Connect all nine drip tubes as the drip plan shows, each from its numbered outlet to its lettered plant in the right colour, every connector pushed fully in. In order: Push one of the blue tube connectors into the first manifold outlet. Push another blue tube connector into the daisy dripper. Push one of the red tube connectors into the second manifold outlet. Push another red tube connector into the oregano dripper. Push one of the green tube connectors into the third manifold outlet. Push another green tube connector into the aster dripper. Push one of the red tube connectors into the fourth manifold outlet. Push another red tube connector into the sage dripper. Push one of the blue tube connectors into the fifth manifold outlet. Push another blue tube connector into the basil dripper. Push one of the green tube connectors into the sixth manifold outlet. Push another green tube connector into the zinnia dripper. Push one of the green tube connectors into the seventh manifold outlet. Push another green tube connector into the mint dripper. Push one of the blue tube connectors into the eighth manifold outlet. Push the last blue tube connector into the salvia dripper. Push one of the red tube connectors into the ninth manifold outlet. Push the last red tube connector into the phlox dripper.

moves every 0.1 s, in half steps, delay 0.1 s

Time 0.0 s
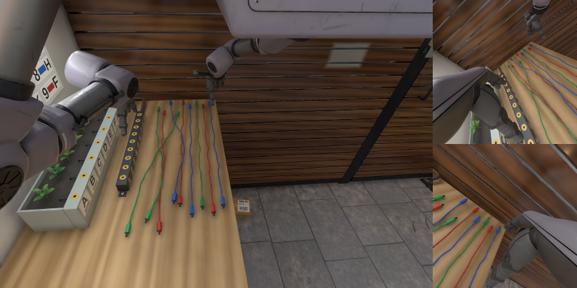C540 R494627477500600500491500600096t515488623i526605624m505606625r484606622l460602603e544532404 L432601394500600500509500400096t515512623i526395624m505394625r484394622l460398603e432541289

hold
Lm500502500
Lm500519499r501511501l500502501
Lm500544485r504542494l505524507
Lm500554462r505562467l511553495
Li500501500m500539457r503549448l512559467
Lm500516470r501520459l507536454
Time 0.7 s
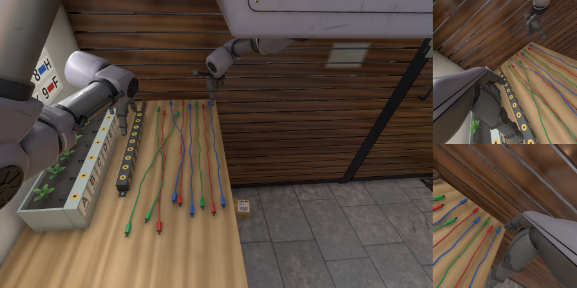C540 R494627477500600500491500600096t515488623i526605624m505606625r484606622l460602603e544532404 L432601394500600500509500400076t515512623i526395624m505448598r489451601l469441605e432541289

Lm500504488r500503481l501509467
Li500499500m500501494r500501493l499498486
Lm500500496r500500495l500499494
R501500502
R506502506504502503500
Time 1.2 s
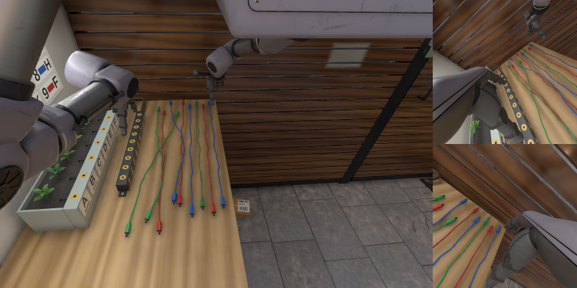C540 R494627477500600500491500600096t515488623i526605624m505606625r484606622l460602603e544532404 L432601394500600500509500400072t515512623i526395624m505456576r489461568l473462561e433541289

R518506515508506507500 Lr500500499
R531510524512510509500
R543510533518514513500
R555510541526516518500
R568510540530518522500
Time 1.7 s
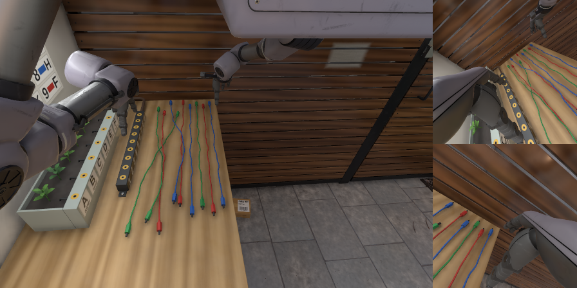C540 R500629484492599511500489599096t515488623i526605624m505606625r484606622l460602603e547536401 L432601394500600500509500400072t515512623i526395625m505456575r489460566l473462560e432541289

R579506539532518525500
R585496533536514528500
R587484525538508532500
R584472511540504535500
R579456498540498539500
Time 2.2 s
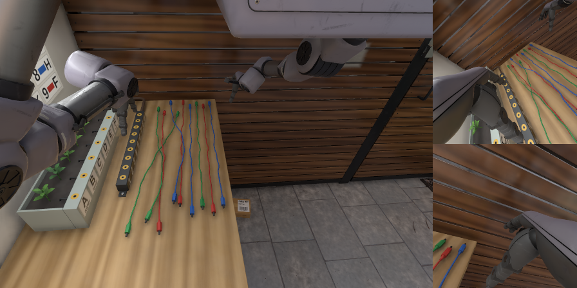C540 R521627494472586542517462591096t515488623i526605624m505606625r484606622l460602603e559549391 L432601394500600500509500400072t515512623i526395625m505456575r489460566l473462560e432541289

R565442480537488539500
R556432460534478541500
R542424440527470540500
R531422419519462538500
R523424398510454535500
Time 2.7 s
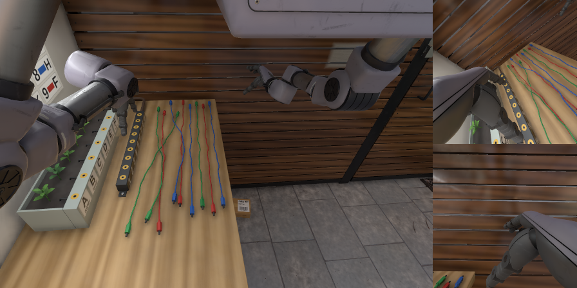C540 R533613487441559556521445581096t515488623i526605624m505606625r484606622l460602603e573561371 L432601394500600500509500400072t515512623i526395625m505456575r489460566l473462560e432541289

R514430380500450530500
R509436364490446524500
R506446355482444517500
R506454350474444510500
R508460345467446502500
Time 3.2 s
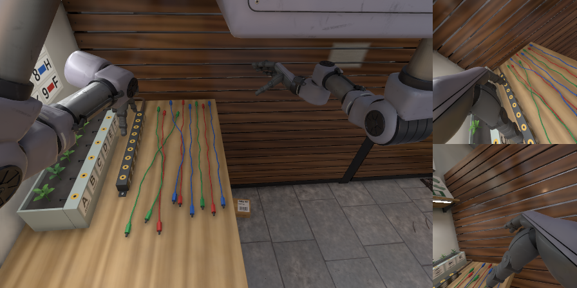C540 R536594450411542515492452587096t515488623i526605624m505606625r484606622l460602603e588564347 L432601394500600500509500400072t515512623i526395625m505456575r489460566l473462560e432541289

R510466348461452496500
R514468355460456490500
R516470363460462486500
R518474376461468483500
R520476391463472482500
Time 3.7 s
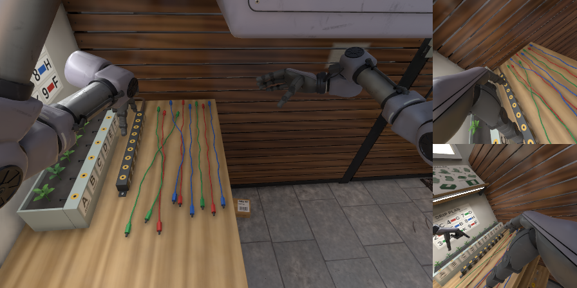C540 R540585410418546467456486589096t515488623i526605624m505606625r484606622l460602603e601560327 L432601394500600500509500400072t515512623i526395625m505456575r489460566l473462560e432541289

R521476402466476480500
R520480420471484482500
R516482434477488483500
R511486450482490487500
R508490466488492491500
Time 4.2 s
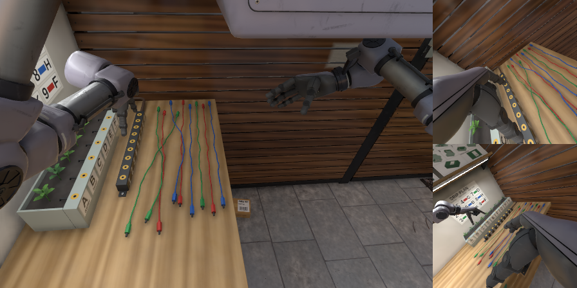C540 R545580387433546442443517580096t515488623i526605624m505606625r484606622l460602603e609554316 L432601394500600500509500400072t515512623i526395625m505456575r489460566l473462560e432541289

R505494481493496495500
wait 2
R500500500
hold
Lt500498501i500502501
L498500497500496504500t500495501i499505501
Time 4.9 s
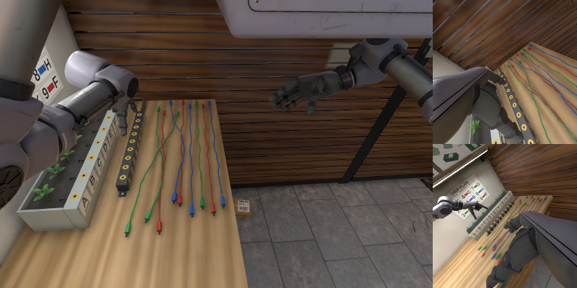C540 R546579383435545439442523578096t515488623i526605624m505606625r484606622l460602603e610552314 L432601394500600500509500400072t515512623i526395625m505456575r489460566l473462560e432541289

L498500492501492511500t500492501i499508501
L498500488504488516500t500490501i499509500
L494500485505486522500t500489501i499510500
L490500483506484527500i499510495
L491500480505482529500i499510491
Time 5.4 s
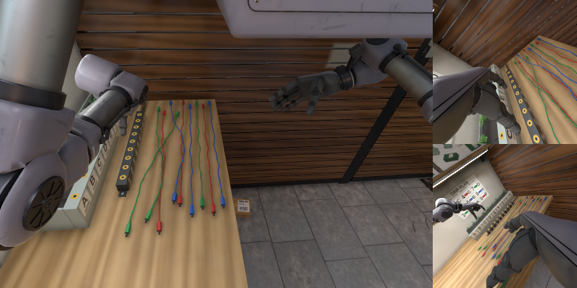C540 R546579383435545439442523578096t515488623i526605624m505606625r484606622l460602603e610552314 L430601392489599502516504401054t515501626i525407626m505456575r489460566l473462560e443544286

L491500480503482530500t500498496i500509487
L491500480503480530500t500495492i499509489
L491500480503480530500t500492488i499509494
L491500480503482530500t500491486i499509497
L493500483502484529500t500490491i499510499
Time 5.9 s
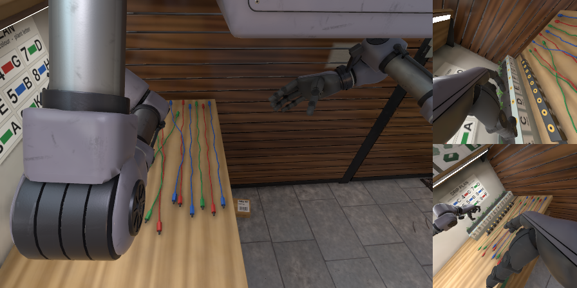C540 R546579383435545439442523578096t515488623i526605624m505606625r484606622l460602603e610552314 L427600386461592501532514406033t515489615i523426610m505456575r489460566l473462560e465547284

L495500487502488524500t500490496i499510500
L497500490500492516500t500489499i499505500
L496500493500494512500t500490500i500504500
L496500497t500491500
L499500498499498503500t500500498i499506497m500500499r500500499l500500499
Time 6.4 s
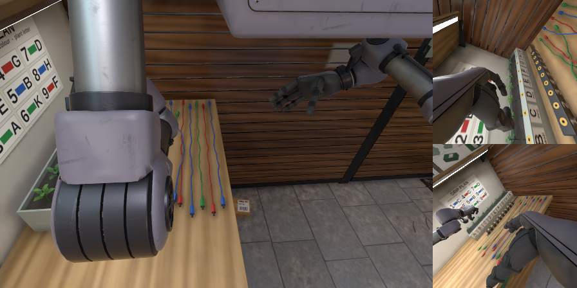C540 R546579383435545439442523578096t515488623i526605624m505606625r484606622l460602603e610552314 L425600383446584497537521410011t515473609i522437610m505456575r489460566l473462560e473547284

L499500498t500505499i500501500r500499500l500500499
Lt500502500r500500501l500501500
Lt500497501r500500501l500500501
hold
Lt500497499i500502499
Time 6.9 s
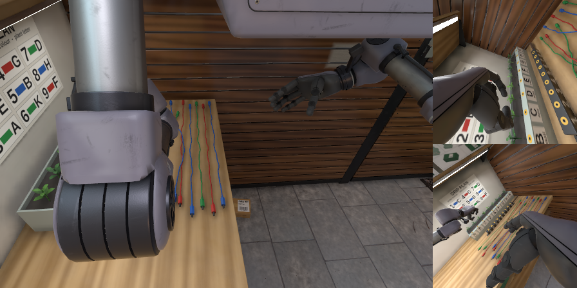C540 R546579383435545439442523578096t515488623i526605624m505606625r484606622l460602603e610552314 L425600383446584497538521410010t515472609i522439610m505456574r489460566l473463560e473547284

Lt501490496i499510495m500500498r500500497l500500498 B505496500
Lt500498500i500499500m500500501r500500499l500500499 B513489500
Lm500500501 B523481500
Lr500500502l500500501 B532474500
Lr500500501 B540468500
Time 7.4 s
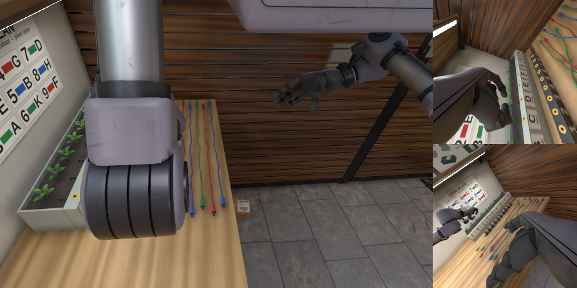C540 R551579390435545439442523578096t515488623i526605624m505606625r484606622l460602603e614552319 L429600389446584497538521410005t515468608i522439609m505456574r489460565l473463559e476547289

B546463500
B551459500
B552458500
B552457500
B549459500
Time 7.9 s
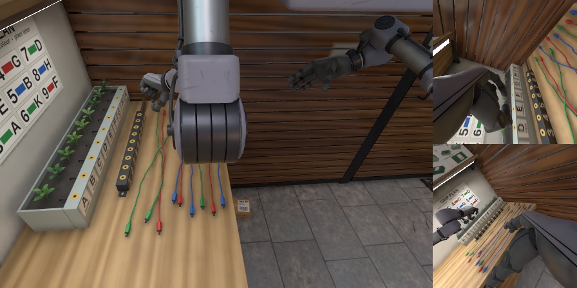C540 R569579417435545439442523578096t515488623i526605624m505606625r484606622l460602603e631552345 L447600416446584497538521410007t515469608i522438609m505456574r489460566l473463560e493547315

B545463500
B540467500
B533473500
B525480500
B516488500
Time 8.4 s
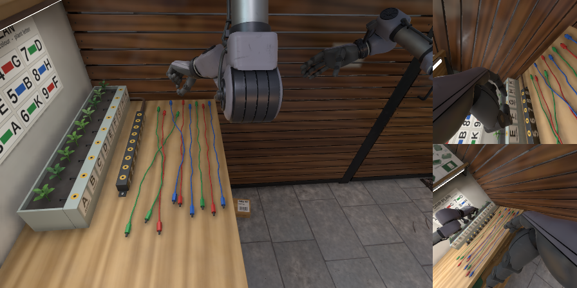C540 R585579440435545439442523578096t515488623i526605624m505606625r484606622l460602603e648552369 L463600439446584497538521410007t515469608i522438609m505456574r489460566l473463560e510547339

hold
hold
hold
hold
hold
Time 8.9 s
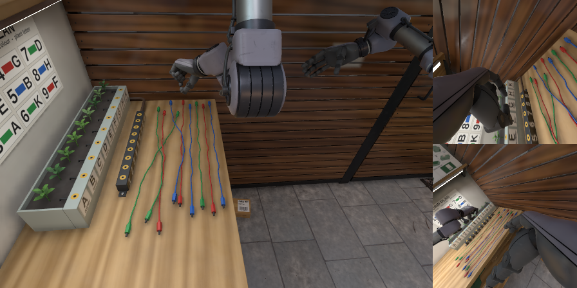C540 R586579442435545439442523578096t515488623i526605624m505606625r484606622l460602603e650552373 L465600442446584497538521410007t515469608i522438609m505456574r489460566l473463560e513547344

hold
R500502500 L500502500
R500512500e500512500 L500512500e500512500
R500528500e500530500 L500528500e500530500
R500542500e500542500 L500542500e500542500
R500546500e497544499 L500548500e500544500
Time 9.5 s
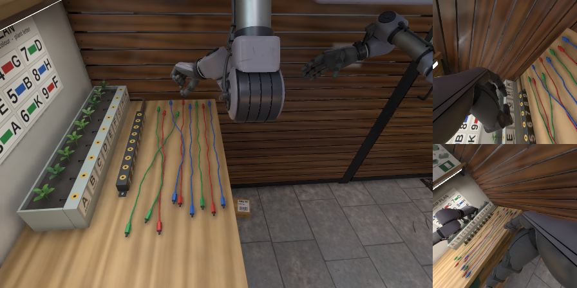C540 R586583442435545439442523578096t515488623i526605624m505606625r484606622l460602603e650555373 L465604442446584497538521410007t515469608i522438609m505456574r489460566l473463560e513550344

R500544500e498544501 L500544500e500544500
R500532500e503536501 L500530500e502536499
Re503520501 L500514500e502520499
hold
hold
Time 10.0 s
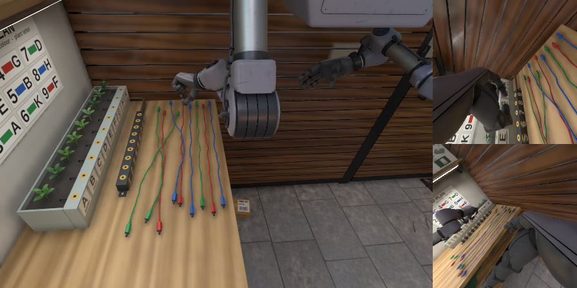C540 R586591443435545439442523578096t515488623i526605624m505606625r484606622l460602603e650565373 L465612442446584497538521410007t515469608i522438609m505456574r489460566l473463560e513559344

hold
hold
L500498500503494498500
L498496501506488494500
L498496505510482492500
L496498509513478490500
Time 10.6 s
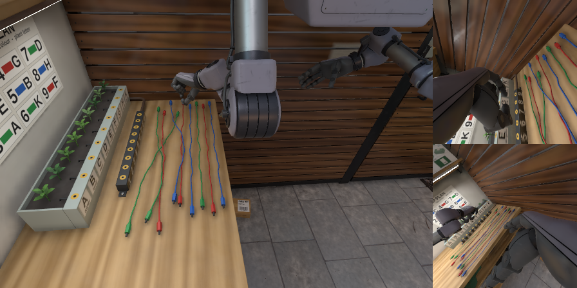C540 R586591442435545439442523578096t515488623i526605624m505606625r484606622l460602603e650564373 L465612442447585496542522412007t515469608i522438609m505456574r489460566l473463560e513559344

L494500515516472487500
L490502519517468486500
L488504527517468486500
L486510533517468486500
L483514539518468488500
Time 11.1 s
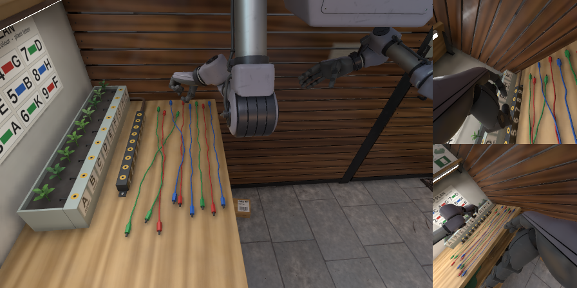C540 R586591442435545439442523578096t515488623i526605624m505606625r484606622l460602603e650564373 L463612446458591497565527429007t515469608i522438609m505456574r489460566l473463560e514564351

L480516543518468488500
L480518546516468487500
L480522550516468487500
L479526553517468486500
L477528554517468486500
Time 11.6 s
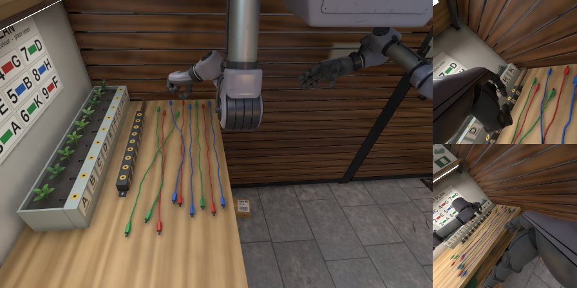C540 R586591442435545439442523578096t515488623i526605624m505606625r484606622l460602603e650564373 L459617458470595501585527455007t515469608i522438609m505456574r489460566l473463560e510571366

L476528557517466486500
L477530558517468486500
L476534557517468486500
L475534557517468486500
L478534556516468487500
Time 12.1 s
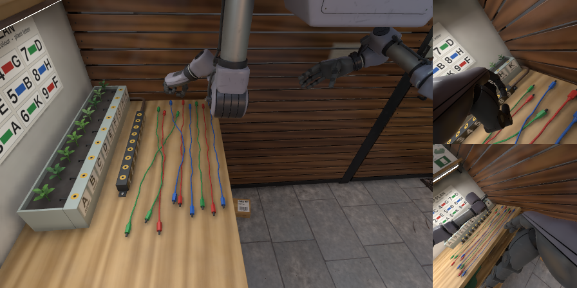C540 R586591442435545439442523578096t515488623i526605624m505606625r484606622l460602603e650564373 L454624471481598509596521483007t515469608i522438609m505456574r489460566l473463560e504576385

L480536555516468487500
L479538553516466484500
L479536548516468484500
L480536546517468486500
L483538544517468486500
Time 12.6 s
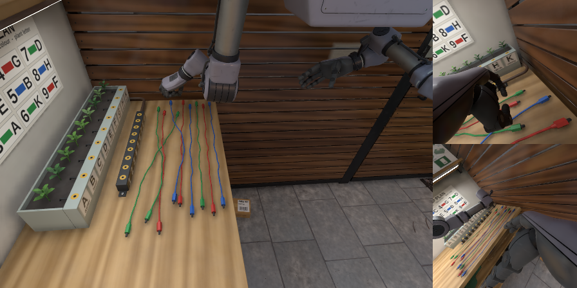C540 R586591443435545439442522578096t515488623i526605624m505606625r484606622l460602603e650564373 L448635487490597520598506518007t515469608i522438609m505456574r489460566l473463560e499576404

L485536538515468485500
L486536533515468485500
L489536529516466487500
L492534523516468487500
L494528515514472488500
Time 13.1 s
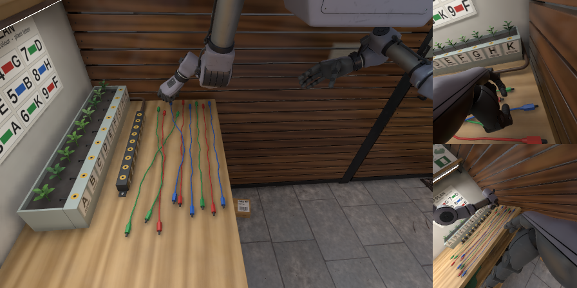C540 R586591442435545439442522578096t515488623i526605624m505606625r484606622l460602603e650564373 L444645498495595532588489546007t515469608i522438609m505456574r489460566l473463560e496572421

L498522508512476489500
L500518504507482492500
L501512502504488495500
L500506500503492496500
L500502500
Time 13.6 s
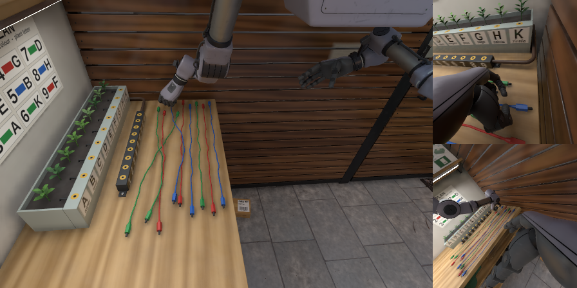C540 R586591443435545439442523578096t515488623i526605624m505606625r484606622l460602603e650564373 L443650500496592540576477561007t515469608i522438609m505456574r489460566l473463560e495569428

hold
hold
hold
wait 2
L499508507499506507500
L502518515499512514500
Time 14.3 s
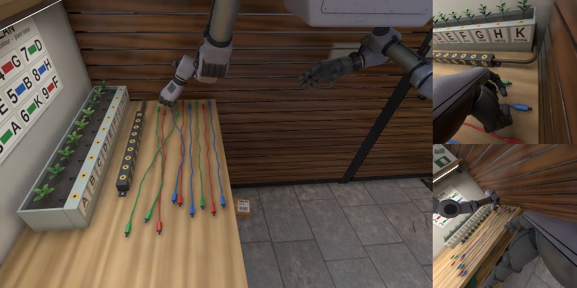C540 R586591442435545439442523578096t515488623i526605624m505606625r484606622l460602603e650564373 L443650500496592540575476562007t515469608i522438609m505456574r489460566l473463560e494569428

L503526519497516520500
L502528515495518523500
L500526509496516521500
L502522503498512513500
L502516499498508505500
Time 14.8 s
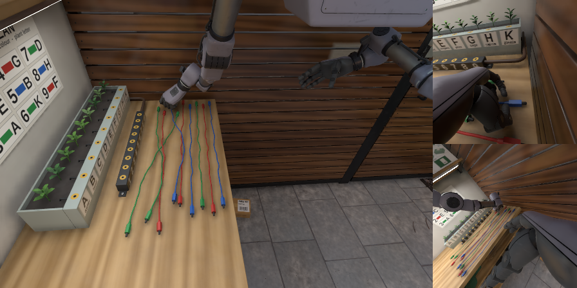C540 R586591443435545439442523578096t515488623i526605624m505606625r484606622l460602603e650564373 L443656504486591538585492552007t515469608i522438609m505456574r489460566l473463560e497565437

L500510500
hold
L500502500
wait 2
Lt500497500i500503500
Lt500495500i500505500
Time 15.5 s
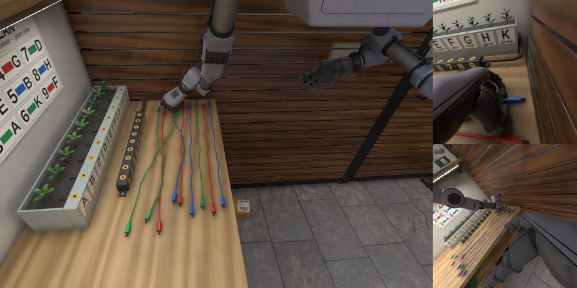C540 R586591443435545439442523578096t515488623i526605624m505606625r484606622l460602603e650564373 L443659504485591538587494548006t516468608i522438609m505456574r489460566l473463560e497563440

hold
Li500505500
Li500505500
Lt500498501i500502500
Lt500501500i500501499
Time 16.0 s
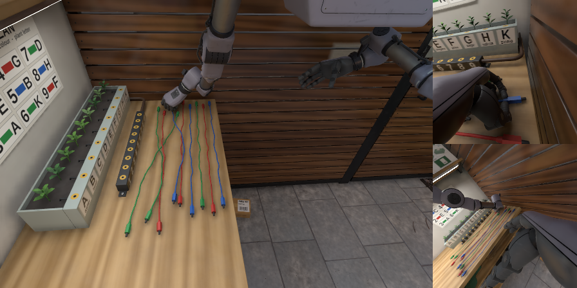C540 R586591443435545439442523578096t515488623i526605624m505606625r484606622l460602603e650564373 L443659504485591538587494549000t516464608i522445610m505456574r489460566l473463560e497563440

Lt500497498i500504497m500500498r500500498l500500498
Lt501494497i500507495m500500497r500500497
Lt500495498i499506497m500500497r500500497l500500497
L500498500t500497500i500504499m500500497r500500497
L501494497497502504500t500498500i500503499m500500497r500500497l500500498
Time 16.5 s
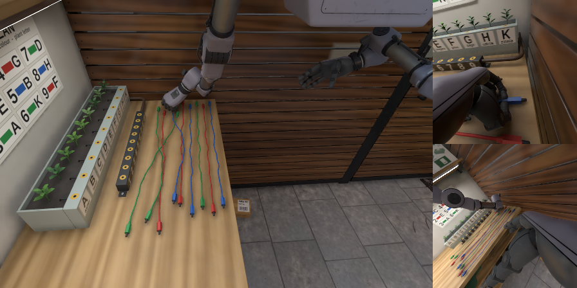C540 R586591443435545439442523578096t515488623i526605624m505606625r484606622l460602603e650564373 L443659504485591538587494549000t516463607i521446608m505456572r489460564l473462558e497563440

L500486496494506506500m500500497r500500497l500500498
L502478495490510508500t501497499i500504498m500500497r500499497l500500498
L500466484486512512500m500500497l500499498
L502454474481516515500
L501446456477520517500t501495499i500504498m500500498r500499499l500499499
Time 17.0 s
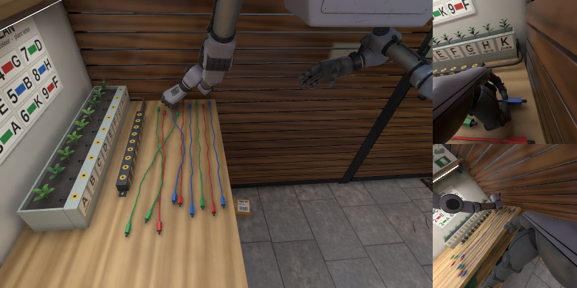C540 R586591443435545439442523578096t515488623i526605624m505606625r484606622l460602603e650564373 L443654502482593533590502543000t515464608i521447609m505456567r488459559l473462554e498568433

L499440441474522519500t501494498i500505497m500499498r500499498l500499498
L499440423474522519500i500506497m500499498
L494444412476522518500t501493497i499507496r500499498
L491450402477520517500t501492496i499508495m500500499l500499499
L489454398476518515500
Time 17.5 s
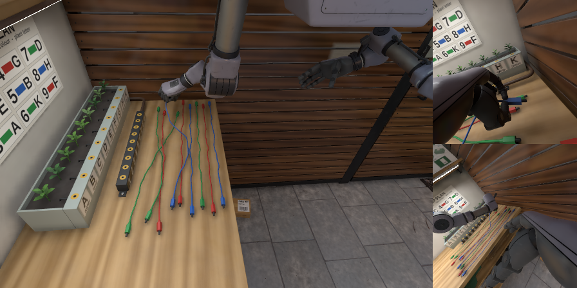C540 R586591443435545439442523578096t515488623i526605624m505606625r484606622l460602603e650564373 L443639485472595517595524523000t515463608i521447609m505455564r488458556l472461552e500575408

L490460396478518514500
L488466397480516513500
L487470395480516513500
L487474393480514513500
L485478394481514511500
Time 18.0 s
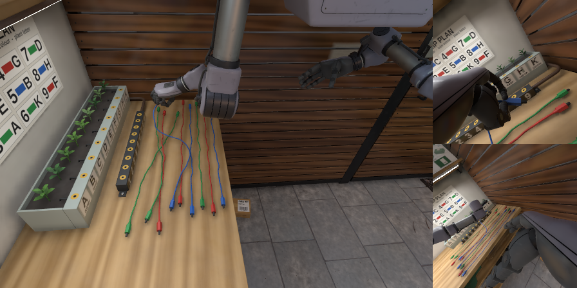C540 R586591443435545439442523578096t515488623i526605624m505606625r484606622l460602603e650564373 L440629458462593504593538502000t514462608i521447609m505455563r488457556l472460551e498574379

L484480392481514511500
L484482392479514512500t502495498i500505497
L483486395478514510500
L482490393478514510500t502497499i500504498r500500501
L478494391478516510500m500500501l500500501
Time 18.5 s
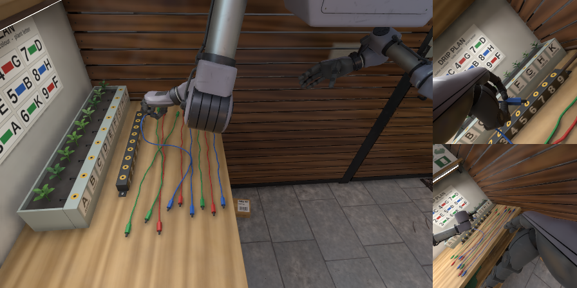C540 R586591443435545439442523578096t515488623i526605624m505606625r484606622l460602603e650564373 L435624429453588493588545483000t515463608i521447609m505455563r488457556l472460551e491563353

L478498391477516508500
L477500392475516509500m500500502r500501501
L473506394474518510500l500501501
L471514395471520509500
L467520404471522509500
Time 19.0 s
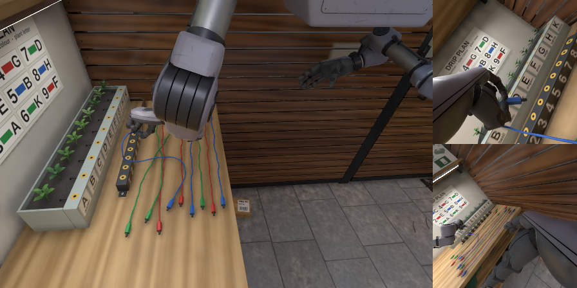C540 R586591442435545439442523578096t515488623i526605624m505606625r484606622l460602603e650564373 L429623401444581482579546460000t515463608i521447609m505455565r488458557l472460552e483546335

L467526415471522509500
L469532432470522508500
L471538448470524508500
L473540464472522507500
L478536480476518506500
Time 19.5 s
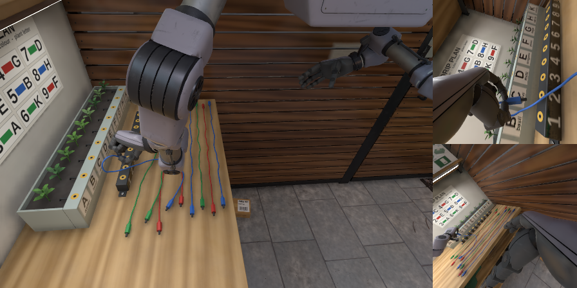C540 R586591442435545439442523578096t515488623i526605624m505606625r484606622l460602603e650564373 L420630380433570474565537433000t515463608i521447609m505455565r488458557l472461553e477538331

L484528488480516504500t501495498
L490520494488512502500t501496498m500500499l500499499
L494512497492506502500
L497506499
Lm500500501l500500501
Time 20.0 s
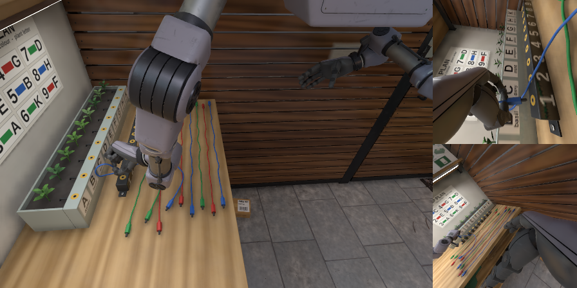C540 R586591442435545439442523578096t515488623i526605624m505606625r484606622l460602603e650564373 L416636377427563473554529421000t515463608i521447609m505455564r488458557l472460552e476541334

L500500500500502500500
hold
hold
L498506501
L497514502
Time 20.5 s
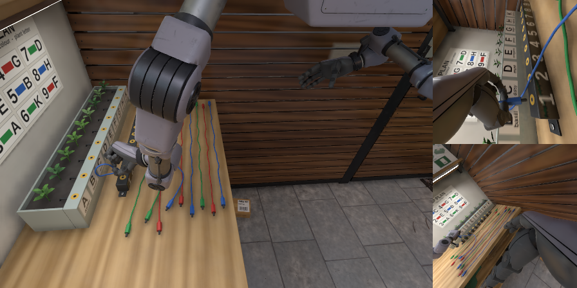C540 R586591442435545439442523578096t515488623i526605624m505606625r484606622l460602603e650564373 L416637377427562473553528420000t515463608i521447609m505455565r488458557l472460553e476541334

L497516502
L498514501
L500508500
L501506502
L508500502
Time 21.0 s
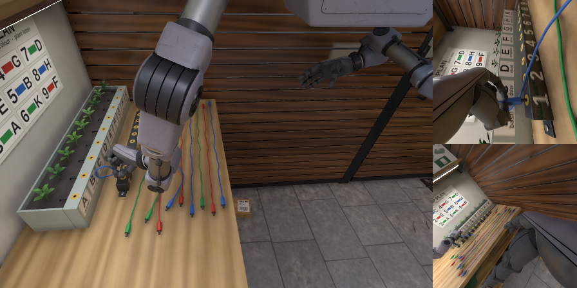C540 R586591442435545439442523578096t515488623i526605624m505606625r484606622l460602603e650564373 L415640377427562473553528420000t515463608i521447609m505455565r488458557l472460553e477544336

L516498505
L522498506t502495498m500500499
L519500505i500505497l500500499
L514504504t502493497i500506497m500500498r500499499
L507506501t502492496i499507496l500500498
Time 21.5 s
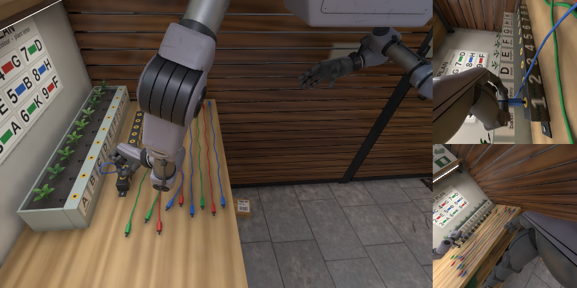C540 R586591442435545439442523578096t515488623i526605624m505606625r484606622l460602603e650564373 L418639378427562473553528420000t514463608i521447609m505455565r488458557l472460553e479544335

Li499508496
Lt502491496
Lr500500499
Lt503491496
Li499508495
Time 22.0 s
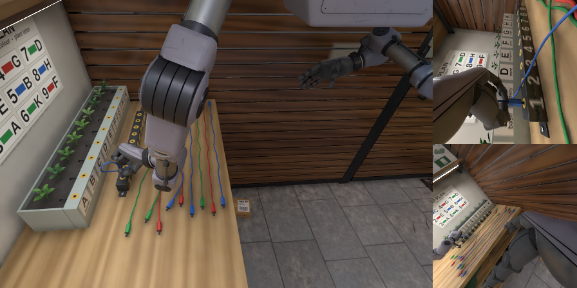C540 R586591443435545439442523578096t515488623i526605624m505606625r484606622l460602603e650564373 L419640378427562473553528420000t514463609i521447609m505455563r488457556l472460551e480545335

L503508498
L505516497
L507518496
L508518493
L506516494
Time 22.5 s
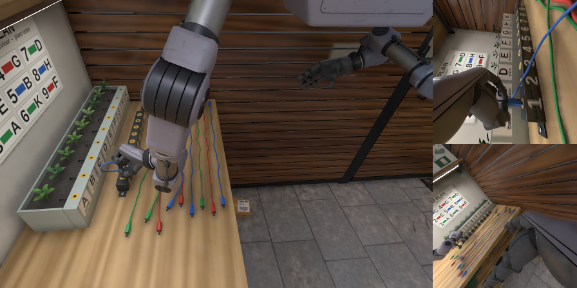C540 R586591443435545439442522578096t515488623i526605624m505606625r484606622l460602603e650564373 L420641378426562473553529420000t514462608i521447609m505455563r488457555l472460551e480546336

hold
hold
L502504499
L501498502t503494497i500506497m500500502r500501502l500500502
L501496502495500498500t502501499i500498500m500501506r500502506l500501504
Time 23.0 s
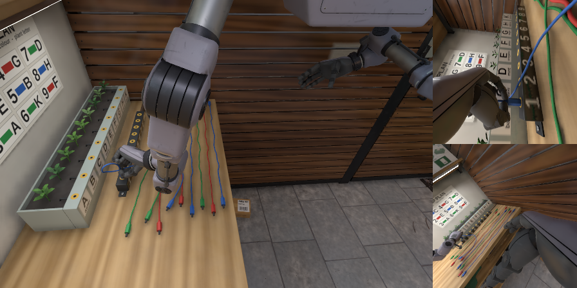C540 R586591443435545439442522578096t515488623i526605624m505606625r484606622l460602603e650564373 L420641378427563474553529420000t514462608i521447609m505455563r488457555l472460551e481546336

L502494503491502496500t502505500i501493500m500501510r500502506l501503506
L506492506486504492500t501506500i501492500m500501508r500501506l501502506
L508492507480506488500m500500505r500501505l500501505
L513490507472508486500
L514486508468510483500r500500502
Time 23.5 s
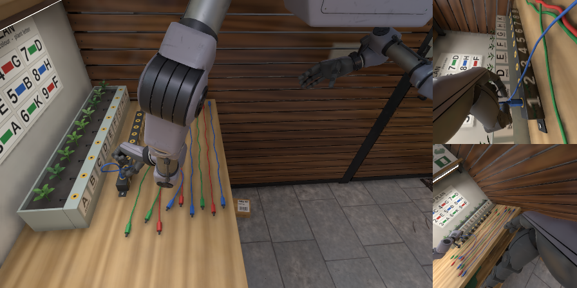C540 R586591442435545439442523578096t515488623i526605624m505606625r484606622l460602603e650564373 L421640379429564470553520418004t515467608i522440609m505457573r489460563l473463558e479543334

L517484509468512483500
L518484508468512483500
L521482509467514482500
L521482509469514481500
L521484509470514482500
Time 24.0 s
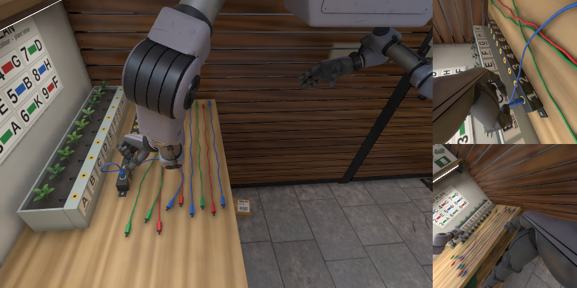C540 R586591442435545439442523578096t515488623i526605624m505606625r484606622l460602603e650564373 L426636381435563457544485411007t515469609i522439609m505456574r489460566l473463560e476537331

L522486506470514482500
L523486508469514481500
L523488508470516480500
L526490506470516480500
L527492503470516480500
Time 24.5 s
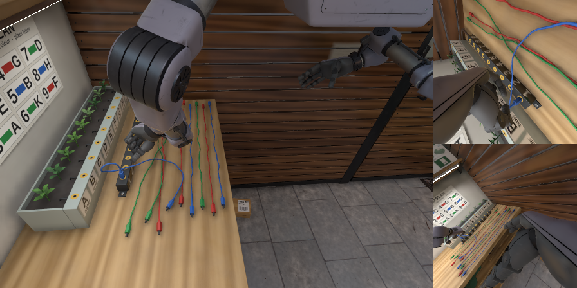C540 R586591443435545439442523578096t515488623i526605624m505606625r484606622l460602603e650564373 L432632382440561449527455415007t515469609i522439609m505456574r489460566l473463560e472533330

L525492504472516479500
L525492504473518476500
L528492501475518475500
L529494498477518474500
L528496496477518474500
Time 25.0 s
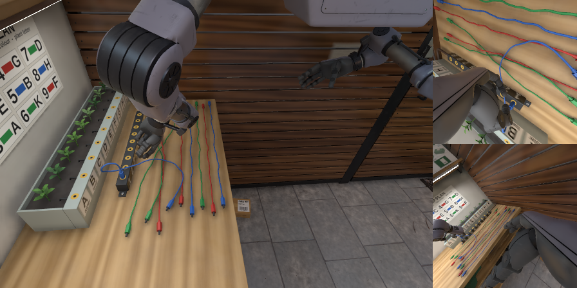C540 R586591442435545439442523578096t515488623i526605624m505606625r484606622l460602603e650564373 L439630383443559443502432427007t515469609i522439609m505456574r489460566l473463560e469532332

L527498494478518473500
L528500493480518472500
L527502492482518471500
L528504489484520470500
L528506489485520469500
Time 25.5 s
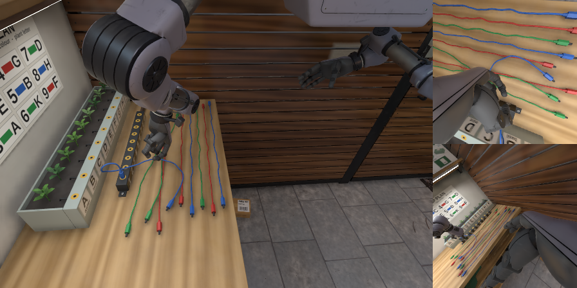C540 R586591442435545439442523578096t515488623i526605624m505606625r484606622l460602603e650564373 L446630381448562441473422443007t515469609i522439609m505456574r489460566l473463560e464531334

L525508488488518470500
L524510489490518469500
L524510486491520468500
L525512484493520467500
L524512482493518467500
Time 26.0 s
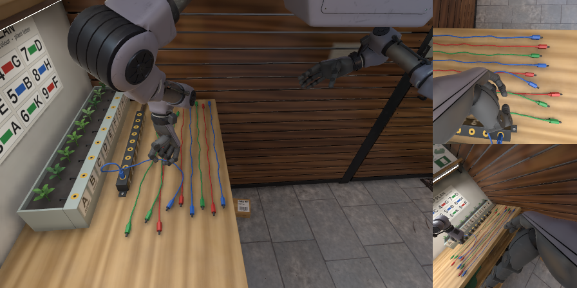C540 R586591442435545439442523578096t515488623i526605624m505606625r484606622l460602603e650564373 L454632378455569443443429459007t515469609i522439609m505456574r489460566l473463560e459529337

L523514483495518466500
L520514482499518466500
L521514479501518465500
L520516478501518465500
L519518480502518467500
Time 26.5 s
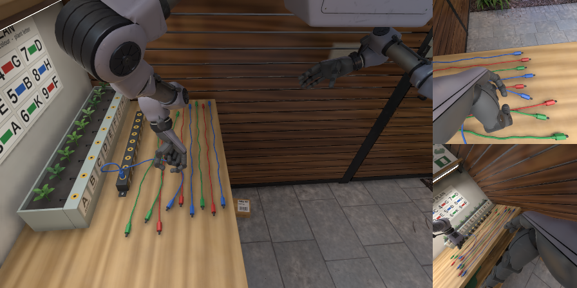C540 R586591442435545439442523578096t515488623i526605624m505606625r484606622l460602603e650564373 L460636373468579448418449473007t515469609i522439609m505456574r489460566l473463560e454527340

L517520481504516466500
L515520482506516465500
L513522486508516466500
L512524489510516465500
L510526490510516465500
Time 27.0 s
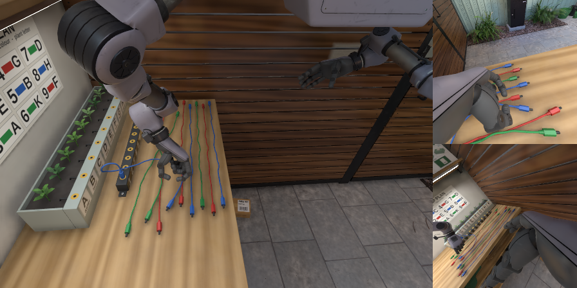C540 R586591442435545439442523578096t515488623i526605624m505606625r484606622l460602603e650564373 L465642369486588456404477486007t515469609i522439609m505456574r489460566l473463560e453530342

L507526492508514466500
L506524494509512470500
L503520498509510475500
L502514499508508482500
L500508500505504488500
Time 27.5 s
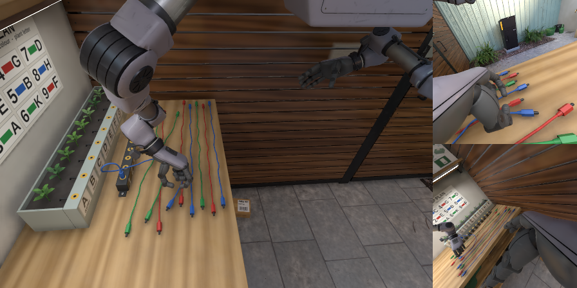C540 R586591442435545439442523578096t515488623i526605624m505606625r484606622l460602603e650564373 L468648367507593464400506497007t515469609i522439609m505456574r489460566l473463560e456538347

L499504498502502492500
hold
L500502500
hold
hold
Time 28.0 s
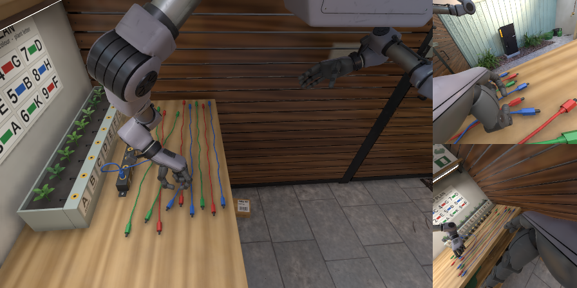C540 R586591442435545439442523578096t515488623i526605624m505606625r484606622l460602603e650564373 L468649367512593467401513500007t515469609i522439609m505456574r489460566l473463560e457541348

hold
hold
hold
L499500498
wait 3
L493502492
L489506483500502500500
L484510475
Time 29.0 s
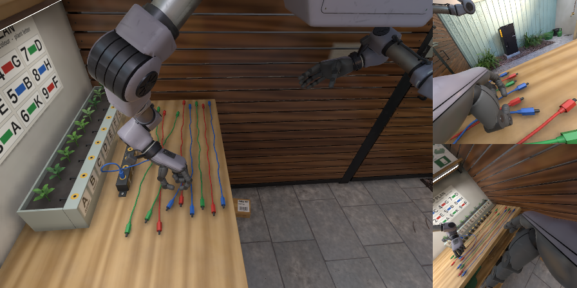C540 R586591443435545439442523578096t515488623i526605624m505606625r484606622l460602603e650564373 L468650366512593466401513500007t515469609i522439609m505456574r489460566l473463560e457540348

L481516474
L482524476
L487528480500502500500
L494526490
L495520496
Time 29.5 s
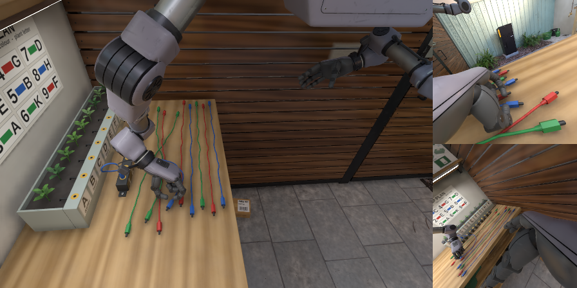C540 R586591442435545439442523578096t515488623i526605624m505606625r484606622l460602603e650564373 L464654360512593466401513501007t515469609i522439609m505456574r489460566l473463560e459544350

L492512502
L485504506
L477500508
L472498511
L472500511
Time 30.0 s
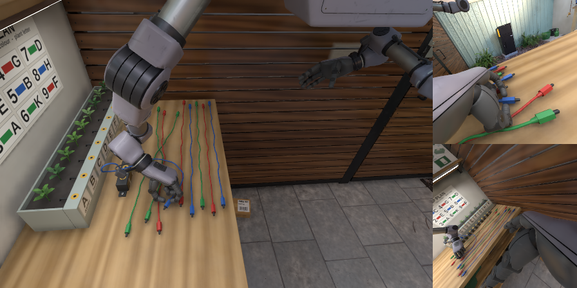C540 R586591442435545439442523578096t515488623i526605624m505606625r484606622l460602603e650564373 L460657361512593466401513501007t515469609i522438609m505456574r489460566l473463560e460547353

L472500511
L472500511
L472500511t500499500
L475500509i500500501
L479498507499502503500
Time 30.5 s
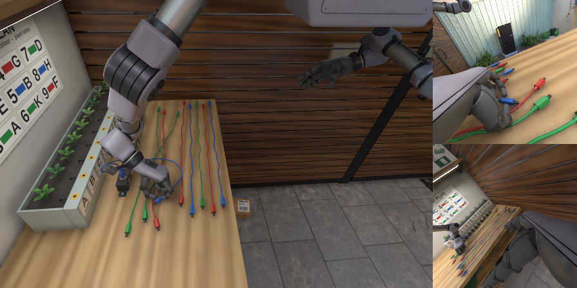C540 R586591442435545439442523578096t515488623i526605624m505606625r484606622l460602603e650564373 L453657363512593466401513501006t515469608i522438609m505456574r489460566l473463560e457549358

L490492506500508509500
L499484503502516515500i500501500
L507480501504524520500
L511478503506528524500t500501500
L516480507506528524500
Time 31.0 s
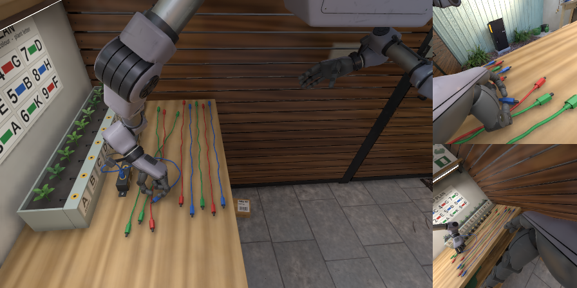C540 R586591442435545439442523578096t515488623i526605624m505606625r484606622l460602603e650564373 L450654365499594467401503512006t515468608i522439610m505456574r489460566l473463560e456544354

L519482510505528525500
L525486511506528527500
L528490514506526524500
L529494516504518516500
L526496518501510511500
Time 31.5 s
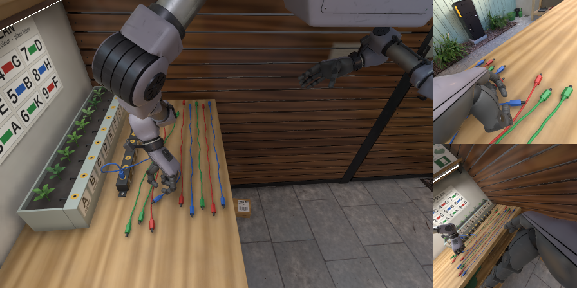C540 R586591442435545439442523578096t515488623i526605624m505606625r484606622l460602603e650564373 L454650367473593475408482534006t515469609i522439610m505456574r489460566l473463560e462540343

L519498514
L511500508
L506500503
hold
hold
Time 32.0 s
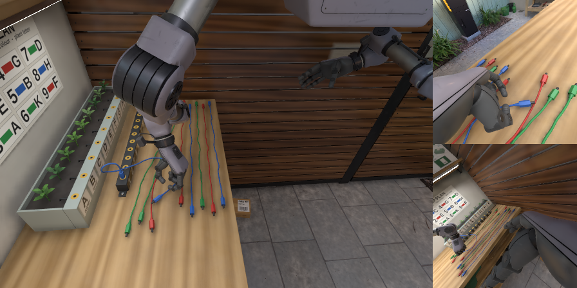C540 R586591442435545439442523578096t515488623i526605624m505606625r484606622l460602603e650564373 L459649371465591478411476539006t515469609i522439610m505456574r489460566l473463560e468543341

hold
L492508493
L484516488500496500500
L480526484498492501500
L481532486499488503500
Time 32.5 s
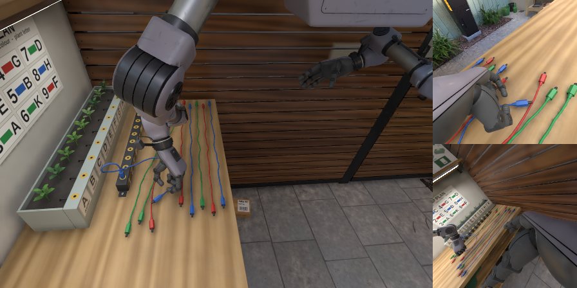C540 R586591442435545439442523578096t515488623i526605624m505606625r484606622l460602603e650564373 L457652369466591477411476538006t515469609i522439610m505456574r489460566l473463560e468544341

L488532491499488503500
L494526494498492501500
L499518498
L502510499
Li500499500
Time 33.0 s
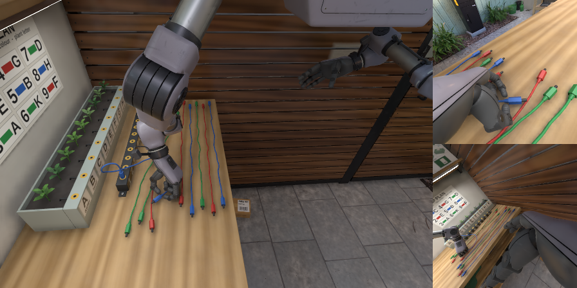C540 R586591442435545439442523578096t515488623i526605624m505606625r484606622l460602603e650564373 L455658367467590473408476532006t515469609i522440609m505456574r489460566l473463560e470548344

hold
Li500498501
hold
Lt500498500i500500501
Lt500495500i500504501
Lt500495500
Lt500496500i500504501
L498502501t500497500i500504501
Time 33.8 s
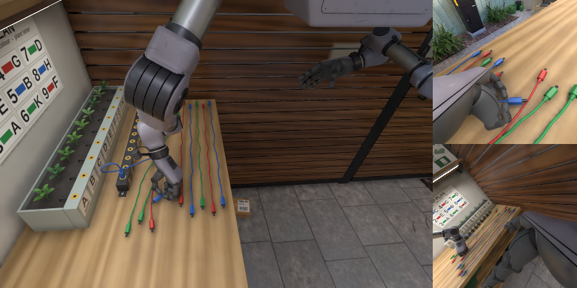C540 R586591442435545439442523578096t515488623i526605624m505606625r484606622l460602603e650564373 L455658367467590473408476532000t515464609i522444609m505456574r489460566l473463560e470548345

Lt500497500i500504500
Lt500501499i500500499
Lt501497498i500503498m500500499r500500499l500500499
Lt501495498i500504498m500500497r500500497l500500498
L499498503500498504500l500500497
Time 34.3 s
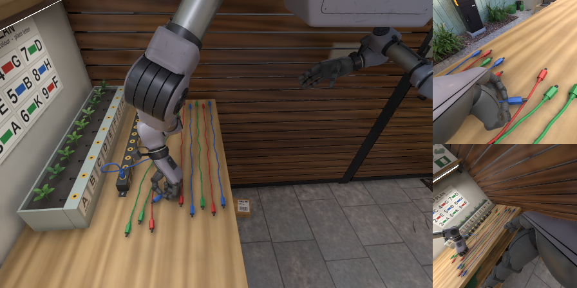C540 R586591442435545439442523578096t515488623i526605624m505606625r484606622l460602603e650564373 L455658367467590473408476532000t515463608i521446609m505456574r489460565l473463559e470548345

L499496503501496506500t501495498i500504498m500500497r500500497
L502492503503492510500i500505497m500500497r500500497l500500498
L504486503504488516500t501496498i500504498m500500497l500500498
L505480504504484520500m500500497r500499497l500500498
L507476508506480524500m500500497l500499498
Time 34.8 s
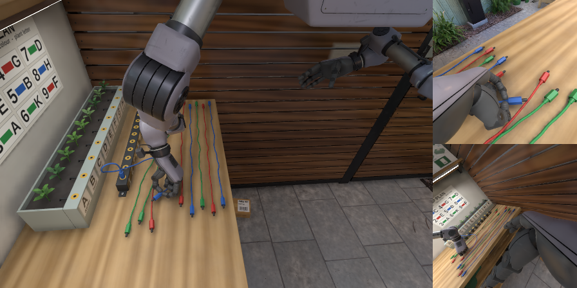C540 R586591443435545439442523578096t515488623i526605624m505606625r484606622l460602603e650564373 L455656368460587472409466525000t515463609i521447609m505456569r489460561l473463555e471547342

L504472511508478527500m500500497
L502468512509478529500
L502468512509478529500r500499499l500499499
L501466513509478529500m500499500
L496464514511478528500t501495498i500505498m500499499r500499499l500499498
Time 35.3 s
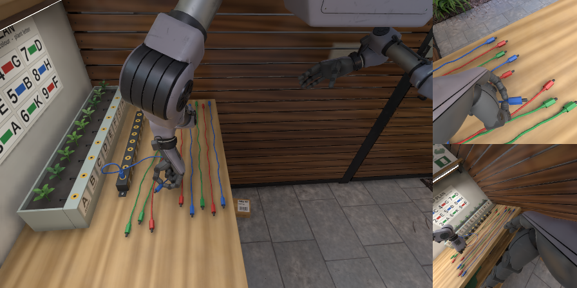C540 R586591442435545439442523578096t515488623i526605624m505606625r484606622l460602603e650564373 L455648371445578469418443504000t515463609i521447609m505456565r488458558l473461553e473541335

L493462516511476528500t501496498i500504498r500499499
L488464516511476528500r500500499
L486464517509476529500i500504498
L484462516509478529500t501495498
L482462517511478528500t501494497i499505497m500500499
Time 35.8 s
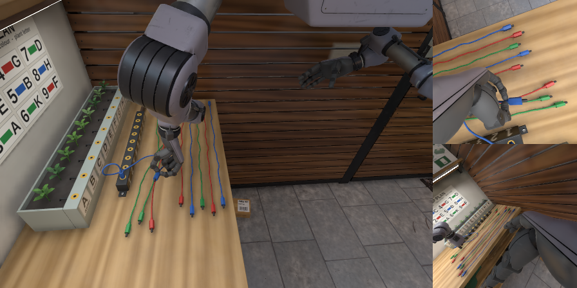C540 R586591442435545439442523578096t515488623i526605624m505606625r484606622l460602603e650564373 L452638375434565462436425481000t515463609i521447609m505455564r488458557l472460552e475536331

L477462517511478528500t501493497i499506497
L473462517511478528500t501494497m500500499r500499499l500499499
L469462519512478530500t502493497
L469464517512478530500t502496498i500504498
L467466518514478529500t502495498i500505498
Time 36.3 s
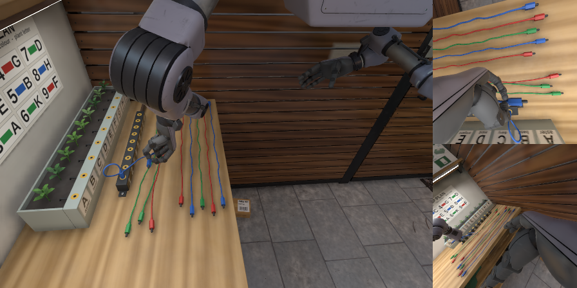C540 R586591442435545439442523578096t515488623i526605624m505606625r484606622l460602603e650564373 L445627379428552454463415462000t514462609i521447609m505455563r488457556l472460551e474534330

L464466518514478529500t502494497i500505497
L461466517514478529500t502495497
L461468517515480526500t502494497i500506497
L457470517516480528500t502495498i500504498
L455472514516478528500m500500501r500501501l500501501
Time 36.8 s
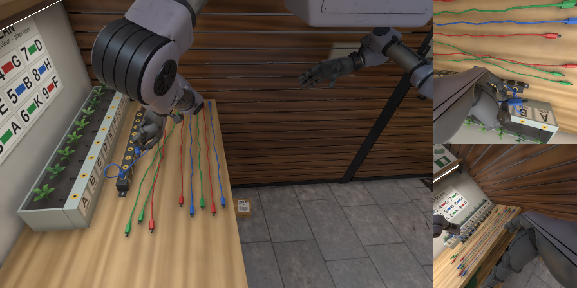C540 R586591442435545439442523578096t515488623i526605624m505606625r484606622l460602603e650564373 L435618383426540446494416446000t515463609i521448609m505455563r488457556l472459551e468532332

L455474514517478527500
L454476512517480527500t501495498
L452478508519480526500r500500501l500500501
L452480508521480525500m500500501
L451482507521480525500
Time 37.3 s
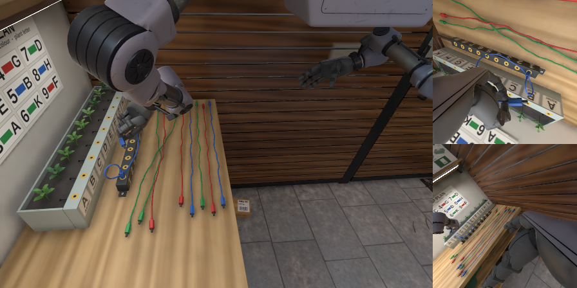C540 R586591442435545439442523578096t515488623i526605624m505606625r484606622l460602603e650564373 L423611386429533437524428435000t514463609i521448609m505455564r488458557l472460552e459529336

L454484507521480525500
L455488505523480524500
L454490503524480523500
L454494500525482520500
L458496498527484519500
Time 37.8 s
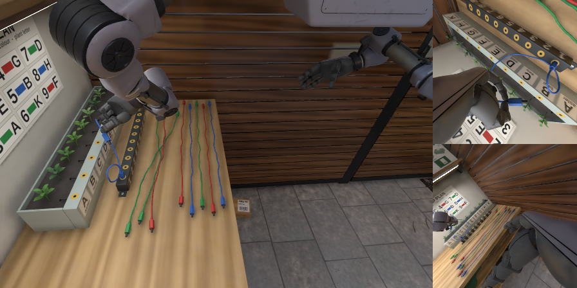C540 R586591442435545439442523578096t515488623i526605624m505606625r484606622l460602603e650564373 L411608387435532431550450429000t514463609i521448609m505455565r488458558l472460552e452526342

L460500495529484518500
L463502491529482518500
L465506490530482518500
L469508490530484518500
L474512489531484515500
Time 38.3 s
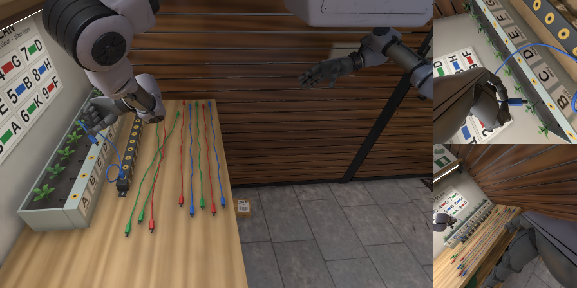C540 R586591443435545439442523578096t515488623i526605624m505606625r484606622l460602603e650564373 L401609385440540431567479429000t514463609i521448609m505455565r488458558l472460552e449525344

L476516490532486512500
L478520489533486514500
L483522489533486514500
L490526490534484511500
L491526491533486509500
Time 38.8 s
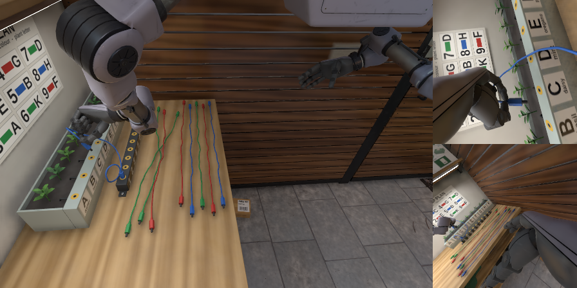C540 R586591442435545439442523578096t515488623i526605624m505606625r484606622l460602603e650564373 L396614382444553436578507438000t514463609i521448609m505455565r488458558l472460552e452529343

L492522490528488510500
L495520491524490510500
L497514495517492506500
L499512498514494504500
L497506499508498502500
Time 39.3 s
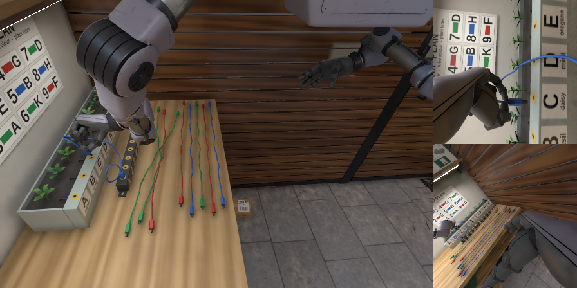C540 R586591442435545439442523578096t515488623i526605624m505606625r484606622l460602603e650564373 L395619381446562443582525449000t514463609i521448609m505455565r488458558l472460552e457535343

hold
hold
hold
L497508502
L491514505
L491516505
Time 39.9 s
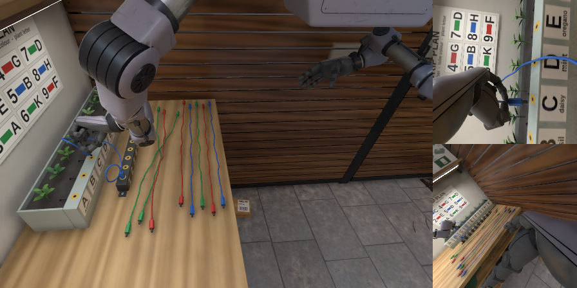C540 R586591442435545439442523578096t515488623i526605624m505606625r484606622l460602603e650564373 L394621381445563445582527450000t514463609i521448609m505455565r488458558l472460552e458536343

L495514503
L497512499
L501506502501500502500
L507500505504500503500
L517498509506500506500t502494497i500505497
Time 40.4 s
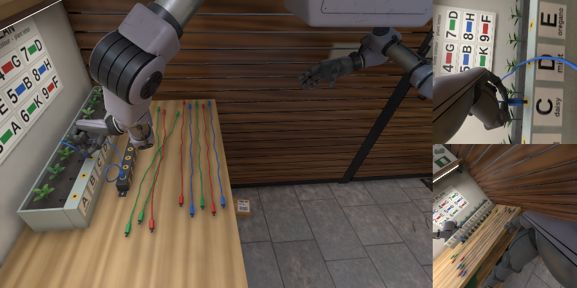C540 R586591442435545439442523578096t515488623i526605624m505606625r484606622l460602603e650564373 L393624382445563445582528450000t514463609i521447610m505455565r488458558l472460552e460540344

L521498509507500508500m500500499r500500499l500500499
L521500509507500508500t503493496i500507496m500500498
L513502507t503492496
L506506503t503491495i499508495
Lr500499499
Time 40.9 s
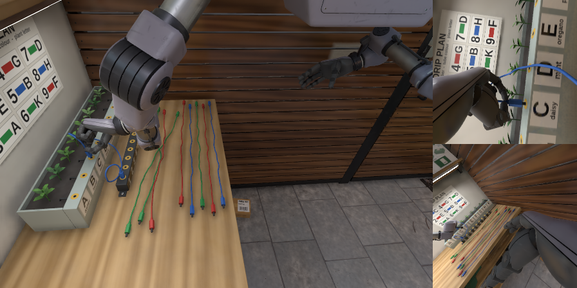C540 R586591442435545439442523578096t515488623i526605624m505606625r484606622l460602603e650564373 L396623384442562447580534452000t513462609i521447609m505455563r488458557l472460552e463542344

hold
Ll500499499
hold
L502504499
L503510498
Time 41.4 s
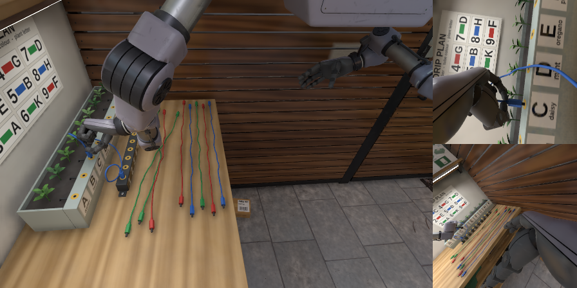C540 R586591442435545439442523578096t515488623i526605624m505606625r484606622l460602603e650564373 L396623384442562448580535451000t513462608i521447609m505455563r488457556l472460551e463542344

L505516497
L508518498
L510520497
L509518495
hold
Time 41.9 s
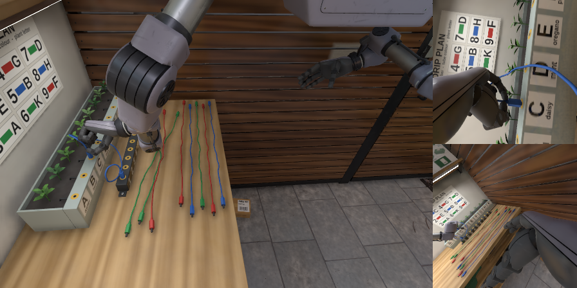C540 R586591442435545439442522578096t515488623i526605624m505606625r484606622l460602603e650564373 L397625384441562448580535451000t513462608i521447609m505455563r488457556l472459551e465544344

hold
hold
L502504499t504493497i500508497r500501501l500501501
L498496501t503499499i500501499m500501504r500502504l500502504
L500494504502496499500t503505500i501494500m500500506r500501505l501502506
R500500500 L504492507506494499500t503507500i501492500m500502508r500502507l500500506
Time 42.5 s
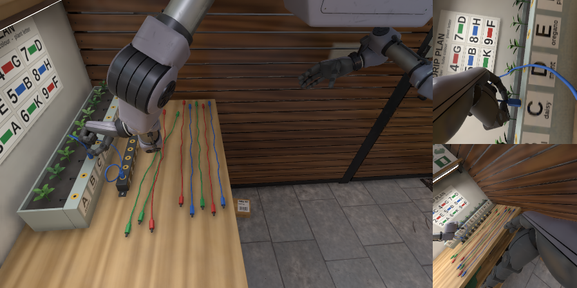C540 R586591442435545439442523578096t515488623i526605624m505606625r484606622l460602603e650564373 L397625384442562448580534452000t513462608i521447609m505456564r488458557l472461552e465544344

L510488513515492498500i501492501m500501507r500502507l500501505
L514482517521490497500t500503500i500497501m500500505
L520476528526486497500r500500502
L527470540529484495500
L533472551534482495500
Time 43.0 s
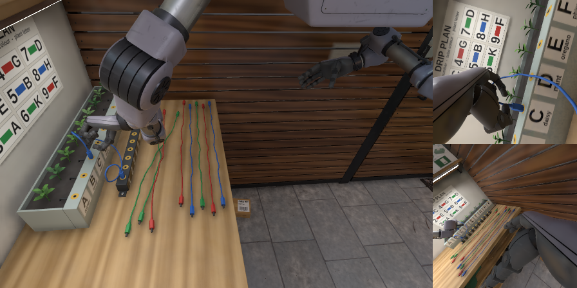C540 R586591442435545439442523578096t515488623i526605624m505606625r484606622l460602603e650564373 L400622388447571453585539464006t516469608i522439610m505457574r489460566l473462559e463541344

L535474559534482495500
L538482568533482493500
L542486580533482493500
L543494586532484491500
L543502590532484491500
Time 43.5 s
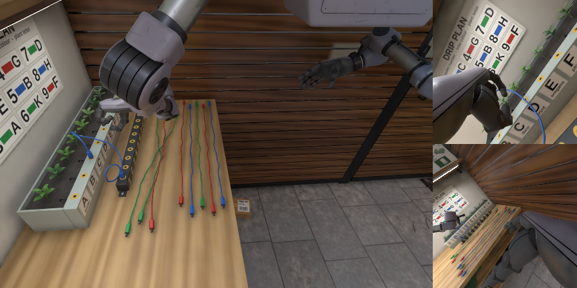C540 R586591442435545439442523578096t515488623i526605624m505606625r484606622l460602603e650564373 L410616405458585469591541490006t516469608i522439610m505456574r489460566l473462559e462544347

L541508594532486491500
L541516594529486491500
L538522593529486491500
L537528592527488492500
L536532590526488490500
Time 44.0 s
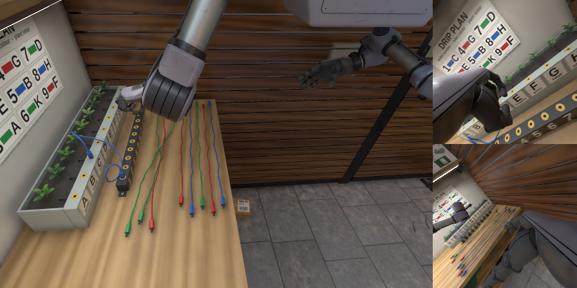C540 R586591442435545439442523578096t515488623i526605624m505606625r484606622l460602603e650564373 L420619427467594487593534511006t516469608i522439610m505456574r489460566l473462559e474561360

L536536590526488490500
L535540593526488490500
L533544589526488490500
L531548586526488490500
L532552583526488490500
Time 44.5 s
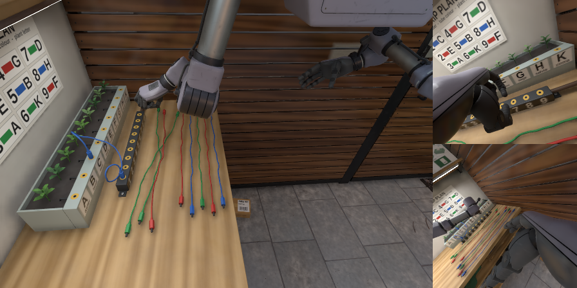C540 R586591443435545439442523578096t515488623i526605624m505606625r484606622l460602603e650564373 L431629454477597509593520530006t516469608i522439610m505456574r489460566l473462559e486572380

L530556579528486489500
L525560571528486489500
L518554554526486490500
L515548535525488491500
L507534517518492495500
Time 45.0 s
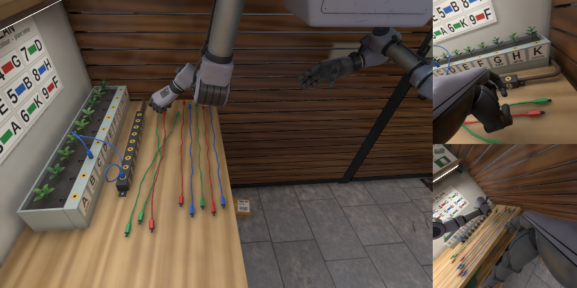C540 R586591443435545439442523578096t515488623i526605624m505606625r484606622l460602603e650564373 L438644475483594529590502545006t516469608i522439610m505456574r489460566l473462559e494575398

L503522505511494496500
L501510502507496496500
L500506500
hold
hold
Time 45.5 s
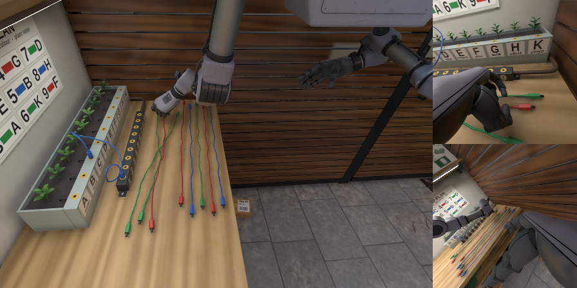C540 R586591442435545439442523578096t515488623i526605624m505606625r484606622l460602603e650564373 L439649477485591538587494549006t516469608i522439610m505456574r489460566l473462559e495575400

hold
L499506510500496500500
L498516517500490500500
L498526526500484500500
L497532524500480500500
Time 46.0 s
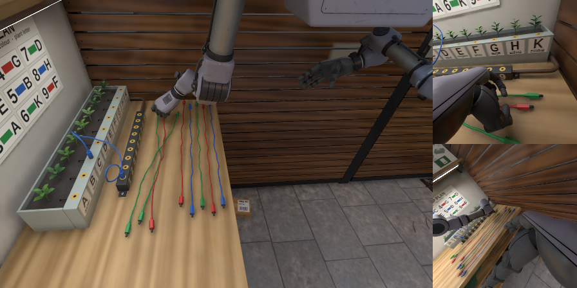C540 R586591442435545439442523578096t515488623i526605624m505606625r484606622l460602603e650564373 L439651479484591538585494552006t516469608i522439610m505456574r489460566l473462559e495575404

L498530517500482500500
L500526509500486500500
L501518502500492500500
L500510500
hold
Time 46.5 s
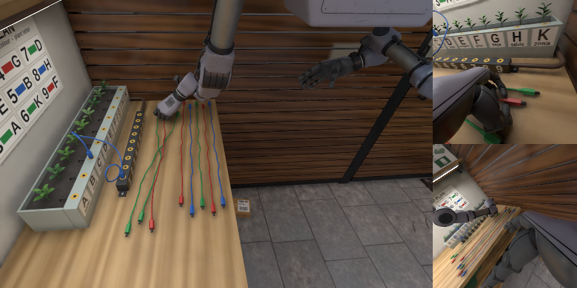C540 R586591443435545439442523578096t515488623i526605624m505606625r484606622l460602603e650564373 L438658483479591535578494563006t516469608i522439610m505456574r489460566l473462559e496573417

L500502500
hold
hold
Lt500498501i500502500
Lt500495501i500505500
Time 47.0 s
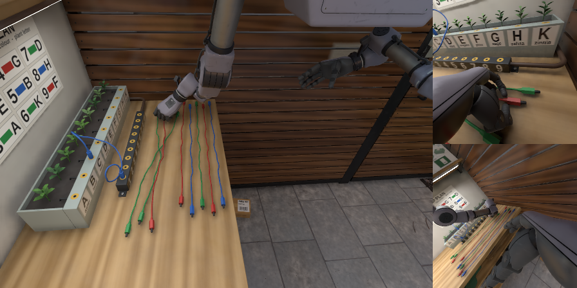C540 R586591443435545439442523578096t515488623i526605624m505606625r484606622l460602603e650564373 L438659483479591535577494563006t516469608i522439610m505456574r489460566l473462559e496573418

hold
Lt500496500i500505500
Lt500501500i500502499
Lt500498498i500505497m500500498r500500499l500500499
Lt500494497i499507496m500500497r500500497l500500497
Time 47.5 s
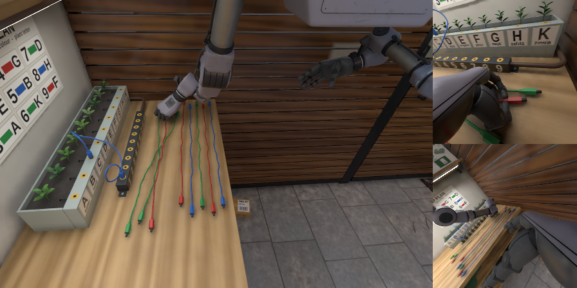C540 R586591443435545439442523578096t515488623i526605624m505606625r484606622l460602603e650564373 L438659483479591535577494563000t516464608i522444610m505456574r489460566l473462559e496573418

Lt500492497i499508496m500500497
Lt501496498i500504498m500500497r500500497l500500498
L500496500498502501500t501498499i500502499m500500497r500500497l500500498
L501492497497504502500m500500497l500500498
L502484495494508506500m500500497r500500497l500500498
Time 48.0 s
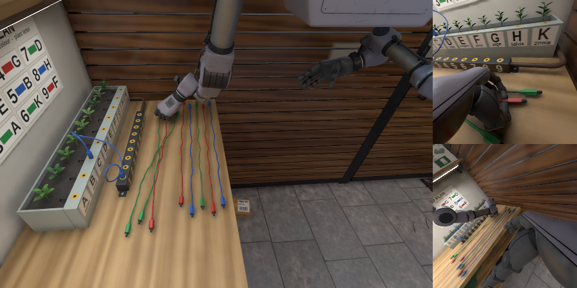C540 R586591442435545439442523578096t515488623i526605624m505606625r484606622l460602603e650564373 L438658483479591535578495562000t515463607i521446608m505456569r489460561l473462555e496573418

L501476490489514509500m500500497r500499498l500499498
L501466486483518511500
L499456478482522512500
L500450468480524513500i500503499m500499499r500499499l500499499
L501448456476526515500t501496499i500504499r500499498
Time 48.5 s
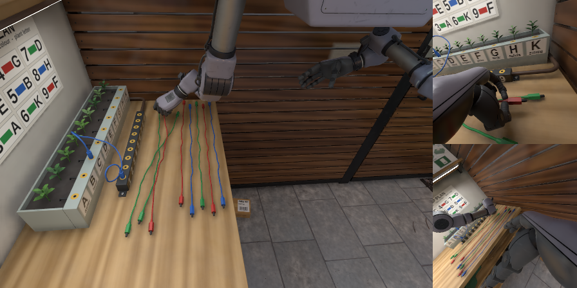C540 R586591443435545439442523578096t515488623i526605624m505606625r484606622l460602603e650564373 L438650478476593526586509550000t516464607i521446609m505456566r488459559l473461553e497575410

L499450448476526515500t501495499i500505498m500499498l500499499
L497450440477526517500t501494498i500506497r500499498l500499499
L495450429477526517500t501492497i499507496
L495452421475526516500m500500499l500500499
L494456414475524516500i499507496l500500499
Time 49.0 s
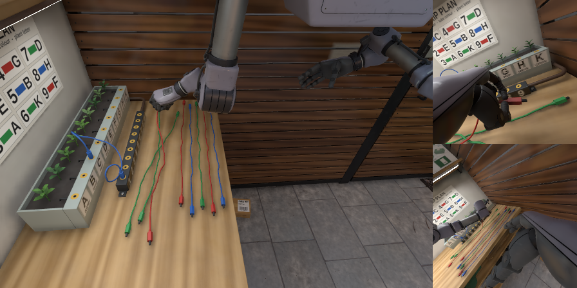C540 R586591443435545439442523578096t515488623i526605624m505606625r484606622l460602603e650564373 L438636462467593513593529524000t515463608i521447609m505455564r488457556l472460552e497576389

L491458409476524515500t501492497
L491462405476524515500
L489466401474524515500t502492496
L486474400474524515500
L483478400474526515500
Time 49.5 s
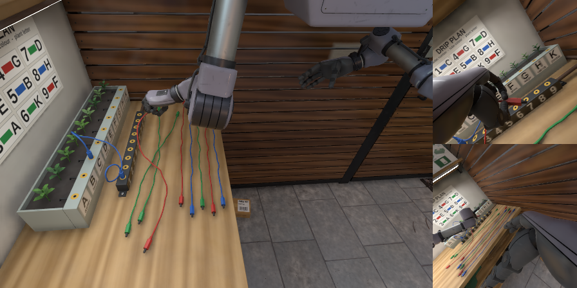C540 R586591443435545439442523578096t515488623i526605624m505606625r484606622l460602603e650564373 L435626438456590501590544496000t515462608i521447609m505455563r488457556l472460551e493569363

L482482402476524514500t502493497
L482488405476524514500t502492496i499508495
L480494410473524513500t502493497i500507497
L479500413473524513500t502496498i500504498
L477506421475524512500m500500501l500500501
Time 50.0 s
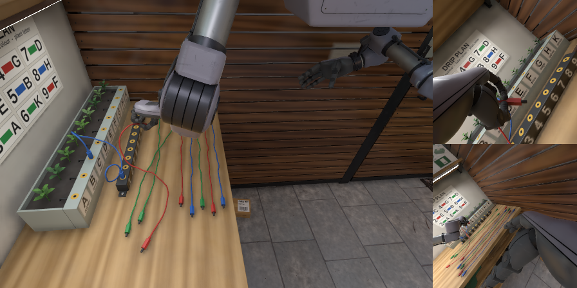C540 R586591442435545439442523578096t515488623i526605624m505606625r484606622l460602603e650564373 L430622413445583491580549465000t515462608i521447609m505455563r488457556l472460551e485553341

L475512427474524510500r500500501
L475516438474524510500t501496498
L474520446474524510500m500501501l500501501
L474526453474526510500
L474530462473526508500
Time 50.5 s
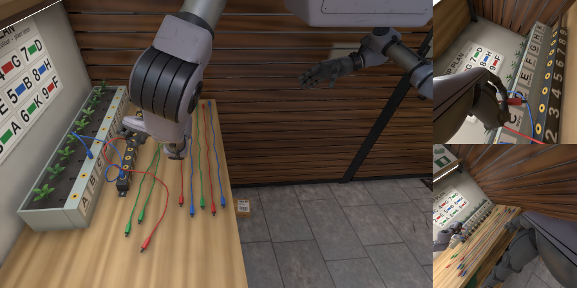C540 R586591442435545439442523578096t515488623i526605624m505606625r484606622l460602603e650564373 L423626395434574486564545438000t515463608i521447609m505456564r488457557l472460552e477541333

L476534472473524508500
L476534481475524509500r500501501
L480530488479522507500
L483528491481518506500
L489520497486514503500
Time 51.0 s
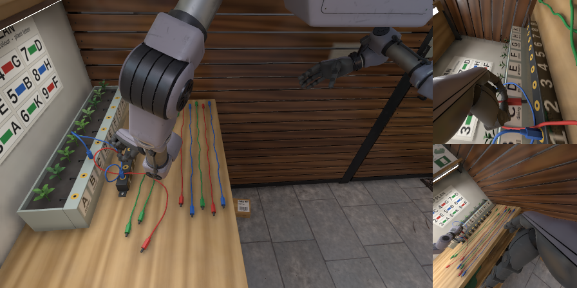C540 R586591442435545439442523578096t515488623i526605624m505606625r484606622l460602603e650564373 L417634389426565486545533417000t515463608i521447609m505456565r488458558l472461552e473541335

L493514499489510501500
L496508500494506501500
Lm500500501
hold
hold
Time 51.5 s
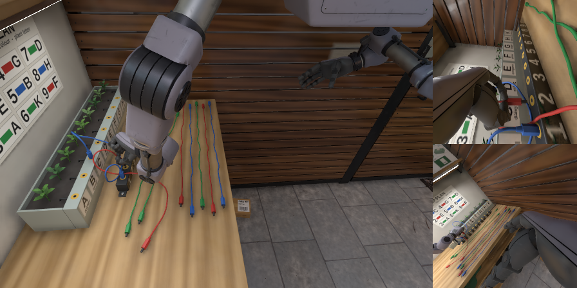C540 R586591443435545439442523578096t515488623i526605624m505606625r484606622l460602603e650564373 L415636389423563486539528412000t515463608i521447609m505456565r488458558l472461552e472542337

hold
L499506503
L497514506
L497516506
L499514503
L500510500
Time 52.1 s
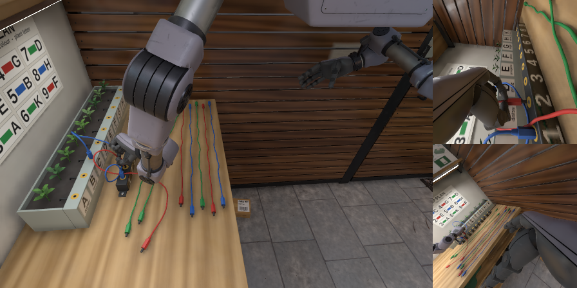C540 R586591443435545439442523578096t515488623i526605624m505606625r484606622l460602603e650564373 L415639390423563486539528412000t515463608i521447609m505456565r488458558l472461552e473544338

hold
L508500498503500501500
L517498497505500502500t502495498i500505498m500499499r500499499
L521500497507500501500t502494497i499506497m500499498l500499499
L520502498507500501500t502493497r500499499
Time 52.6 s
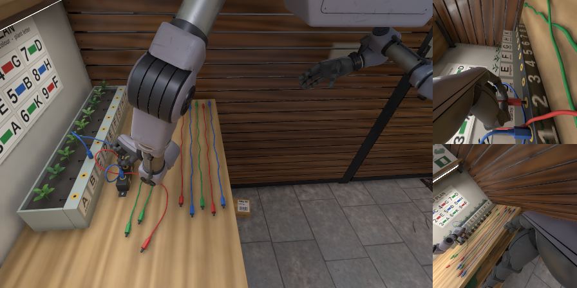C540 R586591442435545439442523578096t515488623i526605624m505606625r484606622l460602603e650564373 L416639390423563487539530413000t514463608i521447609m505456565r488458558l472461552e474545339

L514504497t502492496i499508496r500500499
L507506496t503491496i499508495m500500499
L503506496500500500500
Ll500500499
L502502499
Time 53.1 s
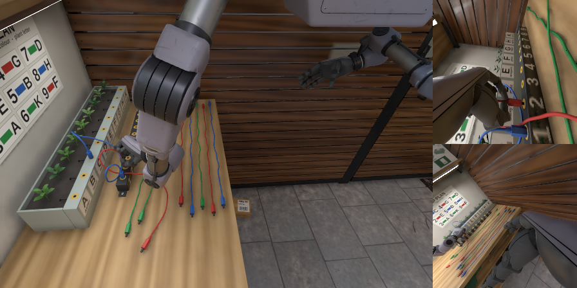C540 R586591443435545439442522578096t515488623i526605624m505606625r484606622l460602603e650564373 L418640390423562489539533414000t514462608i521447609m505455563r488457556l472460551e476546338

hold
L502504499
L503510496
L504516495
L506518494
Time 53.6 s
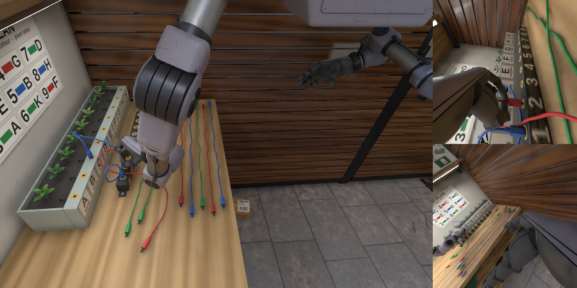C540 R586591443435545439442522578096t515488623i526605624m505606625r484606622l460602603e650564373 L418640390422562490538534414000t514462608i521447609m505455563r488457556l472460550e476546338

L508518493
L506516494
hold
hold
hold
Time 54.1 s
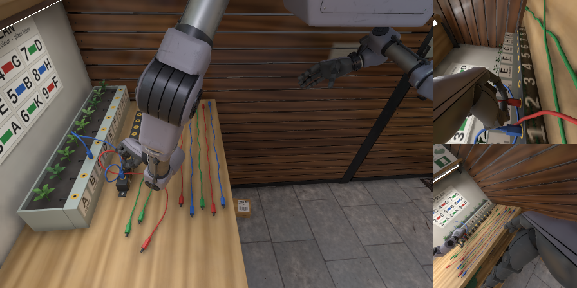C540 R586591443435545439442522578096t515488623i526605624m505606625r484606622l460602603e650564373 L419641390422562490538534414000t513462608i521446609m505455563r488457556l472460550e477547339

L503504496t503494497i499508497m500500501l500500501
L500498500497500499500t503499498i500502499m500501505r500501504l500501504
L501496502495500498500t502505500i500495500m500502508r500501505l501502507
L502496503492502498500t502506500i501492500m500500506r500503507l500501506
L505494504485502494500t501506501i501492501m500500506r500502507l500501504
L508492502477504492500i500496501m500500504l500501503
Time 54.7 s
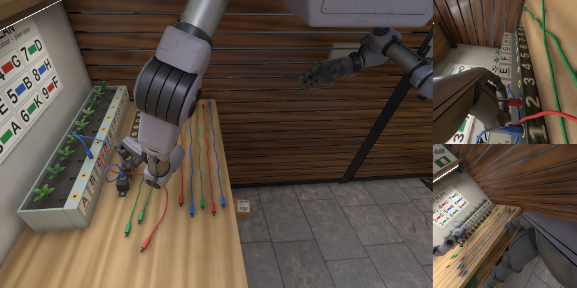C540 R586591442435545439442523578096t515488623i526605624m505606625r484606622l460602603e650565373 L419641390423563488539531413001t515466608i522442609m505457570r489459561l473462557e476546338

L512488505470506487500t500501500
L515486506468506483500
L517486506468506483500i500501500
L520484503466508484500
L519484501466510484500
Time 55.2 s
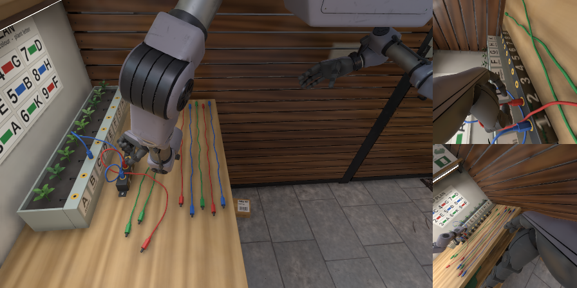C540 R586591442435545439442523578096t515488623i526605624m505606625r484606622l460602603e650564373 L422638391430567475537503407006t516469608i522438610m505457574r489460566l473463560e473540334

L518484499465510483500
L518484499465510483500
L520484498467510482500
L519486494467512482500
L518488492467512482500
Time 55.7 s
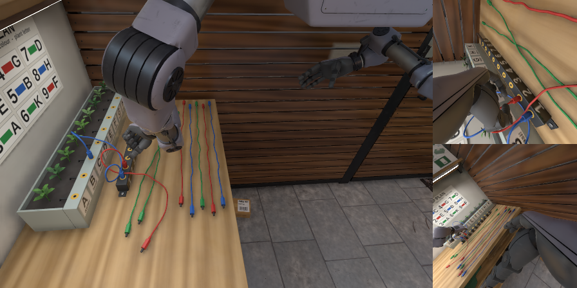C540 R586591443435545439442523578096t515488623i526605624m505606625r484606622l460602603e650564373 L428634390438567460526470408006t516469608i522439610m505457574r489460566l473463560e470534332

L518490492467512482500
L520492491469512481500
L522494490469512481500
L521494488470512478500
L522494486470512478500
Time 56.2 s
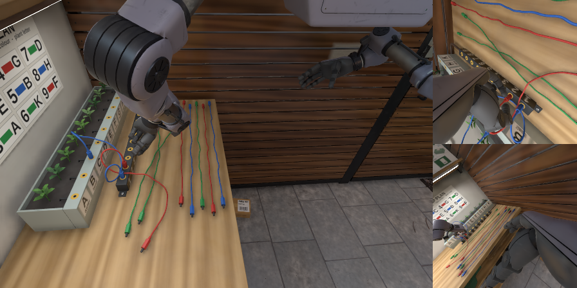C540 R586591442435545439442523578096t515488623i526605624m505606625r484606622l460602603e650564373 L433631387444564448508441419006t516469608i522439610m505457574r489460566l473463560e465531333

L519494480470512478500
L521496477471512477500
L520498475471512477500
L518500471472512474500
L518502470474514473500
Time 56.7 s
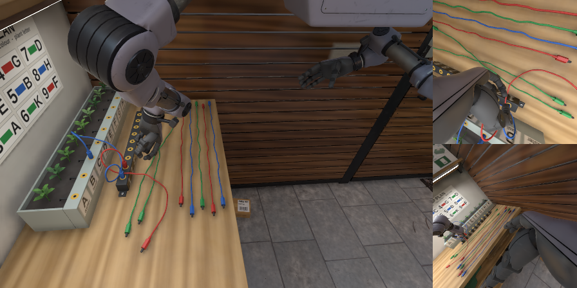C540 R586591442435545439442523578096t515488623i526605624m505606625r484606622l460602603e650564373 L439630381450560437486423438006t516469608i522439610m505457574r489460566l473463560e459529337

L517502465476514472500
L518504463476514472500
L517506461477514471500
L516508459479514470500
L516510455481514469500
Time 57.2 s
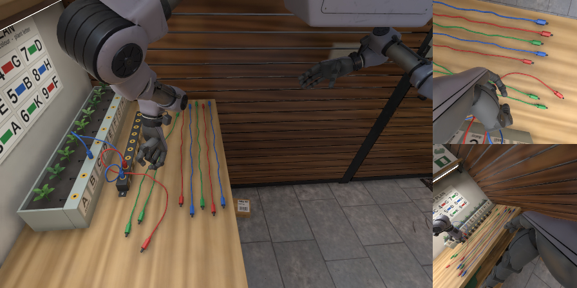C540 R586591443435545439442523578096t515488623i526605624m505606625r484606622l460602603e650564373 L444631372455557431459418460006t516469608i522439610m505457574r489460566l473463560e455527339

L517512452484514468500
L514512451486514467500
L513514449488514466500
L513516449492514465500
L514518447494516464500
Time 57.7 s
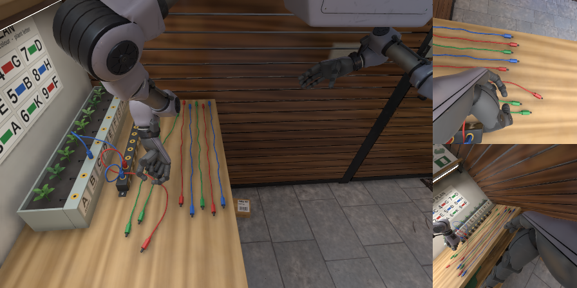C540 R586591442435545439442523578096t515488623i526605624m505606625r484606622l460602603e650564373 L448633361461558429435428477006t516469608i522439610m505457574r489460566l473463560e454527340

L511518446497516465500
L511520446501514465500
L509520447506514465500
L510522451510514465500
L510522456514514467500
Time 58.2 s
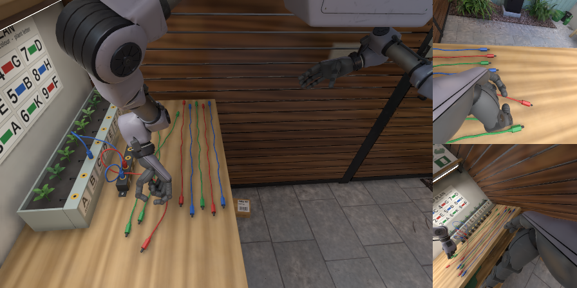C540 R586591442435545439442523578096t515488623i526605624m505606625r484606622l460602603e650564373 L452639345472569433411455490006t516469608i522439610m505457574r489460566l473463560e455527339

L507522459518514470500
L505522463520514470500
L503522473523514471500
L504522482523512476500
L502520487520510482500
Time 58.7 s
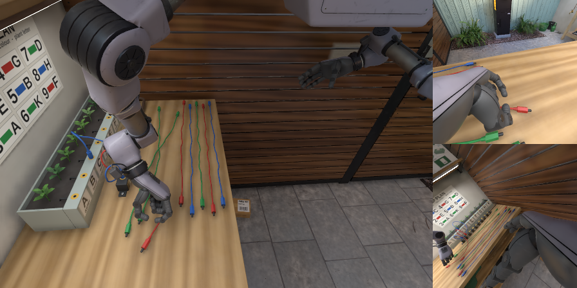C540 R586591442435545439442523578096t515488623i526605624m505606625r484606622l460602603e650564373 L454646336486584448402482497006t516469608i522439610m505457574r489460566l473463560e456528339

L502514495516508487500
L499510498511504491500
L498506501506502494500
L500502500
hold
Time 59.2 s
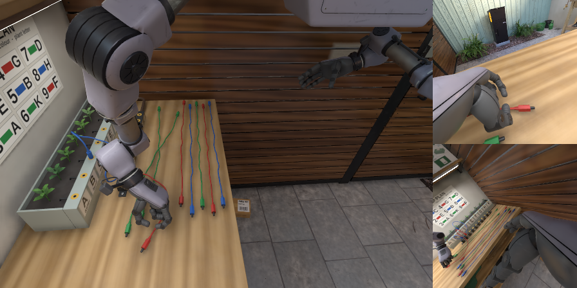C540 R586591442435545439442523578096t515488623i526605624m505606625r484606622l460602603e650564373 L455650335493591460400493501006t516469608i522439610m505457574r489460566l473463560e456530340

hold
hold
L495508491
L490516485
L488526482500498500500
L488532482
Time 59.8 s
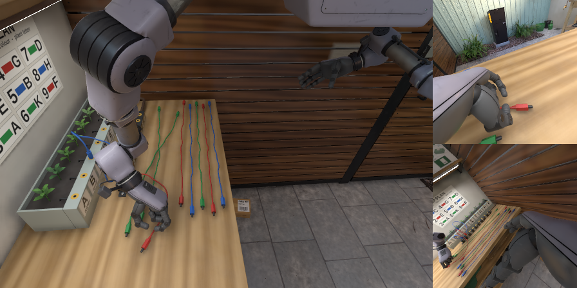C540 R586591442435545439442523578096t515488623i526605624m505606625r484606622l460602603e650564373 L454651333494591460400494501006t516469608i522439610m505457574r489460566l473463560e458532340

L492532486500498500500
L496526493
L499518498
L500510500
L500504500
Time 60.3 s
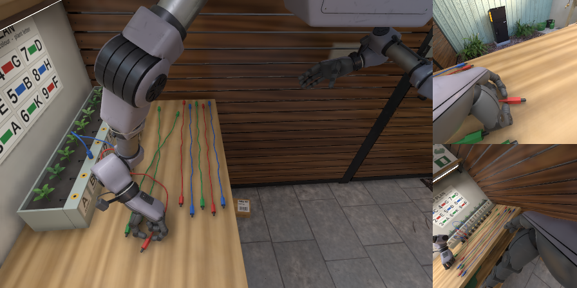C540 R586591443435545439442523578096t515488623i526605624m505606625r484606622l460602603e650564373 L452658330495591460400494500006t516469608i522439610m505457574r489460566l473463560e462541344

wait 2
Lt500500501i500502500
Lt500496501i500505500
hold
Li499505500
Lt499497500i499505500
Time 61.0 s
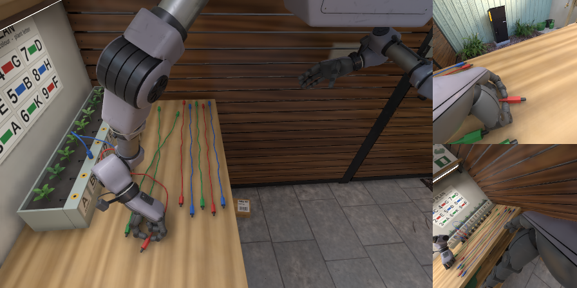C540 R586591442435545439442523578096t515488623i526605624m505606625r484606622l460602603e650564373 L452659330494591460400494500001t516466608i522443610m505457574r489460566l473463560e462541344

Li499505500
Lt499501500i500501499
Lt500498499i500503497m500500499r500500499l500500499
Lt500493497i499508495m500500497r500500497l500500497
Lt501491497i499509495
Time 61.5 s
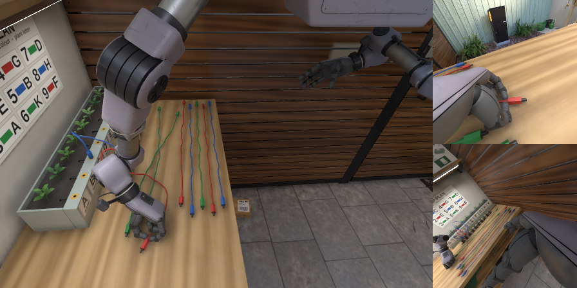C540 R586591442435545439442523578096t515488623i526605624m505606625r484606622l460602603e650564373 L452659330494591460400494500000t516465608i521446610m505457574r489460566l473463560e462541344

Lm500500497r500500497l500500497
L501500502499498503500m500500497r500500497l500500498
L504496503497498506500m500500497r500500497l500500498
L505492504492496511500t501494498i499507496m500500497r500500497l500500498
L506486506488494516500t501496499i500505498m500500497r500499497l500500498
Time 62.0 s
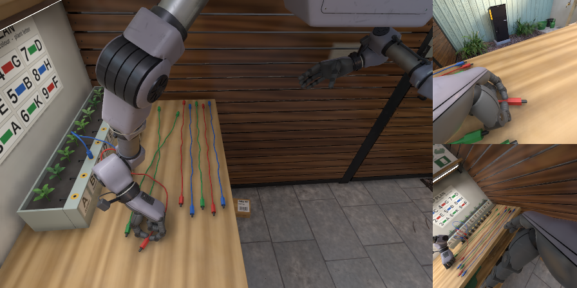C540 R586591442435545439442523578096t515488623i526605624m505606625r484606622l460602603e650564373 L452659330493591459400492499000t515463608i521448609m505456569r489460562l473463556e462540343

L508478510487492521500t501497499i500504498m500500497l500499498
L510472513484492525500m500499498
L510470517482490530500i500505497r500498499l500499499
L509468525483490532500l500499500
L508466530484488534500
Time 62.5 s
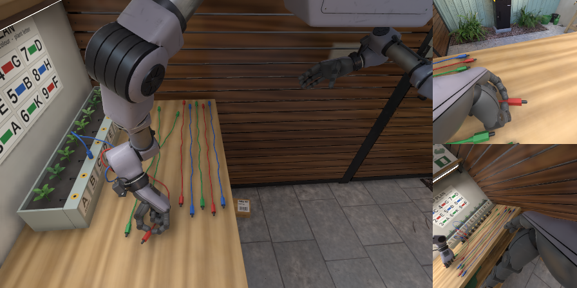C540 R586591442435545439442523578096t515488623i526605624m505606625r484606622l460602603e650564373 L454652333479582447404472495000t515464608i521447610m505456565r488459558l473462553e463534337

L506468536487488535500l500499500
L501470543490488535500t501495498i500506497
L498470549490486535500t501494497m500500499r500500499l500499499
L493468557493486536500t501493497i499507496
L490464560497488536500t502492497i500508495m500500499l500500499
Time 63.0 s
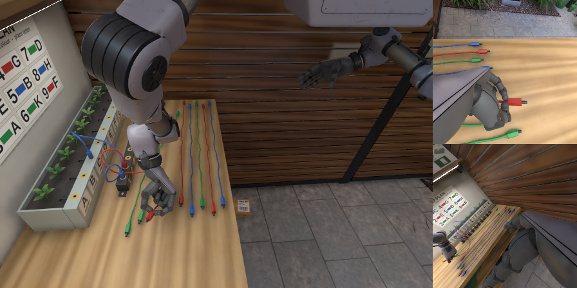C540 R586591442435545439442523578096t515488623i526605624m505606625r484606622l460602603e650564373 L454643343462566435418443490000t515464608i521448610m505455564r488457557l472460552e464531334

L486460561500488537500t502492496l500500499
L479458562502488537500t502491496i499509494m500499499
L474458565505488538500r500499499
L472456566509488536500
L468456566510490535500
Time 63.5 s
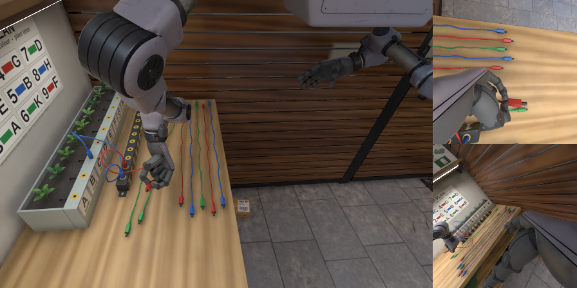C540 R586591442435545439442523578096t515488623i526605624m505606625r484606622l460602603e650564373 L449632359451552430443420481000t514463608i521448610m505455563r488457556l472460551e463530335

L463456566512490534500
L461460565514490533500
L458460564517490531500
L456462565519492531500t502492497i499508496
L454464565522492531500t502493497i499507496
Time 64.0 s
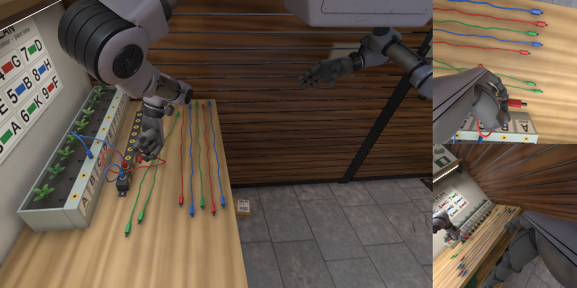C540 R586591442435545439442523578096t515488623i526605624m505606625r484606622l460602603e650564373 L439621376443544431472410466000t514463608i521448610m505455563r488457556l472460551e454527340

L452470566524490530500t502494497
L451472564523490529500t503493497
L450474562524492528500t502495498i499505497
L450478562526492527500m500501501r500501501
L448482559528492526500l500500501
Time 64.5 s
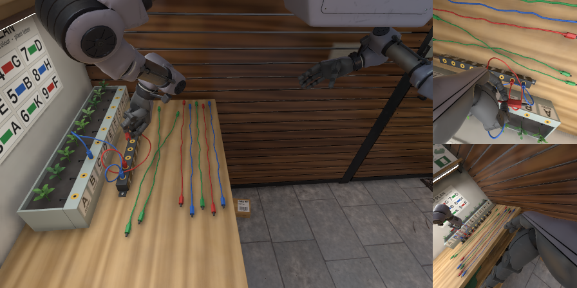C540 R586591443435545439442523578096t515488623i526605624m505606625r484606622l460602603e650564373 L428613391438543434497415448000t514463608i521448610m505455563r488457556l472460551e444523349

L447484557530492525500t502494498
L447486552530492522500t502493497i499507496
L449490549532494521500t503492496m500500499l500500499
L450492546534494520500t503491496i500508495
L452496541533492518500t503492496r500499499
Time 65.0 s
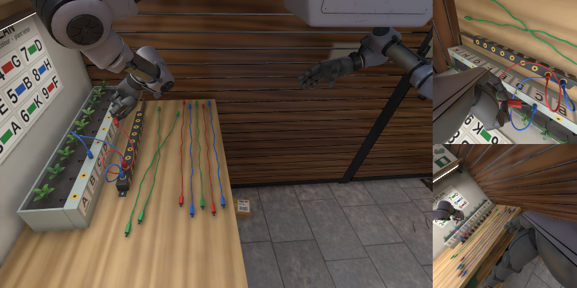C540 R586591443435545439442522578096t515488623i526605624m505606625r484606622l460602603e650564373 L413609408433546441520435427000t514463608i521449610m505455564r488458556l472460552e439521355

L451498536534492516500
L456502531536492515500t503491496i499509494
L459504525536494515500
L462508521536494515500
L466510517535494513500
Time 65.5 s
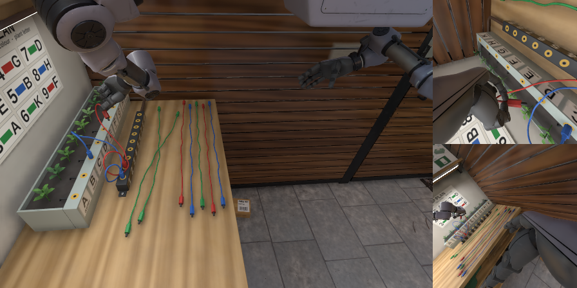C540 R586591443435545439442523578096t515488623i526605624m505606625r484606622l460602603e650564373 L401609418430553451534464413000t514463608i521449610m505455563r488457556l472460551e439523356

L470514512536492512500
L473520506538492511500
L479524503538494511500
L482526501537494509500
L486526499536494507500
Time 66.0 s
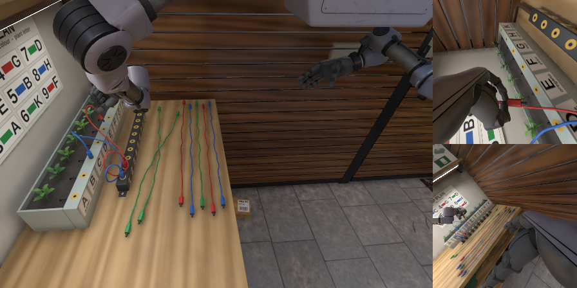C540 R586591442435545439442523578096t515488623i526605624m505606625r484606622l460602603e650564373 L393613421427559465542498409000t514463608i521449610m505455563r488457556l472460551e446532353

L489526497532494508500t502492496i499508495
L492522498526496506500t502493497i499507496
L496518497521496504500t502496498i500504497
L496510497514498504500m500500501r500501501l500500501
L499506498508498502500r500501502
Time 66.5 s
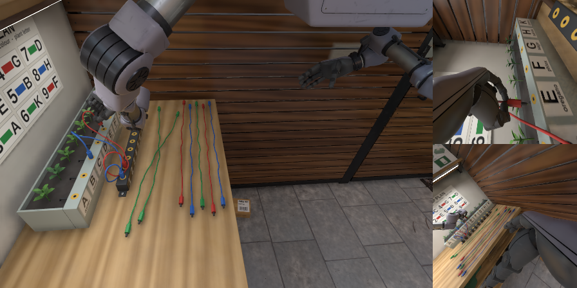C540 R586591442435545439442523578096t515488623i526605624m505606625r484606622l460602603e650564373 L390619421425562476546522414000t514463608i521449610m505455563r488457556l472460551e453540353

Lm500500502
L500500500502500499500
hold
hold
hold
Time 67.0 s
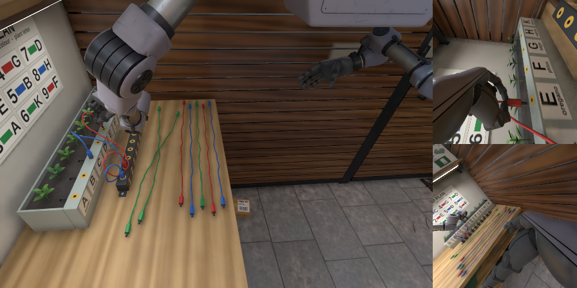C540 R586591443435545439442523578096t515488623i526605624m505606625r484606622l460602603e650564373 L390620421425563479546527416000t514464608i521448610m505456565r488458557l472460552e454541353

L496506505
L492514511
L494516510
L497514506
L497512502
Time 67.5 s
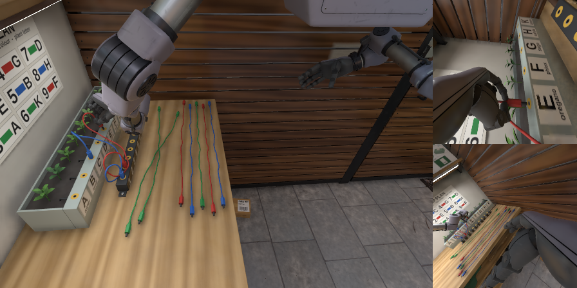C540 R586591443435545439442523578096t515488623i526605624m505606625r484606622l460602603e650564373 L389623423425563479546527416000t514464608i521448610m505455565r488458557l472460552e455544355

L500508500
L508500498506500503500
L518498495515500506500t502495498i499505497l500501501
L522498495517500506500t502494498i499506497m500500499
L522500495516500505500t502493497i499507496r500500499l500500499
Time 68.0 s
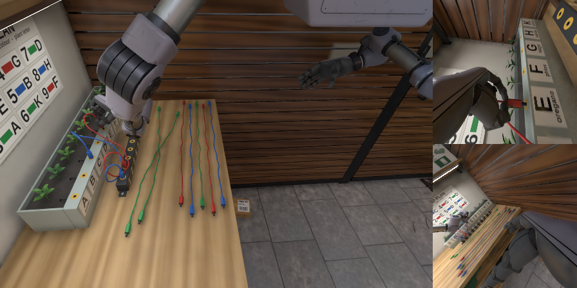C540 R586591442435545439442523578096t515488623i526605624m505606625r484606622l460602603e650564373 L391623423423562483545534418000t514464608i521448610m505455565r488458557l472461552e457546354

L514504497511500503500t503492497
L507506496t503491496i499508495m500500499l500499499
Li499509495
Lr500499499
hold
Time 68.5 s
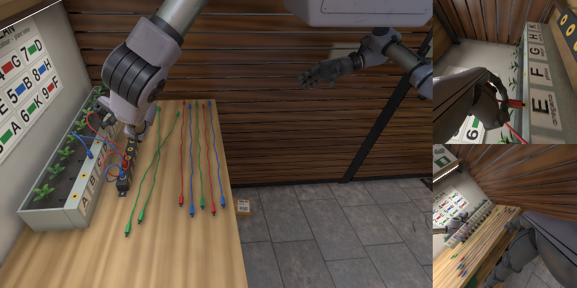C540 R586591443435545439442522578096t515488623i526605624m505606625r484606622l460602603e650564373 L393623422422561487545540420000t513463609i521448610m505455563r488457556l472460551e459547353

hold
L503510496
L506516494
L508518493
L507520492
hold
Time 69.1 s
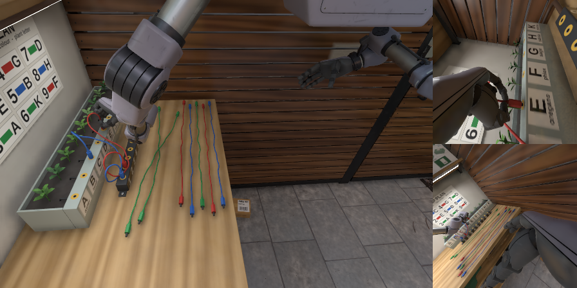C540 R586591443435545439442522578096t515488623i526605624m505606625r484606622l460602603e650564373 L393624422422561487544541420000t513463609i521448610m505455563r488457556l472460551e460548353

L503514494
hold
hold
L501504497
L501496502t503495497i500505497m500500502r500501502l500501501
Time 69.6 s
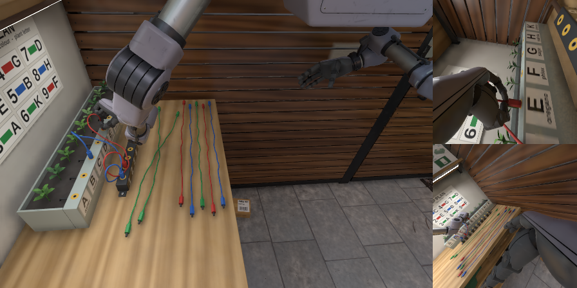C540 R586591443435545439442522578096t515488623i526605624m505606625r484606622l460602603e650564373 L393625422422561487545541420000t513463608i521448610m505455563r488457556l472460551e460548354

L501494502501498497500t502501499i500497499m500500506r500501505l500501504
L505492504504494495500t502505500i501491500m500499508r500503509l501503506
L512488505510490492500t502506500i501491500m500500506l500502507
L521484509517486489500m500501505r500501505
L527478512521482484500t500502500r500500502
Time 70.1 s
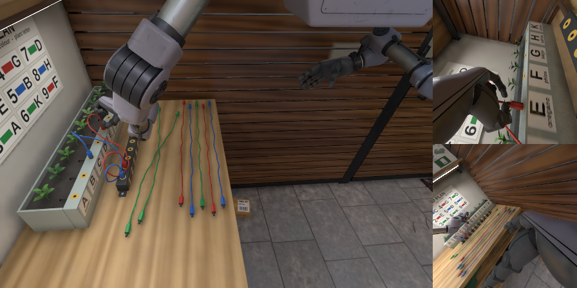C540 R586591443435545439442523578096t515488623i526605624m505606625r484606622l460602603e650564373 L395623423426565486551542425006t516468609i522439609m505455572r489460565l473463558e460547353

L534474516523480480500
L538474520523480480500m500500501
L543476524523478480500
L547480531523478480500
L552484535525478479500
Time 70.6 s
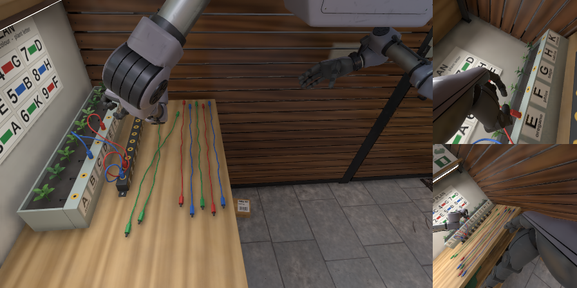C540 R586591442435545439442523578096t515488623i526605624m505606625r484606622l460602603e650564373 L405618428441580489571545445007t515469609i522438609m505456574r489460566l473463560e460546351

L551490538522480478500
L554496543522480478500
L556502547524480477500
L558510550524480477500
L557518553521480477500
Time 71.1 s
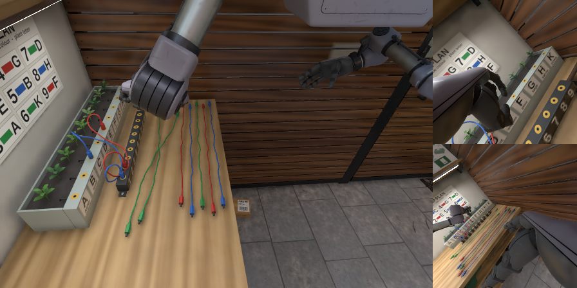C540 R586591442435545439442523578096t515488623i526605624m505606625r484606622l460602603e650564373 L420617439460591499587538469007t515469609i522438609m505456574r489460566l473463560e469554354

L558526555521480477500
L557534558523480476500
L558540559522480474500
L557546562522480474500
L555552561522480474500
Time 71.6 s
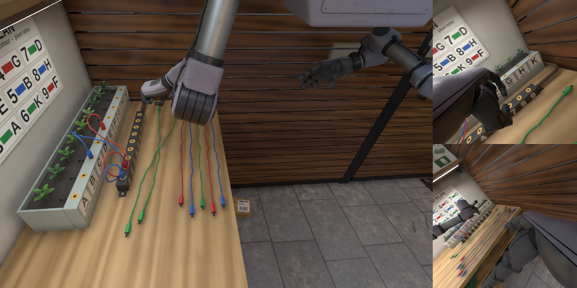C540 R586591442435545439442523578096t515488623i526605624m505606625r484606622l460602603e650564373 L435624453477597511597524490007t515469609i522438609m505456574r489460566l473463560e485568366

L551556554520480475500
L547560552520480475500
L540560547520480475500
L533562539519480473500
L522552527517482477500
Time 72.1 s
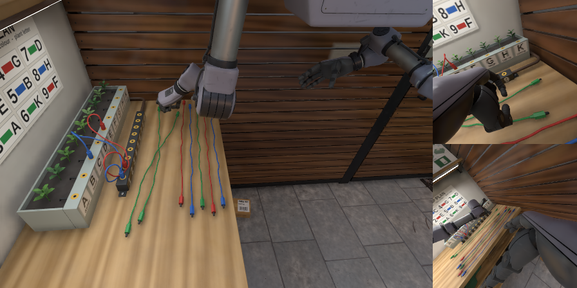C540 R586591442435545439442523578096t515488623i526605624m505606625r484606622l460602603e650564373 L449640469498596528599498513007t515469609i522438609m505456574r489460566l473463560e496574381

L515542515515484482500
L508530507511488487500
L504520503507492492500
L499510503504496495500
L498504501
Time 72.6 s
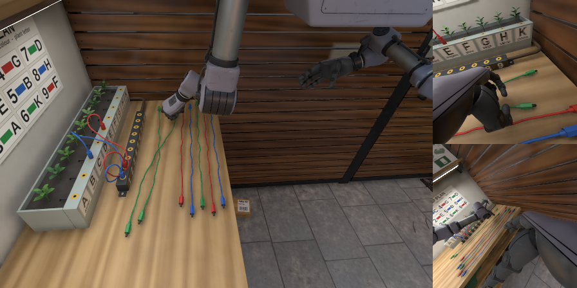C540 R586591443435545439442523578096t515488623i526605624m505606625r484606622l460602603e650564373 L452649473506592539596484523007t515469609i522438609m505456574r489460566l473463560e498575386

hold
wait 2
L502506508
L505514518501498497500
L507524526501496497500
L507532526502496499500
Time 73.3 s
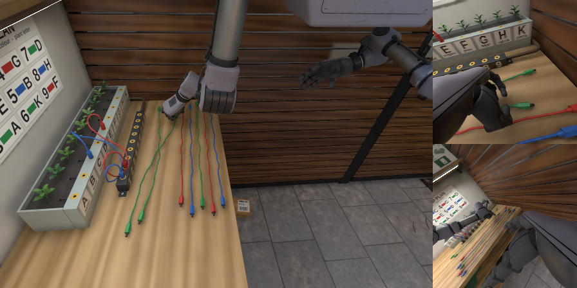C540 R586591442435545439442523578096t515488623i526605624m505606625r484606622l460602603e650564373 L453651474507592539596482524007t515469609i522438609m505456574r489460566l473463560e498576388

L505532518500496500500
L505528509500496500500
L501518502
L500512500
hold
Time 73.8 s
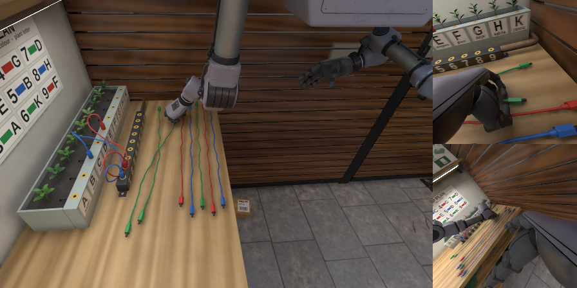C540 R586591443435545439442523578096t515488623i526605624m505606625r484606622l460602603e650564373 L454658478506592540595482527007t515469609i522438609m505456574r489460566l473463560e499576396

hold
hold
Lt500496500i500502501
Lt500495500i500504501
hold
Lt500497500i500504500
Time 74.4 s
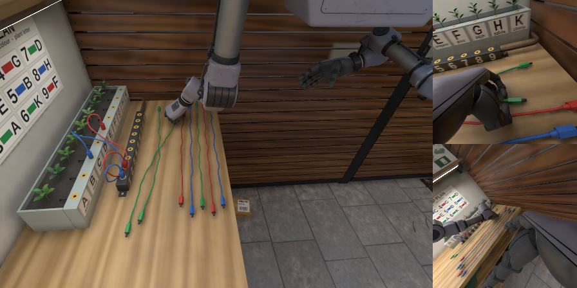C540 R586591443435545439442523578096t515488623i526605624m505606625r484606622l460602603e650564373 L454658478506591540595482527002t515466609i522441609m505456574r489460566l473463560e499576396

Lt500497500i500505500
Lt500497500
Lt500501499i500499500
Lt501496498i500504498m500500499r500500499l500500499
Lt501493496i499507496m500500497r500500497l500500497
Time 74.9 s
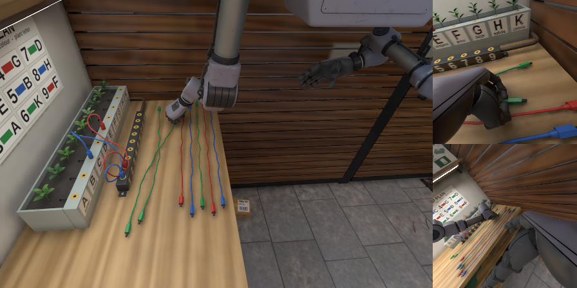C540 R586591442435545439442523578096t515488623i526605624m505606625r484606622l460602603e650564373 L454658478506591540595482527000t515463609i522445610m505456574r489460566l473463560e499576396

Lt501491496i499508496
L500498500t501493497i499506497m500500497r500500497l500500497
L499494498499504503500t501496498i500503498m500500497r500500497l500500498
L500486496495508507500t501497499i500503499m500500497l500500498
L498476492491510509500m500500497r500500497l500500498
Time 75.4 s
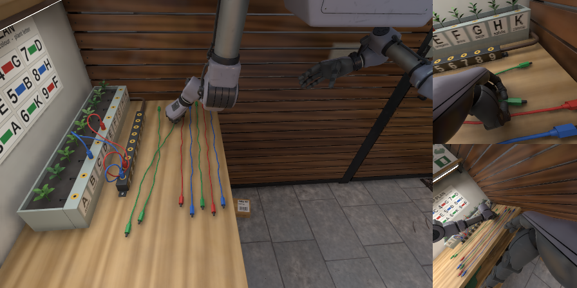C540 R586591443435545439442523578096t515488623i526605624m505606625r484606622l460602603e650564373 L454658478506592540595483526000t515462608i521447609m505456570r489460562l473463556e499576396

L499464487489514513500m500500497l500499498
L496454477485518518500m500500497r500499498
L493446467482522521500t502495498i500504498m500499498l500499499
L491442459480524522500i500505497m500499498r500499499l500499499
L487440448480524525500t502494497m500499498r500499498l500499499
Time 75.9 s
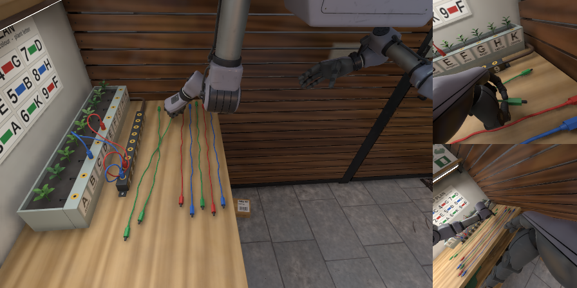C540 R586591443435545439442523578096t515488623i526605624m505606625r484606622l460602603e650564373 L453648473498596529599498513000t515463608i521447609m505456565r488459558l473462553e500576388

L483442436480524525500t501493497i499506497l500499499
L480444427480524525500t502492496i500507496m500500499r500499499l500499499
L475446418479524523500t502491496m500500499r500499499l500499499
L473452414479522523500i499508496
L469458412479522523500
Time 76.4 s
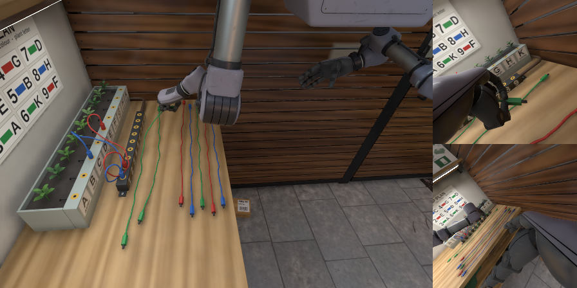C540 R586591443435545439442523578096t515488623i526605624m505606625r484606622l460602603e650564373 L448633455482598513598520490000t515462608i521447609m505455563r488457556l472460552e498572369

L466464409479522523500
L465468407476522523500
L462476407476522523500
L461484409476522523500
L460492415475524521500t502492496i500507496
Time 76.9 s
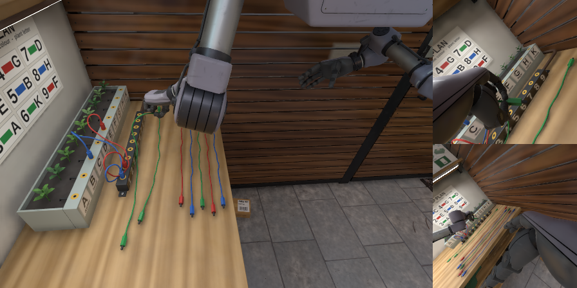C540 R586591443435545439442523578096t515488623i526605624m505606625r484606622l460602603e650564373 L438624431463593498587534465000t515462608i521447610m505455563r488457556l472460551e487559347

L459500422475524521500t502495498i500505498
L459506427475522521500t502496498i500504498m500500501r500500501
L459514434477522520500r500501501l500501501
L459522443476524518500m500500502
L460528449474524519500r500501501
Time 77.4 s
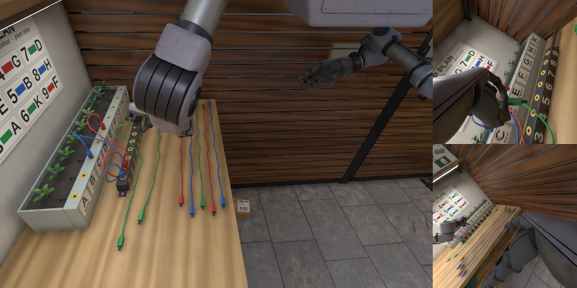C540 R586591443435545439442523578096t515488623i526605624m505606625r484606622l460602603e650564373 L427623411445583489571539441000t515462609i521447610m505455563r488457556l472460551e476544337

L464534460476524518500
L467538473476524518500
L469540481476522515500
L478536489480518513500m500501500
L484528493484516509500t502494497i500505497
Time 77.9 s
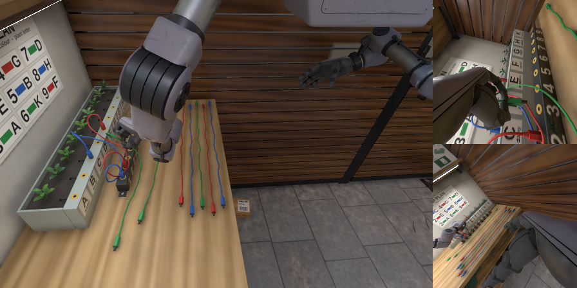C540 R586591442435545439442523578096t515488623i526605624m505606625r484606622l460602603e650564373 L417632401429569485549533419000t515462609i521447610m505455565r488458557l472461552e472543338

L491520496488512507500t502495498i500504498m500500499r500499500
L494512497493506504500
L498506501497502502500
L498502501m500500501
hold
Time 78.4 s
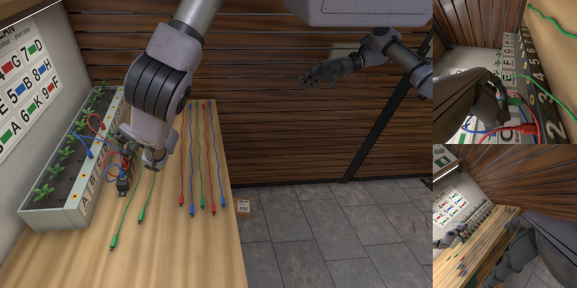C540 R586591442435545439442523578096t515488623i526605624m505606625r484606622l460602603e650564373 L414636400424563485540528412000t515462609i521447610m505455564r488457557l472461552e472546341

hold
hold
L497506504
L493512508
L493514508
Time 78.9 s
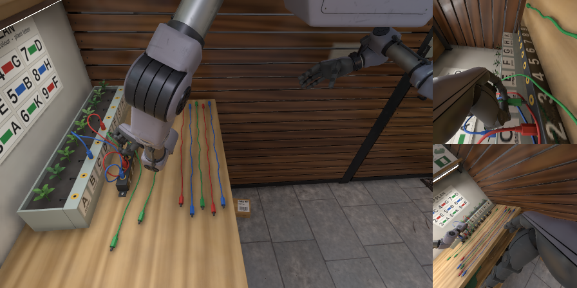C540 R586591442435545439442523578096t515488623i526605624m505606625r484606622l460602603e650564373 L413637401424563485540527412000t515462609i521447610m505455565r488457557l472461552e472546341

L497514506
L499512503
L503506501
L508500498505502502500
L518498495511502503500t502494497i500505497
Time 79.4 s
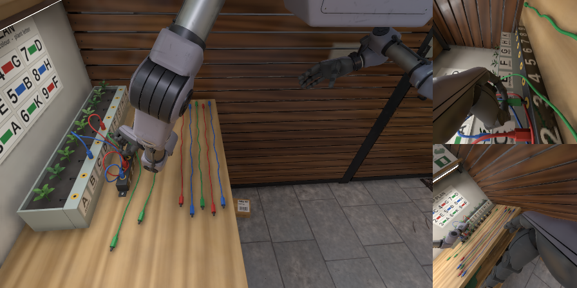C540 R586591443435545439442523578096t515488623i526605624m505606625r484606622l460602603e650564373 L413640402424563485540527412000t514462609i521447610m505455565r488457557l472461552e472549344

L522498495511500503500t502493497i500506497m500500499
L523500496511500503500i499507496m500500498r500500499l500499499
L514504497t502492496
L505506497503500501500t503491495i499508495r500500499
Lt503490495
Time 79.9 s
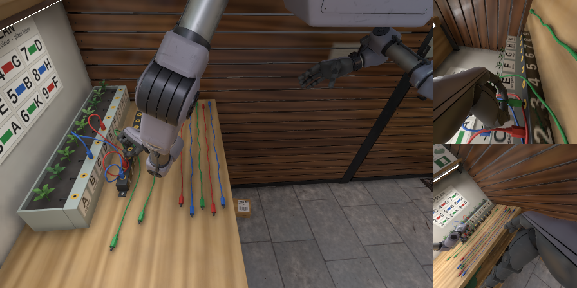C540 R586591442435545439442523578096t515488623i526605624m505606625r484606622l460602603e650564373 L417639401422562491538536415000t514462609i521447610m505455563r488457557l472460551e475550343

hold
hold
L505510497
L506516494
L506518494
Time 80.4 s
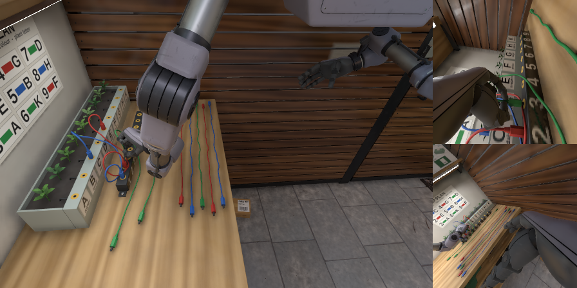C540 R586591443435545439442522578096t515488623i526605624m505606625r484606622l460602603e650564373 L417640401422562491538536415000t513462609i521447609m505455563r488457556l472460551e476550343

L505520493
L507518492
hold
L504514491
hold
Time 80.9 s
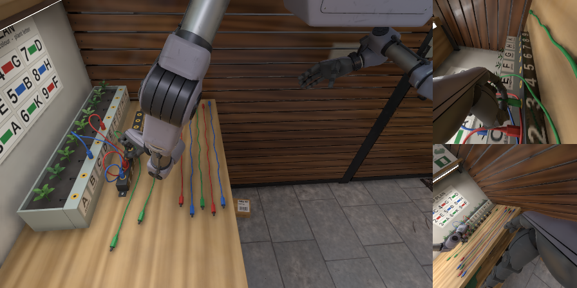C540 R586591443435545439442522578096t515488623i526605624m505606625r484606622l460602603e650564373 L418641401422562492538537415000t513461608i522446609m505455563r488457556l472460551e477551344

hold
L506516490t504489494i499512494
L510516490i499513494
L507516492
L501516490t504489494
L496516489
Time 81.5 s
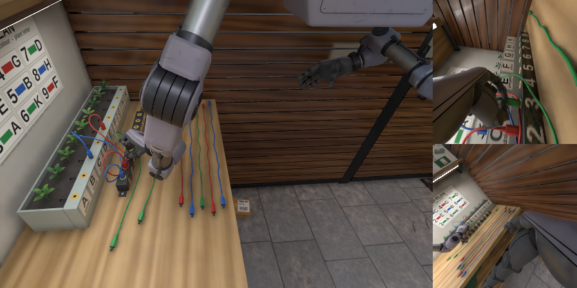C540 R586591443435545439442522578096t515488623i526605624m505606625r484606622l460602603e650564373 L418641401422562492538537415000t513460608i522446608m505455563r488457556l472460551e477551344

L497516486
L503514485
L507514484
L505514488
L504512491
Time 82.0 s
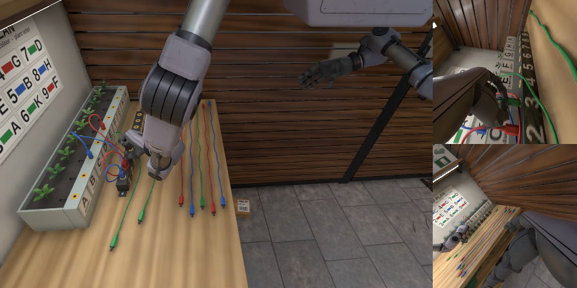C540 R586591443435545439442522578096t515488623i526605624m505606625r484606622l460602603e650564373 L418642401422562492538537415000t513460608i522445609m505455563r488457556l472460551e477551344

L502512492
hold
hold
L501504497t504491495i499511495
L498496501t503497498i499504498m500501504r500501504l500502503
L499494503495502498500t503505500i501496500m500500506r500500506l501503506
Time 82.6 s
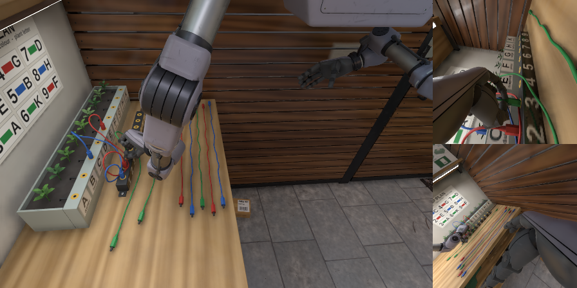C540 R586591443435545439442522578096t515488623i526605624m505606625r484606622l460602603e650564373 L418642401422562492538537415000t513460608i522446609m505455563r488457556l472460551e477551344

L501494502492504498500t502508501i501493501m500502508r500502508l500501506
L506492503485506494500t502508501i501492501m500500507r500502506l500501505
L512490505479508491500t500504500m500500506
L517484506472512490500i500499500
L520482507468516488500m500500501
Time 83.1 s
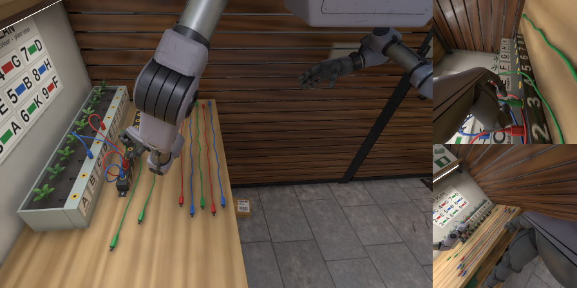C540 R586591442435545439442523578096t515488623i526605624m505606625r484606622l460602603e650564373 L419640402425565488536526410007t516469609i522438610m505457574r489460565l473463559e474548341

L522480506468518488500
L524478507468518488500
L526478506467518486500
L525478504469520485500
L526480502470520487500
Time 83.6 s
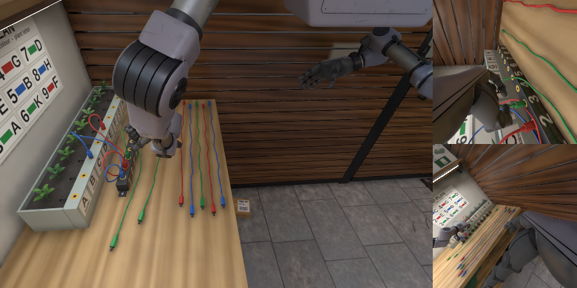C540 R586591442435545439442523578096t515488623i526605624m505606625r484606622l460602603e650564373 L425635403430568480523495403006t515469608i522439610m505457575r489460566l473463559e470539336

L528480501470520487500
L528484501470522487500
L525486500469522485500
L525488500469522485500
L527490499471522484500
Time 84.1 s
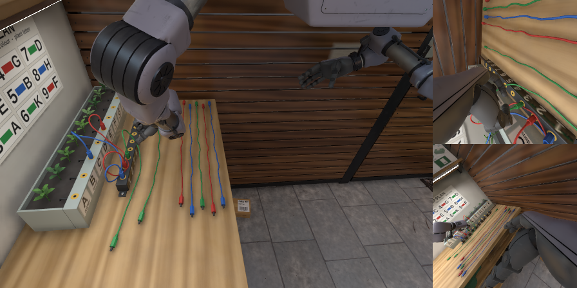C540 R586591442435545439442523578096t515488623i526605624m505606625r484606622l460602603e650564373 L432630403434570474502467406006t515469608i522439610m505457575r489460566l473463559e466532334

L526494497471522484500
L523498496472522483500
L523500496474524482500
L524500494474524482500
L522502490474524482500
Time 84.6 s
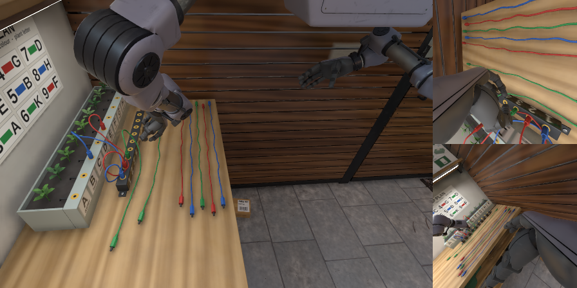C540 R586591442435545439442523578096t515488623i526605624m505606625r484606622l460602603e650564373 L439629402438572469480447417006t515469608i522439610m505457575r489460566l473463559e461529335

L520504491475524480500
L518506488477524479500
L517506486478524478500
L516508484480524477500
L515508482479526475500
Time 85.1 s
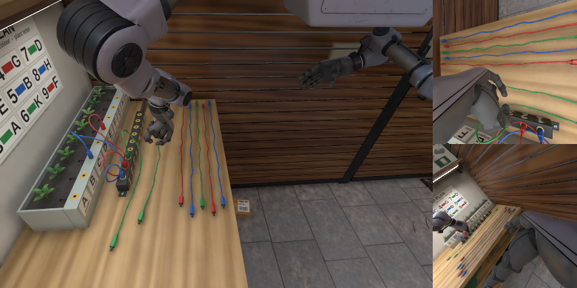C540 R586591443435545439442523578096t515488623i526605624m505606625r484606622l460602603e650564373 L444630399443575467453437438006t515469608i522439610m505457575r489460566l473463559e454527340

L513510482481526474500
L513510482484524475500
L510510481485524474500
L509510483485524474500
L506510485487524473500
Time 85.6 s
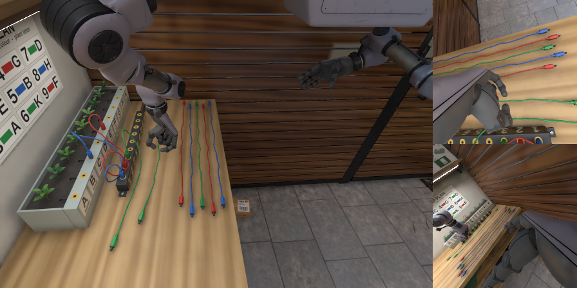C540 R586591442435545439442523578096t515488623i526605624m505606625r484606622l460602603e650564373 L449632395453581466428442462006t515469608i522439610m505457575r489460566l473463559e447524346

L507512487489524472500
L505510488490524469500
L504510491490524469500
L502506495492522473500
L501504497495518478500
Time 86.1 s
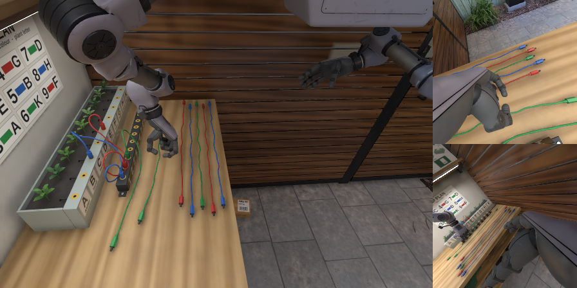C540 R586591442435545439442523578096t515488623i526605624m505606625r484606622l460602603e650564373 L451635391468589466408463489006t515469608i522439610m505457575r489460566l473463559e443525352

L499502498496512484500
L499502498496508489500
L500500500499504494500
L500500500
hold
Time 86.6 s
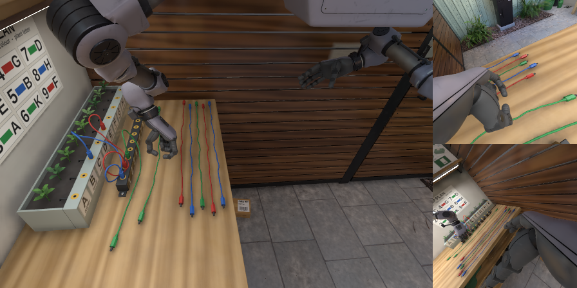C540 R586591442435545439442523578096t515488623i526605624m505606625r484606622l460602603e650564373 L452636390477591466403476500006t515469608i522439610m505457575r489460566l473463559e443528355

hold
B499500501
B498500510
B495498526
B492496545
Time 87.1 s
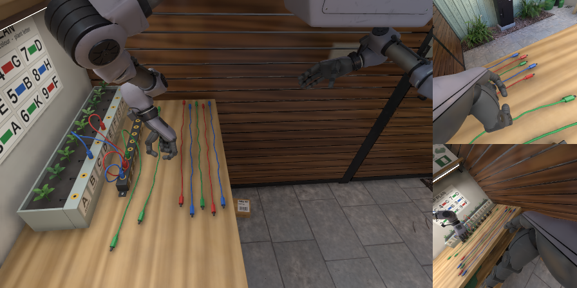C540 R585591442437545437440523577096t515488623i526605624m505606625r484606622l460602603e650564374 L452636388478591466403476498006t515469608i522439610m505457575r489460566l473463559e443528353

B490494558
B488494565
B488494565
B489495558
B492496546
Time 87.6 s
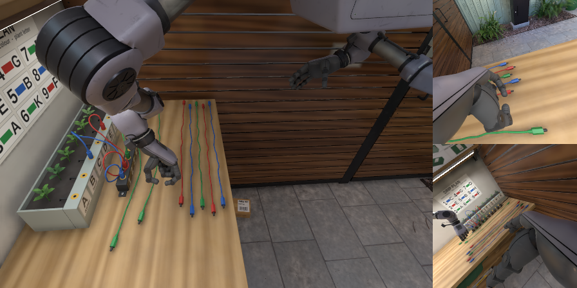C540 R578591441450545426427523564096t515488623i526605624m505606625r484606622l460602603e655565386 L458636361485591462405476479006t515469608i522439610m505457575r489460566l473463559e456528325

B495498528
hold
hold
hold
hold
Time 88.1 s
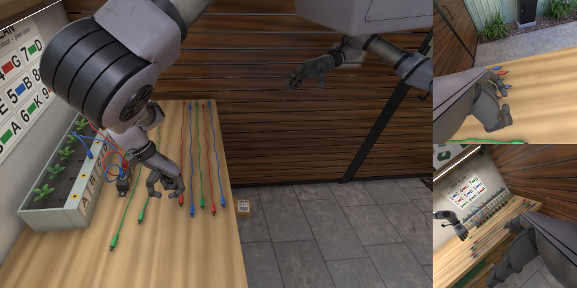C540 R575591439456545422421523557096t515488623i526605624m505606625r484606622l460602603e657564392 L462636350488591461407476471006t515469608i522439610m505457575r489460566l473463559e464528313

hold
L500496500500506498500
L498494498501512496500
L493492497503518493500
L487492495503524493500
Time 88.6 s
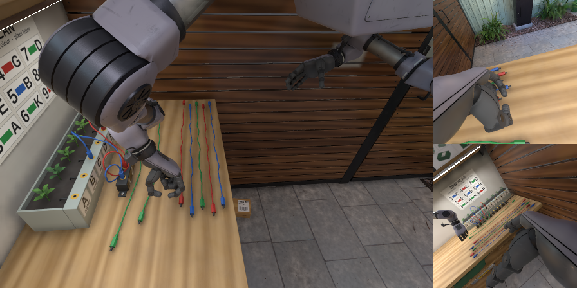C540 R575591439456545422421523557096t515488623i526605624m505606625r484606622l460602603e657564392 L462635350488592462406478476006t515469608i522439610m505457575r489460566l473463559e463528314

L478494492502530491500
L469500490502534491500
L463508487502534491500
L458514484504534491500
L453518481504534491500
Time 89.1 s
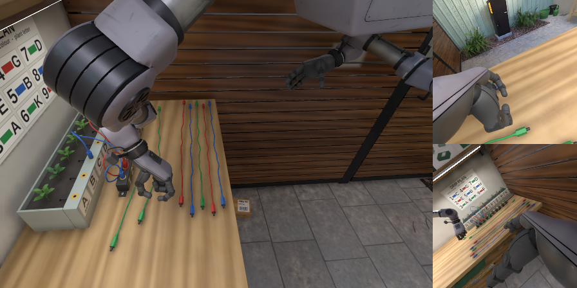C540 R575591439456545422421523557096t515488623i526605624m505606625r484606622l460602603e657564392 L455636347485594469401485503006t515469608i522439610m505457575r489460566l473463559e462530316

L451522480504534491500
L453526481504534491500
L454530483506534491500
L458532484507534492500
L467534487505534493500
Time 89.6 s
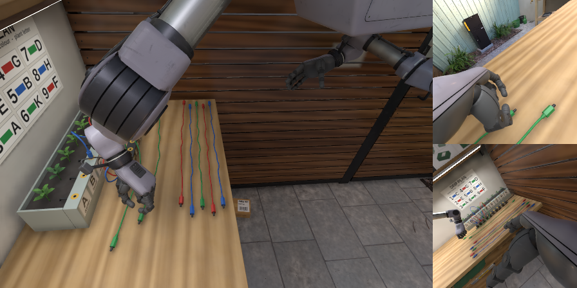C540 R575591439456545422421523557096t515488623i526605624m505606625r484606622l460602603e657564392 L442642343486597479406494532006t515469608i522439610m505457575r489460566l473463559e465539321

L478530490503530493500
L487526495503524493500
L491520496503518495500
L498512498502512498500
L500506500500506498500
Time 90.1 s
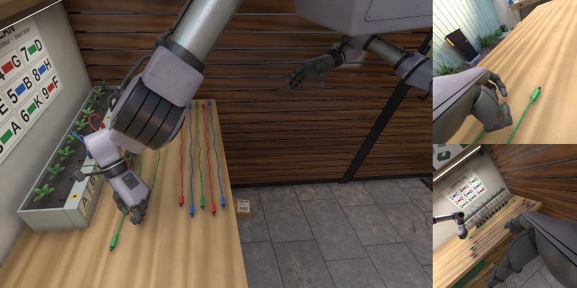C540 R575591439456545422421523557096t515488623i526605624m505606625r484606622l460602603e657564392 L438649341488598485415498552006t515469608i522439610m505457575r489460566l473463559e470549327

L498504500500504500500
hold
hold
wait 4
L500500502
hold
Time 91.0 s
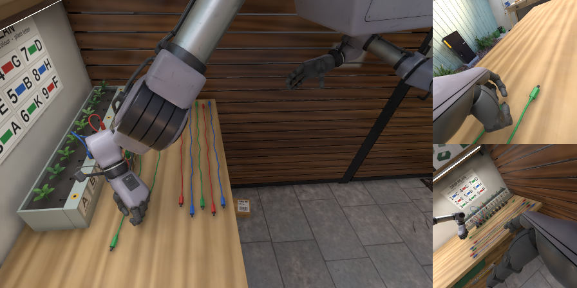C540 R575591439456545422421523557096t515488623i526605624m505606625r484606622l460602603e657564392 L438650341488598485416498554006t515469608i522439610m505457575r489460566l473463559e471550327

hold
hold
L500496500498494500500
L500492500498488502500
L496490501497482505500
L496488499495476507500
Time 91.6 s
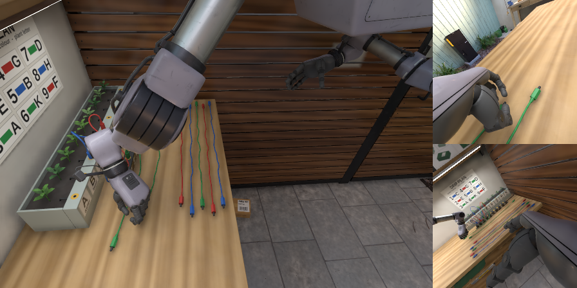C540 R575591439456545422421523557096t515488623i526605624m505606625r484606622l460602603e657564392 L438649342488598484414498552006t515469608i522439610m505457575r489460566l473463559e470549327

L494488499494470509500
L491490496494468509500
L489494494494466509500
L489498494496466509500
L487502497496466509500
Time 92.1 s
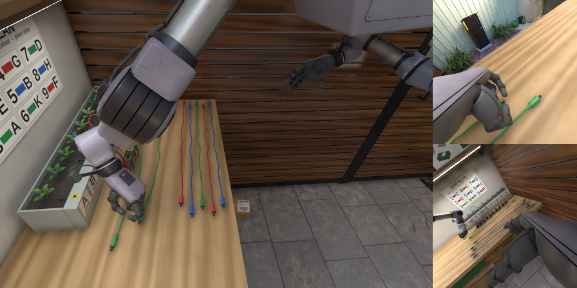C540 R575591439456545422421523557096t515488623i526605624m505606625r484606622l460602603e657564392 L436646341486596477405493530006t515469608i522439610m505457575r489460566l473463559e466545326

L487504495494466509500
L487506497494466511500
L489506494496468511500
L489508494496468509500
L489508496496468509500
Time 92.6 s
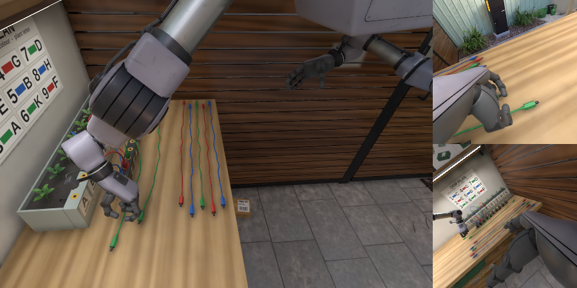C540 R575591439456545422421523557096t515488623i526605624m505606625r484606622l460602603e657564392 L433647339486593467401484497006t515469608i522439610m505457575r489460566l473463559e464544328

L494508499496470509500
L495508497496476509500
L498506498497482507500
L498504500499488504500
hold
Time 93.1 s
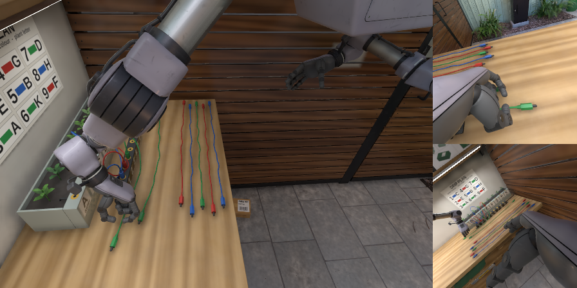C540 R575591439456545422421523557096t515488623i526605624m505606625r484606622l460602603e657564392 L431649338488591460406476474006t515469608i522439610m505457575r489460566l473463559e463544329

L500500500500498500500
hold
hold
L496508491
L494516481500498500500
L491524475
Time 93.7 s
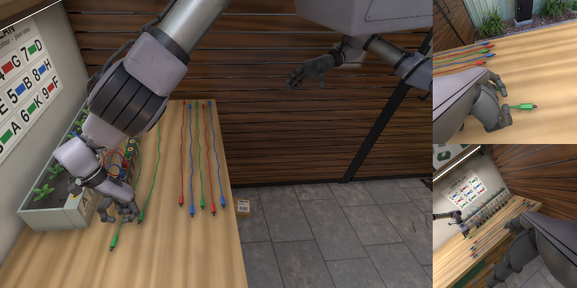C540 R575591439456545422421523557096t515488623i526605624m505606625r484606622l460602603e657564392 L430650337488591459407475472006t515469608i522439610m505457575r489460566l473463559e463545329

L490530473
L492532481
L498528490500498500500
L500520498
L500510500
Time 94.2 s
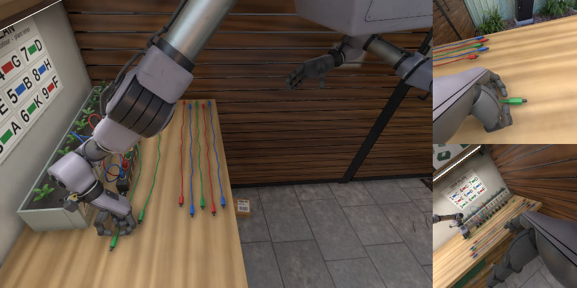C540 R575591439456545422421523557096t515488623i526605624m505606625r484606622l460602603e657564392 L429657332489591459408476470006t515469608i522439610m505457575r489460566l473463559e465552337

hold
hold
Lt500499500i500501501
Lt500495500i500504501
hold
Lt500496500i499504501
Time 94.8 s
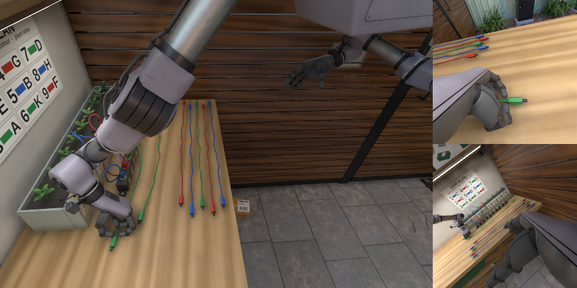C540 R575591439456545422421523557096t515488623i526605624m505606625r484606622l460602603e657564392 L429658332490591459408476470004t515467608i522441609m505457575r489460566l473463559e465553339

Lt500497500i499504501
Lt500497500i499504500
Lt500501500i500500501
L500502498t501497498i500503498m500500499
Lt501493497i499506497m500500497r500500497l500500498
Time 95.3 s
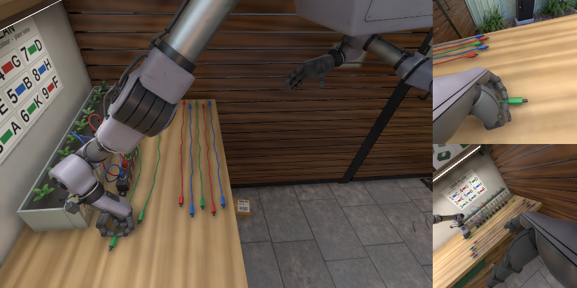C540 R575591439456545422421523557096t515488623i526605624m505606625r484606622l460602603e657564392 L429658332489591459408476470000t515464609i521446610m505457575r489460566l473463559e465553339

Lt501491496i499508496
Lm500500497r500500497l500500497
L498498500499500504500m500500497r500500497
L498496502497498507500t502492496i499507496m500500497l500500498
L498490502496492511500t502493497m500500497r500500497l500500498
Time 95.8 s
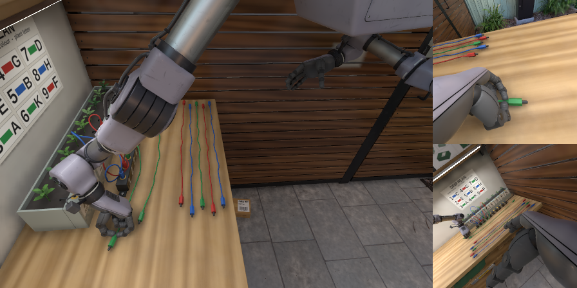C540 R575591439456545422421523557096t515488623i526605624m505606625r484606622l460602603e657564392 L428658332488590459408474470000t514462608i521448609m505457570r489460561l473463556e465553338

L499484506495488513500t502495498i500504498m500500497r500499497l500500498
L500476508492486520500t502496498m500500497l500499498
L501470512491484526500m500500497
L501464514492482528500m500499498r500499499
L499462516492480530500l500499499
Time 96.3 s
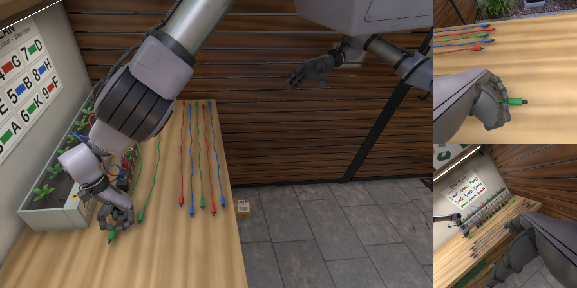C540 R575591439456545422421523557096t515488623i526605624m505606625r484606622l460602603e657564392 L428652334478584451418456462000t515463608i521448609m505456565r488459558l473462553e466545327

L498460519492480532500
L496460519494480532500
L494458520494480532500
L490456520496478531500
L490456520497478533500
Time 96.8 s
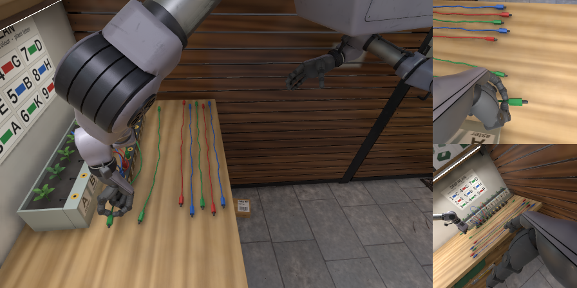C540 R575591439456545422421523557096t515488623i526605624m505606625r484606622l460602603e657564392 L426642338466574442439435454000t515463608i521448609m505456564r488458557l473461552e463532317

L488456521499480533500t502494497i500505497m500500499l500499499
L488458521499480533500t502493497i500506497r500499499
L486458519499480533500t502492496i500507496
L484458520501480535500
L483458518501480535500t502491496i499508496m500499499
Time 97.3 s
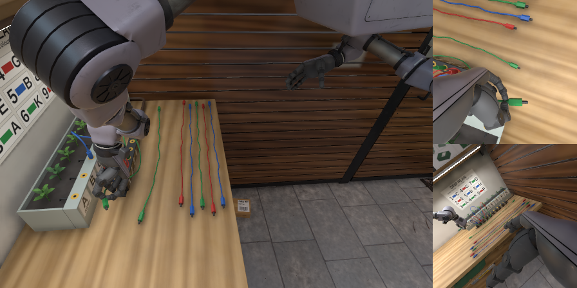C540 R575591439456545422421523557096t515488623i526605624m505606625r484606622l460602603e657564392 L423629344457560433474420446000t515462608i521448609m505456564r488457556l472460551e459522314

L483462516503480532500
L481462516505480534500l500500499
L479466515505482534500i499508495
L478466513507482533500t502493497i499506497r500500499
L480468512509482533500t502492496i499507496
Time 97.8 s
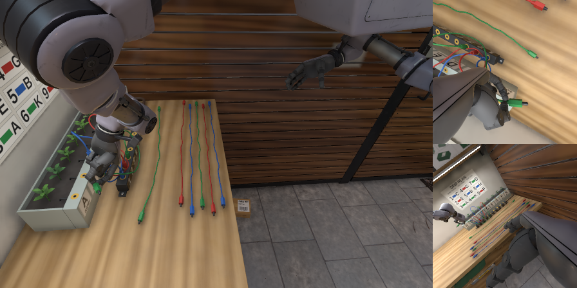C540 R575591439456545422421523557096t515488623i526605624m505606625r484606622l460602603e657564392 L417619348453549427508420441000t514462609i521448610m505455563r488457556l472460551e455517315

L476468511509482533500t502493497i499506497
L477474507511482532500t502492496i499507496
L477474505515482532500t502493497i499506497
L476478503516482529500t503492496i500507496
L474480503516484529500i500506496
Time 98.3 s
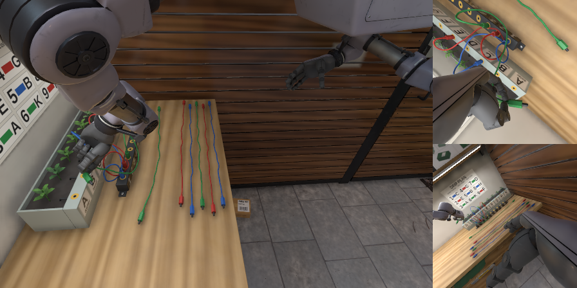C540 R575591439456545422421523557096t515488623i526605624m505606625r484606622l460602603e657564392 L412611350452544424540434436000t514462609i521448610m505455563r488457555l472460550e454515315

L477484499519484531500t502495498i500504498r500500501
L478488494520484528500t502494497i499505497m500501501l500500501
L478492492522484526500i500504497
L480496490524486526500t502495498i500504498m500501501r500500501
L480500490526486525500m500500501l500500501
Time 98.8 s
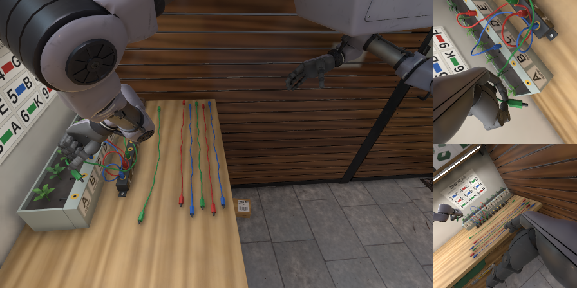C540 R575591439456545422421523557096t515488623i526605624m505606625r484606622l460602603e657564392 L405608349452546425563459434000t514463609i521448610m505456564r488457556l472460551e456517314

L481504488526486525500m500500501r500501501
L481508488528486525500
L485514487527488523500t502494497
L485518487529488522500t502495497
L487524486531488522500
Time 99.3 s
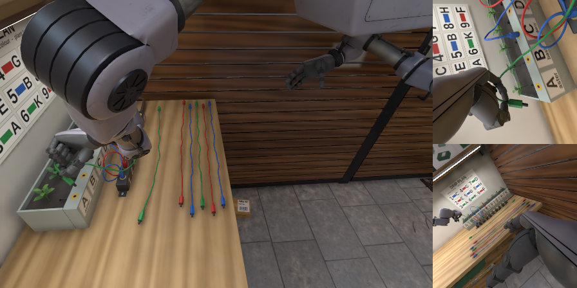C540 R575591439456545422421523557096t515488623i526605624m505606625r484606622l460602603e657564392 L401610347451553431577490437000t514463609i521448610m505456565r488458557l472460552e464523310

L489528488531488520500
L491530488529488521500
L494528491526490517500
L496526493524492515500
L497518495517494511500
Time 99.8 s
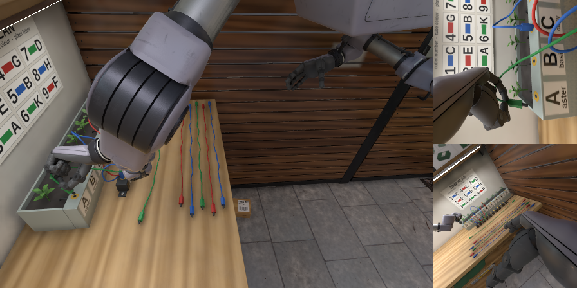C540 R575591439456545422421523557096t515488623i526605624m505606625r484606622l460602603e657564392 L398617344448561440582517446000t514463609i521448610m505456565r488458557l472460552e474534310

L499512496510496508500
L500506498505498505500
L500502498
L498500498502500500500
hold
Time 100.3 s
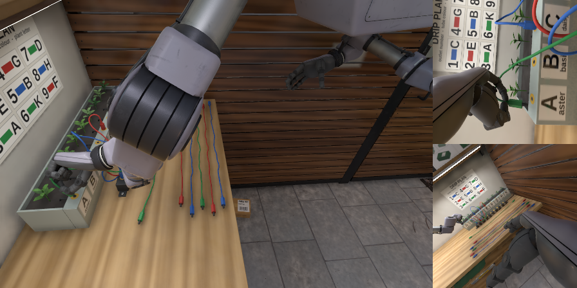C540 R575591439456545422421523557096t515488623i526605624m505606625r484606622l460602603e657564392 L398620343446562444583527451000t514463609i521448610m505456565r488458557l472460552e477539311

hold
hold
L497502505
L491504508
L490508510
L489512508
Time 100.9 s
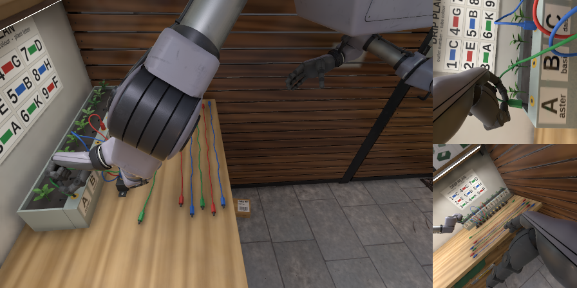C540 R575591439456545422421523557096t515488623i526605624m505606625r484606622l460602603e657564392 L397621344446563444583527451000t514463609i521448610m505456565r488458557l472460552e477539312

L493512506
L495512505
hold
L500504500500500502500
L509500502506500507500
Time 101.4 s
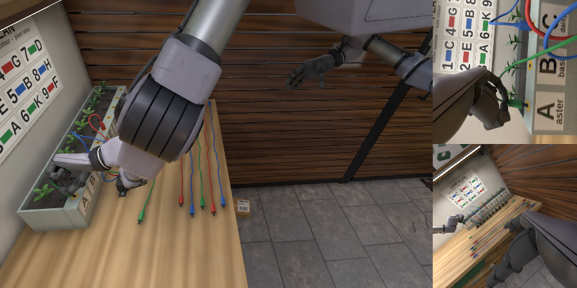C540 R575591439456545422421523557096t515488623i526605624m505606625r484606622l460602603e657564392 L395623346446563444583527451000t514463609i521448610m505456565r488458557l472460552e478543314

L519498502513500514500
L523498503516500517500t503494497i500505497
L523500501514500518500
L515502503508500511500t503493497
L508506500i499506497
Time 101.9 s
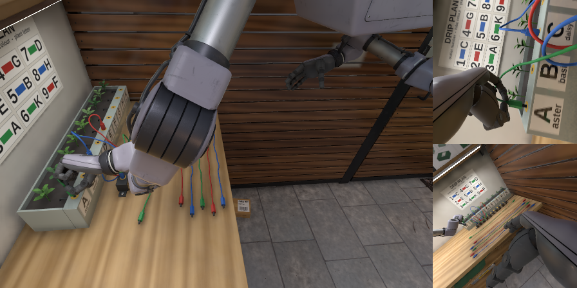C540 R575591439456545422421523557096t515488623i526605624m505606625r484606622l460602603e657564392 L399623346438561450578542454000t513463609i521448610m505456565r488458557l472460552e482545314

Lt503492496i499507496
hold
Lt504491496i499508495m500500499r500499499
Lt504490495l500500499
L502504500
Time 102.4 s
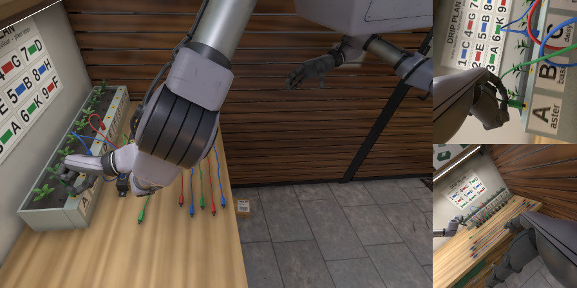C540 R575591439456545422421522557096t515488623i526605624m505606625r484606622l460602603e657564392 L399623346438561450578543454000t512462609i521448610m505456564r488458557l472460552e483546314

L504510499
L508516498
L510520498
L509518496
L507518496
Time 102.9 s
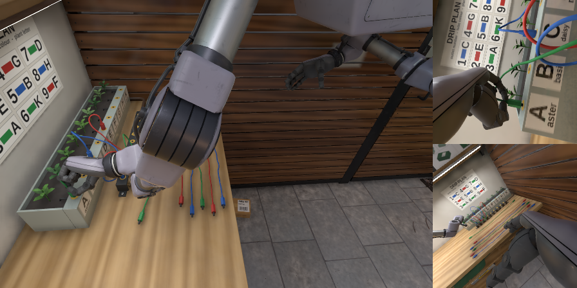C540 R575591439456545422421522557096t515488623i526605624m505606625r484606622l460602603e657564392 L400624346437560450578543454000t512461608i521447610m505456564r488457557l472460551e484547314

hold
hold
L505510497500500500500
hold
hold
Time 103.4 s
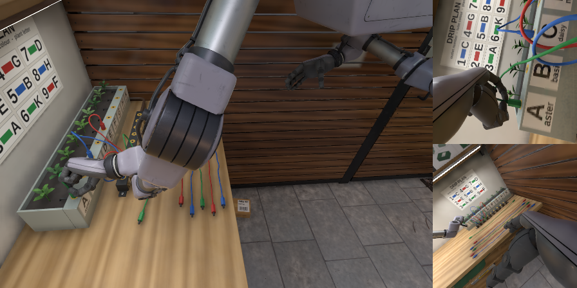C540 R575591439456545422421522557096t515488623i526605624m505606625r484606622l460602603e657564392 L400625346437560451578544454000t512461608i521447610m505456564r488457557l472460551e485548315

L500502500i499510495m500499499r500500499
L498496502t504496497i499506496m500500502r500501501l500501501
L499492504504498497500t503502499i500498499m500500506r500502506l501502505
L502490508507496496500t503507501i501492500m500502508r500501507l501502507
L509484514513492495500t503507500i501491500m500501509r500500506l500501507
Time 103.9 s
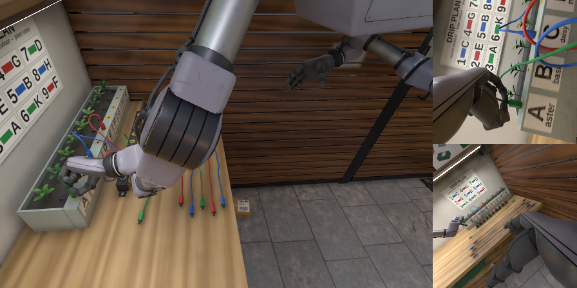C540 R575591439456545422421523557096t515488623i526605624m505606625r484606622l460602603e657565392 L400624347439562451579543456000t514463608i521446609m505456567r488459560l473462554e484547314

L517480521519486492500m500500507r500501505
L523474534525482491500m500499503
L529470549529480490500t499500500
L538468566532480487500t500499500m500500499
L543470579532480487500t500499500
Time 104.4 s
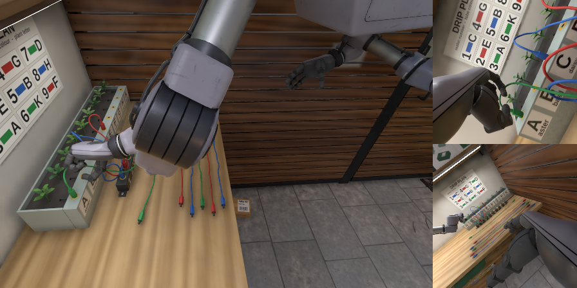C540 R575591439456545422421523557096t515488623i526605624m505606625r484606622l460602603e657564392 L406619356450576458587544477007t515469609i522438609m505456575r489460566l473462560e483544312

L543476589530482488500
L545482597530484488500
L546486601530484486500
L543492599526486486500
L542498602524488487500
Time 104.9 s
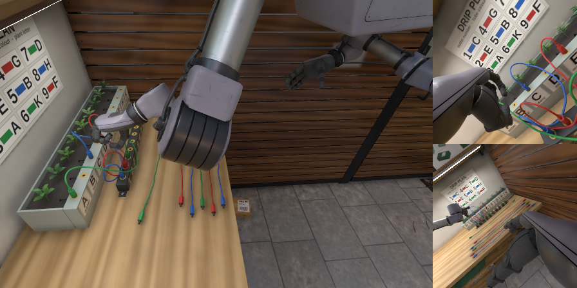C540 R575591439456545422421523557096t515488623i526605624m505606625r484606622l460602603e657564392 L418614378464589473593537500006t516468609i522438609m505456574r489460566l473462560e488553319

L540500604524490489500
L540504602524490489500
L538506602524490487500
L538510604522490487500
L538512602522490487500
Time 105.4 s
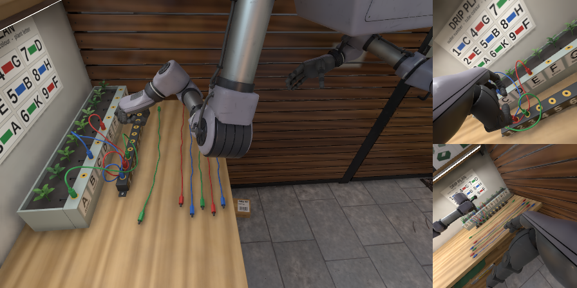C540 R575591439456545422421523557096t515488623i526605624m505606625r484606622l460602603e657564392 L429615405477597490596524516006t516468609i522438609m505456574r489460566l473462560e500569340

L538514604522490487500
L538516602522492487500
L535518601520492488500
L538520602521490485500
L536520605521490485500
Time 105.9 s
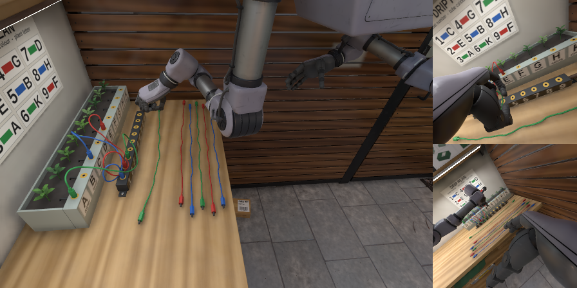C540 R575591439456545422421523557096t515488623i526605624m505606625r484606622l460602603e657564392 L440619435489599509595508529006t516468609i522438609m505456574r489460566l473462560e510576365

L535520599521490485500
L535522599525488484500
L534522595527486484500
L526518576525486484500
L517514552523488485500
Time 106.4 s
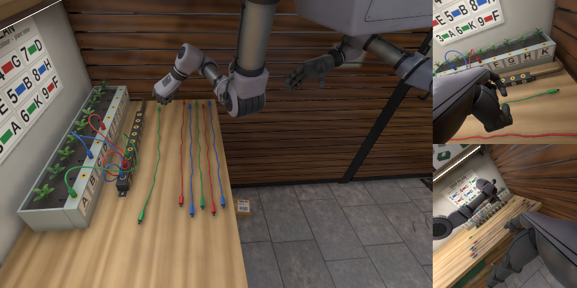C540 R575591439456545422421523557096t515488623i526605624m505606625r484606622l460602603e657564392 L450625462501596529591487539006t516468609i522438609m505456574r489460566l473462560e515575386

L508508527518492490500
L504504509511494494500
L502502502505496497500
L500500500
hold
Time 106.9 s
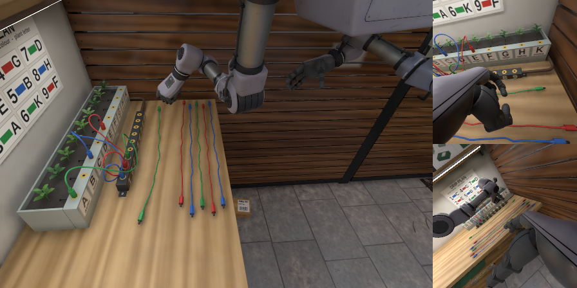C540 R575591439456545422421523557096t515488623i526605624m505606625r484606622l460602603e657564392 L452626468505591540588477542006t516468609i522438609m505456574r489460566l473462560e515575389

hold
B503498500
B513491500
B526482500
B538473500
B545469500
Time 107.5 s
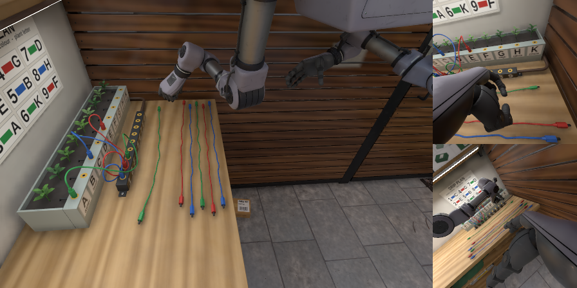C540 R577591447456545422421523557096t515488623i526605624m505606625r484606622l460602603e658564398 L453626475505591540588477542006t516468609i522438609m505456574r489460566l473462560e516575395

B545469500
B540472500
B529479500
B514490500
hold
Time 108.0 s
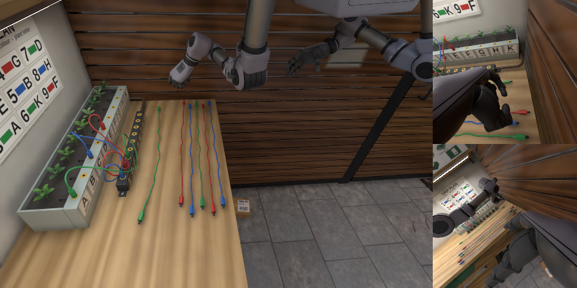C540 R583591472456546422421522557096t515488623i526605624m505606625r484606622l460602603e664564423 L459626500505591540588476542006t516468609i522438609m505456574r489460566l473462560e522575420

hold
hold
hold
hold
L500510500
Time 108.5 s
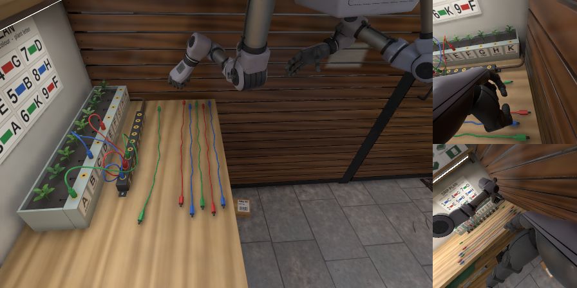C540 R582591471456545422421523557096t515488623i526605624m505606625r484606622l460602603e664564424 L459626499505591540588477542006t516468609i522438609m505456574r489460566l473462560e522575421

L500524498
L500550498500502500500
L500572498
L500580498500502500500
L500574498
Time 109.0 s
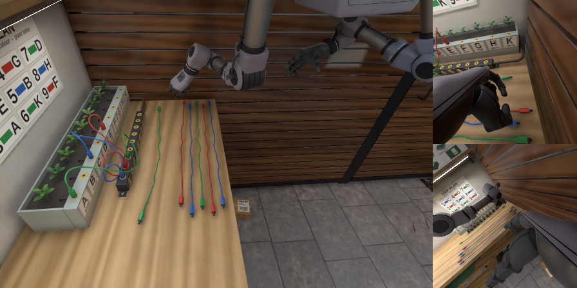C540 R582591471456545422421523557096t515488623i526605624m505606625r484606622l460602603e664564424 L458638499505591540588477541006t516468609i522438609m505456574r489460566l473462560e521575421

L500556498
L500538500502500498500
L500522500
L500512500500500500500
L500504500
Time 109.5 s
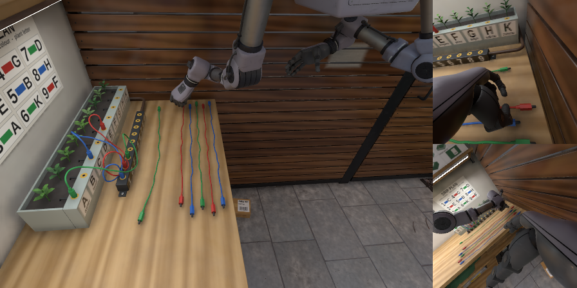C540 R582591471456545422421523557096t515488623i526605624m505606625r484606622l460602603e664564424 L458649499507591540588476541006t516468609i522438609m505456574r489460566l473462560e518574423

hold
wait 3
L500498498
hold
hold
hold
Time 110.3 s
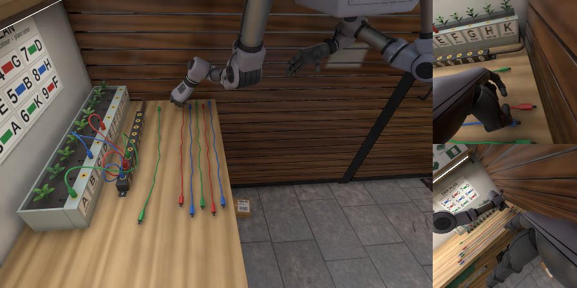C540 R582591471456545422421523557096t515488623i526605624m505606625r484606622l460602603e664564424 L458649499506591540588476541006t516468609i522438609m505456574r489460566l473462560e518574423

L502508510
L504516520
L506524527
L507532525
L506532517
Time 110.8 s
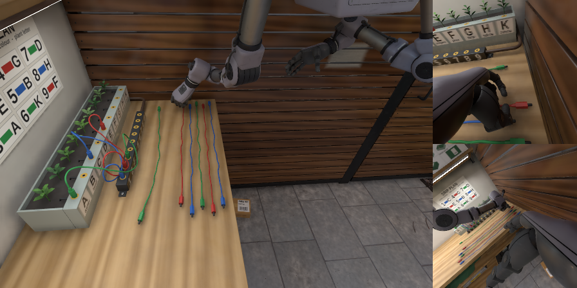C540 R582591471456545422421523557096t515488623i526605624m505606625r484606622l460602603e664564424 L459652502506591540588476541006t516468609i522438609m505456574r489460566l473462560e518573428

L502526510
L500518502
L500510500
hold
Li500500501
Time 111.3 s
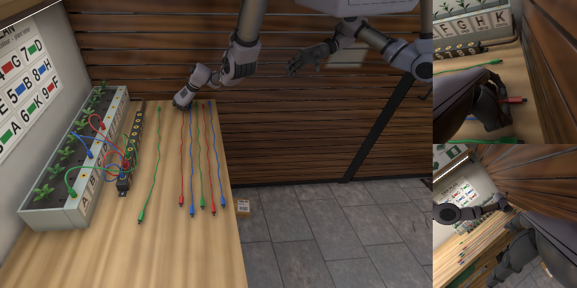C540 R582591471456545422421523557096t515488623i526605624m505606625r484606622l460602603e664564424 L460658504506591540588476541006t516468609i522439609m505456574r489460566l473462560e516571433

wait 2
Lt500497500i500502501
Lt500495500i500504501
Li500504501
Lt500497500i500505500
Lt500497500i500505500
Lt500497500i500505500
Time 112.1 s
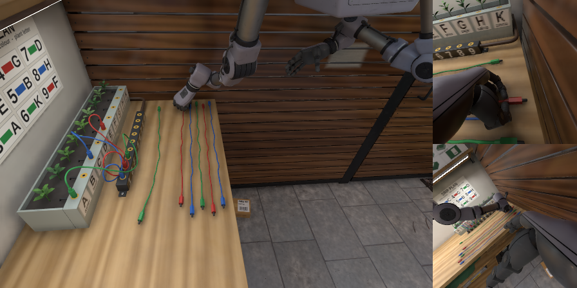C540 R582591471456545422421523557096t515488623i526605624m505606625r484606622l460602603e664564424 L460658504506591540588476541000t516464609i522444609m505456574r489460566l473462560e516571433

Lt500500499i500501500
Lt501495497i500505497m500500498r500500498l500500498
Lt501493496i500506496m500500497r500500497
Lm500500497r500500497l500500497
L500498500498502502500m500500497r500500497
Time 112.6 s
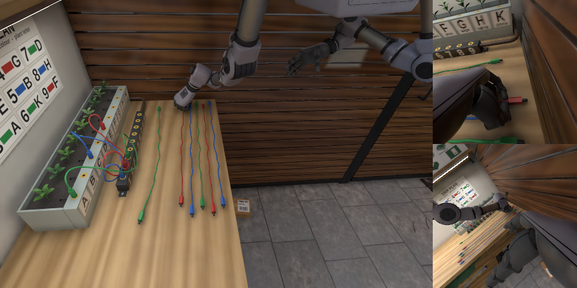C540 R582591471456545422421523557096t515488623i526605624m505606625r484606622l460602603e664564424 L460658504506591540588476541000t515463608i521447609m505456572r489460565l473462558e516571433

L500494498496504503500t501496499i500503499m500500497r500500497l500500498
L499486496495508505500m500500497r500500497l500500498
L498478492494512509500t501496498m500500497r500500497l500500498
L499468486491516514500i500504498m500500497r500499498l500500498
L498458480487520517500
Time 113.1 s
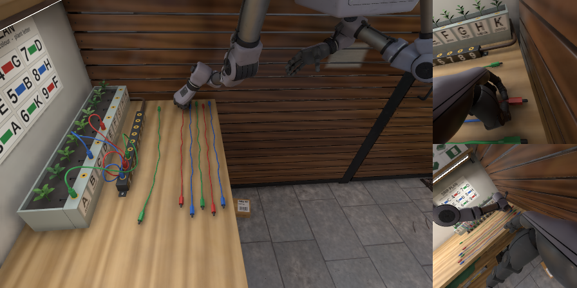C540 R582591471456545422421523557096t515488623i526605624m505606625r484606622l460602603e664564424 L460656503504593537591481537000t515463609i521447610m505456568r489460560l473462555e517572431

L495448468484524520500t501495498m500499498r500499499l500499499
L491444457482526522500r500499499l500499499
L488442443481526525500l500499499
L484444436481524525500m500500501r500500501l500499500
L478446425479524525500m500501502l500500501
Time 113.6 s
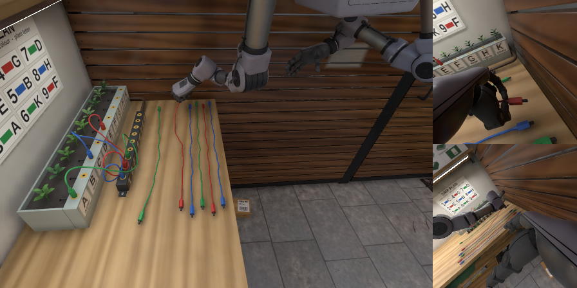C540 R582591471456545422421523557096t515488623i526605624m505606625r484606622l460602603e664564424 L458643494494597523598502518000t515463609i521447609m505455565r488458558l473461553e523575418

L474448416479524525500
L469452409479524525500m500500502r500500501
L466458405479524525500l500500501
L463464402478522523500m500500501r500500501
L461468400480522523500
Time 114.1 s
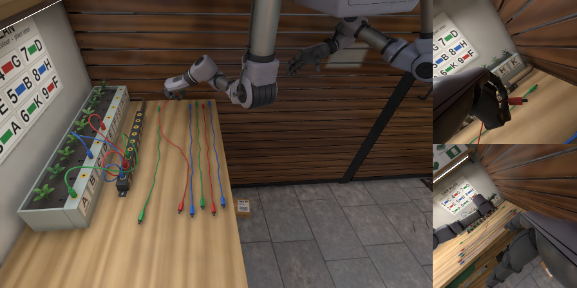C540 R582591471456545422421523557096t515488623i526605624m505606625r484606622l460602603e664564424 L450630471476597508597525494000t515462609i521447609m505456567r488458560l473461554e525576395

L459474402480522521500
L457478401478522521500t501494497i499505497
L455484403478522521500i499506497m500500499r500500499l500500499
L453490404476522521500t502493496m500500498r500500498l500500498
L450496406474524520500t502494497m500500497
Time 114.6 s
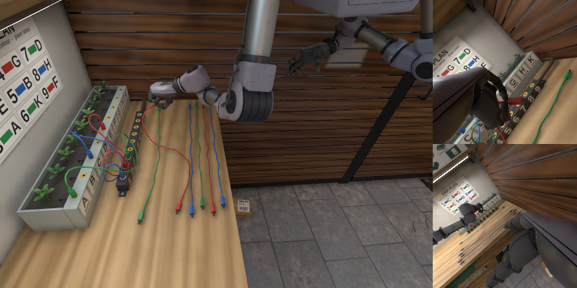C540 R582591471456545422421523557096t515488623i526605624m505606625r484606622l460602603e664564424 L439623445458591497587539469000t515462609i521447609m505456568r488459560l473461554e514568367

L451502410474524520500t502496498i500504498r500499498l500499498
L453510422475524518500t501496498l500499499
L455518430475524517500
L454522438473524518500
L456528448473524516500
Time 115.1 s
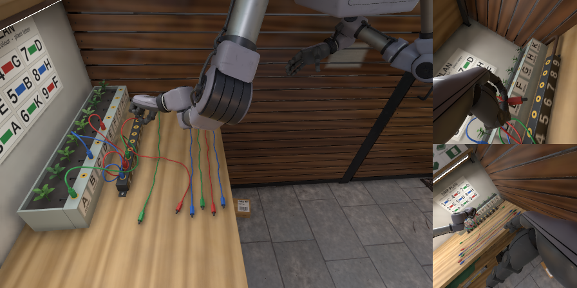C540 R582591471456545422421523557096t515488623i526605624m505606625r484606622l460602603e664564424 L426624423441580488570542442000t515462609i521448610m505456565r488458557l472460552e498554350

L461532461474526514500
L465536471474526514500
L471536479476524513500r500500501
L479534488480520510500t502494497i500505497r500501500
L484526493483516508500t502493497i500506497m500499499r500500499
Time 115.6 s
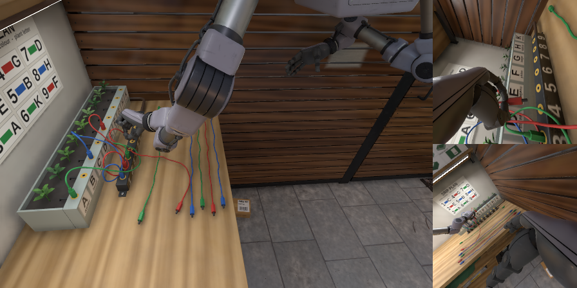C540 R582591471456545422421523557096t515488623i526605624m505606625r484606622l460602603e664564424 L415632413428567485548534419000t515462609i521448610m505456565r488458557l472460552e490550350

L489518496489512504500t502494497i500505497m500499498l500500499
L494512499492506502500t502496498i500504498m500500499
L498506500496504501500t501496498m500500501r500500501l500500501
Ll500500501
hold
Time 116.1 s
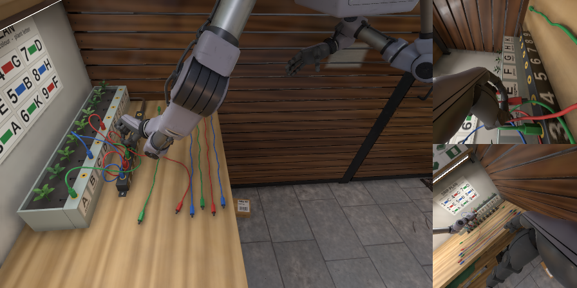C540 R582591471456545422421523557096t515488623i526605624m505606625r484606622l460602603e664564424 L412636412423563486539528412000t515462609i521448610m505456564r488458557l472460551e488552353

hold
L499502504
L498502509
L499506513
L498512511
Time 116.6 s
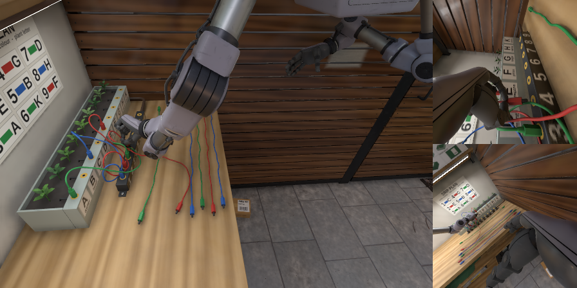C540 R582591471456545422421523557096t515488623i526605624m505606625r484606622l460602603e664564424 L412636413423563486539528412000t515462609i521448610m505455565r488458558l472460552e488552353

L499514506
L498512500
L498506490
L498502480
L496500472
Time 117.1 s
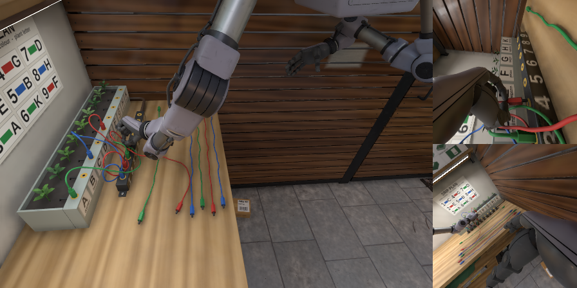C540 R582591471456545422421523557096t515488623i526605624m505606625r484606622l460602603e664564424 L412639414423563486539528412000t515462609i521447610m505455565r488458558l472460552e488554356

L495498468
L496498470
L497500476
L498492488t501494497i499505497
L499482496t501494497i499507496m500500499r500500499l500500499
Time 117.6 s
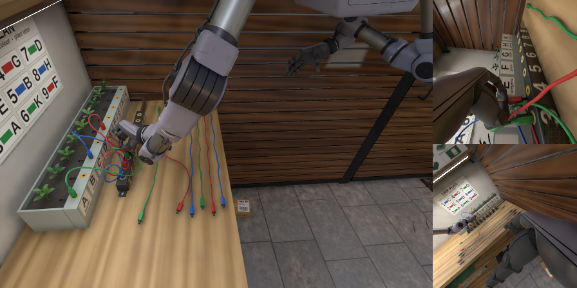C540 R582591471456545422421523558096t515488623i526605624m505606625r484606622l460602603e664564424 L411639408423563486539528412000t515462609i521447610m505455565r488458558l472460552e487551353

L502480510t501493496
L503486524t501492496i499508495
L504496528i499507496m500500499r500499499
L503506522t502496498i500505498
L500508510t502496498
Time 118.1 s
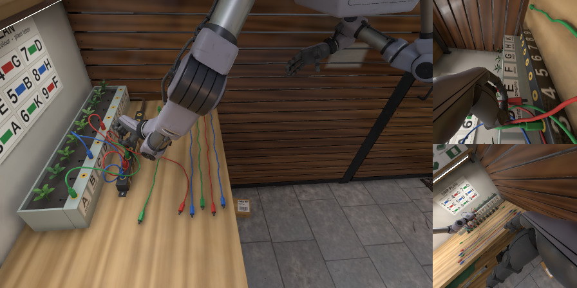C540 R582591471456545422421523557096t515488623i526605624m505606625r484606622l460602603e664564424 L411635411423563486539528412000t514462609i521447610m505455564r488457556l472460551e487550352

L499506504m500500501r500501501l500500501
L500504500
Lm500500502
hold
hold
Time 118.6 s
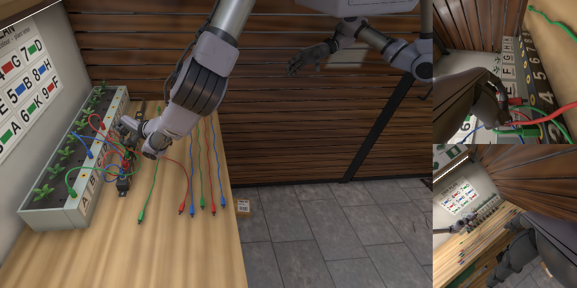C540 R582591471456545422421523557096t515488623i526605624m505606625r484606622l460602603e664564424 L412637412423563486539528412000t514462609i521448610m505455565r488458557l472460552e488552354

L500506502497500507500
L503512505497500513500
L506514507497500513500
L503510504498500509500
L500508500
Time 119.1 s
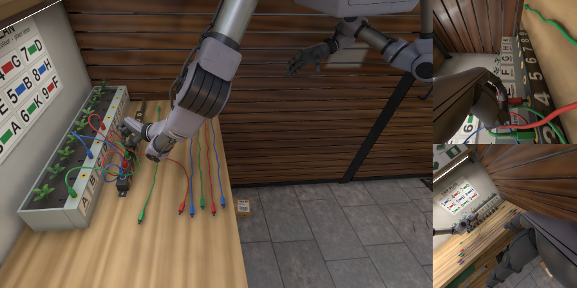C540 R582591471456545422421523557096t515488623i526605624m505606625r484606622l460602603e664564424 L412639413419556485537529411000t514462609i521448610m505455565r488458557l472460552e490555357

L502504500500500502500
L510502498502500502500r500500501
L520498496504500501500i500505497
L524500497506500501500t502494497i499506496m500500499
L522502497506500501500t502493497r500500499l500500499
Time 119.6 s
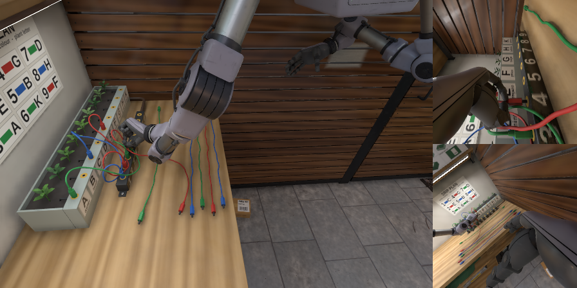C540 R582591471456545422421522557096t515488623i526605624m505606625r484606622l460602603e664564424 L414639413418555486536531412000t514462609i521448610m505455565r488458558l472460552e491556357

L514504499t503492496i500507495m500500498
L508506498502500500500t503491496i499508495r500499498
Lt503491495i499509494
hold
hold
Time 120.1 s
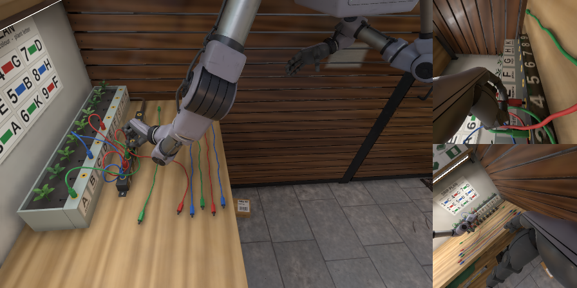C540 R582591471456545422421522557096t515488623i526605624m505606625r484606622l460602603e664564424 L416639413417555487536534413000t513462609i521447610m505455563r488457556l472460551e493557357

L505510495
L507518492
L509520492
L509520492
L509520494
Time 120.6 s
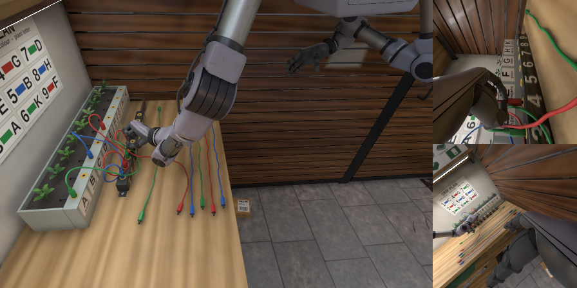C540 R582591471456545422421522557096t515488623i526605624m505606625r484606622l460602603e664564424 L416640413417554488535534413000t513461608i521447609m505455563r488457556l472460551e493557358

hold
L507512492
hold
hold
L502504498t504493497i499508496r500501501
L500498502t504499499i500502498m500501504r500502504l500501503
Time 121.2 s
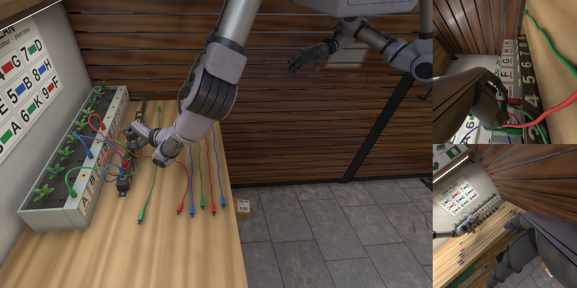C540 R582591471456545422421522557096t515488623i526605624m505606625r484606622l460602603e664564424 L417641413417554488535535413000t512461608i521447609m505455563r488457556l472460551e493558358

L500496502495500497500t503505500i500495500m500500506r500500506l501502507
L503494504493502495500t503507501i501492500m500502508r500502508
L507492505488506490500t502507501i501492501m500501507r500502507l500501505
L511490504483508487500t500504500i500496500m500500505
L515484503478510482500i500499500
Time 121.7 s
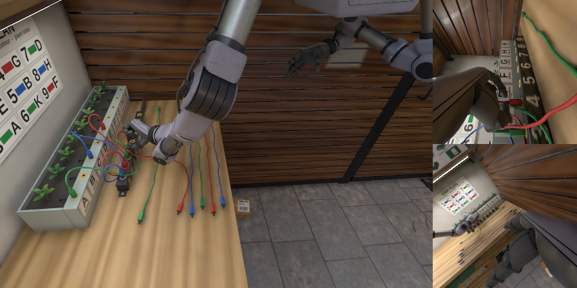C540 R582591471456545422421523557096t515488623i526605624m505606625r484606622l460602603e664564424 L417640413419557486535528411004t516468609i522439610m505457572r489460565l473462558e493556356

L522480506475514479500
L526478505475518479500t500499500
L527476502475518479500t500499500
L528476498477520478500
L529476494477520478500
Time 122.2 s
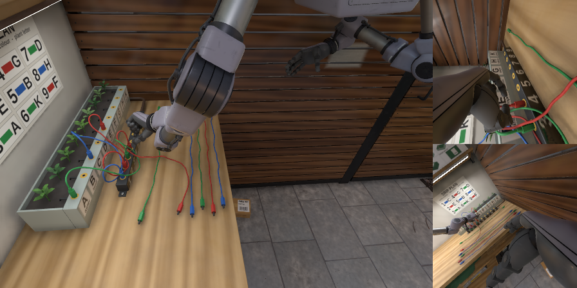C540 R582591471456545422421523557096t515488623i526605624m505606625r484606622l460602603e664564424 L423635414429568482526502404006t516469608i522438609m505456574r489460566l473463560e490547347

L530476486477520478500
L533478483477522478500
L535482480479522478500
L535484480477520478500
L534490478477520478500
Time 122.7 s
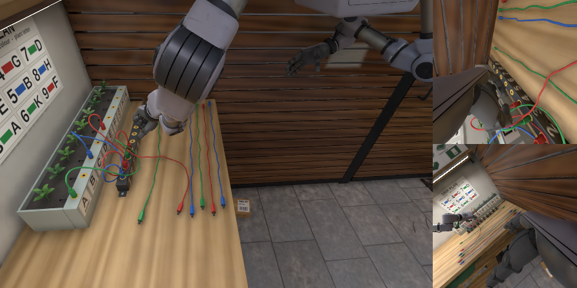C540 R582591471456545422421523557096t515488623i526605624m505606625r484606622l460602603e664564424 L432630411440577480505479402006t516468608i522438609m505456574r489460566l473463560e484535340

L536494478477520476500
L536498476477520476500
L536502478475520479500
L538506476475520479500
L539508471477518476500
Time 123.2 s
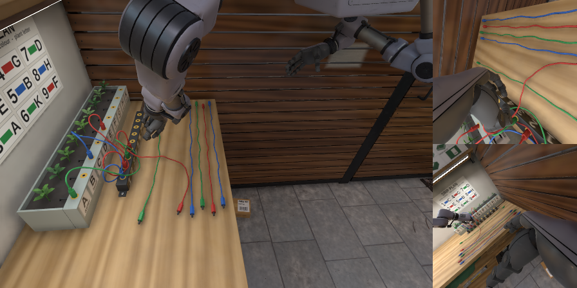C540 R582591471456545422421523557096t515488623i526605624m505606625r484606622l460602603e664564424 L442629405451583474482461410006t516468608i522438609m505456574r489460566l473463560e476524339

L536510468476518474500
L534512466478520474500
L535514462478520474500
L536516456480520474500
L535516452482520473500
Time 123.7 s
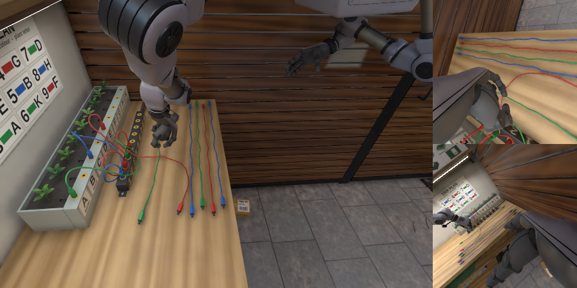C540 R582591471456545422421523557096t515488623i526605624m505606625r484606622l460602603e664564424 L452632396464586465457451424006t516468608i522438609m505456574r489460566l473463560e470520341

L534516448484522473500
L535516444486522472500
L536516439486522472500
L534518438488520472500
L530522440492520471500
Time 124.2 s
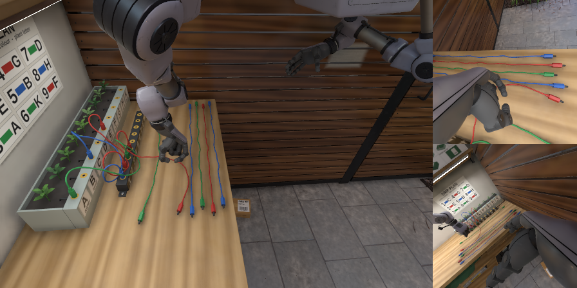C540 R582591471456545422421523557096t515488623i526605624m505606625r484606622l460602603e664564424 L463636382477588459432455443006t516468608i522438609m505456574r489460566l473463560e469519342

L529526445493522469500
L526530450495522468500
L522534457497522468500
L517534466500520469500
L512532477502516473500
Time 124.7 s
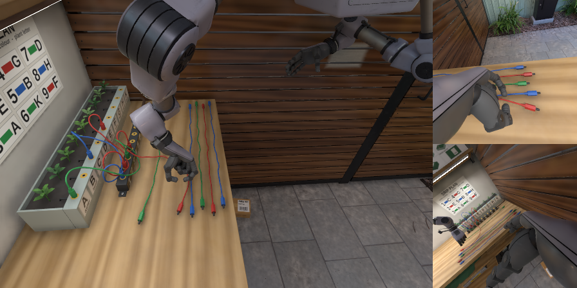C540 R582591471456545422421523557096t515488623i526605624m505606625r484606622l460602603e664564424 L470642369491590458413472458006t516468608i522438609m505456574r489460566l473463560e475528342

L507528486503514477500
L503520493503510483500
L502514498499508488500
L500508498499504494500
L500504500500502498500
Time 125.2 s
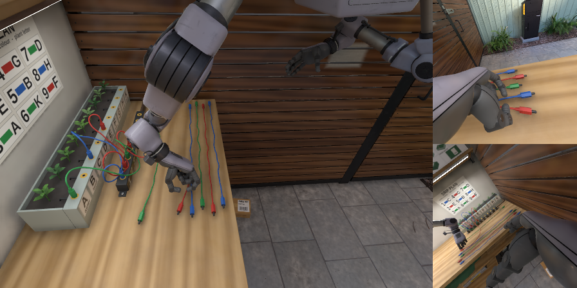C540 R582591471456545422421523557096t515488623i526605624m505606625r484606622l460602603e664564424 L473649365506592460405493470006t516468608i522438609m505456574r489460566l473463560e480540347

hold
hold
L498506490
L496514480500498500500
L493526475
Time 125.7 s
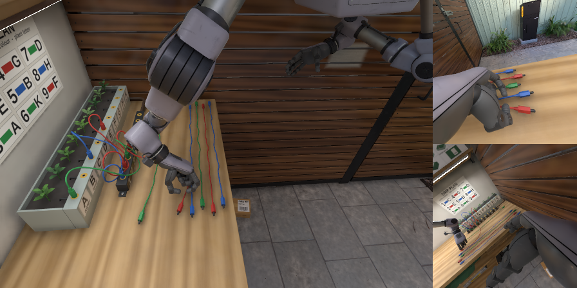C540 R582591471456545422421523557096t515488623i526605624m505606625r484606622l460602603e664564424 L473651363506591460404494471006t516468608i522438609m505456574r489460566l473463560e481541347

L493532477500498500500
L495532485500498500500
L496526493500498502500
L498518498
L502510500
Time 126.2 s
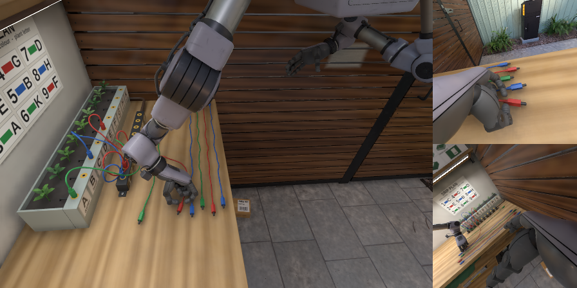C540 R582591471456545422421523557096t515488623i526605624m505606625r484606622l460602603e664564424 L472658359507592460405494469006t516468608i522438609m505456574r489460566l473463560e484548351

hold
L500502500
hold
hold
Lt500499500i500502500
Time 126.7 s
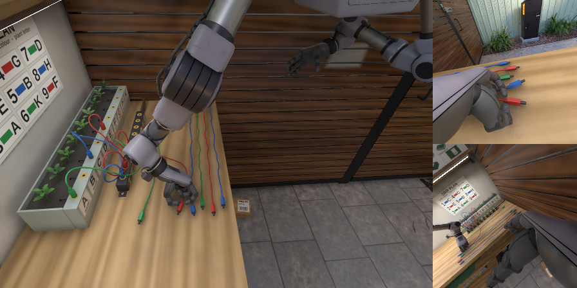C540 R582591471456545422421523557096t515488623i526605624m505606625r484606622l460602603e664564424 L472659359507592460405494469006t516468608i522438609m505456574r489460566l473463560e485549352

Lt500496500i500505500
hold
Li500505500
Lt500497500i500505500
Li500505500
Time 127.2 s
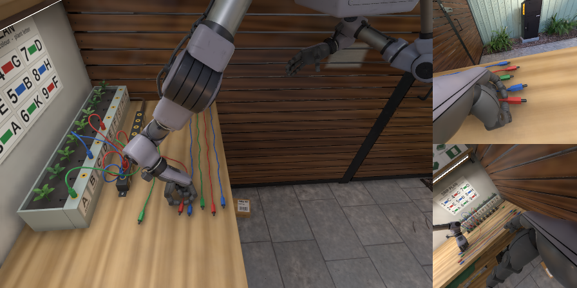C540 R582591471456545422421523557096t515488623i526605624m505606625r484606622l460602603e664564424 L472659359507592460405494469000t516465608i522443610m505456574r489460566l473463560e485549352

Lt500497501
Lt500499499i500503498
Lt500496498i499506496m500500498r500499498l500500498
Lt501493496i500509494m500500497r500500497
Lt501492496i499509495m500500497r500500497l500500497
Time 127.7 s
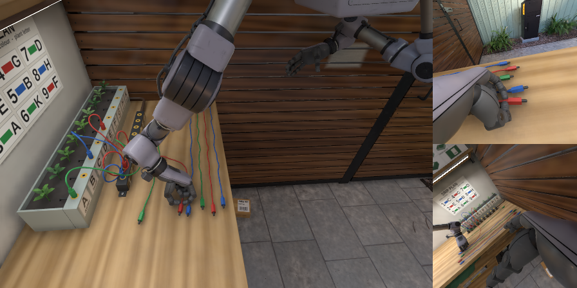C540 R582591471456545422421523557096t515488623i526605624m505606625r484606622l460602603e664564424 L472659359507592460405494469000t516463608i521446609m505456573r489460565l473463558e485549352

L498498500498498502500t501492497m500500497r500500497
L498494502497496507500m500500497r500500497l500500498
L499486504496494511500t501494498i499506497m500500497r500500497l500500498
L501480506497492517500t501496499i499504498m500500497r500500497l500500498
L501470512497488523500m500500497r500499497l500500498
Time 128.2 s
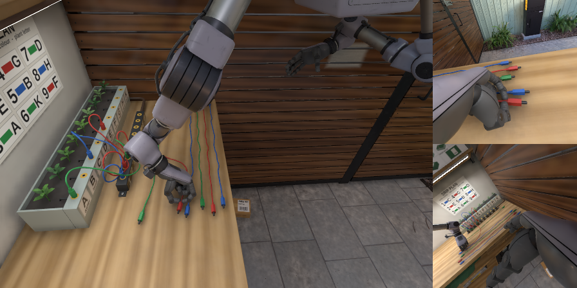C540 R582591471456545422421523557096t515488623i526605624m505606625r484606622l460602603e664564424 L472657360504591459406489467000t515463608i521447609m505456568r489460561l473463555e484546350

L498462519496486528500m500500497l500499498
L494454530496484529500m500499498r500499499
L490452539498482531500r500499499l500499499
L482448551501480533500t502495498i500505497r500499499l500499499
L475448558503480532500t502494497i500506496m500500499r500499499
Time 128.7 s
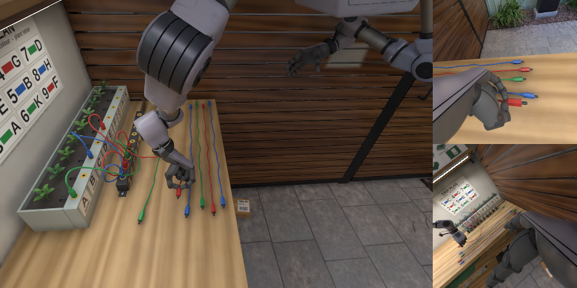C540 R582591471456545422421523557096t515488623i526605624m505606625r484606622l460602603e664564424 L469646367485588455419463455000t515463608i521447610m505455565r488458557l473461553e480532340

L467448568505480532500t502493497i500507496r500499499l500499499
L459452576507480531500m500500499
L454454581507482531500t502492496i499508495m500500499l500499499
L450456584508482529500
L448458584512482528500
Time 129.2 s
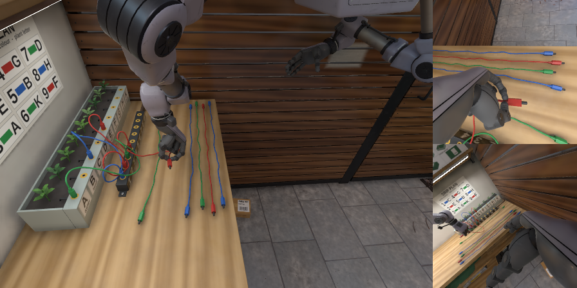C540 R582591471456545422421523557096t515488623i526605624m505606625r484606622l460602603e664564424 L459633386469584455440446441000t515463608i521448609m505455563r488457556l472460551e470520341

L444460583514482526500
L444462581514482526500
L441464580516484525500
L441466578517484523500
L436464577517484523500
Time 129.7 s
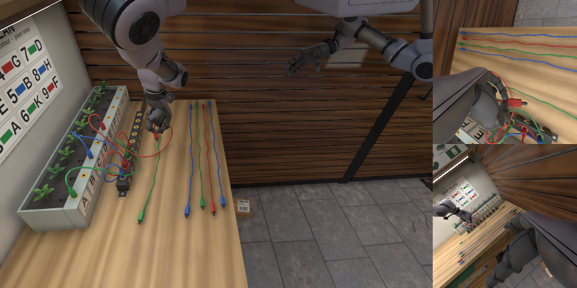C540 R582591471456545422421523557096t515488623i526605624m505606625r484606622l460602603e664564424 L444622408457581459464443426000t514463608i521448609m505455563r488457556l472460551e461517348

L434464577519484525500
L434464575521484524500
L433466571523484522500
L429466570525484521500
L428470566525482523500
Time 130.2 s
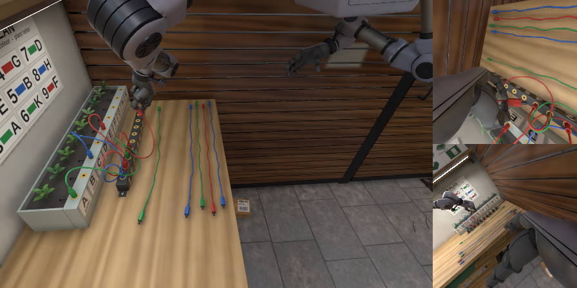C540 R582591471456545422421523557096t515488623i526605624m505606625r484606622l460602603e664564424 L426613428448578467487454412000t514463608i521448609m505455563r488457556l472460551e461524353

L431476561525482523500
L435482559527484521500
L434486557527482521500
L437492552527482521500
L441500551527482523500
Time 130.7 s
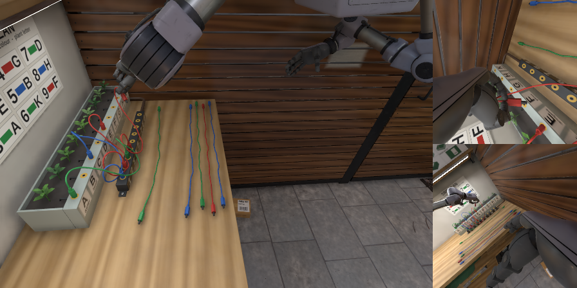C540 R582591471456545422421523557096t515488623i526605624m505606625r484606622l460602603e664564424 L408607444438575475509475404000t514463608i521448609m505455563r488457556l472460551e467540359

L446506546527482521500
L448514544527480521500
L451520539527478521500
L456528532525478519500
L460536523524476517500
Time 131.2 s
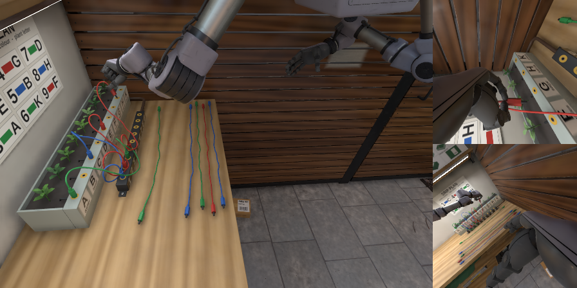C540 R582591471456545422421523557096t515488623i526605624m505606625r484606622l460602603e664564424 L395608455431569480527499404000t514463608i521448609m505455563r488457556l472460551e476557374

L466540515524476515500
L477542509521480514500
L486540501519484510500
L491532498514488507500t502493497i499507496r500500499
L495520497509492506500t502492497i499508496
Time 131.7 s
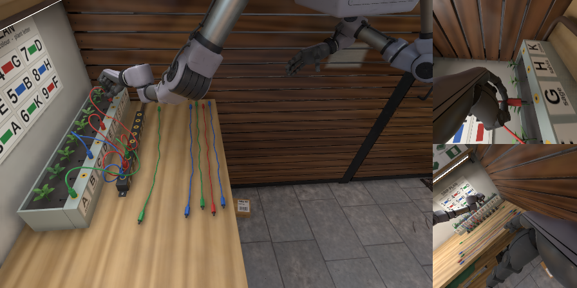C540 R582591471456545422421523557096t515488623i526605624m505606625r484606622l460602603e664564424 L387617458426564479544522413000t514463608i521448609m505455563r488457556l472460551e480564388

L498510500507496505500t502492496
L500504500t502494498i500506497
Lt502496498i500504498r500500501
Lm500500501l500500501
Lr500501502l500501501
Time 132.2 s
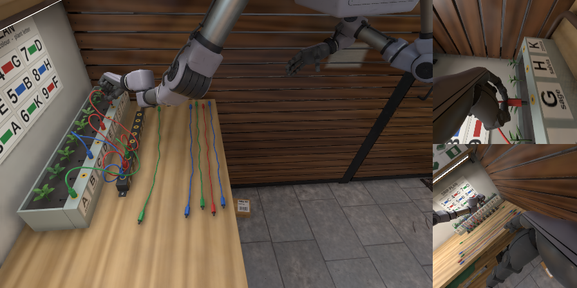C540 R582591471456545422421523557096t515488623i526605624m505606625r484606622l460602603e664564424 L386620458425563479546528416000t514463608i521448610m505455563r488457556l472460551e480564390

L500500500500498500500m500500502
hold
hold
L496508503
L493514508
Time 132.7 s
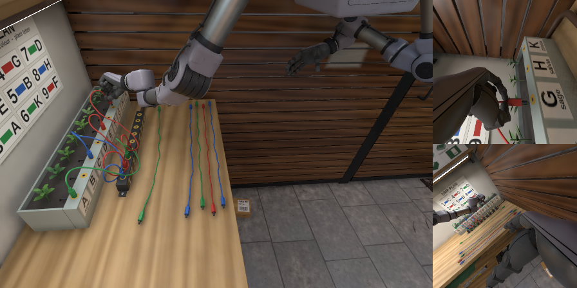C540 R582591471456545422421523557096t515488623i526605624m505606625r484606622l460602603e664564424 L386620458425563479547528416000t514463608i521448610m505455565r488458557l472461552e480564390

L496516509
L497514507
L498512502
L500506502
L508502500504500501500
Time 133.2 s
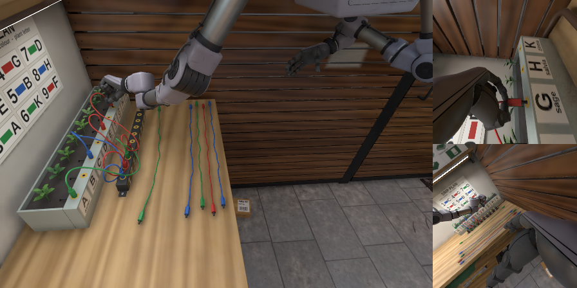C540 R582591471456545422421523557096t515488623i526605624m505606625r484606622l460602603e664564424 L385624460425563479547528416000t514463608i521448610m505455565r488458557l472461552e479565394

L518500498507500503500
L522500497509500502500t502495498l500500501
L520502498509502502500
L514504497t502494498i499505497
L507506496t503493497i500506497
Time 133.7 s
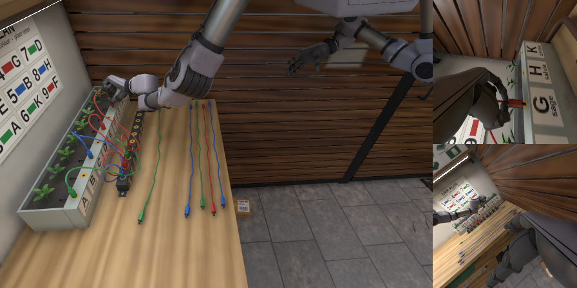C540 R582591471456545422421523557096t515488623i526605624m505606625r484606622l460602603e664564424 L389623460423562483546534418000t513463609i521448610m505455565r488458557l472461553e481565391

Li500506496
Lt503492496i499507496l500500499
Li499508495m500500499
Lt503491496r500499499
L504506497
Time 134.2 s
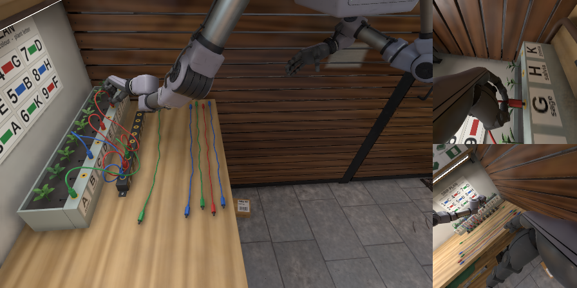C540 R582591471456545422421522557096t515488623i526605624m505606625r484606622l460602603e664564424 L389623460423562483545534418000t513463609i521448610m505455565r488458557l472461552e481565390

L505512497
L507518494
L509520494i499509495m500500499r500500499l500499499
L509522494
hold
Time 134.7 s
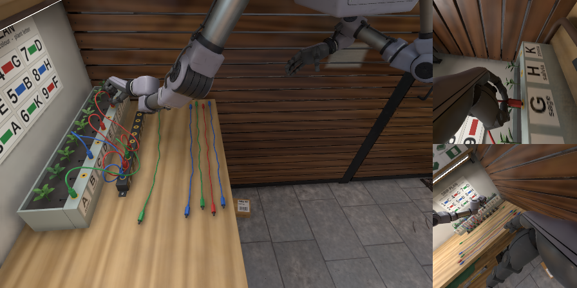C540 R582591471456545422421522557096t515488623i526605624m505606625r484606622l460602603e664564424 L389624460423562484545535418000t513462608i521447609m505455564r488457556l472460551e481565391

L509516492
hold
hold
hold
L502506498t503492496i499508496r500500501
L498498500500498498500t503498498i500501498m500501504r500502504l500502503
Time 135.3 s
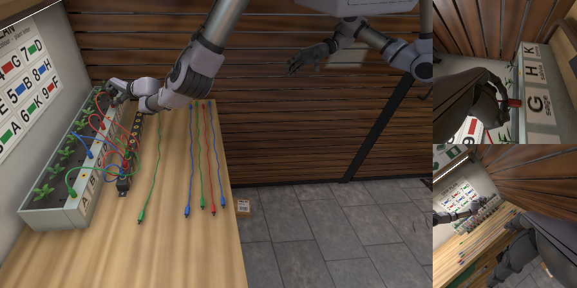C540 R582591471456545422421522557096t515488623i526605624m505606625r484606622l460602603e664564424 L390625460423562484545535418000t513462609i521447609m505455563r488457556l472460551e481565391

L500496502502496498500t502504500i500494500m500500506r500502508l501503506
L505492503505496497500t502506500i501491500m500502508r500500507l500501505
L511488506511492494500t502506500i501491501m500500507r500501506l500501505
L520484506516488490500i500496501m500500505
L531478510522484487500t500501500i500499500
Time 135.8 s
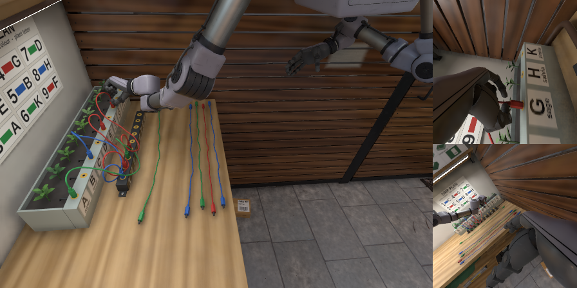C540 R582591471456545422421523557096t515488623i526605624m505606625r484606622l460602603e664564424 L391624460426565483550536421005t515468608i522439609m505457572r489459564l473462557e482566391

L537474513525482484500l500500501
L544474515525480482500
L549478518525480481500
L556480521524480479500
L558484523522480479500
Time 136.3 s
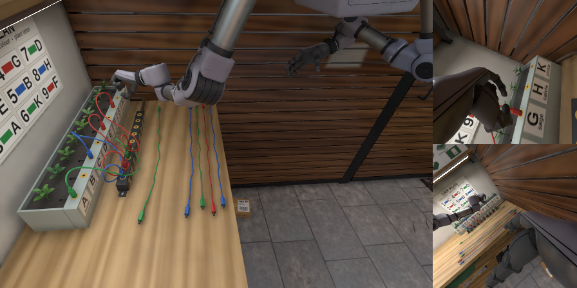C540 R582591471456545422421523557096t515488623i526605624m505606625r484606622l460602603e664564424 L401618464439579488567543439007t516469608i522438609m505456574r489460566l473463559e489569389

L565490525522482479500
L569496528522482479500
L571504528522482477500
L574510531521482475500
L578518533521482473500
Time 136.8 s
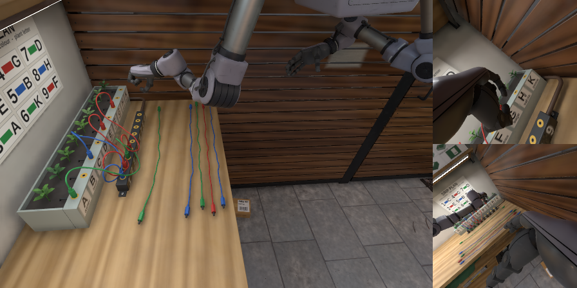C540 R582591471456545422421523557096t515488623i526605624m505606625r484606622l460602603e664564424 L419617471457590497584538461007t516469608i522438609m505456574r489460566l473463559e500573392

L580526532519482474500
L582536532519482474500
L580540532519484475500
L578546533521484473500
L574550531519484474500
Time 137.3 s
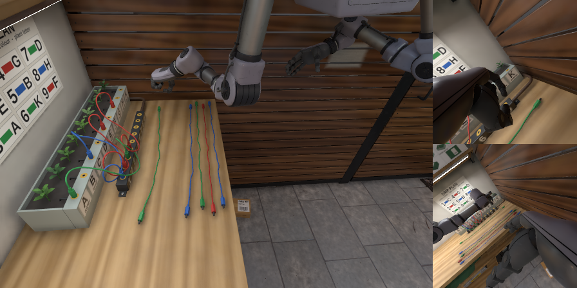C540 R582591471456545422421523557096t515488623i526605624m505606625r484606622l460602603e664564424 L441624480479597510596522481007t516469608i522438609m505456574r489460566l473463559e516576399

L569556528519482472500
L567560527519482472500
L557560521519484474500
L549560518519484474500
L533554513517484476500
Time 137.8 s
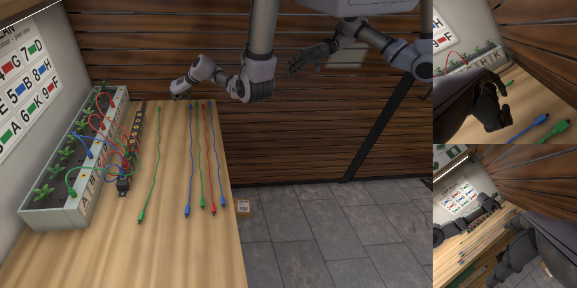C540 R582591471456545422421523557096t515488623i526605624m505606625r484606622l460602603e664564424 L460639487500597525600500498007t516469608i522438609m505456574r489460566l473463559e525577406

L520542508514486481500
L511528504509490486500
L504518501506494491500
L502512500505496493500
hold
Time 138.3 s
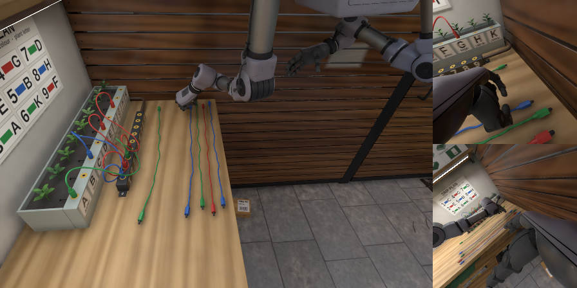C540 R582591471456545422421523557096t515488623i526605624m505606625r484606622l460602603e664564424 L466649490512592537598484508007t516469608i522438609m505456574r489460566l473463559e525576408

hold
hold
L504508509
L508516517
L513526524502498500500
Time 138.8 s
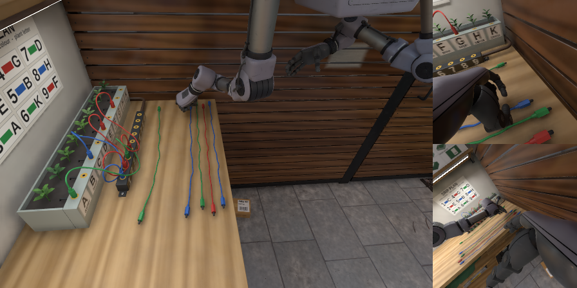C540 R582591471456545422421523557096t515488623i526605624m505606625r484606622l460602603e664564424 L467651491513592538598482509007t516469608i522438609m505456574r489460566l473463559e525576408

L513532524502496500500
L512532516502496500500
L506526509
L502520502500498500500
L498512500
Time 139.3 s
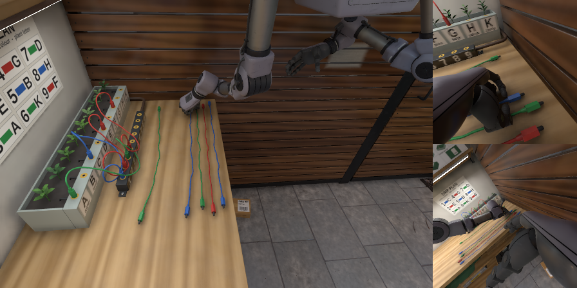C540 R582591471456545422421523557096t515488623i526605624m505606625r484606622l460602603e664564424 L469658495513591539598482511007t516469608i522438609m505456574r489460566l473463559e524576415

hold
hold
Li500498502
hold
Lt500499500i500499502
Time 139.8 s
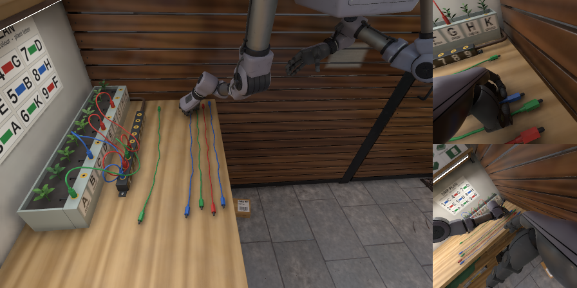C540 R582591471456545422421523557096t515488623i526605624m505606625r484606622l460602603e664564424 L469659495512591539598482511006t516469608i522440608m505456574r489460566l473463559e524576415

Lt500495500i500503502
L502504500i500503501
Lt500495500i500504501
Lt500497500i500504501
Lt500500499i500501500
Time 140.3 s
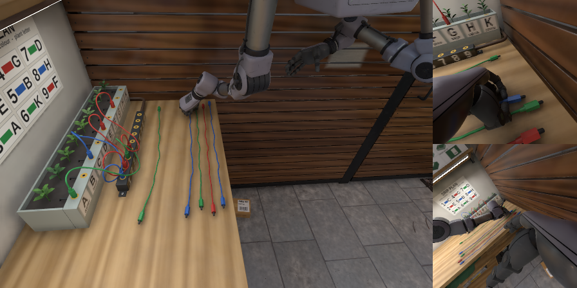C540 R582591471456545422421522557096t515488623i526605624m505606625r484606622l460602603e664564424 L468658495512591539598482511000t515464609i522444609m505456574r489460566l473463559e524576415

Lt501496498i500504498m500500498r500500499l500500499
Lt501493496i499507496m500500497r500500497l500500497
L504502497t501492496m500500497
L502498498500502502500m500500497r500500497l500500497
L501492496499504504500t501494498m500500497r500500497l500500498
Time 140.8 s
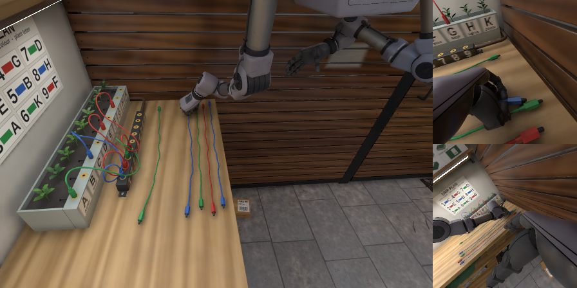C540 R582591471456545422421523557096t515488623i526605624m505606625r484606622l460602603e664564424 L469659495512591539598482511000t515462607i521447608m505456572r489460563l473463557e524576415

L501480494495508507500t501497499i500503499m500500497l500500498
L498470490494514511500i500502499m500500497r500500497l500500498
L496460482491518516500m500500497l500499498
L494450473490520520500i500503499m500500497r500499498
L490442463488522523500t501496499m500499498l500499499
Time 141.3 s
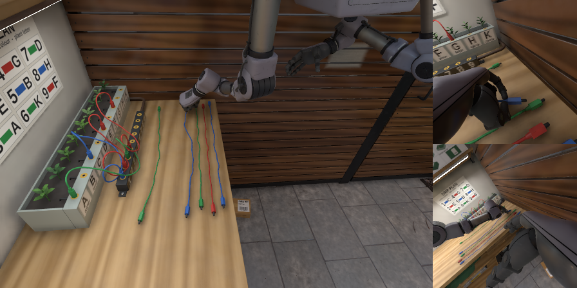C540 R582591471456545422421523557096t515488623i526605624m505606625r484606622l460602603e664564424 L468651492507594533600493501000t515462608i521446609m505456566r489460559l473462553e527576411

L486440454485522526500t501495498i499504498r500499499l500499499
L478440445483522526500t501494498i499505497m500499499r500499499l500499499
L473442438483520528500t502493497i500506497m500500498r500499498l500499499
L465446430483518528500i500507496l500499499
L459450423481518528500t502492496i500508496m500500499r500499499
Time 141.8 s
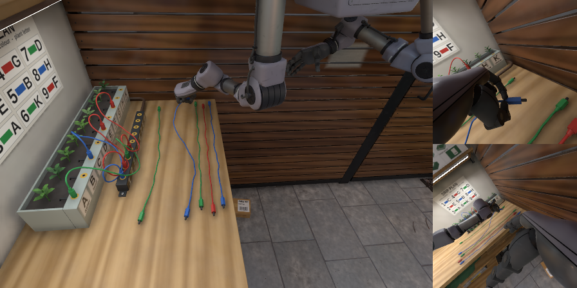C540 R582591471456545422421523557096t515488623i526605624m505606625r484606622l460602603e664564424 L463638480492597521598512483000t515462608i521446609m505455564r488458557l472461552e531576396

L453456422481518526500
L449462421481518526500
L444466418481518526500
L440472417479518527500t502493497
L438480421479518525500t502492496
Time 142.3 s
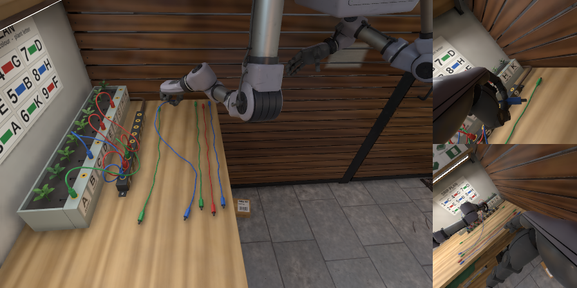C540 R582591471456545422421523557096t515488623i526605624m505606625r484606622l460602603e664564424 L448625456468595507587532462000t515462608i521447609m505455563r488457556l472460551e523572375

L439486425478516523500t502493497i500506496l500500499
L437494425478516523500t502495498i500504498
L436502430476518523500t501496498i500503498l500500501
L440510437476518523500m500500501r500500501
L441516443476518521500m500500502
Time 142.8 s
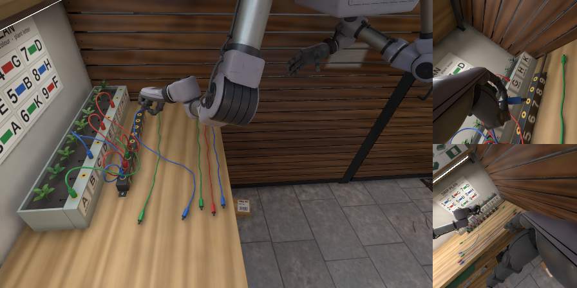C540 R582591471456545422421523557096t515488623i526605624m505606625r484606622l460602603e664564424 L431623437449586495571539442000t515462608i521446609m505455563r488457556l472460551e504561357

L445524450476518521500
L449528460474520520500
L457536468474520520500
L460540476475520519500
L470538486479518515500
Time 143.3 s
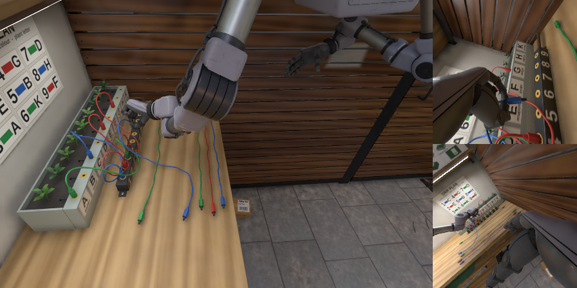C540 R582591471456545422421523557096t515488623i526605624m505606625r484606622l460602603e664564424 L417630425432572487552535422000t515462608i521446609m505455565r488457557l472460552e493555354

L478532490480514512500i500505498
L485524495486510509500t502495498i500506497m500500499
L491518498489508506500t501496498i499504498
L496510499
L498506498498502500500m500500501
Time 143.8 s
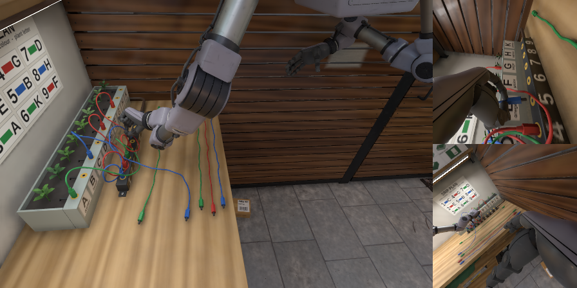C540 R582591471456545422421523557096t515488623i526605624m505606625r484606622l460602603e664564424 L412636423424563485540528413000t515462608i521447610m505455564r488457557l472460552e490557359

hold
Lr500501501
hold
hold
L498504502
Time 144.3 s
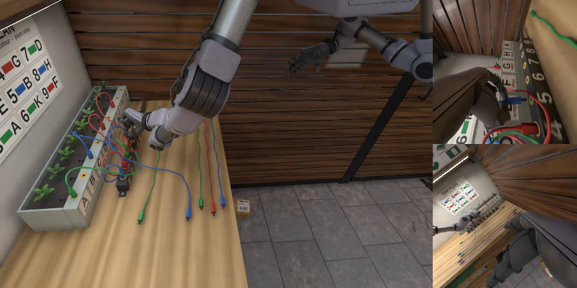C540 R582591471456545422421523557096t515488623i526605624m505606625r484606622l460602603e664564424 L412637423424563486539528412000t515462608i521447610m505455565r488458558l472460552e489557359

L496510503
L496514503
L498512500
L500510500
hold
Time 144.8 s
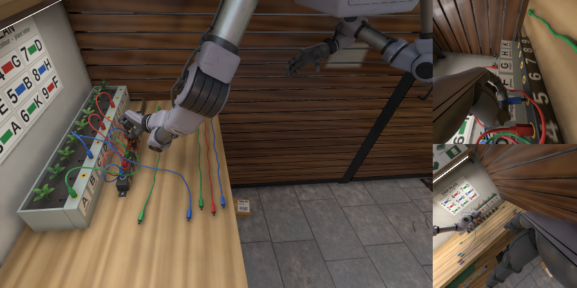C540 R582591471456545422421523557096t515488623i526605624m505606625r484606622l460602603e664564424 L411639424424563486539528412000t515462608i521447610m505455565r488458558l472460552e489558361

L508500500
L516498501
L519500502
L517502503t502495498i500505497
L512504499t502494498m500500499r500499499
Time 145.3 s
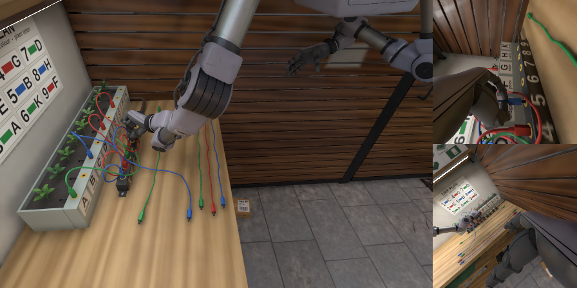C540 R582591471456545422421523557096t515488623i526605624m505606625r484606622l460602603e664564424 L414639424424563486540528412000t514462608i521446609m505455565r488458558l472460552e491559361

Lt502493497i499506497r500499498l500500499
L504506497i500507496m500500498
Lt503492496i500508496
L504504499i499508495
hold
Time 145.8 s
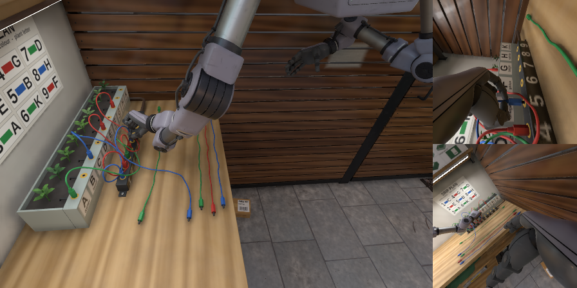C540 R582591471456545422421522557096t515488623i526605624m505606625r484606622l460602603e664564424 L415639424424563486539528412000t514462608i521446609m505455563r488457556l472460551e492559361

hold
L505510495
L507516492
L509520492
L509520492
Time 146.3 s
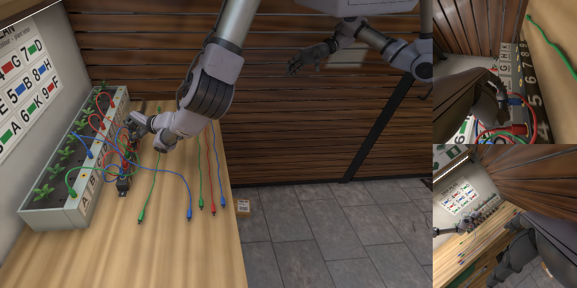C540 R582591471456545422421522557096t515488623i526605624m505606625r484606622l460602603e664564424 L415640424423563486539528413000t514462608i521446609m505455563r488457556l472460551e492559361

L509518492
hold
L505512495
hold
hold
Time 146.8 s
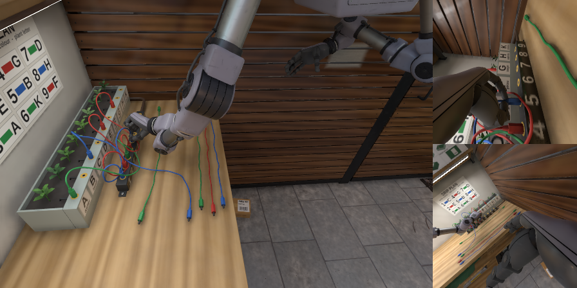C540 R582591471456545422421522557096t515488623i526605624m505606625r484606622l460602603e664564424 L416641424423563486539529413000t514462608i522446609m505455563r488457556l472460551e492560362

hold
L502504498t503493497i500507497m500500501
L500496502t502499499i500502499m500501505r500501504l500501503
L501494504495502497500t502505500i501495500m500501509r500501505l500501504
L501494504493504495500t501507500i500493500m500499507r500503507l501503506
L505492503490508490500t501507500i501493501m500500506r500502507l500502506
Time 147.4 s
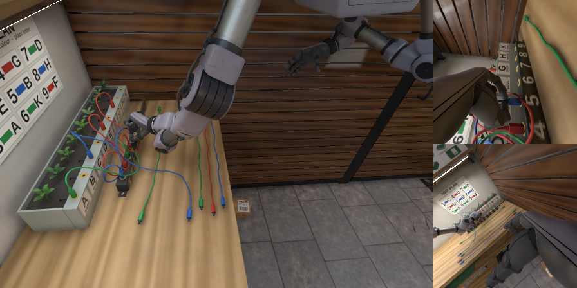C540 R582591471456545422421523557096t515488623i526605624m505606625r484606622l460602603e664565424 L416641424424564486540527412000t514462608i522446609m505456566r488458558l472461553e492559361

L513488503487512484500t500503500
L519482504483516479500i500499500
L524478505481520477500
L527478501483524477500
L530474496485526477500
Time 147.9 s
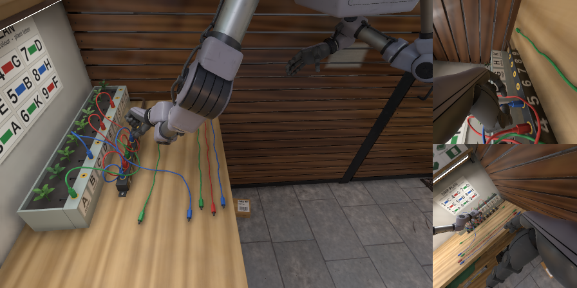C540 R582591471456545422421523557096t515488623i526605624m505606625r484606622l460602603e664564424 L419638425432571485533512406007t516469608i522438609m505456574r489460566l473463560e490554355

L532474489485526477500
L535474482485526477500
L534476478485526477500
L533478475485526477500
L536484476483526477500
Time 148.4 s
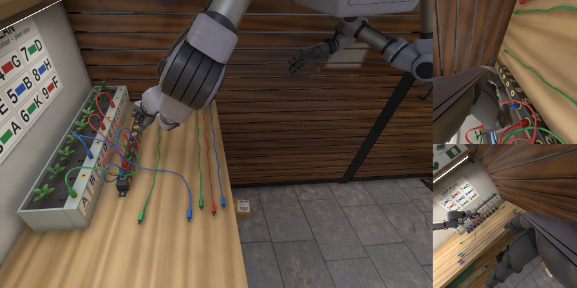C540 R582591471456545422421523557096t515488623i526605624m505606625r484606622l460602603e664564424 L429631422446584489508492401006t516469608i522438609m505456574r489460566l473463560e484541345

L538490476483526475500
L540496475481524475500
L539498473481524475500
L542502469481524475500
L542506465481524475500
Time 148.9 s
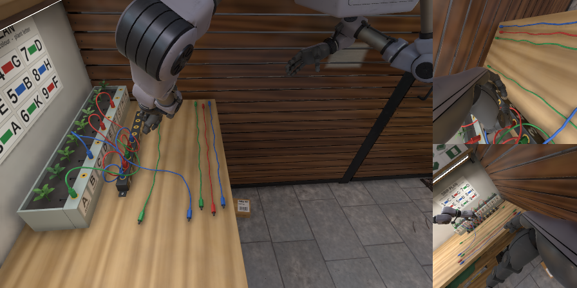C540 R582591471456545422421523557096t515488623i526605624m505606625r484606622l460602603e664564424 L440629415462591486482478404006t516469608i522438609m505456574r489460566l473463560e472526342

L543510460479524476500
L542512456479524476500
L543512452481524475500
L544514448481524475500
L545514442483524475500
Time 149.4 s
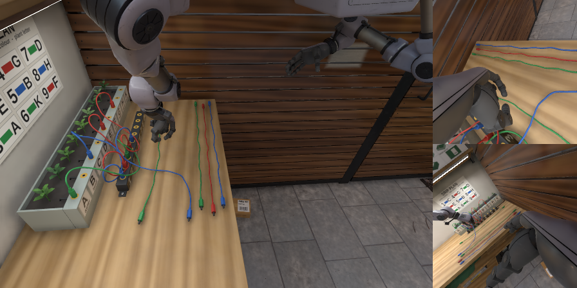C540 R582591471456545422421523557096t515488623i526605624m505606625r484606622l460602603e664564424 L452632405477595477455469416006t516469608i522438609m505456574r489460566l473463560e462516346

L546514435484524473500
L546514427486526472500
L547516423488526472500
L547518414492526471500
L547520412496526470500
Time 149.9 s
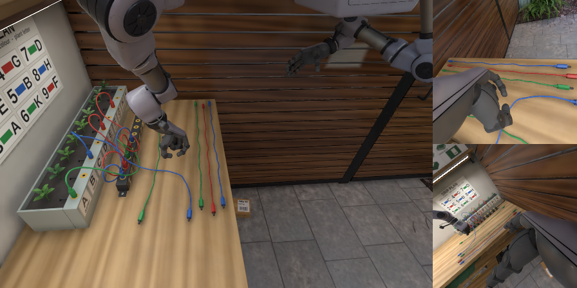C540 R582591471456545422421523557096t515488623i526605624m505606625r484606622l460602603e664564424 L465636387493594468431472433006t516469608i522438609m505456574r489460566l473463560e461515347

L542522416498526472500
L539528422500524471500
L535534431504524471500
L529538443506524472500
L520536459507522476500
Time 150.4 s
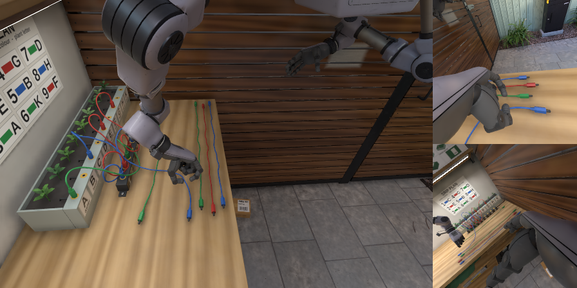C540 R582591471456545422421523557096t515488623i526605624m505606625r484606622l460602603e664564424 L477642366510594469412493452006t516469608i522438609m505456574r489460566l473463560e471524342

L513534475506518478500
L507526486505512485500
L503518493504508489500
L501508496501506494500
L500504500
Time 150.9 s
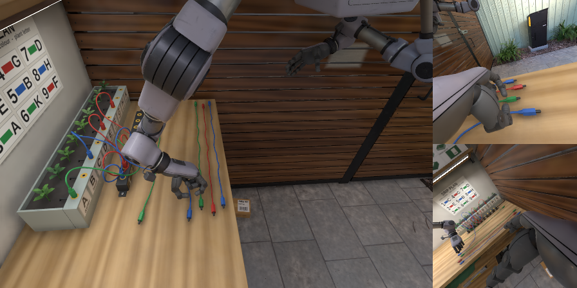C540 R582591471456545422421523557096t515488623i526605624m505606625r484606622l460602603e664564424 L481649360521594473407511465006t516469608i522438609m505456574r489460566l473463560e480538346

hold
hold
hold
hold
L496504491
L494506481
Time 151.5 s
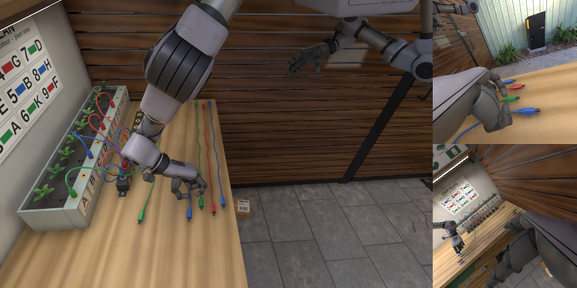C540 R582591471456545422421523557096t515488623i526605624m505606625r484606622l460602603e664564424 L481650360522594472407512467006t516469608i522438609m505456574r489460566l473463560e480540346

L492510473
L491516467
L491524469
L495528475
L497526486
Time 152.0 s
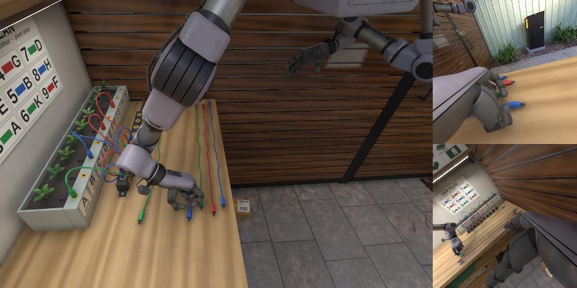C540 R582591471456545422421523557096t515488623i526605624m505606625r484606622l460602603e664564424 L478654353522594472407512466006t516469608i522438609m505456574r489460566l473463560e482543348

L497520495
L494510499
L488504501
L480500502
L476500501
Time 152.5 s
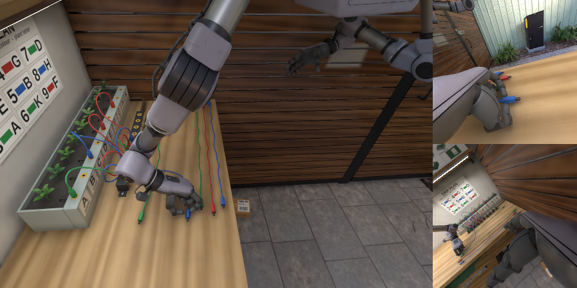C540 R582591471456545422421523557096t515488623i526605624m505606625r484606622l460602603e664564424 L477657351522593472407512466006t516469608i522438609m505456574r489460566l473463560e483548353

L478500501
L482500500498502500500
L493502504495508505500
L502504510492514510500
L509504512491520514500
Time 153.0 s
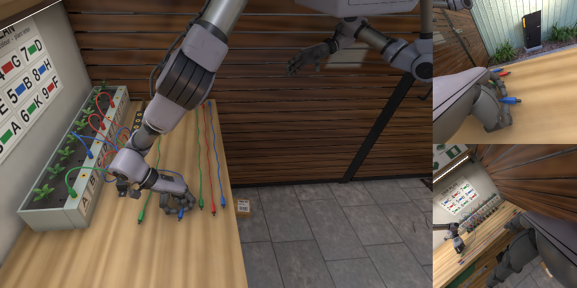C540 R582591471456545422421523557096t515488623i526605624m505606625r484606622l460602603e664564424 L472658352519593470405509470006t516469608i522438609m505456574r489460566l473463560e481549355

L509504512489524517500
L506504511489522517500
L506504507491518514500
L503504504496510509500
L502504502499504504500
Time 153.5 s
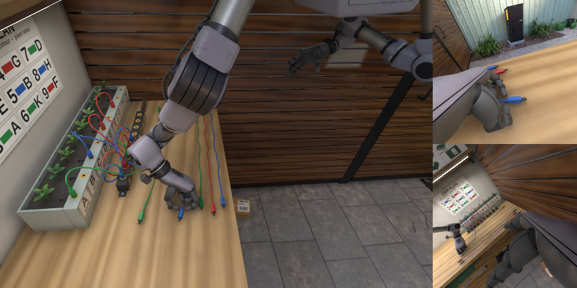C540 R582591471456545422421523557096t515488623i526605624m505606625r484606622l460602603e664564424 L473659354500591460401495487006t516469608i522438609m505456574r489460566l473463560e487549350

hold
hold
Lt500499501i500501500
Lt500495501i500505500
hold
Li499505500
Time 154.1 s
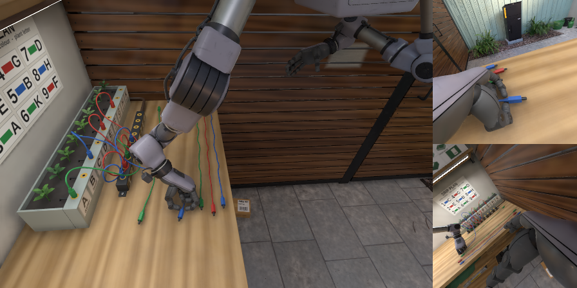C540 R582591471456545422421523557096t515488623i526605624m505606625r484606622l460602603e664564424 L473659354499591459401493488004t516467608i522440609m505456574r489460566l473463560e488549350

Lt499498500i500505500
Lt499498500i500505500
Lt499502500i500501499
Lt500497499i500504498m500500499r500500499l500500499
Lt500494497i499507496m500500497r500500497l500500497
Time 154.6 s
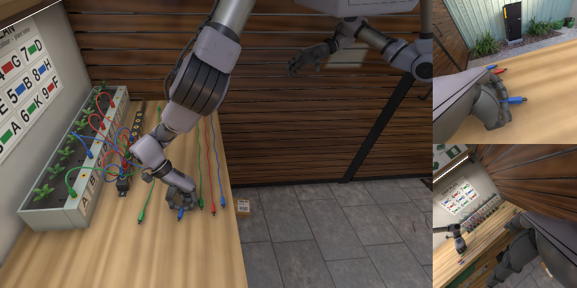C540 R582591471456545422421523557096t515488623i526605624m505606625r484606622l460602603e664564424 L473659354499591459401494488000t516465608i522446609m505456574r489460566l473463560e488549350

Lt500492497i499508496
Lm500500497r500500497l500500497
L500500502498500502500t501492497m500500497r500500497l500500498
L501496504497498507500m500500497r500500497l500500498
L503492504496494511500t501493498m500500497r500500497l500500498
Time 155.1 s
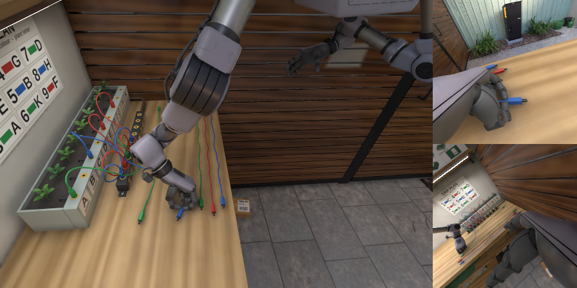C540 R582591471456545422421523557096t515488623i526605624m505606625r484606622l460602603e664564424 L473659354498591459401492488000t516463607i521448609m505456569r489460561l473463555e488549350

L501486504493492516500t501496499i500504498m500500497r500499497l500499498
L499480506491488524500t501497499m500500497l500499498
L500474510492486528500m500499498
L501470512492484532500r500498499l500499499
L499468513493482534500
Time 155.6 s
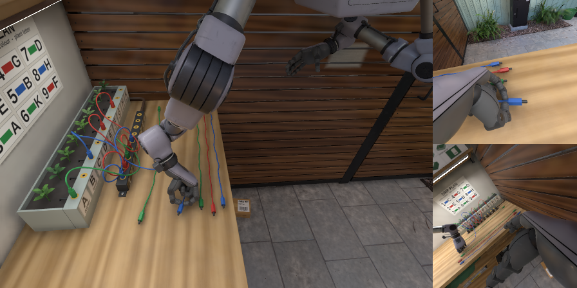C540 R582591471456545422421523557096t515488623i526605624m505606625r484606622l460602603e664564424 L473654356487587453405475481000t515464608i521447609m505456565r488459558l473462553e489543344

L495466515493482534500t501496498r500499500l500499500
L491464516493482534500
L487462517493482534500t501495498i500505497m500500499
L483462516495482536500t501494498i499506497r500500499l500499499
L479462515495482536500t501493497i499507496m500500499
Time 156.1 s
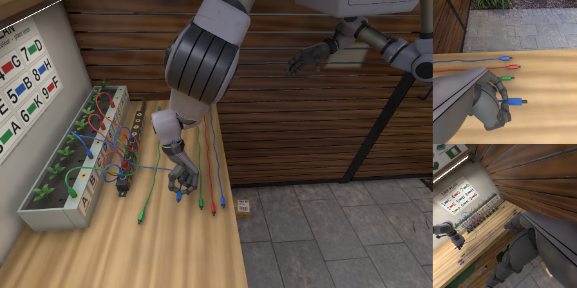C540 R582591471456545422421523557096t515488623i526605624m505606625r484606622l460602603e664564424 L470644360468576443424444468000t515463608i521447609m505455564r488458558l472461552e490534336

L475462516495482536500t501492497m500500499r500499498
L473462516495482536500t502491496i500508495
L469462517497482535500
L464462516497482535500
L459464517497482535500t502493497i499507496l500500499
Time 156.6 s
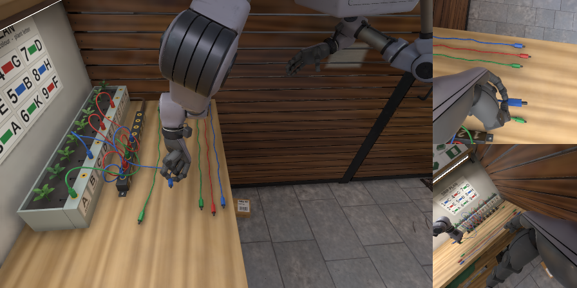C540 R582591471456545422421523557096t515488623i526605624m505606625r484606622l460602603e664564424 L462633364456562434452422459000t514463608i521448609m505455563r488457556l472460551e489529334

L457464517500482537500t502494497
L454464516502482536500t502493497
L450464513502482536500t502492496i499508495
L448466513502484536500
L448468513503484536500t502493497i499507496
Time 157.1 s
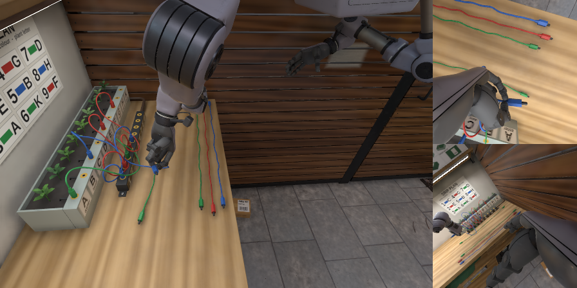C540 R582591471456545422421523557096t515488623i526605624m505606625r484606622l460602603e664564424 L451624367451548427483413454000t514463608i521448609m505455563r488457556l472460550e484526334

L445468512503482536500t502492496
L442470508505482536500i499508495
L440470506507484535500t502494497i499506497
L440474505509484535500t502495498i499505498
L440476505511484534500t502496498i500504498r500501501l500500501
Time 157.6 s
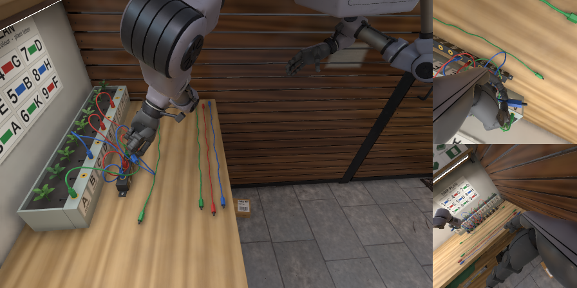C540 R582591471456545422421523557096t515488623i526605624m505606625r484606622l460602603e664564424 L435615370450535421521416450000t514463608i521448610m505455563r488457556l472460550e477524337

L439480503513484534500m500500501
L441480500515486534500t502495498i500505497
L440484498517486533500r500500501l500501501
L440486498519486533500m500500501
L444490495521488530500
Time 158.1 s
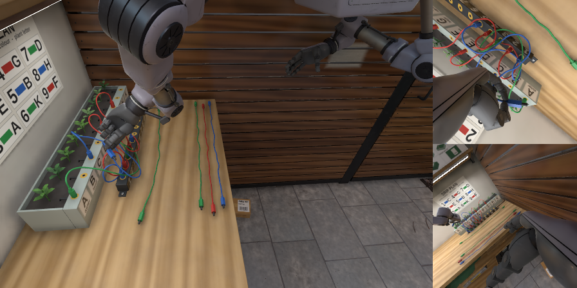C540 R582591471456545422421523557096t515488623i526605624m505606625r484606622l460602603e664564424 L419610370452531418552435445000t514463608i521448610m505455564r488458557l472460552e470520341

L447492493522488528500t502494498
L451496490526488527500t502495498i500504498
L455498489528490527500
L460502486528490525500i500505497
L464506485530490524500
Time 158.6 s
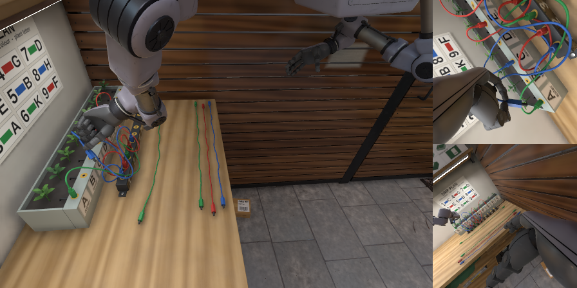C540 R582591471456545422421523557096t515488623i526605624m505606625r484606622l460602603e664564424 L406608368453538420572464440000t514463609i521448610m505455565r488458557l472461552e467518343

L468510486532490524500
L475512487533492522500
L479518486533492520500
L481520486535494519500
L485526487534494517500
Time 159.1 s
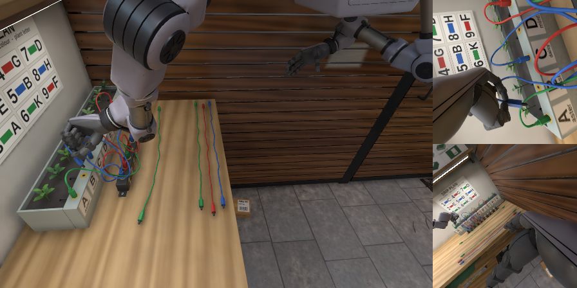C540 R582591471456545422421523557096t515488623i526605624m505606625r484606622l460602603e664564424 L399612364451550429581496441000t514463609i521448610m505455565r488458557l472461552e471522342

L489526488534494517500
L492526491532494516500
L496522493527494513500
L497516495518496508500
L499512496513498505500
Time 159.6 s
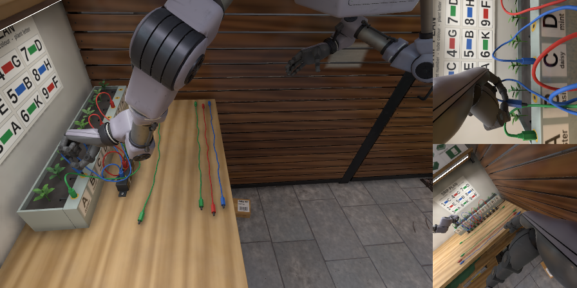C540 R582591471456545422421523557096t515488623i526605624m505606625r484606622l460602603e664564424 L396619362447561441583523449000t514463609i521448610m505455565r488458557l472461552e478531341

L500506498509500504500
hold
L498500500
hold
hold
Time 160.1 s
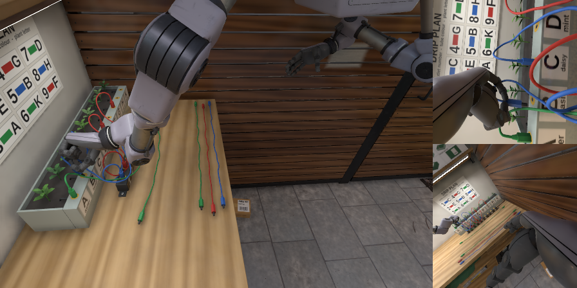C540 R582591471456545422421523557096t515488623i526605624m505606625r484606622l460602603e664564424 L396620362446563444582527450000t514463609i521448610m505455565r488458557l472461552e479533342

hold
L496502503
L495506507
L494510509
L494512511
L495512507
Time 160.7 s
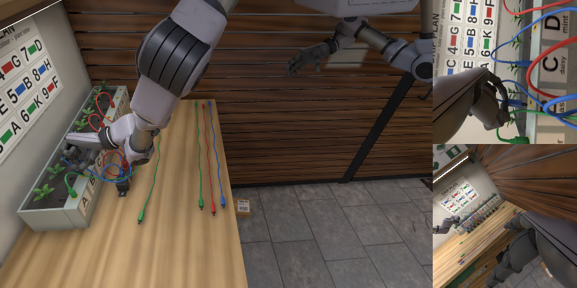C540 R582591471456545422421523557096t515488623i526605624m505606625r484606622l460602603e664564424 L395622364446563444582527450000t514463609i521448610m505455565r488458557l472461552e479534343

L497510505
L498508500
L500504500500500502500
L508500500506500507500
L519498502511500512500
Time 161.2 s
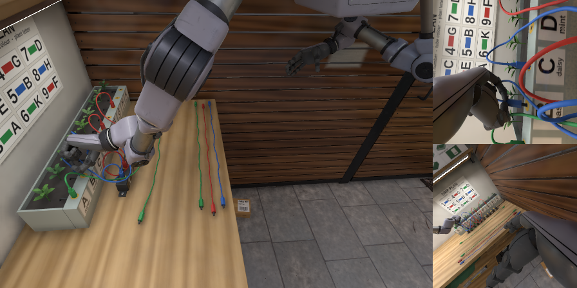C540 R582591471456545422421523557096t515488623i526605624m505606625r484606622l460602603e664564424 L394623364445562445582529450000t514463609i521448610m505455565r488458557l472461552e481538344

L521500502513500516500
L519502502513500516500t502494497
L513504501508500511500t503493497i500506497m500500499r500500499l500499499
L506504501t503492496i499507496
Li499508496m500500498
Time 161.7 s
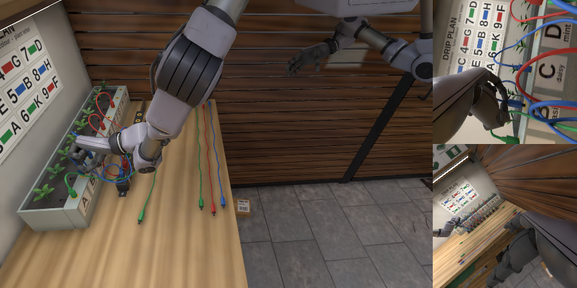C540 R582591471456545422421523557096t515488623i526605624m505606625r484606622l460602603e664564424 L398623365438560450578542454000t513463609i521448610m505455564r488458557l472460552e485540344

Lt503491495i499509495
hold
hold
L506512499
L508518498
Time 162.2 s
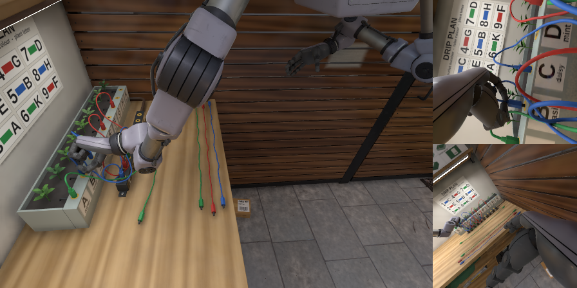C540 R582591471456545422421522557096t515488623i526605624m505606625r484606622l460602603e664564424 L398623365438560450578542454000t513463609i521448609m505455563r488458556l472460551e485541344

L510520498
L510520498
hold
L508512498
L507512496
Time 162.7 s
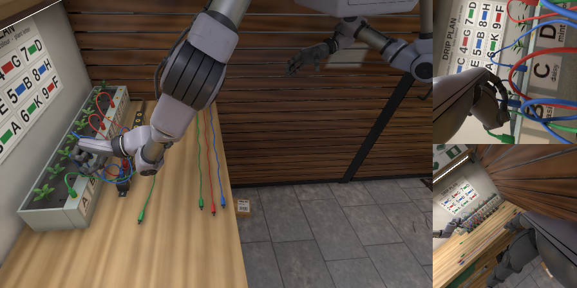C540 R582591471456545422421522557096t515488623i526605624m505606625r484606622l460602603e664564424 L398625365437560450578543454000t513462608i521448609m505455563r488458556l472460551e486543345

hold
hold
L504504499t503493497i499508496m500500501
L500498502502498498500t503498498i500501498m500501505r500501504l500501503
L501494504504498497500t503504500i501494500m500502508r500502508l501502506
L503492505508496498500t503506500i501491500m500500506r500501507l500501506
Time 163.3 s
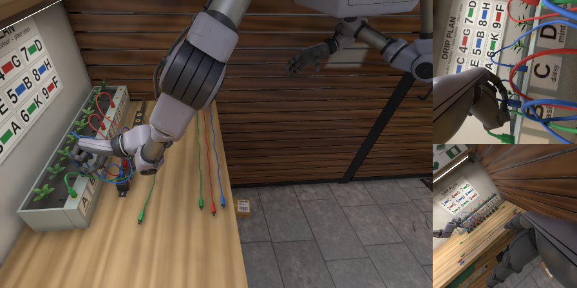C540 R582591471456545422421523557096t515488623i526605624m505606625r484606622l460602603e664565424 L399625365439561450579542455000t513463608i521447609m505456566r488458559l472461553e486542345

L509486512514492499500t502506501i501491501m500499508r500501505l500501505
L515480521520488498500t500503500i500496500m500499507r500501503
L522474534525486495500i500499500
L526470548532484495500m500500501
L530472563534484495500m500500498
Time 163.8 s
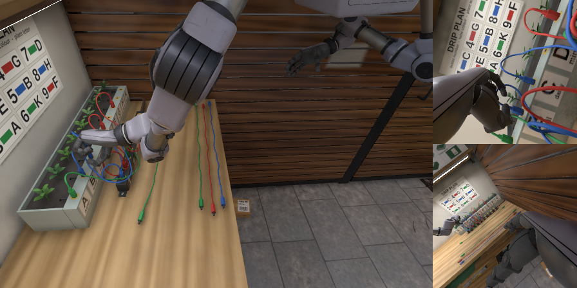C540 R582591471456545422421523557096t515488623i526605624m505606625r484606622l460602603e664564424 L403621371445571457583546470007t516469608i522438609m505456576r489460566l473462559e484538342

L533476577533482493500
L533484587531484493500
L533490597531484493500
L532496602531486491500
L530502606529488492500
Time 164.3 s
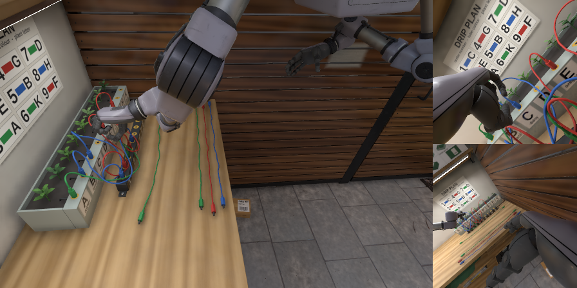C540 R582591471456545422421523557096t515488623i526605624m505606625r484606622l460602603e664564424 L412616394455585473589546497007t516469608i522438609m505456574r489460566l473462559e485540344

L528508603527490492500
L528514603525490493500
L523516601525492493500
L523520601525492491500
L521524600523492491500
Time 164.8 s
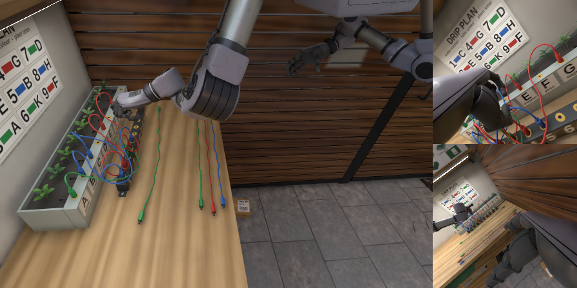C540 R582591471456545422421523557096t515488623i526605624m505606625r484606622l460602603e664564424 L419620421463592490591538515007t516469608i522438609m505456574r489460566l473462559e494559358

L521528602523492491500
L521532602523492491500
L521534598522492489500
L519536598522492489500
L519538598520492490500
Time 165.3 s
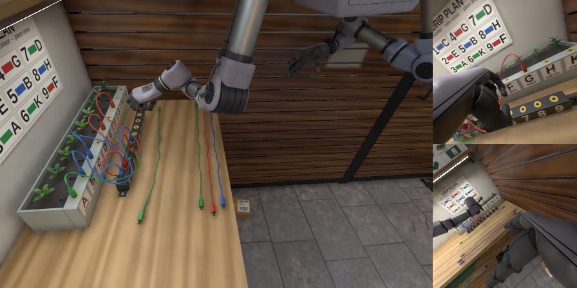C540 R582591471456545422421523557096t515488623i526605624m505606625r484606622l460602603e664564424 L425628448472596507592525529007t516469608i522438609m505456574r489460566l473462559e503572381

L518542594520492490500
L517546592522490489500
L517550590526490486500
L516554587526490486500
L512552567524488487500
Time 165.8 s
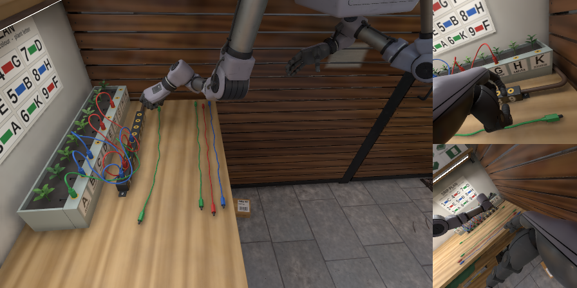C540 R582591471456545422421523557096t515488623i526605624m505606625r484606622l460602603e664564424 L429639472479595522591511539007t516469608i522438609m505456574r489460566l473462559e507575405

L507546545522490489500
L503534526519492492500
L502524510513494493500
L501512504
hold
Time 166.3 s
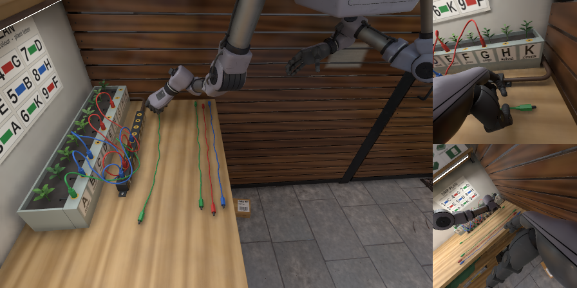C540 R582591471456545422421523557096t515488623i526605624m505606625r484606622l460602603e664564424 L431649483485592537588495547007t516469608i522438609m505456574r489460566l473462559e506574416

L500500500502500500500
hold
hold
hold
L498508511
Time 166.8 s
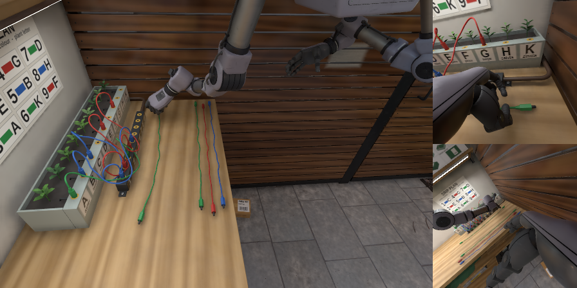C540 R582591471456545422421523557096t515488623i526605624m505606625r484606622l460602603e664564424 L431650483486591538588494548007t516469608i522438609m505456574r489460566l473462559e505574416

L498516519500498500500
L497526525
L497532525500496500500
L497534517
L500526508
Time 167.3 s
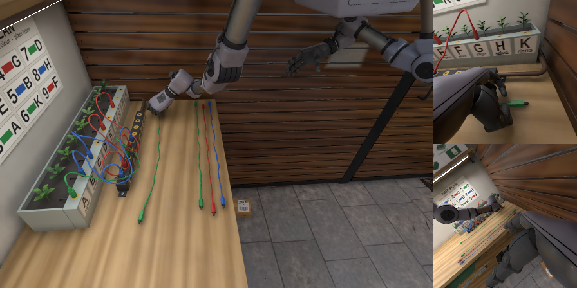C540 R582591471456545422421523557096t515488623i526605624m505606625r484606622l460602603e664564424 L431655489485591538587494549007t516469608i522438609m505456574r489460566l473462559e503572425

L502518500
L502510500
hold
L500502500
Lt500500501
hold
Li500501500
Lt500496501i500505500
hold
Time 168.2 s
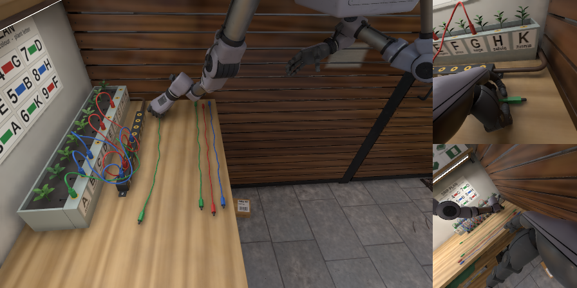C540 R582591471456545422421523557096t515488623i526605624m505606625r484606622l460602603e664564424 L431659489485591538587494549006t516468608i522438609m505456574r489460566l473462559e502570429

Li500505500
Lt499498500i499505500
Lt499498500i499505500
Lt499498500i500500499
Lt500499499i500502498r500500499
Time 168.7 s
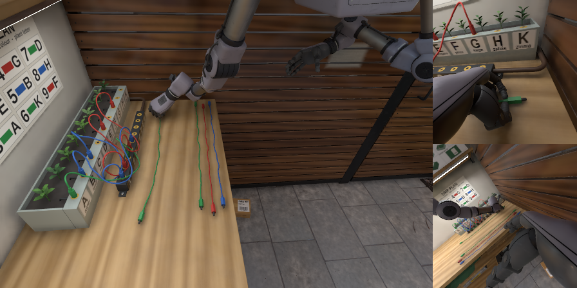C540 R582591471456545422421523557096t515488623i526605624m505606625r484606622l460602603e664564424 L431659489485591538587494549000t516464608i522446610m505456574r489460566l473462559e502570430

Lt501496498i500505497m500500497r500500497l500500498
Lt501494497i500508496
L500502498498500500500m500500497r500500497l500500497
L500498498496502503500t500497499i500504498m500500497r500500497
L501492496496504503500i500503499m500500497r500500497l500500498
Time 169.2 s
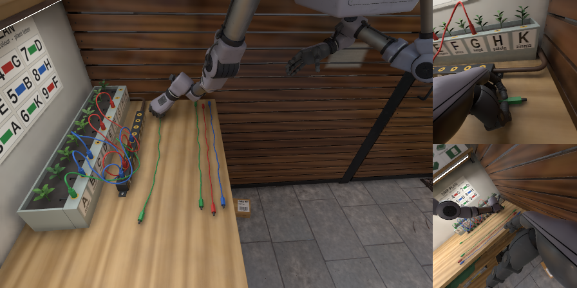C540 R582591471456545422421523557096t515488623i526605624m505606625r484606622l460602603e664564424 L431659489485591538587494550000t516463607i521447609m505456571r489460563l473462557e502570430

L501482494493508506500m500500497r500500497l500500498
L500474492488512511500m500500497r500499498l500500498
L502464489484516513500m500500497l500499498
L504456481481520516500i500504498r500499499
L502446473479522517500t501496499i500505498m500499498r500499499l500499499
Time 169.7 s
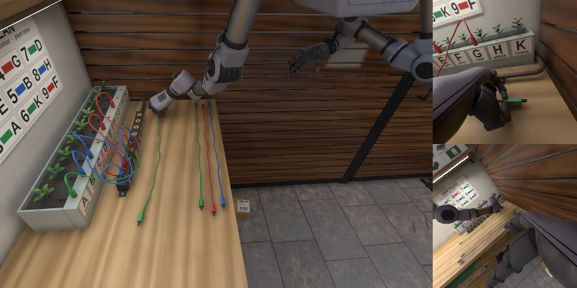C540 R582591471456545422421523557096t515488623i526605624m505606625r484606622l460602603e664564424 L431654487481593531591504542000t515464608i521447609m505456566r489459559l473462554e504572424

L501444467477524519500t501495498i500506497m500499498r500499498l500499498
L500444463477524519500t501493498r500499498
L501446457477524519500t501492497i499507496m500500499
L498446453475524519500t501492496i499508495m500500499r500499499
L497448447475524519500t501492496
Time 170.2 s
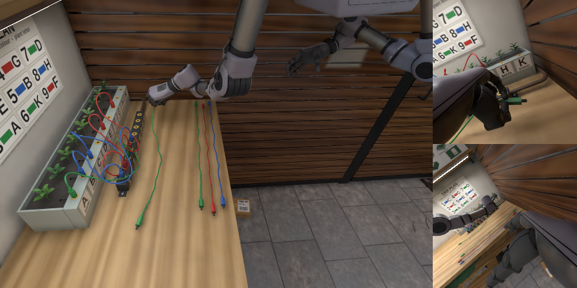C540 R582591471456545422421523557096t515488623i526605624m505606625r484606622l460602603e664564424 L431639478471594517595525519000t515463608i521447609m505455564r488458557l472460551e509576408

L495452446475524519500
L494458442475524517500
L492464442475524518500
L490468443475526517500
L488474443475524518500t502493497i499507496
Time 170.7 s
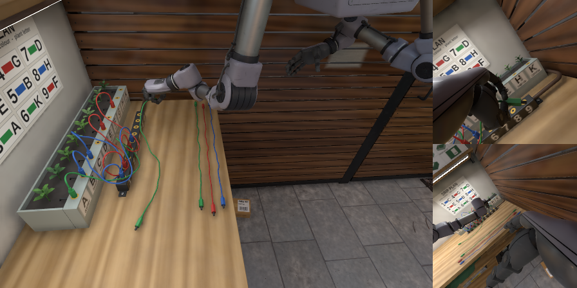C540 R582591471456545422421523557096t515488623i526605624m505606625r484606622l460602603e664564424 L429627463458591504590542491000t514463608i521448609m505455563r488457556l472460551e510575389

L486480444475524517500i499506497l500499499
L483488448475524516500t502494498i500505497
L481494451474524514500t502497499i500504498
L480500453474524514500t502496499m500500501r500500501l500501501
L479506457474524514500l500501502
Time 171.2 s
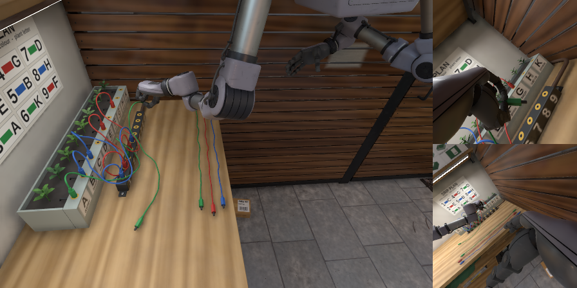C540 R582591471456545422421523557096t515488623i526605624m505606625r484606622l460602603e664564424 L425622448445584494578549461000t514463608i521448610m505455563r488457556l472459550e505569372

L478514462472524514500m500500502
L475520467474522514500
L473526471474522512500
L472530475471524510500
L475534481471524510500
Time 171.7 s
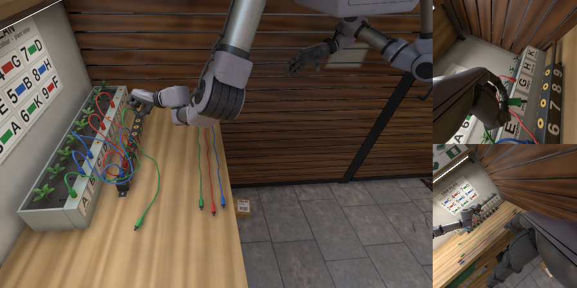C540 R582591471456545422421523557096t515488623i526605624m505606625r484606622l460602603e664564424 L418626439434574488561545435000t515463609i521448610m505455565r488457557l472460552e497563364

L476536485473524510500
L478534492477520509500r500501501
L480530494479516506500t501495497i499505497
L489522496484512503500t501496498i500504498m500500499r500500499
L493514497488510502500r500500499
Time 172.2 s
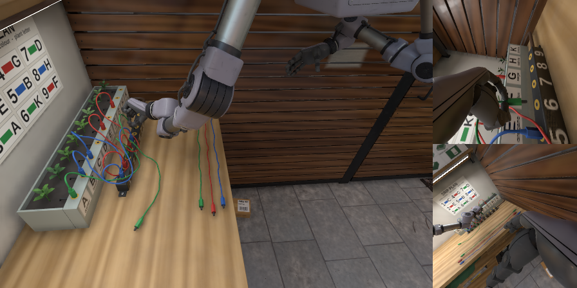C540 R582591471456545422421523557096t515488623i526605624m505606625r484606622l460602603e664564424 L412634435425564485544532416000t515463609i521448610m505455565r488458558l472460552e492562366

L496508499m500501500
Lr500500501
hold
hold
L499508504498500500500
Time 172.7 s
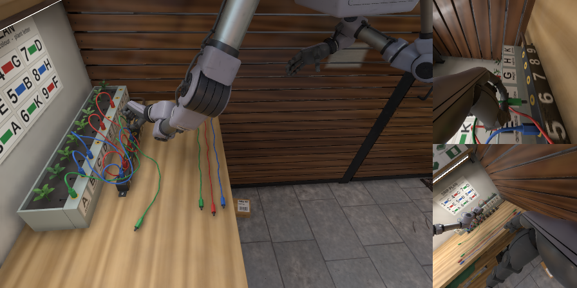C540 R582591471456545422421523557096t515488623i526605624m505606625r484606622l460602603e664564424 L411636435424563485540528413000t515463608i521448610m505456565r488458557l472460552e491562367

L497514507
L499516506
L498514502
L500512500
hold
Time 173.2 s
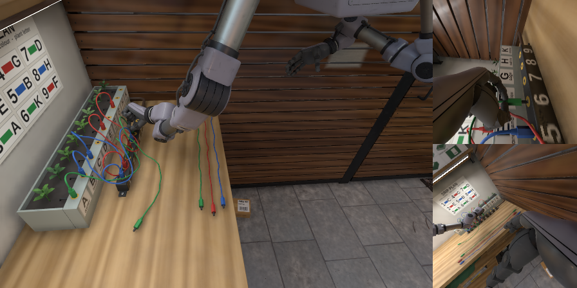C540 R582591471456545422421523557096t515488623i526605624m505606625r484606622l460602603e664564424 L411639436423562485540527412000t515463608i521448610m505456565r488458558l472460552e491563370

L508504500502500500500
L514502499t502495498i500505497
L518502498504500499500t502494497i500506496m500499499r500500499
L520504498t502493497i500507496l500500499
L514506497t502492496m500499499
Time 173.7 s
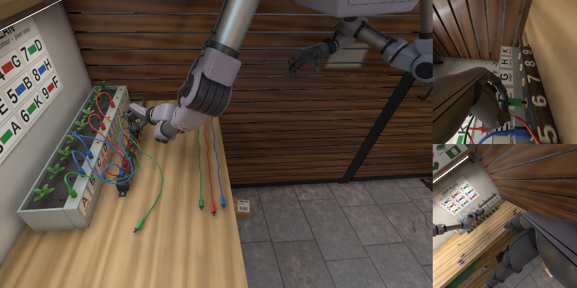C540 R582591471456545422421522557096t515488623i526605624m505606625r484606622l460602603e664564424 L412639436423562485540528413000t514463608i521448610m505456565r488458558l472460552e492564369

L507508496t502491496i499508496m500500499r500499499
Li499508495l500499499
hold
hold
L507512492
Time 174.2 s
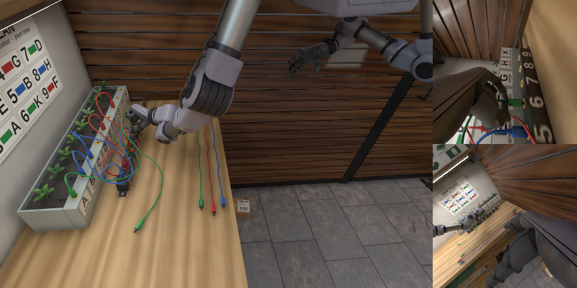C540 R582591471456545422421522557096t515488623i526605624m505606625r484606622l460602603e664564424 L414640436423563486540530413000t514463609i521448609m505455563r488457556l472460551e493564369

L509518492
L510520490
L510522490
L510520490
hold
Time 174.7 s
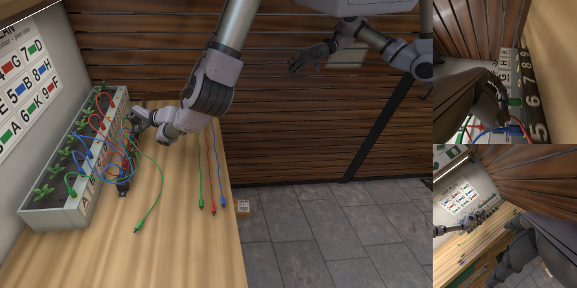C540 R582591471456545422421522557096t515488623i526605624m505606625r484606622l460602603e664564424 L414641436423562487539530413000t514462608i521447609m505455563r488457556l472459551e493564370

hold
hold
L503508495t503493496i500508496l500501501
L500500500t502498498i500501499m500501504r500502504l500502504
L502498502496502499500t502504500i501494501m500500506r500501506l501502506
L504496501493504497500t502506501i501492501m500502508r500502508l500500506
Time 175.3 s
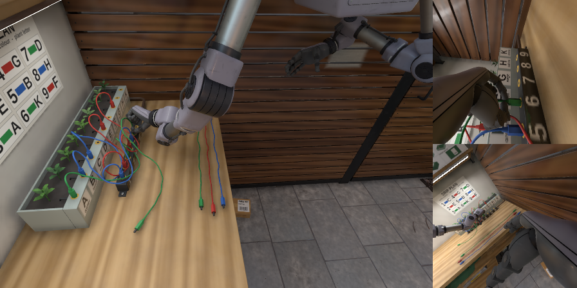C540 R582591471456545422421522557096t515488623i526605624m505606625r484606622l460602603e664564424 L414641436423563486540530413000t514463608i521447609m505456564r488457557l472461552e493564370

L507492503488508492500t501506501i501492501m500501507r500502506l500501505
L511488504483512487500t500503500i500496500m500500505
L517484505479518486500i500499500
L521480504478522484500r500500501
L524476499478526484500
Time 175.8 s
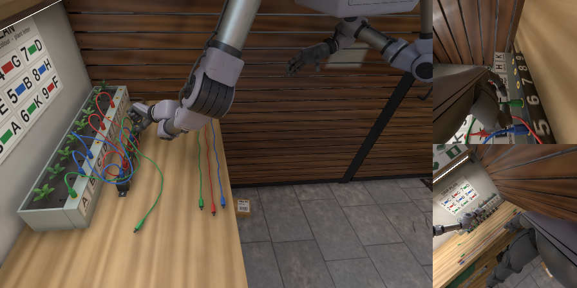C540 R582591471456545422421523557096t515488623i526605624m505606625r484606622l460602603e664564424 L417639436427567485533516407007t516469608i522438610m505456574r489460565l473462559e493562365

L525474495478528484500
L528474486478530484500
L526476478481530486500
L526476468483530485500
L523478464481528486500
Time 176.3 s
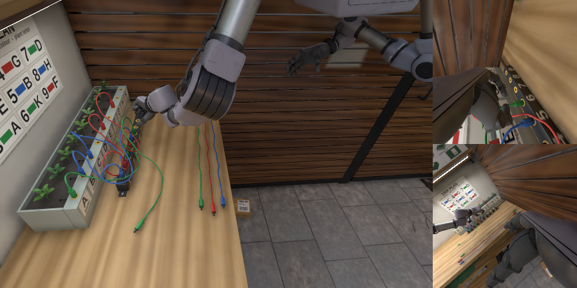C540 R582591471456545422421523557096t515488623i526605624m505606625r484606622l460602603e664564424 L424633434434575489510494401007t516469608i522438610m505456574r489460566l473462559e491555355

L523482464480528484500
L521486465478528482500
L521490463478528482500
L519494465478526482500
L518498461476524483500
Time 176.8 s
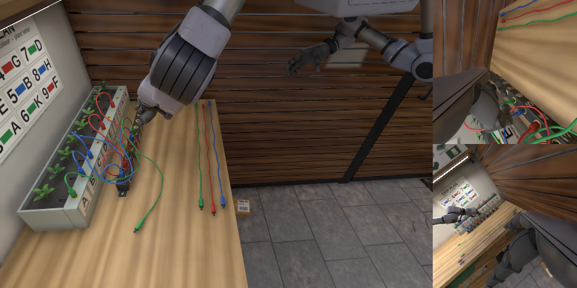C540 R582591471456545422421523557096t515488623i526605624m505606625r484606622l460602603e664564424 L430629426442581492485479403007t516469608i522438610m505456574r489460566l473462559e480539345

L518502459476524483500
L517504454476524483500
L516506450476524483500
L515508446474524483500
L516510441474524481500
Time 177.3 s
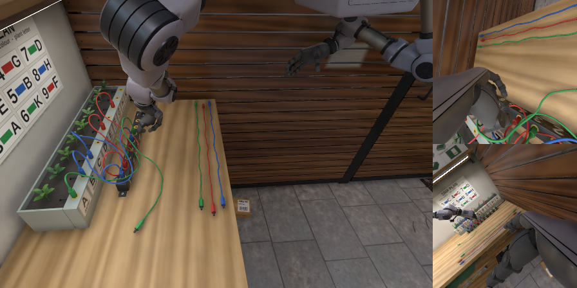C540 R582591471456545422421523557096t515488623i526605624m505606625r484606622l460602603e664564424 L436630414453587486457463418007t516469608i522438610m505456574r489460566l473462559e466523346

L517512435474524481500
L516512431474524483500
L515512427476522483500
L513512424476524483500
L511512416475524481500
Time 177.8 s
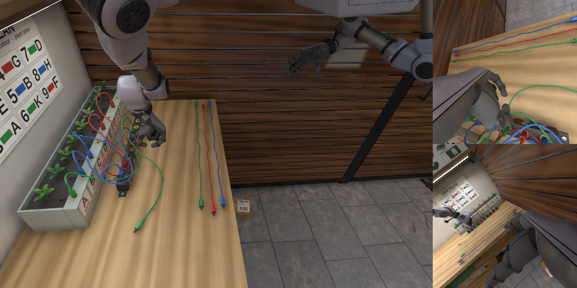C540 R582591471456545422421523557096t515488623i526605624m505606625r484606622l460602603e664564424 L441633397462589475434456439007t516469608i522438610m505456574r489460566l473462559e458513351

L512514412477524480500
L511514408479526480500
L511514408481526479500
L509518408483526477500
L506522413483526477500
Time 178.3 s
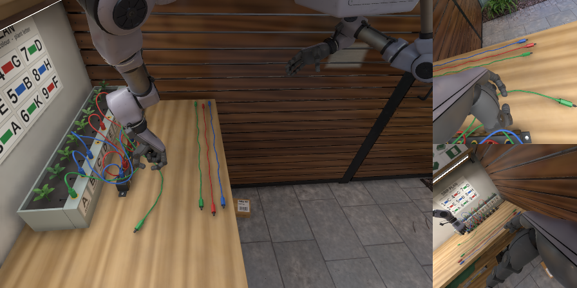C540 R582591471456545422421523557096t515488623i526605624m505606625r484606622l460602603e664564424 L445636374471590467415460465007t516469608i522438610m505456574r489460566l473462559e458513350

L506524421485526477500
L505528427487526476500
L503532436489528476500
L504534450491526475500
L503530467491522477500
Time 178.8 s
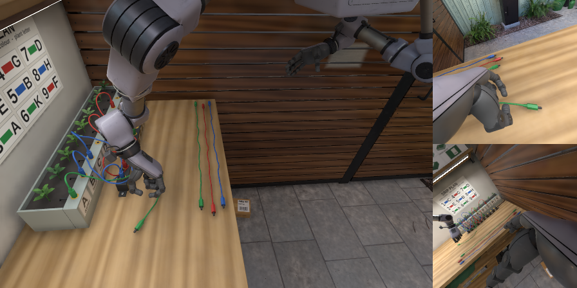C540 R582591471456545422421523557096t515488623i526605624m505606625r484606622l460602603e664564424 L447643354482591463403477491007t516469608i522438610m505456574r489460566l473462559e469528347

L504526479492518481500
L502520489493514487500
L501514496494510491500
L500506498497506495500
hold
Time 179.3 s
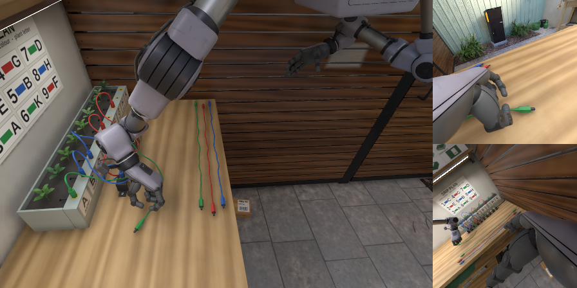C540 R582591471456545422421523557096t515488623i526605624m505606625r484606622l460602603e664564424 L448649348491591460401493507007t516469608i522438610m505456574r489460566l473462559e475543354

L498500498
hold
hold
hold
L494510493
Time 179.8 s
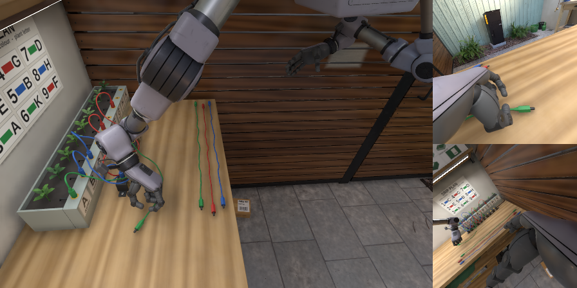C540 R582591471456545422421523557096t515488623i526605624m505606625r484606622l460602603e664564424 L448649348491591460401494508007t516469608i522438610m505456574r489460566l473462559e476544354

L489520486
L488530482500498500500
L486534482498498502500
L491534488
L497528495
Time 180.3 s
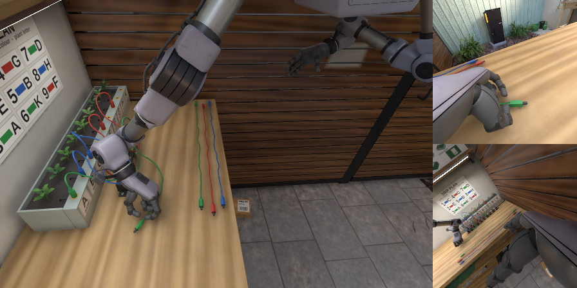C540 R582591471456545422421523557096t515488623i526605624m505606625r484606622l460602603e664564424 L445656344491591459400494507007t516469608i522438610m505456574r489460566l473462559e477551361

L500518498
L500510500
L500506500
hold
hold
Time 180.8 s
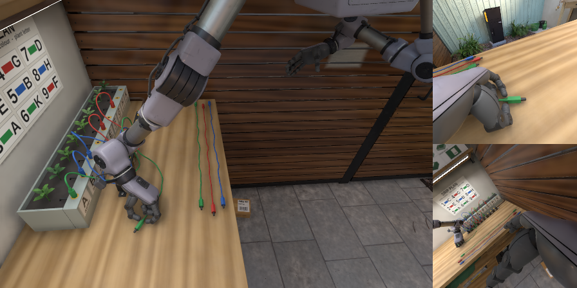C540 R582591471456545422421523557096t515488623i526605624m505606625r484606622l460602603e664564424 L445659344491591459400493507006t516468608i522438609m505456574r489460566l473462559e478555368

Lt500500501i500502500
Lt500496501i500505500
hold
L502502500i499505500
Lt499498501i499505500
Li500505500
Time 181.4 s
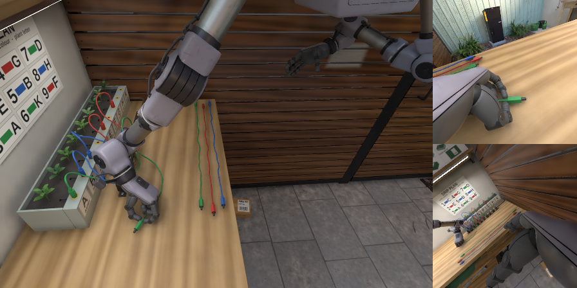C540 R582591471456545422421523557096t515488623i526605624m505606625r484606622l460602603e664564424 L444659344491591459401493507000t516465608i522444610m505456574r489460566l473462559e478555368

Lt499502501i500501500
Lt500499499i500502498m500500499r500500499
Lt500495498i499505496m500500497r500500497l500500498
Lt501493497i500507495
L502502502500498500500t500492497i499507496m500500497r500500497l500500497
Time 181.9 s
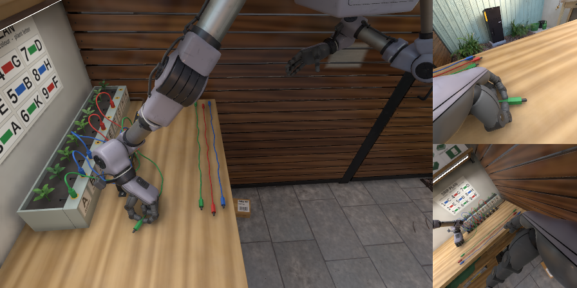C540 R582591471456545422421523557096t515488623i526605624m505606625r484606622l460602603e664564424 L444659344491591459401493507000t516465607i521447609m505456573r489460565l473462559e478555368

L502498502500496500500m500500497r500500497
L503494504498494502500m500500497r500500497l500500498
L503486505497488505500t501494498i500506497m500500497r500500497l500500498
L504476507495482505500t501497500i500504499m500500497r500499497l500500498
L502466512495478507500m500500497l500499498
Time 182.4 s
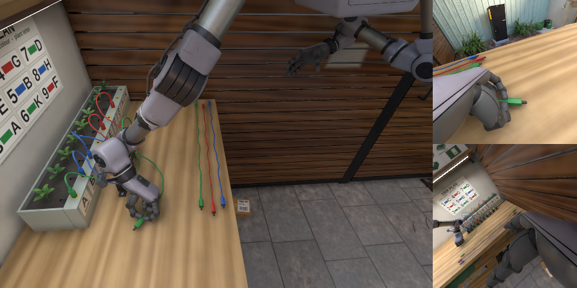C540 R582591471456545422421523557096t515488623i526605624m505606625r484606622l460602603e664564424 L445657345492590457400491501000t515464607i521448609m505456567r489460560l473462555e477554365

L504460518494472509500t501496499m500500497l500499498
L505458522492470512500t502495498i500505497m500499498r500499499
L503454526492468512500t502494497i500506496m500499498l500499498
L502454530492466512500t502493497i500507496r500499498
L500454531492466512500t501492497i499508496r500499499l500499499
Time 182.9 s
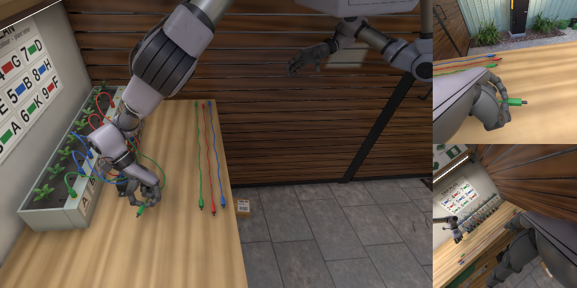C540 R582591471456545422421523557096t515488623i526605624m505606625r484606622l460602603e664564424 L446646350495586449405480477000t515464608i521448609m505455563r488458557l472461552e473541354

L499456533492466512500t502491496r500499499
L497456535492466512500i499508495
L496458538493466514500
L494462540493468514500
L494466540492468512500
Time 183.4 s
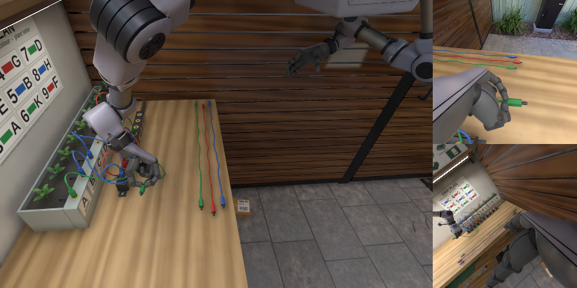C540 R582591471456545422421523557096t515488623i526605624m505606625r484606622l460602603e664564424 L446635359501582442419467452000t514463608i521448609m505455563r488457556l472460551e462524351

L493470542492466512500
L492474540493466514500
L492476540493468514500
L493482536494472511500t502492497i499507496
L494488532496476509500t502493497
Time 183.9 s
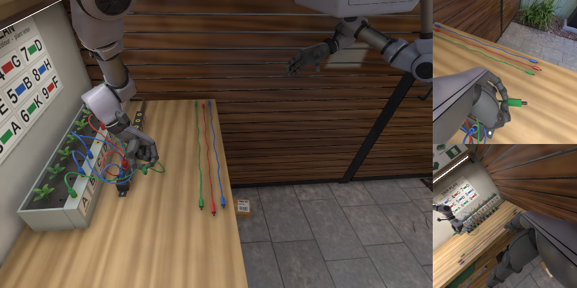C540 R582591471456545422421523557096t515488623i526605624m505606625r484606622l460602603e664564424 L445627369509578438441454434000t514463608i521448609m505455563r488457556l472460551e452509357

L497494523497482507500i500506497
L497496517499488504500t502496499i500504498
L498498509498494502500t502496498m500500501r500500501
Ll500500501
hold
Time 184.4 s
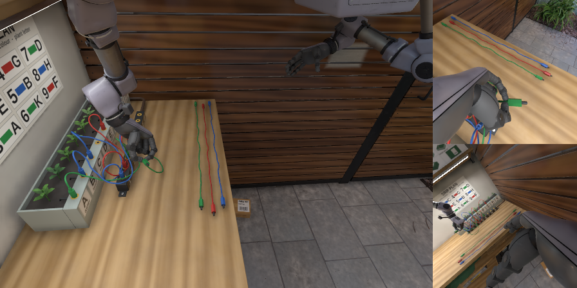C540 R582591471456545422421523557096t515488623i526605624m505606625r484606622l460602603e664564424 L444626374513577437451449429000t515464609i521448610m505455564r488457557l472460551e448505362

hold
hold
B498499491
B496498475
B493496457
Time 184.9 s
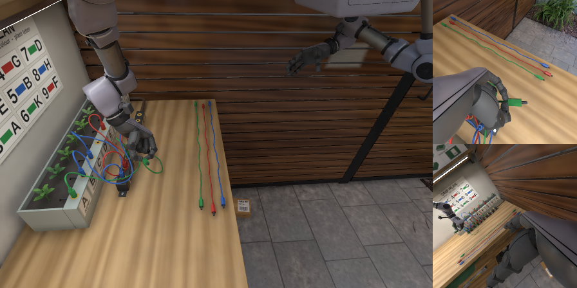C540 R583591471455545423422522559096t515488623i526605624m505606625r484606622l460602603e664564423 L444626376512577437450450430000t515464608i521448610m505455564r488457557l472460552e448505362

B491495443
B490494435
B490494434
B491495442
B493496454
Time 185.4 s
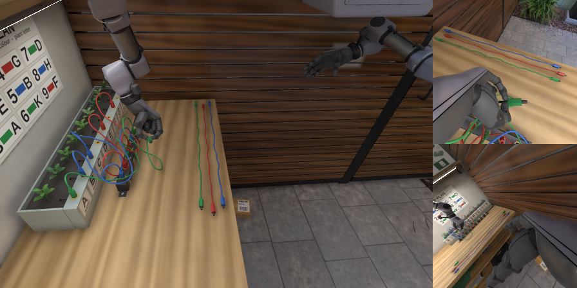C540 R599591465440545434437523574096t515488623i526605624m505606625r484606622l460602603e668564402 L443626401498577436436450442000t515464608i521448610m505455564r488457557l472460552e444505386

L499500498 B495498471
B498499489
hold
hold
hold
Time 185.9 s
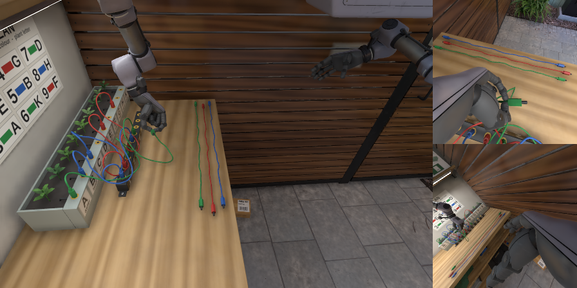C540 R604591462435545439442522578096t515488623i526605624m505606625r484606622l460602603e668564392 L443626410493577436432450447000t515464608i521448610m505455564r488457557l472460552e443505397

hold
hold
hold
hold
L496494518499498503500
L491490537499494507500
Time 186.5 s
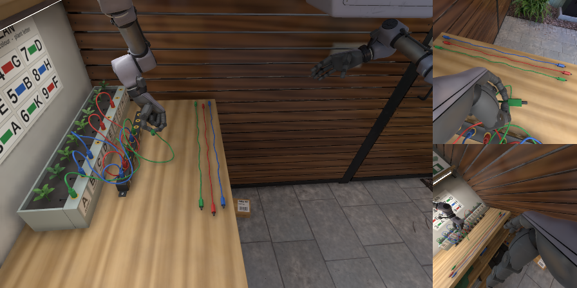C540 R604591462435545439442523578096t515488623i526605624m505606625r484606622l460602603e668564392 L443626410493577436432449446000t515464608i521448610m505455564r488457557l472460552e443505397

L484484562501490511500
L479480573503488514500
L472474589505486518500
L464472596509484520500
L460472600513484523500
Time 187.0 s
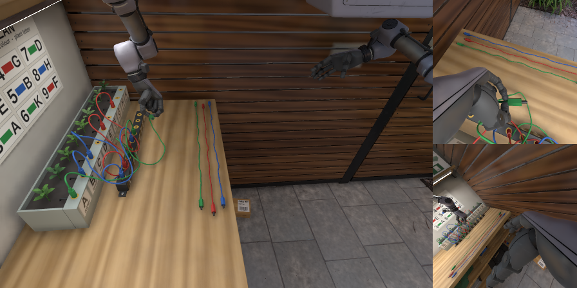C540 R604591462435545439442523578096t515488623i526605624m505606625r484606622l460602603e668564392 L438620428491577437445443439000t515464608i521448610m505455564r488457557l472460552e442502403

L458472597514486522500t501495498m500501501r500501501
L455472596517484523500t501494498i499506497
L451472593518484524500t502493497i500507496m500500499r500500499l500500499
L448472591521484525500t502492496
L447474586524484526500t502491496i499508495
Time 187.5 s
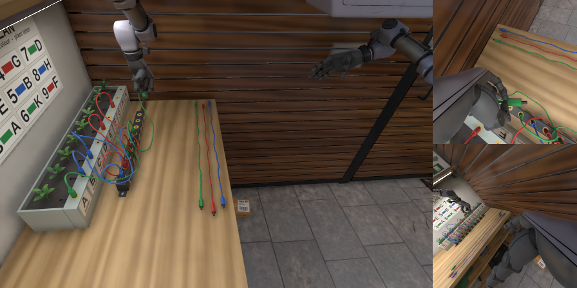C540 R604591462435545439442523578096t515488623i526605624m505606625r484606622l460602603e668564392 L426613454483583446467444424000t514464609i521448610m505456564r488458557l472460552e442504405

L447476582524484528500i499509494
L447478578526484527500t502491496
L450484571526484527500
L450486567524484528500
L453492560524484528500
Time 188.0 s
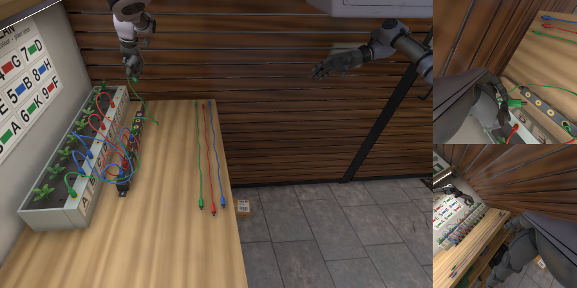C540 R604591462435545439442523578096t515488623i526605624m505606625r484606622l460602603e668564392 L412607475470587462491457410000t514463608i521449610m505455563r488458556l472460551e446518402

L454494553524484528500
L456498548524484528500
L458502544523484529500
L460508538524484530500
L459512534522482531500
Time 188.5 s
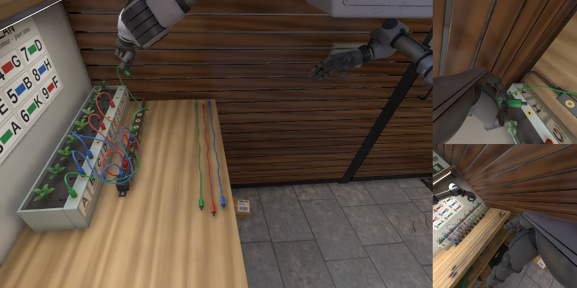C540 R604591462435545439442523578096t515488623i526605624m505606625r484606622l460602603e668564392 L399605489455585474514478403000t514463608i521449610m505455563r488458556l472460551e454537405

L464516527521482530500
L467520523521482530500
L467526518521482530500
L470530512520482528500
L472534507518480529500
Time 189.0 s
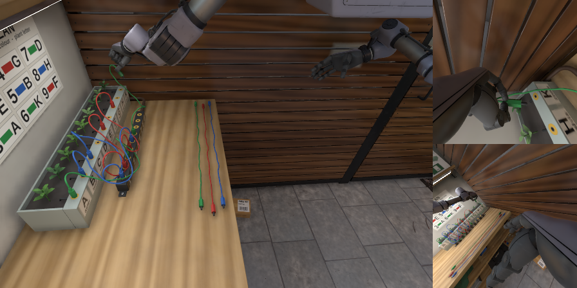C540 R604591462435545439442523578096t515488623i526605624m505606625r484606622l460602603e668564392 L389609495439576480533502406000t514463608i521449610m505455563r488458556l472460551e466551413

L476540502518480529500
L482542501516482525500
L490540499513486520500
L494530497510488515500t503492497i500507496m500500499r500499499
L498522497508492510500t503493497
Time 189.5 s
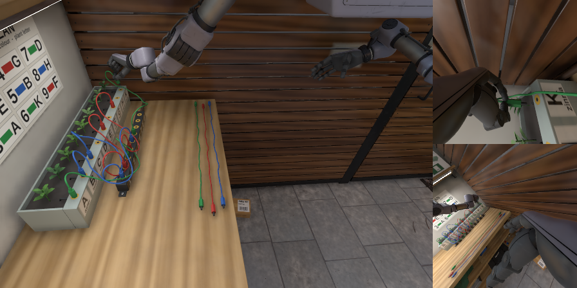C540 R604591462435545439442523578096t515488623i526605624m505606625r484606622l460602603e668564392 L383618496427565479545524414000t514463608i521449610m505455563r488457556l472460551e473557426

L499512498t503492496
L500506500501500502500t502494498i500505497
L500502500501500502500t502495498i500504497m500500501r500501501
Lm500500502r500501502l500500501
hold
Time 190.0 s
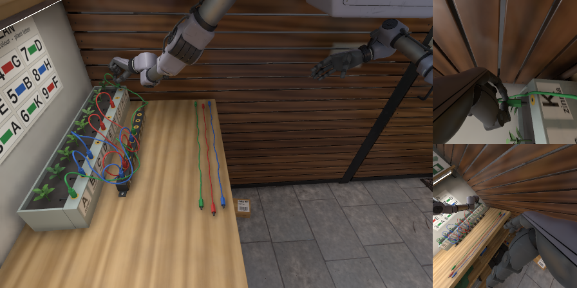C540 R604591462435545439442523578096t515488623i526605624m505606625r484606622l460602603e668564392 L383620496425563479546528416000t514463609i521448610m505455563r488457556l472460551e474557430

hold
L497504502
L494508506
L492510511
L494514510
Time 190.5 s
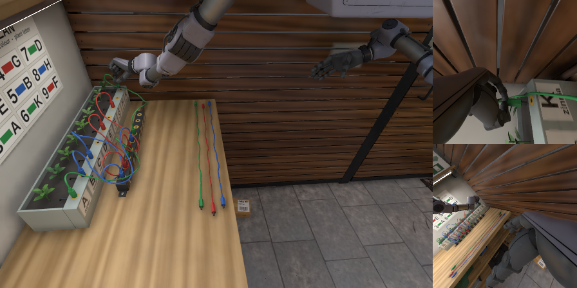C540 R604591462435545439442523578096t515488623i526605624m505606625r484606622l460602603e668564392 L382621496425563479546528416000t514463609i521448610m505455564r488458557l472460552e474557432

L497514506
L499512503
L500508500
L502504499
L508500498505500502500
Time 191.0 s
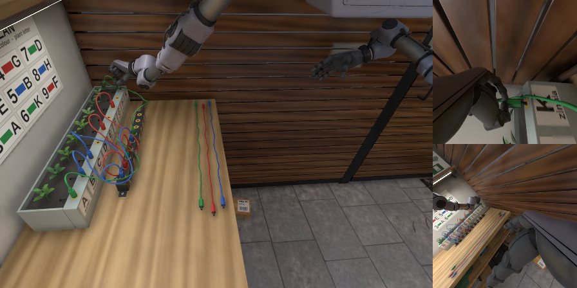C540 R604591462435545439442523578096t515488623i526605624m505606625r484606622l460602603e668564392 L382624498425563479546528416000t514463609i521448610m505455564r488458557l472460552e474555438

L519500497512500505500
L522500495516500505500i500505497m500500501
L522502495516500505500t502494498i499506497m500501500
L516504496t502493497i499507496m500500499r500500499l500500499
L510506497t503492496i500508496
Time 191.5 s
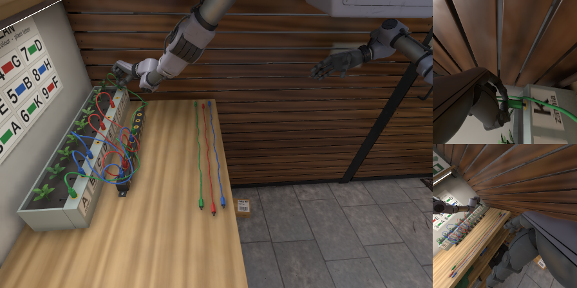C540 R604591462435545439442523578096t515488623i526605624m505606625r484606622l460602603e668564392 L385623497423562486545538420000t514463609i521448610m505456565r488458557l472460552e475558432

Lt503491495i499509495m500499499
L503506498
Lm500500499
hold
Lr500499499
L505512497
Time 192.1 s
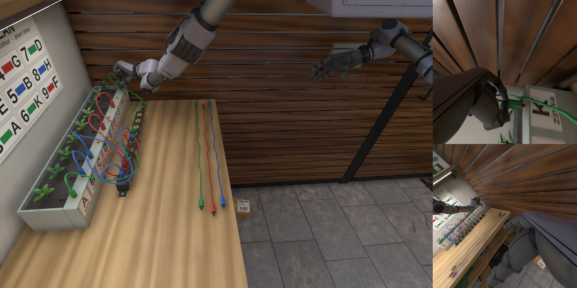C540 R604591462435545439442522578096t515488623i526605624m505606625r484606622l460602603e668564392 L386623497422562486545539420000t513463609i521448610m505455563r488458556l472460551e476558432

L509518495
L510520494
L510522492
L510522492
hold
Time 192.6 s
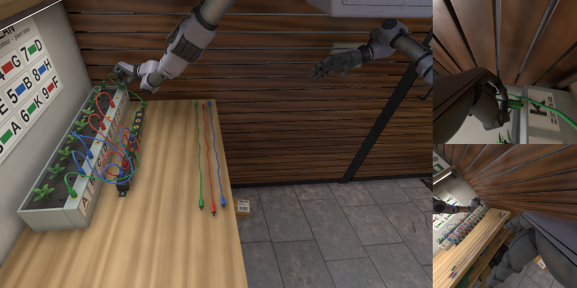C540 R604591462435545439442522578096t515488623i526605624m505606625r484606622l460602603e668564392 L386625497422561487545540420000t513463608i521448609m505455563r488457555l472460551e476558433

hold
L508516493t504489495i499511495
L510518492t504488494i499512493
L510520492
L510522490
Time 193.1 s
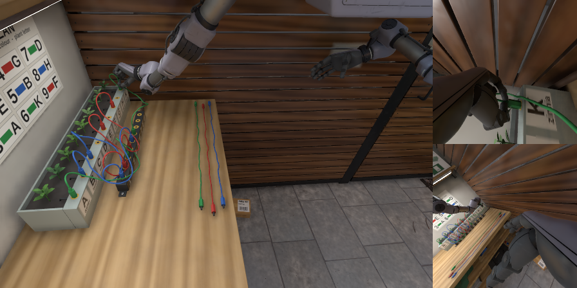C540 R604591462435545439442522578096t515488623i526605624m505606625r484606622l460602603e668564392 L386625497422561487545540420000t513463608i521448609m505455563r488457555l472460551e476558434

Lt504488494
hold
hold
L506508494t504490495i499510495m500500501r500501501
L503498498t503496497i500503498m500501505r500502504l500501503
L502496499502498499500t503503500i501494501m500501509r500502507l501503506
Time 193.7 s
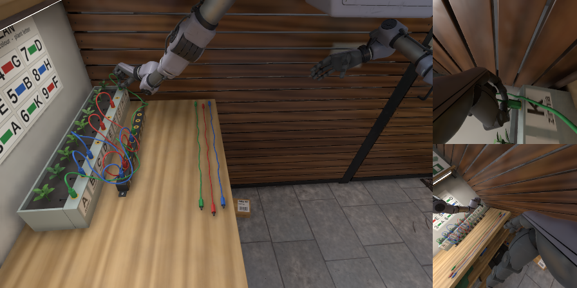C540 R604591462435545439442522578096t515488623i526605624m505606625r484606622l460602603e668564392 L386625497422562487545540420000t513463608i521448609m505455563r488457556l472460551e476558433

L503494501506494499500t503506501i501491501m500499507r500500507l501502506
L509488504511490496500t502506501i501490501m500500506r500501506l500501505
L517486506517486493500i501495500r500501504
L522484506523480492500i500499500
L527480508525478491500t500500499m500500501
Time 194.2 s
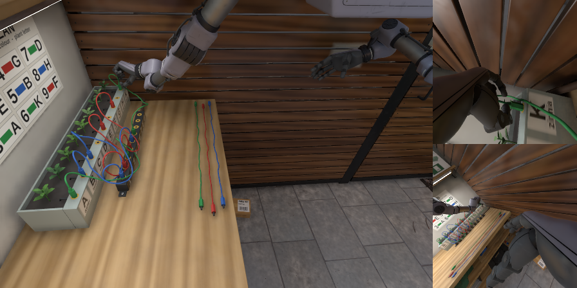C540 R604591462435545439442523578096t515488623i526605624m505606625r484606622l460602603e668564392 L387624498425565487550543425006t516468609i522438610m505456573r489459565l473463558e477559431

L533478509526476490500
L538480506528474489500
L542480506527474487500
L547482506524476486500
L550486504524476486500
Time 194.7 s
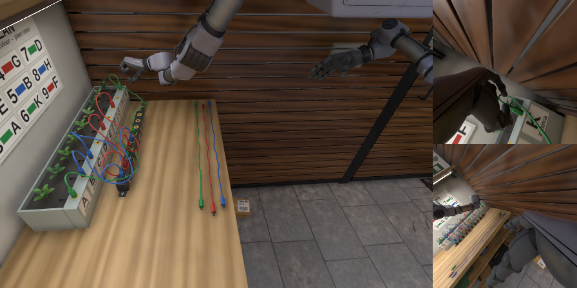C540 R604591462435545439442523578096t515488623i526605624m505606625r484606622l460602603e668564392 L397619500436576489570552451007t516469608i522438610m505456574r489460566l473463559e482563428

L554488502524476486500
L561492503524474485500
L564496501524474482500
L568500499524476482500
L571504495523476483500
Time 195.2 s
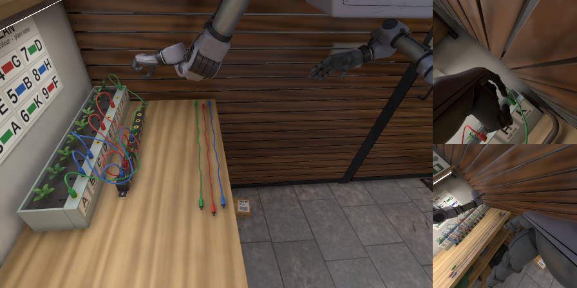C540 R604591462435545439442523578096t515488623i526605624m505606625r484606622l460602603e668564392 L413616501449586495585549480007t516469608i522438610m505456574r489460566l473463559e489567425

L575512495523476483500
L576516497522474481500
L578522496522474481500
L578524496522476481500
L579530495522476481500
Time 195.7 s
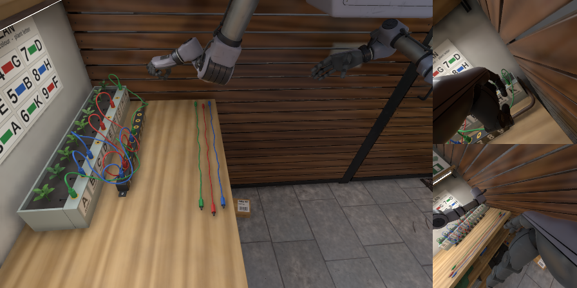C540 R604591462435545439442523578096t515488623i526605624m505606625r484606622l460602603e668564392 L433620500464593504593535509007t516469608i522438610m505456574r489460566l473463559e499572423

L581534494521474479500
L578538493519474480500
L576542492521474479500
L572544490521476479500
L569546489521474479500
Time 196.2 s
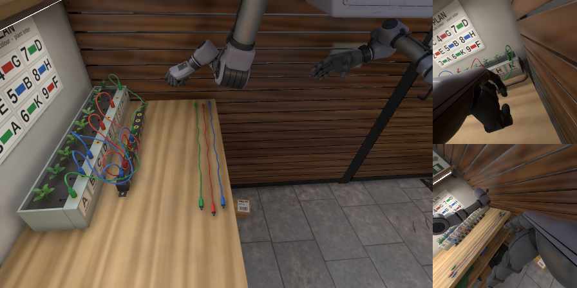C540 R604591462435545439442523578096t515488623i526605624m505606625r484606622l460602603e668564392 L454629498479596516592515535007t516469608i522438610m505456574r489460566l473463559e511575422

L563548490519474480500
L560550492519474480500
L551548492521476479500
L542548493521476479500
L527540494516478484500
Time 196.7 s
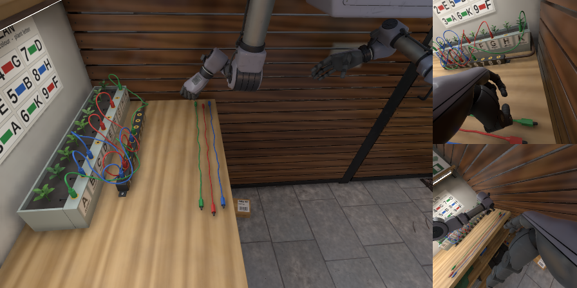C540 R604591462435545439442523578096t515488623i526605624m505606625r484606622l460602603e668564392 L471641497491595530582490557007t516469608i522438610m505456574r489460566l473463559e520576420

L517532497514480488500
L511522499512486489500
L503516498509490491500
L499508498
L500504500502498499500
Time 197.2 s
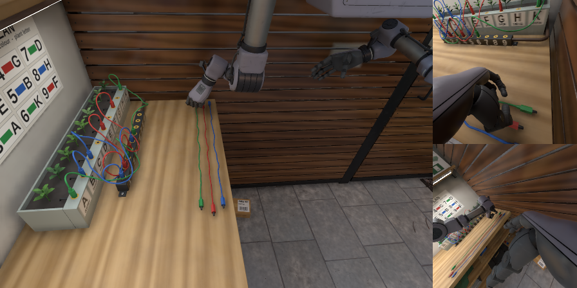C540 R604591462435545439442523578096t515488623i526605624m505606625r484606622l460602603e668564392 L476649496496591541570474566007t516469608i522438610m505456574r489460566l473463559e521576419

L501500502
hold
hold
hold
L499506510
L499514519
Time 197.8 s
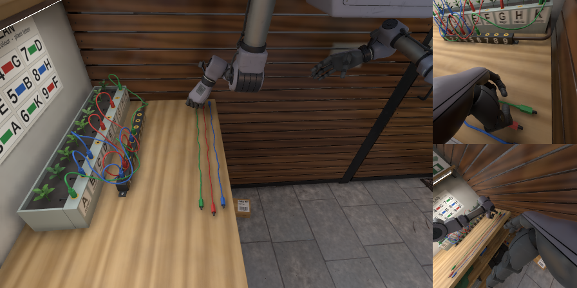C540 R604591462435545439442523578096t515488623i526605624m505606625r484606622l460602603e668564392 L476649496496591541569473567007t516469608i522438610m505456574r489460566l473463559e520576419

L499524528499500503500
L498532529498498505500
L499532519498498505500
L499528510
L498520501
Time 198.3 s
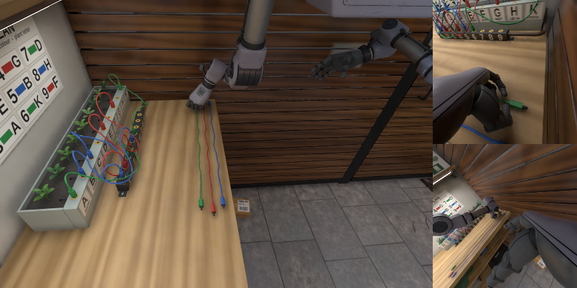C540 R604591462435545439442523578096t515488623i526605624m505606625r484606622l460602603e668564392 L475656502493591541570475567007t516469608i522438610m505456574r489460566l473463559e521575429

L498510501501500502500
hold
L502504499
hold
hold
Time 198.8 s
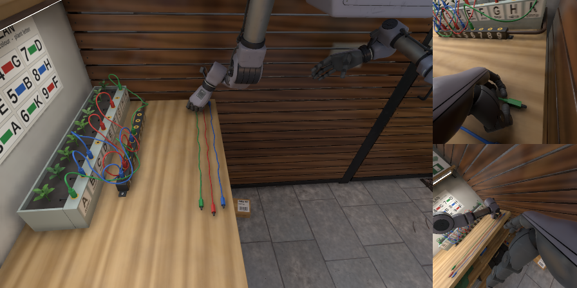C540 R604591462435545439442523578096t515488623i526605624m505606625r484606622l460602603e668564392 L475658502492591541570476567006t516469608i522440609m505456574r489460566l473463559e521575430

Lt500497500i500502501
Lt500495500i500504501
hold
Lt500496500i500504501
Lt500499499i500501499
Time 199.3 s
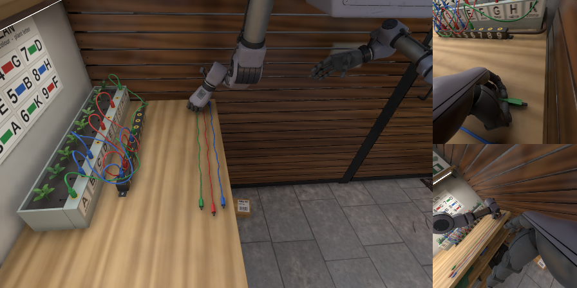C540 R604591462435545439442523578096t515488623i526605624m505606625r484606622l460602603e668564392 L475658502492591541570476567000t516465608i522444609m505456574r489460566l473463559e521575430

Lt501496498i500504498m500500497r500500497l500499498
Lt501492496i499507496l500500497
Lt501493497m500500497r500500497
L500500500t501496499i500504499m500500497r500500497l500500498
L502496499498502501500t501498499i500502500m500500497l500500498
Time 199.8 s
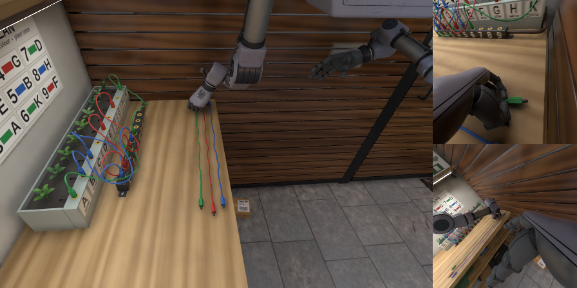C540 R604591462435545439442523578096t515488623i526605624m505606625r484606622l460602603e668564392 L475658502492591541570476567000t515462607i521447608m505456571r489460563l473463557e521575430

L501490497495506503500m500500497r500500497l500500498
L500482496492512507500t501497499m500500497r500499497l500499498
L498472492487516510500m500500497
L498464485483520511500
L497458481482524512500
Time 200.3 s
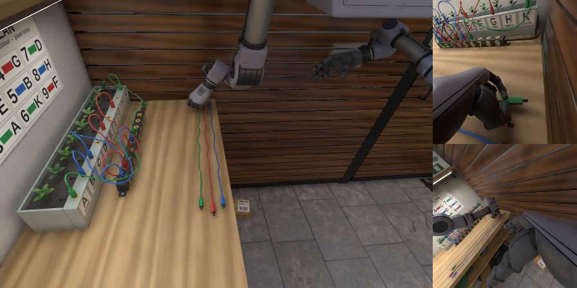C540 R604591462435545439442523578096t515488623i526605624m505606625r484606622l460602603e668564392 L475654501491593534577485562000t515463608i521446609m505456566r488459558l473462554e522575428

L493454474481526515500i500503499r500499499l500499499
L486450471477528517500r500499500
L482452467477528517500t501496498
L477450463477528517500t501495498i500504498r500500501
L472452458479526516500i500505498
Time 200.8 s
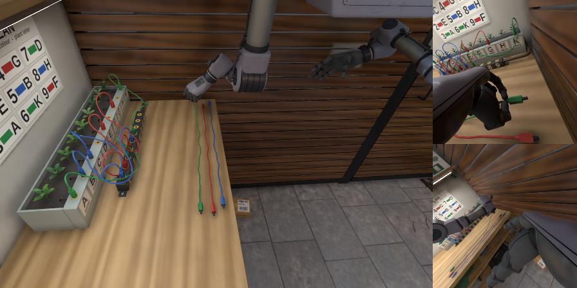C540 R604591462435545439442523578096t515488623i526605624m505606625r484606622l460602603e668564392 L471641493484597519591506542000t515462608i521447609m505456565r488458558l472461553e523576419

L465456458479526516500t501494497i500505497
L458458453477526517500t501493497i500506497r500500499
L454460450477526517500t501492496i499507496m500499499
L451464449477526517500m500499498r500500498l500499499
L449466449477526517500
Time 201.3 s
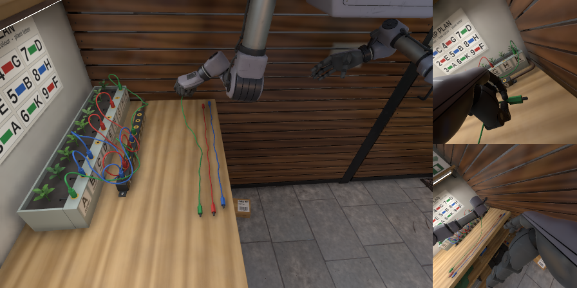C540 R604591462435545439442523578096t515488623i526605624m505606625r484606622l460602603e668564392 L461630480473596505595526516000t515462608i521447609m505456565r488458558l472461553e518576405

L444472449477526517500
L441476448477526517500
L441480451477526517500
L439486452478526514500m500500499r500499499l500500499
L438490454478526514500t501495498i499504498
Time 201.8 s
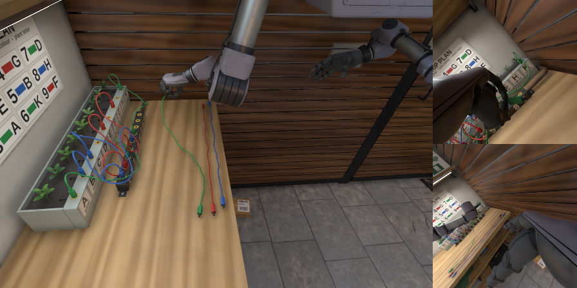C540 R604591462435545439442523578096t515488623i526605624m505606625r484606622l460602603e668564392 L445623466459591494590540487000t515462608i521447609m505455563r488458556l472460552e505570389

L438494454476526515500t501496498i500503498
L442500457476524515500m500500501r500500501
L441506460476526515500r500501501l500501501
L443510463476526514500m500500502r500501502
L445514467476526514500
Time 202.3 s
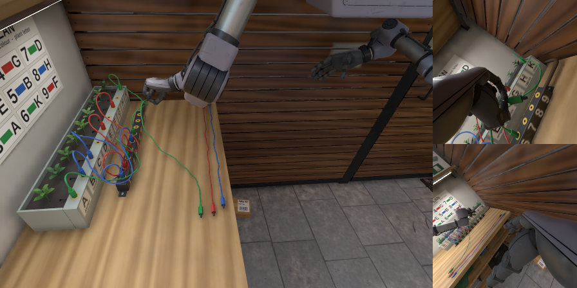C540 R604591462435545439442523578096t515488623i526605624m505606625r484606622l460602603e668564392 L431622456446583487580546460000t515462608i521447609m505455563r488457556l472460551e490560379

L450520473476526514500l500500501
L455524477476526511500
L460526481476526511500i500504498
L463528482475528512500
L469532485474528510500t501495498r500500499
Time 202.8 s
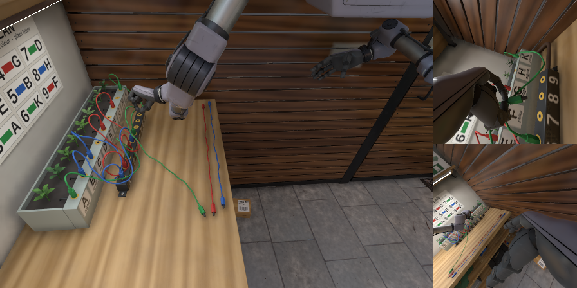C540 R604591462435545439442523578096t515488623i526605624m505606625r484606622l460602603e668564392 L416628448432572484560541431000t515462608i521447609m505455565r488458558l472461552e482554377

L474534490475526509500t501496498
L480530493479522507500t501495498m500500499l500500499
L486522496484516504500t502494497i500505497r500499499
L492516498489512501500t501495498m500500498l500499499
L495510498494508501500t501496498i500504498
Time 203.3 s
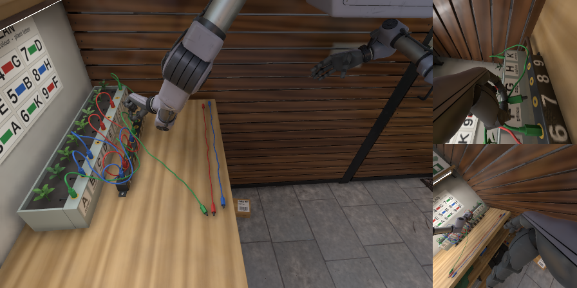C540 R604591462435545439442523578096t515488623i526605624m505606625r484606622l460602603e668564392 L410635446424564485542530414000t515462608i521447609m505455564r488457556l472460552e480554380

L497506499496504500500m500500501
L498502501498502501500r500501501l500501501
hold
hold
hold
L497506499497500511500
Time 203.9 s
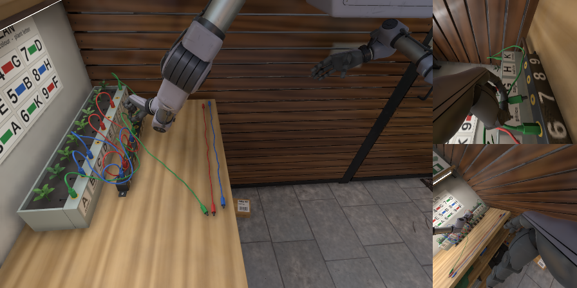C540 R604591462435545439442523578096t515488623i526605624m505606625r484606622l460602603e668564392 L410636446423562486539528412000t515462608i521447609m505455564r488458557l472461552e480554381

L496512500495500519500
L498514501496500521500
L501512502495500516500
L500510500
L503508501
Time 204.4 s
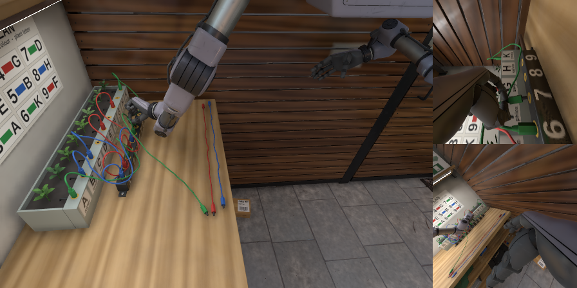C540 R604591462435545439442523578096t515488623i526605624m505606625r484606622l460602603e668564392 L409638446416551484535530411000t515462608i521447609m505455564r488458557l472461552e483559386

L508500502
L517498502500500500500
L520498503
L518500504
L513504502t502495498i500505498
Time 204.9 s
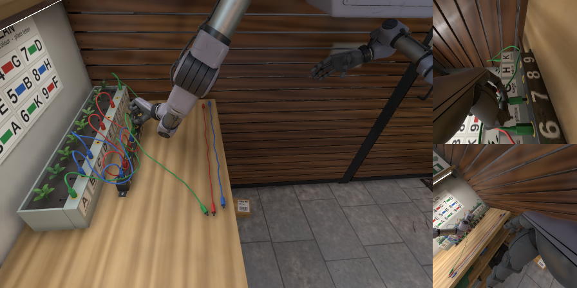C540 R604591462435545439442523578096t515488623i526605624m505606625r484606622l460602603e668564392 L411638447415550483535530411000t514462608i521447609m505455564r488458557l472461552e485560385

L508506498t502494497i499506497m500500499r500499499l500499499
Lt503493497
Lt503492496i500507495
Lt503491496i499508495m500500499
hold
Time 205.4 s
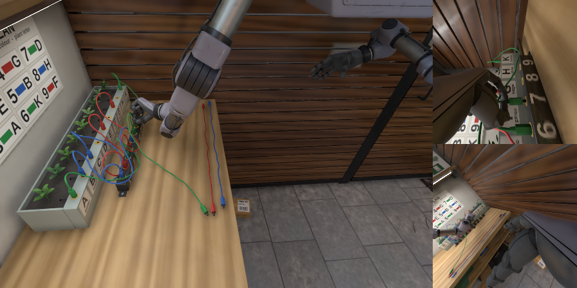C540 R604591462435545439442523578096t515488623i526605624m505606625r484606622l460602603e668564392 L413638447415550483535530411000t514462608i521447610m505455564r488457556l472460551e486560385

L501504497
L503510496
L506518494
L509520495
L509520495
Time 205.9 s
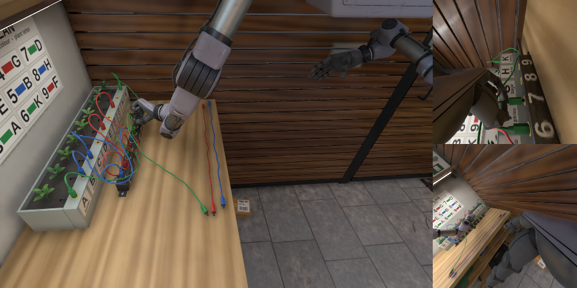C540 R604591462435545439442522578096t515488623i526605624m505606625r484606622l460602603e668564392 L413640447415550484535530411000t513461608i521447610m505455563r488457556l472460551e486561386

L508518493
L507514492
hold
hold
hold
hold
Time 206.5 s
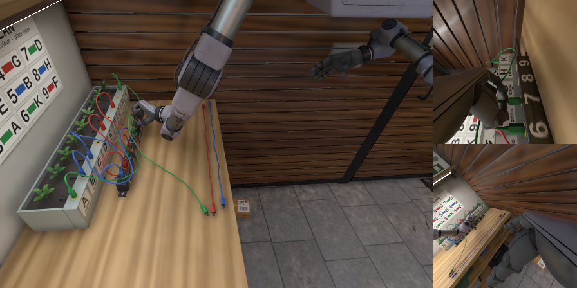C540 R604591462435545439442522578096t515488623i526605624m505606625r484606622l460602603e668564392 L414641447415550484535530411000t513460608i521446610m505455563r488457556l472460551e487562387

L501502497
L498496501t504496498i500505497m500500502r500501502l500501501
L499492503496500497500t503503500i500498499m500500506r500501505l500501504
L499492503496502493500t503507501i501493500m500503509r500503507l501502507
L504492503492504486500t502507500i501492500m500501508r500502507l501502506
L506492503488506479500m500500505r500501505l500501504
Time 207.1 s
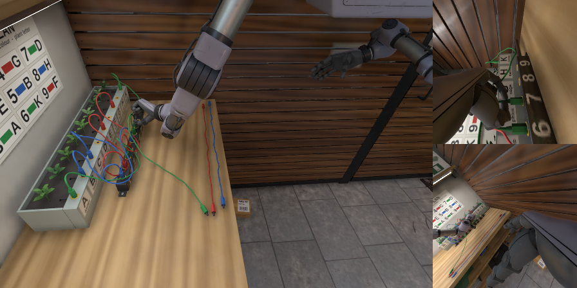C540 R604591462435545439442523578096t515488623i526605624m505606625r484606622l460602603e668564392 L414640447416552483535528411000t515464608i522444609m505456569r488459561l473461555e486560385

L514490504487508473500i500498500
L515486503485510469500t499501500m500500501
L517482502484512468500
L519482501485512465500
L520482498485512465500
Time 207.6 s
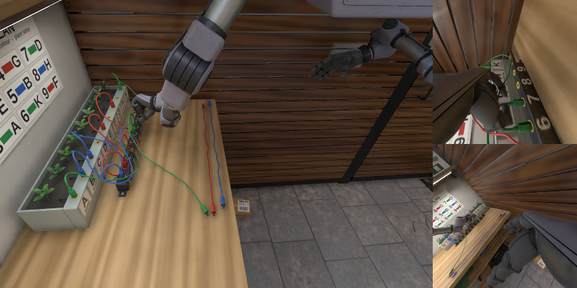C540 R604591462435545439442523578096t515488623i526605624m505606625r484606622l460602603e668564392 L417638448428567482533510406007t516469608i522438609m505457574r489460566l473462559e480552377

L521482493484512468500
L522482490484512468500
L521484488484512468500
L523486487484512468500
L524488486482510467500
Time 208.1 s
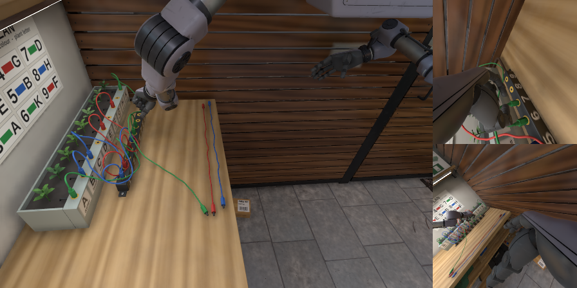C540 R604591462435545439442523578096t515488623i526605624m505606625r484606622l460602603e668564392 L424634446450584478520486403007t515469608i522438609m505457574r489460566l473462559e468538372

L526492485480510468500
L528494484480510468500
L530496479480510468500
L532496475480510468500
L535498472480510468500
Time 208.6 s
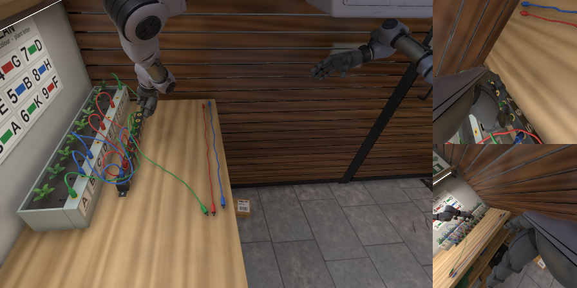C540 R604591462435545439442523578096t515488623i526605624m505606625r484606622l460602603e668564392 L431632442470590468506468405007t515469608i522438609m505457574r489460566l473462559e456523377

L536500466480510468500
L540502457481510465500
L542502452482510467500
L546504443482510467500
L549506436483508466500
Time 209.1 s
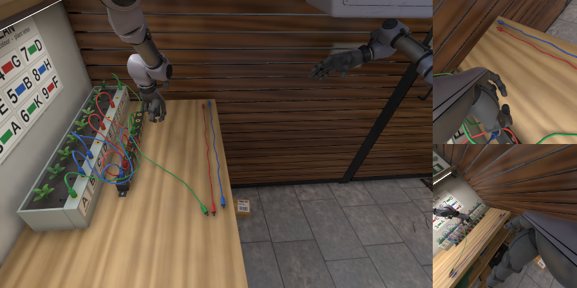C540 R604591462435545439442523578096t515488623i526605624m505606625r484606622l460602603e668564392 L443632431495588454482453413007t515469608i522438609m505457574r489460566l473462559e448511386

L551506428487508464500
L552506421489510463500
L553508414491508464500
L552510409496508463500
L550512404499506466500
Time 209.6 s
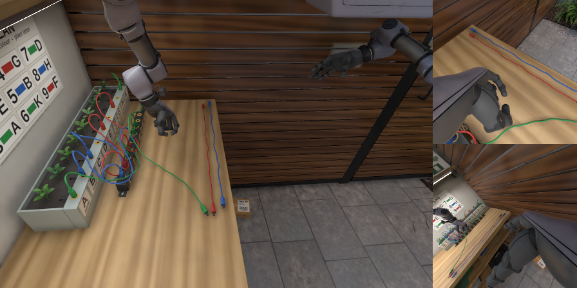C540 R604591462435545439442523578096t515488623i526605624m505606625r484606622l460602603e668564392 L456633414514582444462453421007t515469608i522438609m505457574r489460566l473462559e448510386

L549514402506504469500
L548518400508504473500
L548520400511504475500
L550522401514502481500
L548524405518502488500
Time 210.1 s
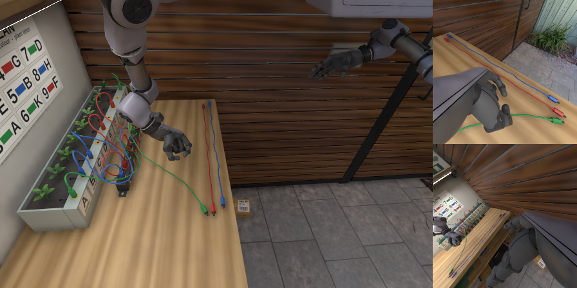C540 R604591462435545439442523578096t515488623i526605624m505606625r484606622l460602603e668564392 L471637386535577447446471421007t515469608i522438609m505457574r489460566l473462559e456518374

L547530403524502494500
L544536411528500501500
L534534433527500508500
L520530462523500512500
L507522480516500512500
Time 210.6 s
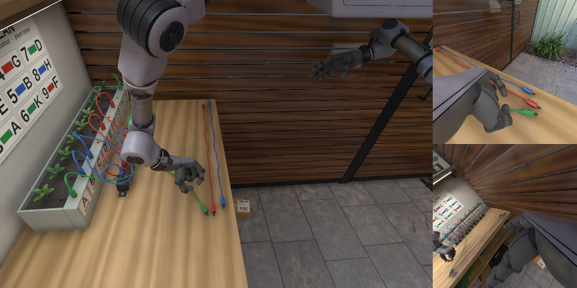C540 R604591461435545439442523578096t515488623i526605624m505606625r484606622l460602603e668564392 L483645364537586465444490417007t515469608i522438609m505457574r489460566l473462559e469526361

L502514492510500510500
L501508497
L502504499502500503500
hold
hold
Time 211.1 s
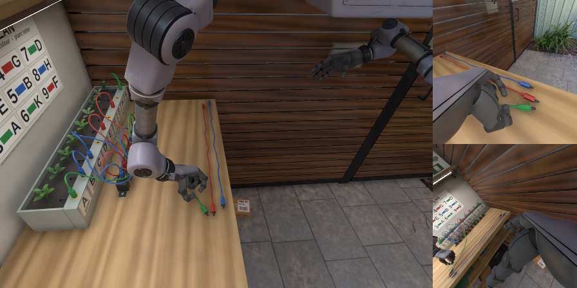C540 R604591462435545439442523578096t515488623i526605624m505606625r484606622l460602603e668564392 L484649362531591473445494417007t515469608i522438609m505457574r489460566l473462559e473527358

hold
L505508493500502500500
L511516487499506498500
L518528483499512498500
L516534484500516500500
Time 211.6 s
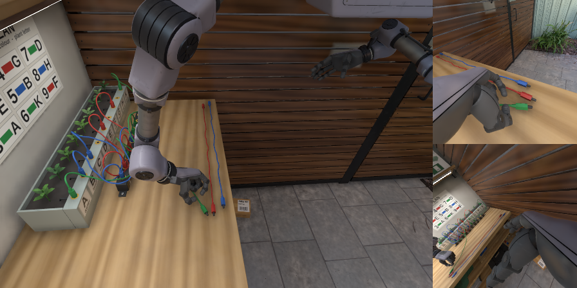C540 R604591462435545439442523578096t515488623i526605624m505606625r484606622l460602603e668564392 L486652360530591472443494418007t515469608i522438609m505457574r489460566l473462559e474529358

L511534487500514500500
L505526493500510500500
L501518497500506500500
L500510500498504501500
L500504500
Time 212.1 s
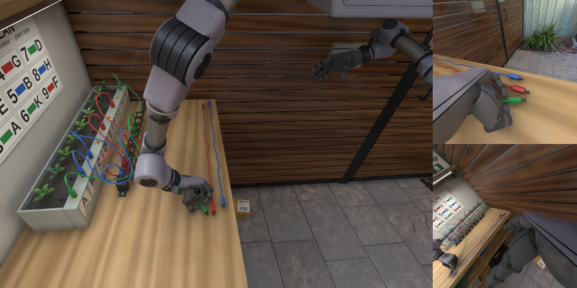C540 R604591462435545439442523578096t515488623i526605624m505606625r484606622l460602603e668564392 L487659358528591470435494424006t515469608i522438609m505457574r489460566l473462559e480538360

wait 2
Lt500499500i500501500
Lt500495500i500505500
hold
Li500505500
Lt500498501i500505500
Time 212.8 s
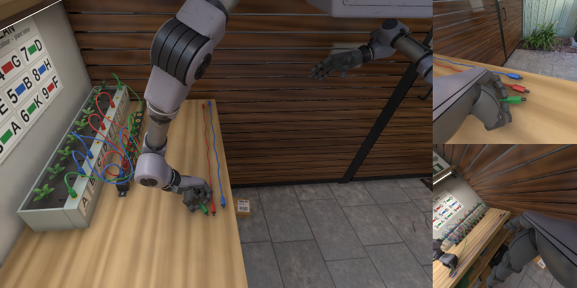C540 R604591462435545439442523578096t515488623i526605624m505606625r484606622l460602603e668564392 L487659358527591469435493424000t516464608i522443609m505457574r489460566l473462559e480538360

Li500505500
Lt500502501i500501500
Lt500499499i500502498r500500499
Lt500494498i499507496m500500497r500500497l500500498
Lt500492497i499509495
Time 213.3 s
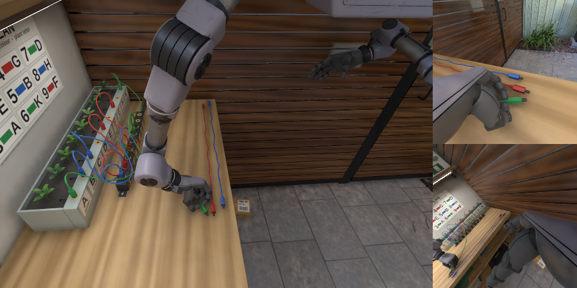C540 R604591462435545439442523578096t515488623i526605624m505606625r484606622l460602603e668564392 L487659358527591469435493424000t516464608i521446609m505457574r489460565l473462559e480538360

Lt501493498i500507497m500500497r500500497l500500497
L501500502497500499500t501493497i499507496m500500497r500500497
L499498503493500499500t501492497m500500497l500500498
L498492505487498501500t501493497m500500497r500500497l500500498
L497486506481498503500t501496499i500504498m500500497l500500498
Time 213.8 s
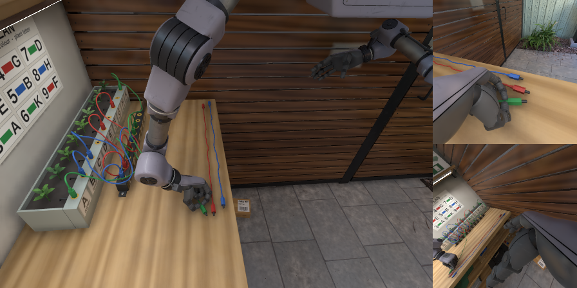C540 R604591462435545439442523578096t515488623i526605624m505606625r484606622l460602603e668564392 L487658358527590466435491425000t515463608i521448609m505457568r489460561l473462555e480538360

L494480506474500503500m500500497r500499497l500499498
L493476508468498504500m500499498
L492474514465498508500r500498499l500499499
L488470516465498510500r500499500l500499499
L482470521464496513500
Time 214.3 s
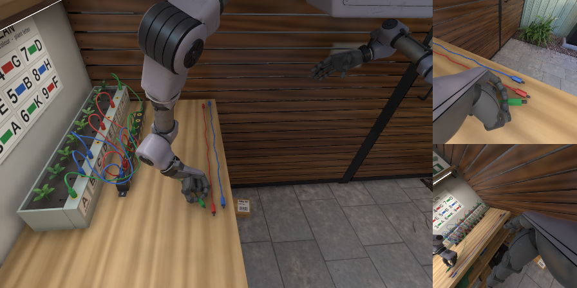C540 R604591462435545439442523578096t515488623i526605624m505606625r484606622l460602603e668564392 L486653359525581446437471428000t515464608i521447609m505456565r488458557l473461553e477531358

L478472522465496515500
L473474526467496518500
L470472528468496520500
L466470530469496522500
L465468531471496525500
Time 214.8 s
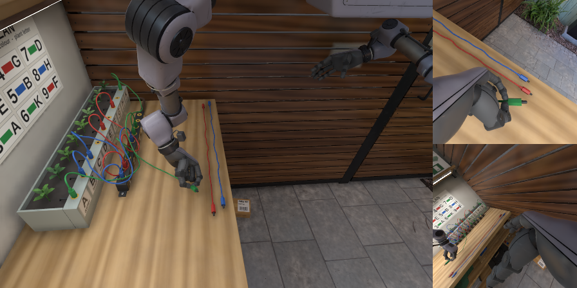C540 R604591462435545439442523578096t515488623i526605624m505606625r484606622l460602603e668564392 L478644365515562423447439441000t515464608i521447609m505456565r488458557l472461552e472527359

L461466533472498527500
L458464532474498528500t501495497i499505497m500500499
L452462533476496531500t501494497i499506497r500500499l500500499
L449462533477496533500t501495498i499505497m500499498r500499499l500499499
L446462535480496534500t502494498i500506497
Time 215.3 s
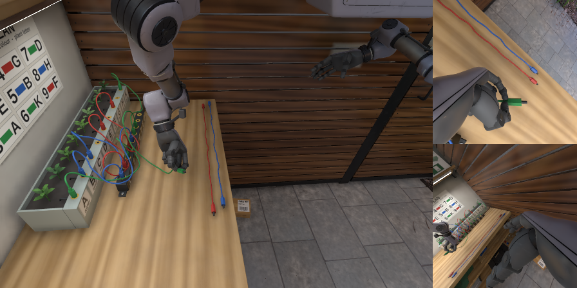C540 R604591462435545439442523578096t515488623i526605624m505606625r484606622l460602603e668564392 L467634373504544410468416457000t515463608i521448609m505456564r488458557l472460552e466524364

L446462535484496534500t502493497
L442462535485498536500t502492497i500507496r500500499
L439462534488498536500t502493497
L438464537491498537500t502492496
L434464534491496537500t502493497l500500499
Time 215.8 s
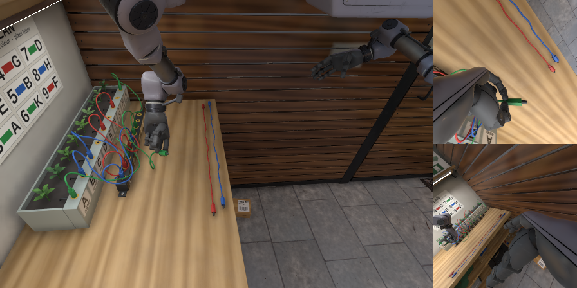C540 R604591462435545439442523578096t515488623i526605624m505606625r484606622l460602603e668564392 L452623382495532405498405468000t515463608i521448610m505455563r488457556l472460551e457519372

L434468534494496538500t501496498i499504497
L432468533496496539500i500504498r500500501
L432470531501498538500m500501501l500501501
L432474531503498537500
L434476530504498537500r500501501
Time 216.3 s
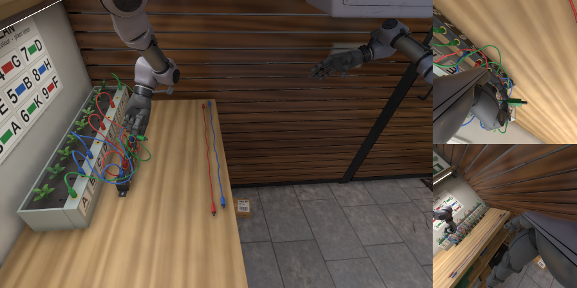C540 R604591462435545439442522578096t515488623i526605624m505606625r484606622l460602603e668564392 L434615391488527404531410471000t515463608i521447610m505455563r488457556l472460551e451514381

L436478529507498537500m500500501l500500501
L436480524509498536500
L438484521513498536500
L440486520515498535500t502494498i500506497
L443490518517498534500t502495498i500505497
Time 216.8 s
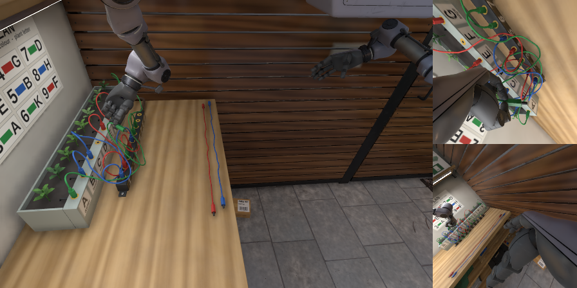C540 R604591462435545439442523578096t515488623i526605624m505606625r484606622l460602603e668564392 L417610398482530406560428465000t514463608i521447610m505455565r488458557l472460552e448511386

L449494515519498535500
L453496510521500534500t502494498i500506497m500500499
L456498506522500531500t502493497i500506496r500499499l500500499
L458502503524500530500i500507496
L466506501525500529500t502492496i500508495m500500499l500499499
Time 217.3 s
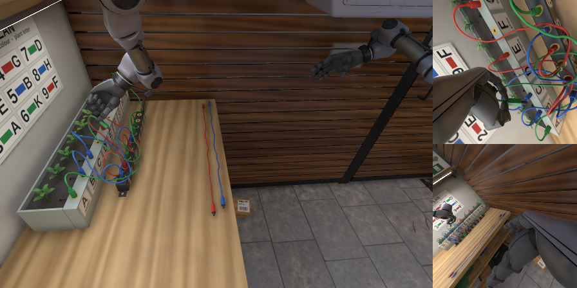C540 R604591462435545439442523578096t515488623i526605624m505606625r484606622l460602603e668564392 L403609401473540412578456456000t515463609i521448610m505455564r488457557l472460552e449513384

L470508499527500528500t502491496i499509495
L475510496528500526500
L476514495530502525500
L483518494530502525500
L486522492530502525500
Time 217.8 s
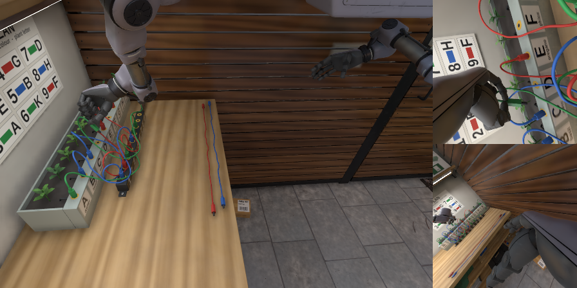C540 R604591462435545439442523578096t515488623i526605624m505606625r484606622l460602603e668564392 L395612401462553424585487449000t514463609i521448610m505455563r488457556l472460551e454519377

L491524491530502525500
L491526491530502525500
L493524492528502521500
L498522492523502517500
L500514496517500514500t502492497i499507496r500500499
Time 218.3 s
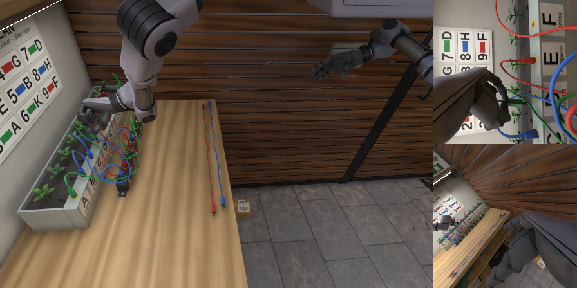C540 R604591462435545439442523578096t515488623i526605624m505606625r484606622l460602603e668564392 L393618400451561438584516449000t514463609i521448610m505455563r488457556l472460551e464530370

L501510497512500509500t502495498i500505497
L499506498i500504498m500500501r500500501
L498502497504500503500l500501501
Lm500500502r500501502
L500500500
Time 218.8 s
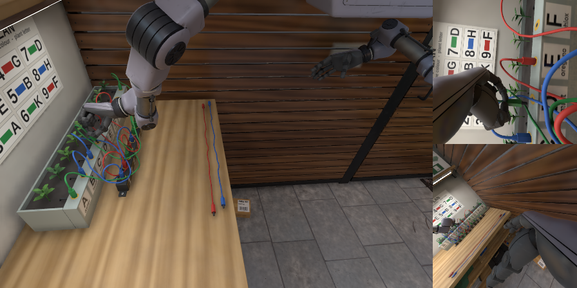C540 R604591462435545439442523578096t515488623i526605624m505606625r484606622l460602603e668564392 L392620399446563444583527451000t514463609i521448610m505456564r488457557l472460552e468534369

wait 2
L498500508
L494500517
L493504524
L491508525
L495512519
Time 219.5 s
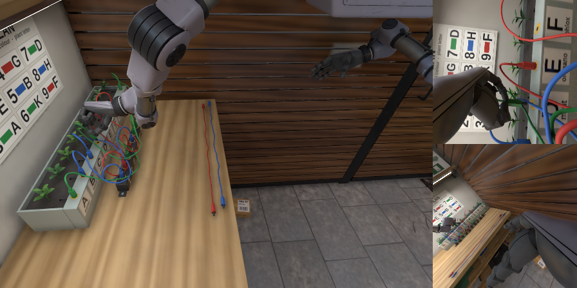C540 R604591462435545439442523578096t515488623i526605624m505606625r484606622l460602603e668564392 L391621402446563444583527451000t514463609i521448610m505455565r488458558l472460552e468536371

L498512508
L503508494
L506504483
L508500473
L508500468
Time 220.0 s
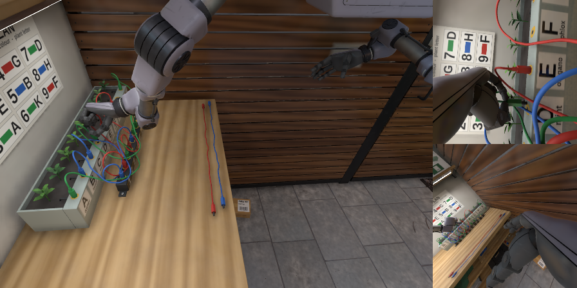C540 R604591462435545439442523578096t515488623i526605624m505606625r484606622l460602603e668564392 L391623403446563444583527451000t514463609i521448610m505455565r488458558l472460552e470539372

L509500467
L510500469
L509500475
L504498479
L501492490
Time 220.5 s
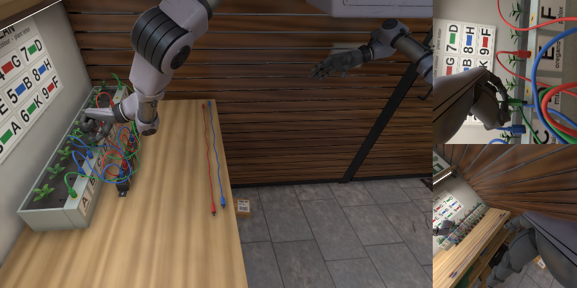C540 R604591462435545439442523578096t515488623i526605624m505606625r484606622l460602603e668564392 L393623395446563444583527451000t514463609i521448610m505455565r488458558l472460552e470536368

L500486500
L496482514
L494484522
L490490528
L490498528
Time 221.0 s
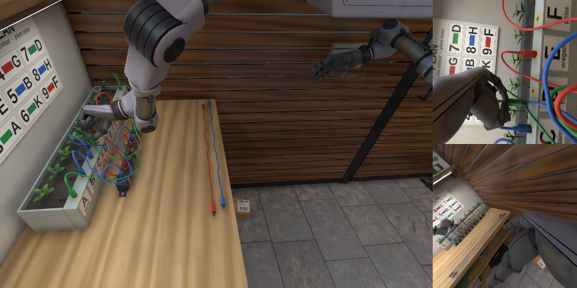C540 R604591462435545439442523578096t515488623i526605624m505606625r484606622l460602603e668564392 L393620396446563444583527451000t514463609i521448610m505455565r488458558l472460552e468532368

L494504522
L495508516
L498508508
L499506503
hold
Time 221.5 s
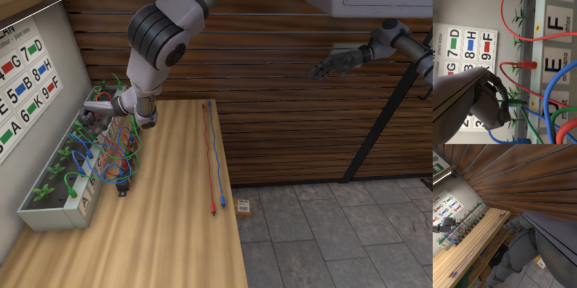C540 R604591462435545439442523578096t515488623i526605624m505606625r484606622l460602603e668564392 L391621401446563444583527451000t514463609i521448610m505455565r488458558l472460552e468535370

hold
L498500501
hold
hold
L500506500
L501512497
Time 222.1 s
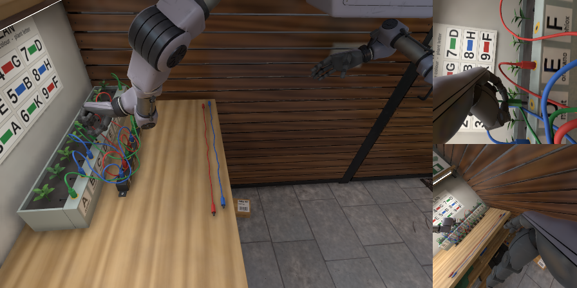C540 R604591462435545439442523578096t515488623i526605624m505606625r484606622l460602603e668564392 L391621401446563444583527451000t514463609i521448610m505455565r488458558l472460552e468536371

L501514497
L502510499
L500506500
L500504500
L506502503502500503500
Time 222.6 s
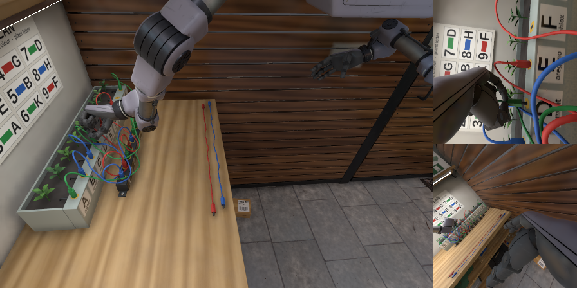C540 R604591462435545439442523578096t515488623i526605624m505606625r484606622l460602603e668564392 L391624401446563444583527451000t514463609i521448610m505455565r488458558l472460552e470539371

L515500506507500508500
L518500508508500510500t502494497i500506496
L519502505507500508500t502493497m500500499r500499499
L514504504t502492496i499507495m500500498l500500499
L507506501i499508496r500499499l500499499
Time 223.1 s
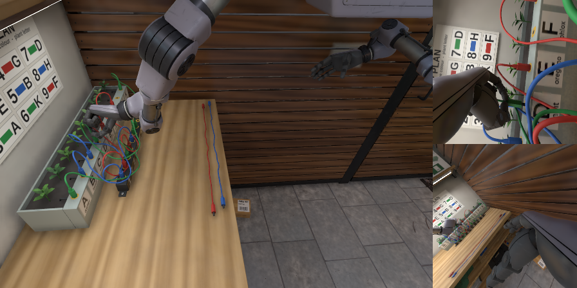C540 R604591462435545439442523578096t515488623i526605624m505606625r484606622l460602603e668564392 L393623402443562447581533452000t514463609i521448610m505455565r488458558l472460552e472541370

L503506498t503491495i499509495r500500499
L503504498500500500500t503490495
hold
hold
L503498496
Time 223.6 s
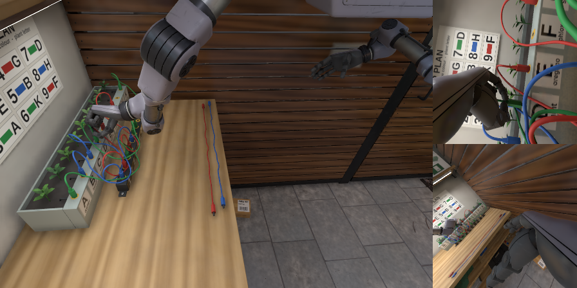C540 R604591462435545439442522578096t515488623i526605624m505606625r484606622l460602603e668564392 L394623403442562448581535452000t513463609i521448610m505455563r488457556l472460551e473541370

L501492497
L496486497t503492496i499508496
L490484499t503494497i500506497
L486486496t503495498i500504498
L485492494m500500501r500500501l500501501
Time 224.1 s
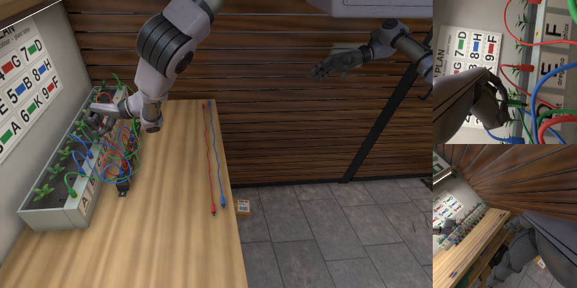C540 R604591462435545439442523578096t515488623i526605624m505606625r484606622l460602603e668564392 L394621402442562447581535452000t513463609i521449610m505456563r488457556l472460551e471538370

L487498498
L492504498m500500502
L496506497
hold
L500502500
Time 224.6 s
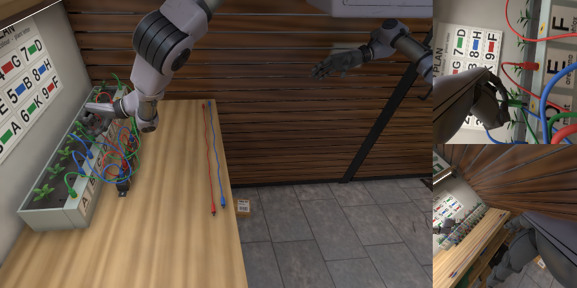C540 R604591462435545439442523578096t515488623i526605624m505606625r484606622l460602603e668564392 L391621401442562447581535452000t514463609i521448610m505456565r488457557l472460552e470538370

hold
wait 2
L504504503
L508508502
L508510502
L504510500
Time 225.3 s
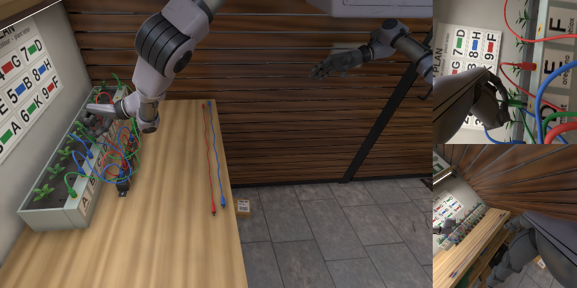C540 R604591462435545439442523578096t515488623i526605624m505606625r484606622l460602603e668564392 L392622402442562447581535452000t514463609i521448610m505455565r488457557l472460552e471539370

hold
L503504501
L505502502501500502500
L509502504504500503500
L513502507i500505497r500501501l500500501
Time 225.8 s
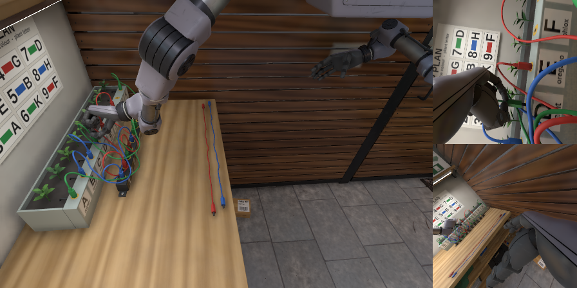C540 R604591462435545439442523578096t515488623i526605624m505606625r484606622l460602603e668564392 L393623402442562447581535452000t514463609i521448610m505455565r488457557l472460552e472541371

L512502505501500502500t503494497i500506496m500500499
L508504502501500502500t503493496i500507496r500500499l500500499
L505506502t503492496m500500498l500499499
L504506500t503491495i499508495l500499499
Lt503490495i499509495
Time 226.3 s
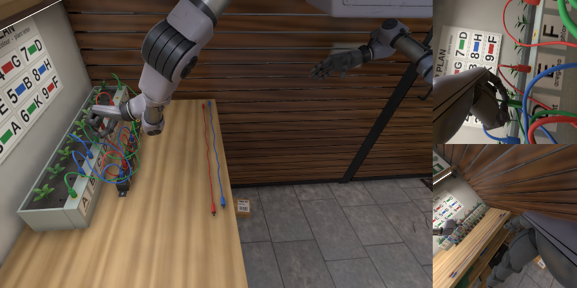C540 R604591462435545439442523578096t515488623i526605624m505606625r484606622l460602603e668564392 L394623403441562449580538453000t513463609i521448610m505455564r488458557l472460552e473542370

Ll500500499
hold
L503506498
L505512497
L507516496
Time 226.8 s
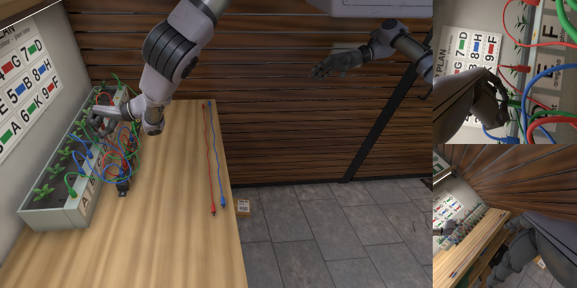C540 R604591462435545439442522578096t515488623i526605624m505606625r484606622l460602603e668564392 L395624403441562449580538453000t513463609i521448610m505456563r488458556l472460551e474542370

L509518495
L509520495
L510518494
hold
L507512496
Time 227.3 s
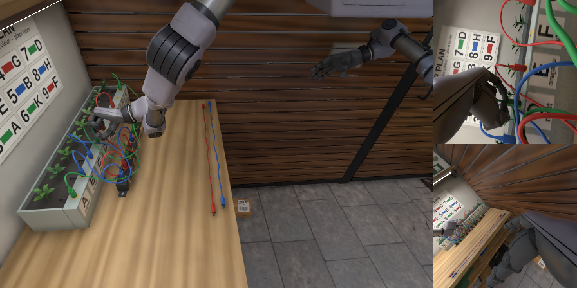C540 R604591462435545439442522578096t515488623i526605624m505606625r484606622l460602603e668564392 L395625403440562449580538453000t513462609i521448610m505456563r488458556l472460551e475544371

hold
hold
L503504498t503492496i499508496l500500501
L500498500t503498498i500501498m500501504r500501504l500501504
L500494504502498499500t503504500i501494500m500499507r500503507
L504490507506494499500t502506500i501491500m500499508r500501506l501502506
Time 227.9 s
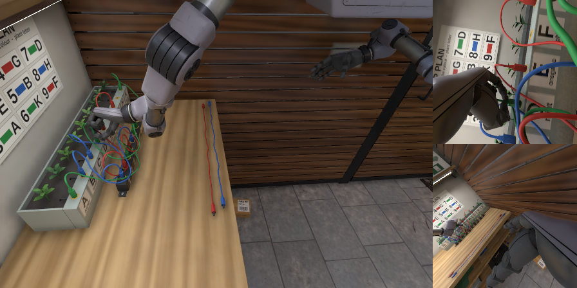C540 R604591462435545439442523578096t515488623i526605624m505606625r484606622l460602603e668565392 L395625403441562449580537453000t513463609i521447609m505456565r488458559l472461553e475543371

L509484516511490496500t502506500i501491500m500500506r500501506l500502506
L517480523517486493500i500496500m500501504
L530474534523482492500t500501500m500501503
L541470546527478492500
L555472558526478490500
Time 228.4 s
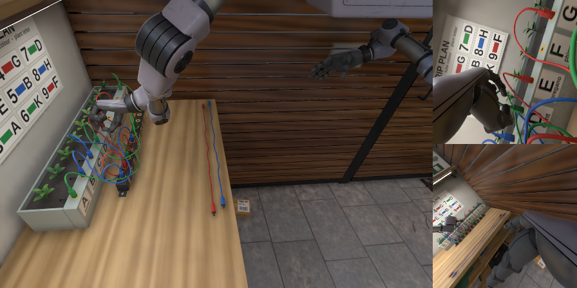C540 R604591462435545439442523578096t515488623i526605624m505606625r484606622l460602603e668564392 L401620409450573453587539469007t516469609i522438609m505456574r489460566l473463560e471539370

L565476567525478488500
L572484572525480488500
L574490576525482488500
L574498576523484487500
L573502574520484487500
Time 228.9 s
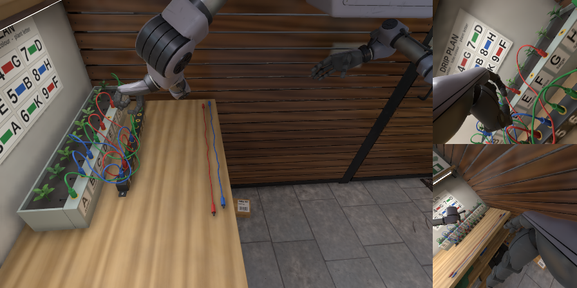C540 R604591462435545439442523578096t515488623i526605624m505606625r484606622l460602603e668564392 L419616427466587464594534494006t515469609i522438609m505456575r489460566l473463560e470540372

L575506573520486487500
L577510574520488487500
L575514573521488488500
L575516573520488487500
L574520571518488488500
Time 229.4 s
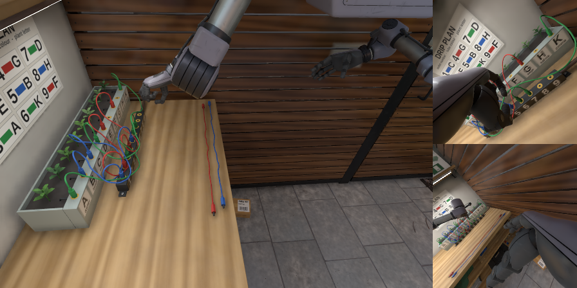C540 R604591462435545439442523578096t515488623i526605624m505606625r484606622l460602603e668564392 L439619447480595478597523511006t515469609i522438609m505456575r489460566l473463560e484557380

L573522569518490488500
L573526569517490489500
L574528571518490488500
L574530571517490486500
L572532568516490487500
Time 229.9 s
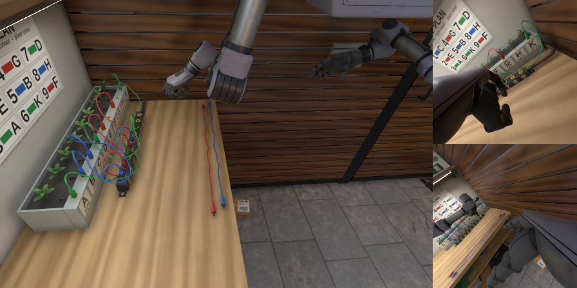C540 R604591462435545439442523578096t515488623i526605624m505606625r484606622l460602603e668564392 L459625466493599492597509523006t515469609i522438609m505456575r489460566l473463560e504571394

L573534569517490489500
L572538568518490488500
L570540564517490486500
L571544566519488485500
L568546565522488486500
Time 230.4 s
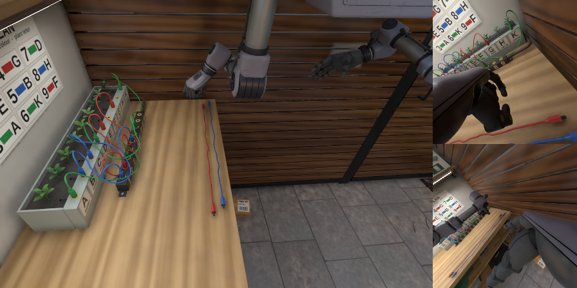C540 R604591462435545439442523578096t515488623i526605624m505606625r484606622l460602603e668564392 L478635484504600507594494532006t515469609i522438609m505456575r489460566l473463560e521576409

L563550559522486486500
L550548545520486487500
L536544532518488488500
L521534518515490490500
L509522509511492491500
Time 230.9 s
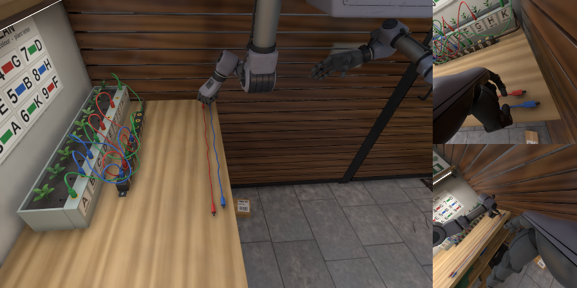C540 R604591462435545439442523578096t515488623i526605624m505606625r484606622l460602603e668564392 L491646497513596524589478540006t515469609i522438609m505456575r489460566l473463560e530577418

L502512503
hold
L499502498502500499500
hold
hold
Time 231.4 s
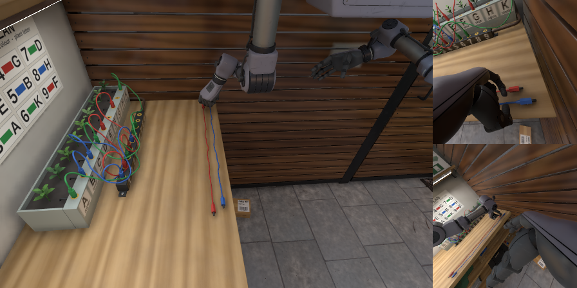C540 R604591462435545439442523578096t515488623i526605624m505606625r484606622l460602603e668564392 L493650498516594530586472542006t515469609i522438609m505456575r489460566l473463560e529577418

hold
L492502502
L481506503498502501500
L469512506
L465516508500504500500
L466522505500506500500
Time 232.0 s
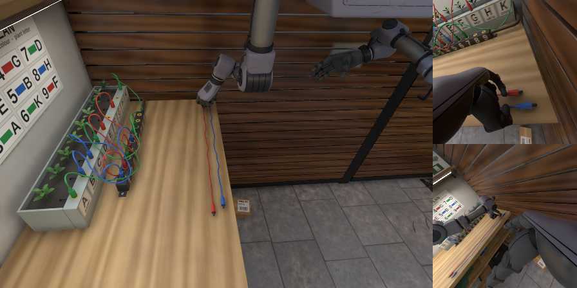C540 R604591462435545439442523578096t515488623i526605624m505606625r484606622l460602603e668564392 L489651499516594529587472541006t515469609i522438609m505456575r489460566l473463560e526577420

L476528502500508500500
L487526501
L494520501
L492510502
L487504501
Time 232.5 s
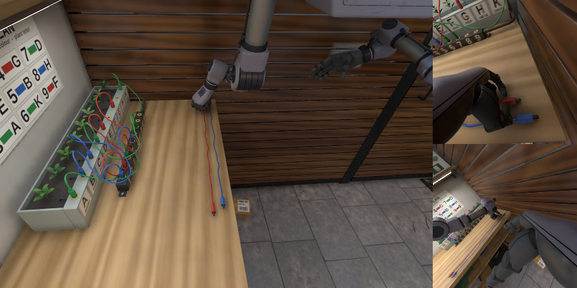C540 R604591462435545439442523578096t515488623i526605624m505606625r484606622l460602603e668564392 L484657500518594528589472537006t515469609i522438609m505456575r489460566l473463560e522576422

L481500499
L478500498
L478500498
L481498499499500503500
L493486499503498510500
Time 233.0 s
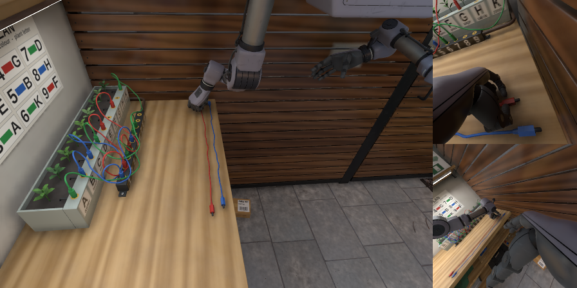C540 R604591462435545439442523578096t515488623i526605624m505606625r484606622l460602603e668564392 L480657500518594528589472537007t515469609i522438609m505456575r489460566l473463560e519576423

L506476499508496518500
L522472495510494526500
L534474495512494530500
L545480495512494530500
L553486496512494525500
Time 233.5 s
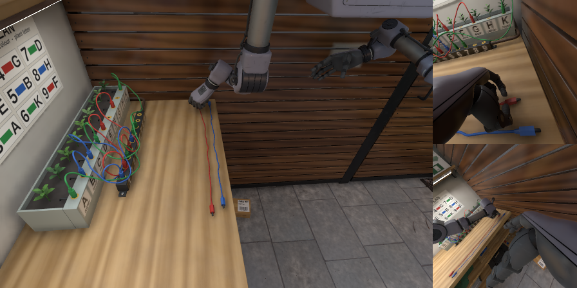C540 R604591462435545439442523578096t515488623i526605624m505606625r484606622l460602603e668564392 L480653499503594533591483539006t515469609i522438609m505456575r489460566l473463560e525577418

L550492495509496516500
L541496496
L526500497
L513500499
L504500500
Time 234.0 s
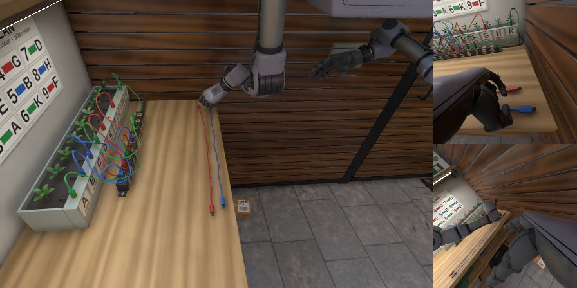C540 R604591462435545439442523578096t515488623i526605624m505606625r484606622l460602603e668564392 L491650498488591539591494541006t515469609i522438609m505456575r489460566l473463560e536576415

hold
hold
hold
L500506509500506500500
L500512516500512500500
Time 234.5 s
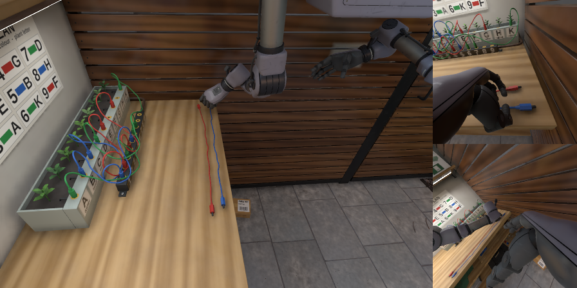C540 R604591462435545439442523578096t515488623i526605624m505606625r484606622l460602603e668564392 L492650498488591540591494541006t515469609i522438609m505456575r489460566l473463560e536576415

L498518522500520500500
L498524522500526500500
L498526517499528498500
L500524512499528498500
L499520507500522500500
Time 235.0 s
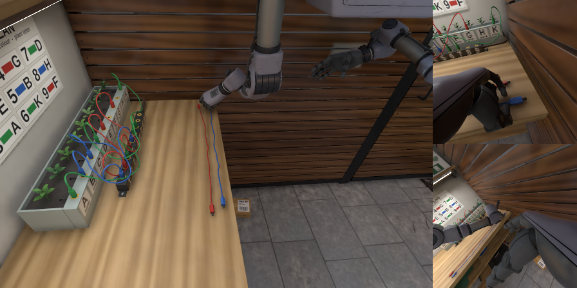C540 R604591462435545439442523578096t515488623i526605624m505606625r484606622l460602603e668564392 L492655503497591540597494522006t515469609i522438609m505456575r489460566l473463560e534576417

L499518503500514500500
L499510503500508500500
L500508500
hold
hold
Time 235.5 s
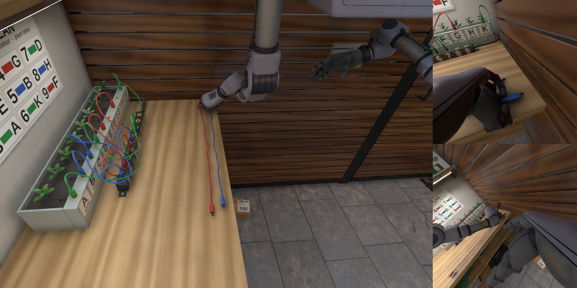C540 R604591462435545439442523578096t515488623i526605624m505606625r484606622l460602603e668564392 L492659504501591540599494512006t516468608i522438609m505456575r489460566l473463560e532576417

hold
Lt500497500i500503500
Lt500495500i500505500
hold
Li499505500
Lt499498501i499505500
Lt499501501i500500501
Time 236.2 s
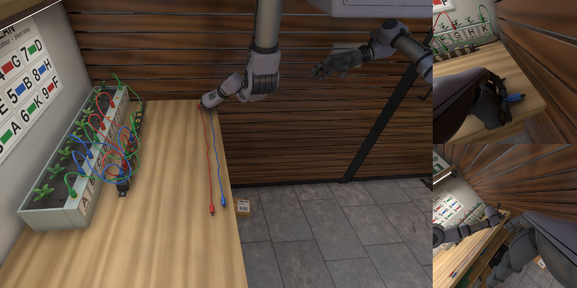C540 R604591462435545439442523578096t515488623i526605624m505606625r484606622l460602603e668564392 L492659504501591540599494512000t516464608i522443610m505456575r489460566l473463560e531576417

Lt500500499i500502498m500500499r500500499l500500499
Lt501497498i500504496m500500497r500500497l500500498
Lt501494497i500507495l500500497
Lt500494498i499506497m500500497r500500497
L500498500t500497500i500503499m500500497r500500497l500500498
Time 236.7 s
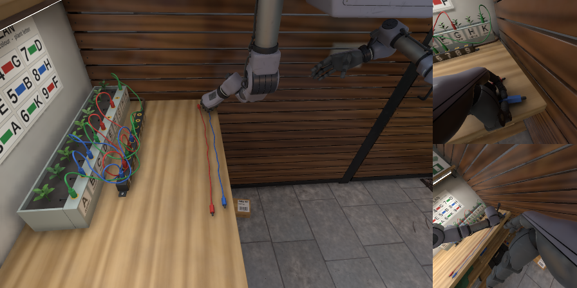C540 R604591462435545439442523578096t515488623i526605624m505606625r484606622l460602603e668564392 L492659504501591540599494512000t516463607i522446608m505456572r489460564l473463558e531577417

L499494498497502504500t500498500m500500497r500500497l500500498
L500484496495506507500i500503499m500500497r500500497l500500498
L501474493491508509500m500500497r500499498l500500498
L499464487489512513500m500500497l500499498
L494454481485516518500
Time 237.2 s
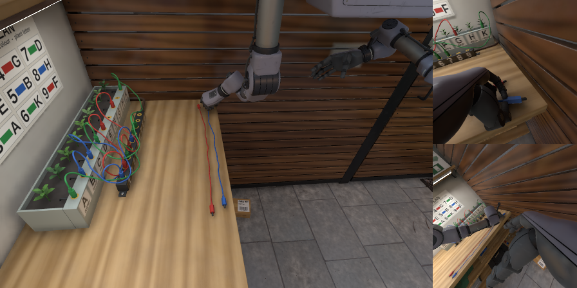C540 R604591462435545439442523578096t515488623i526605624m505606625r484606622l460602603e668564392 L492656503498593537600498509000t516464608i521446609m505456567r489460559l473463554e532576415

L485444474482520521500t500497499m500499499r500499499l500499499
L477440467480520522500t501496499i500504498m500499499l500499499
L464436460480520525500t501495498i500505497m500499498r500499498
L453438457480520525500t501494498i500506497r500499498l500499499
L441442455480520525500t501494497i500507496l500499499
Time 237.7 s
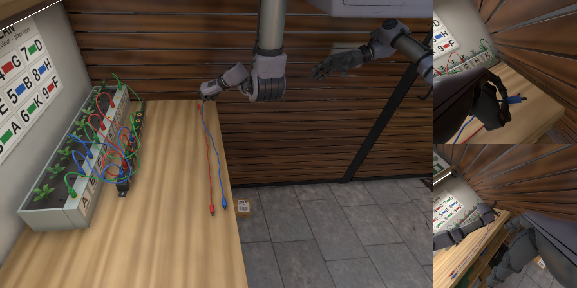C540 R604591462435545439442523578096t515488623i526605624m505606625r484606622l460602603e668564392 L488643496488596525599515493000t516463608i521446609m505455565r488458558l473461553e533576405

L432446451481518524500t501493497m500500499r500499499l500499499
L424454450480518522500t501492497i499508496
L418458452480518522500
L415464454480518522500
L411470456480516522500
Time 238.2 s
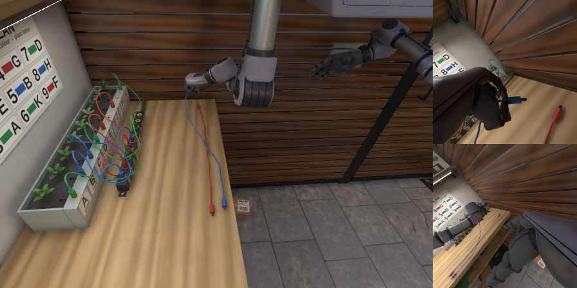C540 R604591462435545439442523578096t515488623i526605624m505606625r484606622l460602603e668564392 L468628482469594510590533470000t515463608i521447609m505455563r488457556l472460551e520573391

L409478456480516522500
L409484459479516521500t501495498i499505497l500500499
L409490459478516522500t501496499i499504498
L407496460478516522500m500500501r500500501l500500501
L409504464477518520500r500501501
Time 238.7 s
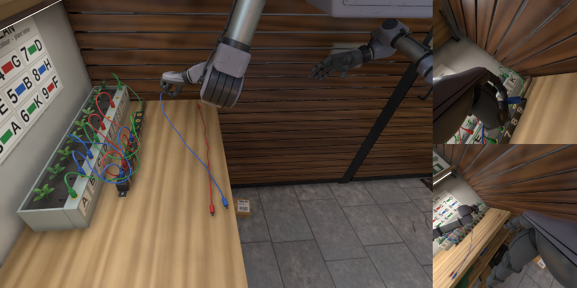C540 R604591462435545439442523578096t515488623i526605624m505606625r484606622l460602603e668564392 L444622470452588499576541450000t515463608i521447610m505455563r488457556l472460551e498565382

L410510465475520521500m500500502l500501501
L416518469474520519500t501495498r500501501
L424526471474518519500t501496498
L433532478473518517500
L446538484475520516500t501495498i499505497
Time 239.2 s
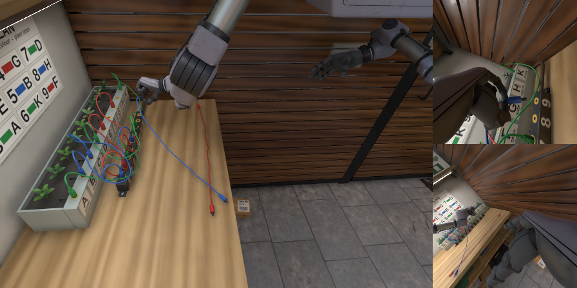C540 R604591462435545439442523578096t515488623i526605624m505606625r484606622l460602603e668564392 L420625461436576490558540429000t515463608i521447610m505455565r488458557l472461552e483556381

L458540487476518514500
L472536490479516512500m500500499r500499499
L481530495483512510500t502494497i500506496l500499500
L489520497488508507500t502493497i500507496m500500498l500499499
L493512499493506504500t501495498i499505497
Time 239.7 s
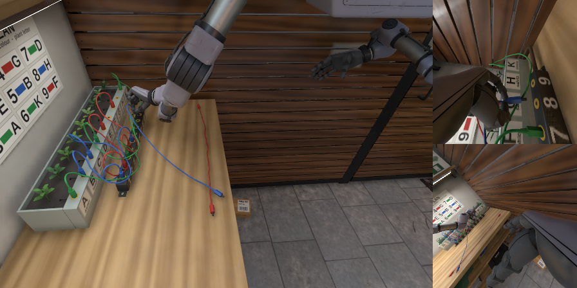C540 R604591462435545439442523578096t515488623i526605624m505606625r484606622l460602603e668564392 L410634458425565486542530414000t515463608i521447610m505455564r488457557l472460552e481558387

L496506500t501496499i500504498m500501500
L497502499497502499500m500500501r500500501l500501501
Lt501496498r500501501
L500500500500500500500m500500501
hold
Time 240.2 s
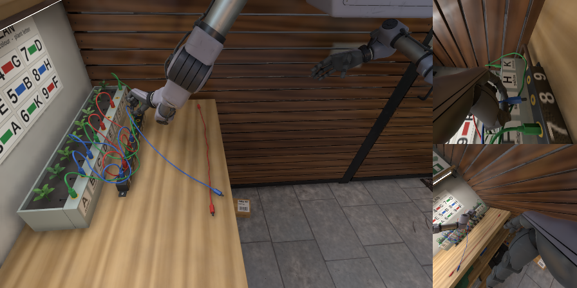C540 R604591462435545439442523578096t515488623i526605624m505606625r484606622l460602603e668564392 L409636458424563485539527412000t515463609i521447610m505455564r488457557l472461552e481558388

hold
L500508500
L502514499
L502516499
L500514500
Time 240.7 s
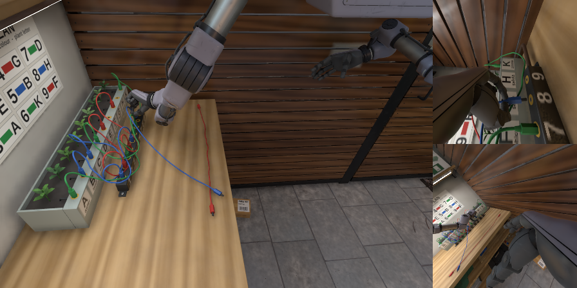C540 R604591462435545439442523578096t515488623i526605624m505606625r484606622l460602603e668564392 L409638458423563486539527412000t515463608i521447610m505456565r488458558l472461552e481559389

L499510498
hold
L507502501
L515500503
L518500504
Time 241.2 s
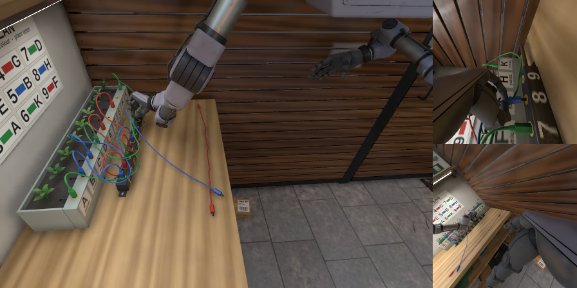C540 R604591462435545439442523578096t515488623i526605624m505606625r484606622l460602603e668564392 L409639458423563486539528412000t515463608i521447610m505456565r488458558l472461552e482560391

L517502502t501495498i499505497
L513504499t501494497i499506496m500500499r500499499
L508506498t501493497i499507496l500499499
Lt502492497
Lt502491496i499508496r500500499
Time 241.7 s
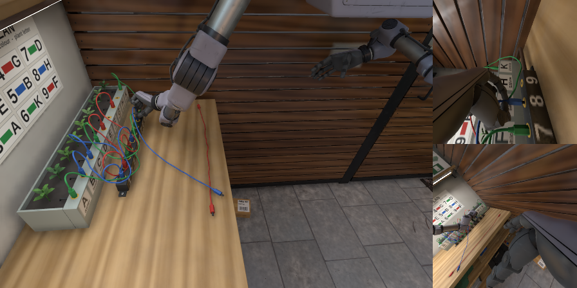C540 R604591462435545439442523578096t515488623i526605624m505606625r484606622l460602603e668564392 L412639459423563486539528412000t515463608i521447609m505456564r488457557l472460552e484561390

Lm500499499
hold
L503506496
L503512494
L507516492
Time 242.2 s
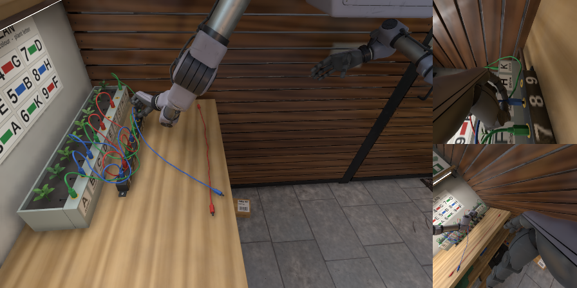C540 R604591462435545439442522578096t515488623i526605624m505606625r484606622l460602603e668564392 L412639459423563486539528412000t515463608i521447609m505455563r488457556l472460551e484561390

L507518492
L509520491
hold
L506518490
hold
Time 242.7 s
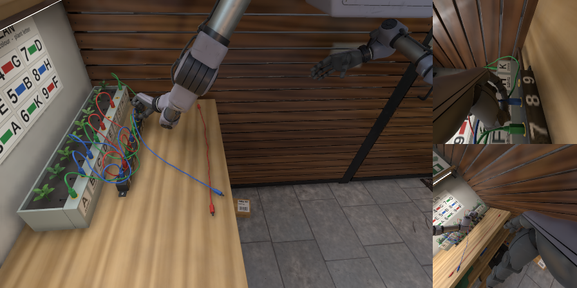C540 R604591462435545439442522578096t515488623i526605624m505606625r484606622l460602603e668564392 L413641458423562486539528412000t514462608i521446609m505455563r488457556l472460551e485562390

hold
L507512492
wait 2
L503504496t502495497i500505497m500501502r500501502l500501502
L500498500t501501499i500498499m500502507r500502506l500501504
L501496502498502497500t501506500i501493500m500500508r500502506l501502507
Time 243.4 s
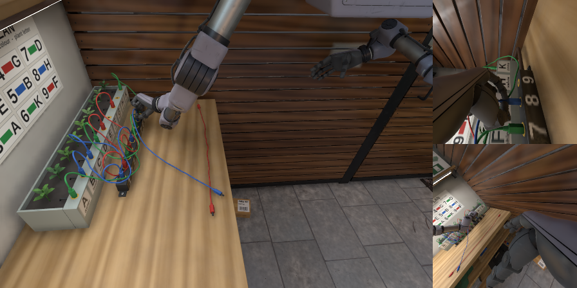C540 R604591462435545439442522578096t515488623i526605624m505606625r484606622l460602603e668564392 L413641458423563486539528412000t515462608i521446609m505455563r488458556l472460551e484562390

L502494503496502493500t501506501i501492501m500501508r500501506
L504492503494504485500t500505501m500500505r500501505l500501504
L508490502491508480500i500498500
L513486502490512474500r500500502
L518484504490512469500
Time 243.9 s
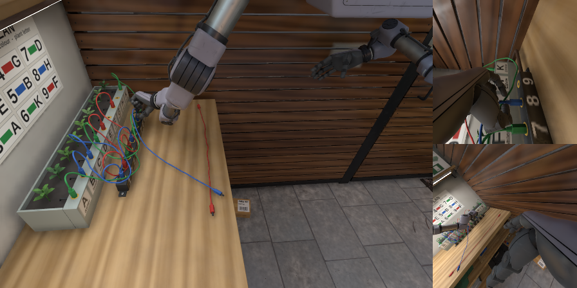C540 R604591462435545439442523578096t515488623i526605624m505606625r484606622l460602603e668564392 L414640459429569486538520410007t515469609i522438610m505456574r489460566l473462559e482559387

L522480502490514466500
L524480498490516466500t500499500
L524480494490516466500
L525482491490516466500
L527482487490516466500
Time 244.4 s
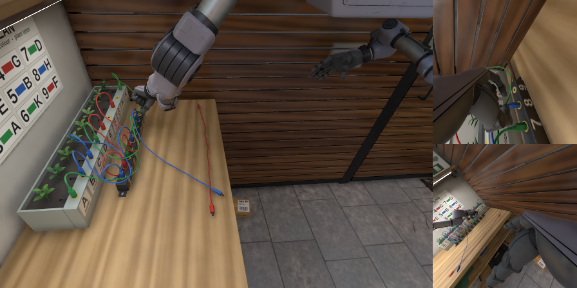C540 R604591462435545439442523578096t515488623i526605624m505606625r484606622l460602603e668564392 L420636459450586487529502404006t515469609i522438609m505456574r489460566l473462559e473548379

L528484484488514466500
L532486484486514467500
L534488483486514467500
L534490479484514468500
L536492473484514468500
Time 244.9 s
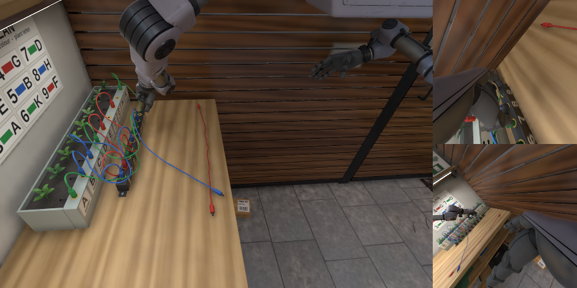C540 R604591462435545439442523578096t515488623i526605624m505606625r484606622l460602603e668564392 L429632455475595482513485402006t515468609i522438609m505456574r489460566l473462559e461532378

L542494468483514466500
L546498463483514466500
L549500457484514468500
L555502447483512466500
L559504437484512468500
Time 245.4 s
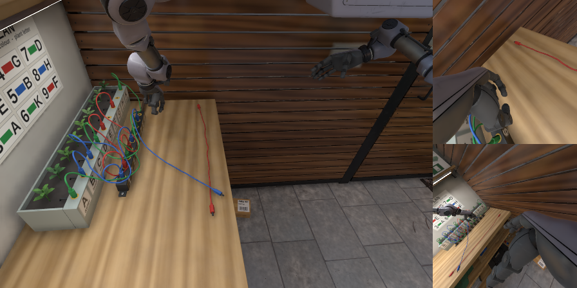C540 R604591462435545439442523578096t515488623i526605624m505606625r484606622l460602603e668564392 L442631446500596471493471405006t515468609i522438609m505456574r489460566l473462559e450516384

L567506431484512468500
L568508425487512468500
L570508420490510469500
L565510418492510470500
L563512415497508470500
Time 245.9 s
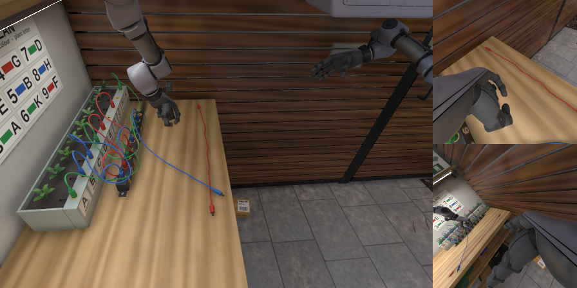C540 R604591462435545439442523578096t515488623i526605624m505606625r484606622l460602603e668564392 L460633427521589459474465410006t515468609i522438609m505456574r489460566l473462559e447510388

L559514412500508470500
L555516410503506473500
L555520405506504474500
L553522406508504477500
L554526408511502483500
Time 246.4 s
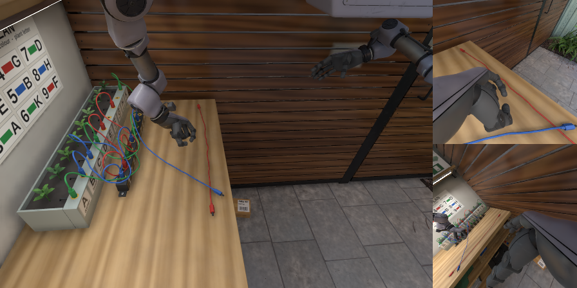C540 R604591462435545439442523578096t515488623i526605624m505606625r484606622l460602603e668564392 L476636404540582459460475412006t515468609i522438609m505456574r489460566l473462559e453516377

L554528408514500488500
L554534408519498497500
L551538415521498504500
L540536436518496513500
L522528465514496517500
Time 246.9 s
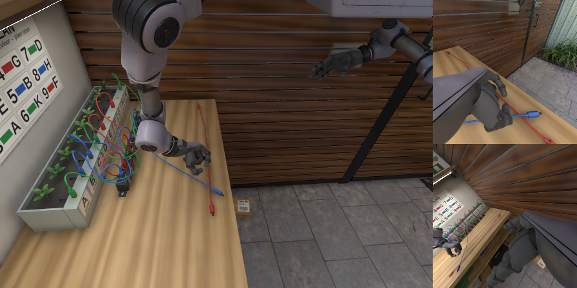C540 R604591462435545439442523578096t515488623i526605624m505606625r484606622l460602603e668564392 L490645381545584471459491409006t515468609i522438609m505456574r489460566l473462559e468525361

L506520483510496517500
L502514492505498513500
L501508497502498508500
hold
L500500500501500502500
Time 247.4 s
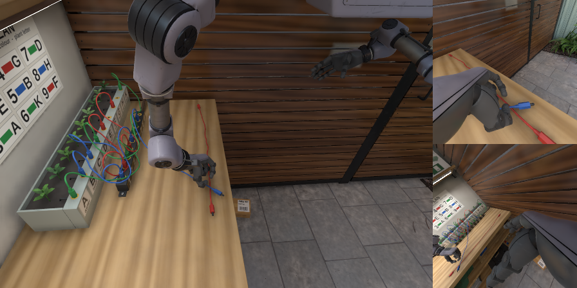C540 R604591462435545439442523578096t515488623i526605624m505606625r484606622l460602603e668564392 L493650376535591479463494407006t515468609i522438609m505456574r489460566l473462559e474526356

hold
hold
L510508494499496503500
L518514488500492504500
L524518485500484509500
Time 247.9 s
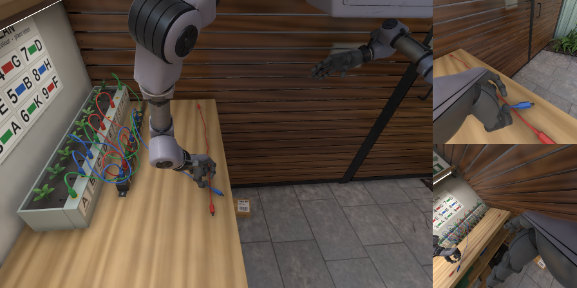C540 R604591462435545439442522578096t515488623i526605624m505606625r484606622l460602603e668564392 L493650376534592480464493407006t515468609i522438609m505456574r489460566l473462559e475526356

L517520489499480514500
L510522492498476517500
L505524497498476517500
L500520500499480514500
L501514502499486510500
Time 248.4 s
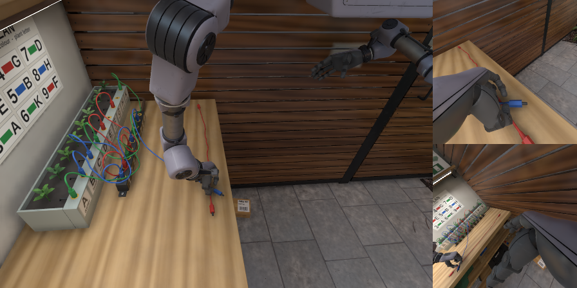C540 R604591462435545439442523578096t515488623i526605624m505606625r484606622l460602603e668564392 L497656373526595485482489402006t515468609i522438609m505456574r489460566l473462559e482528351

L503510505500496504500
L507506508501506502500
L505504509501510502500
L505504509500510500500
L504504507500506500500
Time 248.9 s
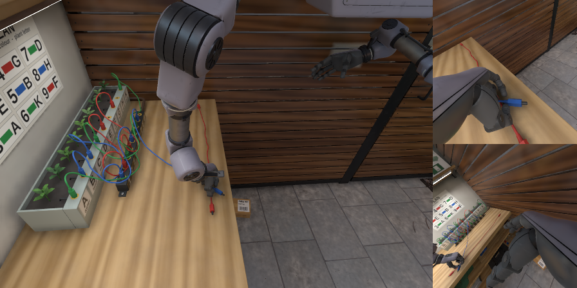C540 R604591462435545439442523578096t515488623i526605624m505606625r484606622l460602603e668564392 L497658374522596485485488402007t515469609i522438609m505456574r489460566l473462559e485530350

hold
hold
Lt500498499i500501500
Lt500499499i499504500
Lt500499500
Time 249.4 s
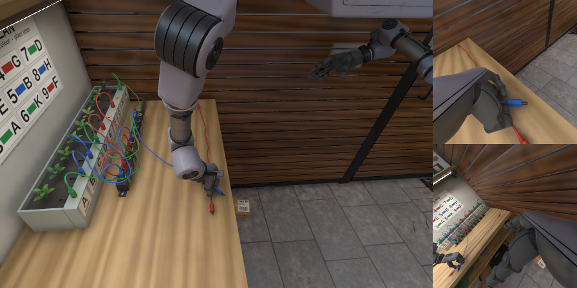C540 R604591461435545439442523578096t515488623i526605624m505606625r484606622l460602603e668564392 L497658375521596484482488402009t515471609i522438609m505456574r489460566l473462559e485530350

Lt500499500i499504500
Li499504500
Li499504500
Li499505500
Li499505500
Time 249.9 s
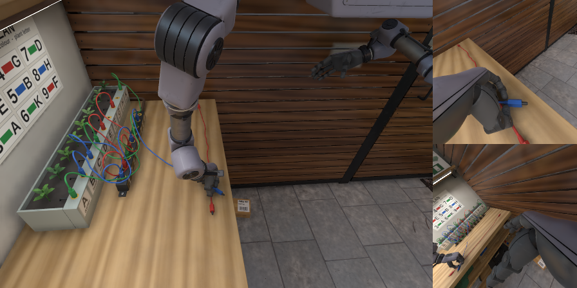C540 R604591462435545439442523578096t515488623i526605624m505606625r484606622l460602603e668564392 L497659375521596484482488402006t515472608i522445609m505456574r489460566l473462559e485530350

Li499505500
Li499504499
Lt500497500i500501500
Lt501493499i500503498m500500499r500500499l500500499
Lt501489497i499506496m500500497r500500497l500500497
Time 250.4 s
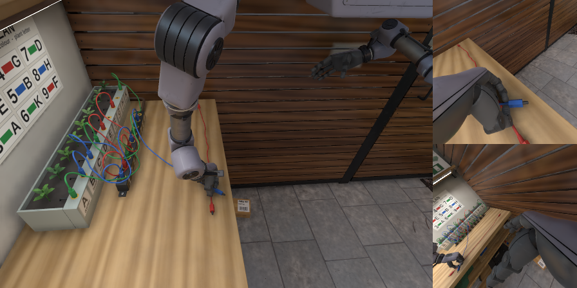C540 R604591461435545439442523578096t515488623i526605624m505606625r484606622l460602603e668564392 L497659375521596484482488402002t515471608i521451609m505456574r489460566l473462559e485530350

Lt501488496i499508495
Lt501488496m500500497r500500497l500500498
L500500504501500497500m500500497r500500497l500500498
L500496504501502493500m500500497r500500497l500500498
L497492506498502485500t502489496i500508494m500500497r500500497l500500498
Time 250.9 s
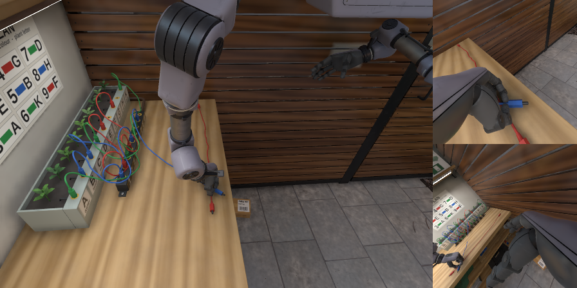C540 R604591461435545439442523578096t515488623i526605624m505606625r484606622l460602603e668564392 L498658375522596484482488402000t515468608i521453609m505456570r489460562l473462556e485530350

L493484504496504480500m500500497r500499497l500499498
L487476510494504473500
L481468515491506468500m500500497r500499498l500499498
L468456529486506467500
L454446541481506470500
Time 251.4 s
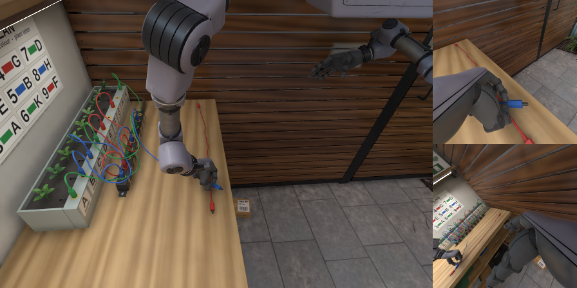C540 R604591462435545439442523578096t515488623i526605624m505606625r484606622l460602603e668564392 L496653377539590479477488404000t514467608i521452609m505456565r488459558l473461553e478529355

L443444554477506476500m500499498r500499499l500499499
L435444564477504483500
L428448572480504493500
L425452576481502499500
L428458577483502503500
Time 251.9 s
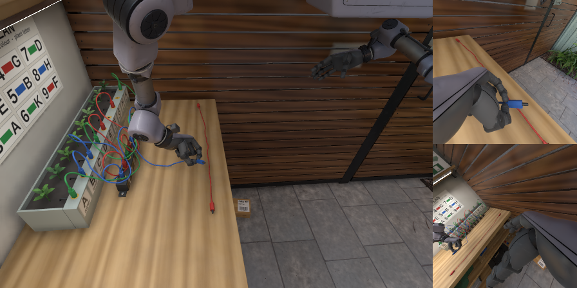C540 R604591462435545439442523578096t515488623i526605624m505606625r484606622l460602603e668564392 L481638391554575462469475408000t514467608i521452609m505455562r488458556l472460551e460520370

L431460577485500506500
L429462578485500510500
L426466580487500514500
L429470578490498515500
L427470582492498518500
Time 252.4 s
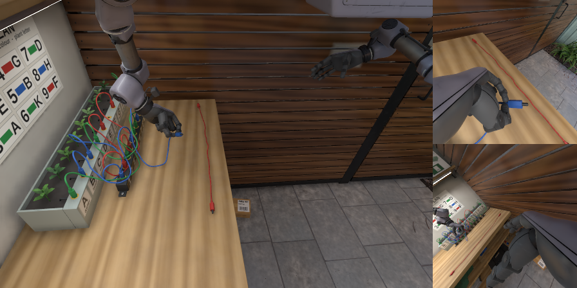C540 R604591462435545439442522578096t515488623i526605624m505606625r484606622l460602603e668564392 L462628411548573451471460413000t514467608i521452609m505455562r488458556l472460551e446510389

L425472583493498520500
L429474578496496521500
L427474579497496523500
L426472577497496524500
L425472576500494525500
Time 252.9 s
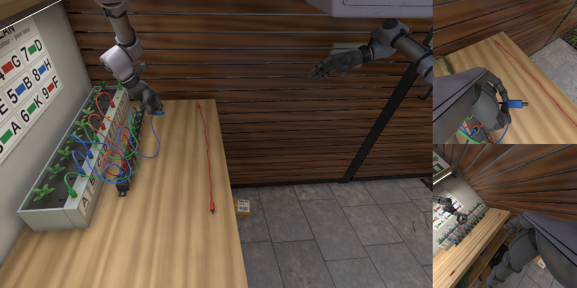C540 R604591462435545439442522578096t515488623i526605624m505606625r484606622l460602603e668564392 L443621432536577447481451415000t514467608i521452609m505455562r488458556l472460551e442503403

L424474574504494528500
L423474572506494531500
L423476572507494533500
L422476571510492535500
L428482563513492536500
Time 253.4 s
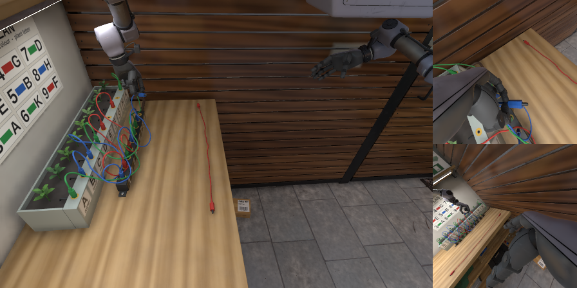C540 R604591462435545439442522578096t515488623i526605624m505606625r484606622l460602603e668564392 L422613452518585451499450413000t514467608i521452609m505455562r488458556l472460551e441502406

L431484557514492538500
L437490551516492537500
L443494545516492537500
L450500537516492537500
L456504531516492537500
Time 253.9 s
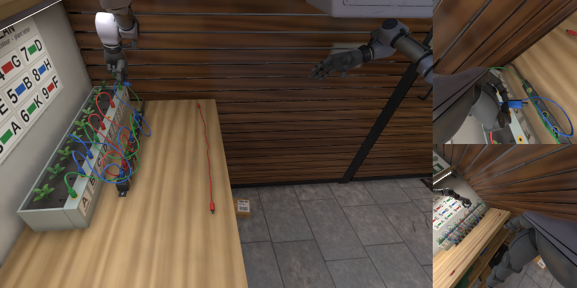C540 R604591462435545439442523578096t515488623i526605624m505606625r484606622l460602603e668564392 L403609467493592462520464409000t514467608i521452609m505455562r488458556l472460551e444512402

L462508526516492537500
L467512523516490537500
L471516518516490537500
L476518514516490537500
L479520512516492537500
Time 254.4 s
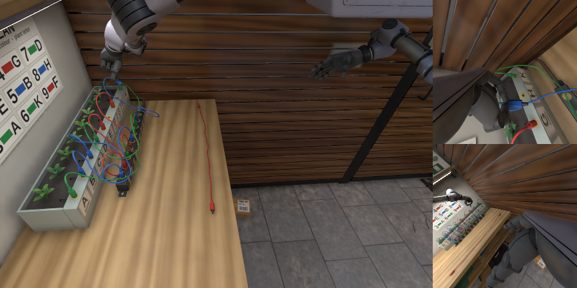C540 R604591462435545439442523578096t515488623i526605624m505606625r484606622l460602603e668564392 L392610474466590473536486408000t514467608i521452609m505455562r488458556l472460551e452530399

L482524508514490538500
L485528506512490539500
L489530504512490539500
L494532501510490535500
L495532498507490533500
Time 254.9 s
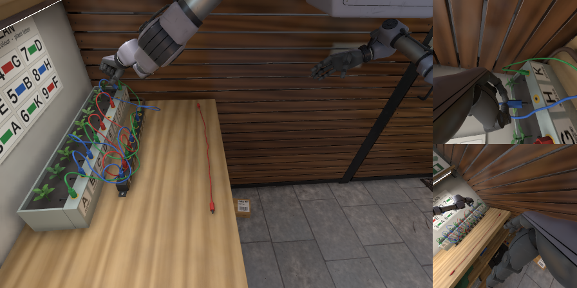C540 R604591462435545439442523578096t515488623i526605624m505606625r484606622l460602603e668564392 L386615477441578479545511412000t514466608i521452609m505455562r488458556l472460551e464548401

L499528498507492528500
L499520498505494522500
L499512498503498514500
L500506500502500508500
hold
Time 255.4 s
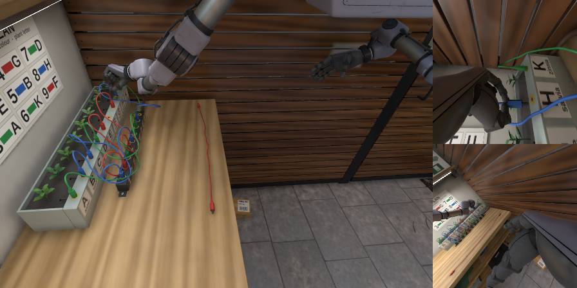C540 R604591462435545439442523578096t515488623i526605624m505606625r484606622l460602603e668564392 L385620477426564479547526416000t514466608i521452609m505455562r488458556l472460551e471556408

hold
hold
L496504505
L493506508
L492510511
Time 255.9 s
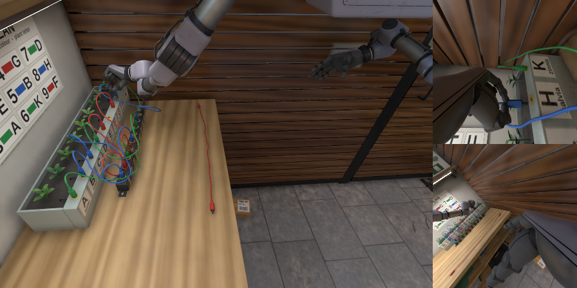C540 R604591462435545439442523578096t515488623i526605624m505606625r484606622l460602603e668564392 L384621477425563479546527416000t514466608i521452609m505455562r488458556l472460551e472557409

L493512508
L497512506
L497512504
L498508501
L500504500
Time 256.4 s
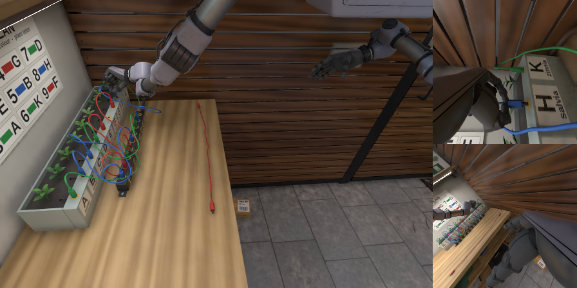C540 R604591462435545439442523578096t515488623i526605624m505606625r484606622l460602603e668564392 L383624479425563479547527416000t514466608i521452609m505455562r488458556l472460551e472557414

L511500499505500502500
L520496498509500504500
L526498497512500505500
L526500497512500505500
L519506497508500502500
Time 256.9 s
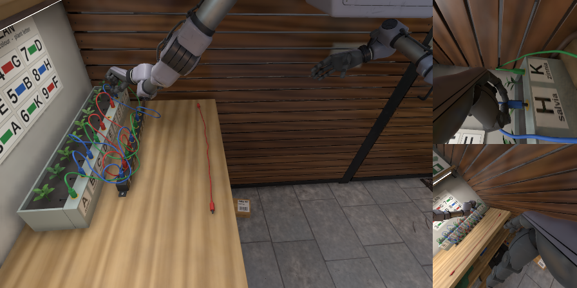C540 R604591462435545439442522578096t515488623i526605624m505606625r484606622l460602603e668564392 L385623479424562483546533417000t514466608i521452609m505455562r488458556l472460551e473558411

hold
L508510498
hold
L507510496
hold
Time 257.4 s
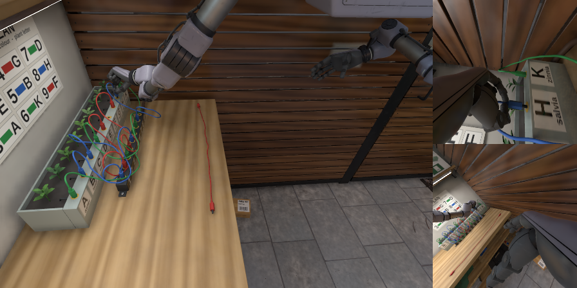C540 R604591462435545439442522578096t515488623i526605624m505606625r484606622l460602603e668564392 L387623479423562485545537419000t513466608i521451609m505455562r488458556l472460551e473558410

hold
L507506496
L507500496
L505494497
L500488500
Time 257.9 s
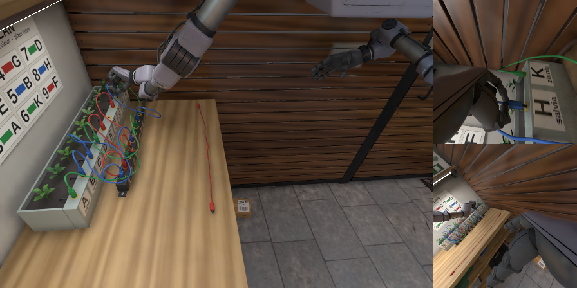C540 R604591462435545439442522578096t515488623i526605624m505606625r484606622l460602603e668564392 L387622479423562485546537419000t513466608i521451609m505455562r488458556l472460551e473558409

L492482502
L490486503
L494496501
L496504500
hold
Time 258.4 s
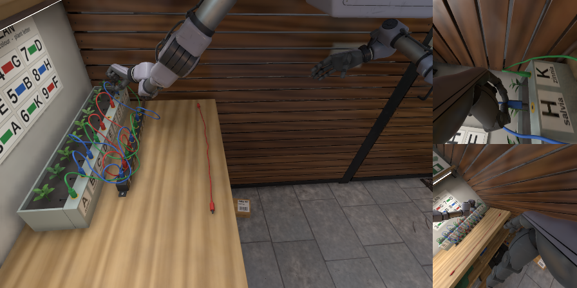C540 R604591462435545439442523578096t515488623i526605624m505606625r484606622l460602603e668564392 L386620479423562485546536419000t513466608i521452609m505455562r488458556l472460551e472557408

L500502500
L500502500
hold
hold
hold
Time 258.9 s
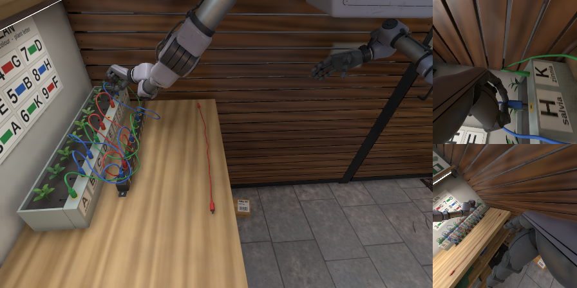C540 R604591462435545439442523578096t515488623i526605624m505606625r484606622l460602603e668564392 L386621479423562485546536419000t513466608i521452609m505455562r488458556l472460551e472557409

L497506499
L495510498
L496512497
L498512497
L500508500
L500504500
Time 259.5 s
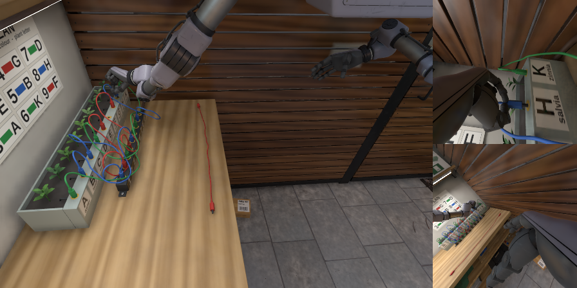C540 R604591462435545439442523578096t515488623i526605624m505606625r484606622l460602603e668564392 L385623479423562485546536419000t513466608i521452609m505455562r488458556l472460551e473558411

L505502502
L512502500
L516502500
L516504500
L513506499
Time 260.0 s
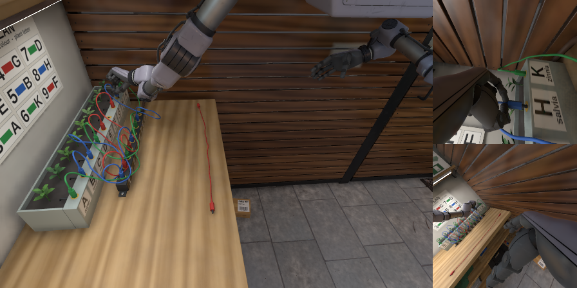C540 R604591462435545439442522578096t515488623i526605624m505606625r484606622l460602603e668564392 L386623479423562485545536419000t513466608i521452609m505455562r488458556l472460551e473558410

L510508497
hold
L505510497
hold
hold
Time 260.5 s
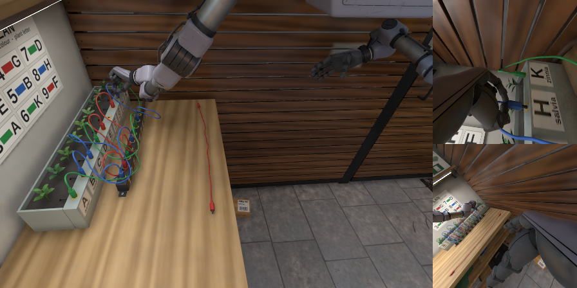C540 R604591462435545439442522578096t515488623i526605624m505606625r484606622l460602603e668564392 L387623479423562485545537419000t513465608i521452609m505455562r488458556l472460551e474558410

L507504496
L507498496
L501492497
L494484501
L488482502
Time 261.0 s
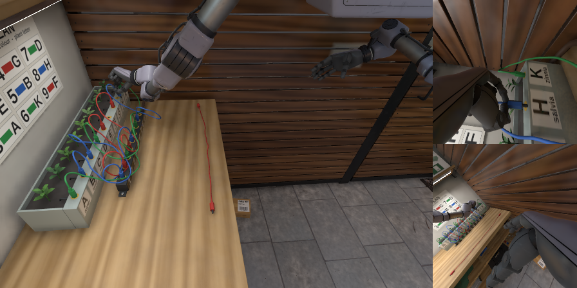C540 R604591462435545439442523578096t515488623i526605624m505606625r484606622l460602603e668564392 L388622479423562485546536419000t513466608i521452609m505455562r488458556l472460551e473558408

L488488502
L490496503
L495504503
L498506501
hold
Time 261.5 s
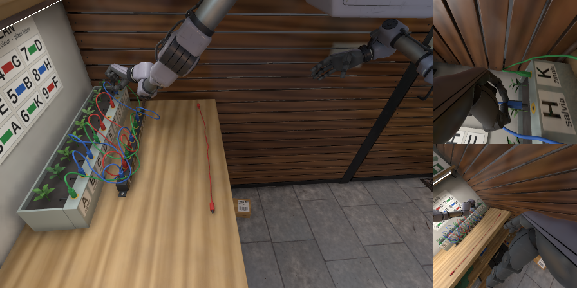C540 R604591462435545439442523578096t515488623i526605624m505606625r484606622l460602603e668564392 L386620480423562485546536419000t513466608i521452609m505455562r488458556l472460551e472557409

hold
hold
L495506498
L491514496
L492516498
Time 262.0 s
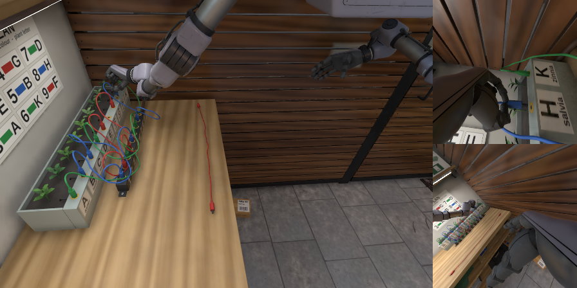C540 R604591462435545439442523578096t515488623i526605624m505606625r484606622l460602603e668564392 L385621479423562485546536419000t513466608i521452609m505455562r488458556l472460551e472557410

L497514499
L500510500
hold
L509504500503500501500
L518502499505500502500
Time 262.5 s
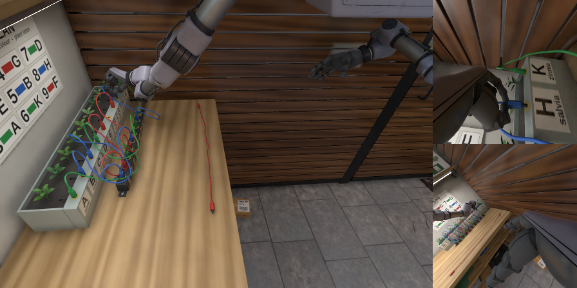C540 R604591462435545439442522578096t515488623i526605624m505606625r484606622l460602603e668564392 L384623479423562485545537419000t513466608i521452609m505455562r488458556l472460551e472558413

L522502499508500502500
L523504496
L517508497504500500500
L512512498
hold
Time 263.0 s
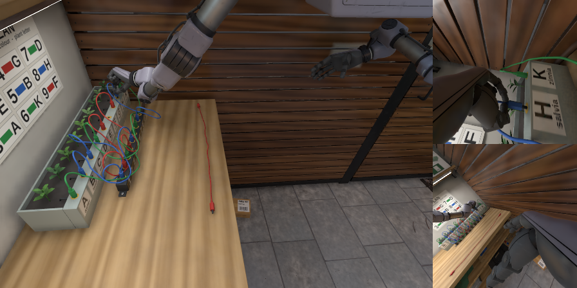C540 R604591462435545439442522578096t515488623i526605624m505606625r484606622l460602603e668564392 L387623479422561488545542421000t512465608i521451609m505455562r488458556l472460551e474558410

hold
hold
L509506495
L509502495
L505496497
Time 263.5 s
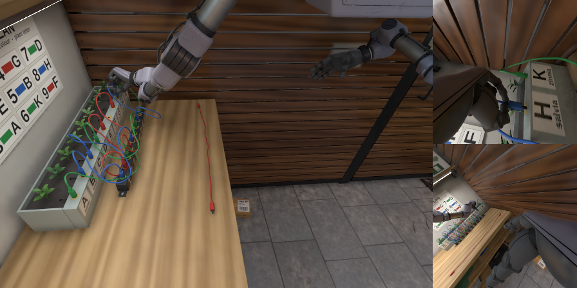C540 R604591462435545439442522578096t515488623i526605624m505606625r484606622l460602603e668564392 L387622479422561488545542421000t512465608i521451609m505455562r488458556l472460551e474558410

L499490498
L494484501
L490484503
L492494502
L496502500
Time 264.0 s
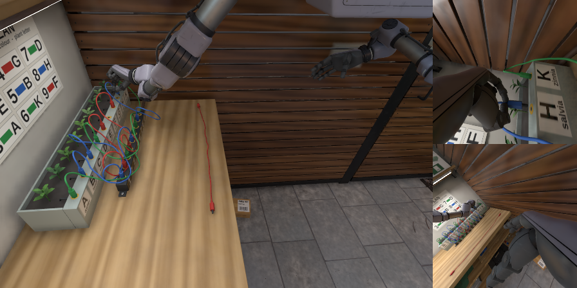C540 R604591462435545439442523578096t515488623i526605624m505606625r484606622l460602603e668564392 L387620479422562488545541421000t513465608i521452609m505455562r488458556l472460551e473557408

L498506501
L500504500
hold
hold
hold
L495504498
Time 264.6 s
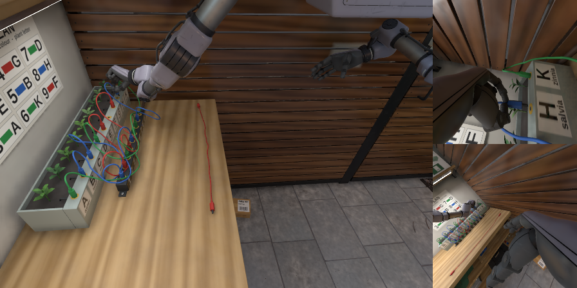C540 R604591462435545439442523578096t515488623i526605624m505606625r484606622l460602603e668564392 L386621479422562488545541421000t513465608i521452609m505455562r488458556l472460551e473557409

L489508497
L491512496
L494512497
L499510498
L500506500
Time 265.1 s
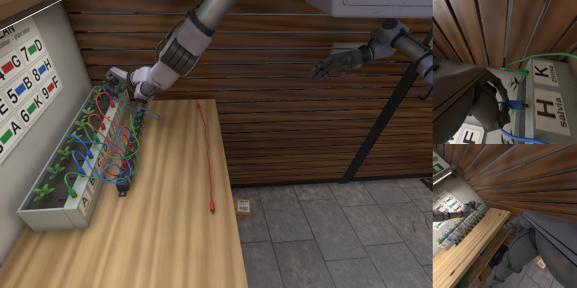C540 R604591462435545439442523578096t515488623i526605624m505606625r484606622l460602603e668564392 L385623478422562488545541421000t513465608i521452609m505455562r488458556l472460551e472557411

L507502501
L514502501
L519502501
L519504501
L516506500
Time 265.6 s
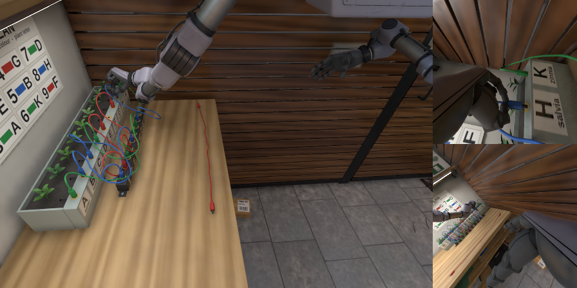C540 R604591462435545439442522578096t515488623i526605624m505606625r484606622l460602603e668564392 L386623479422561488545542421000t513465608i521451609m505455562r488458556l472460551e473558410

L511510499
hold
hold
hold
L507504496497500504500
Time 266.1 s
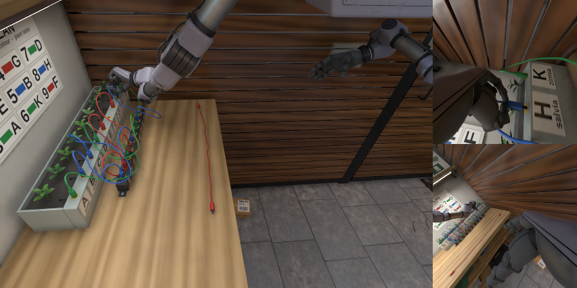C540 R604591462435545439442522578096t515488623i526605624m505606625r484606622l460602603e668564392 L387622479422561488545542421000t512465608i521451609m505455562r488458556l472460551e474558410

L507498496495500507500
L502494499495500512500
L491490500496500514500
L487492501496500514500
L490498499495500512500
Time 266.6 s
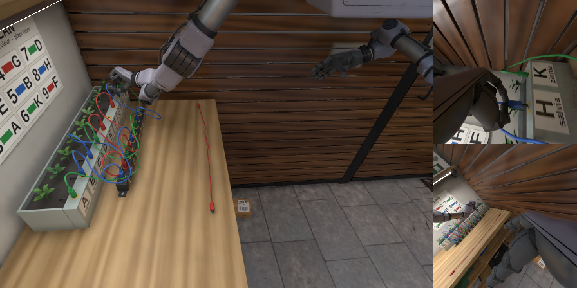C540 R604591462435545439442523578096t515488623i526605624m505606625r484606622l460602603e668564392 L387621479418555486542543420000t513465608i521452609m505455562r488458556l472460551e474559411

L496500500
L497502499
hold
L498500501
hold
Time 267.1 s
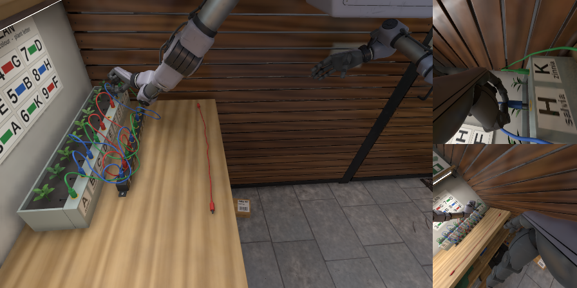C540 R604591462435545439442523578096t515488623i526605624m505606625r484606622l460602603e668564392 L385621479415550485540543419000t513465608i521452609m505455562r488458556l472460551e474559413

hold
L500506500
L498510501
L500510500
L500506500
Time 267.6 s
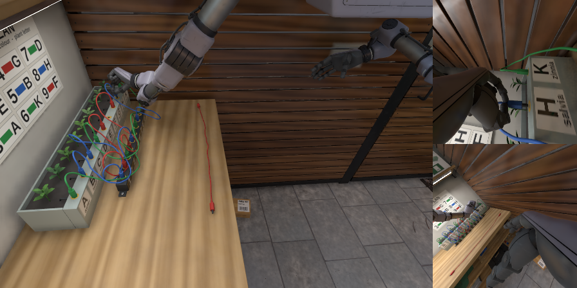C540 R604591462435545439442523578096t515488623i526605624m505606625r484606622l460602603e668564392 L385622479415550485540543419000t513465608i521452609m505455562r488458556l472460551e474559414

L504504500
L510502501
L513502499
L513502499
L509504500
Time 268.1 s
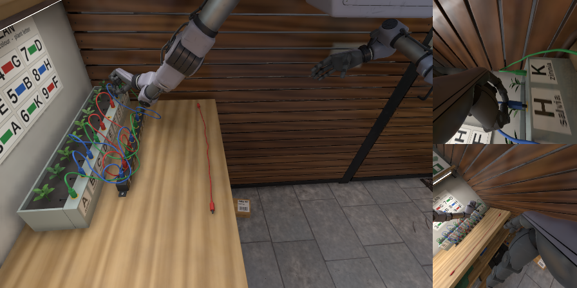C540 R604591462435545439442523578096t515488623i526605624m505606625r484606622l460602603e668564392 L386622479415550485539543419000t513465608i521452609m505455562r488458556l472460551e475560414

L506506499
hold
hold
hold
L505512497
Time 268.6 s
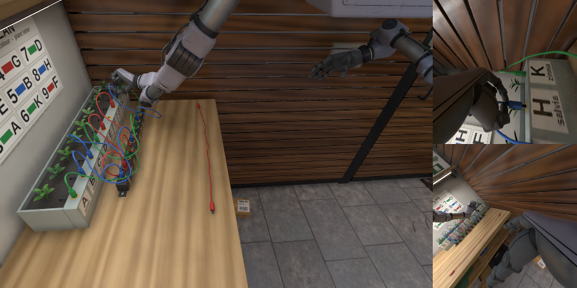C540 R604591462435545439442522578096t515488623i526605624m505606625r484606622l460602603e668564392 L387623479415550485539543419000t513465608i521451609m505455562r488458556l472460551e476560414

L510518497
L511522496
L510520494
L510520492
hold
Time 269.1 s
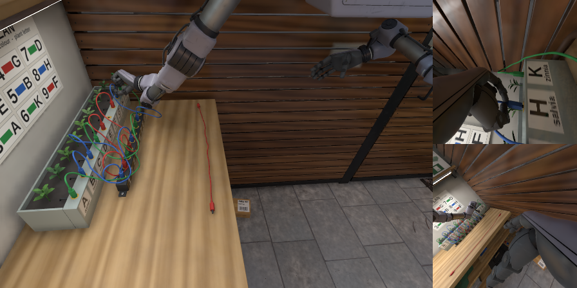C540 R604591462435545439442522578096t515488623i526605624m505606625r484606622l460602603e668564392 L388624479414550486539544419000t512465608i521451609m505455562r488458556l472460551e476560415

hold
hold
L507512496
Li499510494r500499499
L503504498t504494498i500505497m500501503r500500502l500501501
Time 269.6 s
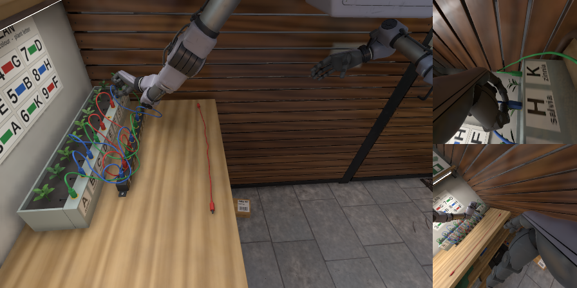C540 R604591462435545439442522578096t515488623i526605624m505606625r484606622l460602603e668564392 L388625479415550485539544419000t512465608i521451609m505455562r488458556l472460551e477561415

L500498500t503500499i500495499m500502507r500502506l500502505
L501494502502498499500t503503500i501489500m500500508r500501507l501502507
L505492504506494499500t503504500i501488501m500499507r500501506l500501507
L511488508513490495500m500500506r500501505
L518486508520488491500t501502500i500497500r500501503
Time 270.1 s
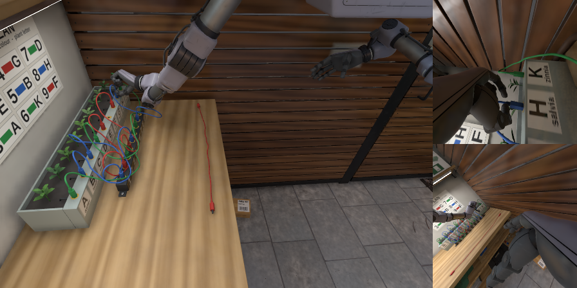C540 R604591462435545439442523578096t515488623i526605624m505606625r484606622l460602603e668564392 L389624479416552485542545421006t515468608i522439609m505456572r489459564l473462559e477561415

L526482506526484490500t500500501
L533478507528480489500i500501500
L543476511530476488500t500499500
L545478511529478486500
L553478514531478485500
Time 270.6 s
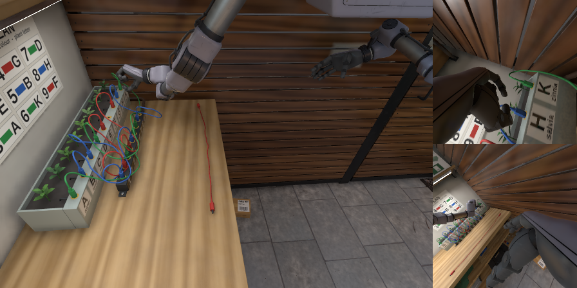C540 R604591462435545439442523578096t515488623i526605624m505606625r484606622l460602603e668564392 L398619482425564485559557443006t516469609i522439610m505457575r489460566l473462560e480563411

L560482513529478486500
L564488512528476484500
L571492513530476483500
L578498514530478483500
L583504513527478483500
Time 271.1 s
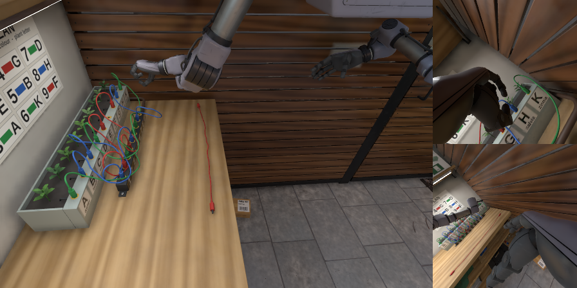C540 R604591462435545439442523578096t515488623i526605624m505606625r484606622l460602603e668564392 L415616485438578491576558472006t516469608i522439610m505457575r489460566l473462560e487567409

L585512512526478481500
L589516512526478481500
L594526509528478480500
L597532510528478480500
L595538511526478481500
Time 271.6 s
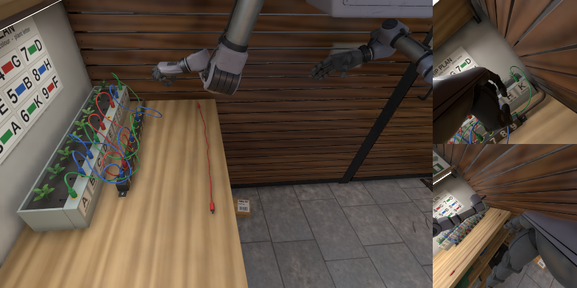C540 R604591462435545439442523578096t515488623i526605624m505606625r484606622l460602603e668564392 L439620488453588501588547502006t516469608i522439610m505457575r489460566l473462560e502573410

L594542509526480481500
L593548508527480478500
L591552507527478478500
L585556508527478478500
L577556507527480478500
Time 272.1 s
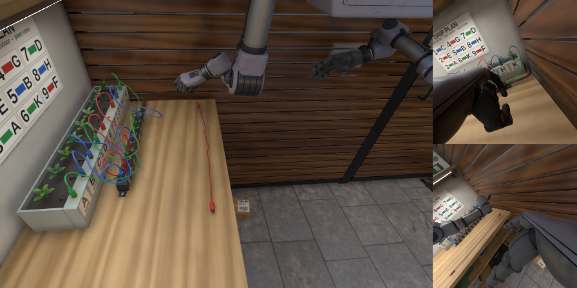C540 R604591462435545439442523578096t515488623i526605624m505606625r484606622l460602603e668564392 L464633491468593515592527529006t516469608i522439610m505457575r489460566l473462560e520576413

L568558503527480478500
L558556502525478479500
L538548502522482481500
L524540503520484482500
L512528500514488488500
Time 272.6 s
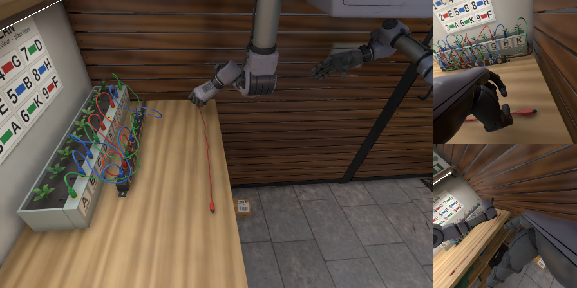C540 R604591462435545439442523578096t515488623i526605624m505606625r484606622l460602603e668564392 L479647493480593532588502548006t516469608i522439610m505457575r489460566l473462560e529577415

L506518499510492492500
L502510499
L500504500502498499500
hold
hold
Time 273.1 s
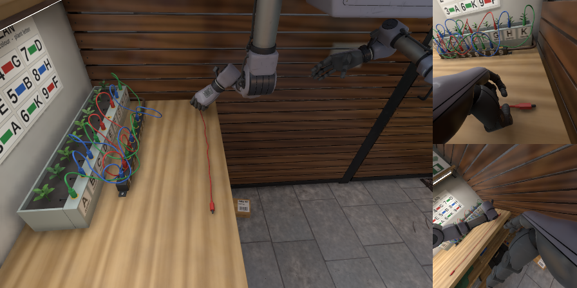C540 R604591462435545439442523578096t515488623i526605624m505606625r484606622l460602603e668564392 L480650493483591537585495553006t516469608i522439610m505457575r489460566l473462560e529577416

hold
L498506508
L495514519502500499500
L491524525
L493530524502502499500
L495530516
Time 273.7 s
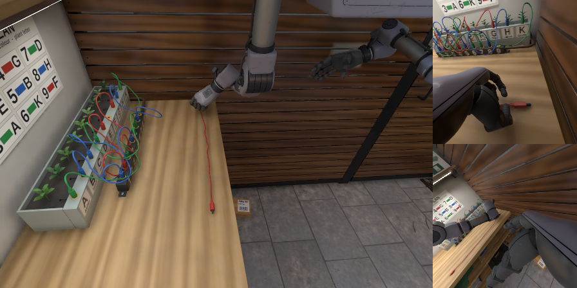C540 R604591462435545439442523578096t515488623i526605624m505606625r484606622l460602603e668564392 L479653496483591537584494553006t516469608i522439610m505457575r489460566l473462560e528576420

L498526508
L499518503
L500510500
L500504500
hold
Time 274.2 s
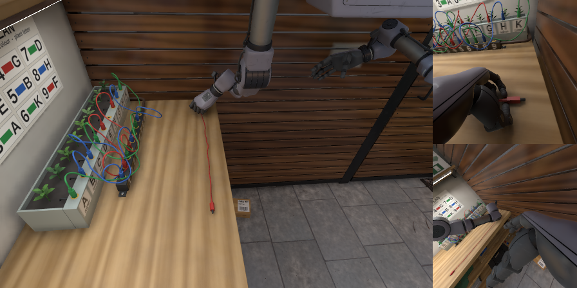C540 R604591462435545439442523578096t515488623i526605624m505606625r484606622l460602603e668564392 L479659499484591538585493552006t516468608i522439610m505457575r489460566l473462560e527576425

hold
Lt500498500i500503500
Lt500496500i500505500
Li500505500
Lt499497501i499505500
Lt499501500i500501499
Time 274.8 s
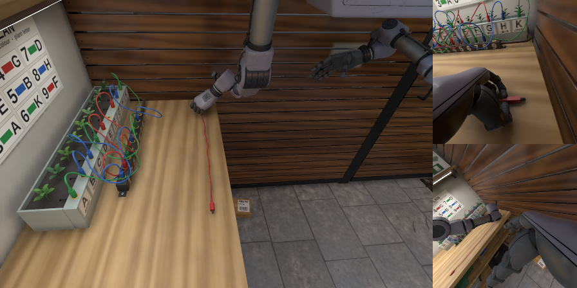C540 R604591462435545439442523578096t515488623i526605624m505606625r484606622l460602603e668564392 L479659499484591538585493552000t516465608i522443610m505457575r489460566l473462560e527576425

Lt500499499i500503498m500500498r500500499l500500498
L499500498t500497498i500503497m500500497r500500497
L499496498499502503500t500495498i499505497m500500497l500500497
L500486496494506506500t501494499i500505498m500500497r500500497
L502478495490512508500t501497500i500503500m500500497r500500497l500500498
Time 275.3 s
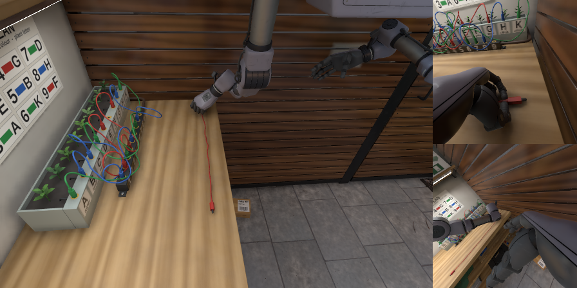C540 R604591462435545439442523578096t515488623i526605624m505606625r484606622l460602603e668564392 L479658499483591538586495552000t515464607i521447608m505457571r489460563l473462557e527576425

L501468490485516510500t501498500i500502500m500500497l500500498
L497458483482520512500t501497499i500503499m500500497r500500497l500500498
L494448481478522514500m500500497l500500498
L489446476477524517500t501496498i500504498m500500497r500499498l500499498
L481444474476526518500t501495498i500505498r500499498l500499498
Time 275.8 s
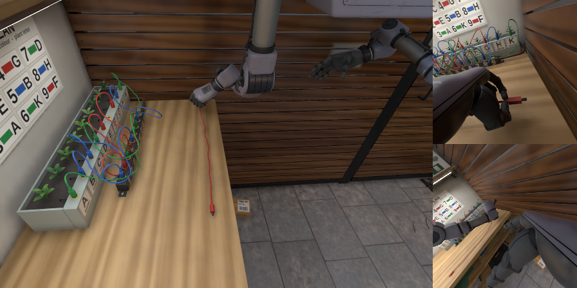C540 R604591462435545439442523578096t515488623i526605624m505606625r484606622l460602603e668564392 L478648494479594526593511536000t516463608i521447609m505456566r489460559l473462554e529577418

L473444472476526518500t501494497i500506497m500499498l500499498
L462446473476524518500t501493497m500499498r500499498
L454448471476524518500t501492497i499507496l500499499
L447452470476524518500r500499499l500499499
L440454469476526518500t502492496r500499499
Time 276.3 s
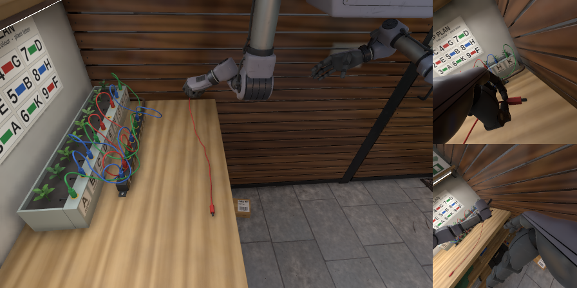C540 R604591462435545439442523578096t515488623i526605624m505606625r484606622l460602603e668564392 L469634486468594511595531510000t515463608i521448609m505456563r488458556l472460552e525576407

L433460473476526518500t502492496i499508496m500499499
L427466472476524518500
L424470474476524518500
L420476476474524519500
L419484478474524519500
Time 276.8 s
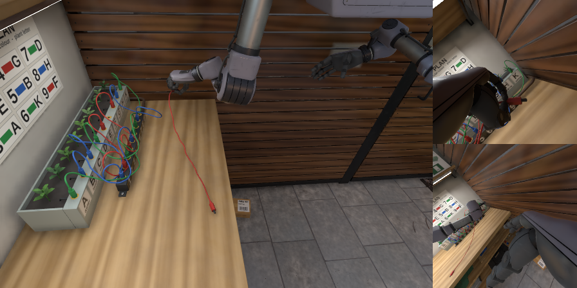C540 R604591462435545439442523578096t515488623i526605624m505606625r484606622l460602603e668564392 L450624479455589500588544481000t515463608i521448609m505455563r488457556l472460551e511573397

L418490479475526516500
L420498480474526515500t502494498i500505497
L423504481474524515500t502496498i500504498
L429510484474524515500t502495498m500501501r500500501
L435516486474524515500t502494497i500505497
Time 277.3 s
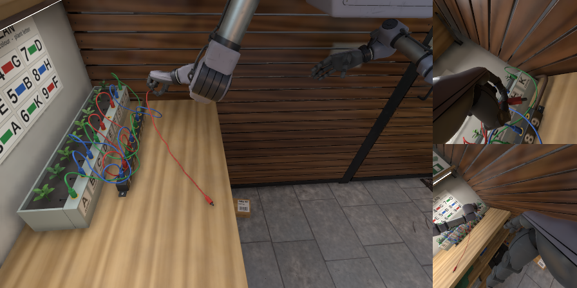C540 R604591462435545439442523578096t515488623i526605624m505606625r484606622l460602603e668564392 L428623473441580491573548451000t515463608i521448610m505455563r488457556l472460551e493567392

L440522487476524514500
L446528489475524512500
L450532489472526511500t501493497i499506496r500500499
L458534491472524511500t502492497i500507496m500499499
L467536493474524510500t502491496
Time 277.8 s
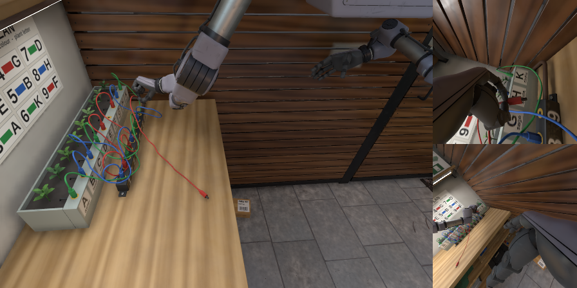C540 R604591462435545439442523578096t515488623i526605624m505606625r484606622l460602603e668564392 L413629470429570487553540425000t515463608i521448610m505455563r488457556l472460551e485562393

L477532497478520505500i499508495
L485526497481516503500
L489518497488510502500
L495510498492506502500t502492496i500507496
L498504501t502495497i500505497
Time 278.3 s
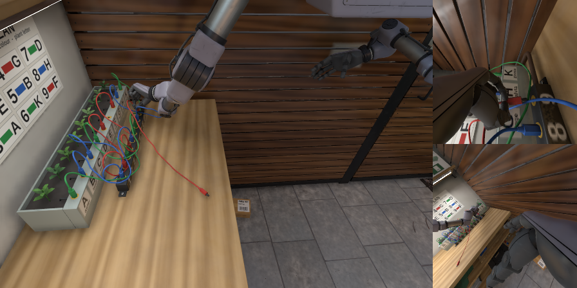C540 R604591462435545439442523578096t515488623i526605624m505606625r484606622l460602603e668564392 L408636469424563486540529413000t515463609i521448610m505455562r488457556l472460551e482562397

L498502501498502501500t501496498i499504498m500501501r500500501
Lm500501502l500500501
L500500500t501495498r500501502
hold
hold
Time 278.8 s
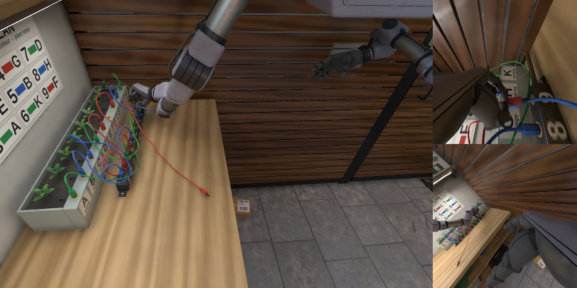C540 R604591462435545439442523578096t515488623i526605624m505606625r484606622l460602603e668564392 L408636469423563486539528412000t515463609i521448610m505456564r488458557l472460552e482562398

hold
L501504506
L504506511
L504510511
L501514502
L498510492
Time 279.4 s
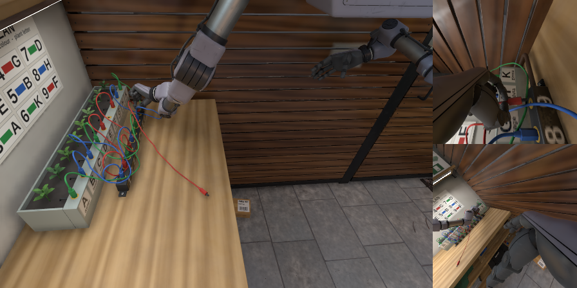C540 R604591462435545439442523578096t515488623i526605624m505606625r484606622l460602603e668564392 L408638471423563486539528412000t515463609i521448610m505456564r488458558l472460552e483563400

L497504481
L494500473
L494500469
L495500471
L496498477m500500501
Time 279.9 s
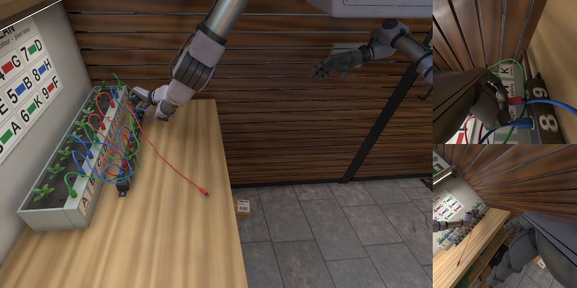C540 R604591462435545439442523578096t515488623i526605624m505606625r484606622l460602603e668564392 L407639467423563486539528412000t515463609i521448610m505456564r488458558l472460552e482562397

L497490486t501494497i499506496m500500499
L499484498t501494497i500508496r500499499
L501480511t501493496i500508495l500500499
L504484523t501492496i499509495r500499499
L505496525i499508495r500500499
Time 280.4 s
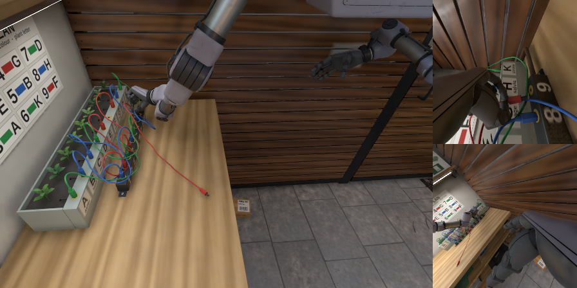C540 R604591462435545439442523578096t515488623i526605624m505606625r484606622l460602603e668564392 L407636465423563486539528412000t515462609i521447610m505456564r488457557l472460552e481561394

L504506523t501495498i500506497
L502510512t501496498
L500506504m500500501r500501501l500500501
L500504500
hold
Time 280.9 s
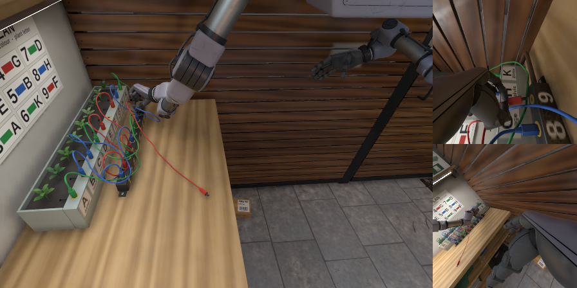C540 R604591462435545439442523578096t515488623i526605624m505606625r484606622l460602603e668564392 L408637469423563486539528412000t515463609i521448610m505456564r488457556l472460551e482562398

hold
hold
L497506499498500505500
L497512499498500508500
L500514500498500508500
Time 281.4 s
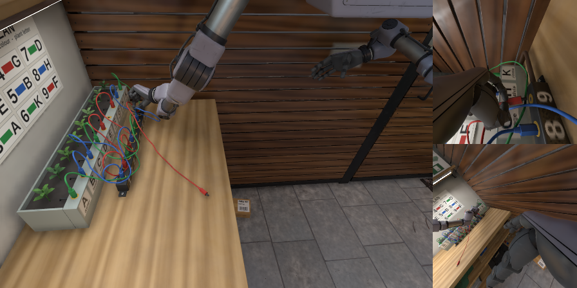C540 R604591462435545439442523578096t515488623i526605624m505606625r484606622l460602603e668564392 L407638469422561485538528412000t515463609i521448610m505456564r488458557l472460552e482563399

L501510502
L500508500499500503500
hold
L508500502
L516498505
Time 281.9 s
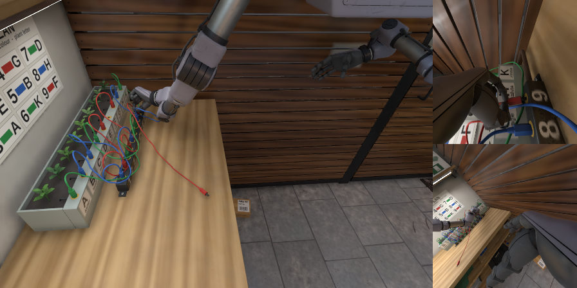C540 R604591462435545439442523578096t515488623i526605624m505606625r484606622l460602603e668564392 L407639469420558485537529412000t514463609i521448610m505456564r488458557l472460552e484564402

L521500504t502494497m500500501r500500501
L518502504t502493496m500500499
L514504501t503492496i500507496r500499499
L508506498t503491496i500508495l500500499
hold
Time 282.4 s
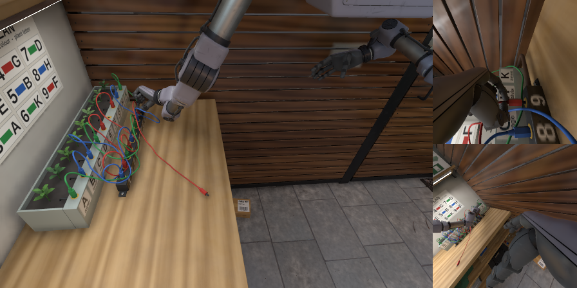C540 R604591462435545439442522578096t515488623i526605624m505606625r484606622l460602603e668564392 L411639470420558485537529412000t513463609i521448610m505455564r488457557l472460552e485565401

Lt503490495i499509494
Lm500499499
hold
L503506498
L505512497
L508518493
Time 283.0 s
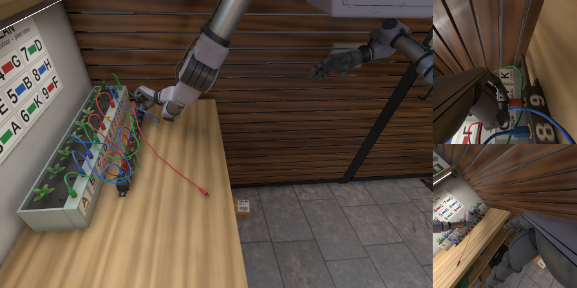C540 R604591462435545439442522578096t515488623i526605624m505606625r484606622l460602603e668564392 L411639470420558485537529412000t513463609i521448610m505455563r488457556l472460551e486565401

L510520492
L509520491
L509520491
L509520491
hold
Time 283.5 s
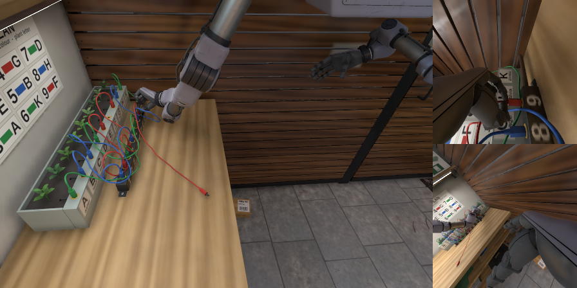C540 R604591462435545439442522578096t515488623i526605624m505606625r484606622l460602603e668564392 L412641470419557486537530412000t513462608i521447609m505455563r488457556l472460551e486565402

hold
hold
L512518489t504489495i499511494
L517518489t504487494i499513493
L512520489
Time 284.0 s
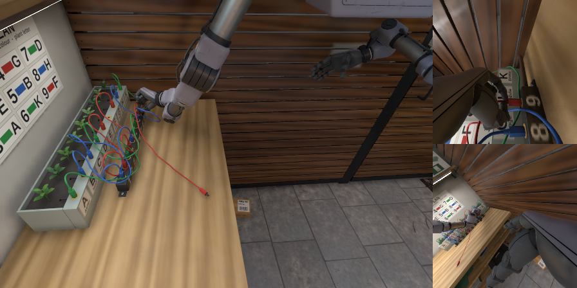C540 R604591462435545439442522578096t515488623i526605624m505606625r484606622l460602603e668564392 L412641470419557486537530412000t513462608i521447609m505455563r488457556l472460551e487566402

L505520493r500500499
L503520489
L503520485
L505520481
L508520482
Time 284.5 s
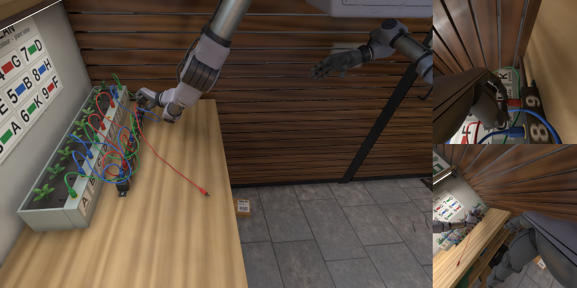C540 R604591462435545439442522578096t515488623i526605624m505606625r484606622l460602603e668564392 L412641470419558486537530412000t513462608i521447609m505455563r488457555l472460551e487566402

L508518486
L506518490
hold
L506518490
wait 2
L505516488
L504516486
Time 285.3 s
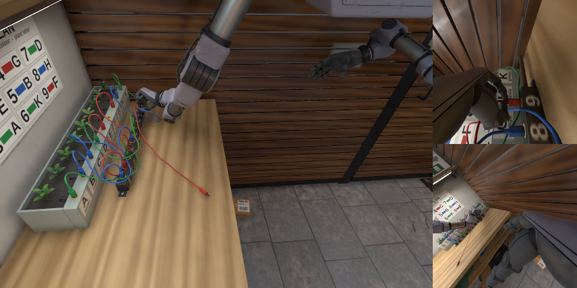C540 R604591462435545439442522578096t515488623i526605624m505606625r484606622l460602603e668564392 L412641470419558486537530412000t513461608i521447609m505455563r488457555l472460551e487566401

L503518485
L505520484
hold
hold
L506520485
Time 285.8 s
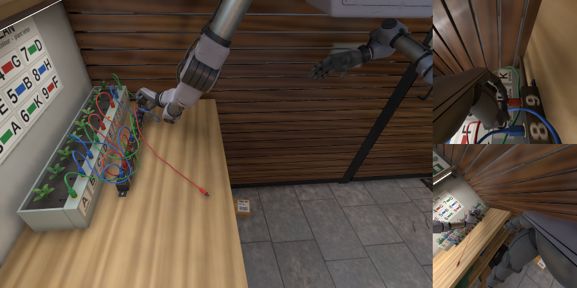C540 R604591462435545439442522578096t515488623i526605624m505606625r484606622l460602603e668564392 L412641470419558486537530412000t513461608i521447609m505455563r488457555l472460551e487566401

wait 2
L507520487
L508520489
L510520490
L512520489
L512520489
L514520488
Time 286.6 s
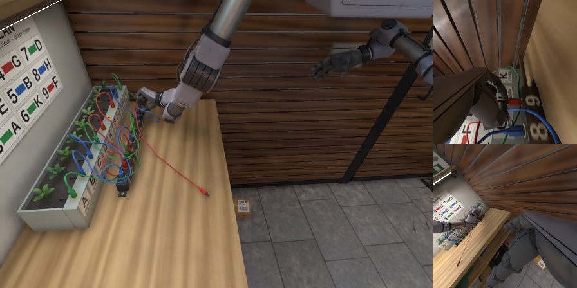C540 R603591462435545439442522578096t515488623i526605624m505606625r484606622l460602603e668564392 L412641470419557486537530412000t513461608i521447609m505455563r488457555l472460551e487566401

L512520489
L509520488
hold
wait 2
L504510495
L500502500
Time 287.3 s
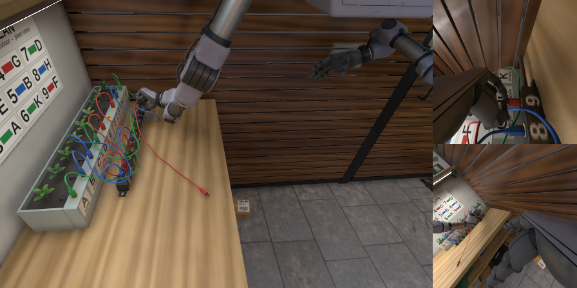C540 R604591462435545439442522578096t515488623i526605624m505606625r484606622l460602603e668564392 L412641470419557486537530412000t513461609i521447610m505455563r488457555l472460551e487566401

L498498501
L498494501
hold
Lt504488493i499512492
Lt504487492i499513491
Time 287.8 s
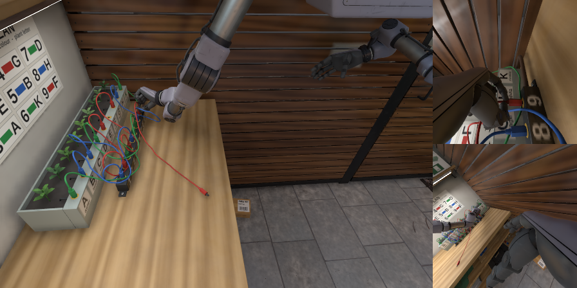C540 R604591462435545439442523578096t515488623i526605624m505606625r484606622l460602603e668565392 L412640470420558485537529412000t513462609i521448611m505455563r488457555l472460551e486565401

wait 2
Lt504488493i499511492m500501501r500500501
Lt504495496i500503496m500501505r500502505l500501503
Lt503504499i501494498m500502508r500503507l500501506
Lt502507500i501491499m500500506r500501505l501502507
L500500500t501507500i501491501m500500506r500500506l500501505
Lt500504500i500496501m500500504r500500504l500501503
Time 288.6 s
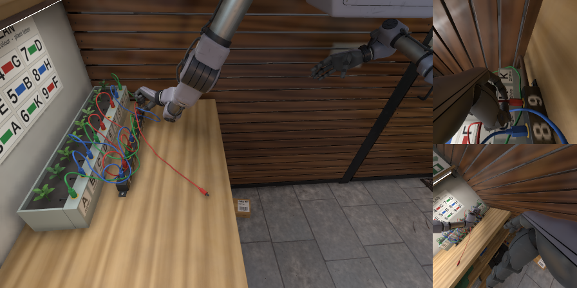C540 R604591462435545439442523578096t515488623i526605624m505606625r484606622l460602603e668564392 L412640470420558485537529412001t515465608i522443609m505456570r489460562l473462557e486565401

Lt500501500
hold
Lm500500501
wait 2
L497502499
L496502497
L496502497
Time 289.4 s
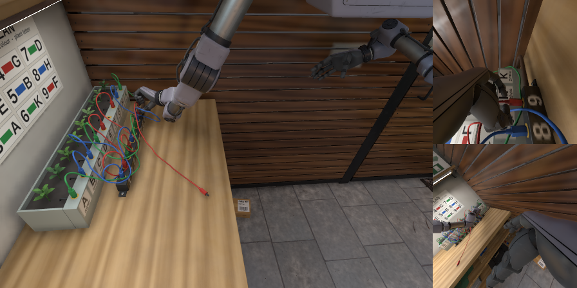C540 R604591462435545439442523578096t515488623i526605624m505606625r484606622l460602603e668564392 L412640470420558485537529412007t515469609i522439610m505456574r489460566l473463560e486565401

hold
hold
hold
Lt500496500i500503500
Lt500495500i499505500
hold
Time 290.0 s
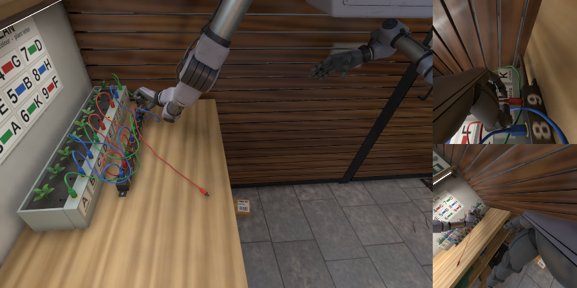C540 R604591462435545439442523578096t515488623i526605624m505606625r484606622l460602603e668564392 L411640470420558485537529412004t515467609i522440610m505456574r489460566l473463560e486565401

Lt500497500i499505500
Lt500497500i499505500
Lt500497500i499505500
Lt501499499i500502499
L499502498t501494497i500506497m500500498r500500499l500500498
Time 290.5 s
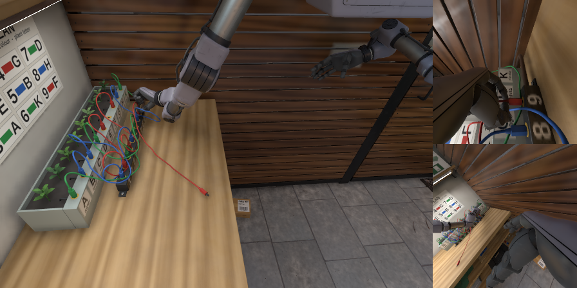C540 R604591462435545439442523578096t515488623i526605624m505606625r484606622l460602603e668564392 L411640470420558485537529412000t515464609i521446611m505456574r489460566l473463560e486565401

Lt501491495i499509494m500500497r500500497
Lt501491495m500500497l500500497
Lm500500497r500500497
Lm500500497r500500497l500500498
Lm500500497l500500498
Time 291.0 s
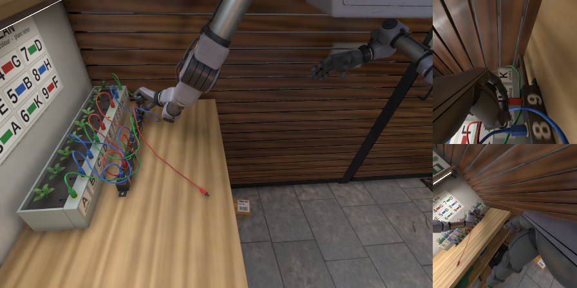C540 R604591462435545439442523578096t515488623i526605624m505606625r484606622l460602603e668564392 L411640470420558485537529412000t515463608i521447609m505456570r489460562l473463556e486565401

Lm500500497r500500497l500500498
hold
Lm500500497r500499497l500499498
hold
L502504499m500500497r500499498l500499498
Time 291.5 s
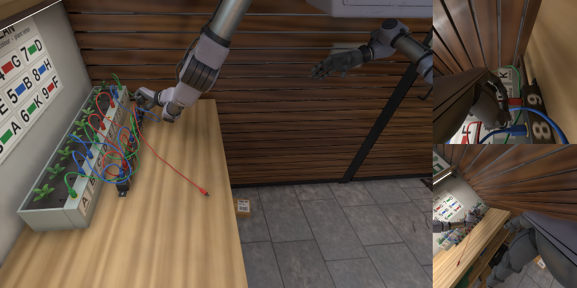C540 R604591462435545439442523578096t515488623i526605624m505606625r484606622l460602603e668564392 L411640470420558485537529412000t515463608i521447609m505456566r488459558l473462553e486565401

L505510497
L506516494
L508520493m500499499r500499499l500499499
L509520491
hold
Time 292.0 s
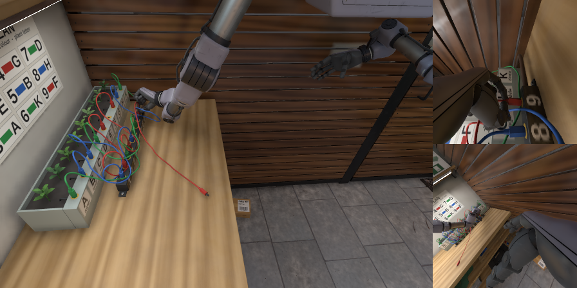C540 R604591462435545439442522578096t515488623i526605624m505606625r484606622l460602603e668564392 L411641470419557485537530412000t514462607i521447608m505456563r488458556l472461551e486565402

hold
L509520491
hold
hold
L508518489
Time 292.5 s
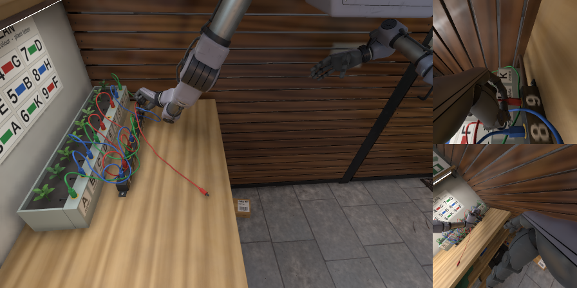C540 R604591462435545439442522578096t515488623i526605624m505606625r484606622l460602603e668564392 L411641470419558486537530412000t514462607i521446608m505455563r488457555l472460551e486566402

L507518487t503490495i499511495l500499500
L505520484t503489495i499512495
L506522485
L508522489
L510520490
L514520488
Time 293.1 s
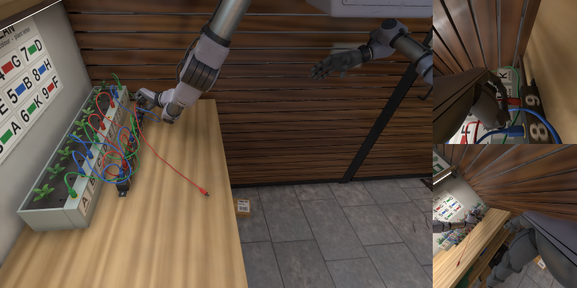C540 R604591462435545439442522578096t515488623i526605624m505606625r484606622l460602603e668564392 L411641470420558486537530412000t514462607i521446608m505455563r488457555l472460551e486566402

L515518485
L511520483
L507520484
L505518488
L506518490
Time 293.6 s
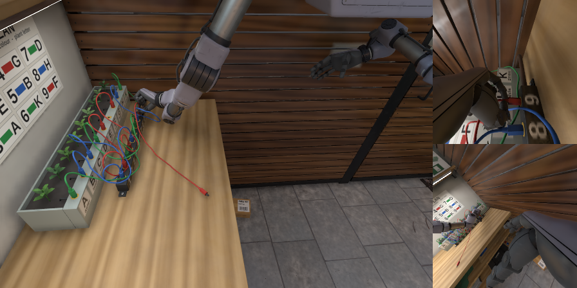C540 R604591462435545439442522578096t515488623i526605624m505606625r484606622l460602603e668564392 L412641470419558486537530412000t514461608i522446609m505455563r488457555l472460551e487566401

hold
hold
L502508495t502491495i499511495m500500501r500500501
L498500501t502497498i500504498m500501505r500501505l500502503
L498496501496502497500t501504500i500495500m500501509r500502508l500501505
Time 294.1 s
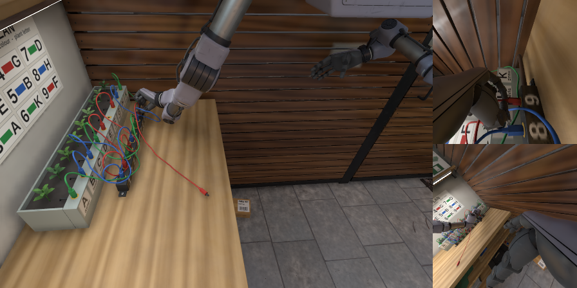C540 R604591462435545439442522578096t515488623i526605624m505606625r484606622l460602603e668564392 L412641470420558486537530412000t514461608i521446609m505455563r488457556l472460551e486566402

L501494502496504493500t501507501i501492501m500499507r500500507l501503506
L506492503496506484500t501507501i501492501m500500506r500501505l500501506
L511490503494508476500t500504501i500496501r500501503
L515484503492512473500t500501500l500500502
L520480503491514468500m500500501
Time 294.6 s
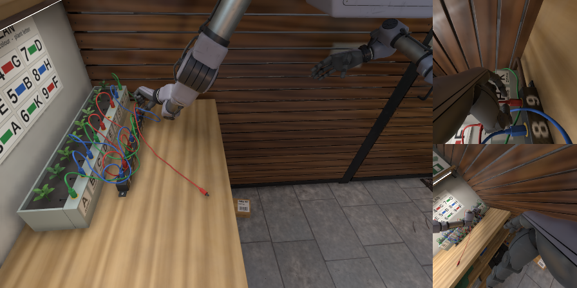C540 R604591462435545439442523578096t515488623i526605624m505606625r484606622l460602603e668564392 L413640470426566486537522410007t515469609i522438609m505456573r489460565l473462559e484563397

L522480499492516465500
L525480495491518464500
L525478488492518465500
L528480484492516465500
L531482481490516465500
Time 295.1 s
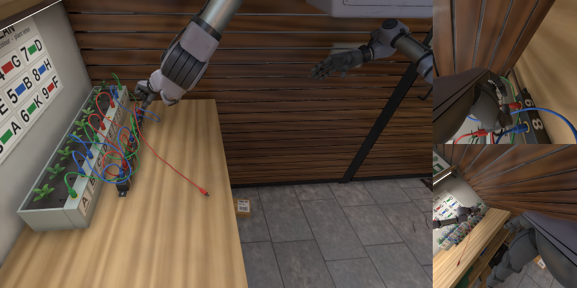C540 R604591462435545439442523578096t515488623i526605624m505606625r484606622l460602603e668564392 L420635470447584490526505404007t515469608i522438610m505456574r489460566l473462560e476554386

L531482478490518465500
L530486476488516466500
L530488472485516465500
L533490468485516465500
L534492463485516465500
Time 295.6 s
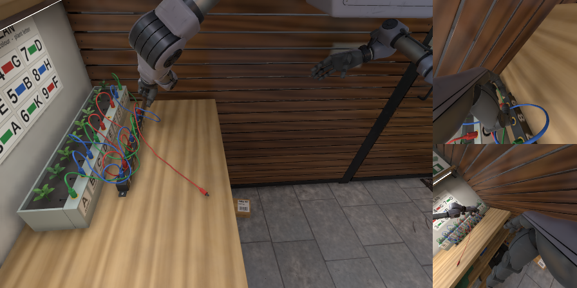C540 R604591462435545439442523578096t515488623i526605624m505606625r484606622l460602603e668564392 L429632464473596487510489401007t515469608i522438610m505456574r489460566l473462560e463538381

L539496455483516466500
L543498449482516467500
L546502438482514467500
L551504428482514467500
L556508419483512466500
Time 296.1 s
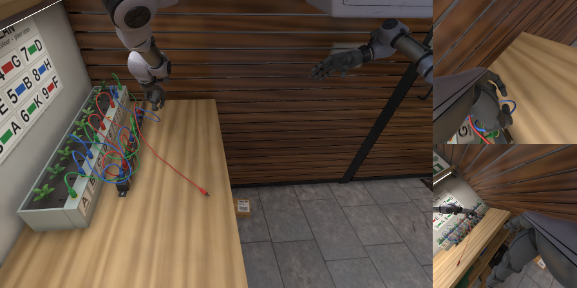C540 R604591462435545439442523578096t515488623i526605624m505606625r484606622l460602603e668564392 L441631451499597475490475404007t515469608i522438610m505456574r489460566l473462560e451519385

L560510414484512468500
L560512410486512471500
L558512406487510473500
L552514405492508473500
L549516402495508475500
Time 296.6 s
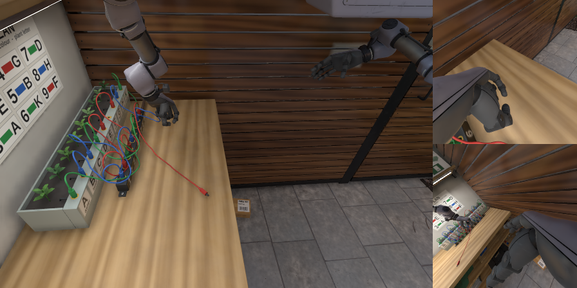C540 R604591462435545439442523578096t515488623i526605624m505606625r484606622l460602603e668564392 L456633431519591464473469409007t515469608i522438610m505456574r489460566l473462560e447510389

L547520399498506476500
L543522396501504477500
L540522395505504481500
L540524395509504483500
L544530393514502488500
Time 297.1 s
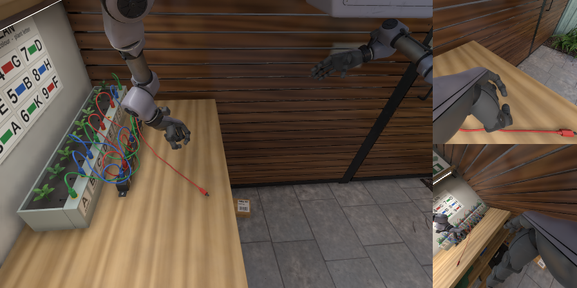C540 R604591462435545439442523578096t515488623i526605624m505606625r484606622l460602603e668564392 L470638402536585462461477411007t515469608i522438610m505456574r489460566l473462560e453516377

L544532402515498494500
L537534418517496502500
L527534437517496506500
L517528461514498508500
L508522482509498509500
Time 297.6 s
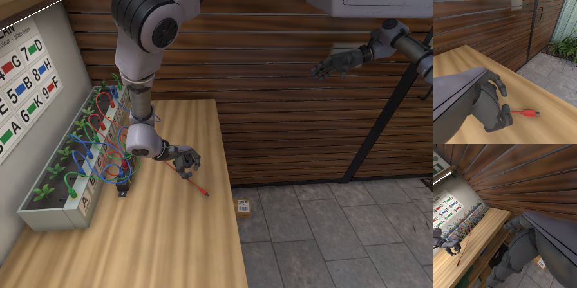C540 R604591462435545439442523578096t515488623i526605624m505606625r484606622l460602603e668564392 L480647380539589475462491408007t515469608i522438610m505456574r489460566l473462560e467525363

L500512496506498506500
L500506500
hold
hold
hold
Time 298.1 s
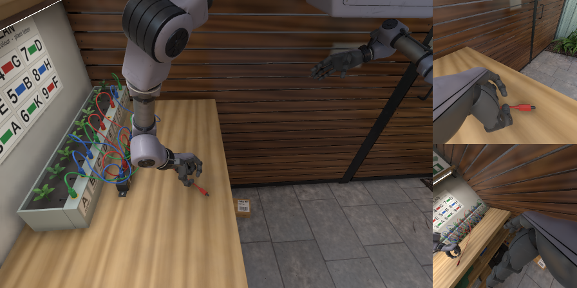C540 R604591462435545439442523578096t515488623i526605624m505606625r484606622l460602603e668564392 L481650377536591480463494407007t515469608i522438610m505456574r489460566l473462560e470528361

L505508493
L511516487
L518526483498502501500
L516532484499504503500
L512532489
L506526494500502500500
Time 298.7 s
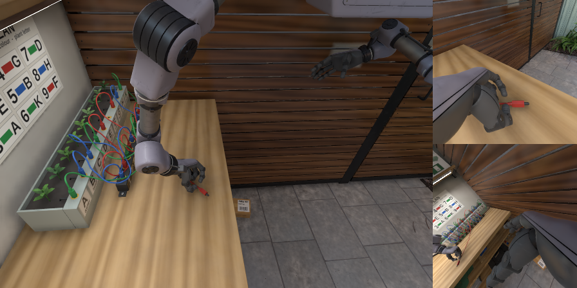C540 R604591462435545439442523578096t515488623i526605624m505606625r484606622l460602603e668564392 L484655374535591479462494408007t515469608i522438610m505456574r489460566l473462560e475533360

L502518499
L500510500
L500504500
hold
Li500501500
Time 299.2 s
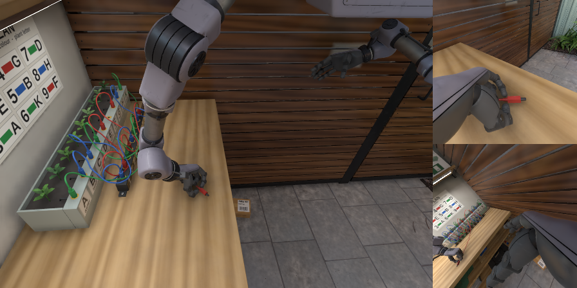C540 R604591462435545439442523578096t515488623i526605624m505606625r484606622l460602603e668564392 L485659373535591479461494408006t516468608i522438610m505456574r489460566l473462560e477537362

hold
Lt500499501i500502500
Lt500496501i500505500
hold
L501502502i499505500
Lt499497500i499505500
Li500505500
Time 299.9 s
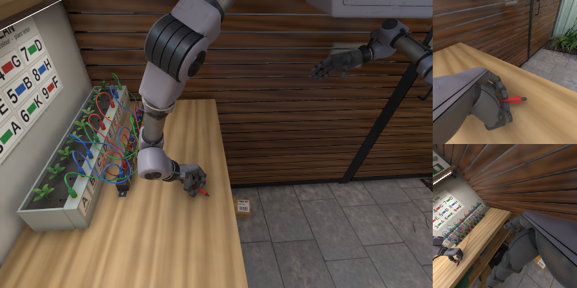C540 R604591462435545439442523578096t515488623i526605624m505606625r484606622l460602603e668564392 L485659373535591479461494408000t516465608i522445610m505456574r489460566l473462560e477537361

Lt499502500i500501499
Lt500499499i500503498m500500499r500500499l500500499
Lt500494498i499507496m500500497r500500497l500500497
Lt500491497i499509495
L501502502498500501500m500500497r500500497l500500497
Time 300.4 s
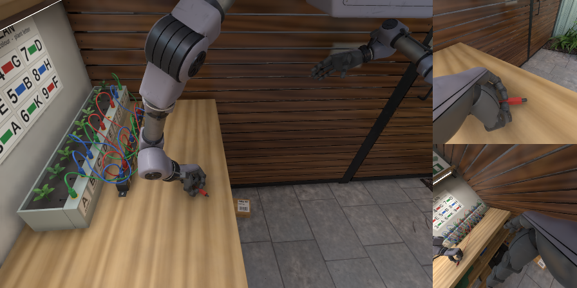C540 R604591462435545439442523578096t515488623i526605624m505606625r484606622l460602603e668564392 L485659373535591479461494408000t516464608i521448609m505456572r489460564l473462558e478537361

L499500503496502500500m500500497r500500497l500500498
L498496505493504499500t501492497m500500497l500500498
L498492505488504500500m500500497r500500497l500500498
L497486504482506501500t501494498i499505497m500500497l500500498
L494478506474510503500t501497499i500503499m500500497r500499497l500499498
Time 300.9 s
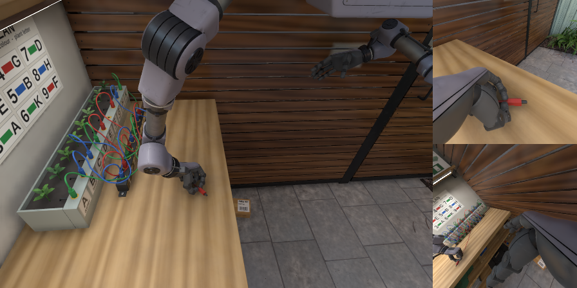C540 R604591462435545439442523578096t515488623i526605624m505606625r484606622l460602603e668564392 L485658374534590472459487410000t515464608i521448609m505456568r489460559l473462554e476536361

L490470510469512506500m500500497
L484466516466512510500t501496499i500504498m500499498r500498499l500499499
L479466521466510512500m500499500l500499499
L474468528466510517500t501495498
L470470533468510520500t501496498
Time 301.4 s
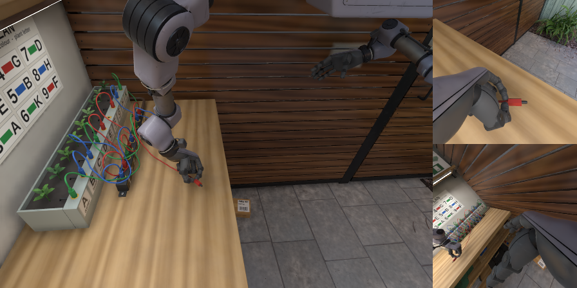C540 R604591462435545439442523578096t515488623i526605624m505606625r484606622l460602603e668564392 L480649377524580444453460422000t515464608i521448610m505455565r488458557l473461552e471527360

L466470537469508526500t501495498
L462468542473508529500i499506497m500500499
L459464546477508533500t502494497r500500499l500499499
L455460546481508536500t502493497i500507496m500500498
L454458544485506538500t502492496i500508495
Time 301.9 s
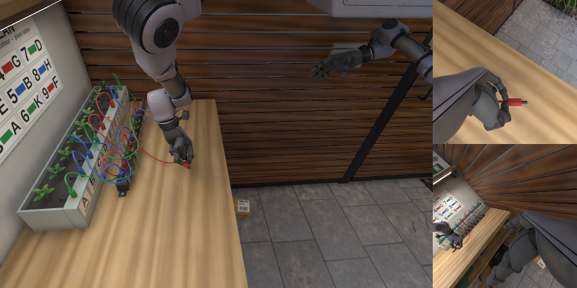C540 R604591462435545439442523578096t515488623i526605624m505606625r484606622l460602603e668564392 L470640386501567425462431438000t515464608i521448610m505455564r488458557l472460551e466524363

L452458545487506539500t502491496
L447456548492506539500
L444456547494506538500i499508495r500499499
L439456547497506540500
L439458550502506540500
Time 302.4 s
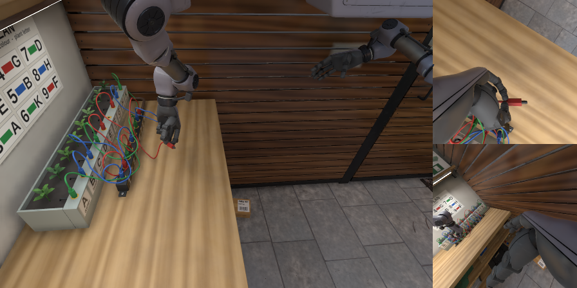C540 R604591462435545439442522578096t515488623i526605624m505606625r484606622l460602603e668564392 L455628398476556421485417446000t515463608i521449610m505455563r488457556l472460551e460521369

L434458550504506541500
L432460551507506537500
L432464551511506537500
L427466554516506537500t502492497i500507496
L427470554519506535500t502491496i499508495
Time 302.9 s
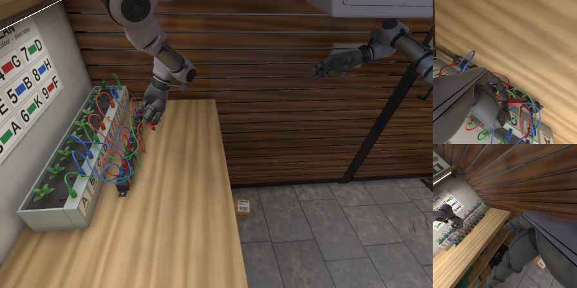C540 R604591462435545439442522578096t515488623i526605624m505606625r484606622l460602603e668564392 L437618412454549426512421440000t515463608i521449610m505455563r488457555l472460551e454517376

L429474553520508532500
L430478550524508530500
L429482549528510530500i499509495
L429486546529510527500
L435490543531510524500
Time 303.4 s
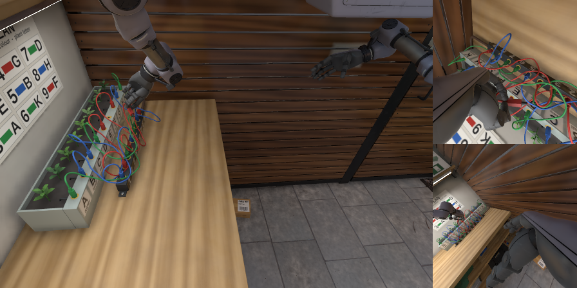C540 R604591462435545439442522578096t515488623i526605624m505606625r484606622l460602603e668564392 L418611427436548440527441424000t514463608i521449610m505455563r488457555l472460551e450513382

L437492539533512518500
L437494535535514517500
L442498528536514515500
L450502521535516510500
L454502516536518507500
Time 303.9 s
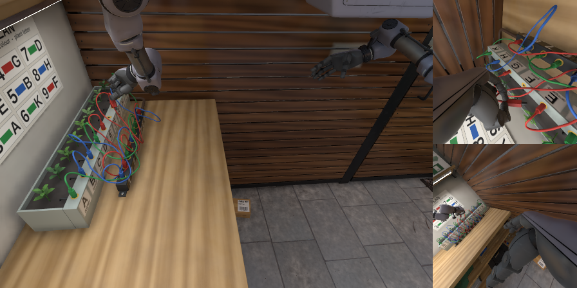C540 R604591462435545439442523578096t515488623i526605624m505606625r484606622l460602603e668564392 L401610437423552463525471408000t514463608i521449610m505455563r488457555l472460551e450514382

L458504512536518503500
L465512508537516500500
L467518507537518497500i499508495
L472524504537518493500
L478530501535520492500
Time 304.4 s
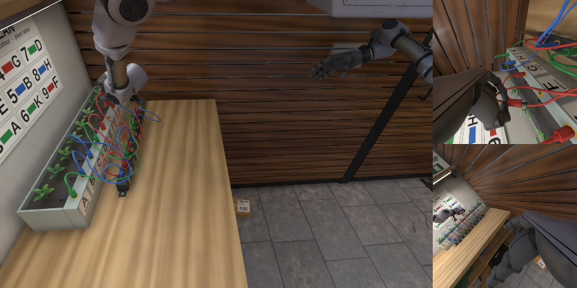C540 R604591462435545439442523578096t515488623i526605624m505606625r484606622l460602603e668564392 L392612441418557490512500401000t514463608i521449610m505455563r488457555l472460551e452517380

L484532500529516491500
L490530499525514491500
L493520499518512492500
L497514499512508493500
L500508500t502495498i499505497
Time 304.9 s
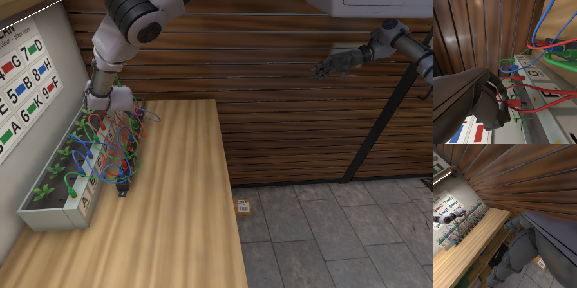C540 R604591462435545439442523578096t515488623i526605624m505606625r484606622l460602603e668564392 L388619442423562517499525403000t514463608i521449610m505455563r488457555l472460551e456527382

L500504500503502496500i500504497r500501501
Lm500500501r500501502l500500501
Lt502495498m500500502l500501501
hold
hold
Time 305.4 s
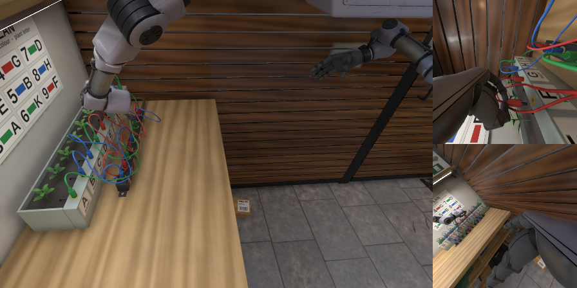C540 R604591462435545439442523578096t515488623i526605624m505606625r484606622l460602603e668564392 L388620443425563519498527404000t514463609i521448610m505455564r488458557l472460552e456528383

L500504504
L500508509
L500512512
L500514509
L499514507
L499510503
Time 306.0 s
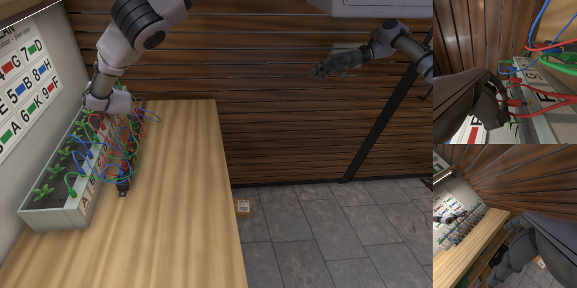C540 R604591462435545439442523578096t515488623i526605624m505606625r484606622l460602603e668564392 L388622445425563519498527404000t514463609i521448610m505455565r488458557l472461552e457531384

L498508501
L502504499
L506500494508500498500
L511498487515500498500
L515498485520500498500
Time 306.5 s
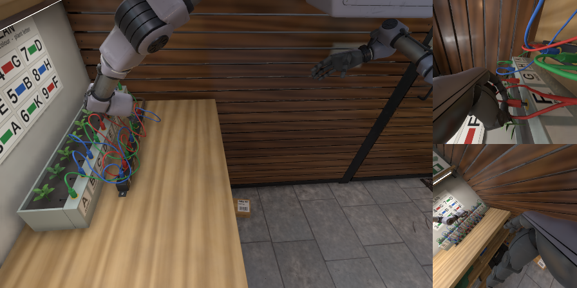C540 R604591462435545439442522578096t515488623i526605624m505606625r484606622l460602603e668564392 L388624445425563521498529404000t514463609i521448610m505455565r488458557l472461552e458533385

L515500485519500497500t502494498i499506497
L510504490t502493497m500500499
L506506494504500500500i500507496r500500499l500499499
Lt503492496i499508495m500500498
Lt503491496i499509495
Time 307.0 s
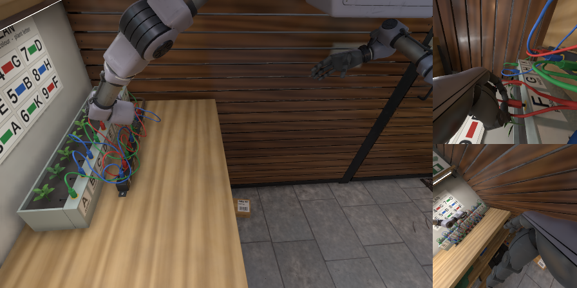C540 R604591462435545439442522578096t515488623i526605624m505606625r484606622l460602603e668564392 L391623442426561528498540409000t513463609i521448610m505455564r488458557l472460552e461536383

Lt503490495r500499499
hold
L503504496
L506510494
L507518492
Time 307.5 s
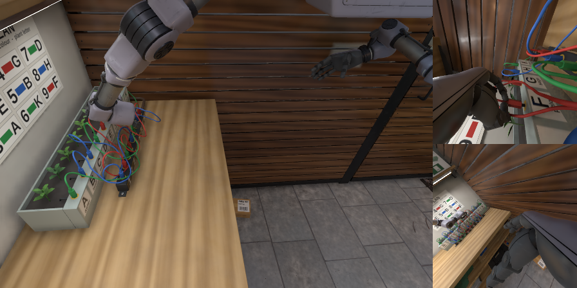C540 R604591462435545439442522578096t515488623i526605624m505606625r484606622l460602603e668564392 L391623442426561528498541409000t513463609i521448610m505455563r488457556l472460551e461536383

L509520491
L509520491
hold
L503512494
L505512493
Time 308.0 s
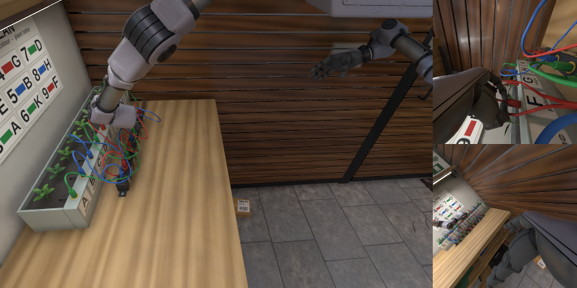C540 R604591462435545439442522578096t515488623i526605624m505606625r484606622l460602603e668564392 L392625442426560529498541409000t513462609i521448609m505455563r488457556l472460551e462538383

hold
hold
L501504497t503493496i499508496m500500501r500501501
L498496501t503499498i500500498m500501505r500502504l500502503
L503494501498496501500t503507501i501491500m500501509r500504507l501502506
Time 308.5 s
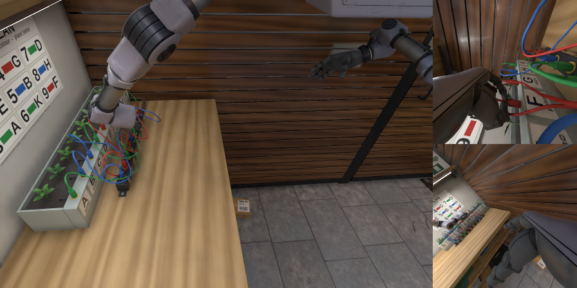C540 R604591462435545439442522578096t515488623i526605624m505606625r484606622l460602603e668564392 L392625442426561528499541409000t513462609i521448609m505455563r488457556l472460551e462538383

L507490501500492504500t502509501i501488500m500499507r500501506l500501506
L521484500501486506500t501509501i501490501m500500506r500501506l500501505
L532476496502480508500t500504499r500500504
L544466492503472510500t500500499
L553460489502468512500m500500501
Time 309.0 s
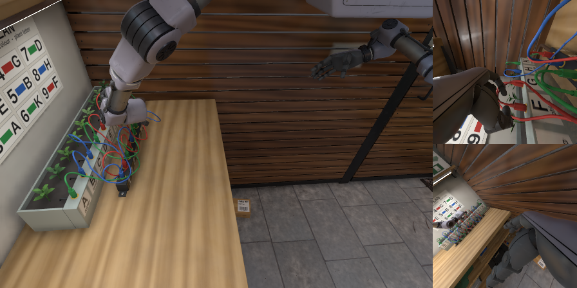C540 R604591462435545439442523578096t515488623i526605624m505606625r484606622l460602603e668564392 L396621441421558519508541409011t515472609i522436609m505456574r489460566l473462559e463535378

L560458485500464512500
L564458483498462513500i500501500
L564462480497464511500
L566470479496464509500
L568478474495464507500
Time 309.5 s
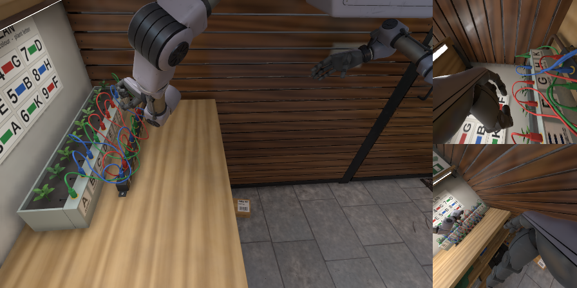C540 R604591462435545439442523578096t515488623i526605624m505606625r484606622l460602603e668564392 L412610435414550492533542415010t515471608i522436610m505456574r489460566l473463559e470534367

L571488472494462506500
L573502466494462506500
L570514466493464504500
L566524466494468501500
L556528469494474501500
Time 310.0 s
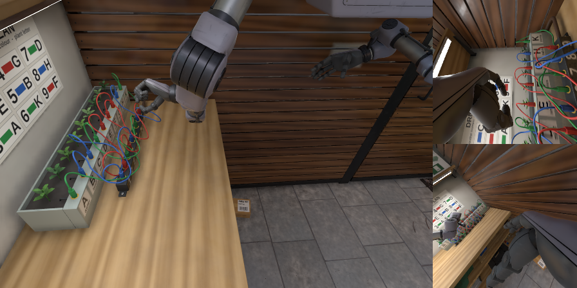C540 R604591462435545439442523578096t515488623i526605624m505606625r484606622l460602603e668564392 L430610426420546461557539428010t515471608i522436610m505456574r489460566l473463559e487546362

L539526476496480500500
L525520484497486499500
L513512490498492501500
L506508494
hold
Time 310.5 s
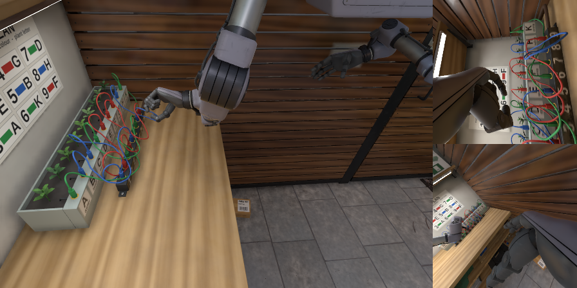C540 R604591462435545439442523578096t515488623i526605624m505606625r484606622l460602603e668564392 L439615421426544450566537435010t515471608i522436610m505456574r489460566l473463559e500554363

hold
hold
L519498501
L539498501
L566500500499500503500
L580498499
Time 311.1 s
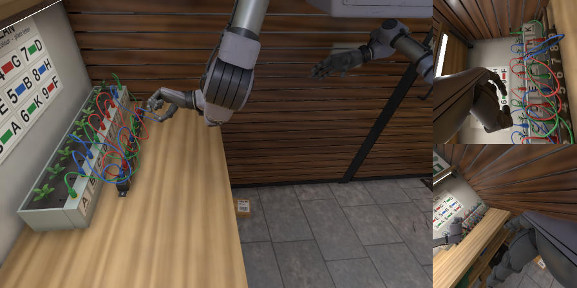C540 R604591462435545439442523578096t515488623i526605624m505606625r484606622l460602603e668564392 L443615421426544450566537435010t515471608i522436610m505456574r489460566l473463559e504555363

L590498501499500503500
L588498502
L576498501501500502500
L560498501
L538500499
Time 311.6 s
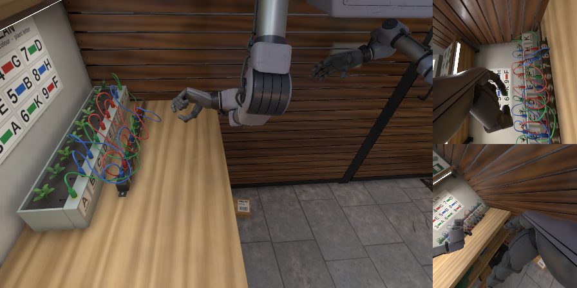C540 R604591462435545439442523578096t515488623i526605624m505606625r484606622l460602603e668564392 L464614421425543449566538435010t515471608i522436610m505456574r489460566l473463559e524558361

L525500500
hold
L504500500
hold
hold
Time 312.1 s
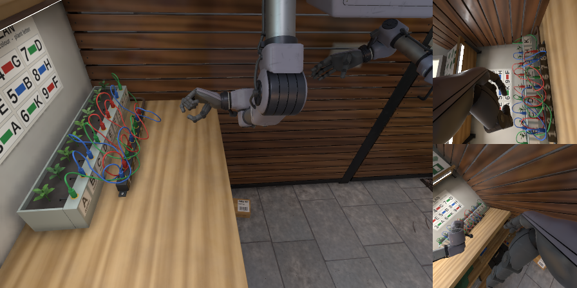C540 R604591462435545439442523578096t515488623i526605624m505606625r484606622l460602603e668564392 L470614421425543450565539435010t515471608i522436610m505456574r489460566l473463559e530558361

hold
hold
hold
hold
hold
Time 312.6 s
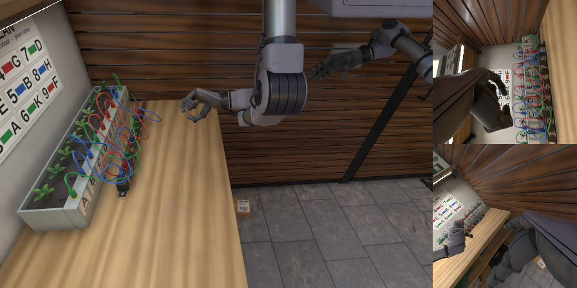C540 R604591462435545439442523578096t515488623i526605624m505606625r484606622l460602603e668564392 L470614421425543450565539435010t515471608i522436610m505456574r489460566l473463559e530558361

hold
hold
hold
hold
hold
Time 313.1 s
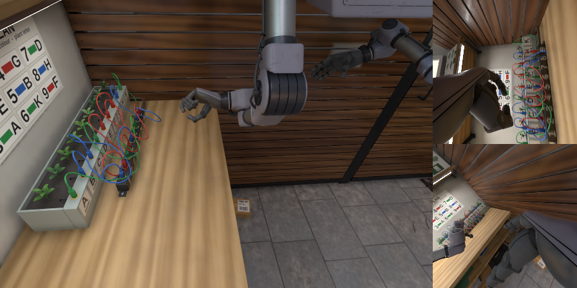C540 R604591462435545439442523578096t515488623i526605624m505606625r484606622l460602603e668564392 L470614421425543450565539435010t515471608i522436610m505456574r489460566l473463559e530558361

done
